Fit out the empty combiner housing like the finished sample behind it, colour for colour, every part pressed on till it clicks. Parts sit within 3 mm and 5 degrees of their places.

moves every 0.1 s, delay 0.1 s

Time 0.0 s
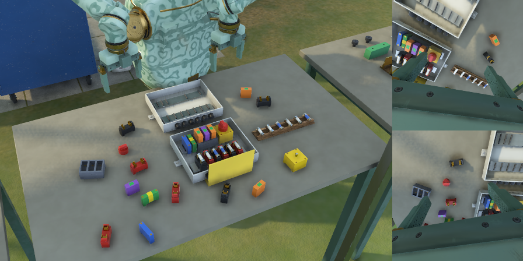C543 R441696515501600500576499565110e388620559 L525695540501600499576500565110e571641596

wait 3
Re499495495 L500501500e500498500
R500501500e498491492 Le500496500
Re498490491 Le500494500
Re498490491 Le500494500
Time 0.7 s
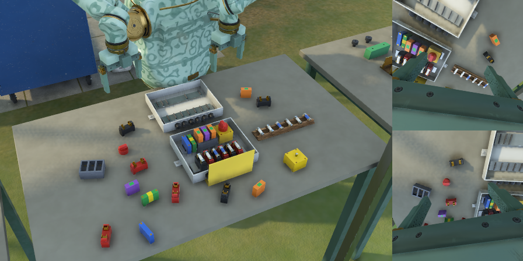C543 R441696514501600501576499565110e388618558 L525695540501600499576500565110e571640596

Re498488490 Le499493501
Re498486488 Le499492500
Re498485487 Le499492500
Re499485486 Le499491500
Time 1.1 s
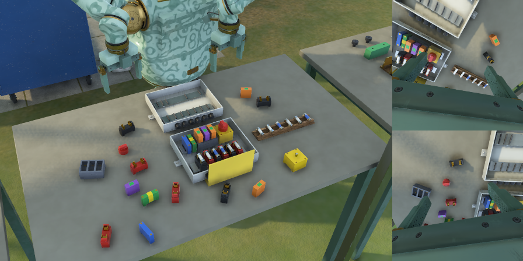C543 R441696514500600501576499565110e387613553 L525695540501600500576500565110e571636597

Re499486486 Le499491500
Re499486486 L501500500e499491500
R500500501e500486486 Le498491500
Re500487486 Le498490500
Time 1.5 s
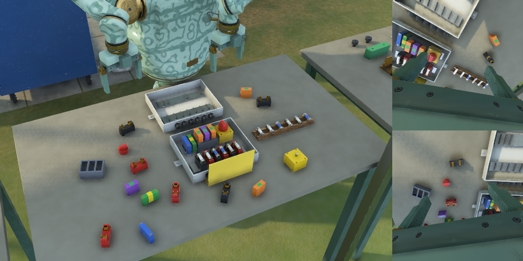C543 R441696514500600501576499565110e387606547 L525696540500600500576500564110e570633597

Re500488486 Le498491500
Re501488486 Le498491500
Re501489487 Le498492500
Re501491489 L500499500e498493500
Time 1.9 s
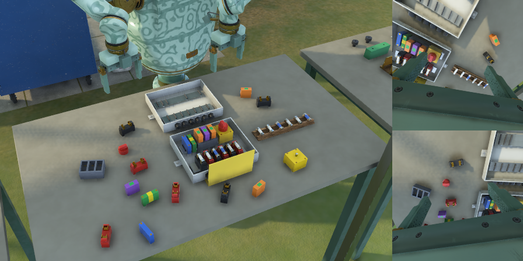C543 R441696515501600501576499565110e387601541 L525696540500600500577500564110e569628597

Re501493491 Le498494500
Re500495493 Le499495500
Re500496495 Le499496500
L500498500
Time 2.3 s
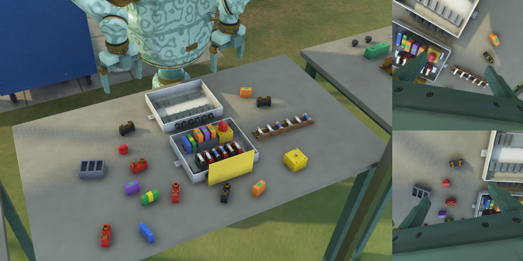C543 R441696515501600501576499565110e387598537 L525696540500600500577500564110e568626597

R500498500
hold
hold
hold
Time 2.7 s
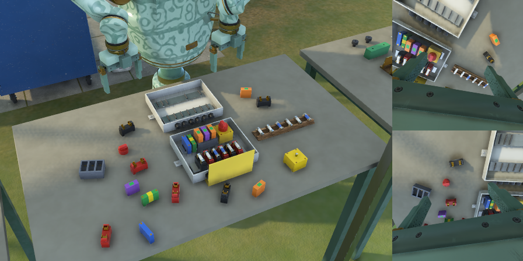C543 R441696514501600501576499565110e387597536 L525695540500600500577500564110e568625597

B499499501
B496496503
B491491507
B487487511
B483483514
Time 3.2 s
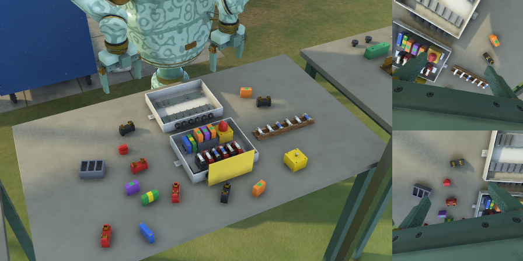C543 R440695514500600501575499566110e386597536 L524695541500600500576500565110e566625598

B479479517
B476475519
B474473521
B472471523
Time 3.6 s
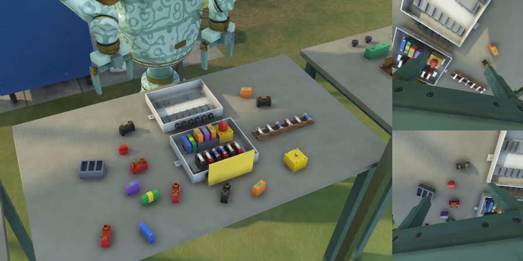C543 R432695514500600501571499570110e375597531 L514695545500600500572500569110e551625605

B471470524
B471470525
B471470524
B471471523
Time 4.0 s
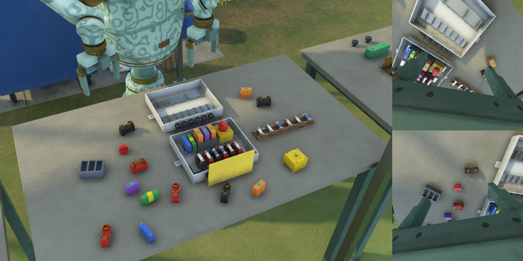C543 R424695512501600501567499575110e367597527 L503695549500600500567500574110e539625611

B473473522
B476475520
B479478517
R501500500 B482482514
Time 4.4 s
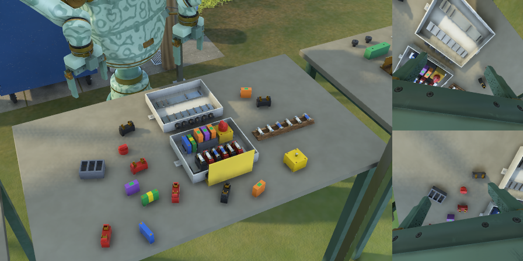C543 R414695510501600501561499579110e356597520 L490695552501600500562500579110e520625617

B486486512
B490490508
L501500501 B495495504
hold
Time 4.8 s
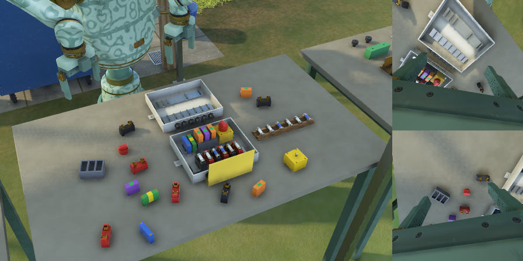C543 R410696509501600501559499581110e352597517 L485695553501600500559500580110e514625619

hold
hold
hold
hold
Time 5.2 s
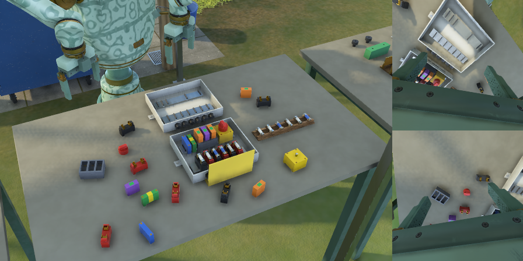C543 R410696509500600501558499581110e352597517 L485695554500600500559500580110e514625619

L503501506500499500500
L507504513500497501500
L513507524500495501500
L518509534500494500500
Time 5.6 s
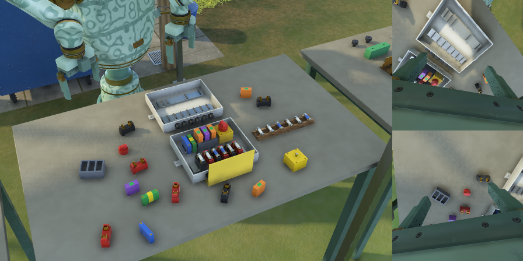C543 R410696509501600501558499581110e352597517 L487696556500600500558500582110e516625621

L521511540500493500500
L523512542501492500500
L523513543501491500500
L523513543501491500500
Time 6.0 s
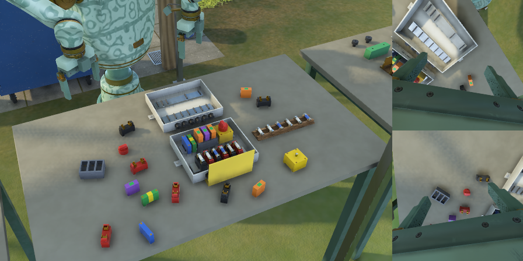C543 R410696509501600501558499581110e352597517 L495701572500600499549501587110e526627636

L523512543500491500500
L523512543500491499500
L523512543501492499500
L523512542501492500500
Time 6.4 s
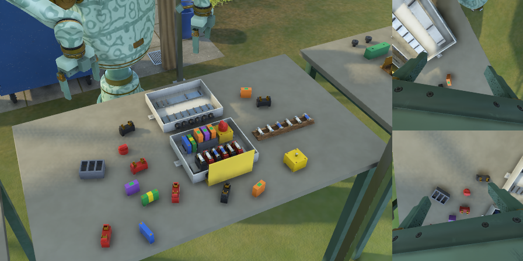C543 R410696509501600501558499581110e352597517 L505706591500600499536501593110e532629655

L523513543501491500500
L523513543501491500500
L523512543500492500500
L523512543500492500500
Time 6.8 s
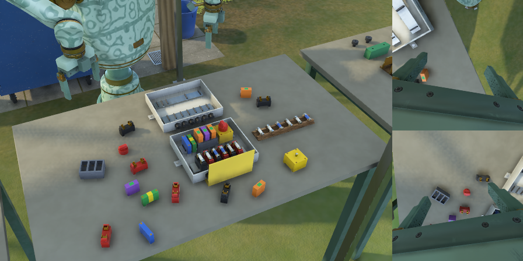C543 R410696509501600501558499581110e352597517 L516712609500600500524500597110e534632675

L522513543501492500500
L522513542501491500500
L522511540501492499500
L520510537500493499500
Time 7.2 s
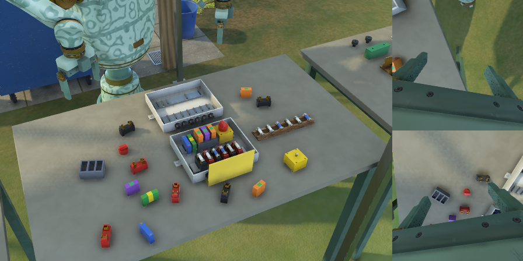C543 R410696509501600501558499581110e352597517 L526718628499600500512501599110e530636696

L514508527500495500500
L508505517501496500500
L504502507
hold
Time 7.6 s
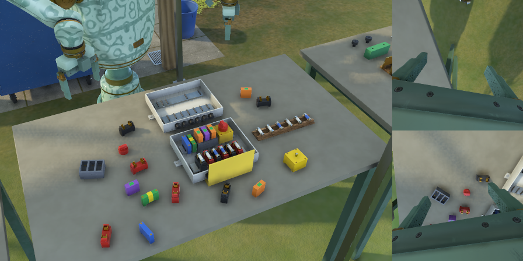C543 R410695509501600501558499581110e352597517 L532721641500600500503500600110e524639707

L500499500
hold
hold
hold
R500500499
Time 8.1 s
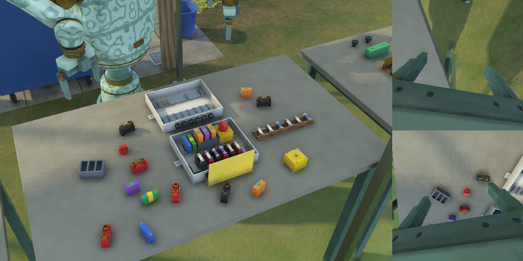C543 R410696509500600501558499581110e352597517 L532721641500600500503500600110e525639707

R499499496
R497499490499499498500e490507501
R495499483498499497500e482514500
R493500478498498497500e479520499
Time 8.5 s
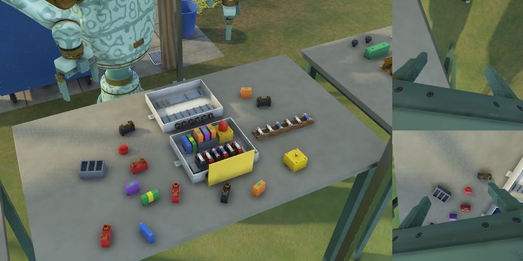C543 R409695506502600500558499582110e350598517 L533721641500600500503500600110e525639707

R491501474499497497500e477525498
R491504471499496497500e477531497
R491508470499494497500e479537495
R492513472499492498500e483541493 L500500500
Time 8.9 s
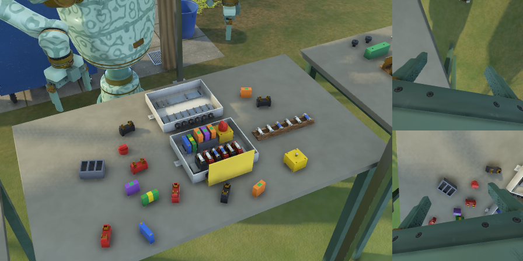C543 R405697492508600499552497585110e338614516 L532721641500600500503500600110e525639707

R495516474500489499500e488542491
R499519476500487500500e496544488
R504520478500485501500e503543486
R509519480500483502500e509539485
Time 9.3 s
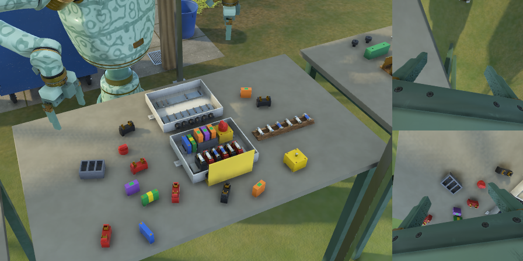C543 R404704483510599501538496592110e335628513 L532721641500600500503500600110e525639707

R512516482500482503500e516533483
R514513484499482504500e519524485
R515509485498483504500
R513505487498485504500
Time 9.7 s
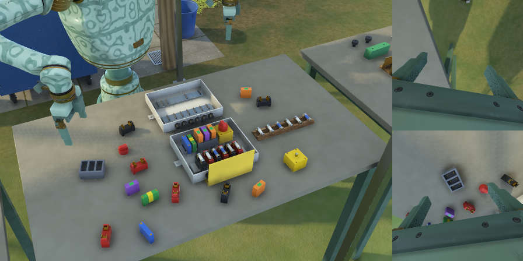C543 R410710475505600502512497599110e342642506 L532721640500600500503500600110e525639707

R511502489498488504500
R509501492498491503500e513506492
R506500495499494502500e508501495
Re503498497
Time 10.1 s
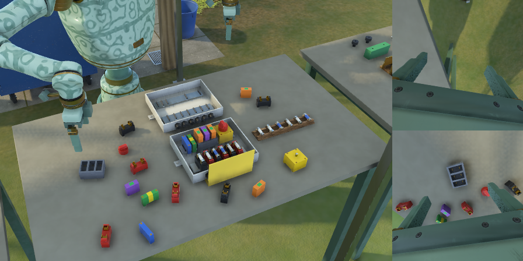C543 R414711470500600501495499600110e349647502 L532721640500600500503500600110e525639707

hold
hold
hold
R500507500499500500493
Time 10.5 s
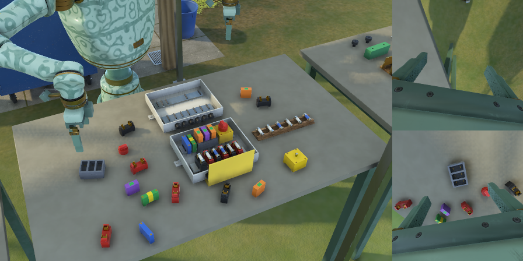C543 R415711470500600500494500600110e350647501 L532721641500600500503500600110e525639707

R500517500499500500473
R500531500
R499542500500500499493
R499547500
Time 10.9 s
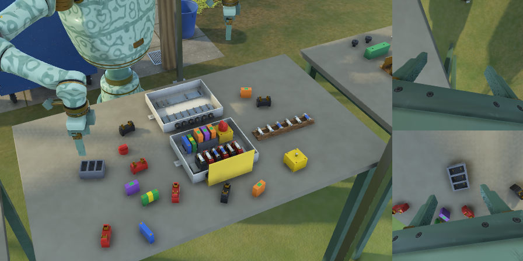C543 R415721470500600500494500600076e351648501 L532721641500600500503500600110e525639707

R499545500
R500534500499500500500
R500522501
R500510501
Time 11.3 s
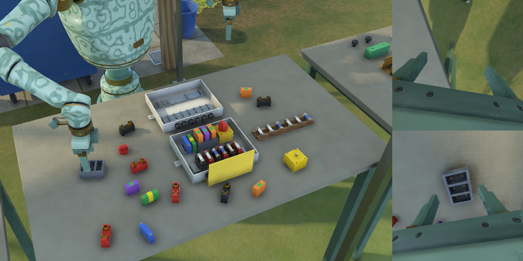C543 R415739470500600500494500600076e355653499 L532721640500600500503500600110e525639707

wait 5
R500499500
hold
hold
R501505501501500500500
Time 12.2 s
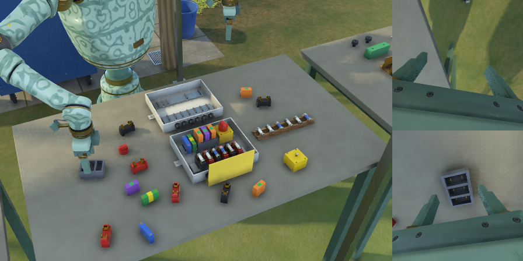C543 R415740470500600499494501600076e356654499 L532721641500600500503500600110e525639707

R502511502
R502516502
R501518501
R500515501
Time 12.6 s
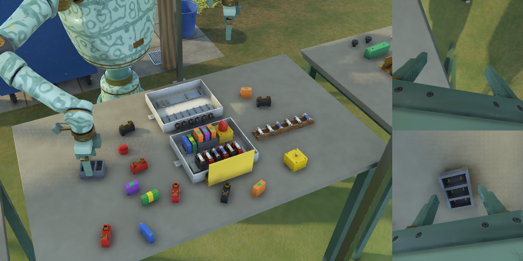C543 R416744470500600500494500600076e358656499 L532721641500600500503500600110e525639707

R499511500
R499506500
hold
hold
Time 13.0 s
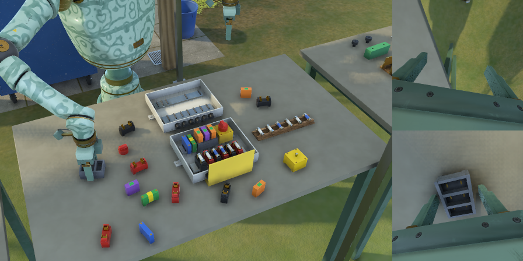C543 R416750471500600500495500600076e360658499 L532721641500600500503500600110e525639707

R500499500500500500466
hold
hold
hold
hold
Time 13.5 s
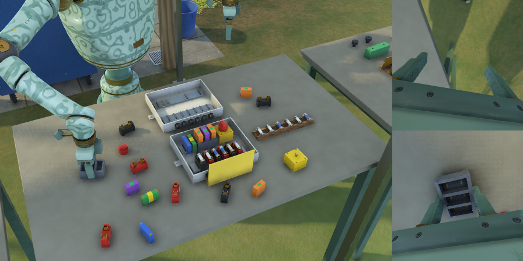C543 R416749471500600500495500600053e360658499 L532721641500600500503500600110e525639707

hold
R500492500
R501483501
R504471506499499500500
R509465514500498500500
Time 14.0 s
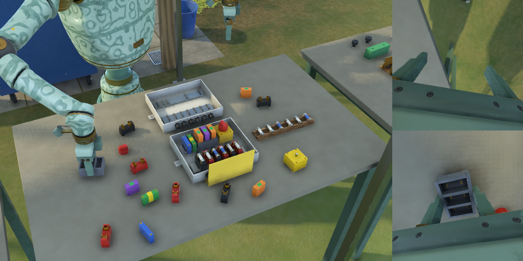C543 R416745471500600500494500600053e359657499 L532721640500600500503500600110e525639707

R519474527500497500500
R528488538500495501500
R532497544500495500500
R532499545501495500500
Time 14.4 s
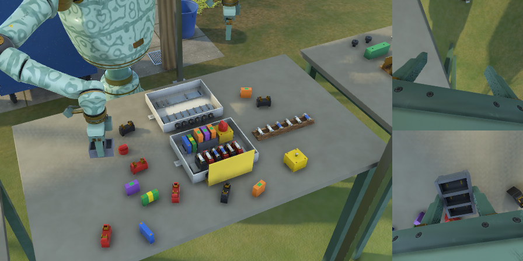C543 R425735484500600499488501599053e358655498 L532721641500600500503500600110e525639707

R531499545501495500500
R532499544500495500500e528509494
R532500544500495499500
R532499544500495499500
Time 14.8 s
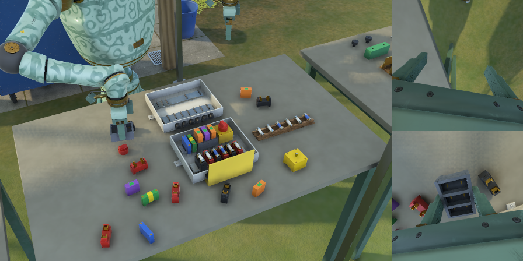C543 R439735503500600499481501598053e368659496 L532721641500600500503500600110e525639707

R531500545501495500500
R532500545501495500500
R532499544500495500500
R532499544500495500500
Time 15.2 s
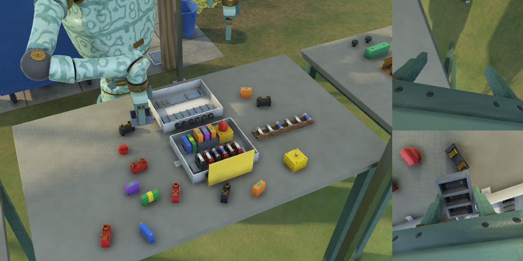C543 R453736522500600500474500597053e385665496 L532721641500600500503500600110e525639707

R531500545500495499500
R531499544500495499500
R531499544500495500500
R531499544501495500500
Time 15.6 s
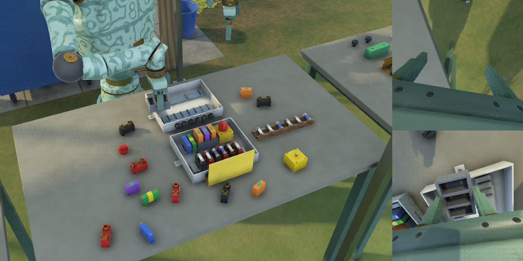C543 R466736541500600499467501594053e405669500 L532721641500600500503500600110e525639707

R530500543500495499500
R527500540500495499500
R520500530
R513500518501498499500
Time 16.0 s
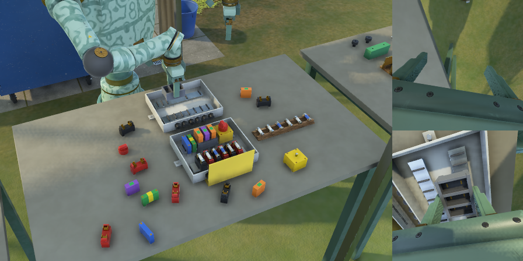C543 R479736559499600499460500592053e425672509 L533721641500600500503500600110e525639707

R505500508
hold
R499499501500500500500
hold
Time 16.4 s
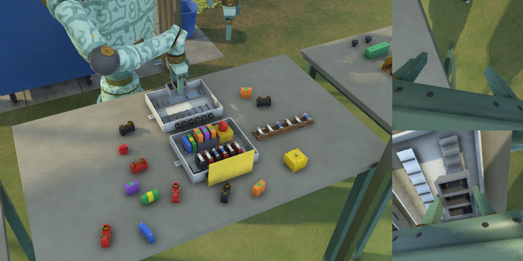C543 R481736562500600500459500591053e429673513 L532721640500600500503500600110e525639707

R500501500
R498507500
R496513500
R496518500
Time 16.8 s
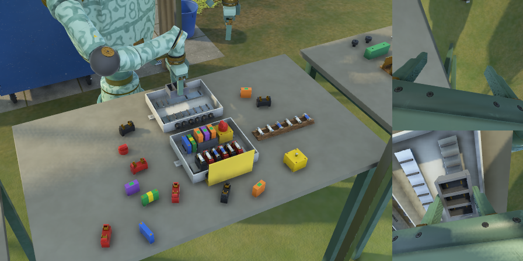C543 R480738563500600500459500591053e429673513 L533721641500600500503500600110e525639707

R497520501500499500500
R498516501
R499511500
R500508500
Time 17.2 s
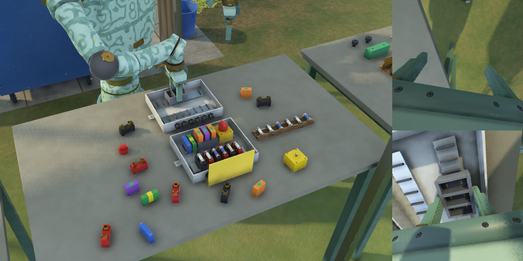C543 R480746563500600500458500591053e427678515 L533721641500600500503500600110e525639707

R499508500
R499509501
R499511501
hold
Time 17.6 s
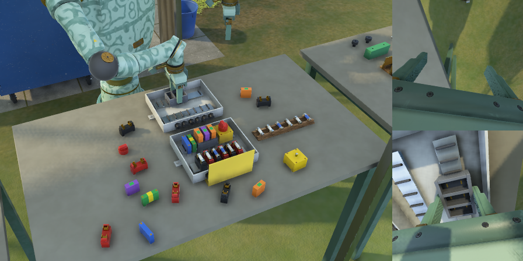C543 R480747563500600500458500591053e427679515 L532721641500600500503500600110e525639707

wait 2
R499506501
R499502501
R499499501
R499497502
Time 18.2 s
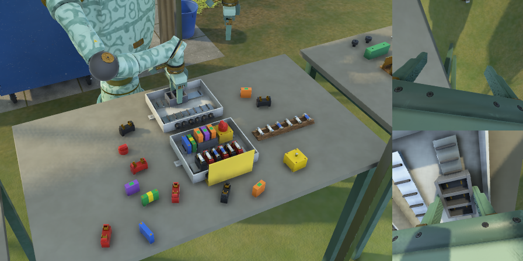C543 R480747562500600500458500591053e427679515 L532721641500600500503500600110e525639707

hold
hold
R499499500
hold
hold
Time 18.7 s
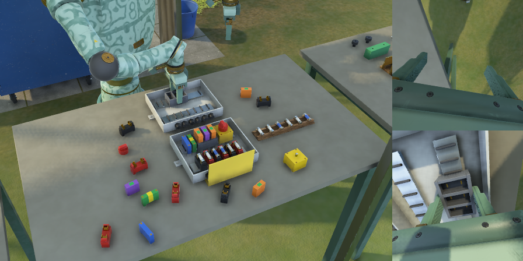C543 R480747562500600500458500591053e427679515 L533721641500600500503500600110e525639707

hold
R499499500500500500500
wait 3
R499500500500500500513
hold
hold
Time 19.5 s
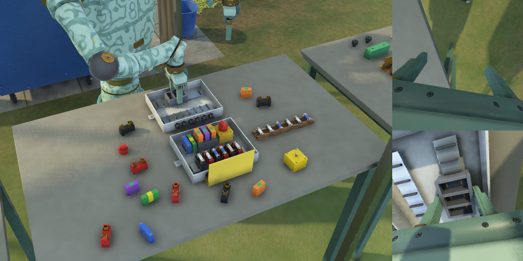C543 R480747562500600500458500591067e427679515 L533721641500600500503500600110e525639707

R500499500
R500497500
R500491501499500499500
R499484499499502499500
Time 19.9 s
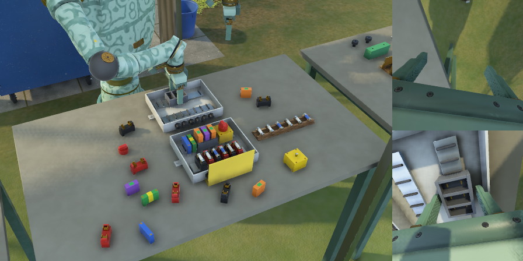C543 R480746563500600500458500591066e427678514 L532721641500600500503500600110e525639707

R497477490500506500500
R494475479500511500503
R490484468500516500500
R488494461500518500500
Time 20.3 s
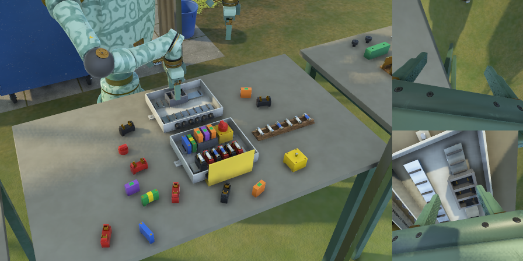C543 R478737556501600499469501595069e425673510 L533721641500600500503500600110e525639707

R487499459500519500500
R487501459500519500500
R487501459500519500500
R486501458500519500504
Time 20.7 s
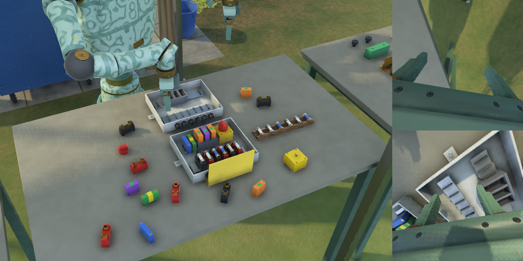C543 R472737539500600500498500600069e413669502 L532721641500600500503500600110e525639707

R487501458500519500500
R487500459500519500504
R487500459499519500500
R487501458499519500500
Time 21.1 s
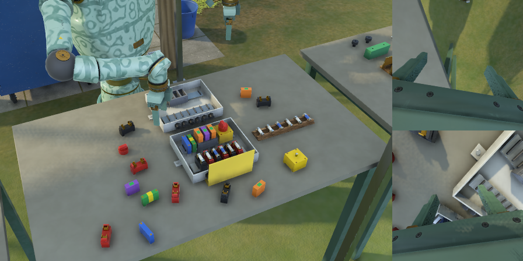C543 R467737520500600500527500596075e401667498 L532721641500600500503500600110e525639707

R487501458500518500500
R487500459500519500500
R487500459500519500500
R487500459499519500500
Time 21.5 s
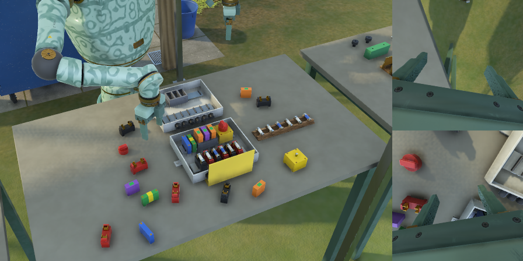C543 R461738502500600500553500585075e393665496 L532721641500600500503500600110e525639707

R487501459499519500500
R487501459499518500500
R487500461500518499500
R488500465500517499500
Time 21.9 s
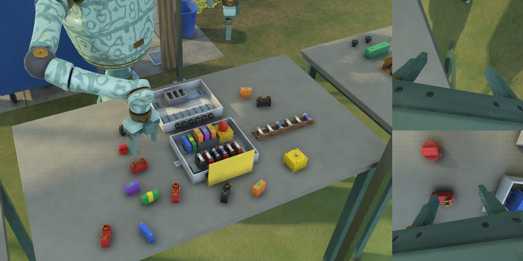C543 R456738484500600500574500567075e388663495 L532721641500600500503500600110e525639707

R491500474499512500500
R495500484499507500500
R498500493
R499500498500501500500
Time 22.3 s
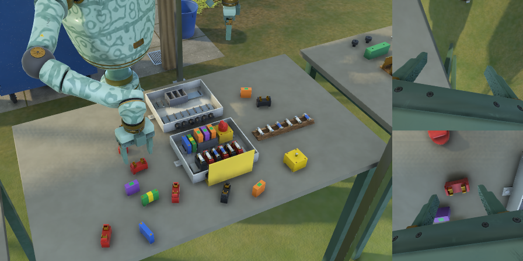C543 R453738474501600500584500554075e386663495 L532721641500600500503500600110e525639707

hold
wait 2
R500500501
R500506501
R500514500500499501500
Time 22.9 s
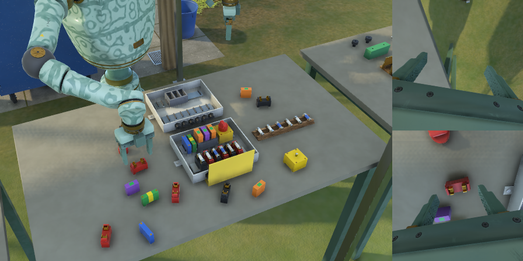C543 R453738474500600500584500554075e387663495 L532721641500600500503500600110e525639707

R500520500
R500521500
R500518500
R500512500
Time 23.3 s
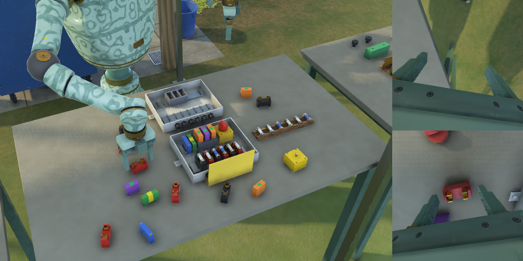C543 R453746474499600500584501554075e389667496 L533721641500600500503500600110e525639707

R499506500
hold
hold
R500500500500500500467
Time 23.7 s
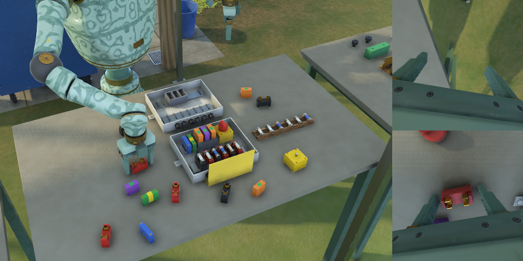C543 R453750474500600500584500554075e390668497 L532721641500600500503500600110e525639707

hold
hold
hold
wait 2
R500492501500500499500
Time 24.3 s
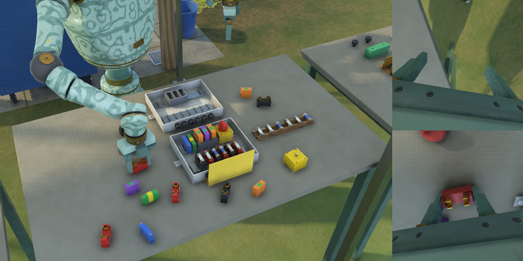C543 R453750474499600500584501554053e390668497 L532721641500600500503500600110e525639707

R500484501500499499500
R501474503500497500500
R502468506500494500500
R506473514500489500500
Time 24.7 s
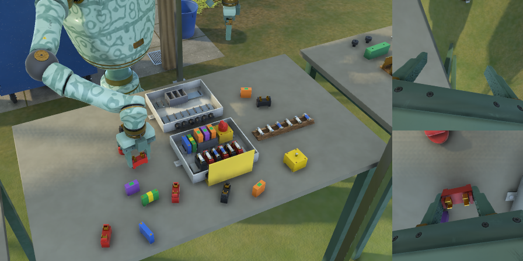C543 R454742475500600499582500557053e388665496 L532721640500600500503500600110e525639707

R510483523501485501500
R513491527501483501500
R513495529500482500500
R513497529500482500500
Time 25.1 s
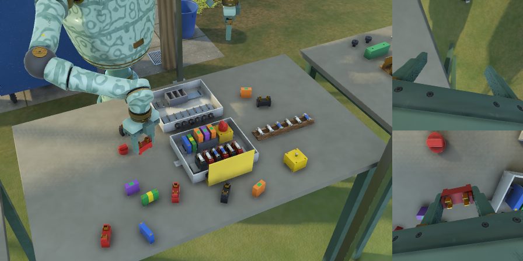C543 R458735485500600500567500574053e388663495 L533721641500600500503500600110e525639707

R513497529500482500500
R513497529501483500500
R513498529501483500500
R513498529500482500500
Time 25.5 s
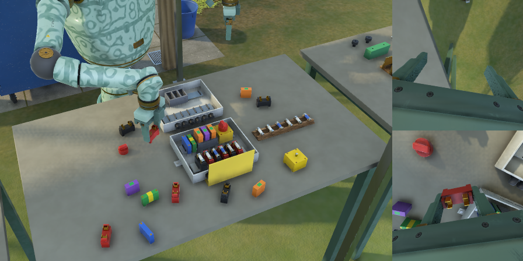C543 R463734497500600500545500589053e392664496 L532721641500600500503500600110e525639707

R513497529500482500500
R513497530501482500500
R512498529500482500500
R513500529500483500500
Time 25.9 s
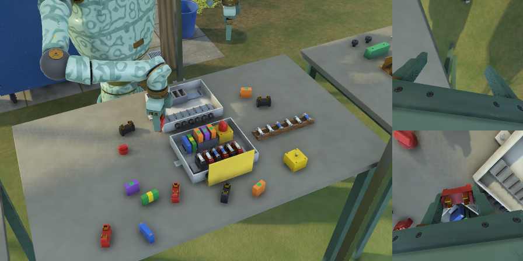C543 R469733510500600500519500598053e398665497 L532721641500600500503500600110e525639707

R513503529500483500500
R513504530500482500500
R513504530500482500500
R512503529500482500500
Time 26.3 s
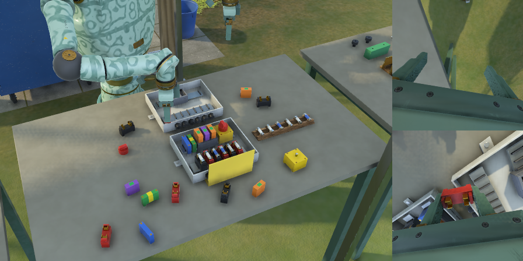C543 R475734523500600500492500600053e406668499 L532721641500600500503500600110e525639707

R512504528500483500500
R512504527500484500500
R511505525500485500500
R508505519500488500500
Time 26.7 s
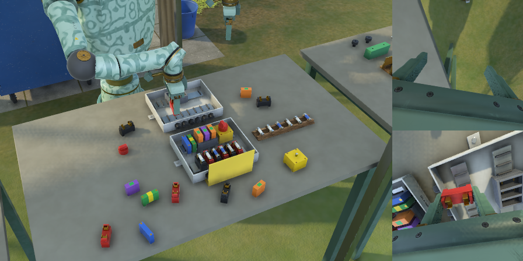C543 R480736535500600499467501594053e415671503 L532721641500600500503500600110e525639707

R504504511501493500500
R501502505501497500500
hold
hold
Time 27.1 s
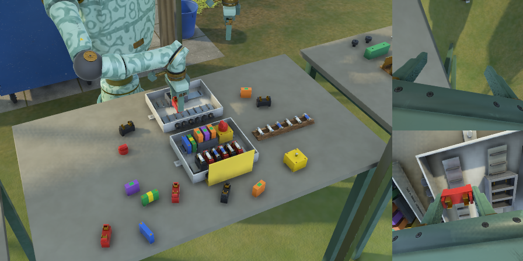C543 R482738539500600500458500591053e418672506 L532721641500600500503500600110e525639707

hold
R501506499
R501512499
R501516499
R500516499
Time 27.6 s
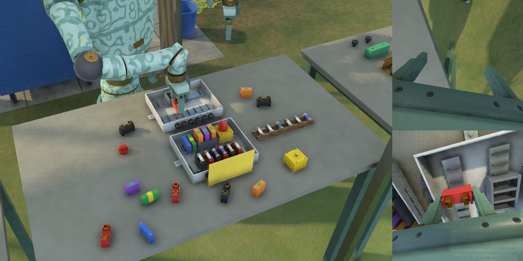C543 R482741539500600500458500591053e419674507 L532721641500600500503500600110e525639707

R500513500
R500510500
R500508500
R499507501
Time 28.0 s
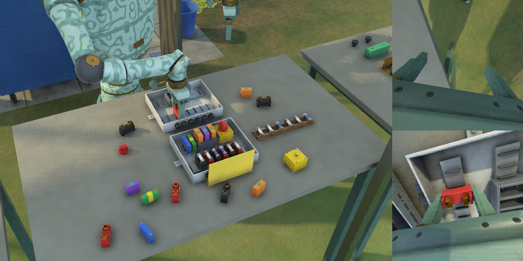C543 R483747538500600500458500591053e418678509 L532721641500600500503500600110e525639707

R499508501
R499510500
hold
R499510500
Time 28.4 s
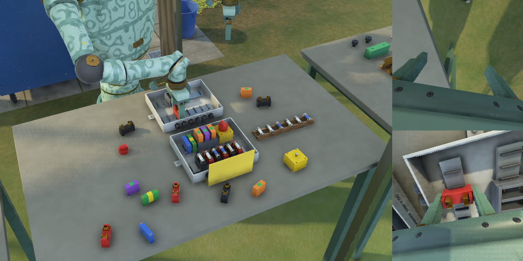C543 R483748538501600500458501591053e418678509 L532721641500600500503500600110e525639707

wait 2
R500505501
R500501501
R500499501
R500497501
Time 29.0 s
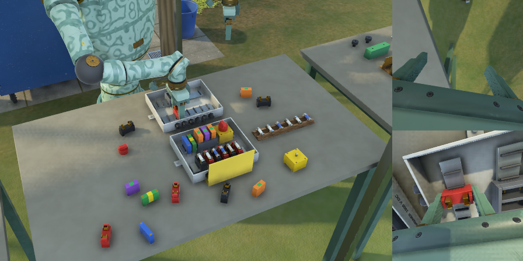C543 R483748538501600500458500591053e418678508 L532721640500600500503500600110e525639707

hold
hold
R500499500500500500500
hold
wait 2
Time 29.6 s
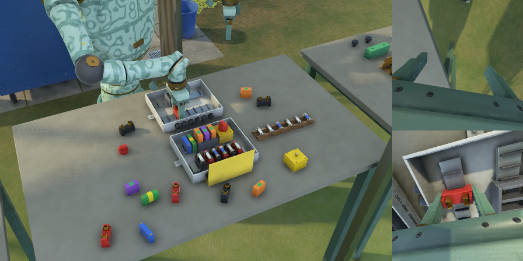C543 R483748538501600500459501591053e418678509 L532721641500600500503500600110e525639707

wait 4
R500500500500500500513
hold
hold
hold
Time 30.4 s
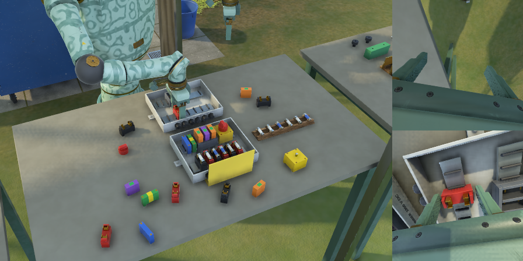C543 R483748538501600500459501591066e418678509 L533721641500600500503500600110e525639707

R499498500
R499492501500500501500
R499484501
R497475499500503501500
R493472497500507501503
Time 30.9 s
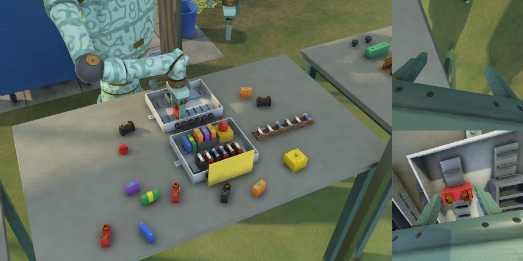C543 R483744539500600500458500591066e419676508 L532721641500600500503500600110e525639707

R487479494500513500500
R482489492500517500503
R479496491500518500500
R478499491500518500500
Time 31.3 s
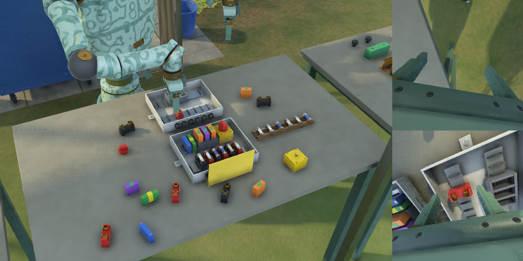C543 R477735536500600500475500597070e414670503 L532721641500600500503500600110e525639707

R478501491500518500500
R478502491500518500503
R478502491500518500500
R478502491500518500500
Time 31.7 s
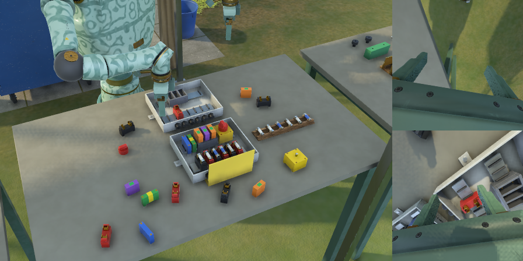C543 R468736532500600500502500600073e405669499 L532721641500600500503500600110e525639707

R478502491500518500500
R477501491500518500503
R478501491500518500500
R478502490500518500500
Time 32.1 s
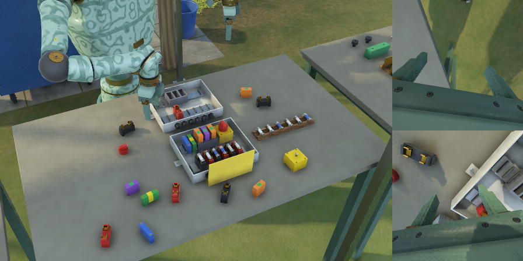C543 R458736528500600500530500596076e395667497 L532721641500600500503500600110e525639707

R478502490500518500500
R478502491500518500500
R478502491500518500500
R478501491500517500500
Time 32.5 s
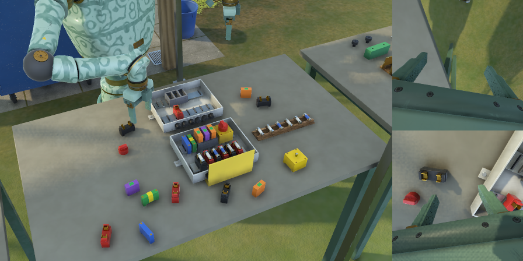C543 R449737524500600500555500584076e385665496 L532721641500600500503500600110e525639707

R479501492500517500500
R481501492500515500500
R486501494500511500500
R491501497500507500500
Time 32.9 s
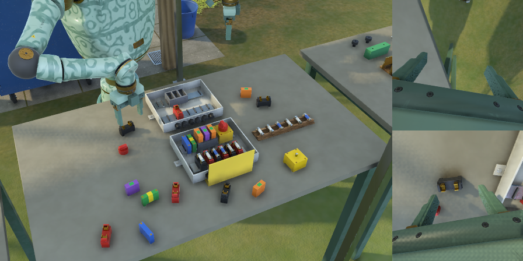C543 R440738520500600500574500567076e375663496 L532721641500600500503500600110e525639707

R496500499
hold
hold
R500501500
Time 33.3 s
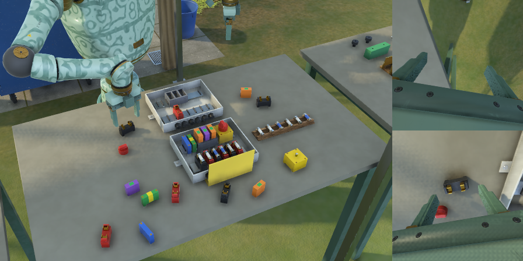C543 R438738519500600500578500563076e373662496 L532721641500600500503500600110e525639707

R498507500500501500500
R497514500
R497520500
R498522501
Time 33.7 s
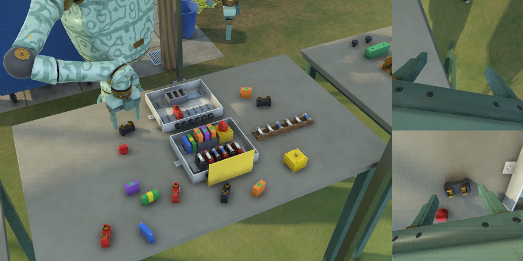C543 R437743519500600500579500562076e373664496 L532721641500600500503500600110e525639707

R499518501
R499513500
R500507500
hold
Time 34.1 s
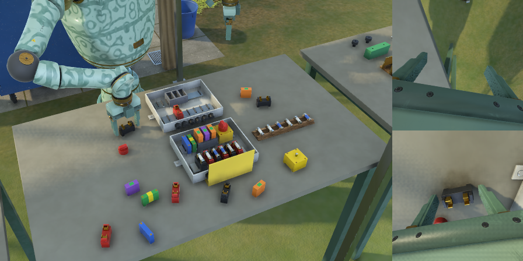C543 R437750519500600500579500562076e374668497 L532721641500600500503500600110e525639707

hold
R500499500499500500466
hold
R499499500500500500500
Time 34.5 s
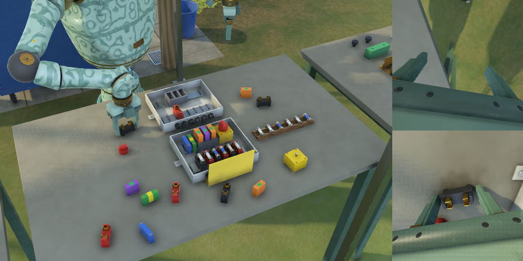C543 R437750519500600499579501562053e374668497 L532721641500600500503500600110e525639707

hold
hold
hold
R500493500
R501484501
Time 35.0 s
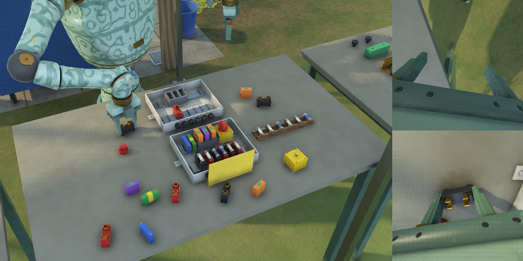C543 R437750519500600500579500562053e374667497 L532721641500600500503500600110e525639707

R504473502501498500500
R508467503501494500500
R517473507500488500500
R525484511500484501500
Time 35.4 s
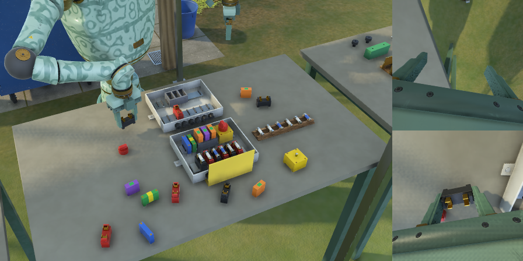C543 R438740520500600500576500565053e374664496 L532721641500600500503500600110e525639707

R530492513500482501500
R532496514500482500500
R532497514500482499500
R532497514500482499500
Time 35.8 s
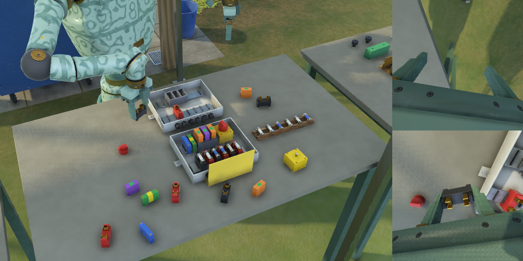C543 R451735525499600500557500582053e387665496 L533721641500600500503500600110e525639707

R532497514500482500500
R532498514500482500500
R531498514500482500500
R531498514500482500500
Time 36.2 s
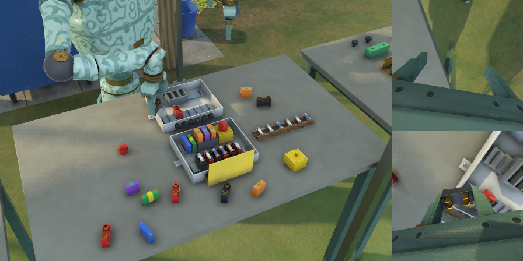C543 R465734531499600500532500595053e402668498 L532721641500600500503500600110e525639707

R531498514500482499500
R531499514500482499500
R531499513500482500500
R532500513500482500500
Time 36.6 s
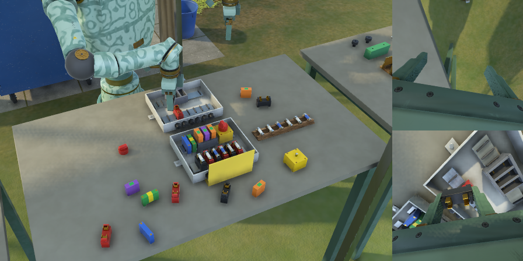C543 R478734537500600500505500600053e415669503 L532721641500600500503500600110e525639707

R532501514500482500500
R531503514500482499500
R528506513500482499500
R525509512500484500500
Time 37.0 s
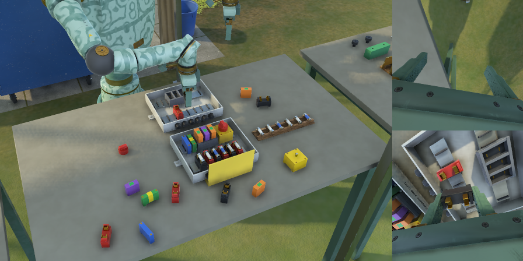C543 R492734543499600500477499597053e428671511 L533721641500600500503500600110e525639707

R519508508500488500500
R511505505500493499500
R504503502500497499500
R501501500
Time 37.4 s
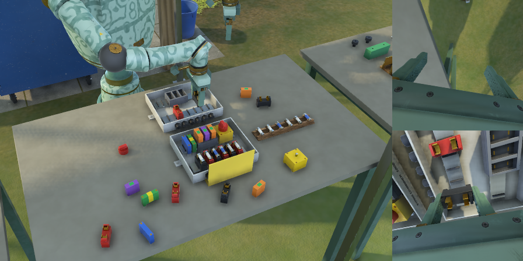C543 R501738547499600501460499592053e435674518 L533721641500600500503500600110e525639707

hold
hold
R499506500
R498513500
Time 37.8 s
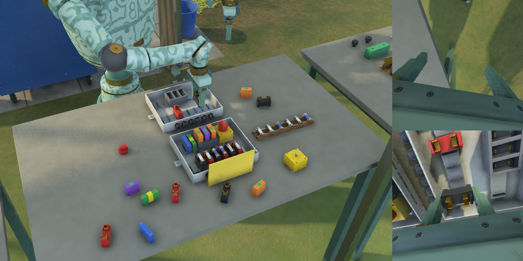C543 R501738547500600500459499591053e436674519 L533721641500600500503500600110e525639707

R498516500500499500500
R499515500
R499513501
R499510501
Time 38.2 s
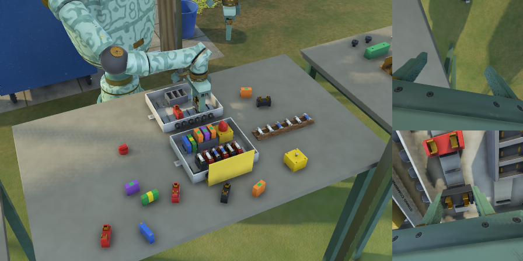C543 R501745547499600501458499591053e435677520 L533721641500600500503500600110e525639707

R499508500
R499508500
R499508501
R499510501
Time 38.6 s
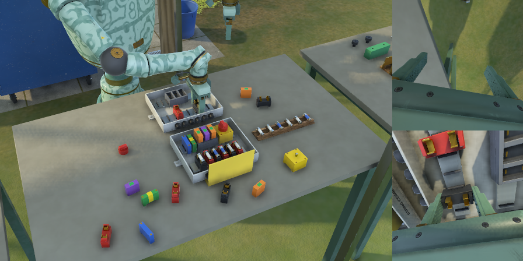C543 R501748547500600500458500591053e435679521 L532721641500600500503500600110e525639707

R499511501
hold
hold
R499505501
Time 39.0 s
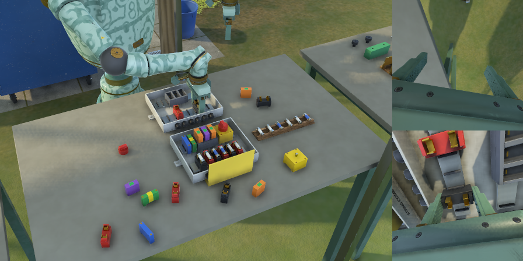C543 R501748547500600500458500591053e435679522 L532721641500600500503500600110e525639707

R499501501
R499498501
R499496501
hold
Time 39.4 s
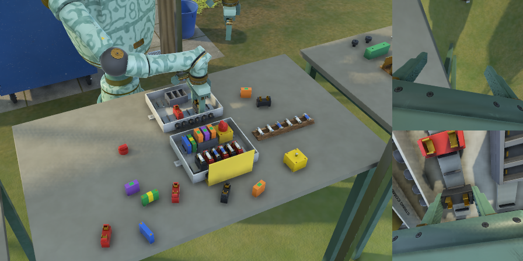C543 R501748547500600500458500591053e435679521 L533721640500600500503500600110e525639707

hold
R499499501500500500500
hold
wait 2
R500499500500500500500
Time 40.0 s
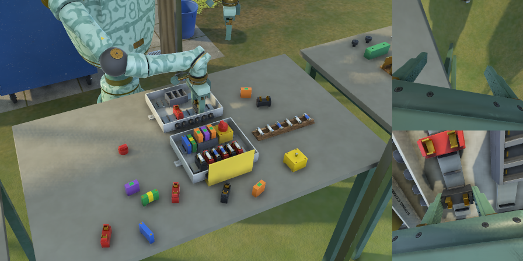C543 R501748547501600500459500591053e434679521 L532721641500600500503500600110e525639707

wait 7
R500500500500500500513
hold
hold
hold
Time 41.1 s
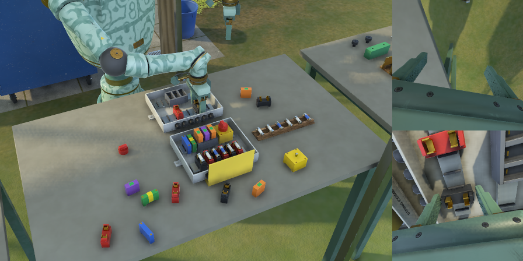C543 R501748547501600500459500591066e434679521 L533721641500600500503500600110e525639707

R499499500
R499493501
R499486501500500501500
R499473501
R500461500500500501500
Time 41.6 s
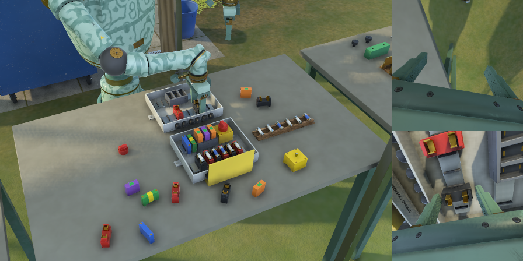C543 R501745547501600500459500591066e435678520 L532721641500600500503500600110e525639707

R500455500
R500456499
R500466500
R500478500
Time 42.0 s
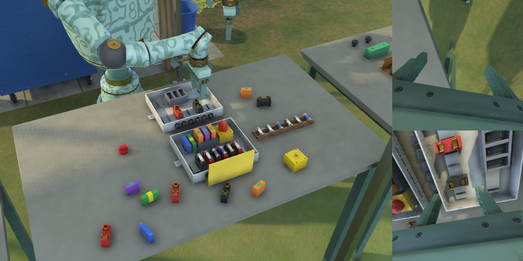C543 R501727547500600500458500591066e436668516 L532721641500600500503500600110e525639707

R500489500
R500496500
hold
hold
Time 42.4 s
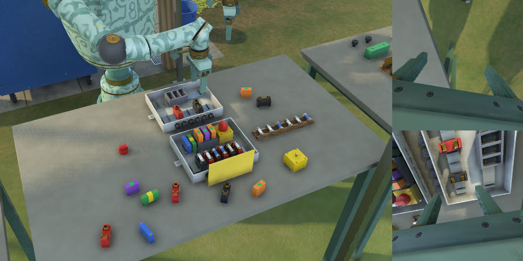C543 R501721547500600500458500591066e436664515 L532721641500600500503500600110e525639707

hold
hold
R499500500
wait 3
B500496507
B499489519
B498481534
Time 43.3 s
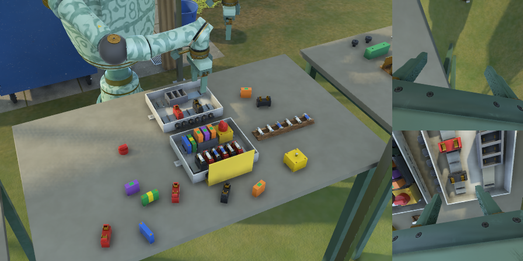C543 R502721548499600500457500590066e437664515 L532722642500600500502500600110e524639708

B498473547
R498499500 B498467558
B498463566
B499460571
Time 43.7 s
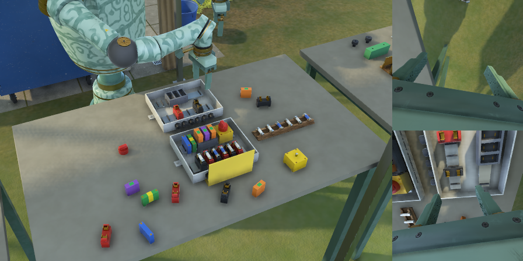C543 R504721552499600500444499583066e445664511 L520721650500600500487500599110e505639713

B499459573
B498460571
B498462566
B499467558
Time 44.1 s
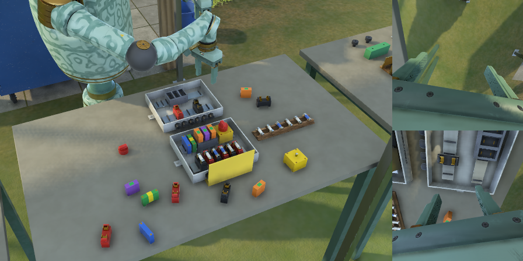C543 R508721560499600500427499569066e459664506 L502721658500600500466500594110e474639717

B499473548
B499481535
B499489520
hold
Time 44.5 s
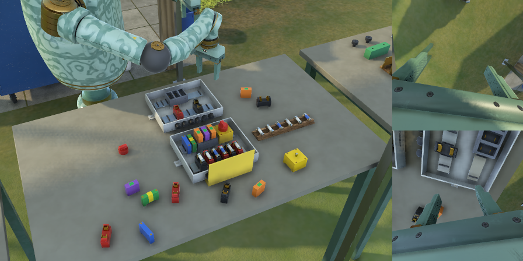C543 R510721564499600500419499559066e469664505 L491721661500600500454500589110e453639716

hold
hold
hold
hold
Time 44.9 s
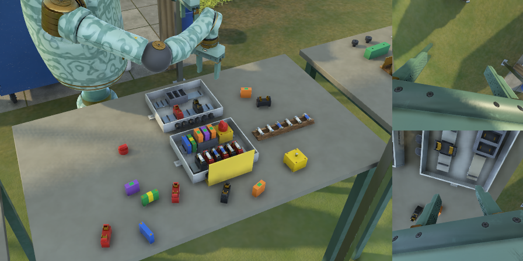C543 R510721565499600500419499558066e469664505 L491721662500600500453500588110e451639716

hold
hold
R498500493
R495502483500501499500
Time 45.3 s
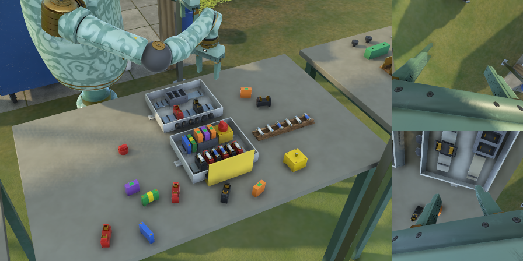C543 R510721564499600500419499558066e469664505 L491721662500600500453500588110e451639716

R490504469
R487505457500502500503
R485505450500503501500
R485505448
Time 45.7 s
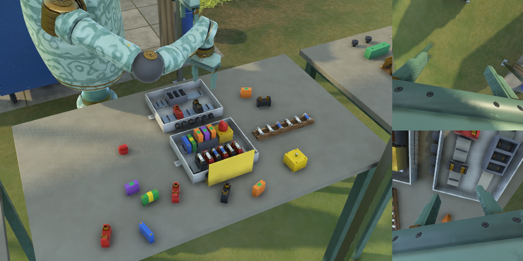C543 R505723549500600500420500560069e464665493 L491721662500600500453500588110e451639716

R484505447500502500500
R484506447500503500500
R484506448500503501500
R484506448500502501504
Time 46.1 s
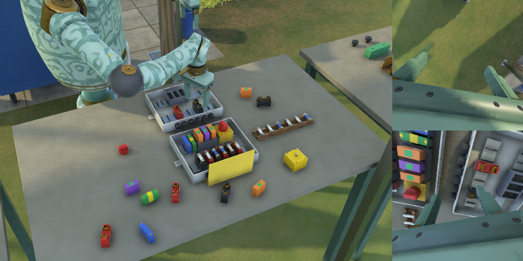C543 R499726527501600500423500563069e451665475 L491721662500600500453500588110e451639716

R485506448500502500500
R484506447499503500500
R484506447499503501500
R484505448500502501500
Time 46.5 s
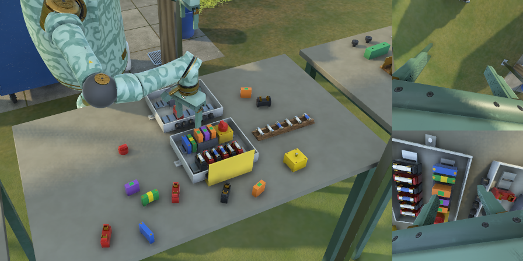C543 R492728504500600500425500566073e436663463 L491721662500600500453500588110e451639716

R484506448500502500500
R484506447500503500503
R484505447
R484505447499502500500
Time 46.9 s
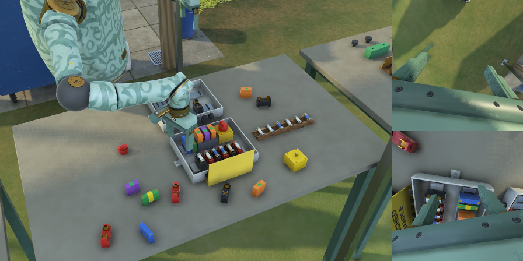C543 R485731481500600501428500569076e421660456 L491721662500600500453500588110e451639716

R484505448499503500500
R484506448500503500500
R484506448500503500500
R484505448
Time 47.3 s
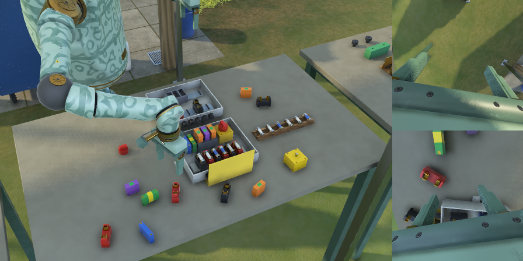C543 R479734458500600501430500572076e411656452 L491721662500600500453500588110e451639716

R484505448500502501500
R484505447499503501500
R484506448499503500500
R484506449500502500500
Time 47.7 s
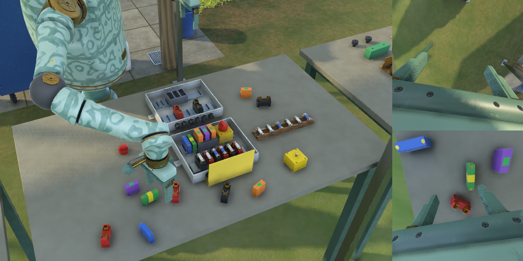C543 R472736435500600500433499574076e407655451 L491721661500600500453500588110e451639716

R485505450500502500500
R487505454499502500500
R489504466499502500500
R493502479
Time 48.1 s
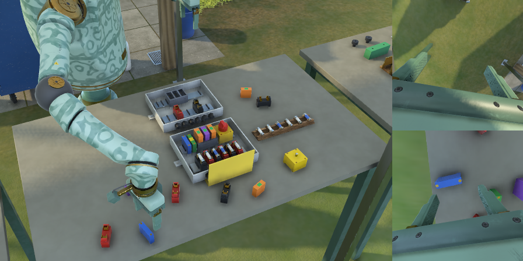C543 R466739414500600501435500576076e410658452 L491721661500600500453500588110e451639716

R497501491
R500500498
hold
hold
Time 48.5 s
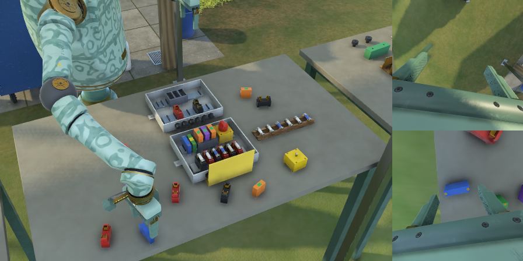C543 R465739410500600500436500577076e412659453 L491721662500600500453500588110e451639716

R501505500
R501511500
R502516500
R502517500
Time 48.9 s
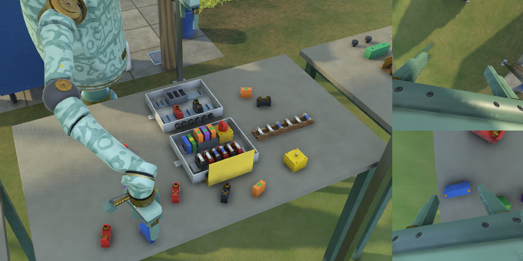C543 R465742410500600500436500577076e413661454 L491721661500600500453500588110e451639716

R501515501
R499511501
R499505500
hold
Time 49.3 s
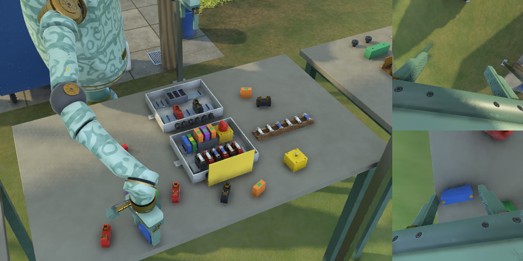C543 R466748410500600500436500577076e416665455 L491721661500600500453500588110e451639716

hold
R500500500500500500466
hold
hold
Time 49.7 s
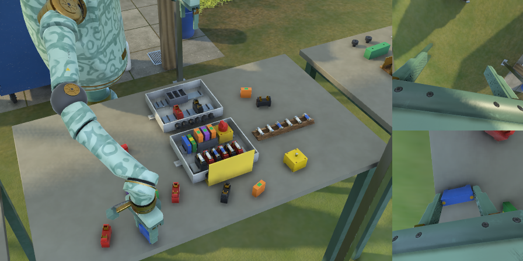C543 R466748410500600500436500577053e417665456 L491721662500600500453500588110e451639716

hold
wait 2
R500492500
R500483501
R500471506
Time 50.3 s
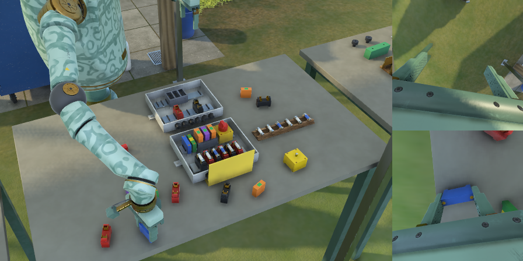C543 R466746410500600500436500577053e416665455 L491721661500600500453500588110e451639716

R500465515500501500500
R499474531500502500500
R499487546500502500500
R499496553501503500500
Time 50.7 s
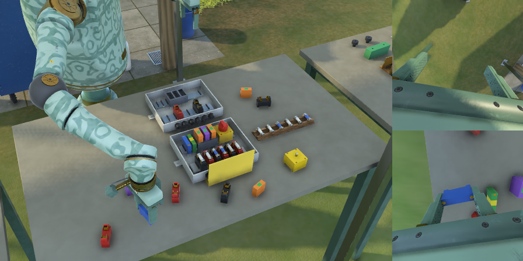C543 R466735420500600499437501578053e407656451 L491721661500600500453500588110e451639716

R499499555501503500500
R499501555501503500500
R500501555501503500500
R499500555501503500500
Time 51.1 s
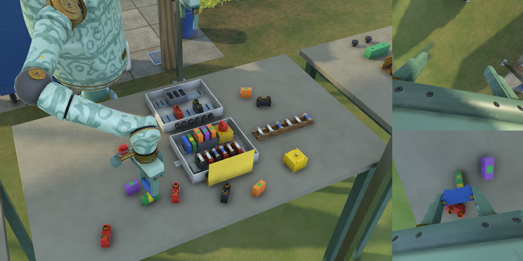C543 R465734443500600499441501580053e400650450 L491721661500600500453500588110e451639716

R499500555501503500500
R499500555501503500500
R500500555501503500500
R500500555501503500500e513507501
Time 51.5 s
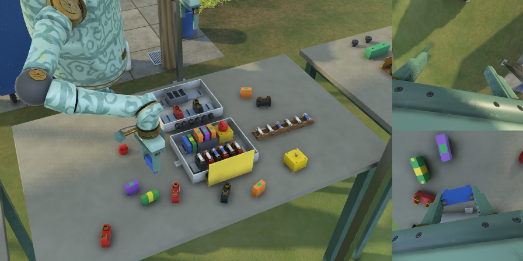C543 R465734470500600499445501583053e401652451 L491721661500600500453500588110e451639716

R500500554501503500500
R500500554500503499500
R499500554500502500500
R499500554501502500500
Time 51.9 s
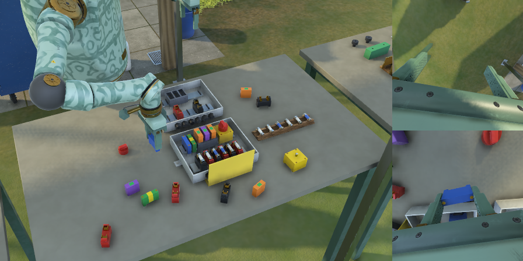C543 R464734490500600499448501585053e407655451 L491721661500600500453500588110e451639716

R500500554501503500500
R500499554500504500500
R500499554500503500500
R499500554501503500500
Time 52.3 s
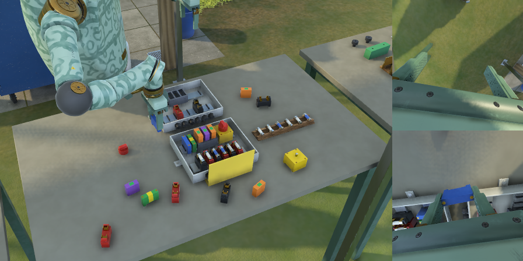C543 R464734514500600499452500587053e420664456 L491721661500600500453500588110e451639716

R499500554501503500500
R499499554500503499500
R499500554500503499500
R499501552501503500500
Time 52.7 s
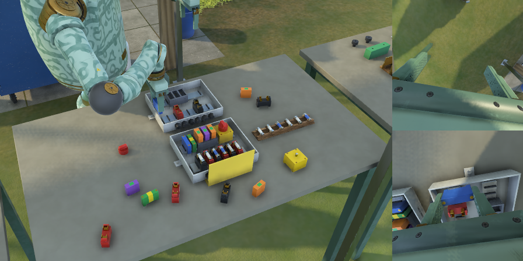C543 R464734537500600499455501589053e437673467 L491721661500600500453500588110e451639716

R499503547501503500500
R499504534
R499505521
R499503510
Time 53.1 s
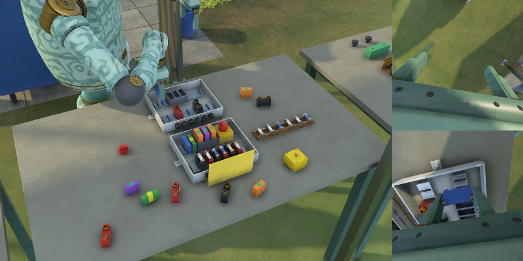C543 R464736554500600500458500591053e451679483 L491721662500600500453500588110e451639716

hold
hold
R500500499500501500500
hold
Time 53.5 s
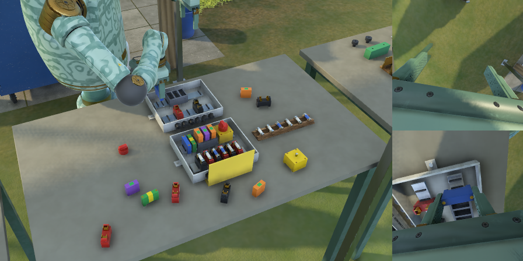C543 R464736556500600500458500591053e452680485 L491721662500600500453500588110e451639716

hold
R499506499
R499513498
R499517498
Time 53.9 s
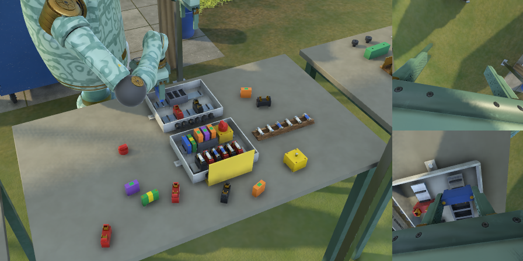C543 R464738556500600500459500591053e451680485 L491721662500600500453500588110e451639716

R499517499500499500500
R499513499
R500510500
R500508500
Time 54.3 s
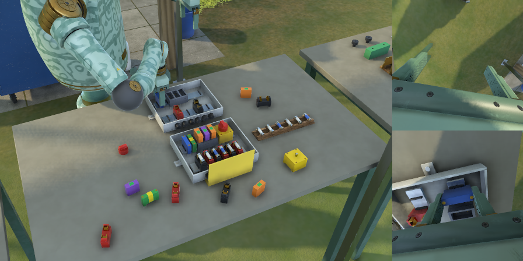C543 R464745555500600500458500591053e449684485 L491721662500600500453500588110e451639716

R499508500
R499509500
R499511500
hold
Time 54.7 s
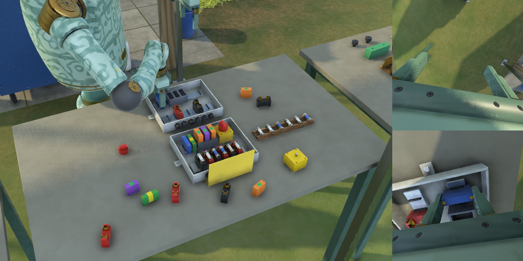C543 R464746555499600500458499591053e448685485 L491721661500600500453500588110e451639716

R499512500
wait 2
R499506500
R499502500
R499499501
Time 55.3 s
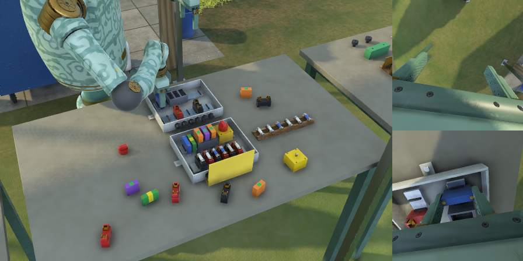C543 R464746555500600500458500591053e448685485 L491721662500600500453500588110e451640716

R499497501
hold
hold
R499499500
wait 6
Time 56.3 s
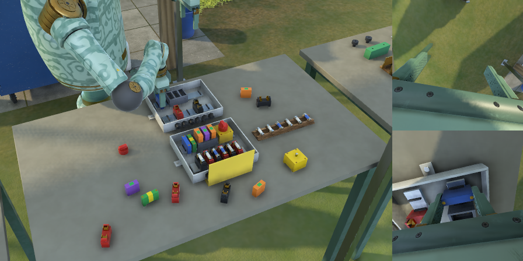C543 R464746555500600500458500591053e448685485 L491721662500600500453500588110e451639716

hold
R499500500500500500513
hold
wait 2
R501498500
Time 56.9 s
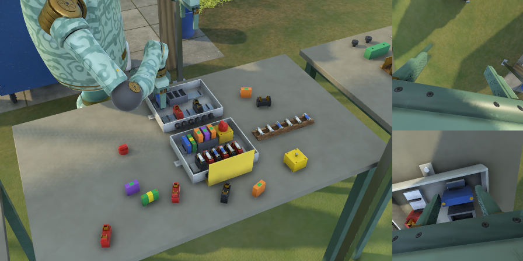C543 R463746555499600500458500591066e448685485 L491721662500600500453500588110e451639716

R500492500
R499484498499501499500
R499476490499505499500
R500473479500509499503
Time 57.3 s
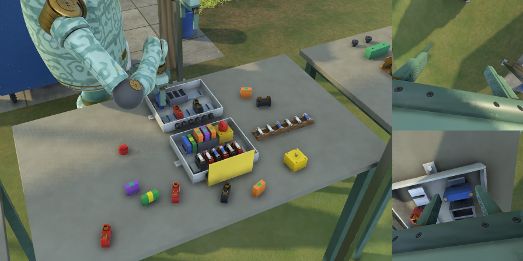C543 R463741554500600499459501591066e449683484 L491721662500600500453500588110e451639716

R500483465500514500500
R500494455500517500500
R500500451500518500500
R500501450500517500500
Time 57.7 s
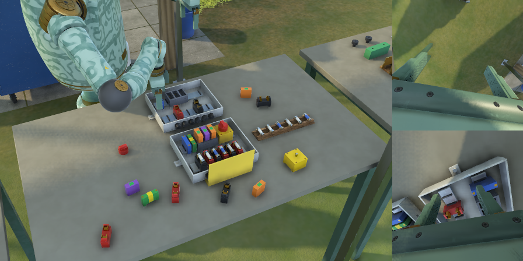C543 R464735538501600500480500598069e443675472 L491721661500600500453500588110e451639716

R500501450500517500500
R499502451500518500504
R500502451500518500500
R500501450500517500500
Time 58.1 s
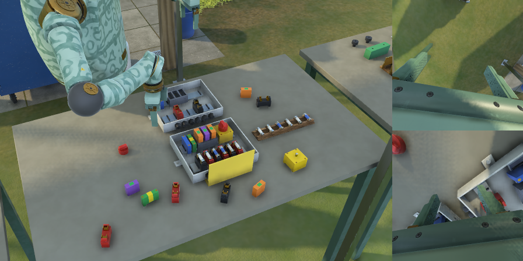C543 R464736517501600500507500600073e426668459 L491721662500600500453500588110e451639716

R500501450499517500500
R500501451499518500503
R499501451500518500500
R499501451500517500500
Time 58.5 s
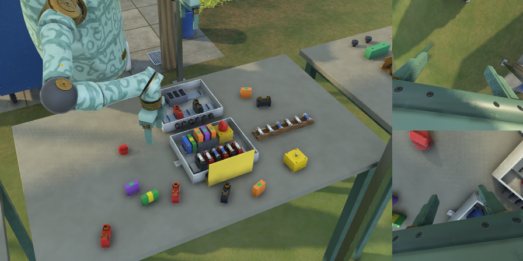C543 R464737496501600500533500594076e412660453 L491721662500600500453500588110e451639716

R500501451500517500500
R500501451500518500500
R499502451500518500500
R499501451499517500500
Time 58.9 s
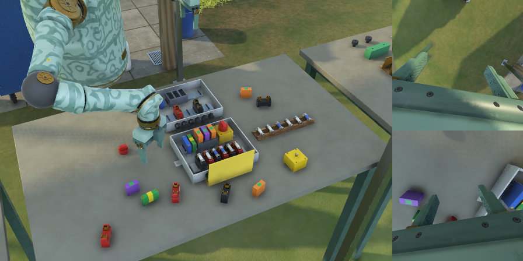C543 R464737474500600500557500582076e403653451 L491721662500600500453500588110e451639716

R500501451499517500500
R500501452499517500500
R499501454499517500500
R499501459500515500500
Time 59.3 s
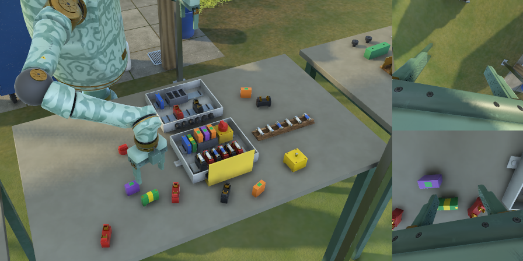C543 R464738453500600500576500565076e400651450 L491721661500600500453500588110e451639716

R500500470500511500500
R500500482499507499500
R500500492
hold
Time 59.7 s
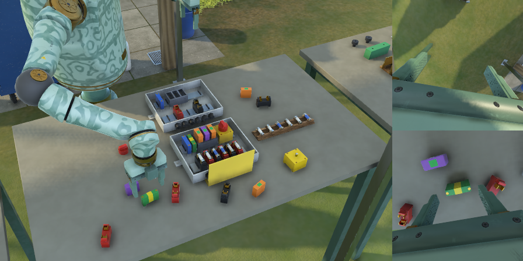C543 R464738442501600500585500553076e400651450 L491721661500600500453500588110e451639716

hold
hold
hold
R501505501501500501500
R501512501501499501500
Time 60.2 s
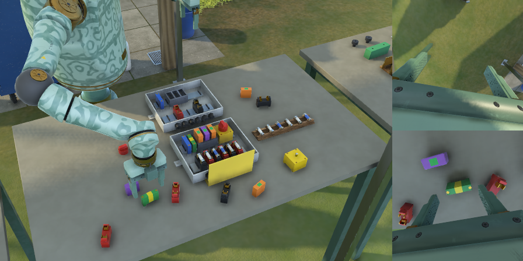C543 R464739441501600499585500553076e400651450 L491721661500600500453500588110e451639716

R501517500
R501518500
R500516500
R500512501
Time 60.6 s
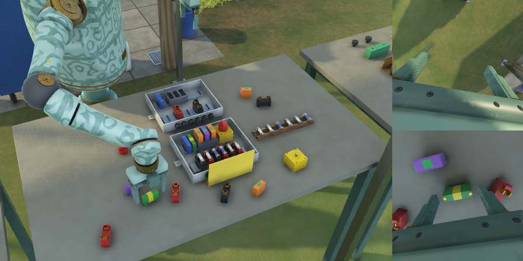C543 R465746442500600500584500554076e403654451 L491721661500600500453500588110e451639716

hold
hold
R499500500
R499500500500500500466
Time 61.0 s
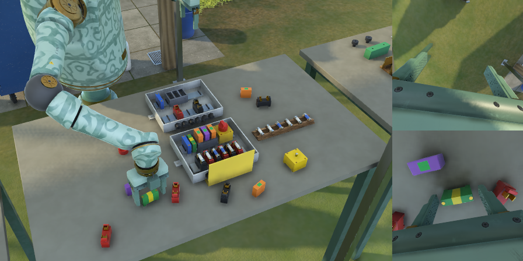C543 R465748442500600500584500554076e404656451 L491721661500600500453500588110e451639716

hold
hold
hold
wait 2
R500493500
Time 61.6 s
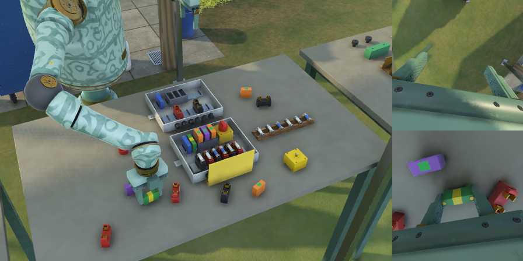C543 R465748442500600500584500554053e404656451 L491721661500600500453500588110e451639716

R500484501500499500500
R500472505500497500500
R501465513500494500500
R501473528500489500500
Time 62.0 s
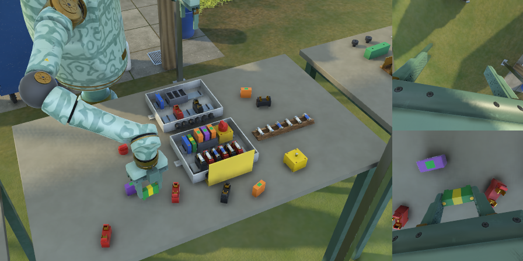C543 R465740443500600500582500557053e401653451 L491721661500600500453500588110e451639716

R501486543500485501500
R502494550500483501500
R502498551501482500500
R501500551501482500500
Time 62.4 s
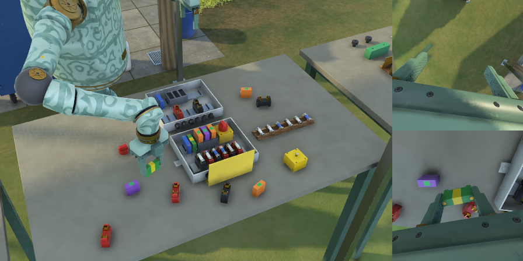C543 R465734462500600499568501574053e400650450 L491721662500600500453500588110e451639716

R501499551501482500500
R502499552501482500500
R502499552501482500500e521511504
R502499551500483500500
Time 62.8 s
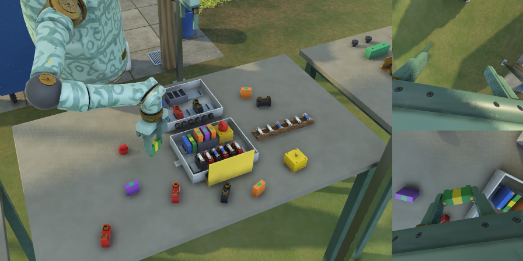C543 R466734484500600500545500589053e405655451 L491721661500600500453500588110e451639716

R501498551500483500500
R501499551501482501500
R501499551501482500500
R501499552500482500500
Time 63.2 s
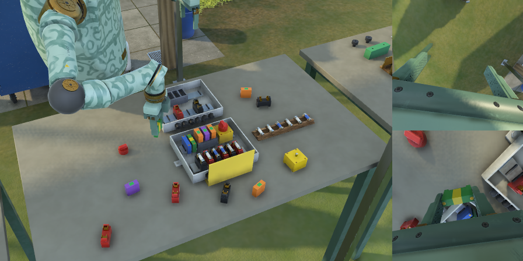C543 R466733506500600500520500598053e416661454 L491721662500600500453500588110e451639716

R501498552500482500500
R502498551501482500500
R501499551501482500500
R501499551500483500500
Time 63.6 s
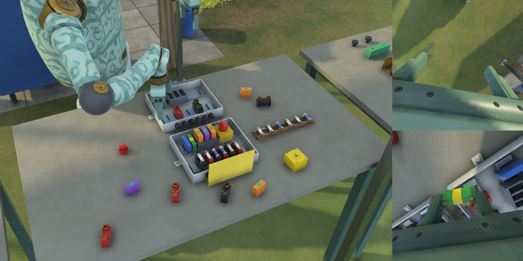C543 R467733528500600500492500600053e432670463 L491721662500600500453500588110e451639716

R501499551500483500500
R501500549501483500500
R500503545501484500500
R500505532500489500500
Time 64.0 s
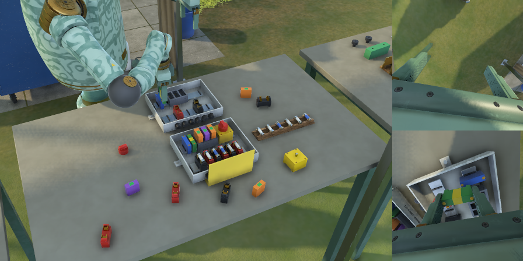C543 R467733550499600500467500594053e448676478 L491721662500600500453500588110e451639716

R500505519500493500500
R500503509
hold
hold
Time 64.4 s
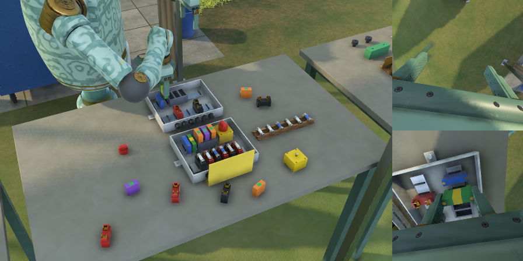C543 R468735557499600500459500591053e454678487 L491721662500600500453500588110e451639716

hold
R499507499
R499514498
R500519499
R500520499
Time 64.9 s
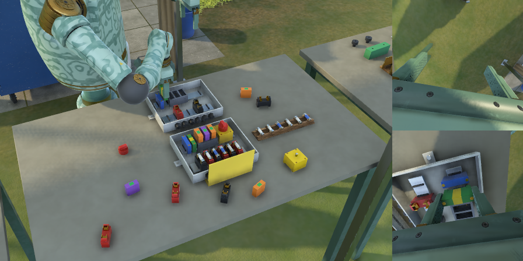C543 R467738557499600500459500591053e453680487 L491721662500600500453500588110e451639716

R499516500
R499511500
R499509500
R499509500
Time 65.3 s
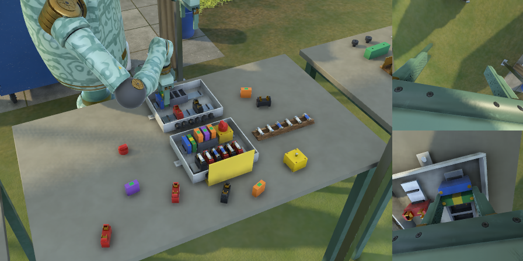C543 R468745557499600500459500591053e450684487 L491721662500600500453500588110e451639716

R499508500500499500500
R499511500
hold
hold
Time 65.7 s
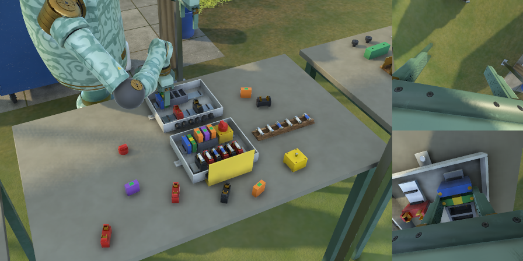C543 R468746557500600500458500591053e450685487 L491721662500600500453500588110e451639716

hold
R499506500
R499501500
R499499500
R499497500
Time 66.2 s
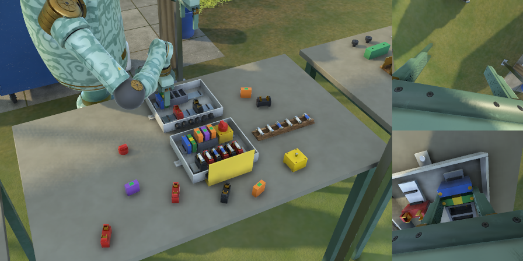C543 R468746557500600500458500591053e450685487 L491721662500600500453500588110e451639716

hold
hold
R499499500500500500500
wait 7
R499500500500500500513
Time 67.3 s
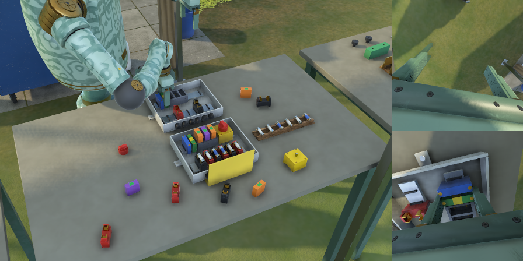C543 R468746557500600501458500591053e450685487 L491721662500600500453500588110e451639716

hold
hold
hold
R500498500
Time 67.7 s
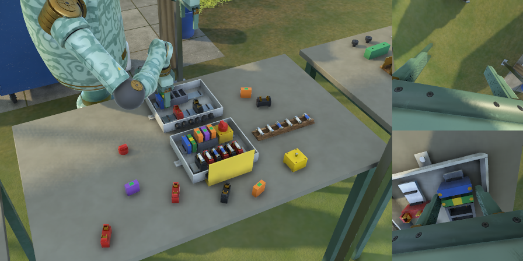C543 R468746557500600501458500591066e450685487 L491721662500600500453500588110e451639716

R500491500499500500500
R499483497499501500500
R498475487
R496473473500502501503
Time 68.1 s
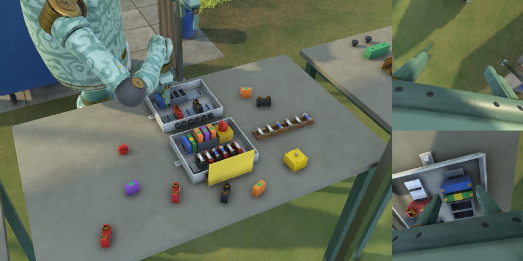C543 R467741556500600500459500591066e451683487 L491721662500600500453500588110e451639716

R494483459500504501500
R492495449500504500500
R490500445500504500500
R490501445500504500500
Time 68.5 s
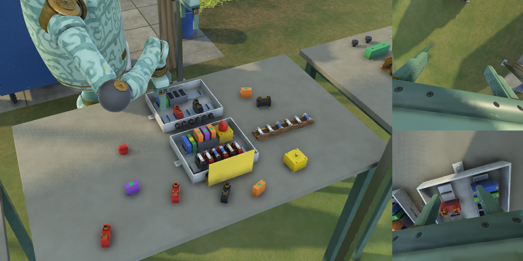C543 R465735537500600500463500593069e442675472 L491721661500600500453500588110e451639716

R490501446499504501500
R490501446499505501503
R489501446500505500500
R489501446500504500500
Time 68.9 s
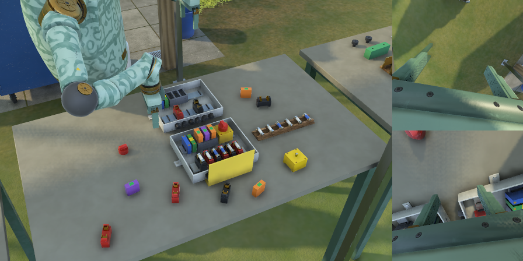C543 R460736511500600500471500596072e417664455 L491721662500600500453500588110e451639716

R488501446499504500500
R489501446499504500500
R489501447500504501500
R488501447500504501504
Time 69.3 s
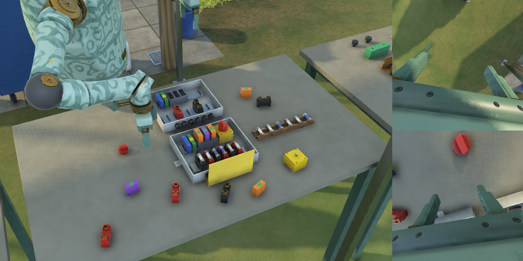C543 R456736491500600500476500597072e404655451 L491721662500600500453500588110e451639716

R488500446499504500500
R487500446499504500500
R487500447500504500500
R487501447500504500500
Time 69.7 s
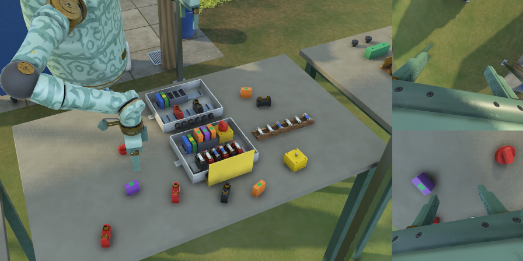C543 R451737467499600500482500598076e393646450 L491721662500600500453500588110e451639716

R486501447500504500500
R486501448499504500500
R486500448499504500500
R486500448500504500500
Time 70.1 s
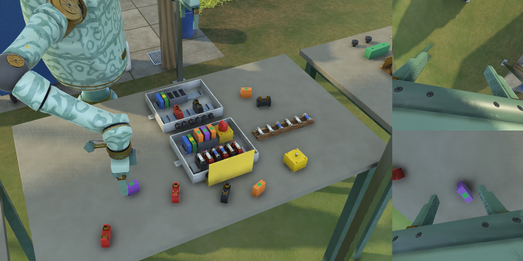C543 R445737444500600500488500599076e387640451 L491721661500600500453500588110e451639716

R485500448500504500500
R486501448499504501500
R486501450499504501500
R487500455500504500500
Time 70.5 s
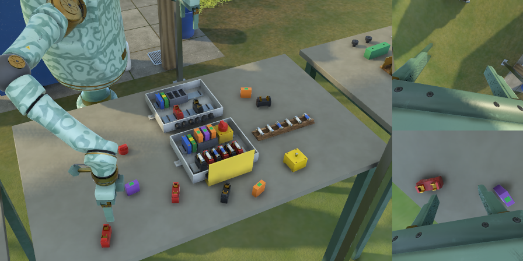C543 R439738421499600500494500600076e388641451 L491721661500600500453500588110e451639716

R490500467499503500500
R494500480
R498500491
R499500498500500500500
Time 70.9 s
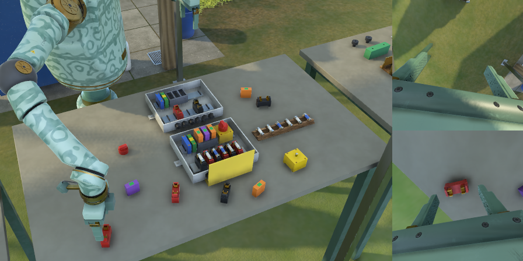C543 R436738409500600500498500600076e391644450 L491721661500600500453500588110e451639716

hold
hold
R502504500
R503509500
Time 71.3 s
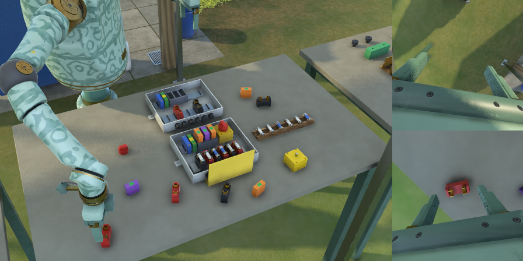C543 R436738408500600500498500600076e391645450 L491721661500600500453500588110e451639716

R504516500
R503519499
R502519500
R501516500
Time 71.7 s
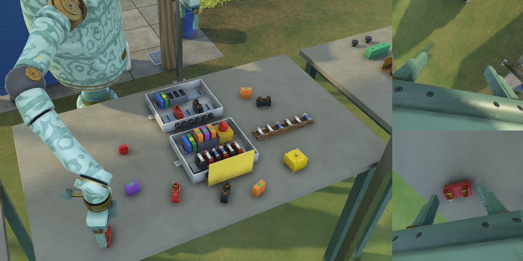C543 R437746408500600500498500600076e395650450 L491721661500600500453500588110e451639716

R500512500
R499508500
R499504500
hold
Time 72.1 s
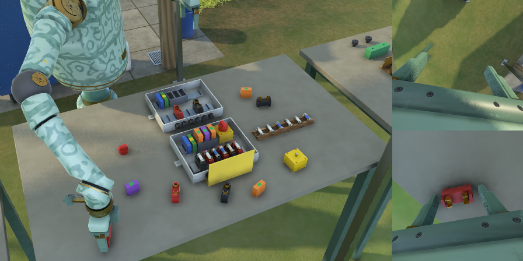C543 R437750408500600500498500600076e397652451 L491721661500600500453500588110e451639716

hold
R500499500500500500466
hold
hold
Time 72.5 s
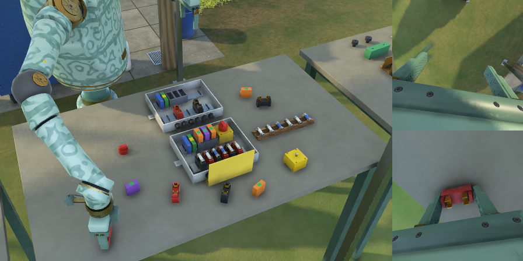C543 R437750408500600500498500600053e397653451 L491721661500600500453500588110e451639716

R500500500
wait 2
R500492500
R501483501
R502471506500500499500
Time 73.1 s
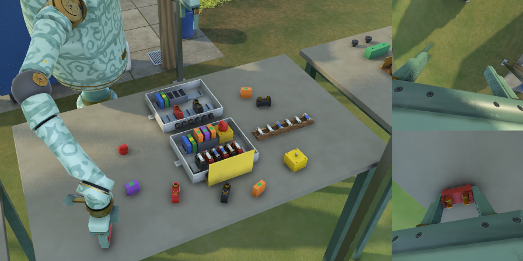C543 R437749408500600500498500600053e397652450 L491721661500600500453500588110e451639716

R505464515500499499500
R512472529500497500500
R518486543501496500500
R521495549501496500500
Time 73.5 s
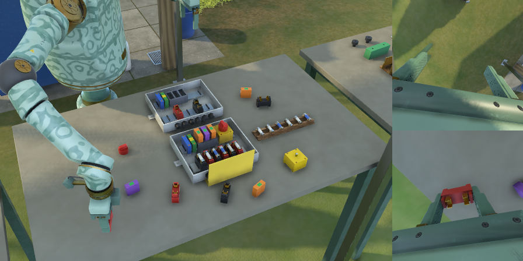C543 R440737415500600499496501600053e390643450 L491721662500600500453500588110e451639716

R522497550500496500500e498502500 Le499500500
R521498551500496500500
R521498551501496500500
R522499550501496500500
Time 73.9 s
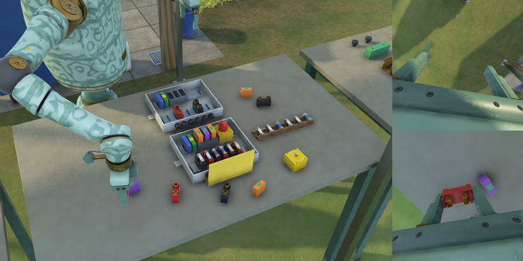C543 R450735439500600499489501599053e390643450 L491721661500600500453500588110e451639716

R522499550501495500500
R522498551500495500500
R521498551500496500500
R521498551501496499500e524515501
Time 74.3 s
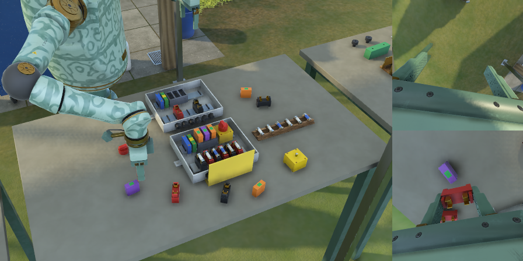C543 R459734458500600499483501598053e394647450 L491721661500600500453500588110e451639716

R522498550501496499500
R522498550500496500500
R521499550500496500500
R521498550500496500500
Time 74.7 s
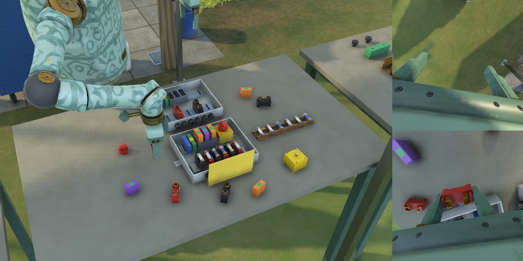C543 R469733483500600499476501597053e410657452 L491721661500600500453500588110e451639716

R521499551501496500500
R521499551501495499500
R521500551500495499500
R521500550500496500500
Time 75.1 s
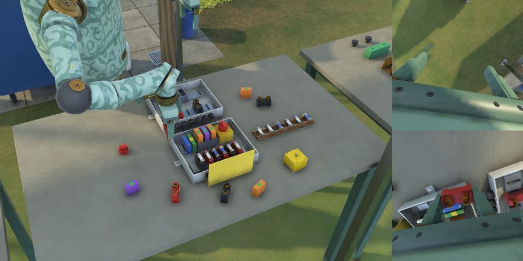C543 R477733502500600500470500596053e423664457 L491721662500600500453500588110e451639716

R521500550500496500500
R521500550500496500500e542509531
R520501550500496500500
R520504548501496499500
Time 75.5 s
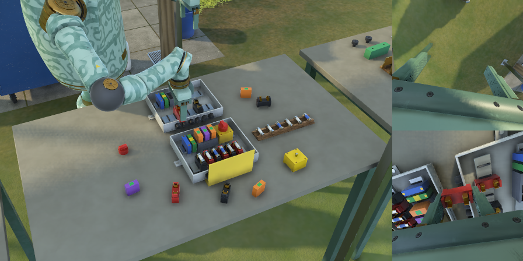C543 R486733524500600499465500594053e441670469 L491721661500600500453500588110e451639716

R518508543501496499500
R512510531500497499500
R507510518500498499500
R502506507
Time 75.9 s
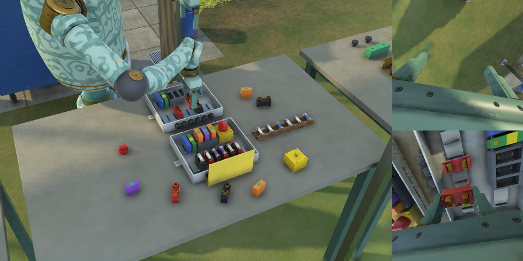C543 R494736542500600499459501591053e454674483 L491721662500600500453500588110e451639715

hold
hold
hold
R500506500
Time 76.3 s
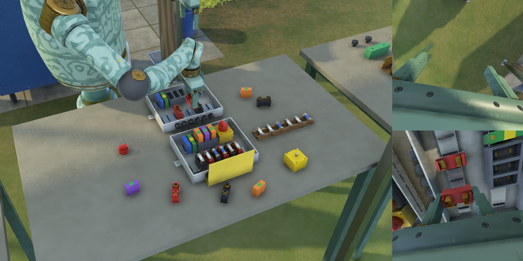C543 R494738544501600500459501591053e454675484 L491721661500600500453500588110e451639716

R500513501
R500516501
R499516500
R499513500
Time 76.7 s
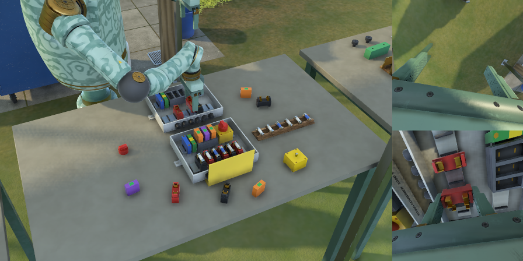C543 R495743544500600500459500591053e454678486 L491721662500600500453500588110e451639716

R499509500
R500508500
R500508500
R499508500
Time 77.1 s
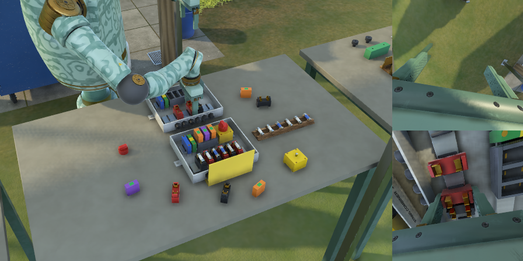C543 R495747544501600500459501591053e453680486 L491721662500600500453500588110e451639716

R499511500
hold
hold
R499510501500500500500
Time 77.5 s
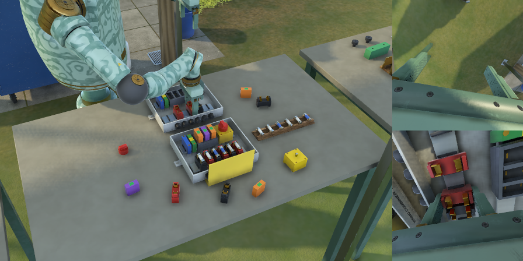C543 R495748544500600500459500591053e453680487 L491721662500600500453500588110e451639715

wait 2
R499506501
R499501501
R499499501
R499497501
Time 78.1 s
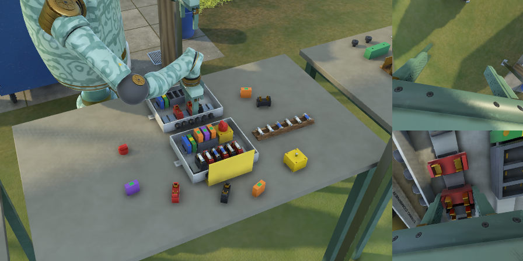C543 R495748544500600500459500591053e453680487 L491721662500600500453500588110e451639716

hold
hold
R499499500
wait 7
R499500500500500500513
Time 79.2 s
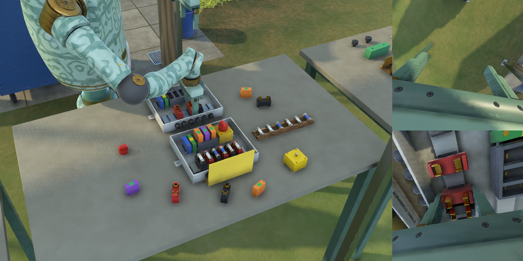C543 R495748544500600500459500591053e453680486 L491721662500600500453500588110e451639716

hold
hold
R500499500
R500498500
R500492500
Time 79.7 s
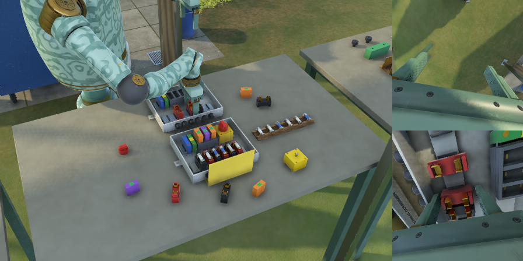C543 R494748544500600500459500591066e453680486 L491721662500600500453500588110e451639716

R499483499
R499471493500501500500
R498466483500503501503
R497473467500505501500
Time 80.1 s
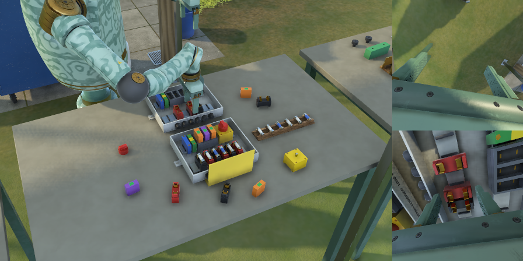C543 R494741543501600500459500591066e453676484 L491721662500600500453500588110e451639716

R495484453500507500505
R494491447500507500500
R494495446500507501500
R494498447500507501500
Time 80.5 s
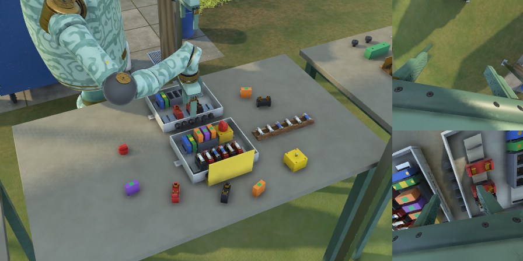C543 R493732525500600500467500594071e445669471 L491721661500600500453500588110e451639716

R494500447500507500504
R494502447500507500500
R494504447499507500500
R494505447499506500500
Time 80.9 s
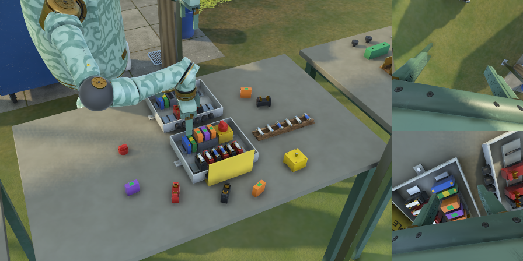C543 R490732502500600501477499597075e432665461 L491721662500600500453500588110e451639716

R494505447500506500500
R494504447500507500500
R493504448499507501500
R494504448499507500500
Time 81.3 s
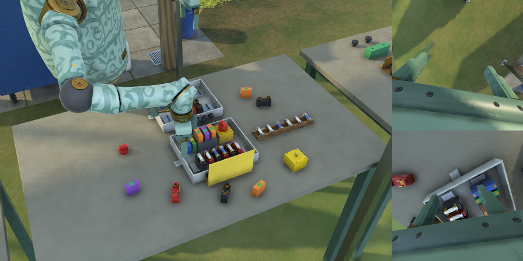C543 R488734479500600501487499599075e422662456 L491721662500600500453500588110e451639716

R494505448500507500500
R494507450500507500500
R495507456499506500500
R496506467499504500500
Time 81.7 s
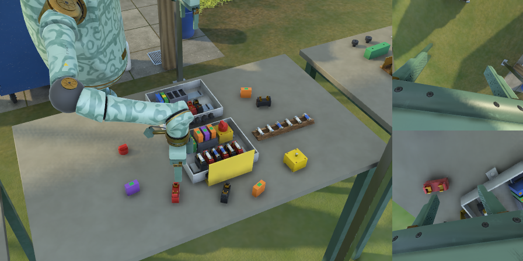C543 R486737457500600501498499600075e417660454 L491721662500600500453500588110e451639716

R498503480
R499501492500501500500
R499500498
hold
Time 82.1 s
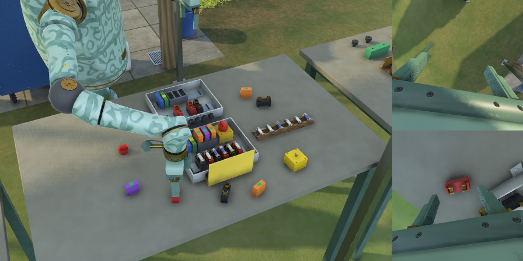C543 R485739447500600501502499600075e417661454 L491721661500600500453500588110e451639716

hold
R500507501499500499500
R499515501
R499520501
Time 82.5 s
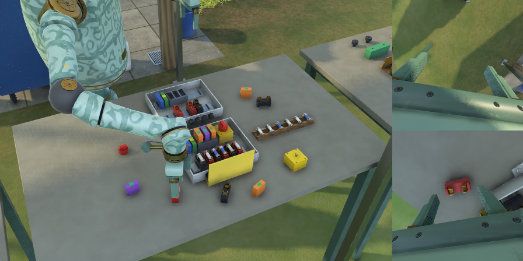C543 R485741447500600500502500600075e417661454 L491721662500600500453500588110e451639716

R499520500
R499518500
R500513500
hold
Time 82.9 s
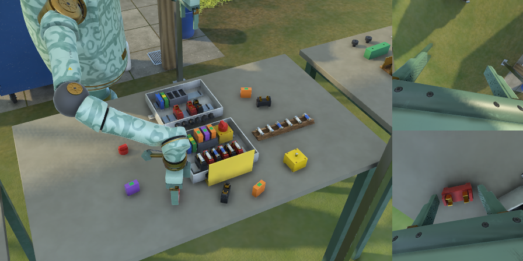C543 R484749447500600500502500600075e418665456 L491721661500600500453500588110e451639716

R500501500
hold
R499500500499500500467
hold
hold
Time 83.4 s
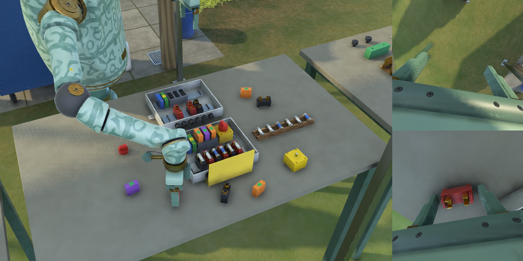C543 R484750447500600499502501600063e419666456 L491721662500600500453500588110e451639716

R500499500
hold
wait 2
R500493501501500500500
R500484501
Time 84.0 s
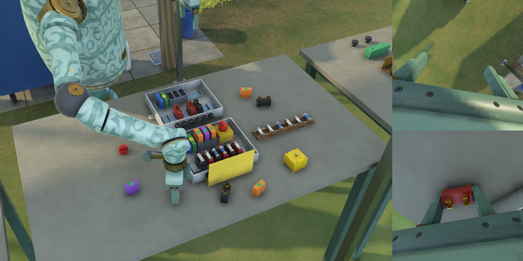C543 R484750447500600499502501600053e419666456 L491721661500600500453500588110e451639716

R501471504501500500500
R502463511501498500500
R506467526501496500500
R509478540500495501500
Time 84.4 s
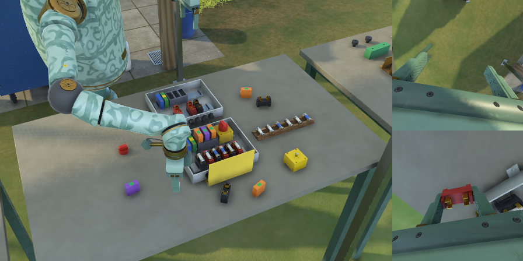C543 R485737450501600500500500600053e416661454 L491721661500600500453500588110e451639715

R511487548500494501500
R512491551500494500500
R512492552501494500500
R511492551501494500500e521503508
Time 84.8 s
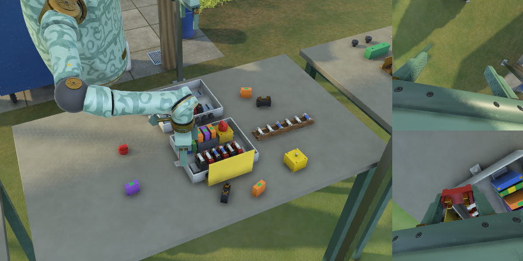C543 R490732471500600500491500600053e420661455 L491721662500600500453500588110e451639715

R511493551500494500500e522502509
R511493551500494500500
R511495551501493500500
R511497551501493500500
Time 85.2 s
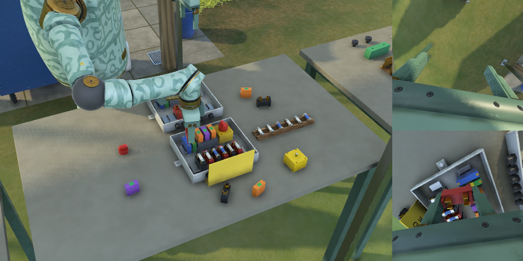C543 R495729493500600500482500598053e430663460 L491721662500600500453500588110e451639715

R511499551500494500500
R512500551500494499500
R511503551500494499500
R511506551500494500500
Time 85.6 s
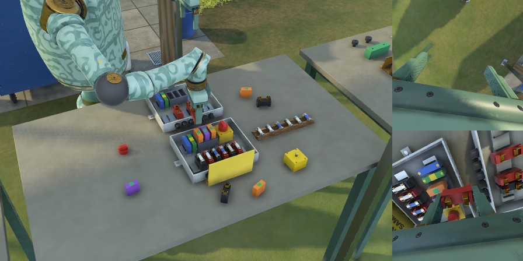C543 R500729515500600500473500596053e442666468 L491721662500600500453500588110e451639715

R511507551501494500500
R510508550501494499500
R510508548500494499500
R509508544500494500500
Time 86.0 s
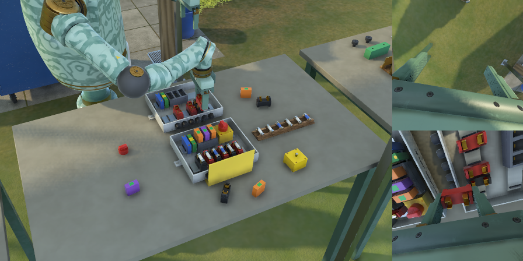C543 R504732537500600500464500593053e455670482 L491721662500600500453500588110e451639715

R506507532501496500500
R503506519501497499500
R501503508
hold
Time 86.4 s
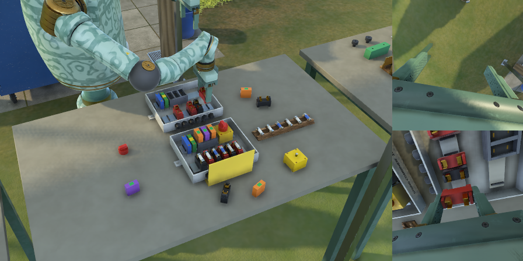C543 R507735550500600501459499591053e461673493 L491721662500600500453500588110e451639715

R500499500
hold
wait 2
R499505499
R499512499
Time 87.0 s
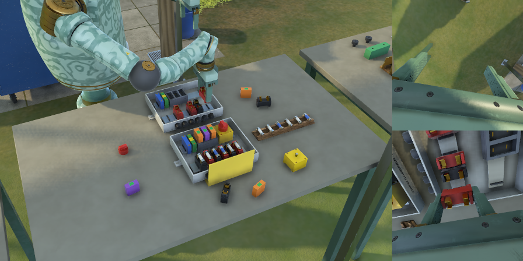C543 R507736550500600501459499591053e461674494 L491721662500600500453500588110e451639716

R499519500
R499522500
R499518500
R499513500
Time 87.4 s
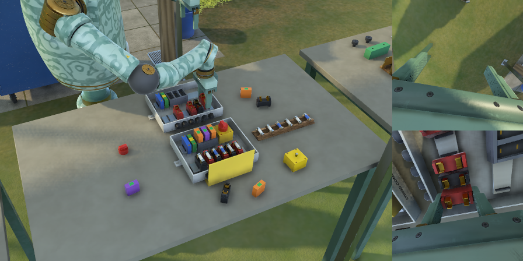C543 R507744550500600501459499591053e460678495 L491721662500600500453500588110e451639716

R500509500499500500500
R500508500
R499507500
R499507500
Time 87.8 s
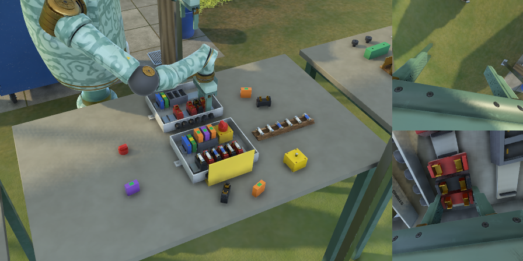C543 R507748550500600500459500591053e459680497 L491721662500600500453500588110e451639716

R499509500
R499511500
hold
hold
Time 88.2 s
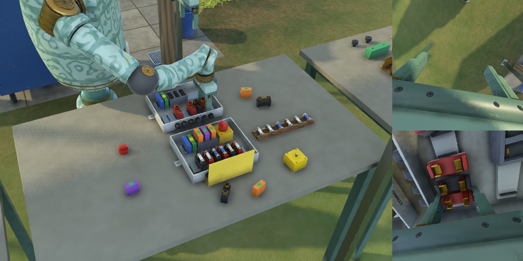C543 R507748550500600500459500591053e459680497 L490721662500600500453500588110e451639715

hold
R499506500
R499502500
R499499500
R499498500
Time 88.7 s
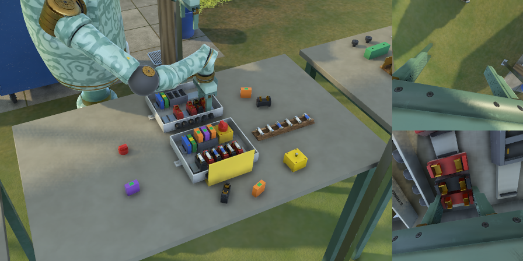C543 R507748550500600500459500591053e460680497 L491721662500600500453500588110e451639716

R499497500
hold
hold
R499499500
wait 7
R499500500500500500513
hold
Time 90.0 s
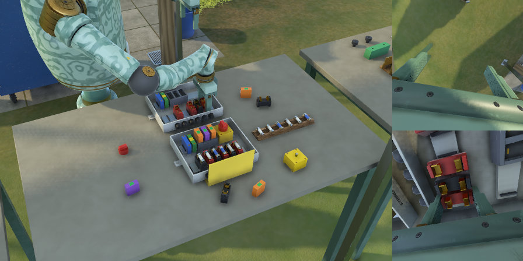C543 R507748550500600500459500591053e459680497 L491721662500600500453500588110e451639716

hold
R500499500
R500498500
R500492500
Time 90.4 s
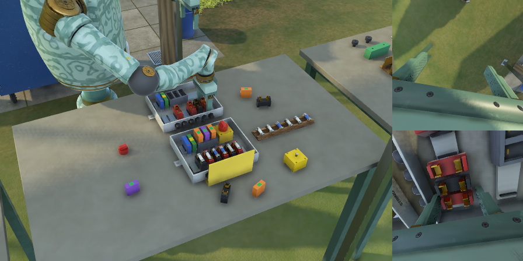C543 R507748550500600500459500591066e459680497 L491721662500600500453500588110e451639716

R498484499501501500500
R496472494501503500500
R492467486500507500500
R485477473500512500500
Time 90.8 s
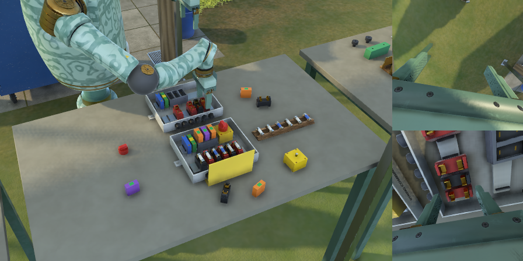C543 R506739548501600501462500592066e460676494 L491721662500600500453500588110e451639716

R478490462500516501500
R475498456500518501500
R474501455500519501500
R474501456500519500500
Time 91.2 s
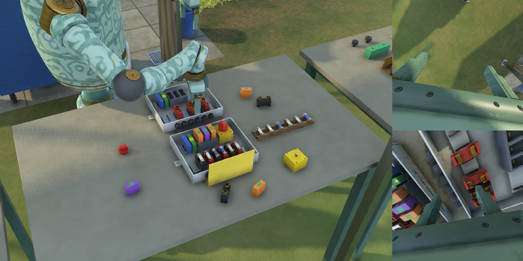C543 R497735532500600501485499599066e452671479 L491721661500600500453500588110e451639716

R475501456500518500500
R475501456500518501500
R474501457500518501500
R475501457500518500500
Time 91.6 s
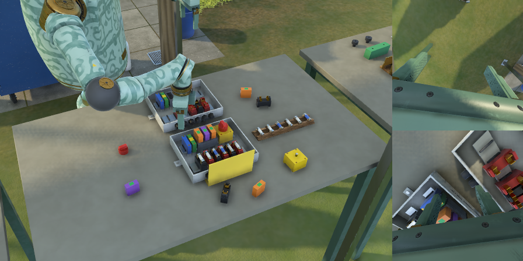C543 R486735513500600501512499599066e437668465 L491721662500600500453500588110e451639716

R475501456500518500500
R475501456500518501500
R474502457500518501500
R474502457500518500500
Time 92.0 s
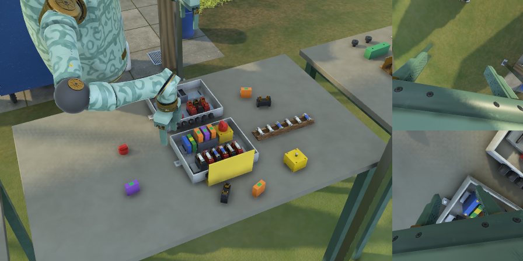C543 R475736494500600501539499592066e420662455 L491721662500600500453500588110e451639716

R475501457499518500500
R475502457499518500500
R475503456500518500500
R475503456500518501500
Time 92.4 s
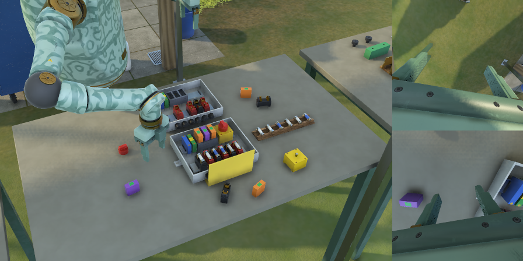C543 R464737475500600501563499578066e404654451 L491721662500600500453500588110e451639716

R475503457500518501500
R476503460500517500500
R478503463499515500500
R483502473499512500500
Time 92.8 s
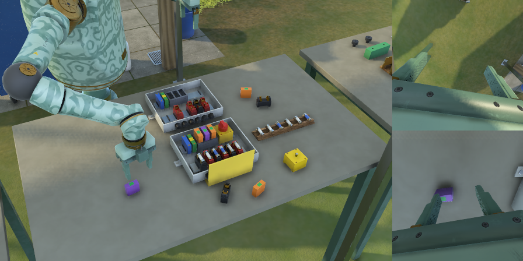C543 R454739457500600501581499559066e394647450 L491721661500600500453500588110e451639716

R489501483500507500500
R496500493500503500500
R499500498
hold
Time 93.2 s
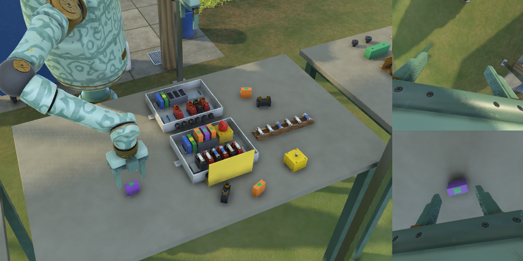C543 R450739451500600501586499551066e390644450 L491721662500600500453500588110e451639716

hold
R500505501500499500500
R500511501499498501500
R500515500499498501500
R500516500500498500500
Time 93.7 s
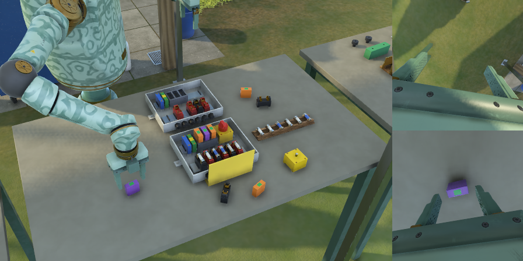C543 R450742451499600500585500552066e391645450 L491721662500600500453500588110e451639716

R499514500
R499510501
R499505500
hold
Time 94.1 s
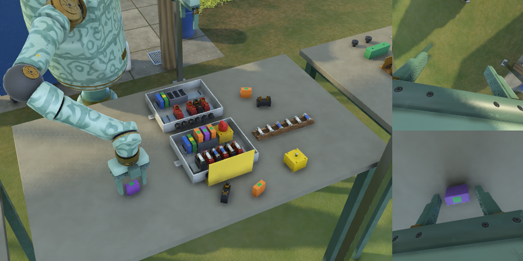C543 R450748451499600500584500554066e394648450 L491721661500600500453500588110e451639716

hold
R500500500500500500464
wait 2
R500499501
hold
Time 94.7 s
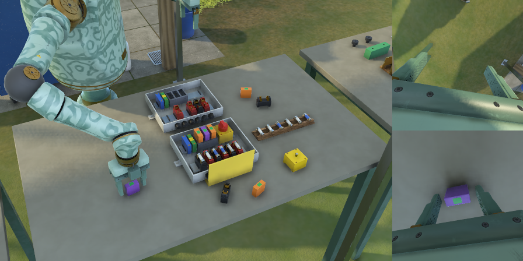C543 R450748451499600500584501553065e394648450 L491721662500600500453500588110e451639716

hold
hold
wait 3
R500493500
R500484501500500499500
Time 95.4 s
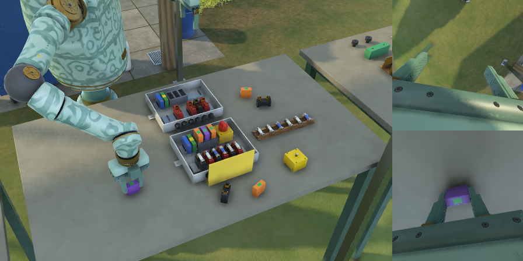C543 R450748451499600500584501554041e394648450 L491721661500600500453500588110e451639716

R501472505500498499500
R503465512500494500500
R507473527500489500500
R511486541500485500500
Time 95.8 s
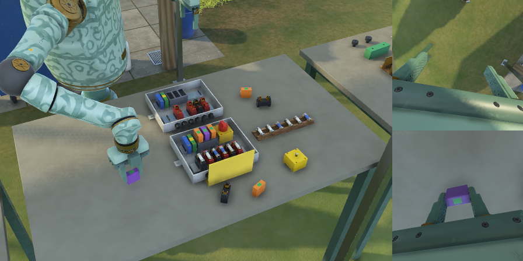C543 R451736455501600500581500559041e390643450 L491721661500600500453500588110e451639716

R514494548500482500500
R514497549500482500500
R513499550500482500500
R513499550501482500500
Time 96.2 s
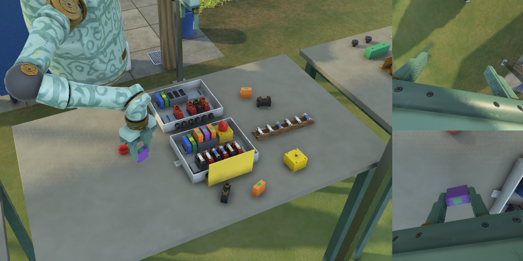C543 R457733475501600499563500578041e395647450 L491721662500600500453500588110e451639716

R513499549501482500500e530520504
R513498549500482500500
R513498550500482500500
R513499550501483500500
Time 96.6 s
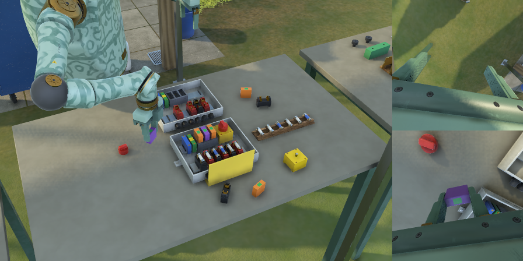C543 R462733497501600499539500592041e407656452 L491721661500600500453500588110e451639715

R513499550501483500500
R513498550500482500500
R513498550500482500500
R512498550500482500500
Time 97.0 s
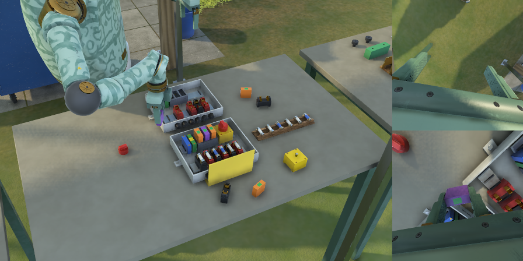C543 R468732518500600500513500599041e425666458 L491721661500600500453500588110e451639715

R512498549500482500500
R513499549500482500500
R513499550501482500500
R512499549501483500500
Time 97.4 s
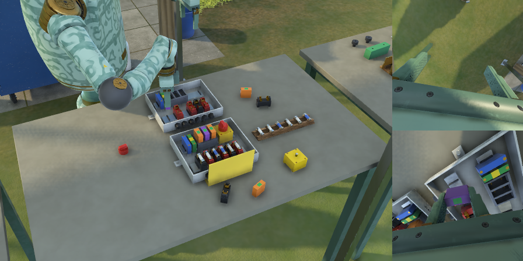C543 R473732540500600499486501599041e443673472 L491721661500600500453500588110e451639715

R511499547500483500500
R511499543500484499500
R508498532501489499500
R504499520501493500500
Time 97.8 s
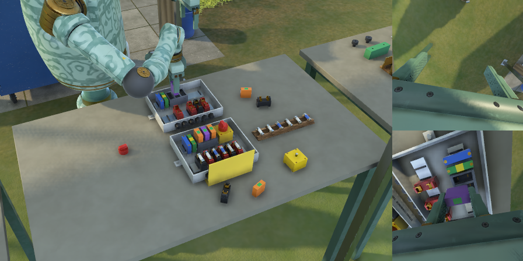C543 R479732559500600500463501593041e457676489 L491721662500600500453500588110e451639715

R502499509
R500500502500499500500
hold
hold
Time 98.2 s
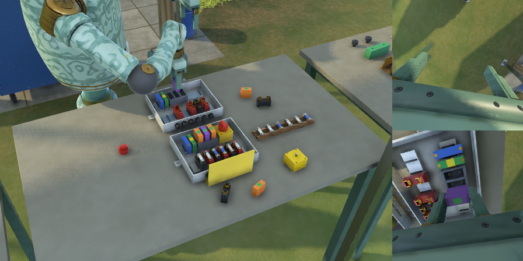C543 R479732563500600500458500591041e460676493 L491721662500600500453500588110e451639715

R499506498
R499512498
R499514498
R499513499
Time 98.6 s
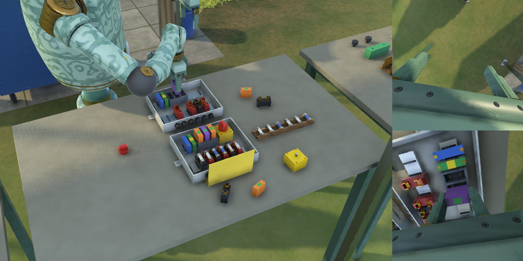C543 R479735562500600500459500591041e459678493 L491721662500600500453500588110e451639716

R499511499
R499509500
R499510500
R499509500
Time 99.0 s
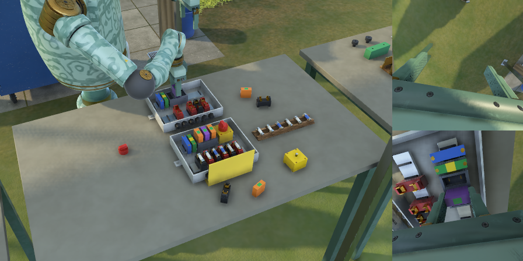C543 R479740562500600500459500591041e457681493 L491721662500600500453500588110e451639716

R499509500
R499512500
hold
hold
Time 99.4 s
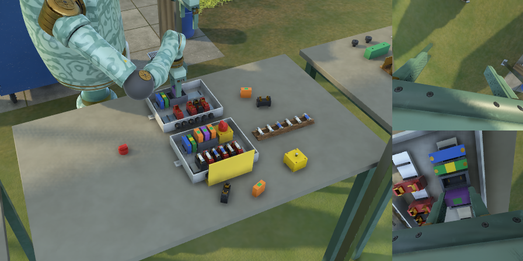C543 R479741562500600500459500591041e457681494 L491721661500600500453500588110e451639715

hold
R499506499
R499502500
R499499500
R499497500
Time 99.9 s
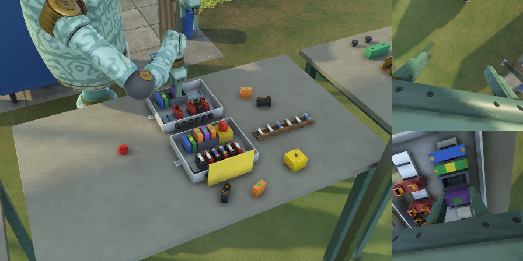C543 R479741562500600500459500591041e457681493 L491722662500600500453500588110e451639716

R499496500
hold
hold
R499499500500500500500
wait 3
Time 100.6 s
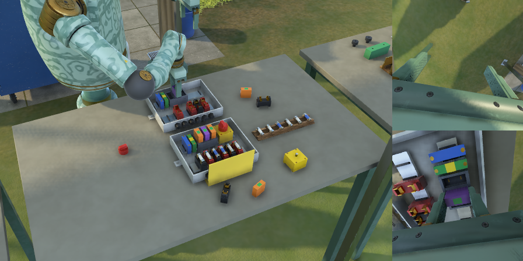C543 R479741562500600501459499591041e457681493 L491721662500600500453500588110e451639716

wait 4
R500500500500500500513
hold
hold
hold
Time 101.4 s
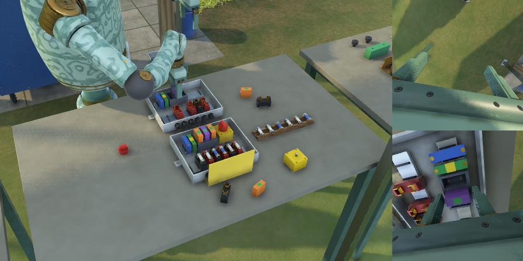C543 R479741562500600501459499591054e457681493 L491721662500600500453500588110e451639716

R499498500
R499491500499500499500
R499483497
R499473489499500500503
R498469477500500500506
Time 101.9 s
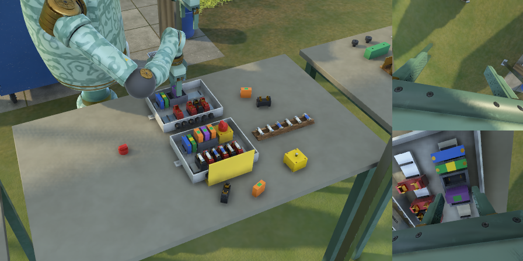C543 R479737562501600500458501591054e458679493 L491721662500600500453500588110e451639716

R496476463500500500500
R495486452500500501503
R495492447
R494493446499500500503e464491461
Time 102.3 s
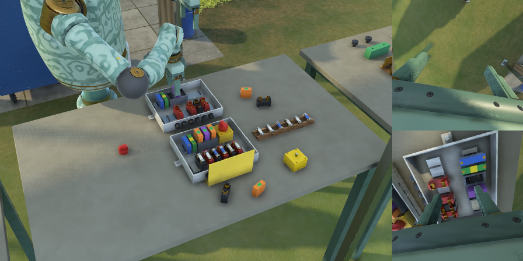C543 R477727544501600500458500591063e449669475 L491721662500600500453500588110e451639716

R494493447
R494493447
R495493447500501501500
R495493448
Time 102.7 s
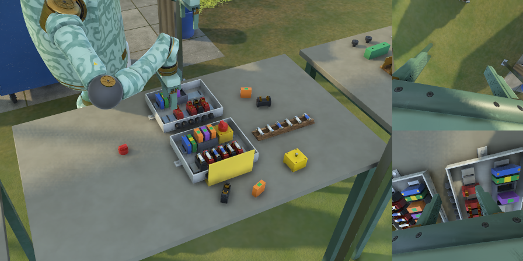C543 R475724521501600499458501591066e432664461 L491721662500600500453500588110e451639716

R494494450
R495494454
R497495466
R497497480
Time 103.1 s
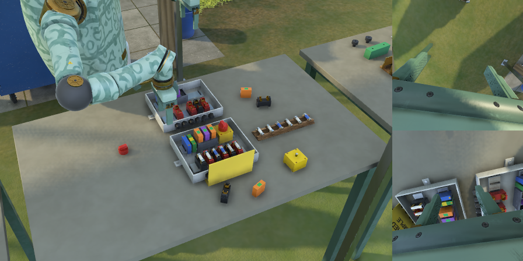C543 R473721503501600500459500591066e420659455 L491721661500600500453500588110e451639716

R499499491
hold
hold
hold
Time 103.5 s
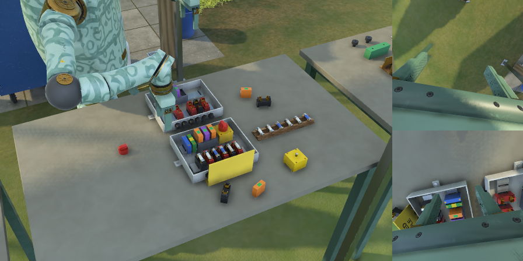C543 R473721497501600500459501591066e416657453 L491721662500600500453500588110e451639716

B500501498
B500503494
B501506489
B501510483
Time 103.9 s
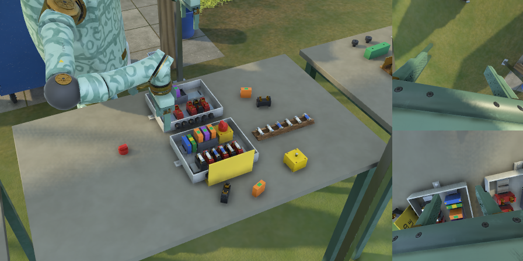C543 R472721497501600500460501592066e415657454 L492721661500600500454500589110e452639716

B501513477
B502516471
R499499500 B502519466
B502522460
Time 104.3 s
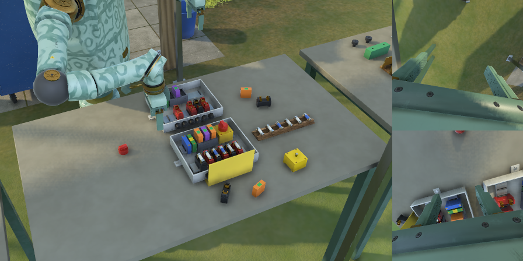C543 R466721497501600499467501594066e407657458 L498721659500600500461500592110e462639717

B503524455
B504527451
B504530446
B504532441
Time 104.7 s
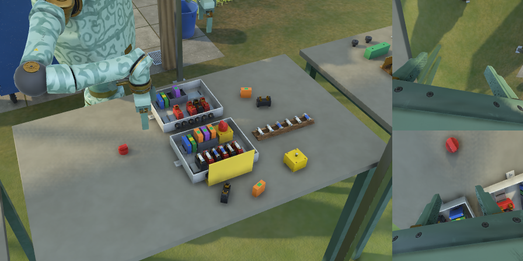C543 R455721499501600499481501598066e392657467 L510721655500600500474500597110e481639717

B505534437
B506536434
B506538430
B506540426
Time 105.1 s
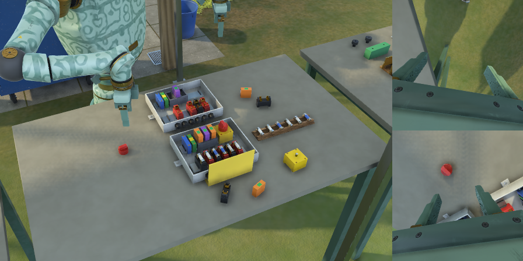C543 R441721503501600499500501600066e373657484 L525721645500600500494500600110e507639712

B506542424
B506543421
B507544419
B508545417
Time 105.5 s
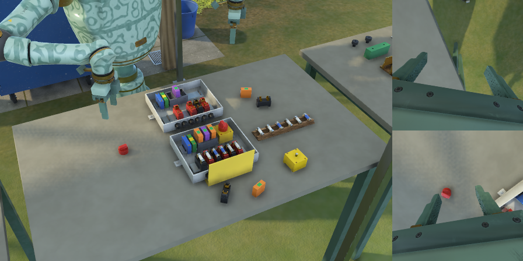C543 R425720512500600499523501597066e355657508 L540721631500600500517500599110e538639700

B508546416
B507546415
B507547415
B507547415
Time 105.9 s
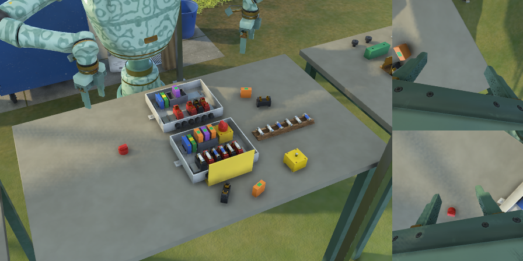C543 R411721526500600499547501588066e342657540 L552721611500600500542500591110e567639679

B508546415
B508546415
B507546416
B507545418
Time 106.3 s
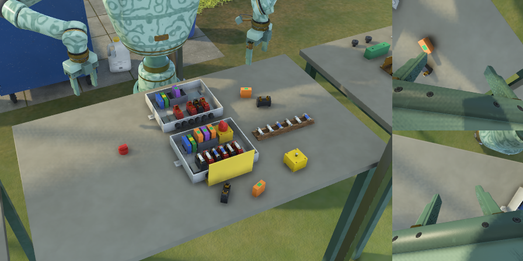C543 R400721543500600499568501573066e338657574 L559721589500600500564500577110e591639651

B507544420
B507543422
B506541424
B506539427
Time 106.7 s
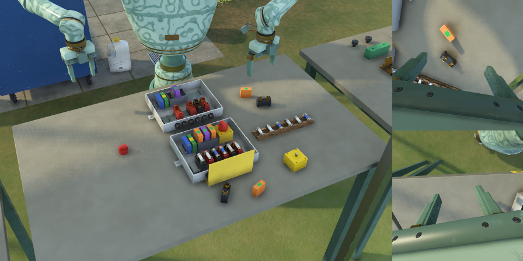C543 R395721560500600499584501554066e342657606 L560721568500600500580500560110e606639619

B506538430
B505536434
B505534438
B504532442
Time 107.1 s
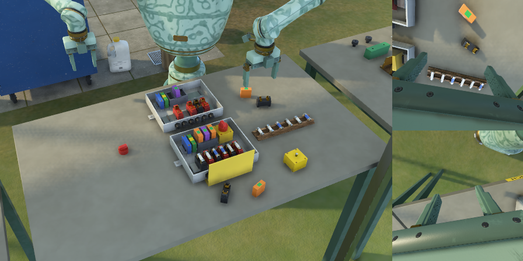C543 R394721577499600499593501536066e351657633 L556721549500600500591500542110e612639589

B504529447
B504526452
B503524456
B502521461
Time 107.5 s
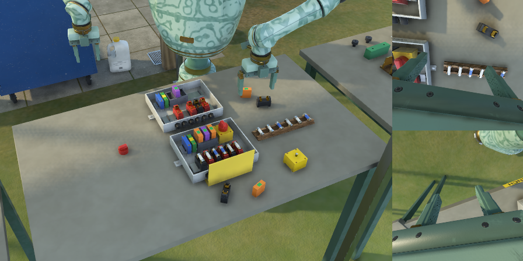C543 R395721588499600499598501521066e362657652 L551721536500600500596500527110e613639566

B502518467
B502515473
B501512478
B501509483
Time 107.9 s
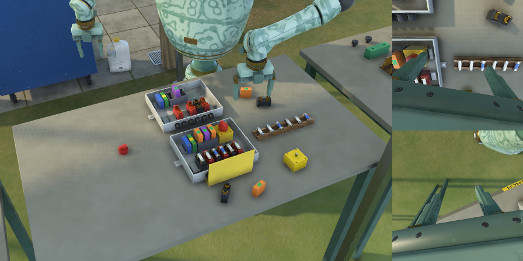C543 R396721596499600499599501511066e371657662 L547721529500600500598500518110e611639551

B501506489
hold
hold
hold
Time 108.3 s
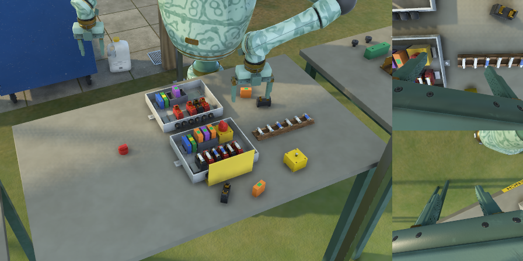C543 R397721598499600499600501509066e374657666 L546721526500600500599500515110e610639546

hold
hold
L500494500
L500487501
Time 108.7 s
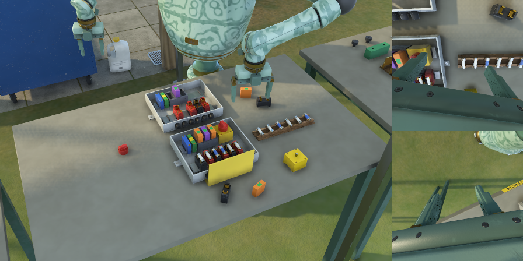C543 R397721598499600499600501509066e374657666 L546721527500600500599500515110e610639546

L500479501e506500507
L500473501
L501477501
L500484500
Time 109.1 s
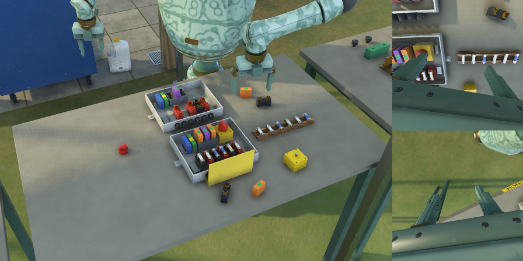C543 R397721598499600499600501509066e374657666 L546712527500600500599500515110e612638548

L500492500
hold
hold
L500500500500500501500
L499500501
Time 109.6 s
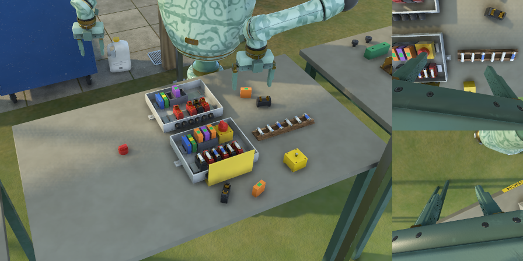C543 R397721598499600499600501509066e374657666 L546709527500600500599500515110e613637549

L497500502501499502500
L494500503503498504500
L491500505504497506500
L487500506505495508500
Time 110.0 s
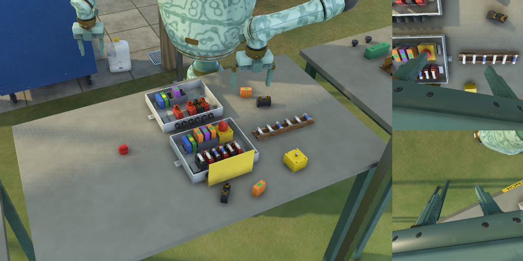C543 R397721598499600499600501509066e374657666 L545709527497600502599503517110e613638549

L483500507506494510500
L479498508508492512500e502501500
L476495508509490514500e501500501
L473492506510488516500e503502502
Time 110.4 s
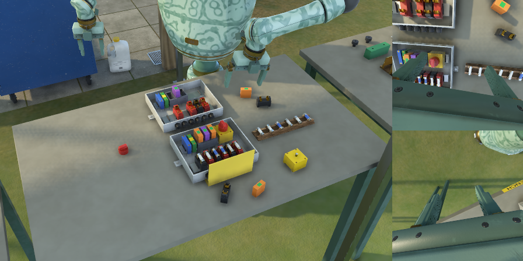C543 R397721598499600499600501509066e374657666 L537709530482598510595515526110e613639549

L470490505511486518500e503504502
L468486502513483520500e503506503
L467481497514480521500e504504503
L467476491515477522500
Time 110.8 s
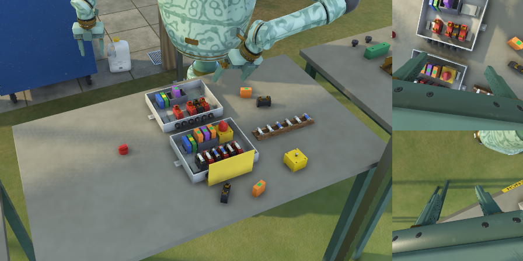C543 R397721598499600499600501509066e374657666 L525705532455587519581531549110e614640550

L468472483516474523500
L471470474518471524500
L477468466519468524500
L485467456520465523500e504504504
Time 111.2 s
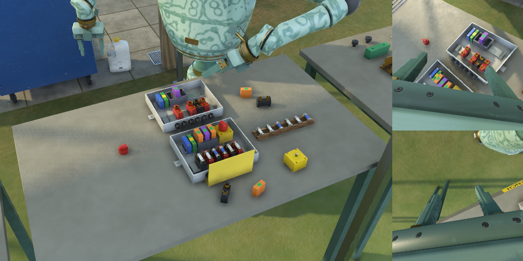C543 R397721598499600499600501509066e374657666 L511693525423562514544536582110e615643551

L494469447522463523500e504502504
L506473439523460523500e505504505
L519481433523458521500e505504505
L531489432524457520500
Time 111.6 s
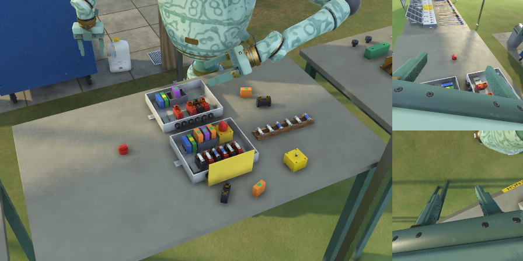C543 R397721598499600499600501509066e374657666 L508681503408534481484510598110e617644552

L543498433525456519500
L555510438526455517500
L565520446527454516500e504503505
L572529457527454514500e505504506
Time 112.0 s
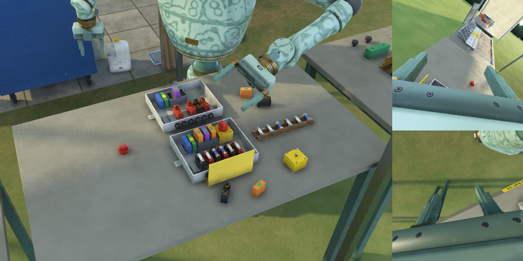C543 R397721598499600499600501509066e374657666 L525680475427526437431466564110e619646554

L576537470528455512500e504504505
L577543484528457510500e504503505
L575545498527458508500e503502504
L566540507526460509500e501503502
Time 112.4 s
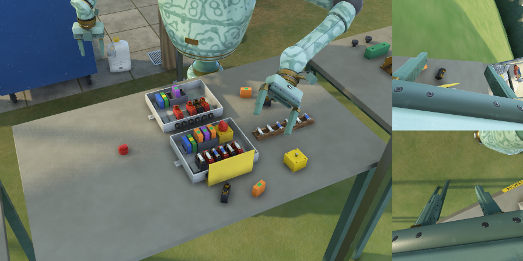C543 R397721598499600499600501509066e374657666 L561698461477552418423439483110e621648557

L553530509525461512500
L539521509522463514500
L527514511520465515500
L518511514519467514500
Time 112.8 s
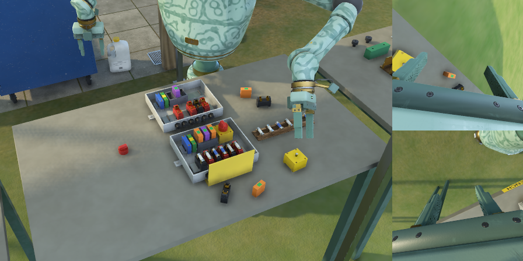C543 R397721598499600499600501509066e374657666 L580709464505574433454442432110e620648556

L512509516519470513500
L506506518518474512500
L502503519517477511500
L498501518515479510500
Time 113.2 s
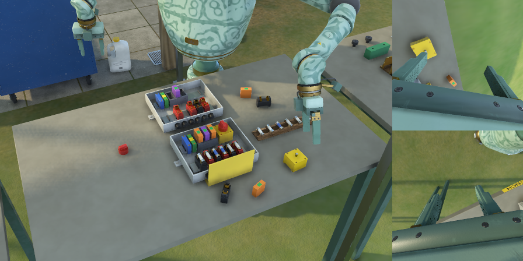C543 R397721598499600499600501509066e374657666 L586713471513591461501460408110e617648552

L496499516514482509500
L494498515513485508500
L493497514512488508500
L494496512510490506500e497503498
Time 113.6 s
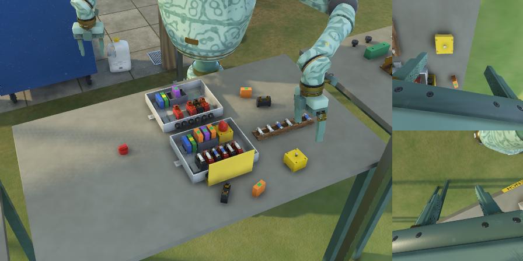C543 R397721598499600499600501509066e374657666 L585713478508598484532482407110e614647550

L495496510508492505500
L495497508506494504500
L496497505505496503500
L498498503503498502500
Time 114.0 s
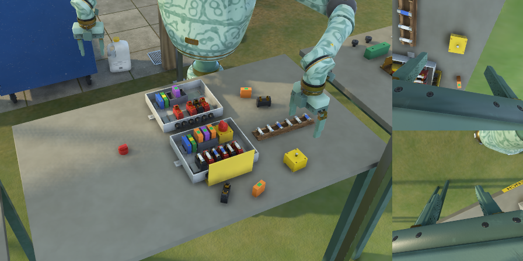C543 R397721598499600499600501509066e374657666 L583712482501600497545497411110e613648549

L499499501501499501500
hold
hold
L501506500500500500493
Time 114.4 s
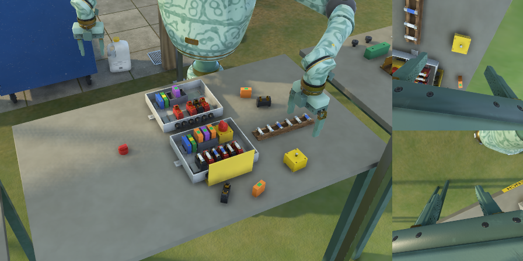C543 R397721598499600499600501509066e374657666 L582711483500600500547500411110e613648548

L501514499500500499473
L501526497
L501536495500500500493
L501540494
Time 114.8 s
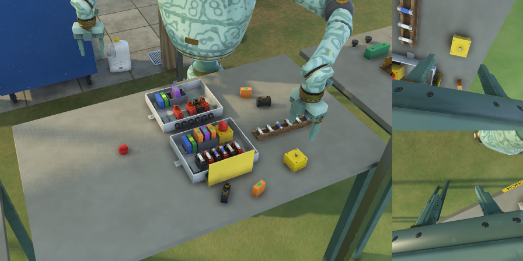C543 R397721598499600499600501509066e374657666 L582720482500600500546500411076e611650547

L502539495
L502529497
L501518498
L500508499
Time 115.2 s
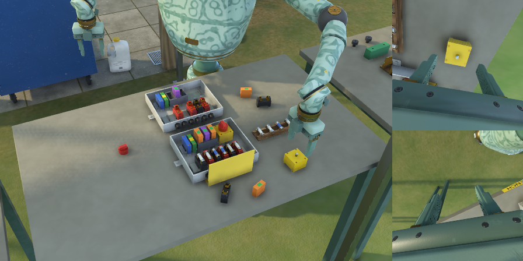C543 R397721598499600499600501509066e374657666 L583734480500600501546501411076e607656545

hold
hold
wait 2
L500505501
L500511501
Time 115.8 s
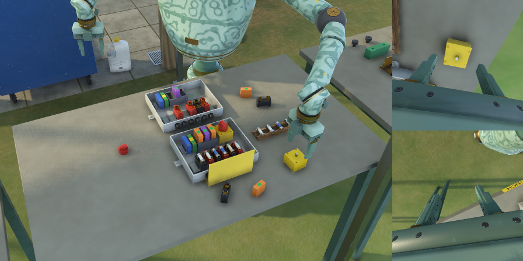C543 R397721598499600499600501509066e374657666 L583736480500600500546500411076e606657544

L500518501500499500500
L500522500
L499522500
L500518500
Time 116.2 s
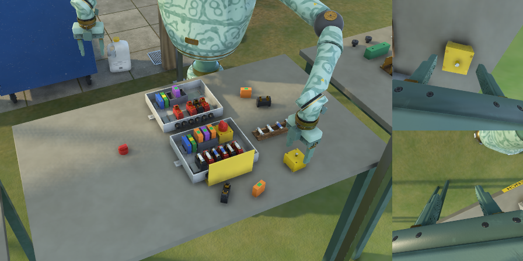C543 R397721598499600499600501509066e374657666 L583743480500600500547500412076e604660544

L500513500
L501510501
hold
L500501500
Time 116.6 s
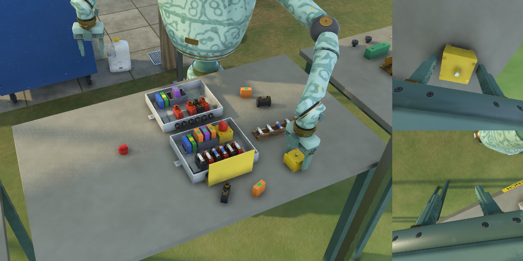C543 R397721598499600499600501509066e374657666 L583750481500600500547500412076e602663543

hold
L499500500500500500466
hold
hold
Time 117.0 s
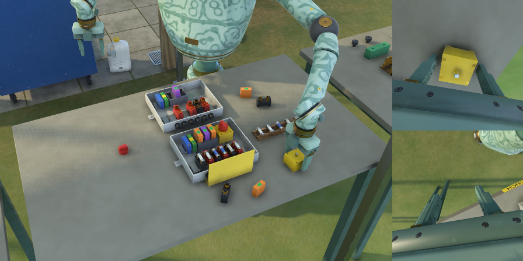C543 R397721598499600499600501509066e374657666 L582750480500600500547500412068e602664543

hold
hold
hold
L501491501499500500500
L500482501
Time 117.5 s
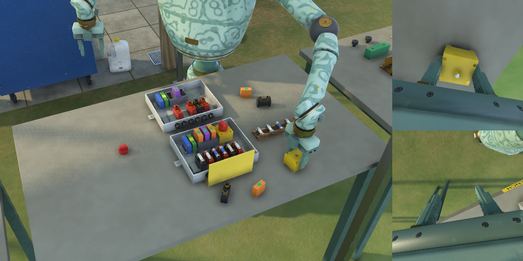C543 R397721598499600500600501509066e374657666 L582750481500600500547500412053e601664543

L497468504
L491460509
L480467522501501500500e516481508
L469481533
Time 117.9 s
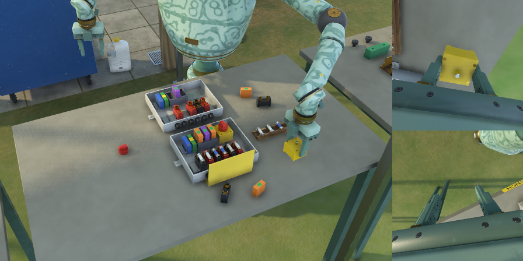C543 R397721598499600500600501509066e374657666 L580736483500600499547499412053e607658545

L463491539
L462495541501501500500
L462497542
L462497541
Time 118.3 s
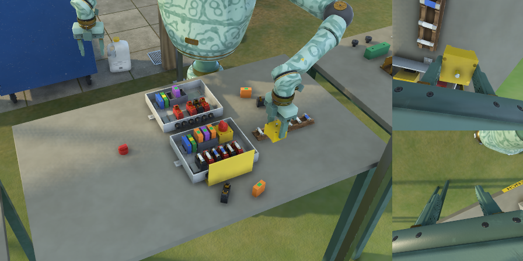C543 R397721598499600500600501509066e374657666 L564733500501600499546499411053e612654549

L461497541501501501500
L461497542
L461499542501501500500
L462500541501501500500e483503487
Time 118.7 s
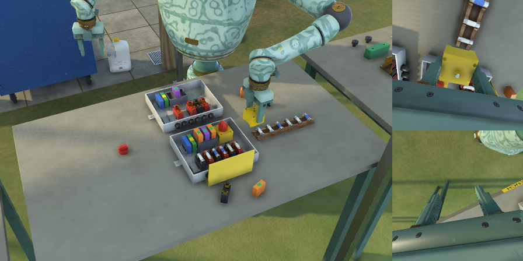C543 R397721598499600500600501509066e374657666 L548731517500600499545499411053e611654548

L462500541501501500500
L462499540501501500500
L462500541501501500500
L462500540501501500500
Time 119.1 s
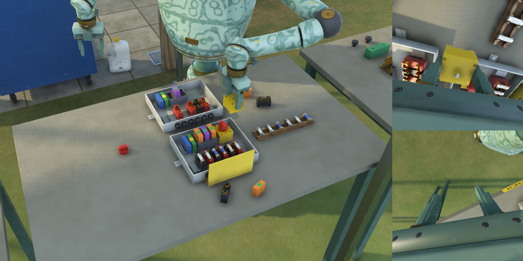C543 R397721598499600500600501509066e374657666 L531732534500600499544499410053e602657542

L462501541501501500500
L462501540
L462500540500501500500
L463500540
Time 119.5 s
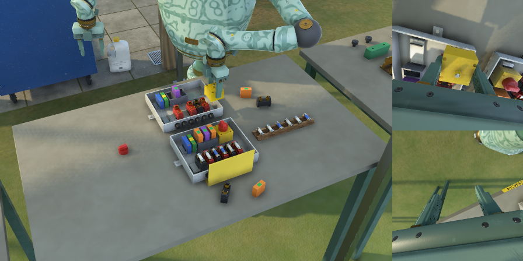C543 R397721598499600500600501509066e374657666 L515732552500600499543499410053e585661534

L464503539501501500500
L467506536501501500500
L476505527
L485504516
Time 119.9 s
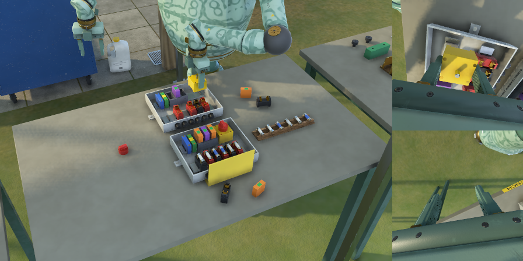C543 R397721598499600500600501509066e374657666 L500734568501600499541499409053e563666531

L494502507
L499500502
L500499501
hold
L500500500
L500505499500501500500
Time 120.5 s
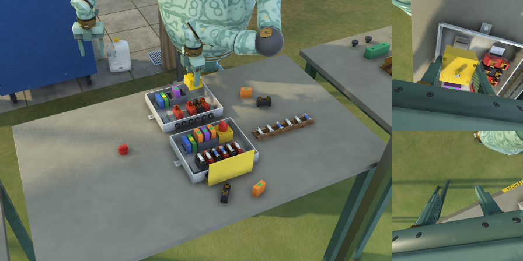C543 R397721598499600499600501509066e374657666 L497735570500600500541500409053e556667532

L500511497
L499517497
L499520497
L499518498
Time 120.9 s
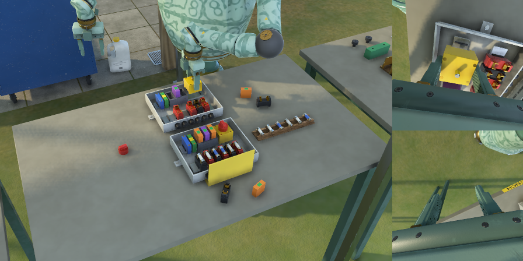C543 R397721598499600499600501509066e374657666 L497740570501600500541500409053e557670533

L500513500
L500509501
L500507500
L500507500
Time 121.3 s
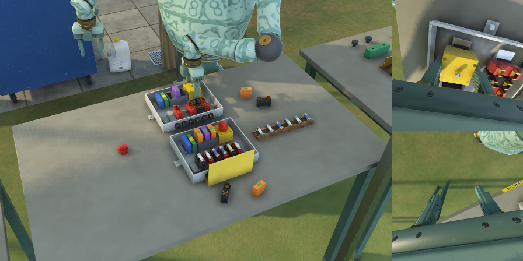C543 R397721598499600499600501509066e374657666 L496746569500600500540500409053e557674534

L500507500
L500509500
L500511500
hold
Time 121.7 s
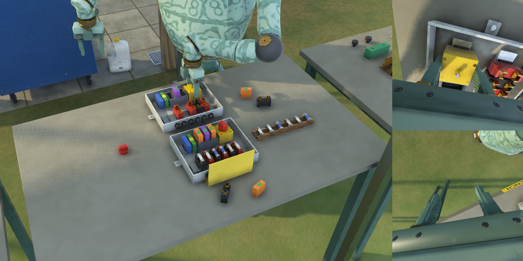C543 R397720598499600499600501509066e374657666 L496747569500600499540499409053e557675535

hold
hold
L500505499
L500501499
L500499500
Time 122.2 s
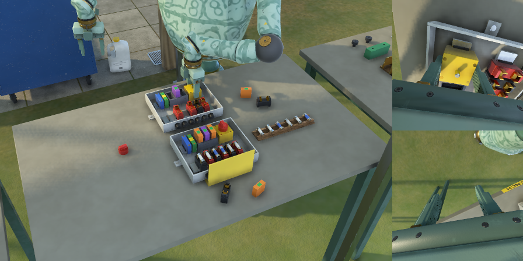C543 R397721598499600499600501509066e374657666 L496748569500600499540499409053e558675535

L499497500
L499496500
hold
hold
L500499500500500500500
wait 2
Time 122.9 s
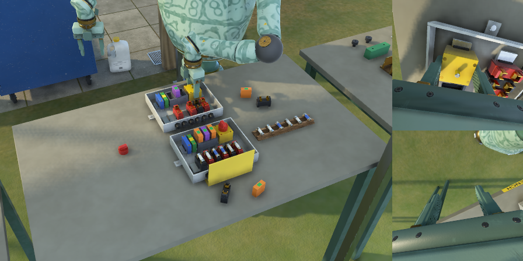C543 R397720598499600499600501509066e374657666 L496748569500600499540499409053e558675535

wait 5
L500500500500500500513
hold
hold
hold
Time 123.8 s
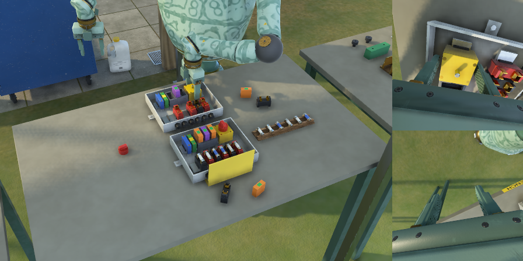C543 R397721598499600499600501509066e374657666 L496748569500600499540499409066e558675535

L501498501
L500492501501500500500
L500483500502500500500
L502471498
L507463495500500500497
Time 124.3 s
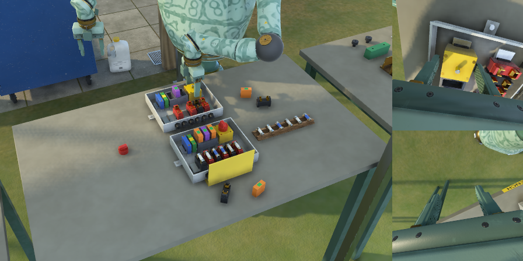C543 R397721598499600499600501509066e374657666 L496742569500600501540501409066e558671533

L521472485500501500497
L534486477
L542496473
L545501473
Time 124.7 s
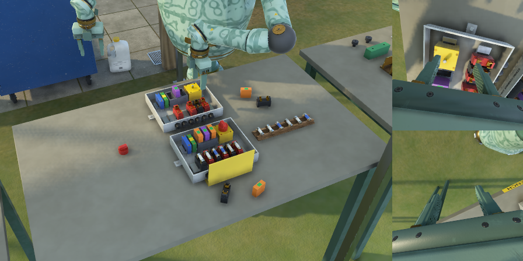C543 R397721598499600499600501509066e374657666 L504733563499600501540501408063e569664531

L545503474
L545503476499500499496
L546503478
L547503479
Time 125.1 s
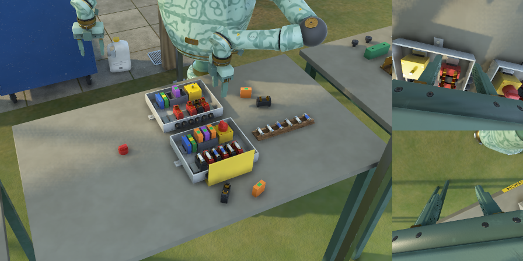C543 R397721598499600499600501509066e374657666 L524733552500600501540501408059e593660537

L548503480
L549503482499500500497
L549502484
L549502485
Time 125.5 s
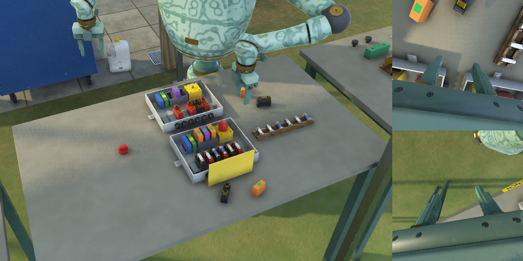C543 R397721598499600499600501509066e374657666 L547735542500600501540500408056e617654553

L549503487
L550503489
L551503491
L551503492
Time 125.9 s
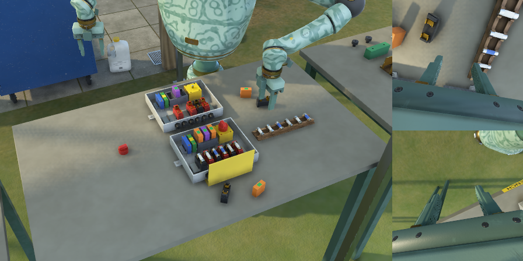C543 R397721598499600499600501509066e374657666 L566736538500600501540501408056e626649564

L551503494499500500500
L551502496
L549502498
L544502499e508493522
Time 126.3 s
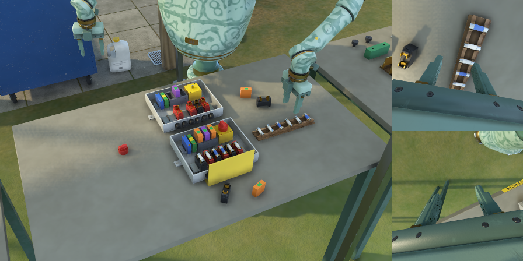C543 R397721598499600499600501509066e374657666 L589737535500600501540501408056e633643577

L532501500
L520501500
L509501500
L502500500
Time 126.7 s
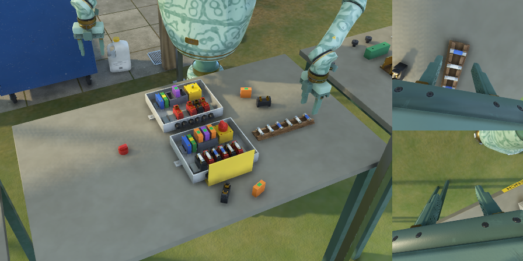C543 R397721598499600499600501509066e374657666 L603738535500600501540501408056e635641584

hold
hold
L500507501499501500500
L499514501
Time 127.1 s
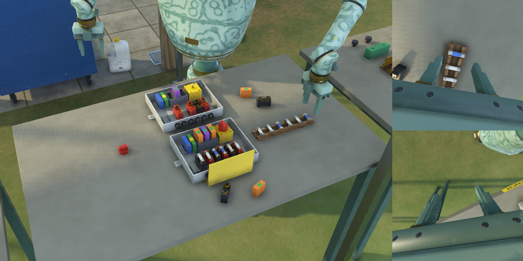C543 R397721598499600499600501509066e374657666 L604738535500600501539501408056e635640584

L499519501499501499500
L500520501
L499517501
L500512501
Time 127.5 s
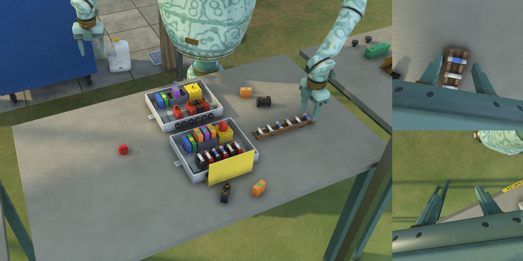C543 R397721598499600499600501509066e374657666 L603747535501600500538500408056e634642580

L500506501
hold
L500500500
L500500500500500500470
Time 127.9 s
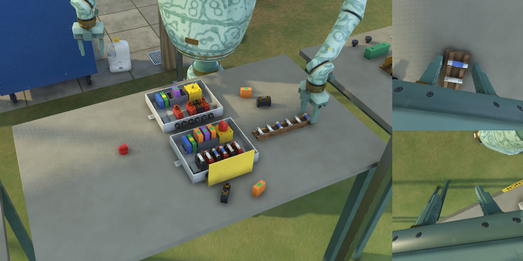C543 R397721598499600499600501509066e374657666 L603749536501600500538499408056e633643578

hold
hold
hold
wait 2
L500493500500500501500
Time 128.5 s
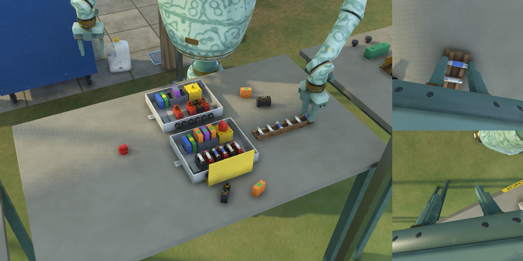C543 R397721598499600499600501509066e374657666 L603749536501600500538499408037e633643578

L498484501
L491474501
L482469502
L467476503501500500500
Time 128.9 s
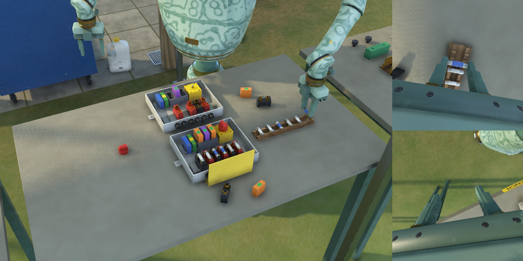C543 R397721598499600499600501509066e374657666 L601741536500600499538499408037e634641581

L454488504
L448496504
L447498504501500501500
L448498505
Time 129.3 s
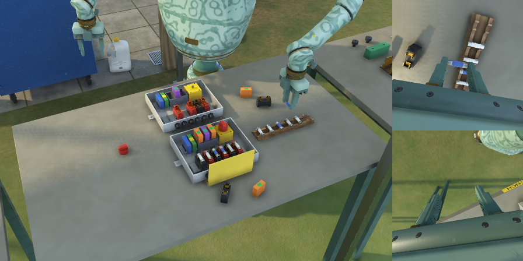C543 R397721598499600500600501509066e374657666 L581736537500600500538500408037e632643576

L448497505
L448497505500499500500
L448497504e471515462
L448498504
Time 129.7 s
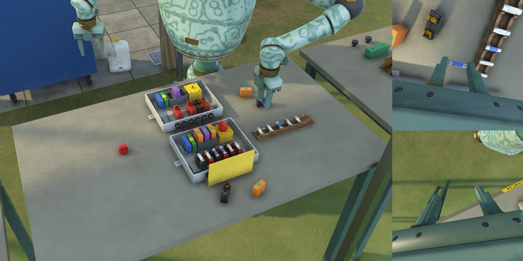C543 R397721598499600499600501509066e374657666 L559735539500600500539500408037e624651562

L448497504501500500500
L448497505
L449497504
L449498504
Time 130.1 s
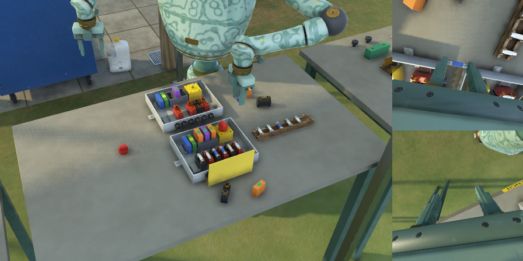C543 R397721598499600500600501509066e374657666 L536734540500600500539500408037e607657545

L448497505
L448497505
L449497504500499501500
L451497504
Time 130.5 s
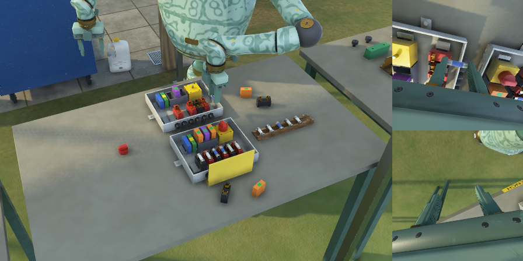C543 R397721598499600500600501509066e374657666 L511733542500600500540500408037e580661533

L455497504
L467498503
L479498501
L491499501
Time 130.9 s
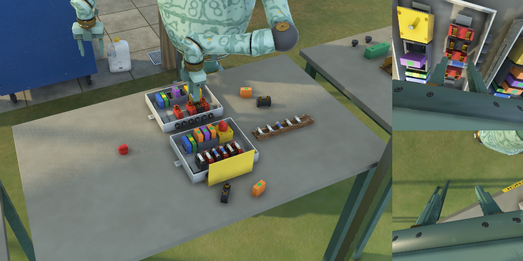C543 R397721598499600500600501509066e374657666 L496733543500600500540500408037e567662530

hold
hold
hold
L501505500
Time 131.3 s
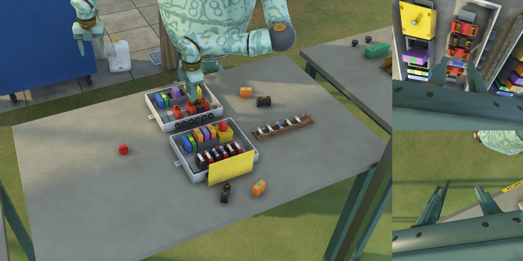C543 R397721598499600499600501509066e374657666 L495732543499600500540500408037e565662530

L502510500
L503515500
L502517499
L501514500
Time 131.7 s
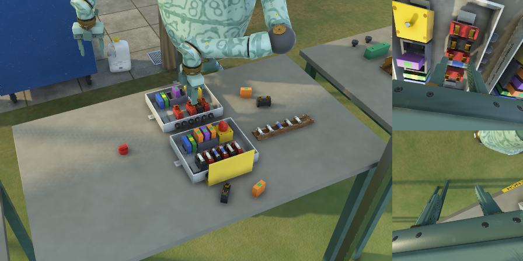C543 R397721598499600499600501509066e374657666 L496738543500600500540500408037e565665531

L501510501
L501507500
L500505500
L500503500
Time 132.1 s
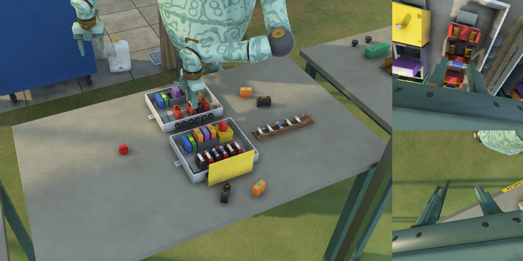C543 R397721598499600499600501509066e374657666 L496742543499600500540500408037e565668532

hold
hold
L500500500
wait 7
L500500500500500500510
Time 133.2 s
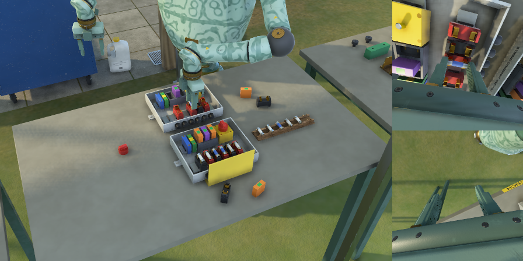C543 R397721598499600499600501509066e374657666 L496742543499600500540500408037e565668532

L500500500500500500508
hold
hold
L500498501
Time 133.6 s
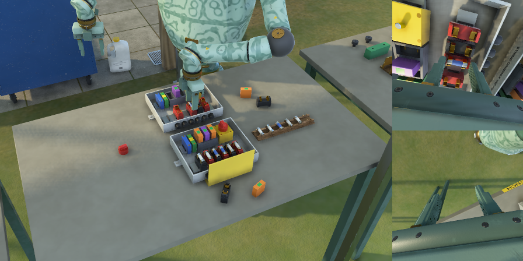C543 R397721598499600499600501509066e374657666 L496742543499600500540500408045e565668532

L501496501
L501495500
hold
L500498500
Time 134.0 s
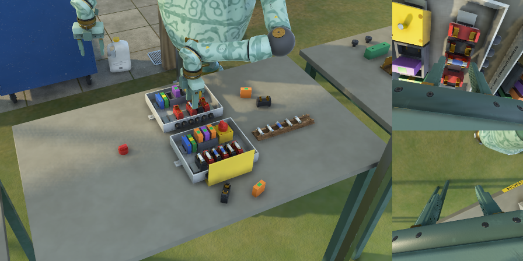C543 R397721598499600499600501509066e374657666 L496741543499600500540500408045e565667532

L500499500500500500469
hold
hold
hold
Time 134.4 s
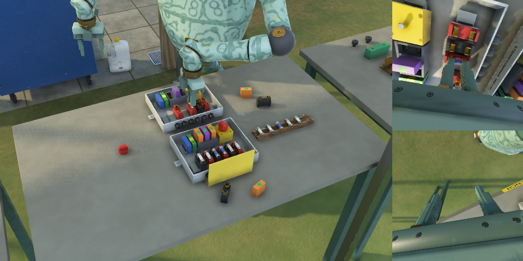C543 R397721598499600499600501509066e374657666 L496740543499600500540500408014e565667531

hold
L500502501
L500504501
L501506500
L501507500
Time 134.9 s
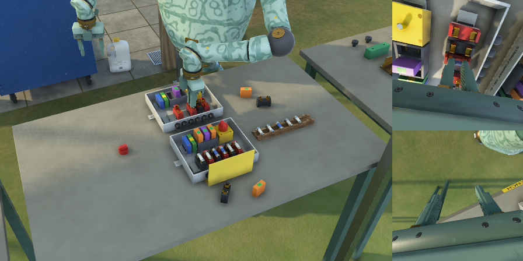C543 R397721598499600499600501509066e374657666 L496741543499600500540500408014e565668532

L501509500
L501512500
hold
L501513500
hold
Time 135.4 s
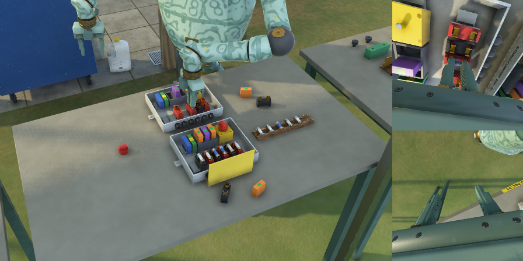C543 R397721598499600499600501509066e374657666 L496742543499600499540499408014e565668532

hold
L502500500502500499500
L505488500502500499507
L518480498
L533480497501500500507
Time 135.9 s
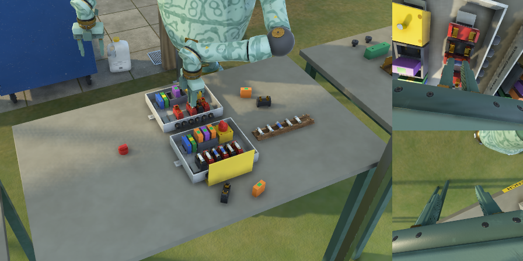C543 R397721597499600500600501509066e374657666 L496740543500600500540500408021e566666531

L543489496
L548499495500500500508
L550503494
L551502494500500499507
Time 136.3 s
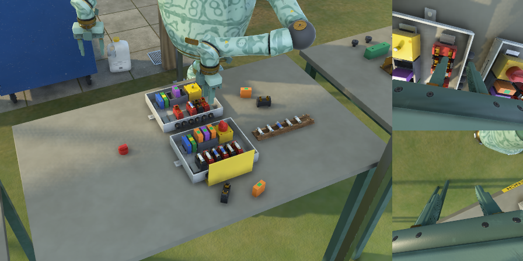C543 R397721598499600499600501509066e374657666 L514735541500600501540501408036e584662534

L550502494
L550502494500501500508
L550502494
L551502494500500500505
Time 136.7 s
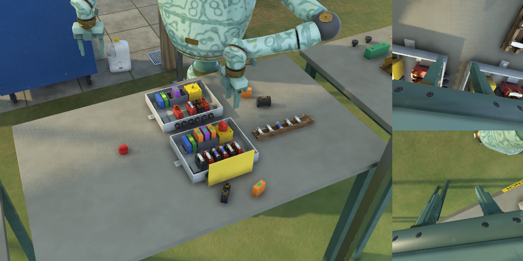C543 R397721598499600499600501509066e374657666 L538736538500600501539501408051e609657547

L550503495
L550503494
L550502494499500499500
L550502494
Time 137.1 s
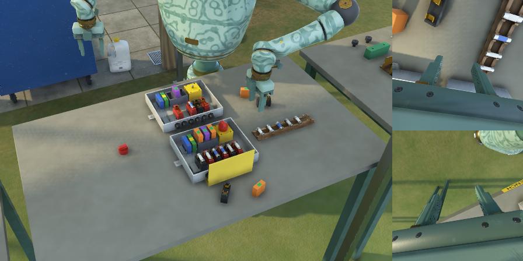C543 R397721598499600499600501509066e374657666 L560737536500600501539501408056e623651561

L551502494
L550502493
L548502494
L543502495
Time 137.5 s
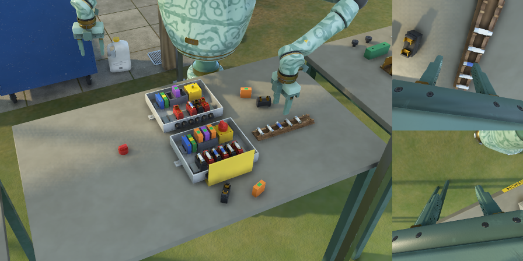C543 R397721598499600499600501509066e374657666 L579738534500600501539501408056e629646570

L532501497
L520501498499501500500
L509500499
L503500499
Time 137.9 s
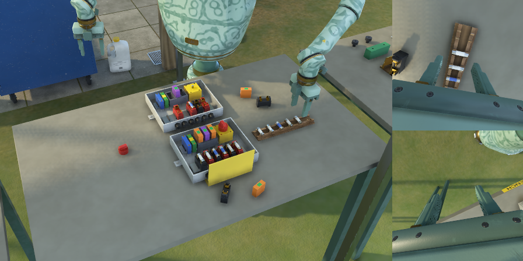C543 R397721598499600499600501509066e374657666 L593739532500600501539501408056e632643577

hold
hold
L499506500
L499513500
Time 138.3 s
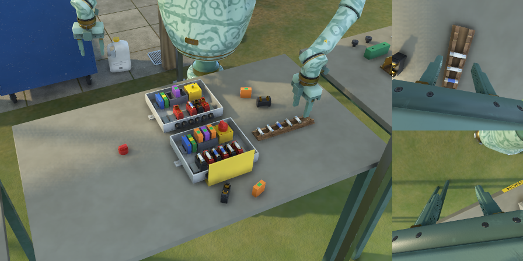C543 R397721598499600499600501509066e374657666 L594739532500600501539501408056e633642577

L500518500
L500519500
L500516500
L500512500
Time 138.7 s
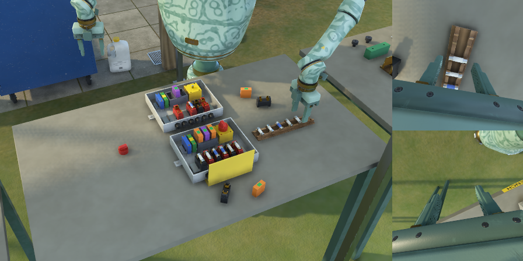C543 R397721598499600499600501509066e374657666 L594746532500600501538501408056e631645573

L500506500
hold
hold
L500500500499499500470
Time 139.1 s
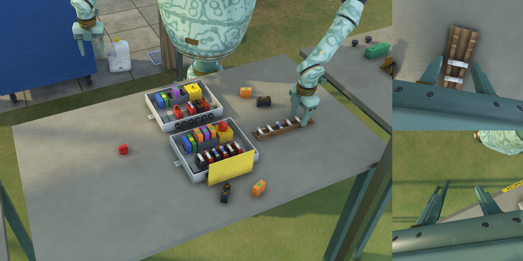C543 R397721598499600499600501509066e374657666 L594749532500600501538501408056e630646572

hold
L501499501500500500500
hold
L500500500
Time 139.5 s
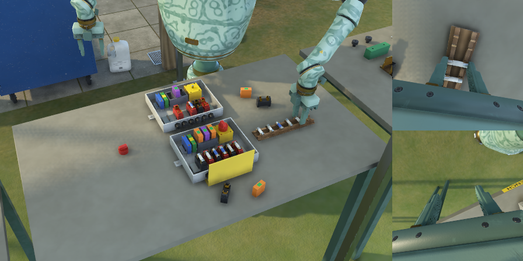C543 R397721598499600499600501509066e374657666 L594749532500600500539500408037e630646572

hold
hold
hold
L500492500
L498483501
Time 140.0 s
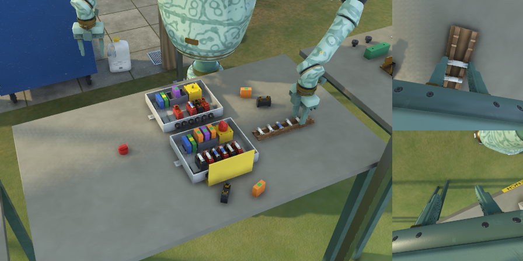C543 R397721598499600499600501509066e374657666 L594749532500600500539500408037e630646572

L491474501
L480469502
L465477503
L453489503
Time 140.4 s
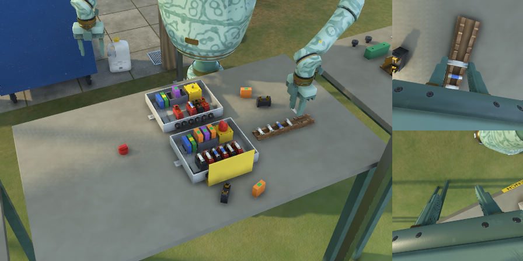C543 R397721598499600499600501509066e374657666 L588738532500600500539500408037e632643575

L448496503
L447497503
L447497504e476516466
L446497504501500501500e472513464
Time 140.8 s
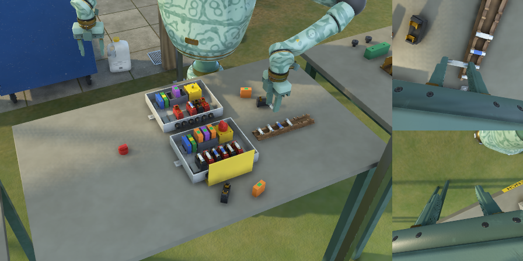C543 R397721598499600500600501509066e374657666 L566736533501600500539499408037e626649564

L447497503
L447498504
L447497504
L448497504500499500500
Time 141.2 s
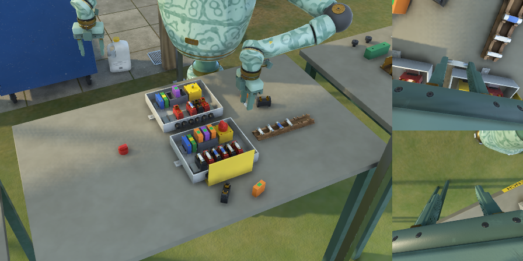C543 R397721598499600500600501509066e374657666 L542735534500600500539500408037e612655549

L448498504
L447498504
L447498503
L447498503
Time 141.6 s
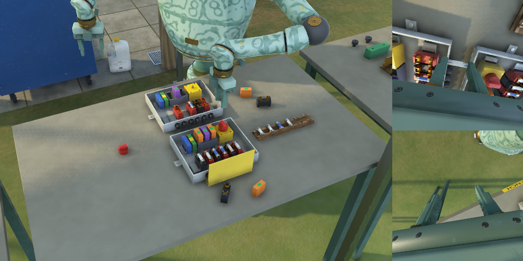C543 R397721598499600500600501509066e374657666 L519734536501600500540500408037e592660537

L447499504
L448499504
L450498503
L454498503500500501500
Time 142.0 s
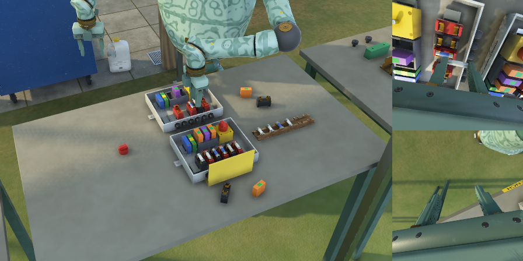C543 R397721598499600500600501509066e374657666 L496734537501600500540500408037e569662531

L466499502
L479499501
L491499500
hold
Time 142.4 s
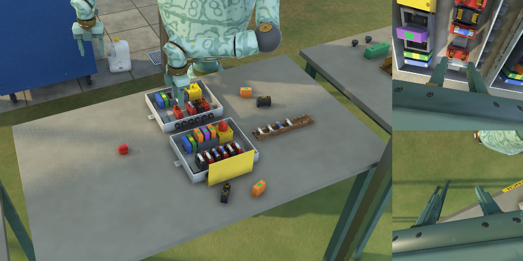C543 R397721598499600499600501509066e374657666 L483733538500600500540500408037e554663530

L500500501
hold
hold
L501504500
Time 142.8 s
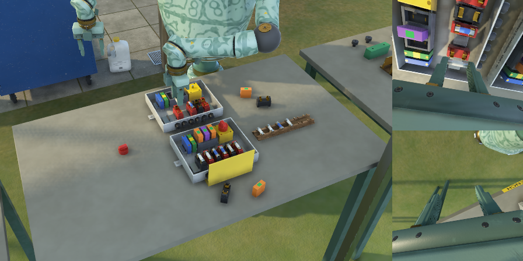C543 R397721598499600499600501509066e374657666 L483733538500600500540500408037e554663531

L501509500500499500500
L501514500
L501515500
L500513500
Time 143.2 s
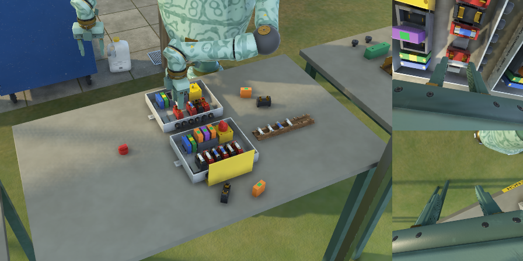C543 R397721598499600499600501509066e374657666 L483739538500600500541500409037e553667531

L500509500500500500500
L501507500
L501506500
hold
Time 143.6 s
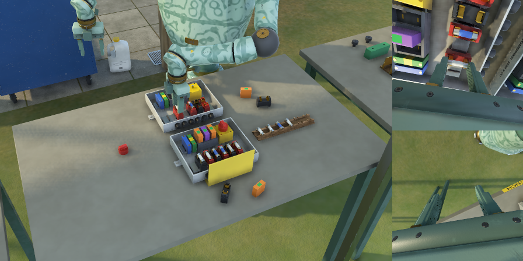C543 R397721598499600499600501509066e374657666 L483742538500600500541500409037e553668532

hold
L500500500500500500510
L500500500500500500508
hold
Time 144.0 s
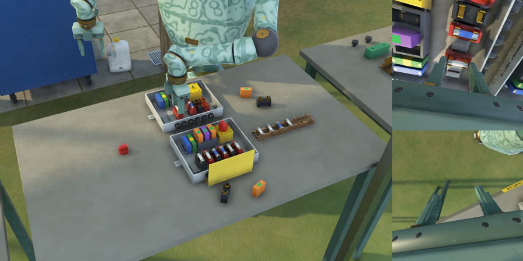C543 R397721598499600499600501509066e374657666 L483742538500600500541500409047e553669532

hold
hold
L501496500
L501493501500500500469
L500494501
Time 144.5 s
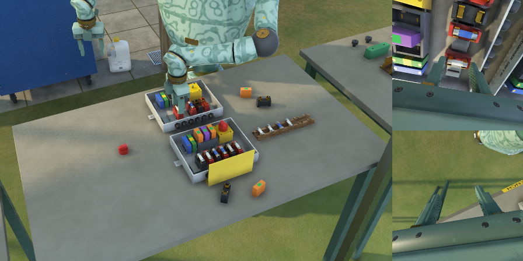C543 R397721598499600499600501509066e374657666 L483741538500600500541500409032e553668532

L501501500501500500521
hold
L500500501500500500500
hold
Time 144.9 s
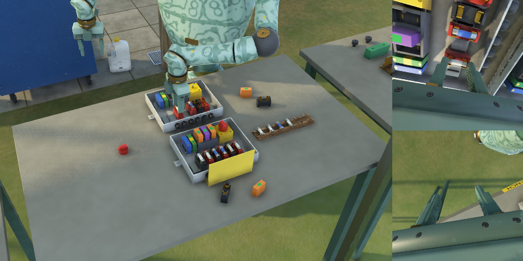C543 R397721598499600500600501509066e374657666 L484742538500600500541500409036e553668532

hold
L500503500500500500478
L500506500
L501508501
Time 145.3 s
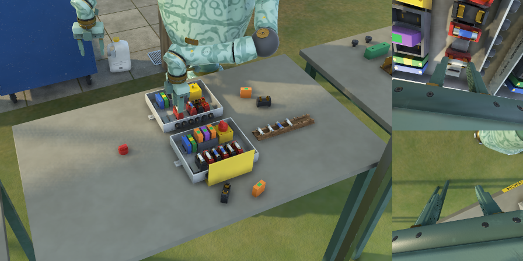C543 R397720598499600499600501509066e374657666 L483742538500600500541500409036e553668532

L501511500
hold
hold
L500512503
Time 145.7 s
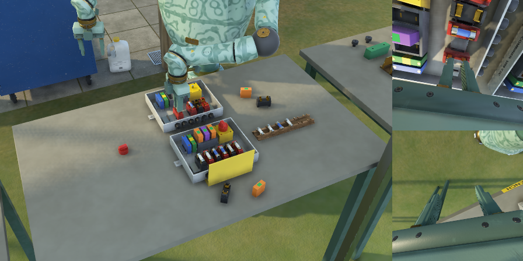C543 R397721598499600499600501509066e374657666 L483741537500600499541499409016e553668532

hold
hold
hold
L501499503
L505487503502500500505
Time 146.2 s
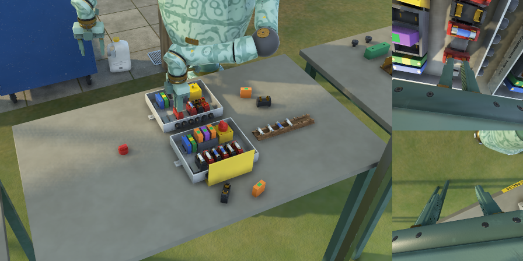C543 R397721598499600499600501509066e374657666 L483741537500600499541499409016e553668532

L518479500
L534481498501500501512
L546490496
L550498495500500500508
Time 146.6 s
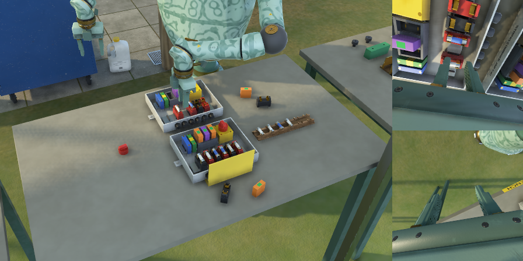C543 R397721598499600499600501509066e374657666 L491735537500600501540501409028e562664530

L552502495
L553502496500500499507
L553502496
L552502495500501500507
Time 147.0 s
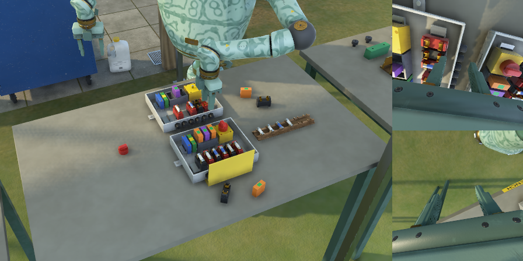C543 R397721598499600499600501509066e374657666 L513735535500600501541501409043e584662534

L551502495
L551502496500500499506
L552502495500500499500
L552503495
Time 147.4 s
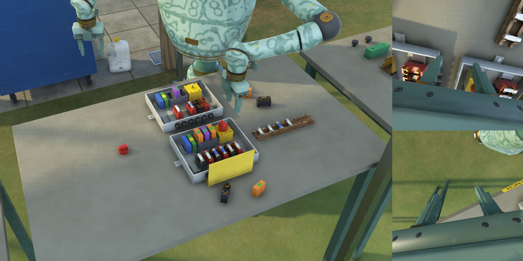C543 R397721598499600499600501509066e374657666 L536736533500600501540501408056e604659543

L552503495
L552503495
L552503495499501500500
L551503496
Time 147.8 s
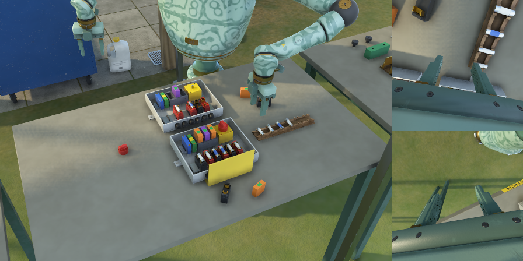C543 R397721598499600499600501509066e374657666 L558737531500600501540501408056e620653556

L549503496
L545503496
L534502496
L521501498
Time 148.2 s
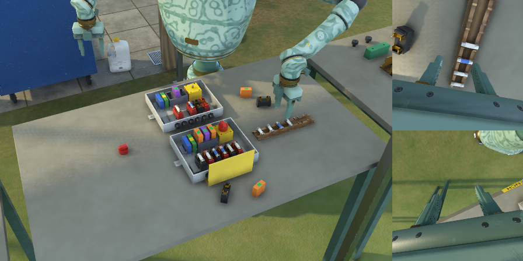C543 R397721598499600499600501509066e374657666 L579739529499600501539501408056e628647568

L509500499
hold
L500499500
hold
hold
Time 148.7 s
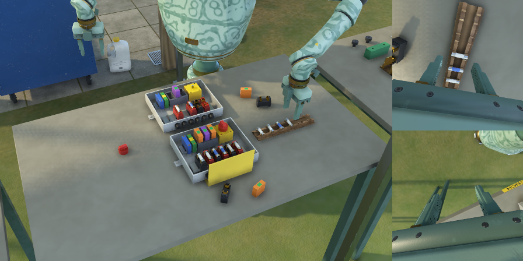C543 R397721598499600499600501509066e374657666 L585739529500600501539501408056e630646571

L500500500
L500504499
L500510499499500499500
L501515498
L501519498499500500500
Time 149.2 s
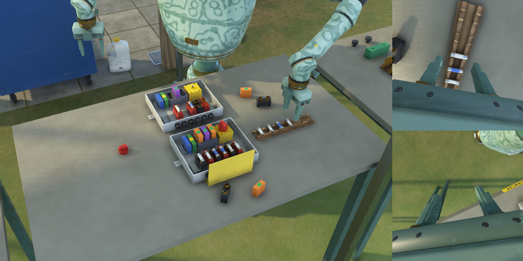C543 R397721598499600499600501509066e374657666 L585741528500600501539501408056e629646570

L500518499
L500514499
L501509500
L500504500
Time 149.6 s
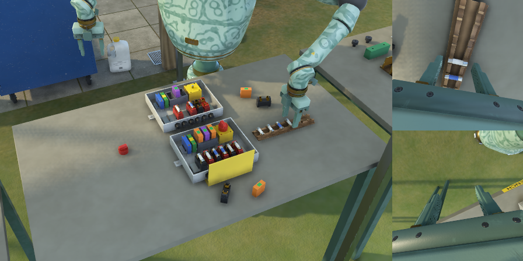C543 R397721598499600499600501509066e374657666 L585748527500600500539500408056e627649567

hold
hold
L500499500500501500470
hold
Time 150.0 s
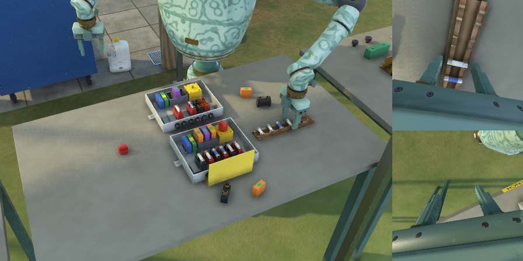C543 R397721598499600499600501509066e374657666 L585749527500600500539500408056e627650566

hold
hold
hold
hold
L501493500
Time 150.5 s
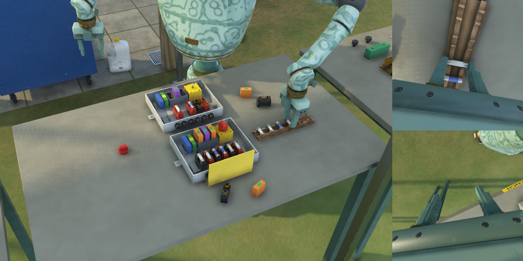C543 R397721598499600499600501509066e374657666 L585749527500600500538500407037e627650566

L499485501
L492475503
L482469505
L468476508500499500500
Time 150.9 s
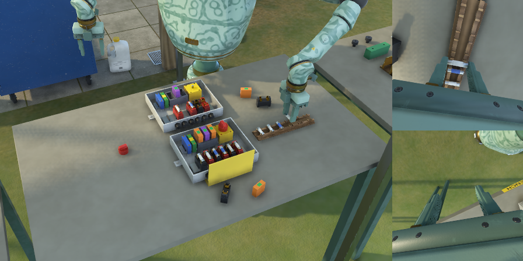C543 R397721598499600499600501509066e374657666 L582739528500600499538499408037e629647569

L455488510
L449496511
L449498511501500500500e479515471
L450498512e474514469
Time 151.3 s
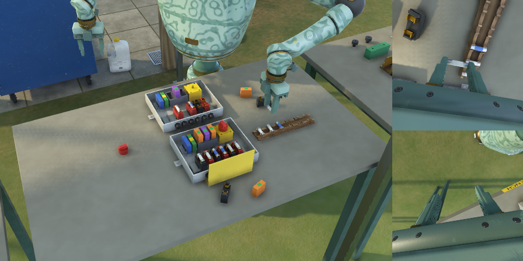C543 R397721598499600500600501509066e374657666 L564736532500600499539499408037e625651562

L450497512501499500500e471514469
L449497512e468513469
L449497512e463511469
L449498511e459512471
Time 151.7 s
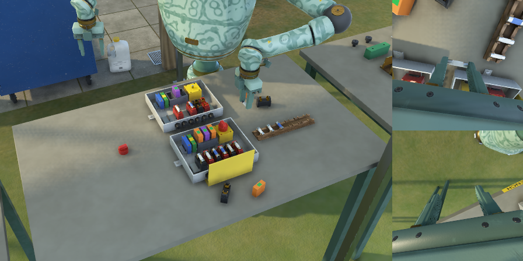C543 R397721598499600500600501509066e374657666 L542735537501600500540499408037e612657549

L449498511
L450497512500499501500
L451497511500499501500
L452497511
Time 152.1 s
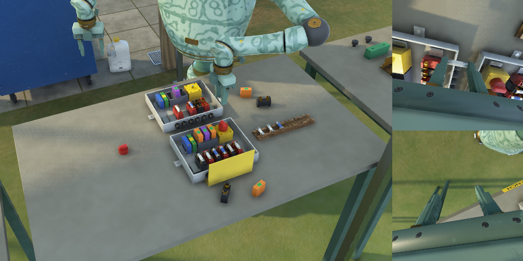C543 R397721598499600500600501509066e374657666 L520734542500600499540499409037e592662537

L456498510
L468498508
L480498505
L491499502
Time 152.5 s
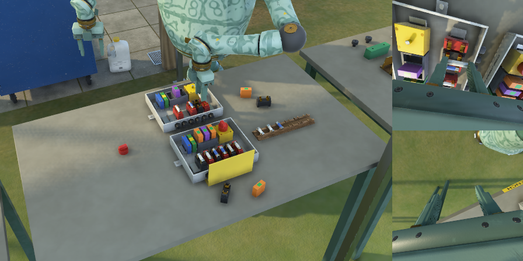C543 R397721598499600500600501509066e374657666 L503734545500600499541499409037e574664532

hold
hold
L501504501
L500509502
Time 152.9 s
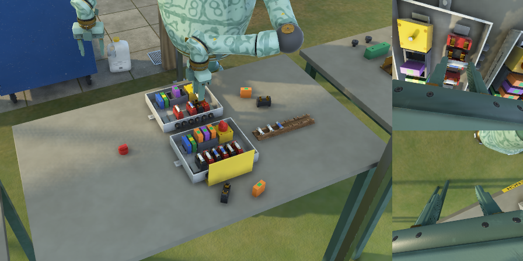C543 R397721598499600499600501509066e374657666 L502734546500600499541499409037e572664531

L500513501
L500515501
L500513501
L500509501
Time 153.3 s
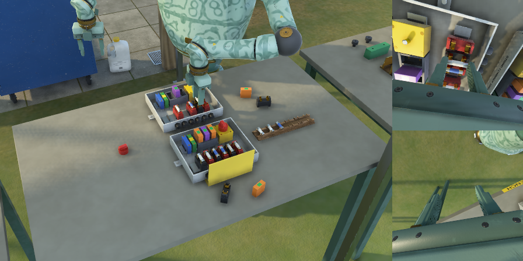C543 R397721598499600499600501509066e374657666 L502740546500600499540499409037e571667532

L500506500500500500500
L500505500
hold
hold
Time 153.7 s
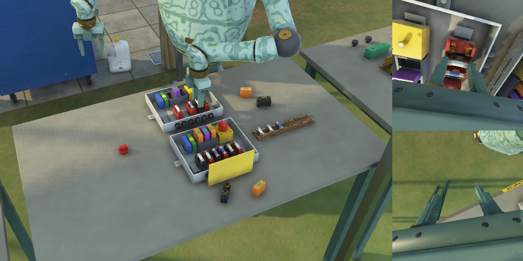C543 R397721598499600499600501509066e374657666 L502742546500600500540500408037e571669533

hold
L500500500
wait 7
L500500500500500500510
L500500500500500500508
hold
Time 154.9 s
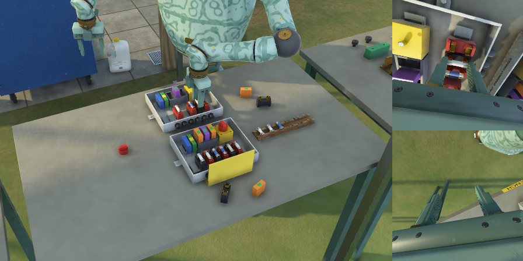C543 R397721598499600499600501509066e374657666 L501742546500600500540500409037e571669533

hold
L500499501
L501496501
L501495500
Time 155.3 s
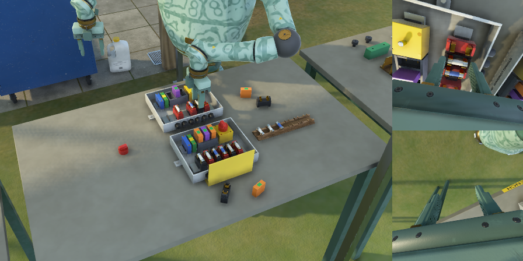C543 R397721598499600499600501509066e374657666 L501742546500600500540500409045e570669533

L501496500
hold
hold
L500500500500500500469
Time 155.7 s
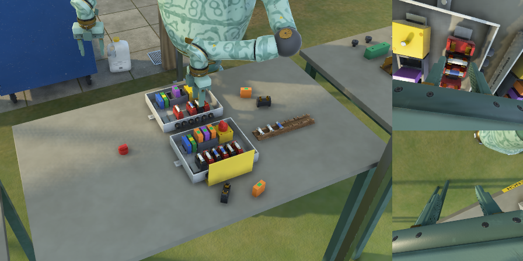C543 R397721598499600499600501509066e374657666 L502740546500600499540500409045e571668532

hold
hold
hold
hold
L500503500
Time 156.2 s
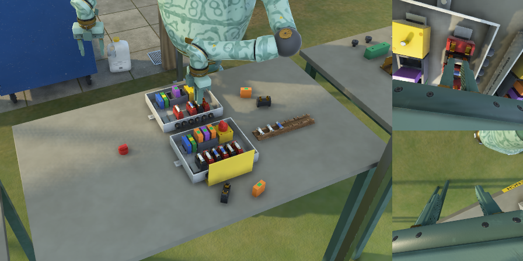C543 R397721598499600499600501509066e374657666 L502740546500600500540500409014e571668532

L500506500
L500507501
L500508501
L500511500
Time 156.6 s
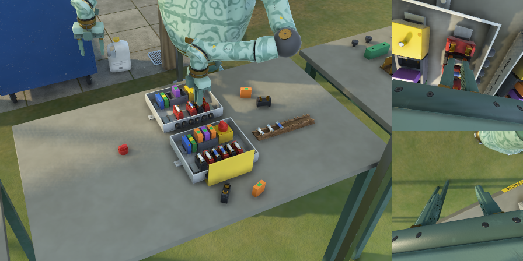C543 R397720598499600499600501509066e374657666 L502741546500600499540499409014e571669533

L501513500
hold
hold
hold
L502500500
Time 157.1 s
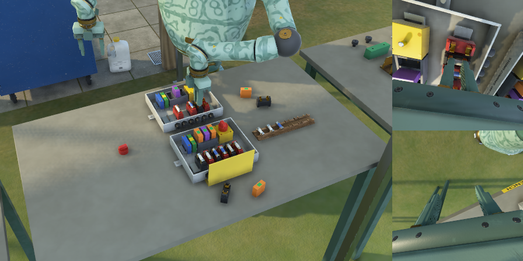C543 R397721598499600499600501509066e374657666 L502741546500600499540499408014e571669533

L505487499502500499511
L519480493
L534481488500500500516
L544491484
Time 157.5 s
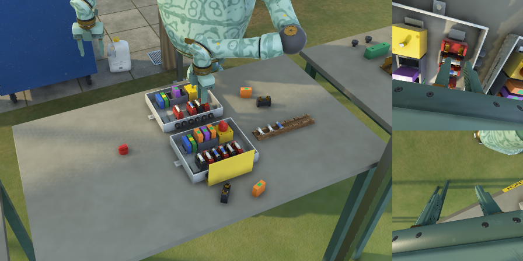C543 R397721598499600499600501509066e374657666 L509735543501600500540500409035e579664533

L548499481500501500511
L549502480
L549502480500500500510
L549503480500500500500
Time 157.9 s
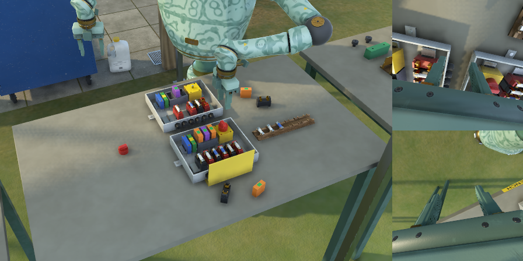C543 R397721598499600499600501509066e374657666 L530735535500600501540501408056e600660541

L550504480
L549504480499500500500
L549504481
L547504481499501500500
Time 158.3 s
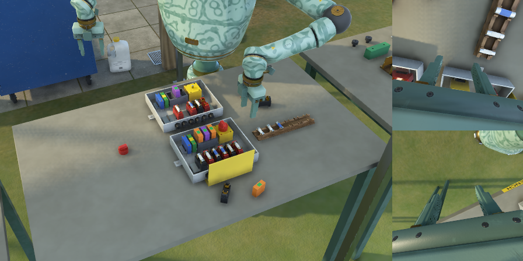C543 R397721598499600499600501509066e374657666 L549737527500600501539501408056e611657549

L544503482
L533502487
L520502492
L509501497
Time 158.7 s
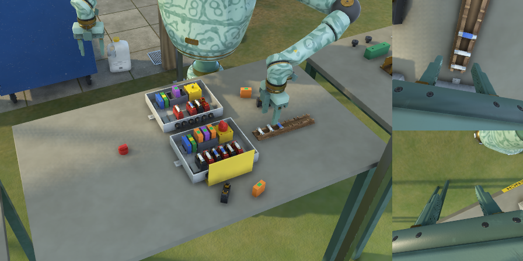C543 R397721598499600499600501509066e374657666 L566738521500600501539501408056e620653557

L503500499
hold
hold
L500506500
L500513499
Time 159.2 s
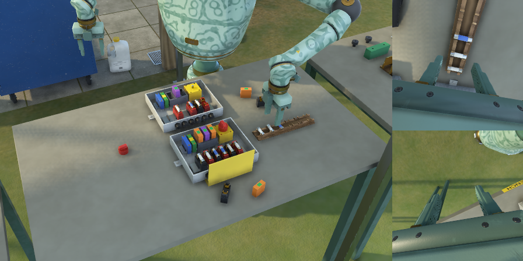C543 R397721598499600499600501509066e374657666 L567739520500600501539501408056e621653558

L500518499499500500500
L500520499
L500517500
L500512500
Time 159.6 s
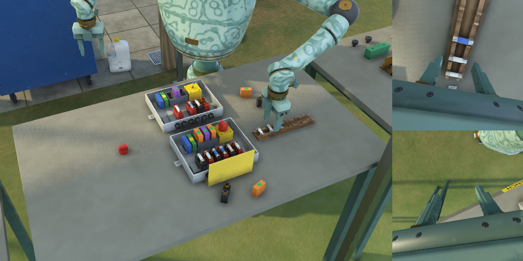C543 R397721598499600499600501509066e374657666 L567747520500600500539500408056e618656556

L500506500
hold
hold
L500499500500500500470
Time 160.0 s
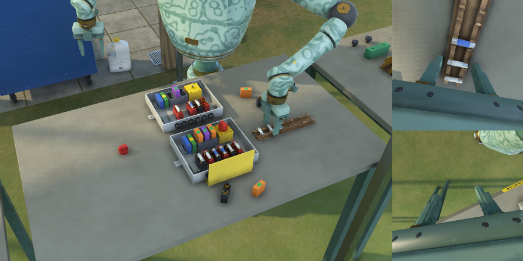C543 R397721598499600499600501509066e374657666 L567749520500600500539500408056e618657555

hold
hold
hold
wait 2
L500492500
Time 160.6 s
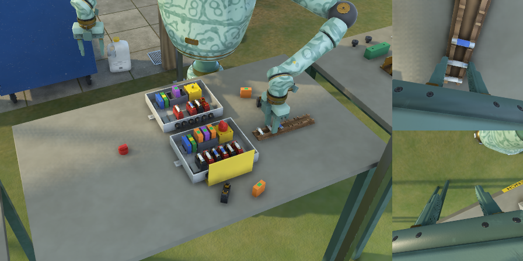C543 R397721598499600499600501509066e374657666 L567749519500600500539500408037e618657555

L499484501
L491474505
L481468510
L468476517
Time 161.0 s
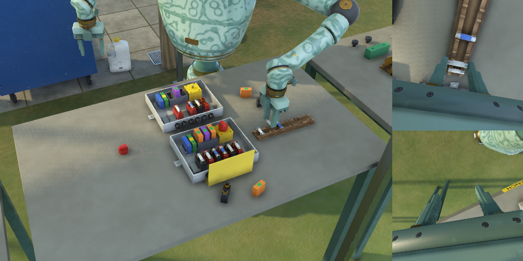C543 R397721598499600499600501509066e374657666 L563739521500600499539499408037e619654556

L457488522501500500500e483504482
L453494524
L452495524501500500500
L452496525501499500500
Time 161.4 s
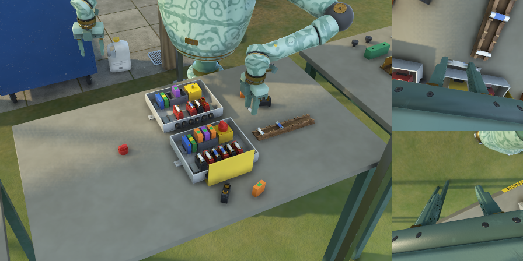C543 R397721598499600500600501509066e374657666 L544735531500600500539500408037e610657547

L452497525
L452497525
L452498524501500500500
L454498524
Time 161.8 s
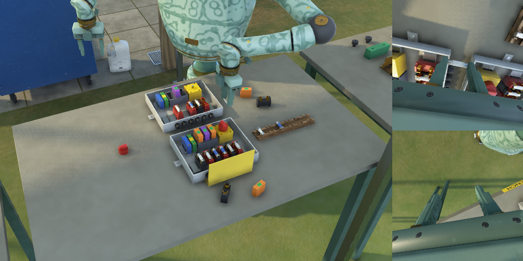C543 R397721598499600500600501509066e374657666 L525734540500600500540500408037e598661540

L458498522
L468498516
L480499510
L491500505
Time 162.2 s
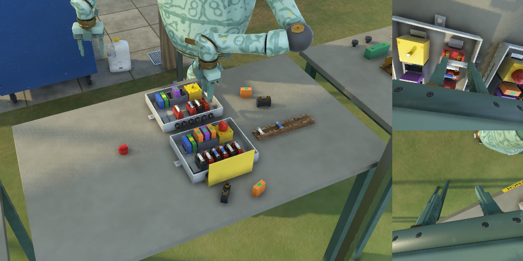C543 R397721598499600499600501509066e374657666 L508733548501600500540500408037e577664533

hold
hold
hold
L501504501500499500500
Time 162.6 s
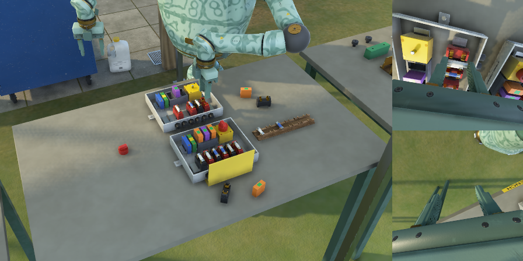C543 R397721598499600499600501509066e374657666 L508734549500600500540500408037e577665532

L501509501
L500513501
L500514500
L501512500
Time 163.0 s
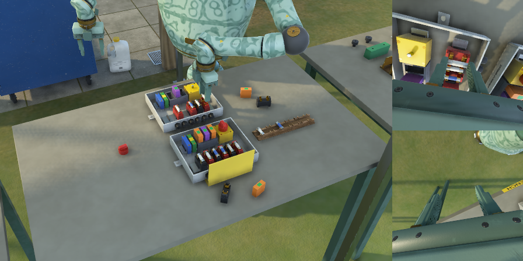C543 R397721598499600499600501509066e374657666 L508738549500600500541500409037e577667533

L500509500
L500507500
L500505500
L500503500
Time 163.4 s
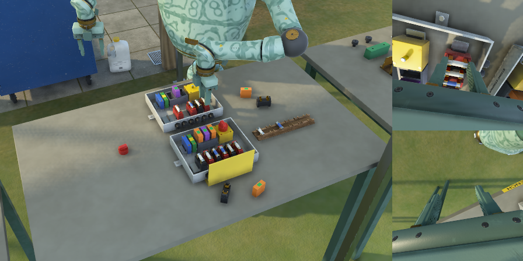C543 R397721598499600499600501509066e374657666 L508742549500600500540500408037e577669534

hold
hold
L500500500
hold
hold
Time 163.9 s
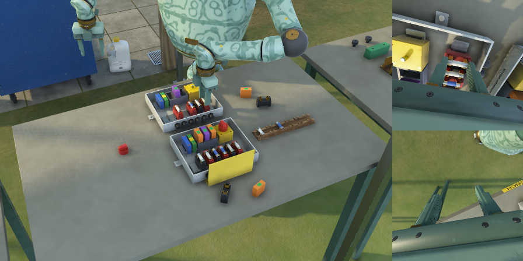C543 R397721598499600499600501509066e374657666 L508742549500600500540500409037e577669534

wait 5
L500500500500500500510
L500500500500500500508
hold
hold
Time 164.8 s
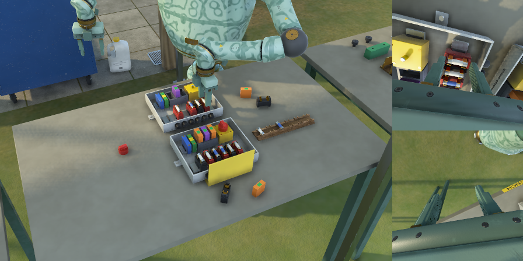C543 R397721598499600499600501509066e374657666 L508742549500600500540500409045e576670534

L500499501
L501496501
L501494500
hold
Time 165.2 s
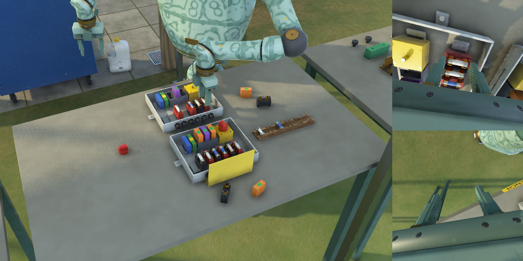C543 R397721598499600499600501509066e374657666 L508741549500600500540500409045e577669534

hold
L500500501500499500469
hold
hold
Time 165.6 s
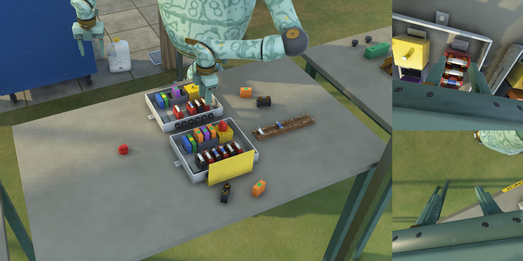C543 R397721598499600499600501509066e374657666 L508740549500600500541500409036e577669534

hold
hold
L500501500
L500504500
L501506500
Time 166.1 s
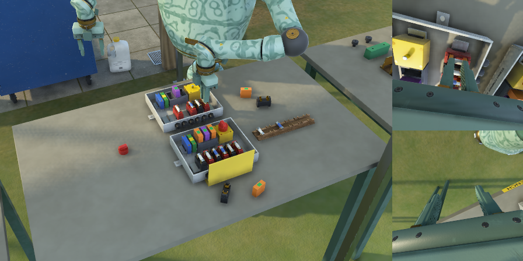C543 R397721598499600499600501509066e374657666 L508741549500600500541500409014e577669534

L501507500
L501509500
L501511500
L501512500
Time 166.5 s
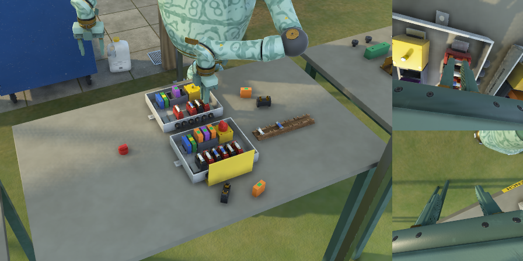C543 R397720598499600499600501509066e374657666 L508741549500600499541499409014e577669534

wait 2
L501501500
L501489500
L500475500
L500466501
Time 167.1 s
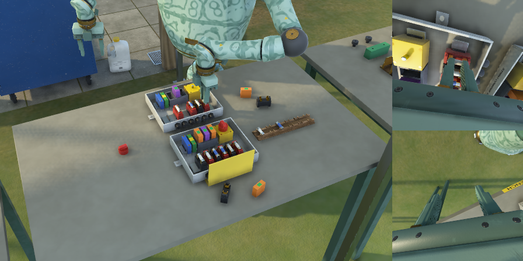C543 R397721597499600500600501509066e374657666 L508740549500600500541500409014e577668533

L500464502
L500466501
L500475500
L501485500501501500500
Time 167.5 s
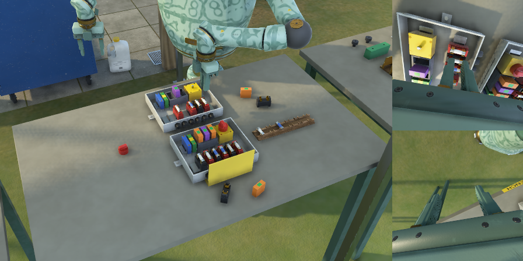C543 R397721598499600499600501509066e374657666 L508724549500600500541500409014e577658531

L501493500
hold
hold
hold
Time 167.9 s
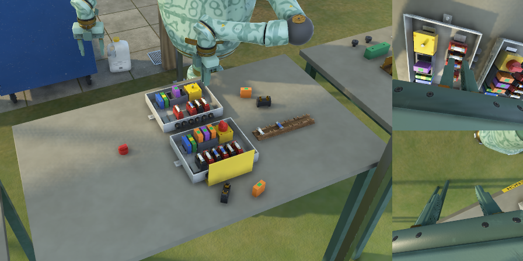C543 R397721598499600499600501509066e374657666 L508721549500600501540501409014e578657531

L500500501 B501500496
B504501484
B507502467
B510502451
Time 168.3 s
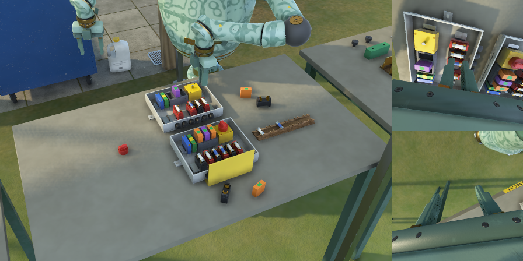C543 R395720600499600499600501505066e374657668 L505721548500600501537501407014e575657529

B513503440
B515503434
B515503434
B513503439
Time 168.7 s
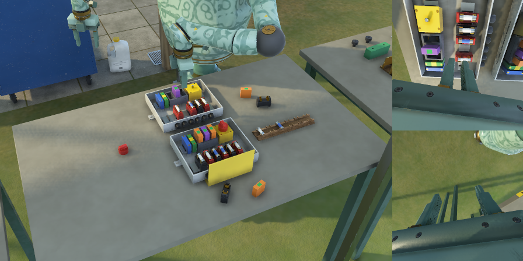C543 R387721618499600500599501485066e381657690 L483721545500600501518501402014e547657511

B511503449
B508502464
B504501481
hold
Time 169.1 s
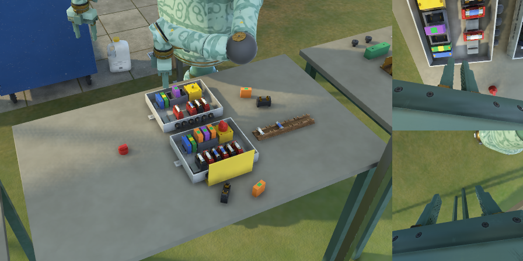C543 R384721629499600500596501474066e386657700 L472721545500600501506501400014e532657504

hold
hold
hold
L500500499500500500503
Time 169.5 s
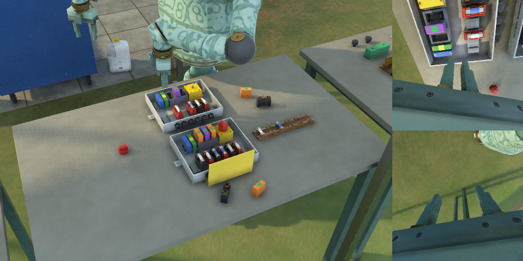C543 R384721629499600500596501474066e387657701 L472721545500600501506501400014e531657504

L504500494
L508500486499501500509
L515500472499503501500
L520500461500504501509
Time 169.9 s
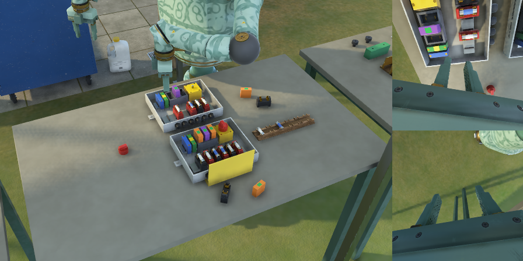C543 R384721629499600500596501474066e387657701 L474721541500600500505500400026e534656503

L524500455500503500500
L525500453499503500510
L524500453499504500500
L525501452499504500509
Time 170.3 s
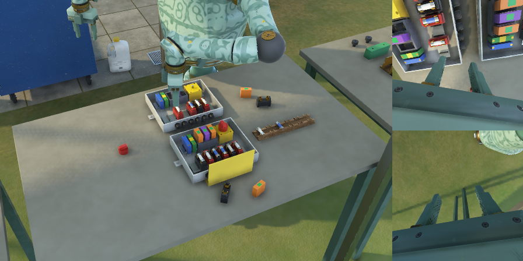C543 R384721629499600500596501474066e387657701 L484721521500600500500500400045e552655504

L525501452499504500500
L525501452499504500510
L525500452499504500500
L525500452499504500506
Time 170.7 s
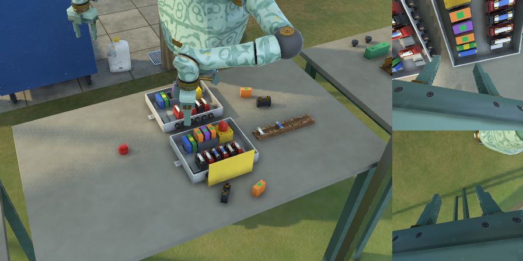C543 R384721629499600500596501474066e387657701 L495722500500600500493500400064e564653507

L525500453499504501500
L525501453499504500500
L525500452499504500500
L524500452499504500500
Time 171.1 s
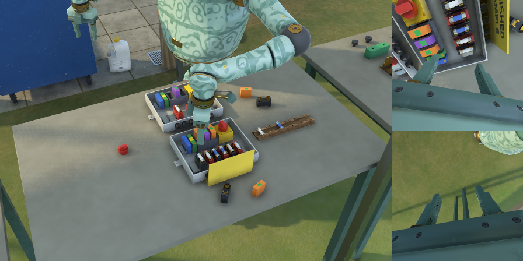C543 R384721629499600500596501474066e387657701 L507722477500600501487501401070e570653509

L524500452499504500500
L524501453499504500500
L524501454499504500500
L522500458499504500500
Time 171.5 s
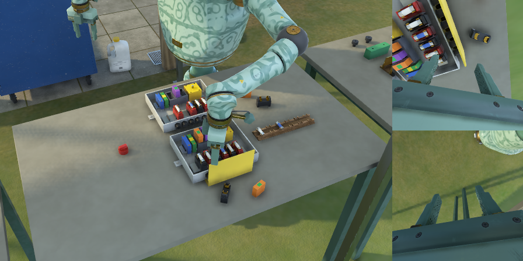C543 R384721629499600500596501474066e387657701 L516723459500600501481501402070e568653508

L516500469
L509500480
L503500491499501500500
hold
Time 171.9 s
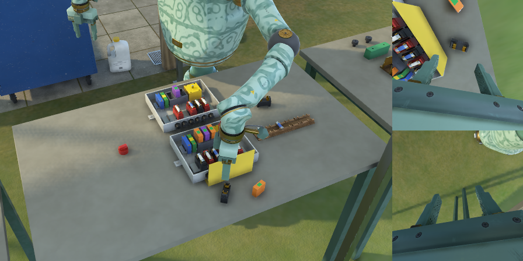C543 R384721629499600500596501474066e387657701 L523723447500600501479501402070e562655506

L500500500
hold
L500501500499500500506
L500507500
L501515500499501499500e496502498
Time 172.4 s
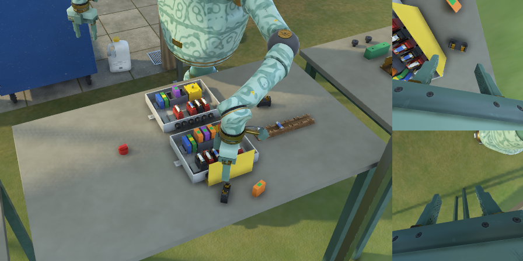C543 R384721629499600500596501474066e387657701 L523723446500600500478500402072e562655506

L502524499500502499500
L502530498500502500500
L501534499
L501533500
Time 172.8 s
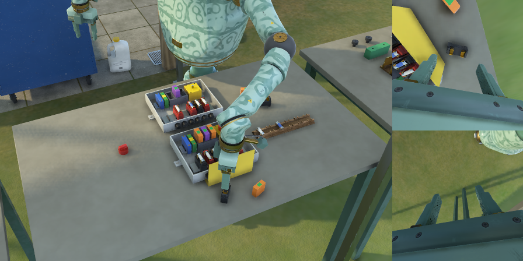C543 R384721629499600500596501474066e387657701 L523733446500600500476500403076e559658506

L500529500499500500500
L500525500
L500519500
L500513500
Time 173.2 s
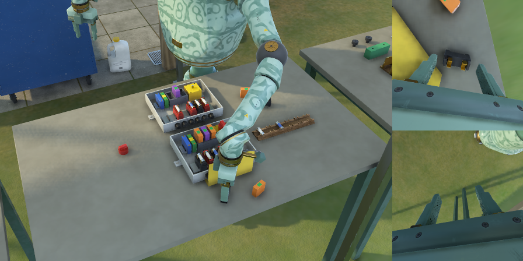C543 R384721629499600500596501474066e387657701 L523746446500600500475500403076e554665506

L501506500
hold
hold
L500500500500500500466
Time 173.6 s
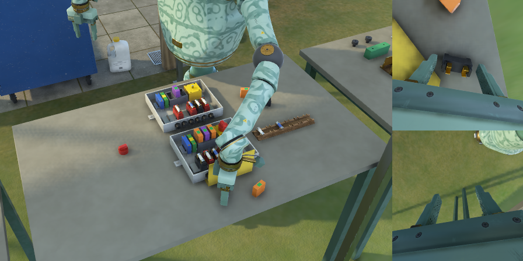C543 R384721629499600500596501474066e387657701 L523750446500600499475500403076e553667507

L500500500
hold
hold
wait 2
L500492501
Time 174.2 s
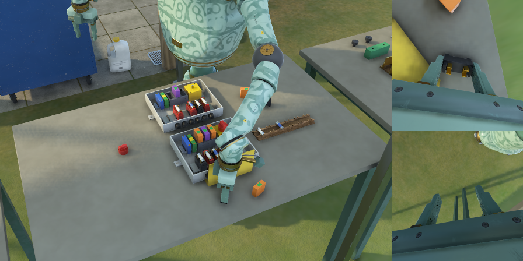C543 R384721629499600500596501474066e387657701 L523750446500600499475499403053e552667507

L500483501
L500469501501500500500
L500457502501499500500
L498451506501496500500
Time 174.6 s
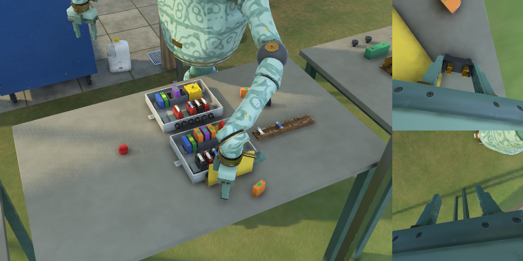C543 R384721629499600500596501474066e387657701 L523743446500600500475500403053e556663506

L495450511501493500500
L490456519501491500500e519478503
L485466528501491500500
L481481538501492500500
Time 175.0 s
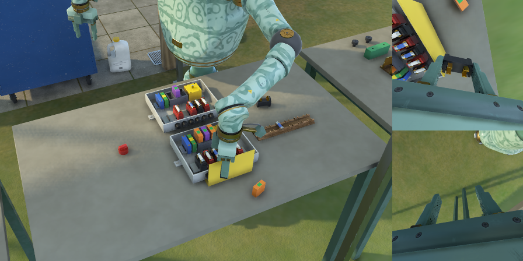C543 R384721629499600500596501474066e387657701 L521723450500600499484499401053e565654507

L477494545501492500500
L476502548502491500500
L475505548502491501500
L475508548501492501500
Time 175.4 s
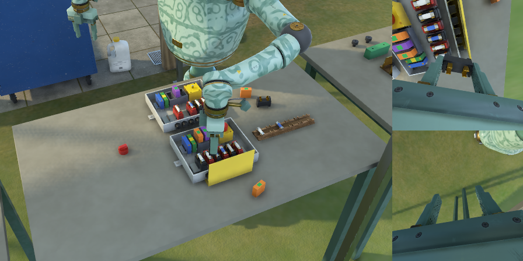C543 R384721629499600500596501474066e387657701 L511718471501600499499499400053e571651509

L475510548501492500500
L475510548501491500500
L476510547501491500500
L476510547501492500500
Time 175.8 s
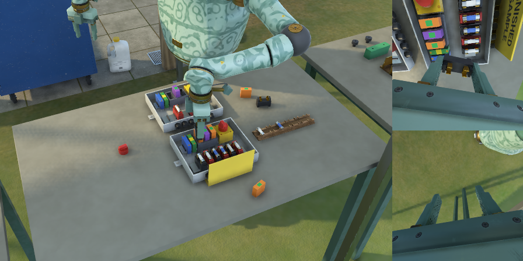C543 R384721629499600500596501474066e387657701 L501722488500600499510499401053e570653508

L476510547502492500500e481505494
L476510546501492500500e475504493
L476510546501491500500e473508494
L476510546501491500500e470511495
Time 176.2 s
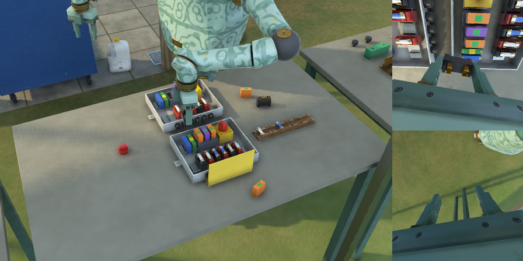C543 R384721629499600500596501474066e387657701 L491726508500600499522499403053e561655506

L477510546501492500500
L478510544501492500500
L480511540500492500500
L487512526500494500500
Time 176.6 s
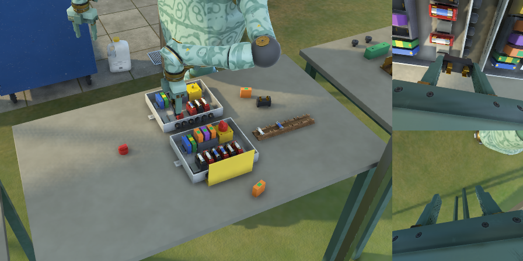C543 R384721629499600500596501474066e387657701 L481731528500600500535500406053e547660504

L494512513
L499508504
L500503500500499501500
hold
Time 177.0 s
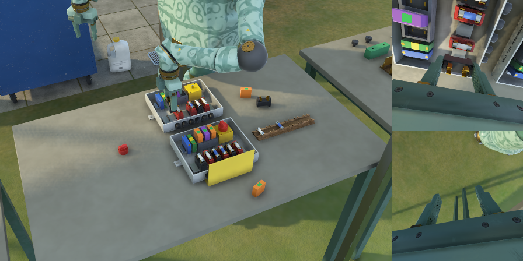C543 R384721629499600500596501474066e387657701 L477736536500600500540500408053e540664505

hold
L502506500499500499500
L503514499498499499500
L502520499498499499500
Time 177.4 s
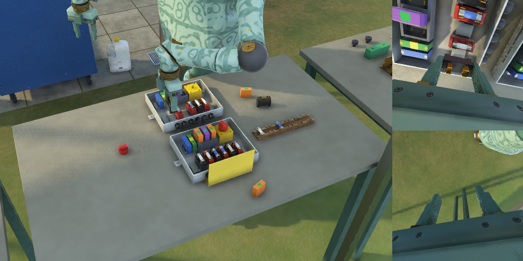C543 R384721629499600500596501474066e387657701 L477738535501600499541499409053e540665505

L502520500
L501516500499500500500
L501512500
L501510500
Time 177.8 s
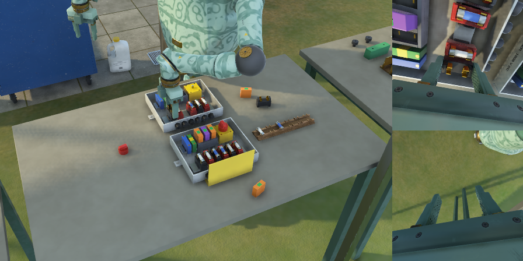C543 R384721629499600500596501474066e387657701 L478745535501600497541497409053e539669506

L500508500
L501508500
L501510500
L501511500
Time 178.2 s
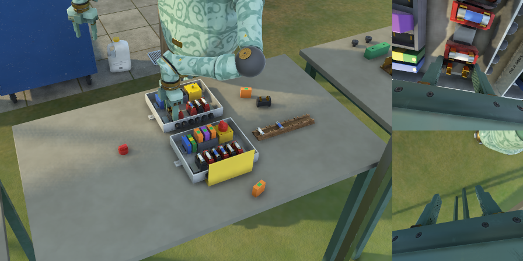C543 R385720630499600500596501474066e387657701 L478747535501600497541497409053e539670507

hold
hold
L501511500
L501512500
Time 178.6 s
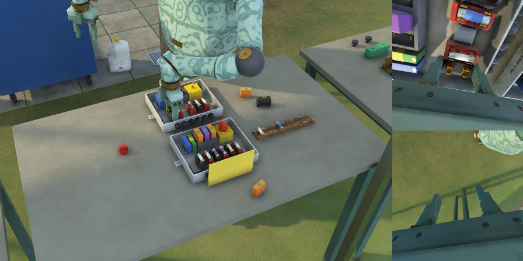C543 R385721629499600500596501474066e387657701 L478748535500600497541497409053e539670507

hold
hold
L501507500
L501502500
L501499500
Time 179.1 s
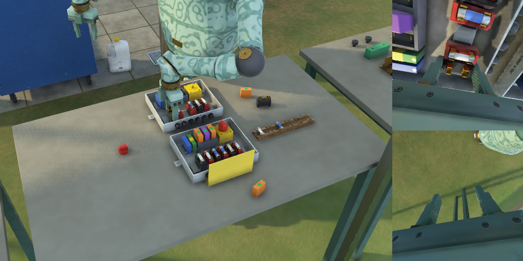C543 R385721630499600500596501474066e387657701 L478748535500600497541497409053e539670507

L501497500
L501496500
hold
hold
L501499500500500500500
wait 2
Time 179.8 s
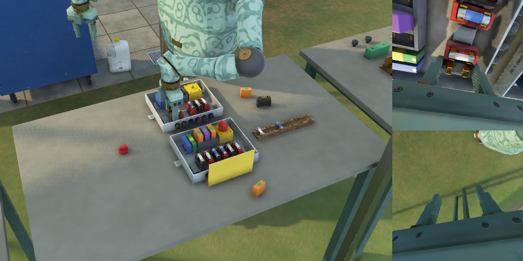C543 R384720629499600500596501474066e387657701 L478748535500600497541497409053e540670507

hold
L500500500
hold
hold
hold
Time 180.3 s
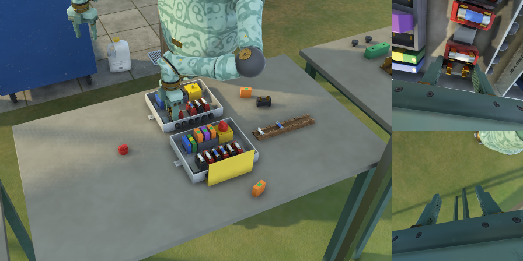C543 R384721629499600500596501474066e387657701 L478748535500600497541497409053e539670507

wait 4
L500500500500500500513
hold
hold
hold
L500499501
L501493501502500500500
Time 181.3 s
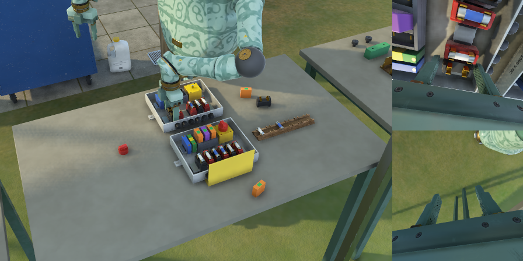C543 R384721629499600500596501474066e387657701 L478748535501600497541497409066e539670507

L501484500503500500500
L506473497503500500500
L512465493501500500497
L525470485
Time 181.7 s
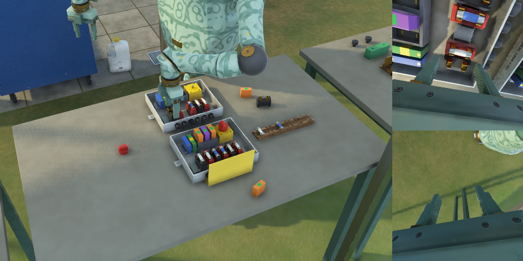C543 R384721629499600500596501474066e387657701 L479741535500600500541500409066e542666506

L538481478500501500500
L546489476
L548491477500501500496
L549493480
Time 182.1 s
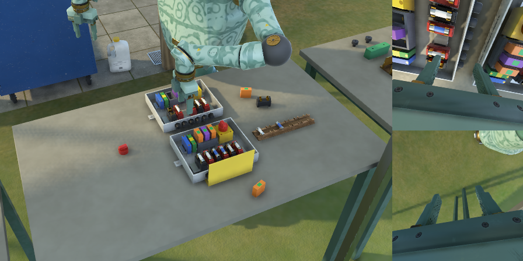C543 R384721629499600500596501474066e387657701 L493732527500600500540500409063e560658506

L550494482
L550496485
L551498487499500499497
L552501489
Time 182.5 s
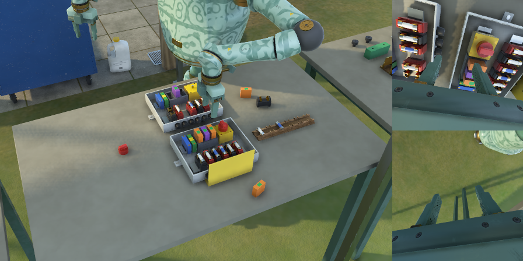C543 R384721629499600500596501474066e387657701 L514729519500600501540501408059e583650515

L552504492500501500500
L552509495
L551514497e526486531
L548516498499500500500
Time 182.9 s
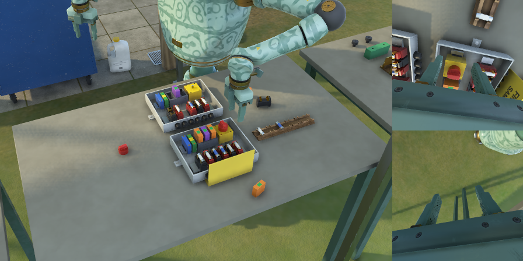C543 R384721629499600500596501474066e387657701 L540732515500600501539501408056e602640533

L544515500
L534511501
L522508501500501499500
L511504501
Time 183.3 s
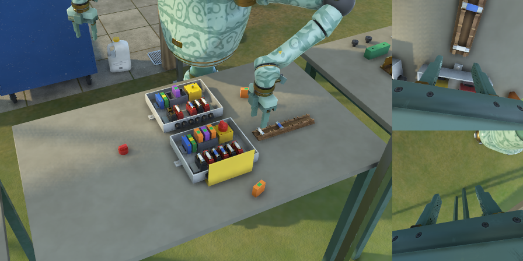C543 R385721629499600500596501474066e387657701 L556737515500600500539501408056e607637540

hold
hold
hold
L499506500499500500500
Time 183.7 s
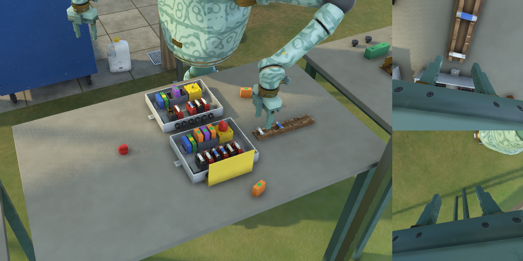C543 R384721629499600500596501474066e387657701 L558738515501600501538500408056e607636541

L499513500
L499518501
L500519501500499501500
L500516500
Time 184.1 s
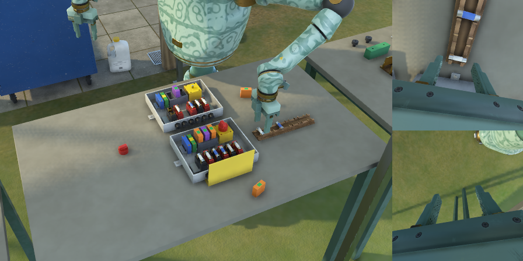C543 R384721629499600500596501474066e387657701 L558744516500600500538500408056e606638538

L500512500500500500500
hold
L500501500
L500500500
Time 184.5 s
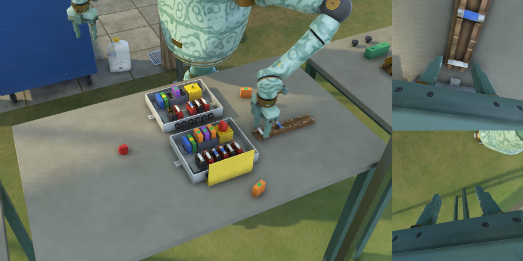C543 R384721629499600500596501474066e387657701 L558748516500600500539500408056e603640534

L500500500500500500470
hold
hold
hold
hold
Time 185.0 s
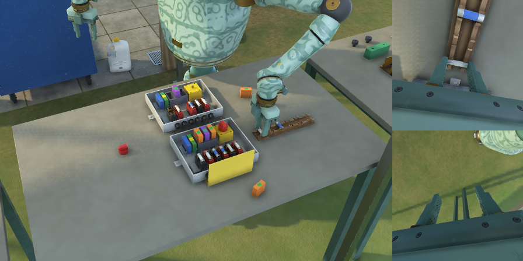C543 R384721629499600500596501474066e387657701 L558749516500600500539500408037e603640534

hold
L500493500
L499484500
L492473501e508493512
L483466501e506496510
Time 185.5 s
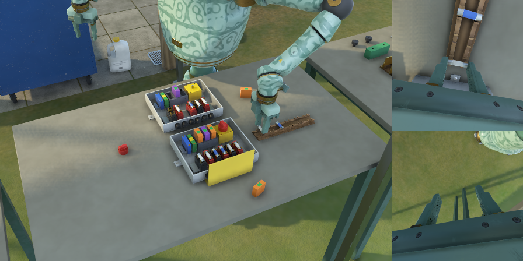C543 R384721629499600500596501474066e387657701 L557744515500600500539500408037e605639536

L469469502e498502497
L457477503
L451482504501499500500
L451484505
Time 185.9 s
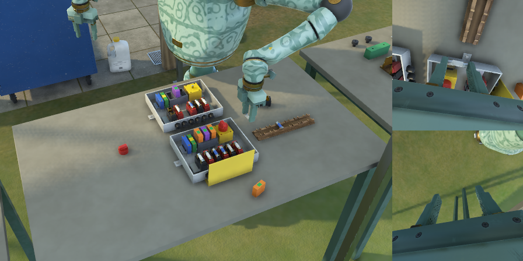C543 R384721629499600500596501474066e387657701 L543732516500600500539499408037e604639535

L450488507
L449493509
L449498511
L450502512
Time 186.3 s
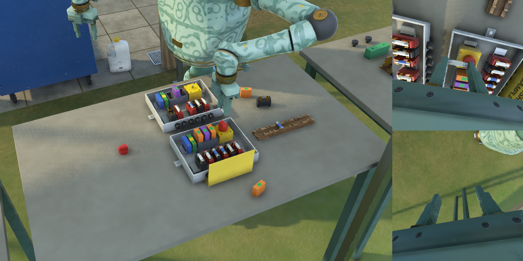C543 R384721629499600500596501474066e387657701 L521728519500600500540500408037e591647521

L451505514e451517472
L451506515500499500500e447517476
L451506516e446517481
L452507518e447516486
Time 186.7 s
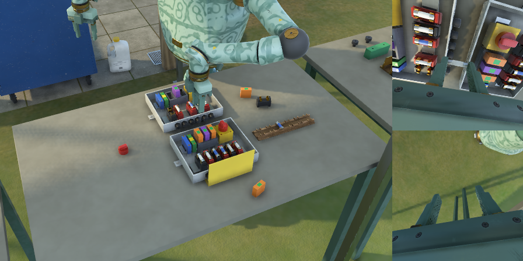C543 R384720629499600500596501474066e387657701 L499730525501600499540499408037e570655509

L455506519501500501500
L460505519
L470504514
L482502509
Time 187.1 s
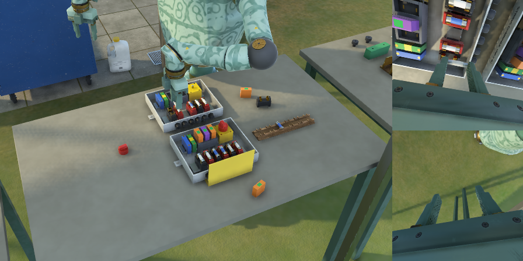C543 R384721629499600500596501474066e387657701 L480733533500600500540500409037e547661505

L492501504
hold
hold
hold
L500499501
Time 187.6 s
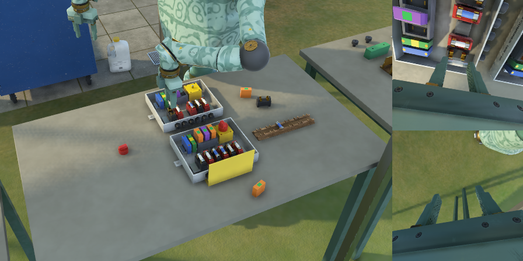C543 R384721629499600500596501474066e387657701 L477733535500600500540500409037e542663505

L500500501
L500504500
L501509500
L501513501
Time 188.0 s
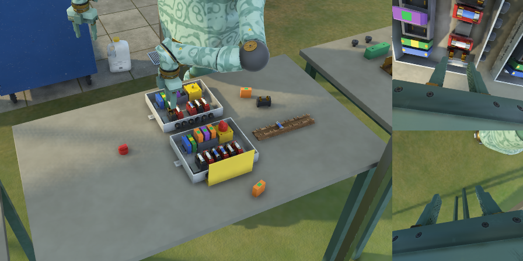C543 R384721629499600500596501474066e387657701 L477735535500600500540500408037e541663505

L500515501
L500512500
L500509500
L500507500
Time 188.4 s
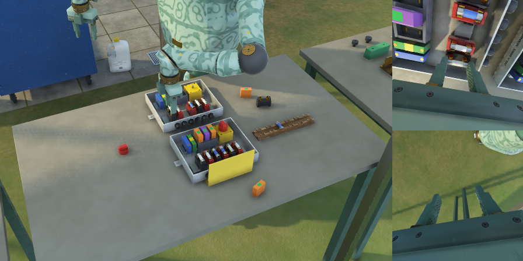C543 R384721629499600500596501474066e387657701 L477741535500600500540500408037e541667506

L501505500
L500503500
hold
hold
L500500500
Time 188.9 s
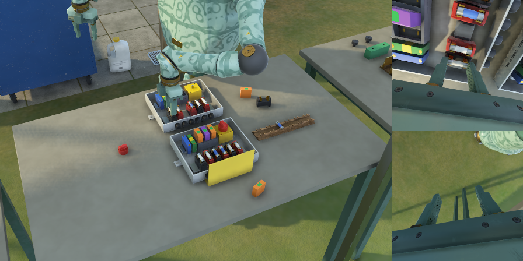C543 R384721629499600500596501474066e387657701 L477742535500600500540500408037e541667506

hold
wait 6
L500500500500500500510
L500500500500500500508
hold
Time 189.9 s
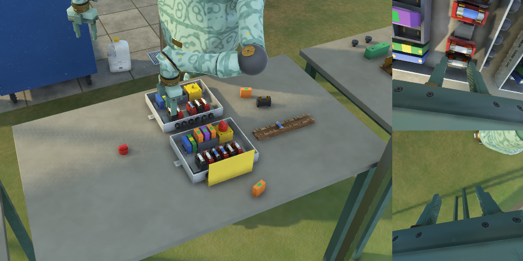C543 R384721629499600500596501474066e387657701 L477742535500600500540500409047e541667506

hold
L501499501
L501496500
L500494500
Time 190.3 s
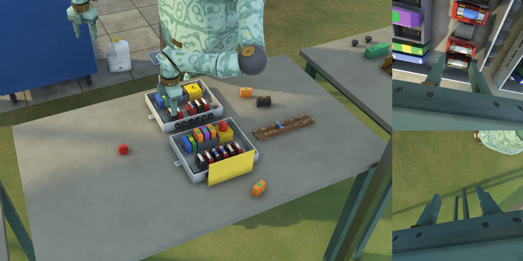C543 R384721629499600500596501474066e387657701 L477742535500600500540500408045e541667506

L500496500
hold
hold
L500499500499499500469
hold
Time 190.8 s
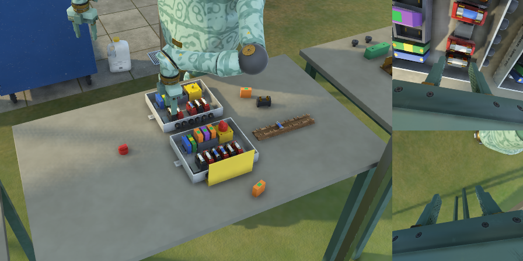C543 R384721629499600500596501474066e387657701 L477740535500600500540500408045e541667506

L500500501500500500500
hold
L501500500
L501502500
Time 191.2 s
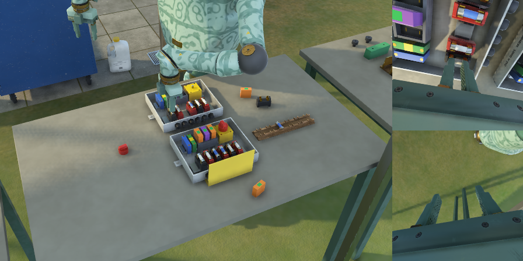C543 R384721629499600500596501474066e387657701 L477740535500600500541500409014e541667506

L500505500
L500507500
L500508500
L501510500
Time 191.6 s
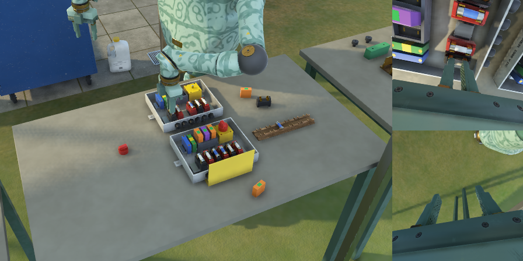C543 R384720629499600500596501474066e387657701 L477741535500600500541500409014e541667506

L501512500
hold
hold
L501499500502500499500
L503487498502498499506
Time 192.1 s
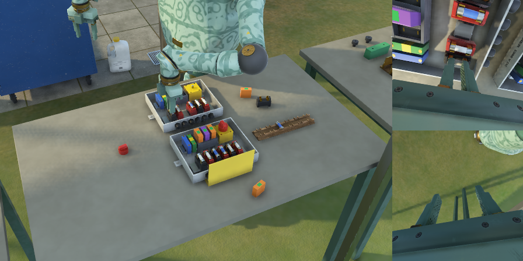C543 R385721630499600500596501474066e387657701 L477741535500600499541499409014e541667506

L508478491501493500500
L515477484501487500509
L521484477501484500500
L524490472500482500506
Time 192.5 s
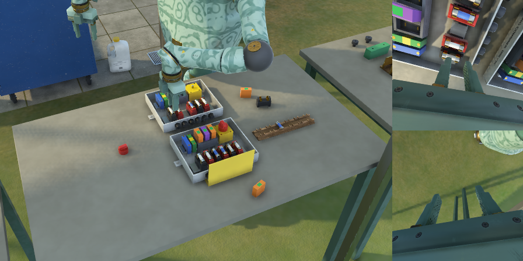C543 R384721629499600500596501474066e387657701 L480734531501600501550500414025e546662505

L525493470500482500500
L525494471500482500506
L525494471500482500500
L525494470500482499505
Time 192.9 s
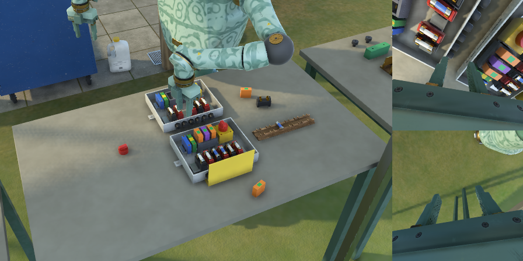C543 R384721629499600500596501474066e387657701 L491731518500600501572501430037e560657506

L525495470500482499500
L525495471499482500506
L525494471500482500500
L525494471500482500506
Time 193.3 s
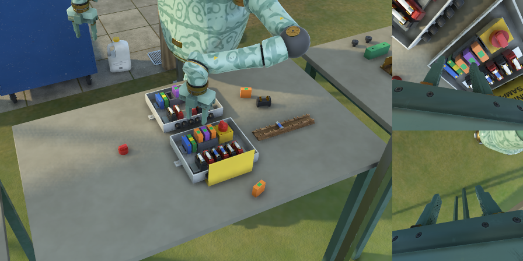C543 R384721629499600500596501474066e387657701 L502729506500600501588500452048e571653509

L525494471500482500500
L525495471500482499505
L525495470500483499500
L525494470499483500505
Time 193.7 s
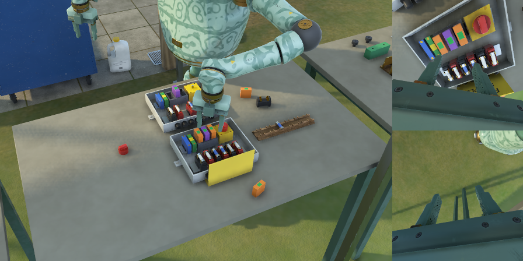C543 R384721629499600500596501474066e387657701 L513726493500600502598500478059e579650513

L525494471499482500500
L525495471500482500500
L525496471500482500500
L525497470500482499500
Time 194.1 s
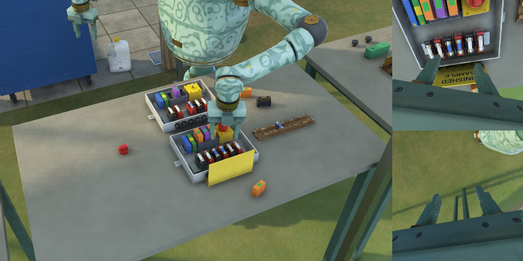C543 R384721629499600500596501474066e387657701 L523724480500600501600500504064e583649515

L525498470500482499500
L525500471500482500500
L525504471499482500500
L524508472499482500500
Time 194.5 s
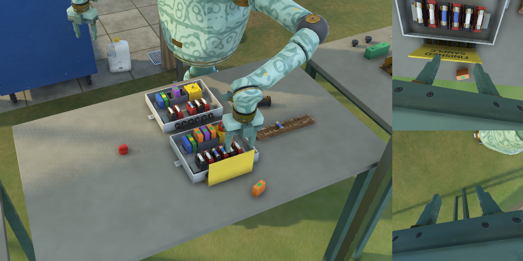C543 R384721629499600500596501474066e387657701 L534723467500600502595499532064e584648515

L522516474499482500500
L520523477500483499500
L517526481500484499500
L514526484499485500500e486508493
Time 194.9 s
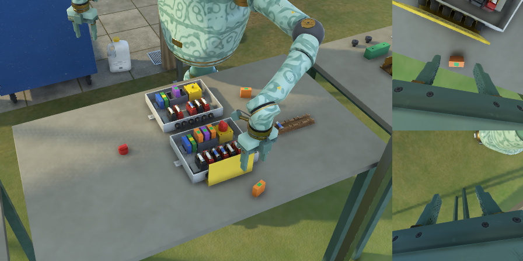C543 R384721629499600500596501474066e387657701 L544730456500600502583499556064e580651513

L510520488499488500500
L506512492499492500500
L503506497
hold
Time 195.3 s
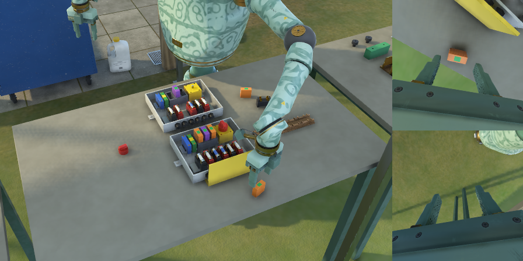C543 R384721629499600500596501474066e387657701 L549739450500600501571499570064e574654511

hold
hold
hold
L500506500499501500500
L500513501499502500500
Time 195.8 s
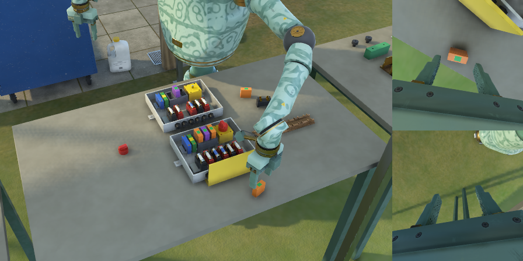C543 R384721629499600500596501474066e387657701 L549739450500600501571499570064e574655511

L501518501499503500500
L501520500
L500517500500501500500
L500512500
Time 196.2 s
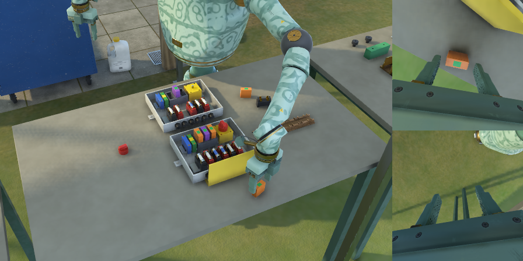C543 R384721629499600500596501474066e387657701 L549746450500600500573500568064e572658510

L500506500
hold
hold
L501499500500500500466
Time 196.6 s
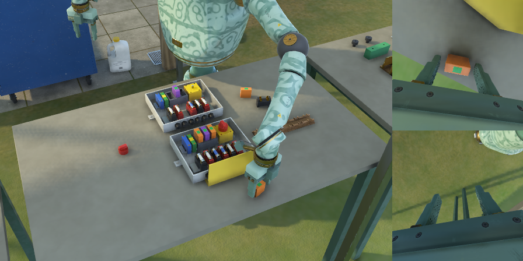C543 R384721629499600500596501474066e387657701 L549750450500600500574500568064e570660510

hold
hold
hold
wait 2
L500492501
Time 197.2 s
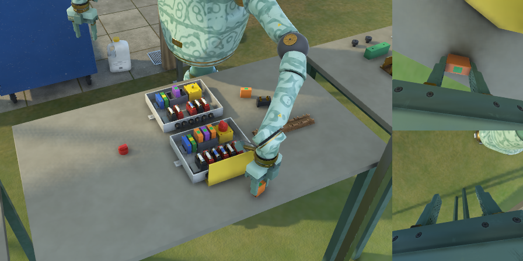C543 R384721629499600500596501474066e387657701 L549750450500600500574500568041e570660510

L499483501
L499469502500502500500
L497458505500505500500
L492455513500511500500
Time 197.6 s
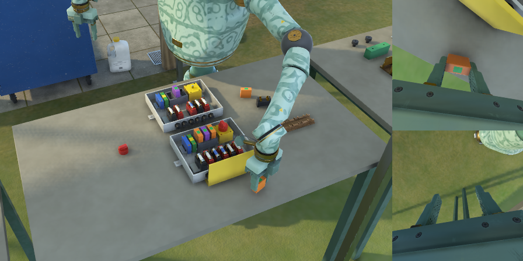C543 R384721629499600500596501474066e387657701 L549740451500600500575500566041e576654512

L487458521501516500500
L482462527501518500500
L479468532501519500500
L476478536501519500500
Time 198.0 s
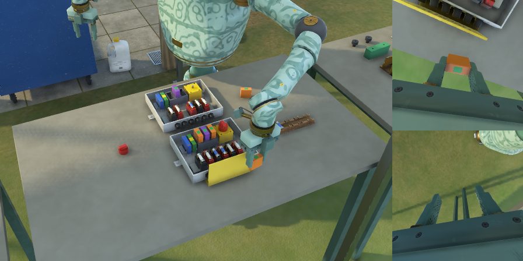C543 R384721629499600500596501474066e387657701 L544725458500600499586500550041e583649515

L474488539501519500500
L472496541500519500500
L472501542501519500500
L472504543501519500500
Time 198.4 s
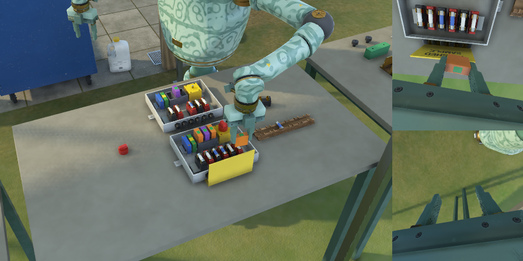C543 R384721629499600500596501474066e387657701 L533718474500600499597500524041e588646518

L471505543501519500500
L471505542501519500500
L472505541500519500500
L473504542500519500500
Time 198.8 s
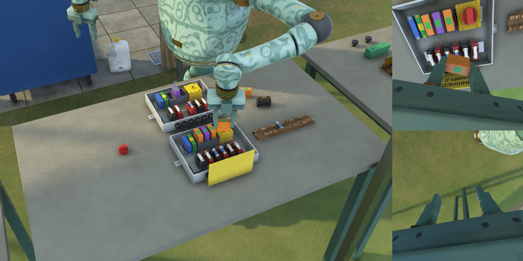C543 R384721629499600500596501474066e387657701 L519720494500600500600500493041e585648516

L473504542501518500500e483505489
L472504541501518500500e478506487
L472504541500519500500e473507486
L473505541500519500500
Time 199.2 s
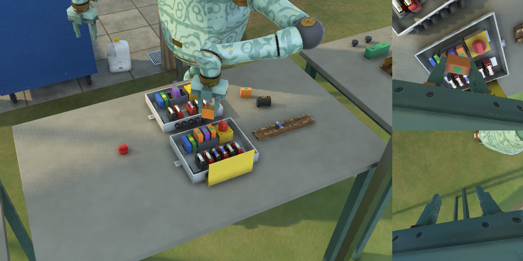C543 R384721629499600500596501474066e387657701 L508722510500600500595500469041e579650513

L473504541501518500500
L473504542501518500500
L473505541500519500500
L473505541500519500500
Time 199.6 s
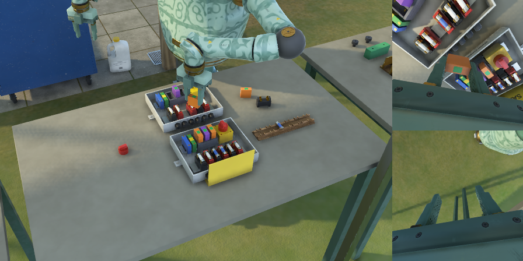C543 R384721629499600500596501474066e387657701 L496724528500600500582500443041e564655507

L473504542501518500500
L473504541501518500500
L473505540500518500500
L475508538500518500500
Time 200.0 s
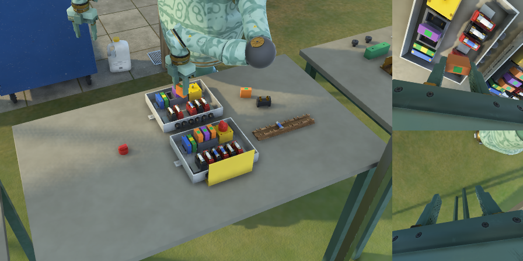C543 R384721629499600500596501474066e387657701 L484726545501600500563500423041e543661504

L478511533500517501500
L486513520501512501500
L495513508501507500500
L500509502500503500500
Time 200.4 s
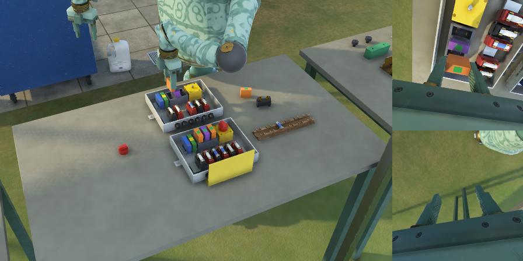C543 R384721629499600500596501474066e387657701 L475731559501600500543500410041e525666507

L501503500
hold
hold
hold
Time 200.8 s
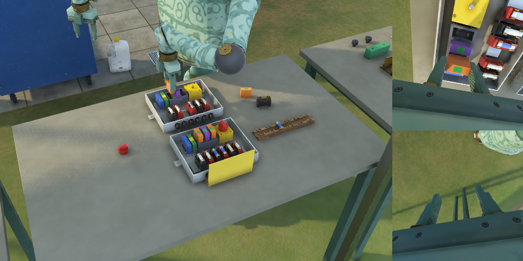C543 R384721629499600500596501474066e387657701 L475733559501600500541500409041e525668508

hold
hold
L501499500
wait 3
L499506500
L498512500
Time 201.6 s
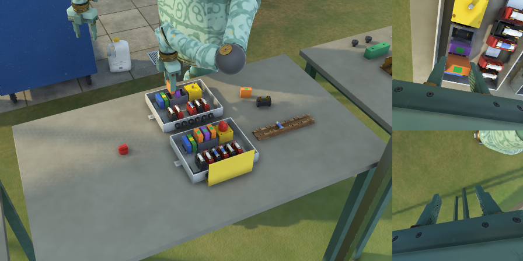C543 R384721629499600500596501474066e387657701 L475733559501600500541500409041e525668508

L498514500500501501500
L499513500
L500511500500500500500
L501509500
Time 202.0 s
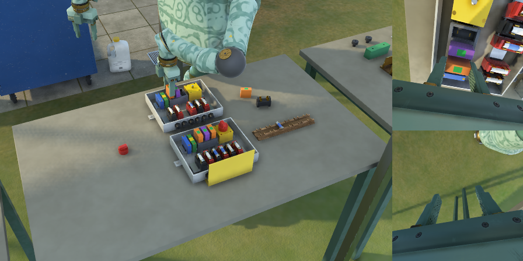C543 R384721629499600500596501474066e387657701 L474739559500600500540500408041e525672509

L500509500
L500508500
L500508500
L500511500
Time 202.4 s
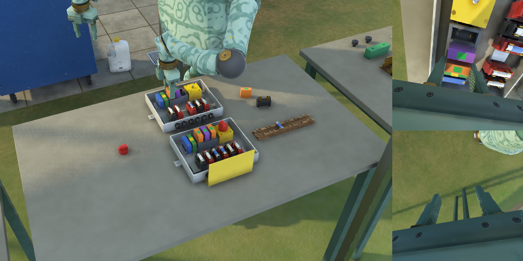C543 R385720629499600500596501474066e387657701 L474742559500600500540500408041e525674510

hold
L500511500
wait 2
L500506500
L500502500
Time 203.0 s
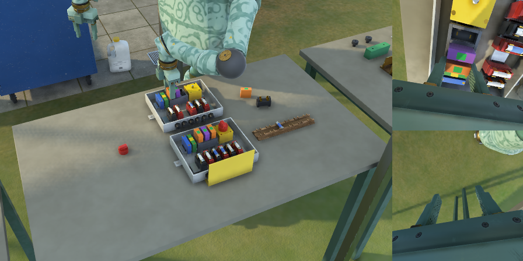C543 R385721629499600500596501474066e387657701 L475742559501600500540499409041e525674510

L500499500
L500497500
hold
hold
L500499500
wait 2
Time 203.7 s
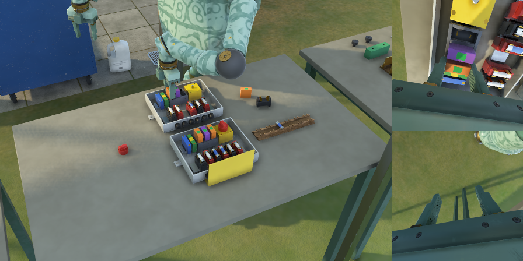C543 R384721629499600500596501474066e387657701 L475742559501600500540499409041e525674510

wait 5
L500500500500500500513
hold
hold
hold
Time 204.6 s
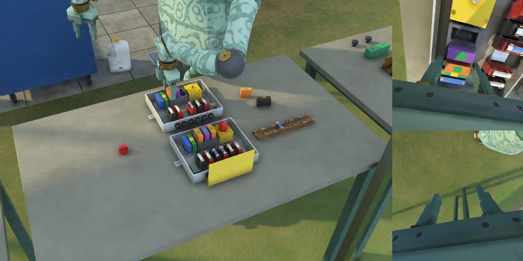C543 R384721629499600500596501474066e387657701 L474742559501600500540499409054e525674510

L501498501
L501494500
L500488500
L500477500
L501468500
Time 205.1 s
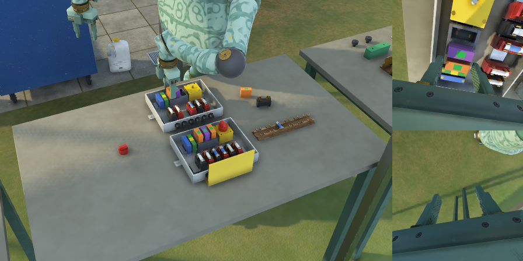C543 R384721629499600500596501474066e387657701 L475739559500600500540500409054e525672509

L501464500501500501500
L500467501
L500476501
L500485501
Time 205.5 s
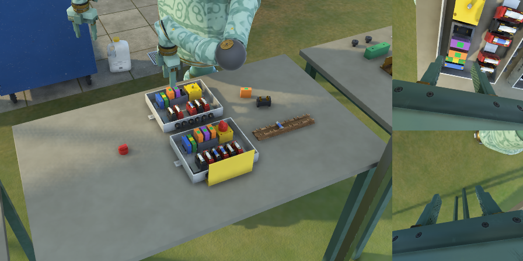C543 R384721629499600500596501474066e387657701 L475725559499600500541501409054e524662506

L500493500
L501498500
hold
hold
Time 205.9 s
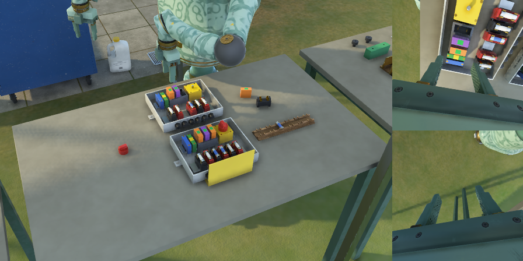C543 R384721629499600500596501474066e387657701 L475721559499600501540501409054e524659506

hold
hold
L500500501
L499500501
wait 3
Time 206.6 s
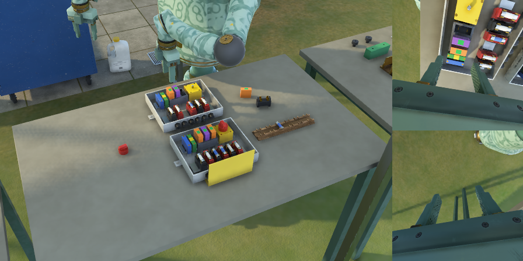C543 R384721629499600500596501474066e387657701 L474721559500600500540501409054e523659506

B500499503
B500498509
B500495519
B500493529
B500490538
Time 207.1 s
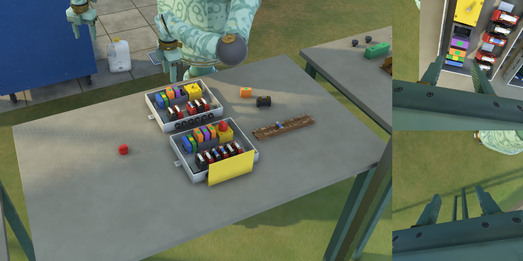C543 R384721626499600500597501476066e384657698 L476721559499600500543501410054e526659507

B500488545
B500486553
B500485561
B500483567
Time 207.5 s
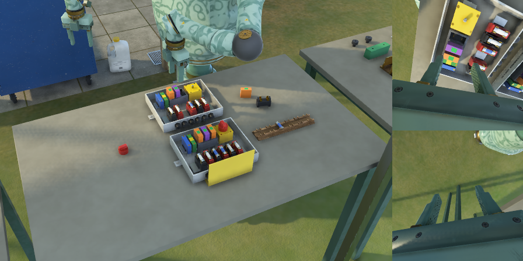C543 R382721614499600500599501489066e373657685 L482721559499600500555501416054e539659514

B500482572
B500481576
B500480578
B500480580
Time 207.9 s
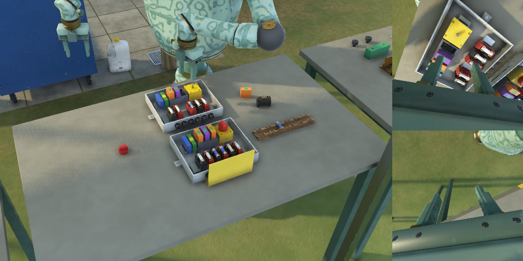C543 R383721593499600499599501511066e359657660 L493721561499600500571501430054e558659529

B501480581
B501479581
B500479579
B500481576
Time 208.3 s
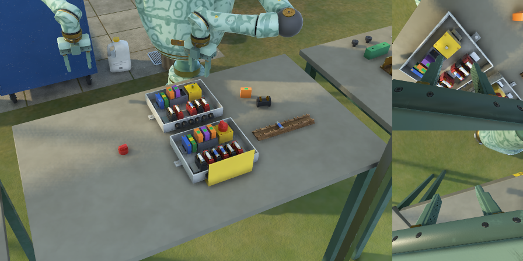C543 R390721570499600499594501535066e350657629 L504721565499600500586501449054e575659551

B500482572
B500483567
B500484561
B500486555
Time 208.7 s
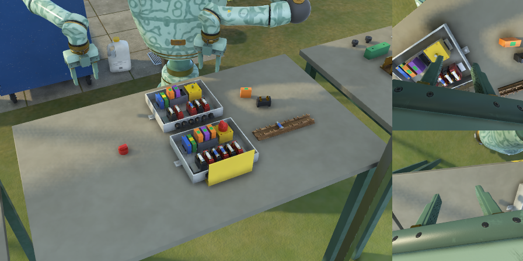C543 R400721551500600499584501555066e348657601 L513721572499600500595501470054e585659573

B500488547
B500490538
B500493529
B500495521
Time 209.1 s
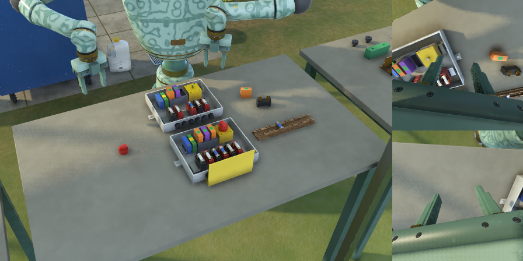C543 R409721541500600499575501566066e350657582 L517721577499600500599501484054e589659589

B500497511
hold
hold
L505501498500499500503 B500500500
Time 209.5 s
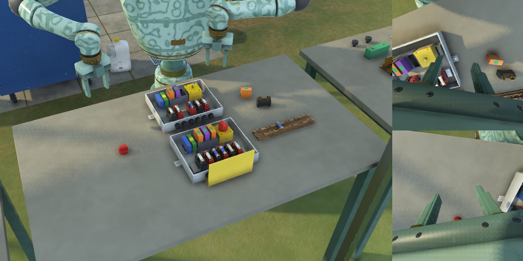C543 R412721538500600499572501569066e352657576 L518721579499600500599501488054e590659594

L512504495500498499508
L522508491500497499500
L532511487500496500507
L538513484500494500500
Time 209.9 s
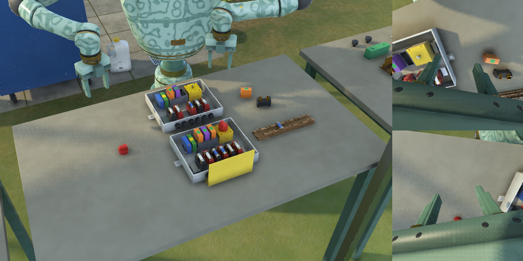C543 R412721538500600499572501569066e352657577 L524723577500600500600500490062e593660597

L541514482500494500506
L541514482499494500500
L541514482499494500500
L542514482499494500500
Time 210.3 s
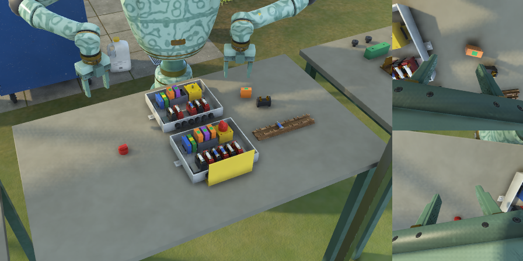C543 R412721538500600499572501569066e352657577 L541729569500600500600500499075e600661608

L542514482499494500500
L539513483500494499500
L534512485500495499500
L525508488499496500500
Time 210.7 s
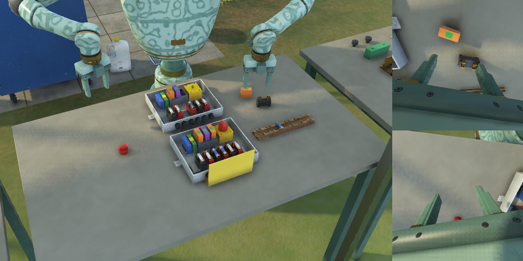C543 R412721538500600499572501569066e352657577 L558736562500600501600500508075e603662615

L516505493499497500500
L507502498
L502500500
hold
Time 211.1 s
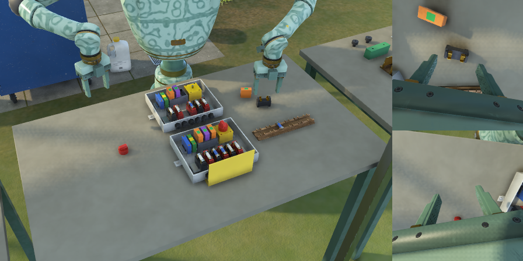C543 R412721538500600499572501569066e352657577 L566739558500600500599500512075e604663617

hold
L499505500
L498510500500501500500
L497517501
L497521501500501500500
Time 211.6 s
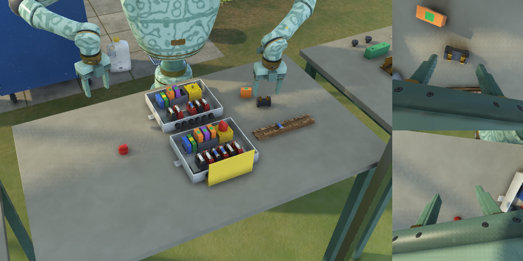C543 R412721538500600499572501569066e352657577 L566742558500600500599500512075e603665616

L499520500
L500516500
L500512500
L499509501
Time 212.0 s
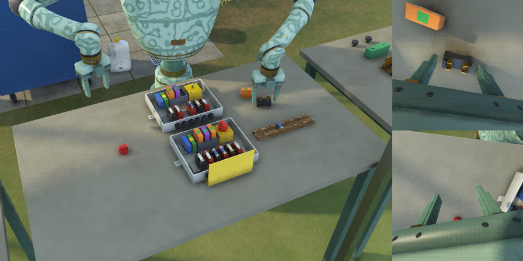C543 R412721538500600499572501569066e352657576 L565749558500600500599500511075e602668615

L500505500
hold
hold
L500499501500500500467
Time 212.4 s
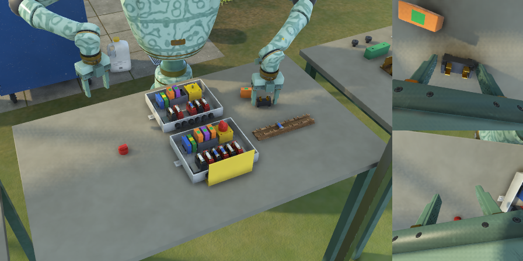C543 R412721538500600499572501569066e352657576 L565752558500600500599500511075e601669615

hold
hold
hold
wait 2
L500493500
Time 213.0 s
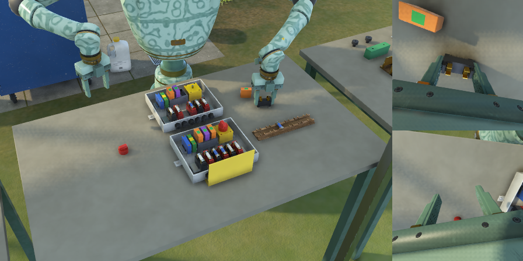C543 R412721538500600499572501569066e352657576 L565752558500600500599500511053e601669615

L499484500
L498472500499501499500
L494464500500504499500
L483468497500510500500
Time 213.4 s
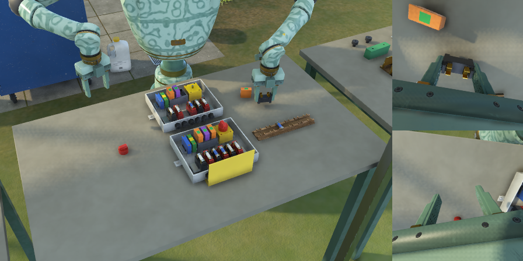C543 R412721538500600499572501569066e352657576 L565745558500600499599500510053e602666616

L472479494501515500500
L465489492501517500500
L462495491500518500500
L461497491500518500500
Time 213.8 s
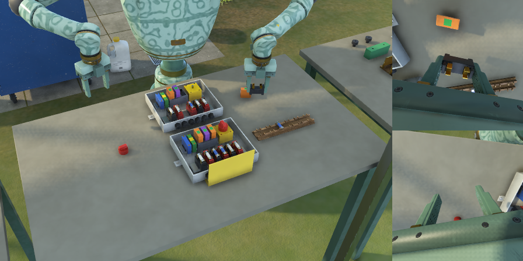C543 R412721538500600499572501569066e352657577 L554735556501600500600499491053e600664609

L461497492500518500500
L461498492500517501500
L462498491500517500500
L462497491499518500500
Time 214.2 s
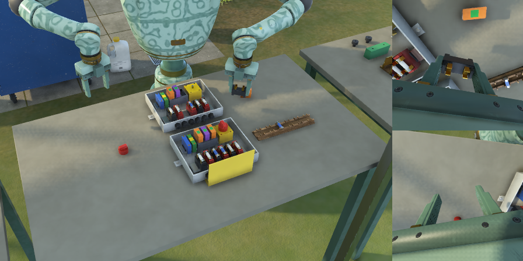C543 R412721538500600499572501569066e352657576 L538734552500600500594500465053e592666598

L462497491499518500500
L461498492500517500500
L461498492500517500500
L462498491499518501500
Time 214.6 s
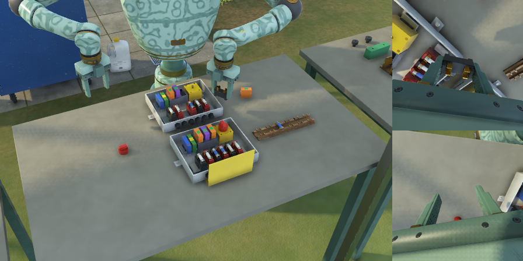C543 R412721538500600499572501569066e352657576 L521734548501600500581499441053e580667587

L462499491499518501500
L462500492500517500500
L462500492500517500500
L464501492499517500500
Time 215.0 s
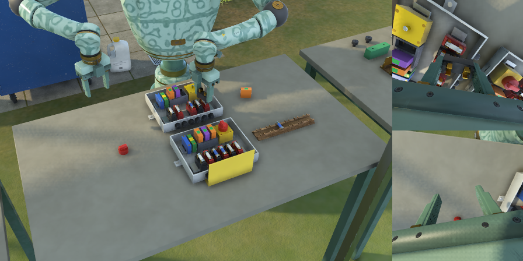C543 R412721538500600499572501569066e352657576 L504733544500600500562500422053e566669580

L467503493499515500500
L476505495499511501500
L486505497500507501500
L494502499
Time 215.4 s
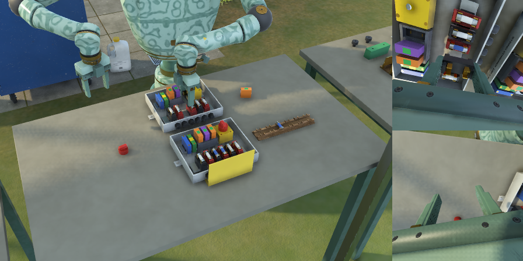C543 R412721538500600499572501569066e352657576 L490735541501600500543500410053e553671575

L499500500500501500500
hold
hold
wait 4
L501506501
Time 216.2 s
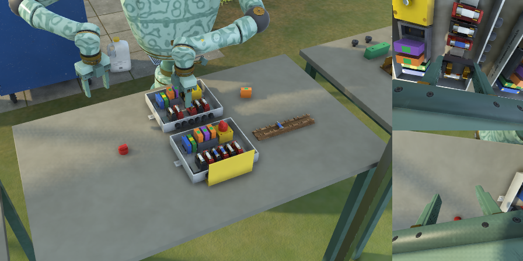C543 R412721538500600499572501569066e352657577 L489736540500600500541500409053e552671575

L501513502
L501520502
L500523502
L500520501499500500500
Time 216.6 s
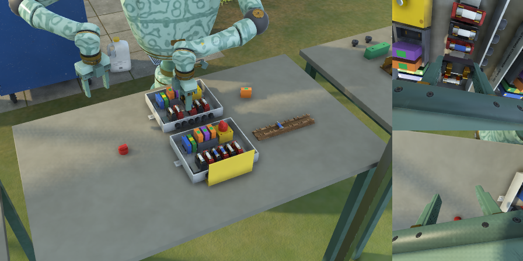C543 R412721538500600499572501569066e352657577 L489741541500600500541500409053e551674576

L500515501
L501511500
L500509500
L500508500
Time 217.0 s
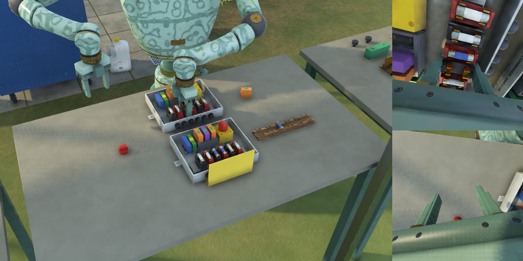C543 R412721538500600499572501569066e352657577 L489749541500600500541500409053e550679578

L502509500
L502510500
L502511500
L502511500
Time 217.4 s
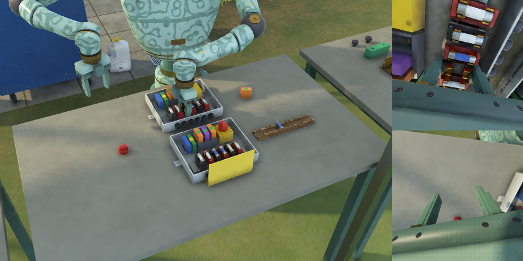C543 R412720538500600499572501569066e352657577 L489750541500600500540500409053e549679578

hold
hold
L502506500
L502502500
L502499500
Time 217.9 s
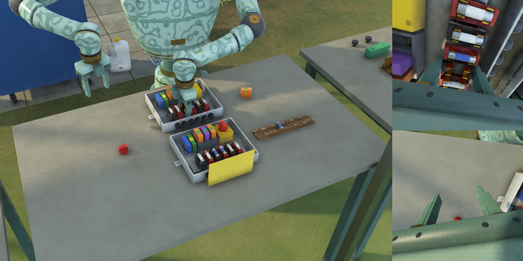C543 R412721538500600499572501569066e352657576 L489750541500600500540500409053e549680578

L502497500
hold
hold
L500499501500500500500
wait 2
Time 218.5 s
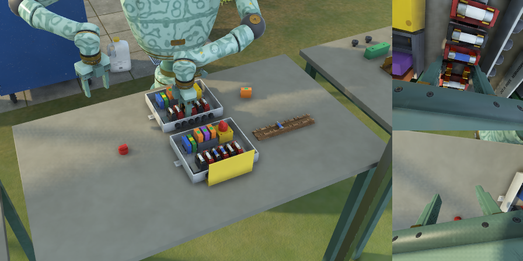C543 R412721538500600499572501569066e352657577 L489750541500600500541500409053e549679578

hold
L501499501500500500513
hold
hold
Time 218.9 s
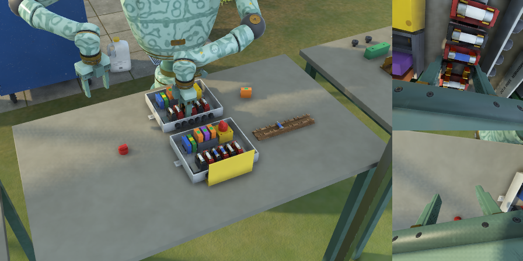C543 R412721538500600499572501569066e352657576 L489750541500600500540500409066e549679578

L500500500
L500497500
L501490500500500499500
L504479499
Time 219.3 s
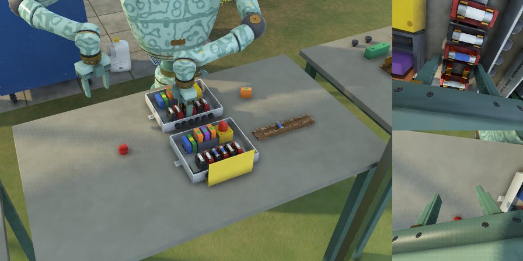C543 R412721538500600499572501569066e352657577 L489749541500600500541500409066e550679578

L507466499
L517463497500500500497
L534474494
L548487491
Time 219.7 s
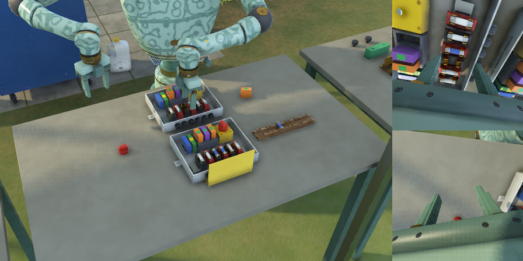C543 R412721538500600499572501569066e352657577 L495735540501600499541499409063e555672576

L554495490500501500500
L554498489500501500496
L554499489
L554500489
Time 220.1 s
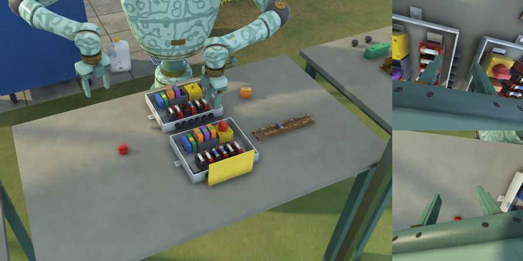C543 R412721538500600499572501569066e352657577 L518733535500600500540500408059e570669582

L554502489
L554503489499501500497
L554504490
L554504490
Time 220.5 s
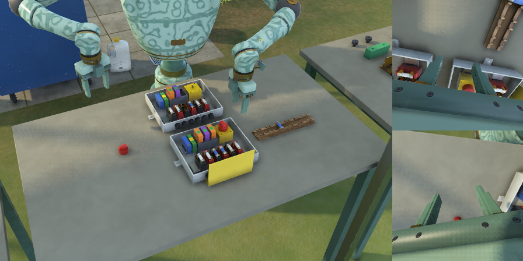C543 R412721538500600499572501569066e352657577 L541734530500600500539500408056e581669589

L554504489
L553504489
L551504490
L544503491
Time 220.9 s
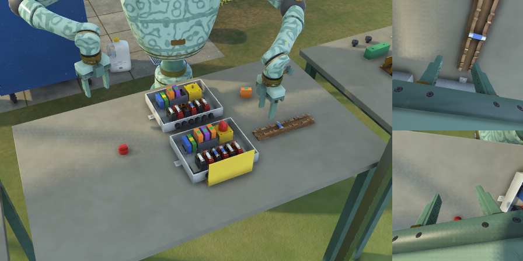C543 R412721538500600499572501569066e352657577 L564736526500600500539500408056e586669593

L532502494499500499500
L519501496
hold
hold
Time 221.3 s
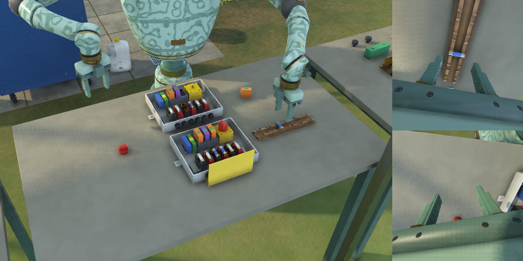C543 R412721538500600499572501569066e352657577 L577737523500600500539500408056e586669594

hold
hold
hold
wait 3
L499507500
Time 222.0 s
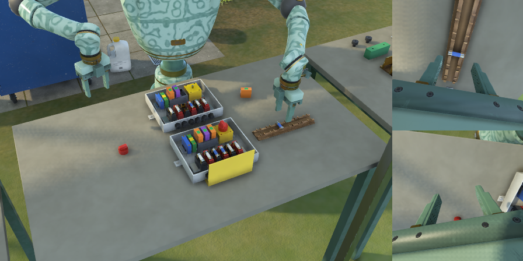C543 R412721538500600499572501569066e352657577 L576737523501600500539500408056e586669594

L499515501500501501500
L498521501
L498523501500500500500
L499519501
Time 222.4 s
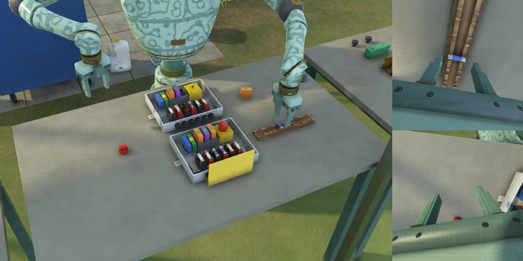C543 R412721538500600499572501569066e352657576 L576744523500600500538500407056e585671593

L499513501
L500506500
L500502501
hold
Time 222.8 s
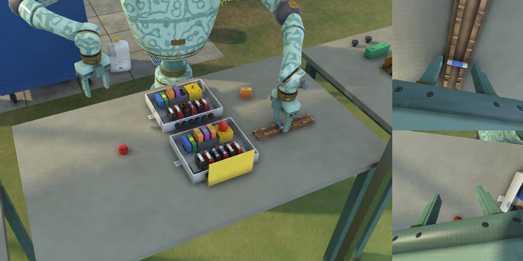C543 R412721538500600499572501569066e352657576 L576749523500600500538500408056e582674593

L500500501500500500470
L500499500
hold
hold
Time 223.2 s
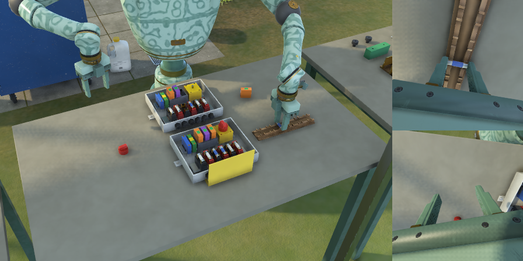C543 R412721538500600499572501569066e352657576 L576749524500600500538500408037e582674593

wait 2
L500493500
L498484501
L491473503
L480468505
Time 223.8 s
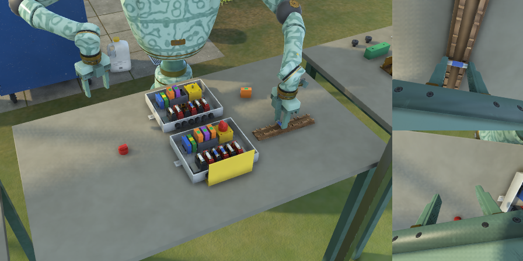C543 R412721538500600499572501569066e352657576 L575746524500600500538500408037e584673593

L466476507
L454487509
L448494511
L447496511501499501500e492497490
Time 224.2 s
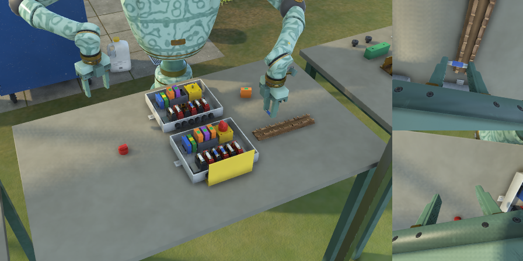C543 R412721538500600499572501569066e352657576 L562736526500600499538499408037e586670594

L447496511e488497487
L448496511
L447496511
L447498511501500500500
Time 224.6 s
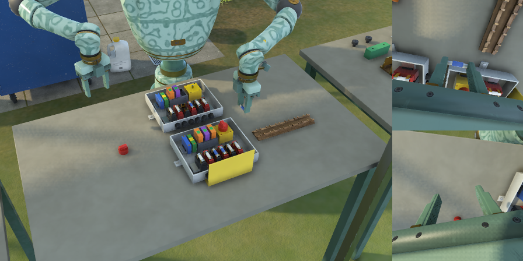C543 R412721538500600499572501569066e352657576 L539735531500600499539499408037e581669589

L448498511
L448499511
L448499511500499500500
L448499511
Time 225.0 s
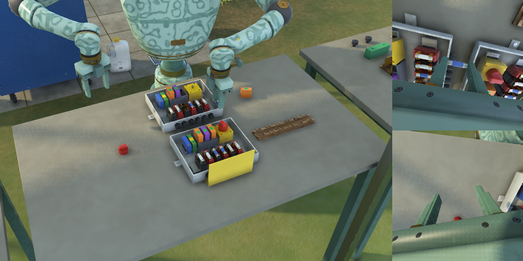C543 R412721538500600499572501569066e352657576 L516734535500600500539500408037e571670582

L450498510
L455498509
L466499507
L479499505
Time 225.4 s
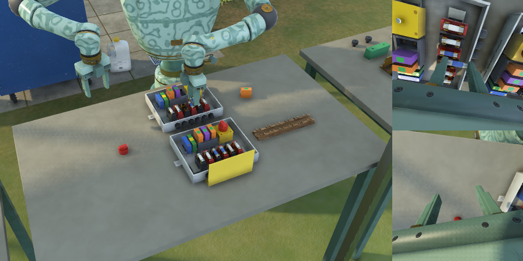C543 R412721538500600499572501569066e352657576 L495734540501600500540499408037e557670576

L490499503
hold
hold
hold
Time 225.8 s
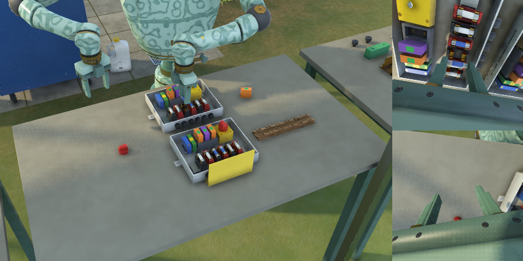C543 R412721538500600499572501569066e352657576 L489733541500600499540499408037e553670575

hold
L501504500
L501510500500499500500
L501514501
L501515501
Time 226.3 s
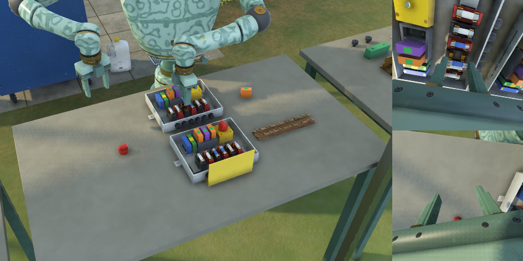C543 R412721538500600499572501569066e352657577 L489736541500600500541500409037e552671575

L500512500
L500509500
L500507501
L500505501
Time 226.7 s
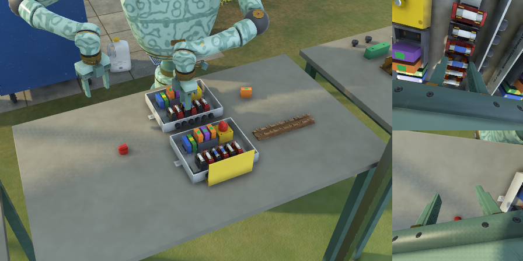C543 R412721538500600499572501569066e352657577 L489741541500600500541500409037e552674576

L500505501
hold
hold
L500495501502500501500
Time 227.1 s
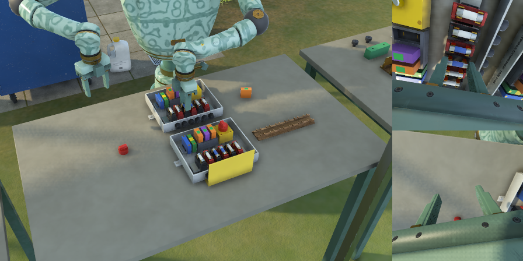C543 R412721538500600499572501569066e352657577 L489741541500600499541499409037e552675576

L500485501
L500478500501501501500
L500480501501501500500
L499488501
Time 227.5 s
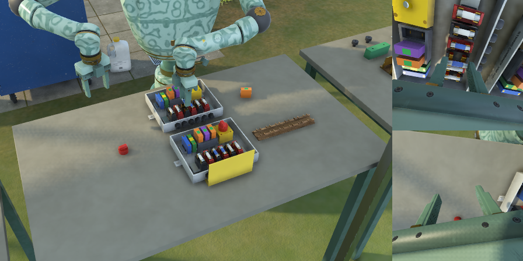C543 R412721538500600499572501569066e352657576 L489735541499600501540501408037e553672576

hold
hold
hold
L501504500
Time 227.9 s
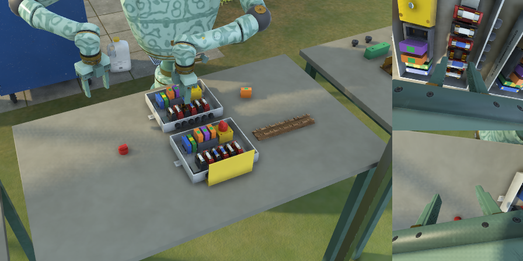C543 R412721538500600499572501569066e352657577 L489733541500600501540501408037e553670575

L501509500
L501513500
L500515500
L500513500
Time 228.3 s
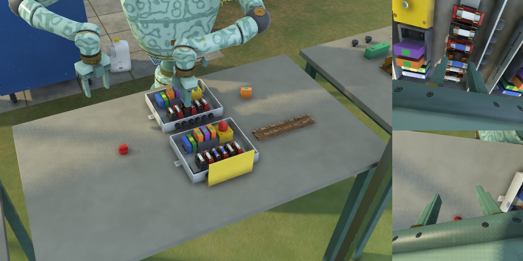C543 R412721538500600499572501569066e352657576 L489739541500600501540501408037e552673576

L500509500
L500507501
L501506501
hold
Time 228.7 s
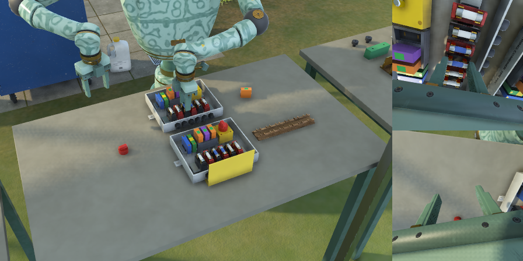C543 R412720538500600499572501569066e352657576 L489741541500600501540501408037e551674576

hold
hold
L501494500
L501484500
L499479500
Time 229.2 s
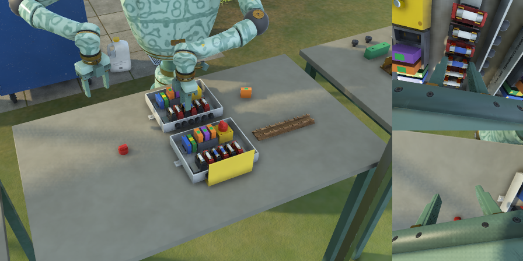C543 R412721538500600499572501569066e352657576 L490741541500600501540501408037e552674576

L499481502500499500500
L499488501
hold
hold
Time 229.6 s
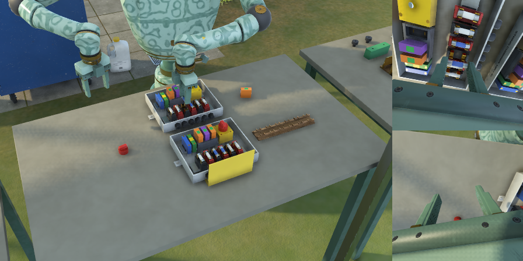C543 R412721538500600499572501569066e352657576 L489733541499600501541501409037e553670575

hold
L500504501
L500509501500501500500
L501514500
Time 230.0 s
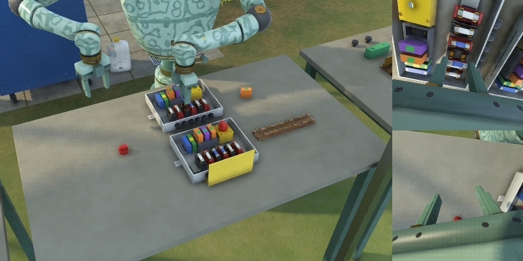C543 R412721538500600499572501569066e352657576 L489734541499600501541501409037e553670575

L501516500
L500513501
L500509501
L500507501
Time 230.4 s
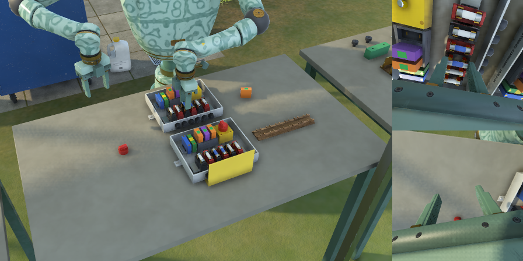C543 R412721538500600499572501569066e352657577 L489740541499600501540501408037e552674576

L500505500
L500503500
hold
hold
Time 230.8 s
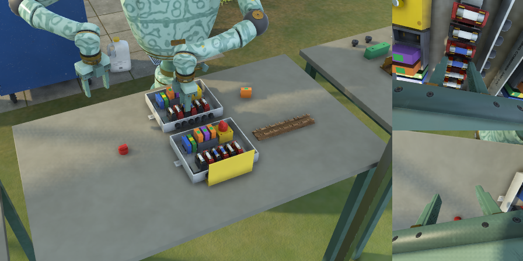C543 R412721538500600499572501569066e352657577 L489742541499600501540501408037e551675577

L501500500500500500510
L501500500500500500508
hold
hold
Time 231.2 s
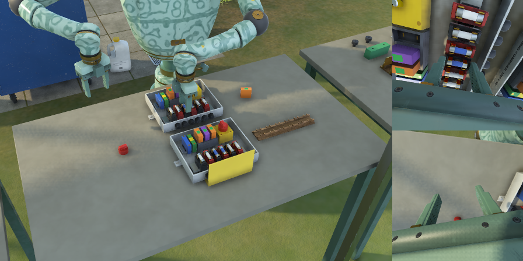C543 R412721538500600499572501569066e352657577 L489742541500600501540501408045e551675577

L500498500
L500494501
L500493501500500500469
L500496500
hold
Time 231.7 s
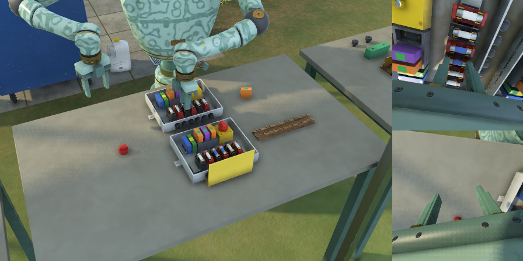C543 R412721538500600499572501569066e352657576 L489741541500600501540501408015e552674576

hold
L500501500
L500504501
L500506501
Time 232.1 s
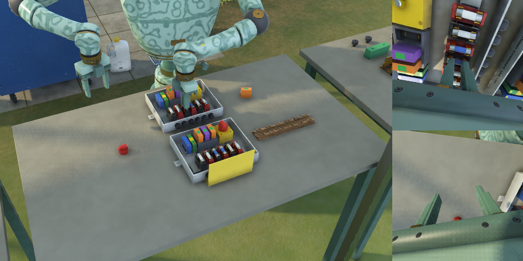C543 R412721538500600499572501569066e352657576 L489741541500600501540501408014e552674576

L500507500
L500509500
L500511500
L500512500
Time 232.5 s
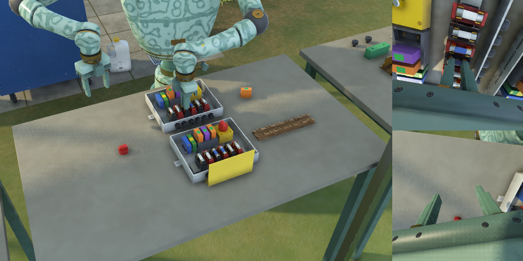C543 R412720538500600499572501569066e352657577 L489742541500600500540500408014e551675577

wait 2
L501499501
L504487502501498500510
L513480506501492500500
L522481513501486500520
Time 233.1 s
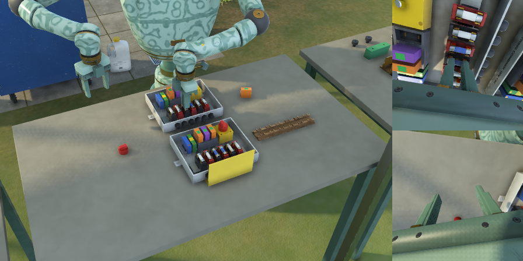C543 R412721537500600499572501569066e352657576 L490740541500600501541501409014e553673576

L529490517500483500500
L533498518500482500509e534499514
L534501517501481500500
L534502518501481500510
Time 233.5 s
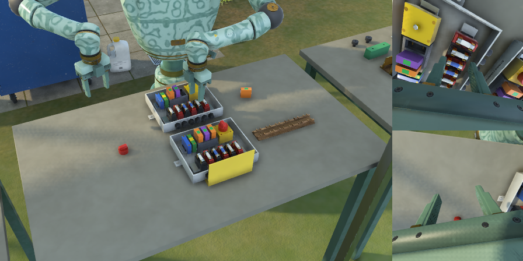C543 R412721538500600499572501569066e352657577 L502735547500600500561500421043e566670580

L535502519501481499500
L535502519501482499510
L534502518501482500500
L534503518501482500500
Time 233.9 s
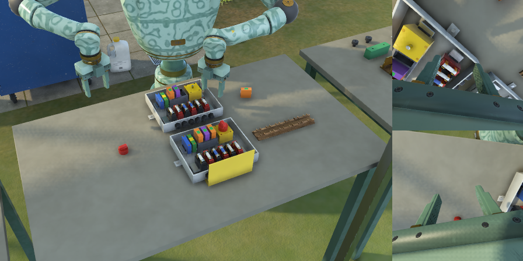C543 R412721538500600499572501569066e352657577 L517736555500600501581500442063e580668588

L534503518500482499500
L534503518500481499500
L534503518501481500500
L534502518501482500500
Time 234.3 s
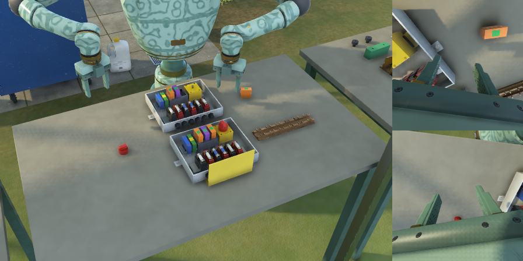C543 R412721538500600499572501569066e352657577 L531737563500600500594500467063e592667599

L533502517500483500500
L530502515500484499500
L522502512500488500500
L514501508500492500500
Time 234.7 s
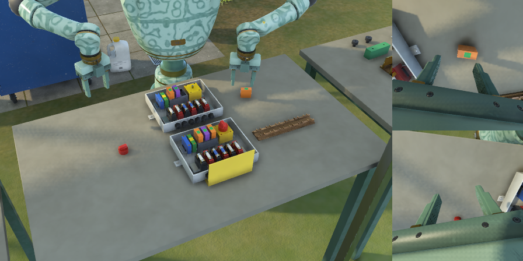C543 R412721538500600499572501569066e352657577 L546738570500600501600500492063e601664612

L507500503
hold
L500500500
hold
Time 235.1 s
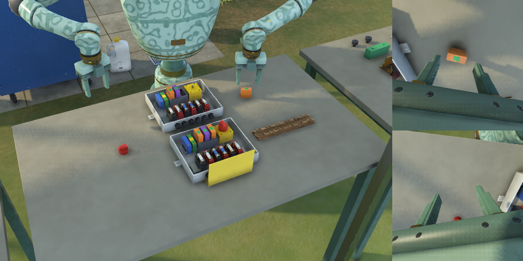C543 R412721538500600499572501569066e352657577 L550738572500600501600500500063e604664616

L499501500
L499507500
L499513500500501500500
L499518500
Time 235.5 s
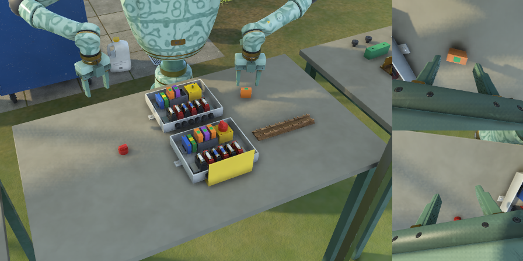C543 R412721538500600499572501569066e352657576 L549740572500600501600500499063e603664616

L499521500500501500500
L500518500
L500513500
L500507501
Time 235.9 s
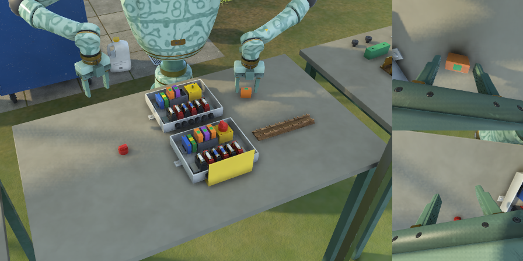C543 R412721538500600499572501569066e352657576 L549748572500600501600500498063e602669615

hold
hold
L500499500499500500467
hold
hold
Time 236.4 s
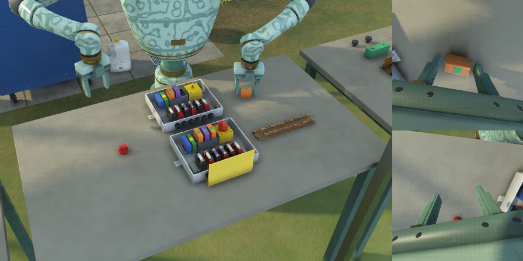C543 R412721538500600499572501569066e352657576 L549749572500600500600500498048e601670616

hold
hold
hold
L500493501
L499484501
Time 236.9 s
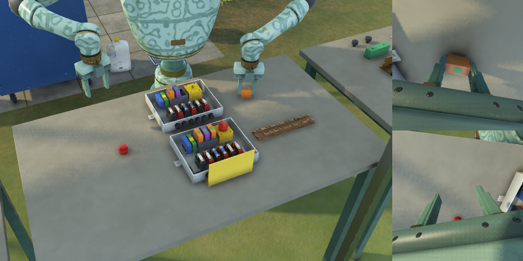C543 R412721538500600499572501569066e352657576 L549749572500600500600500498041e601670616

L497472500500502500500
L494465500501505500500
L485469499501510500500
L475478497500515499500
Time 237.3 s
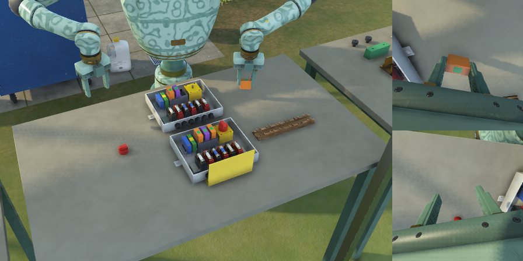C543 R412721538500600499572501569066e352657576 L546736572500600500599500490041e602664614

L468487497500517500500
L465492496500518500500
L464495497500518500500
L464495497500518500500
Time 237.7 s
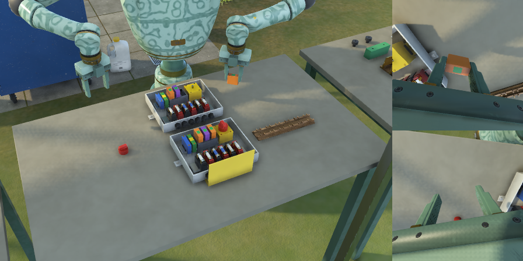C543 R412721538500600499572501569066e352657576 L533732570501600500594500467041e597664605

L465494497500517501500
L465494496500517501500
L465495496500518500500
L465496497500518500500
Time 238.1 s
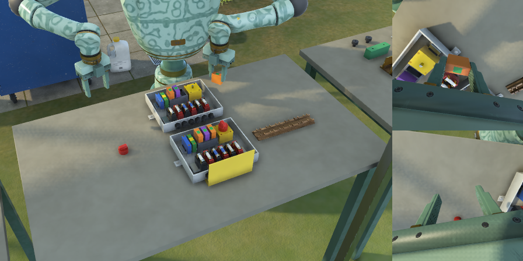C543 R412721538500600499572501569066e352657576 L518730568500600501582500443041e587665593

L464497497500517500500
L464498497500517501500
L465498496500518501500e470508484
L465498497499518501500
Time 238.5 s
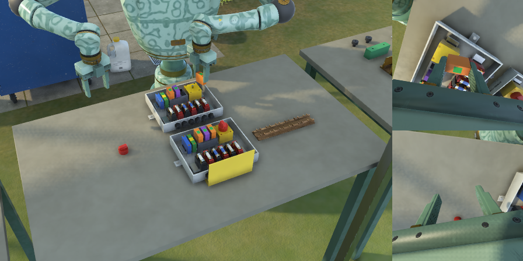C543 R412721538500600499572501569066e352657576 L502729567500600501564500424041e574666583

L466499497499517500500
L469500497499515500500
L477501498500511501500
L487501499500507501500
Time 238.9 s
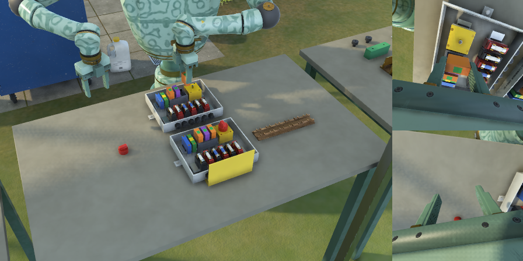C543 R412721538500600499572501569066e352657576 L488729565501600500544500410041e561668577

L495501499
L498500500
L500500501500500500500
L500499501
L500500500
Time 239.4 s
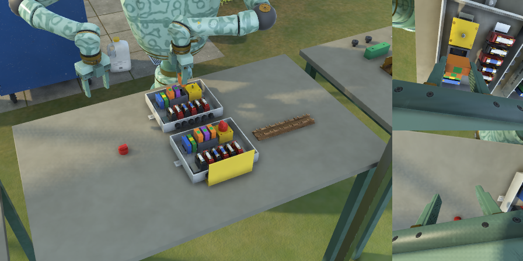C543 R412721538500600499572501569066e352657576 L486729565500600501540500408041e557669576

L500506500
L500513499
L500519499
L501520500
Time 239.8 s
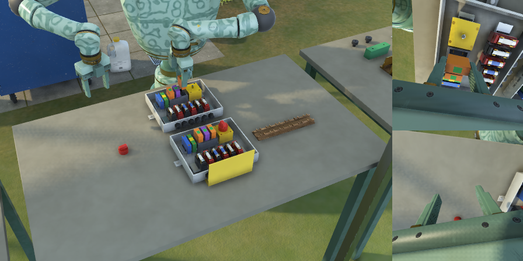C543 R412721538500600499572501569066e352657577 L486733564500600501540501408041e557671576

L501517501
L500512500
L500509500
L501508500
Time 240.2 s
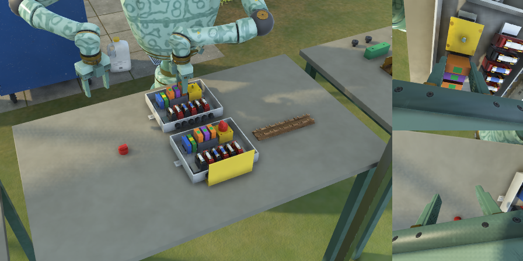C543 R412721538500600499572501569066e352657577 L486740565500600501540501408041e556676578

L501509500
L501508500
L501509500
L501511500
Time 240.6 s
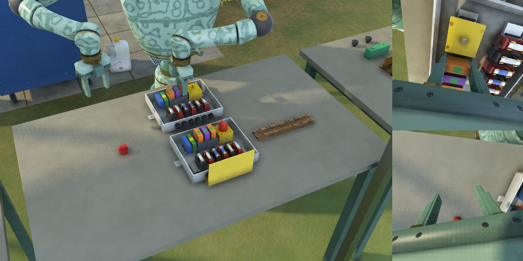C543 R412720538500600499572501569066e352657576 L486742565500600500540500408041e556677579

Le499510505
L501511500
hold
hold
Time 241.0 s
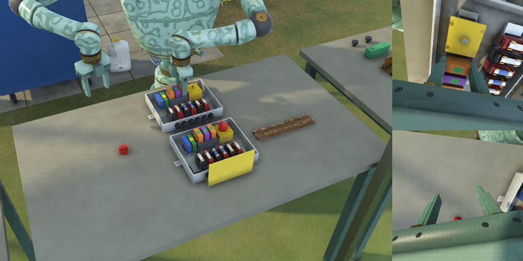C543 R412720538500600499572501569066e352657577 L486742565500600500540500408041e556678580

L502506500
L502502500
L502499500
L501497500
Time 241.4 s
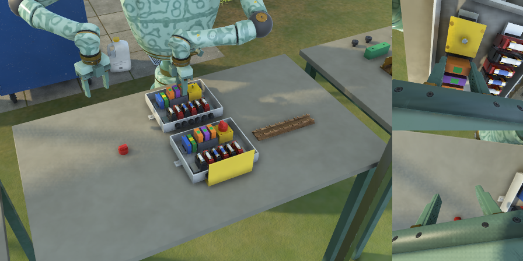C543 R412721538500600499572501569066e352657577 L486742565500600500540500408041e556678580

hold
hold
L500499501500500500500
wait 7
L500500501500500500513
hold
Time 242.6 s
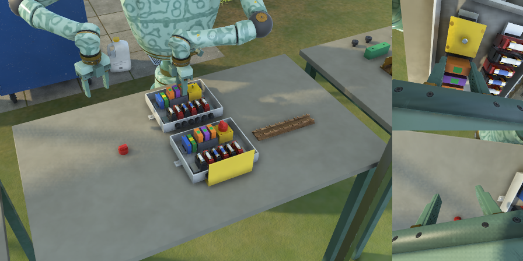C543 R412721538500600499572501569066e352657577 L485742565500600500540500408041e556678579

hold
L500499500
L500498500
R502501498501498500500 L501491499
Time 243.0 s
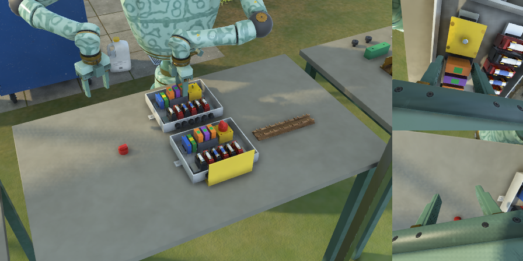C543 R412721538500600499572501569066e352657577 L485742565500600500540500408054e556678579

R504502495501494500494 L503483499
R506504489500490500500 L511473501
R509506485500486500489 L521468503500500500504
R511507483500484500500 L535475504
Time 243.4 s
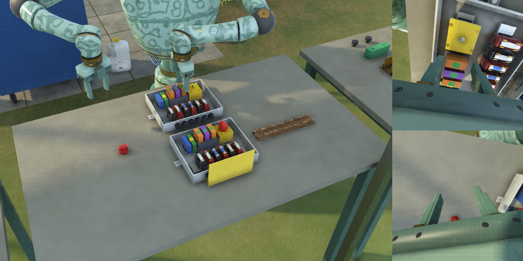C543 R414722535500600500566500575060e354658574 L487735565500600500540500408054e559673578

R511507483500483500496 L547486506
R511507482500482500500 L553493507e548495526
R512507482500482500495 L554495507500500500505
R511507482500483500500 L554496506
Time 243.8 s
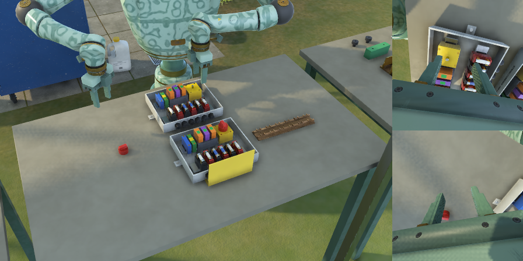C543 R418725527500600500545500589051e359662568 L506727567500600500540500408058e576667585

R511507482500483500495 L554495506
R511507482500483500500 L554495507
R511507482499483500495 L554495507500500500503
R511507482499482500500 L554496506
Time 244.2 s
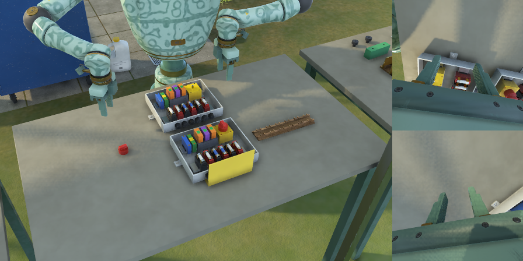C543 R423728519500600501520499598041e366666563 L529725569500600500540500408063e594664601

R511507482500482500500 L553495506
R511507481500483500500 L553495506500500499500
R511507481499483500500 L553495506
R511507482499483500500 L551495506
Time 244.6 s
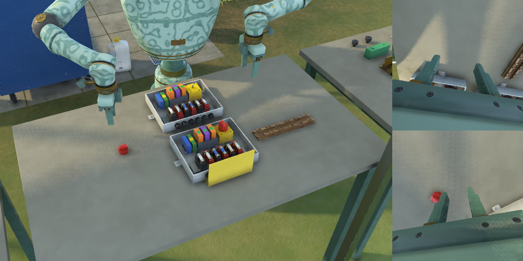C543 R429732510500600501490499600036e376671557 L555723572500600500540500408066e608658624

R510507482500483500500 L546495505
R510507482500483500500 L533497504
R511507482500483500500 L521498502
R510507483499483500500 L509499501
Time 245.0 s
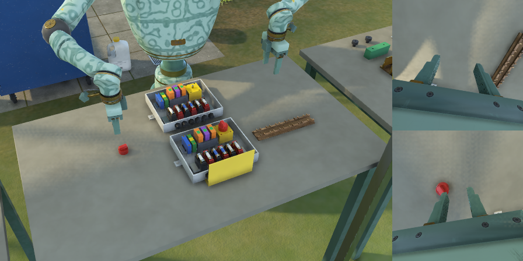C543 R433735503500600501468499595036e383673554 L571722574499600500540501408066e611655634

R509506485499485500500 L502499501
R506504489500489500500
R504502493500494500500
R502501497499497500500 L500500500
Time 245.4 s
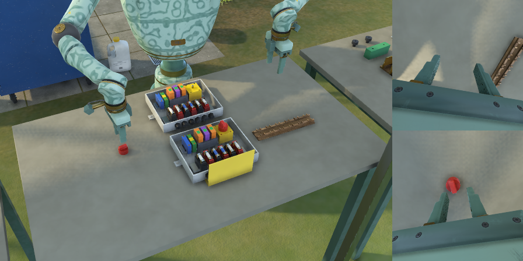C543 R436738496500600501448499586036e391675551 L574721574500600500540501408066e611654635

hold
hold
hold
R500505500
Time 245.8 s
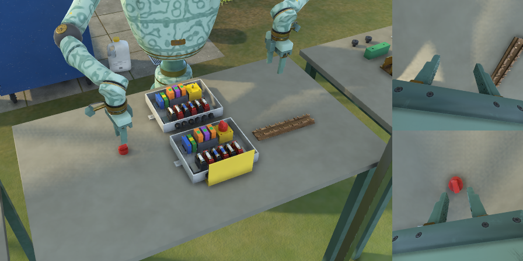C543 R437738495500600500446500584036e392675551 L574721574500600501540500408066e611654635

R500511499
R500515499
R501517499500501500500
R501515499
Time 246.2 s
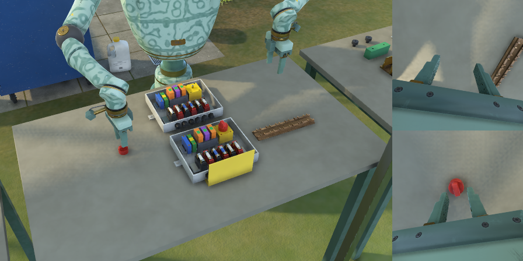C543 R437742495500600500446500584036e393677551 L574721574500600501540500408066e611654635

R500511500
R500505500
hold
hold
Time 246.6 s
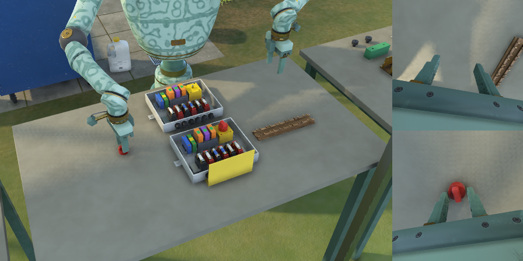C543 R437747494500600500447500585036e395679552 L574721574500600501540500408066e611654635

R500499500500500500464
hold
hold
hold
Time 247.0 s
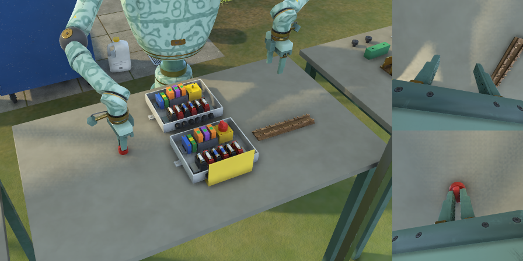C543 R437747494500600500447500585011e396679552 L574721574500600501540500408066e611654635

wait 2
R500493500
R500484501
R502473504500497500500
R506466508501494500500
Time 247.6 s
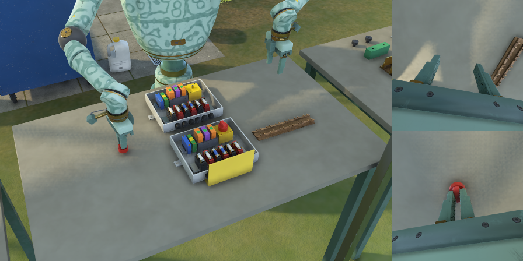C543 R437744494500600500447500585011e394677551 L574721574500600501540501408066e611654635

R514471517501489500500
R521482527501484500500
R524490532500482500500
R526493534500482500500
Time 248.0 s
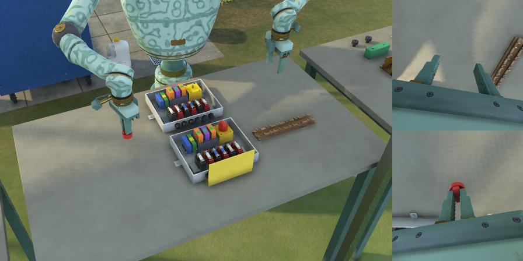C543 R443733501500600500434500575011e391674551 L574721574500600501540501408066e611654635

R526495534501482500500
R526496534501482500500
R526495534501482500500
R526495534501482500500
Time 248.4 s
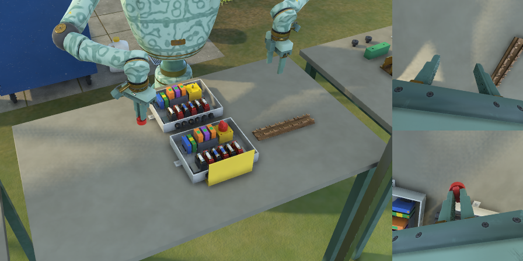C543 R454730516500600499416500555011e391675551 L574721574500600501540501408066e611654635

R526495533501482500500
R526495533501482500500
R525494534500482500500
R525495534500482499500
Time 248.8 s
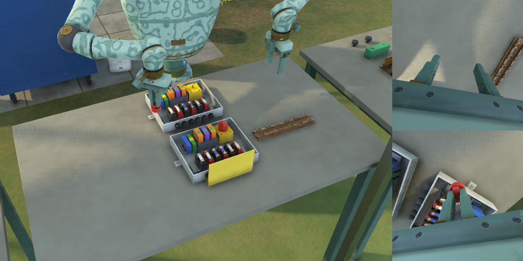C543 R466728532499600500404499527011e398675550 L574721574500600501540501408066e611654635

R526496533501482499500
R526496534501482500500
R526497534500482500500
R525498534500482500500
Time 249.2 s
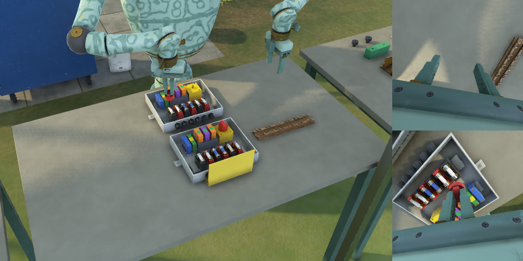C543 R477726547500600500400500499011e407676548 L574721574500600501540501408066e611654635

R525498534501482500500
R525499533501483500500
R525500532500483500500
R523499529500484499500e528507505
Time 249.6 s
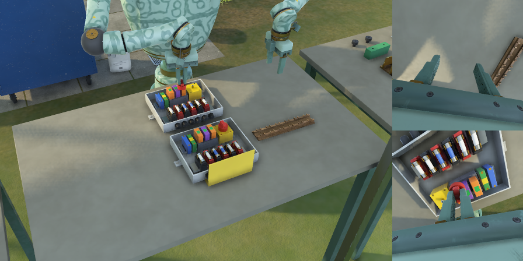C543 R487726560499600500403499476011e416677548 L574721574500600501540500408066e611654635

R516499522500489499500
R510500514500493500500
R504500507
hold
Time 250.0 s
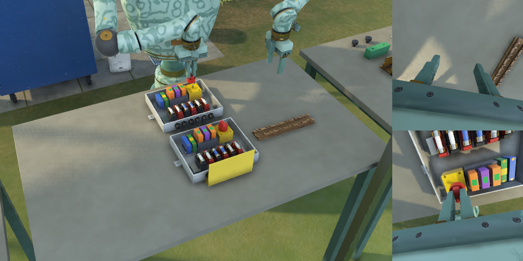C543 R494726569500600500409500459011e426679549 L574721574500600501540500408066e611654635

hold
hold
hold
R501507500
R502513500
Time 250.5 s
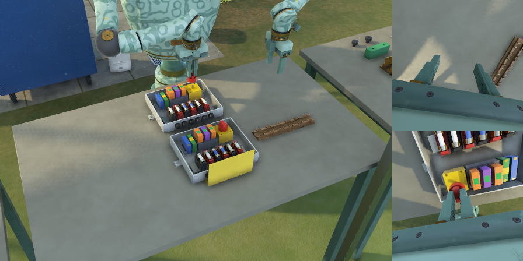C543 R495726570500600500409500458011e426679549 L574721574500600501540500408066e611654635

R502515500
R501513500
R500511501
R500510501
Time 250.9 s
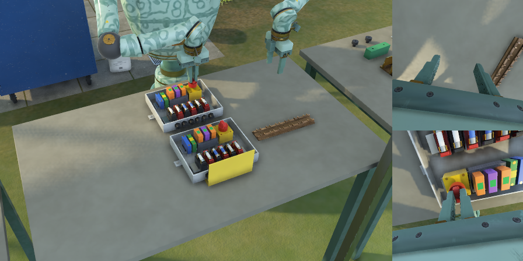C543 R496732570499600500409500459011e426683552 L574721574500600501540500408066e611654635

R500509501
R500508501
R500510501
R500512501e497511507
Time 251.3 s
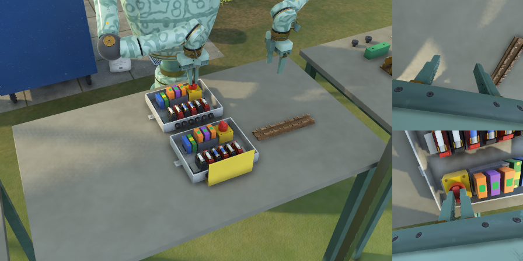C543 R496735570500600499409500458011e426685553 L574721574500600500540500408066e611654635

R500512501
R500512501
hold
hold
R500507501
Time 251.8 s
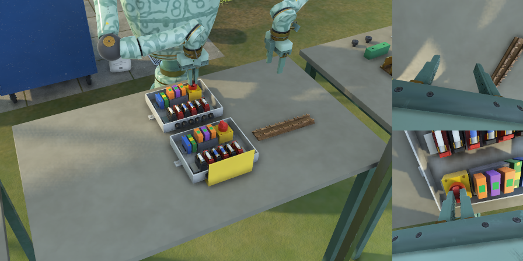C543 R496735570500600499409500458011e426686554 L574721575500600500540500408066e611654635

R500502501
R500499501
R500497501
hold
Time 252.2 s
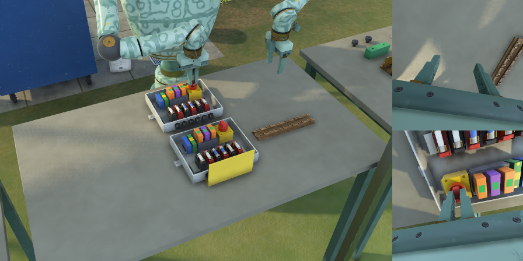C543 R496735570500600500409500459011e426686553 L574721574500600501540500408066e611654635

hold
R500499501500500500500
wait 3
R500500501500500500500
hold
hold
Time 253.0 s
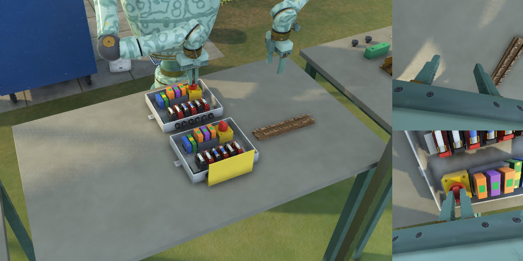C543 R496735570500600499409500459011e426686553 L574721574500600501540500408066e611654635

hold
R500500500500500500513
hold
hold
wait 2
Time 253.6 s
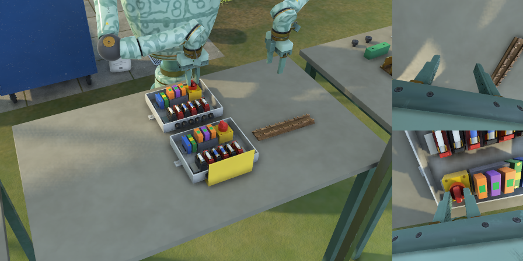C543 R496735570500600499409500458024e426686553 L574721574500600501540500408066e611654635

R499495501
R499489501501500501523
R493481497
R483472493501500500540
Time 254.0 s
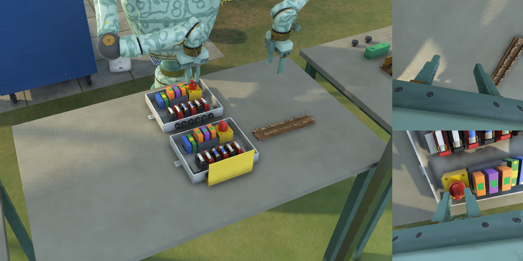C543 R495732570500600500409500458041e426684552 L574721574500600501540500408066e611654635

R472470488501500500526
R463473485500500500524
R459476484e458482493
R457477483e456484498
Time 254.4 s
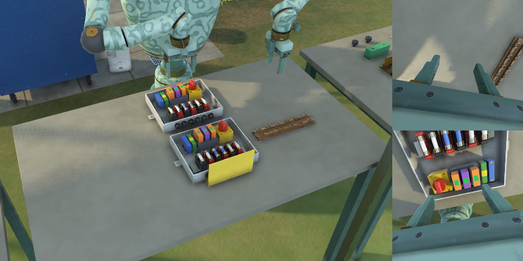C543 R482720564500600500409500458090e415675547 L574721574500600501540501408066e611654635

R458479483
R461480484
R469483488501500501500
R478488492
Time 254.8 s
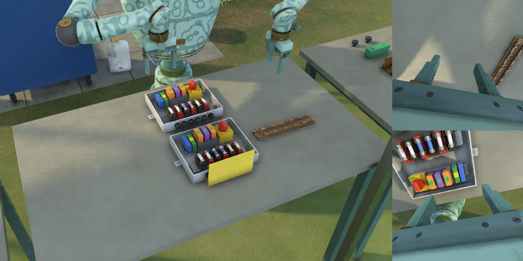C543 R464710557500600501409500458090e393666547 L574721574500600500540500408066e611654635

R488494495
hold
hold
hold
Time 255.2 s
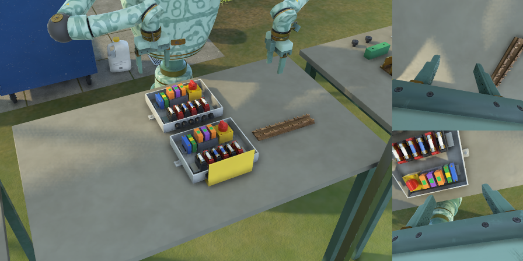C543 R461709556500600501409500458090e390665548 L574721574500600501540501408066e611654635

hold
hold
hold
hold
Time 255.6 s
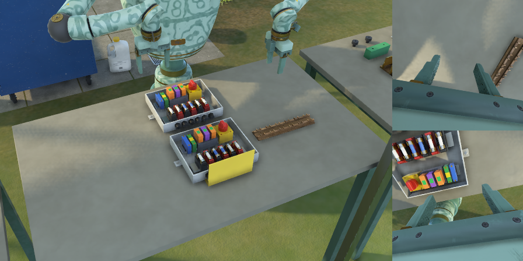C543 R461709556500600501409500458090e390664548 L574721574500600501540500408066e611654635

hold
hold
hold
hold
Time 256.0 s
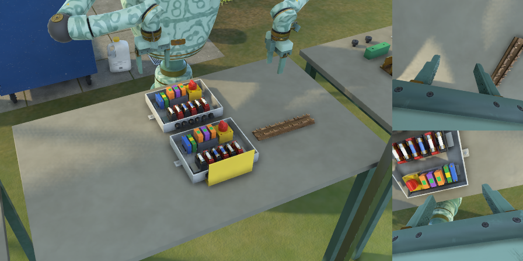C543 R461709556499600501409500458090e390664548 L574721574500600501540500408066e611654635

done
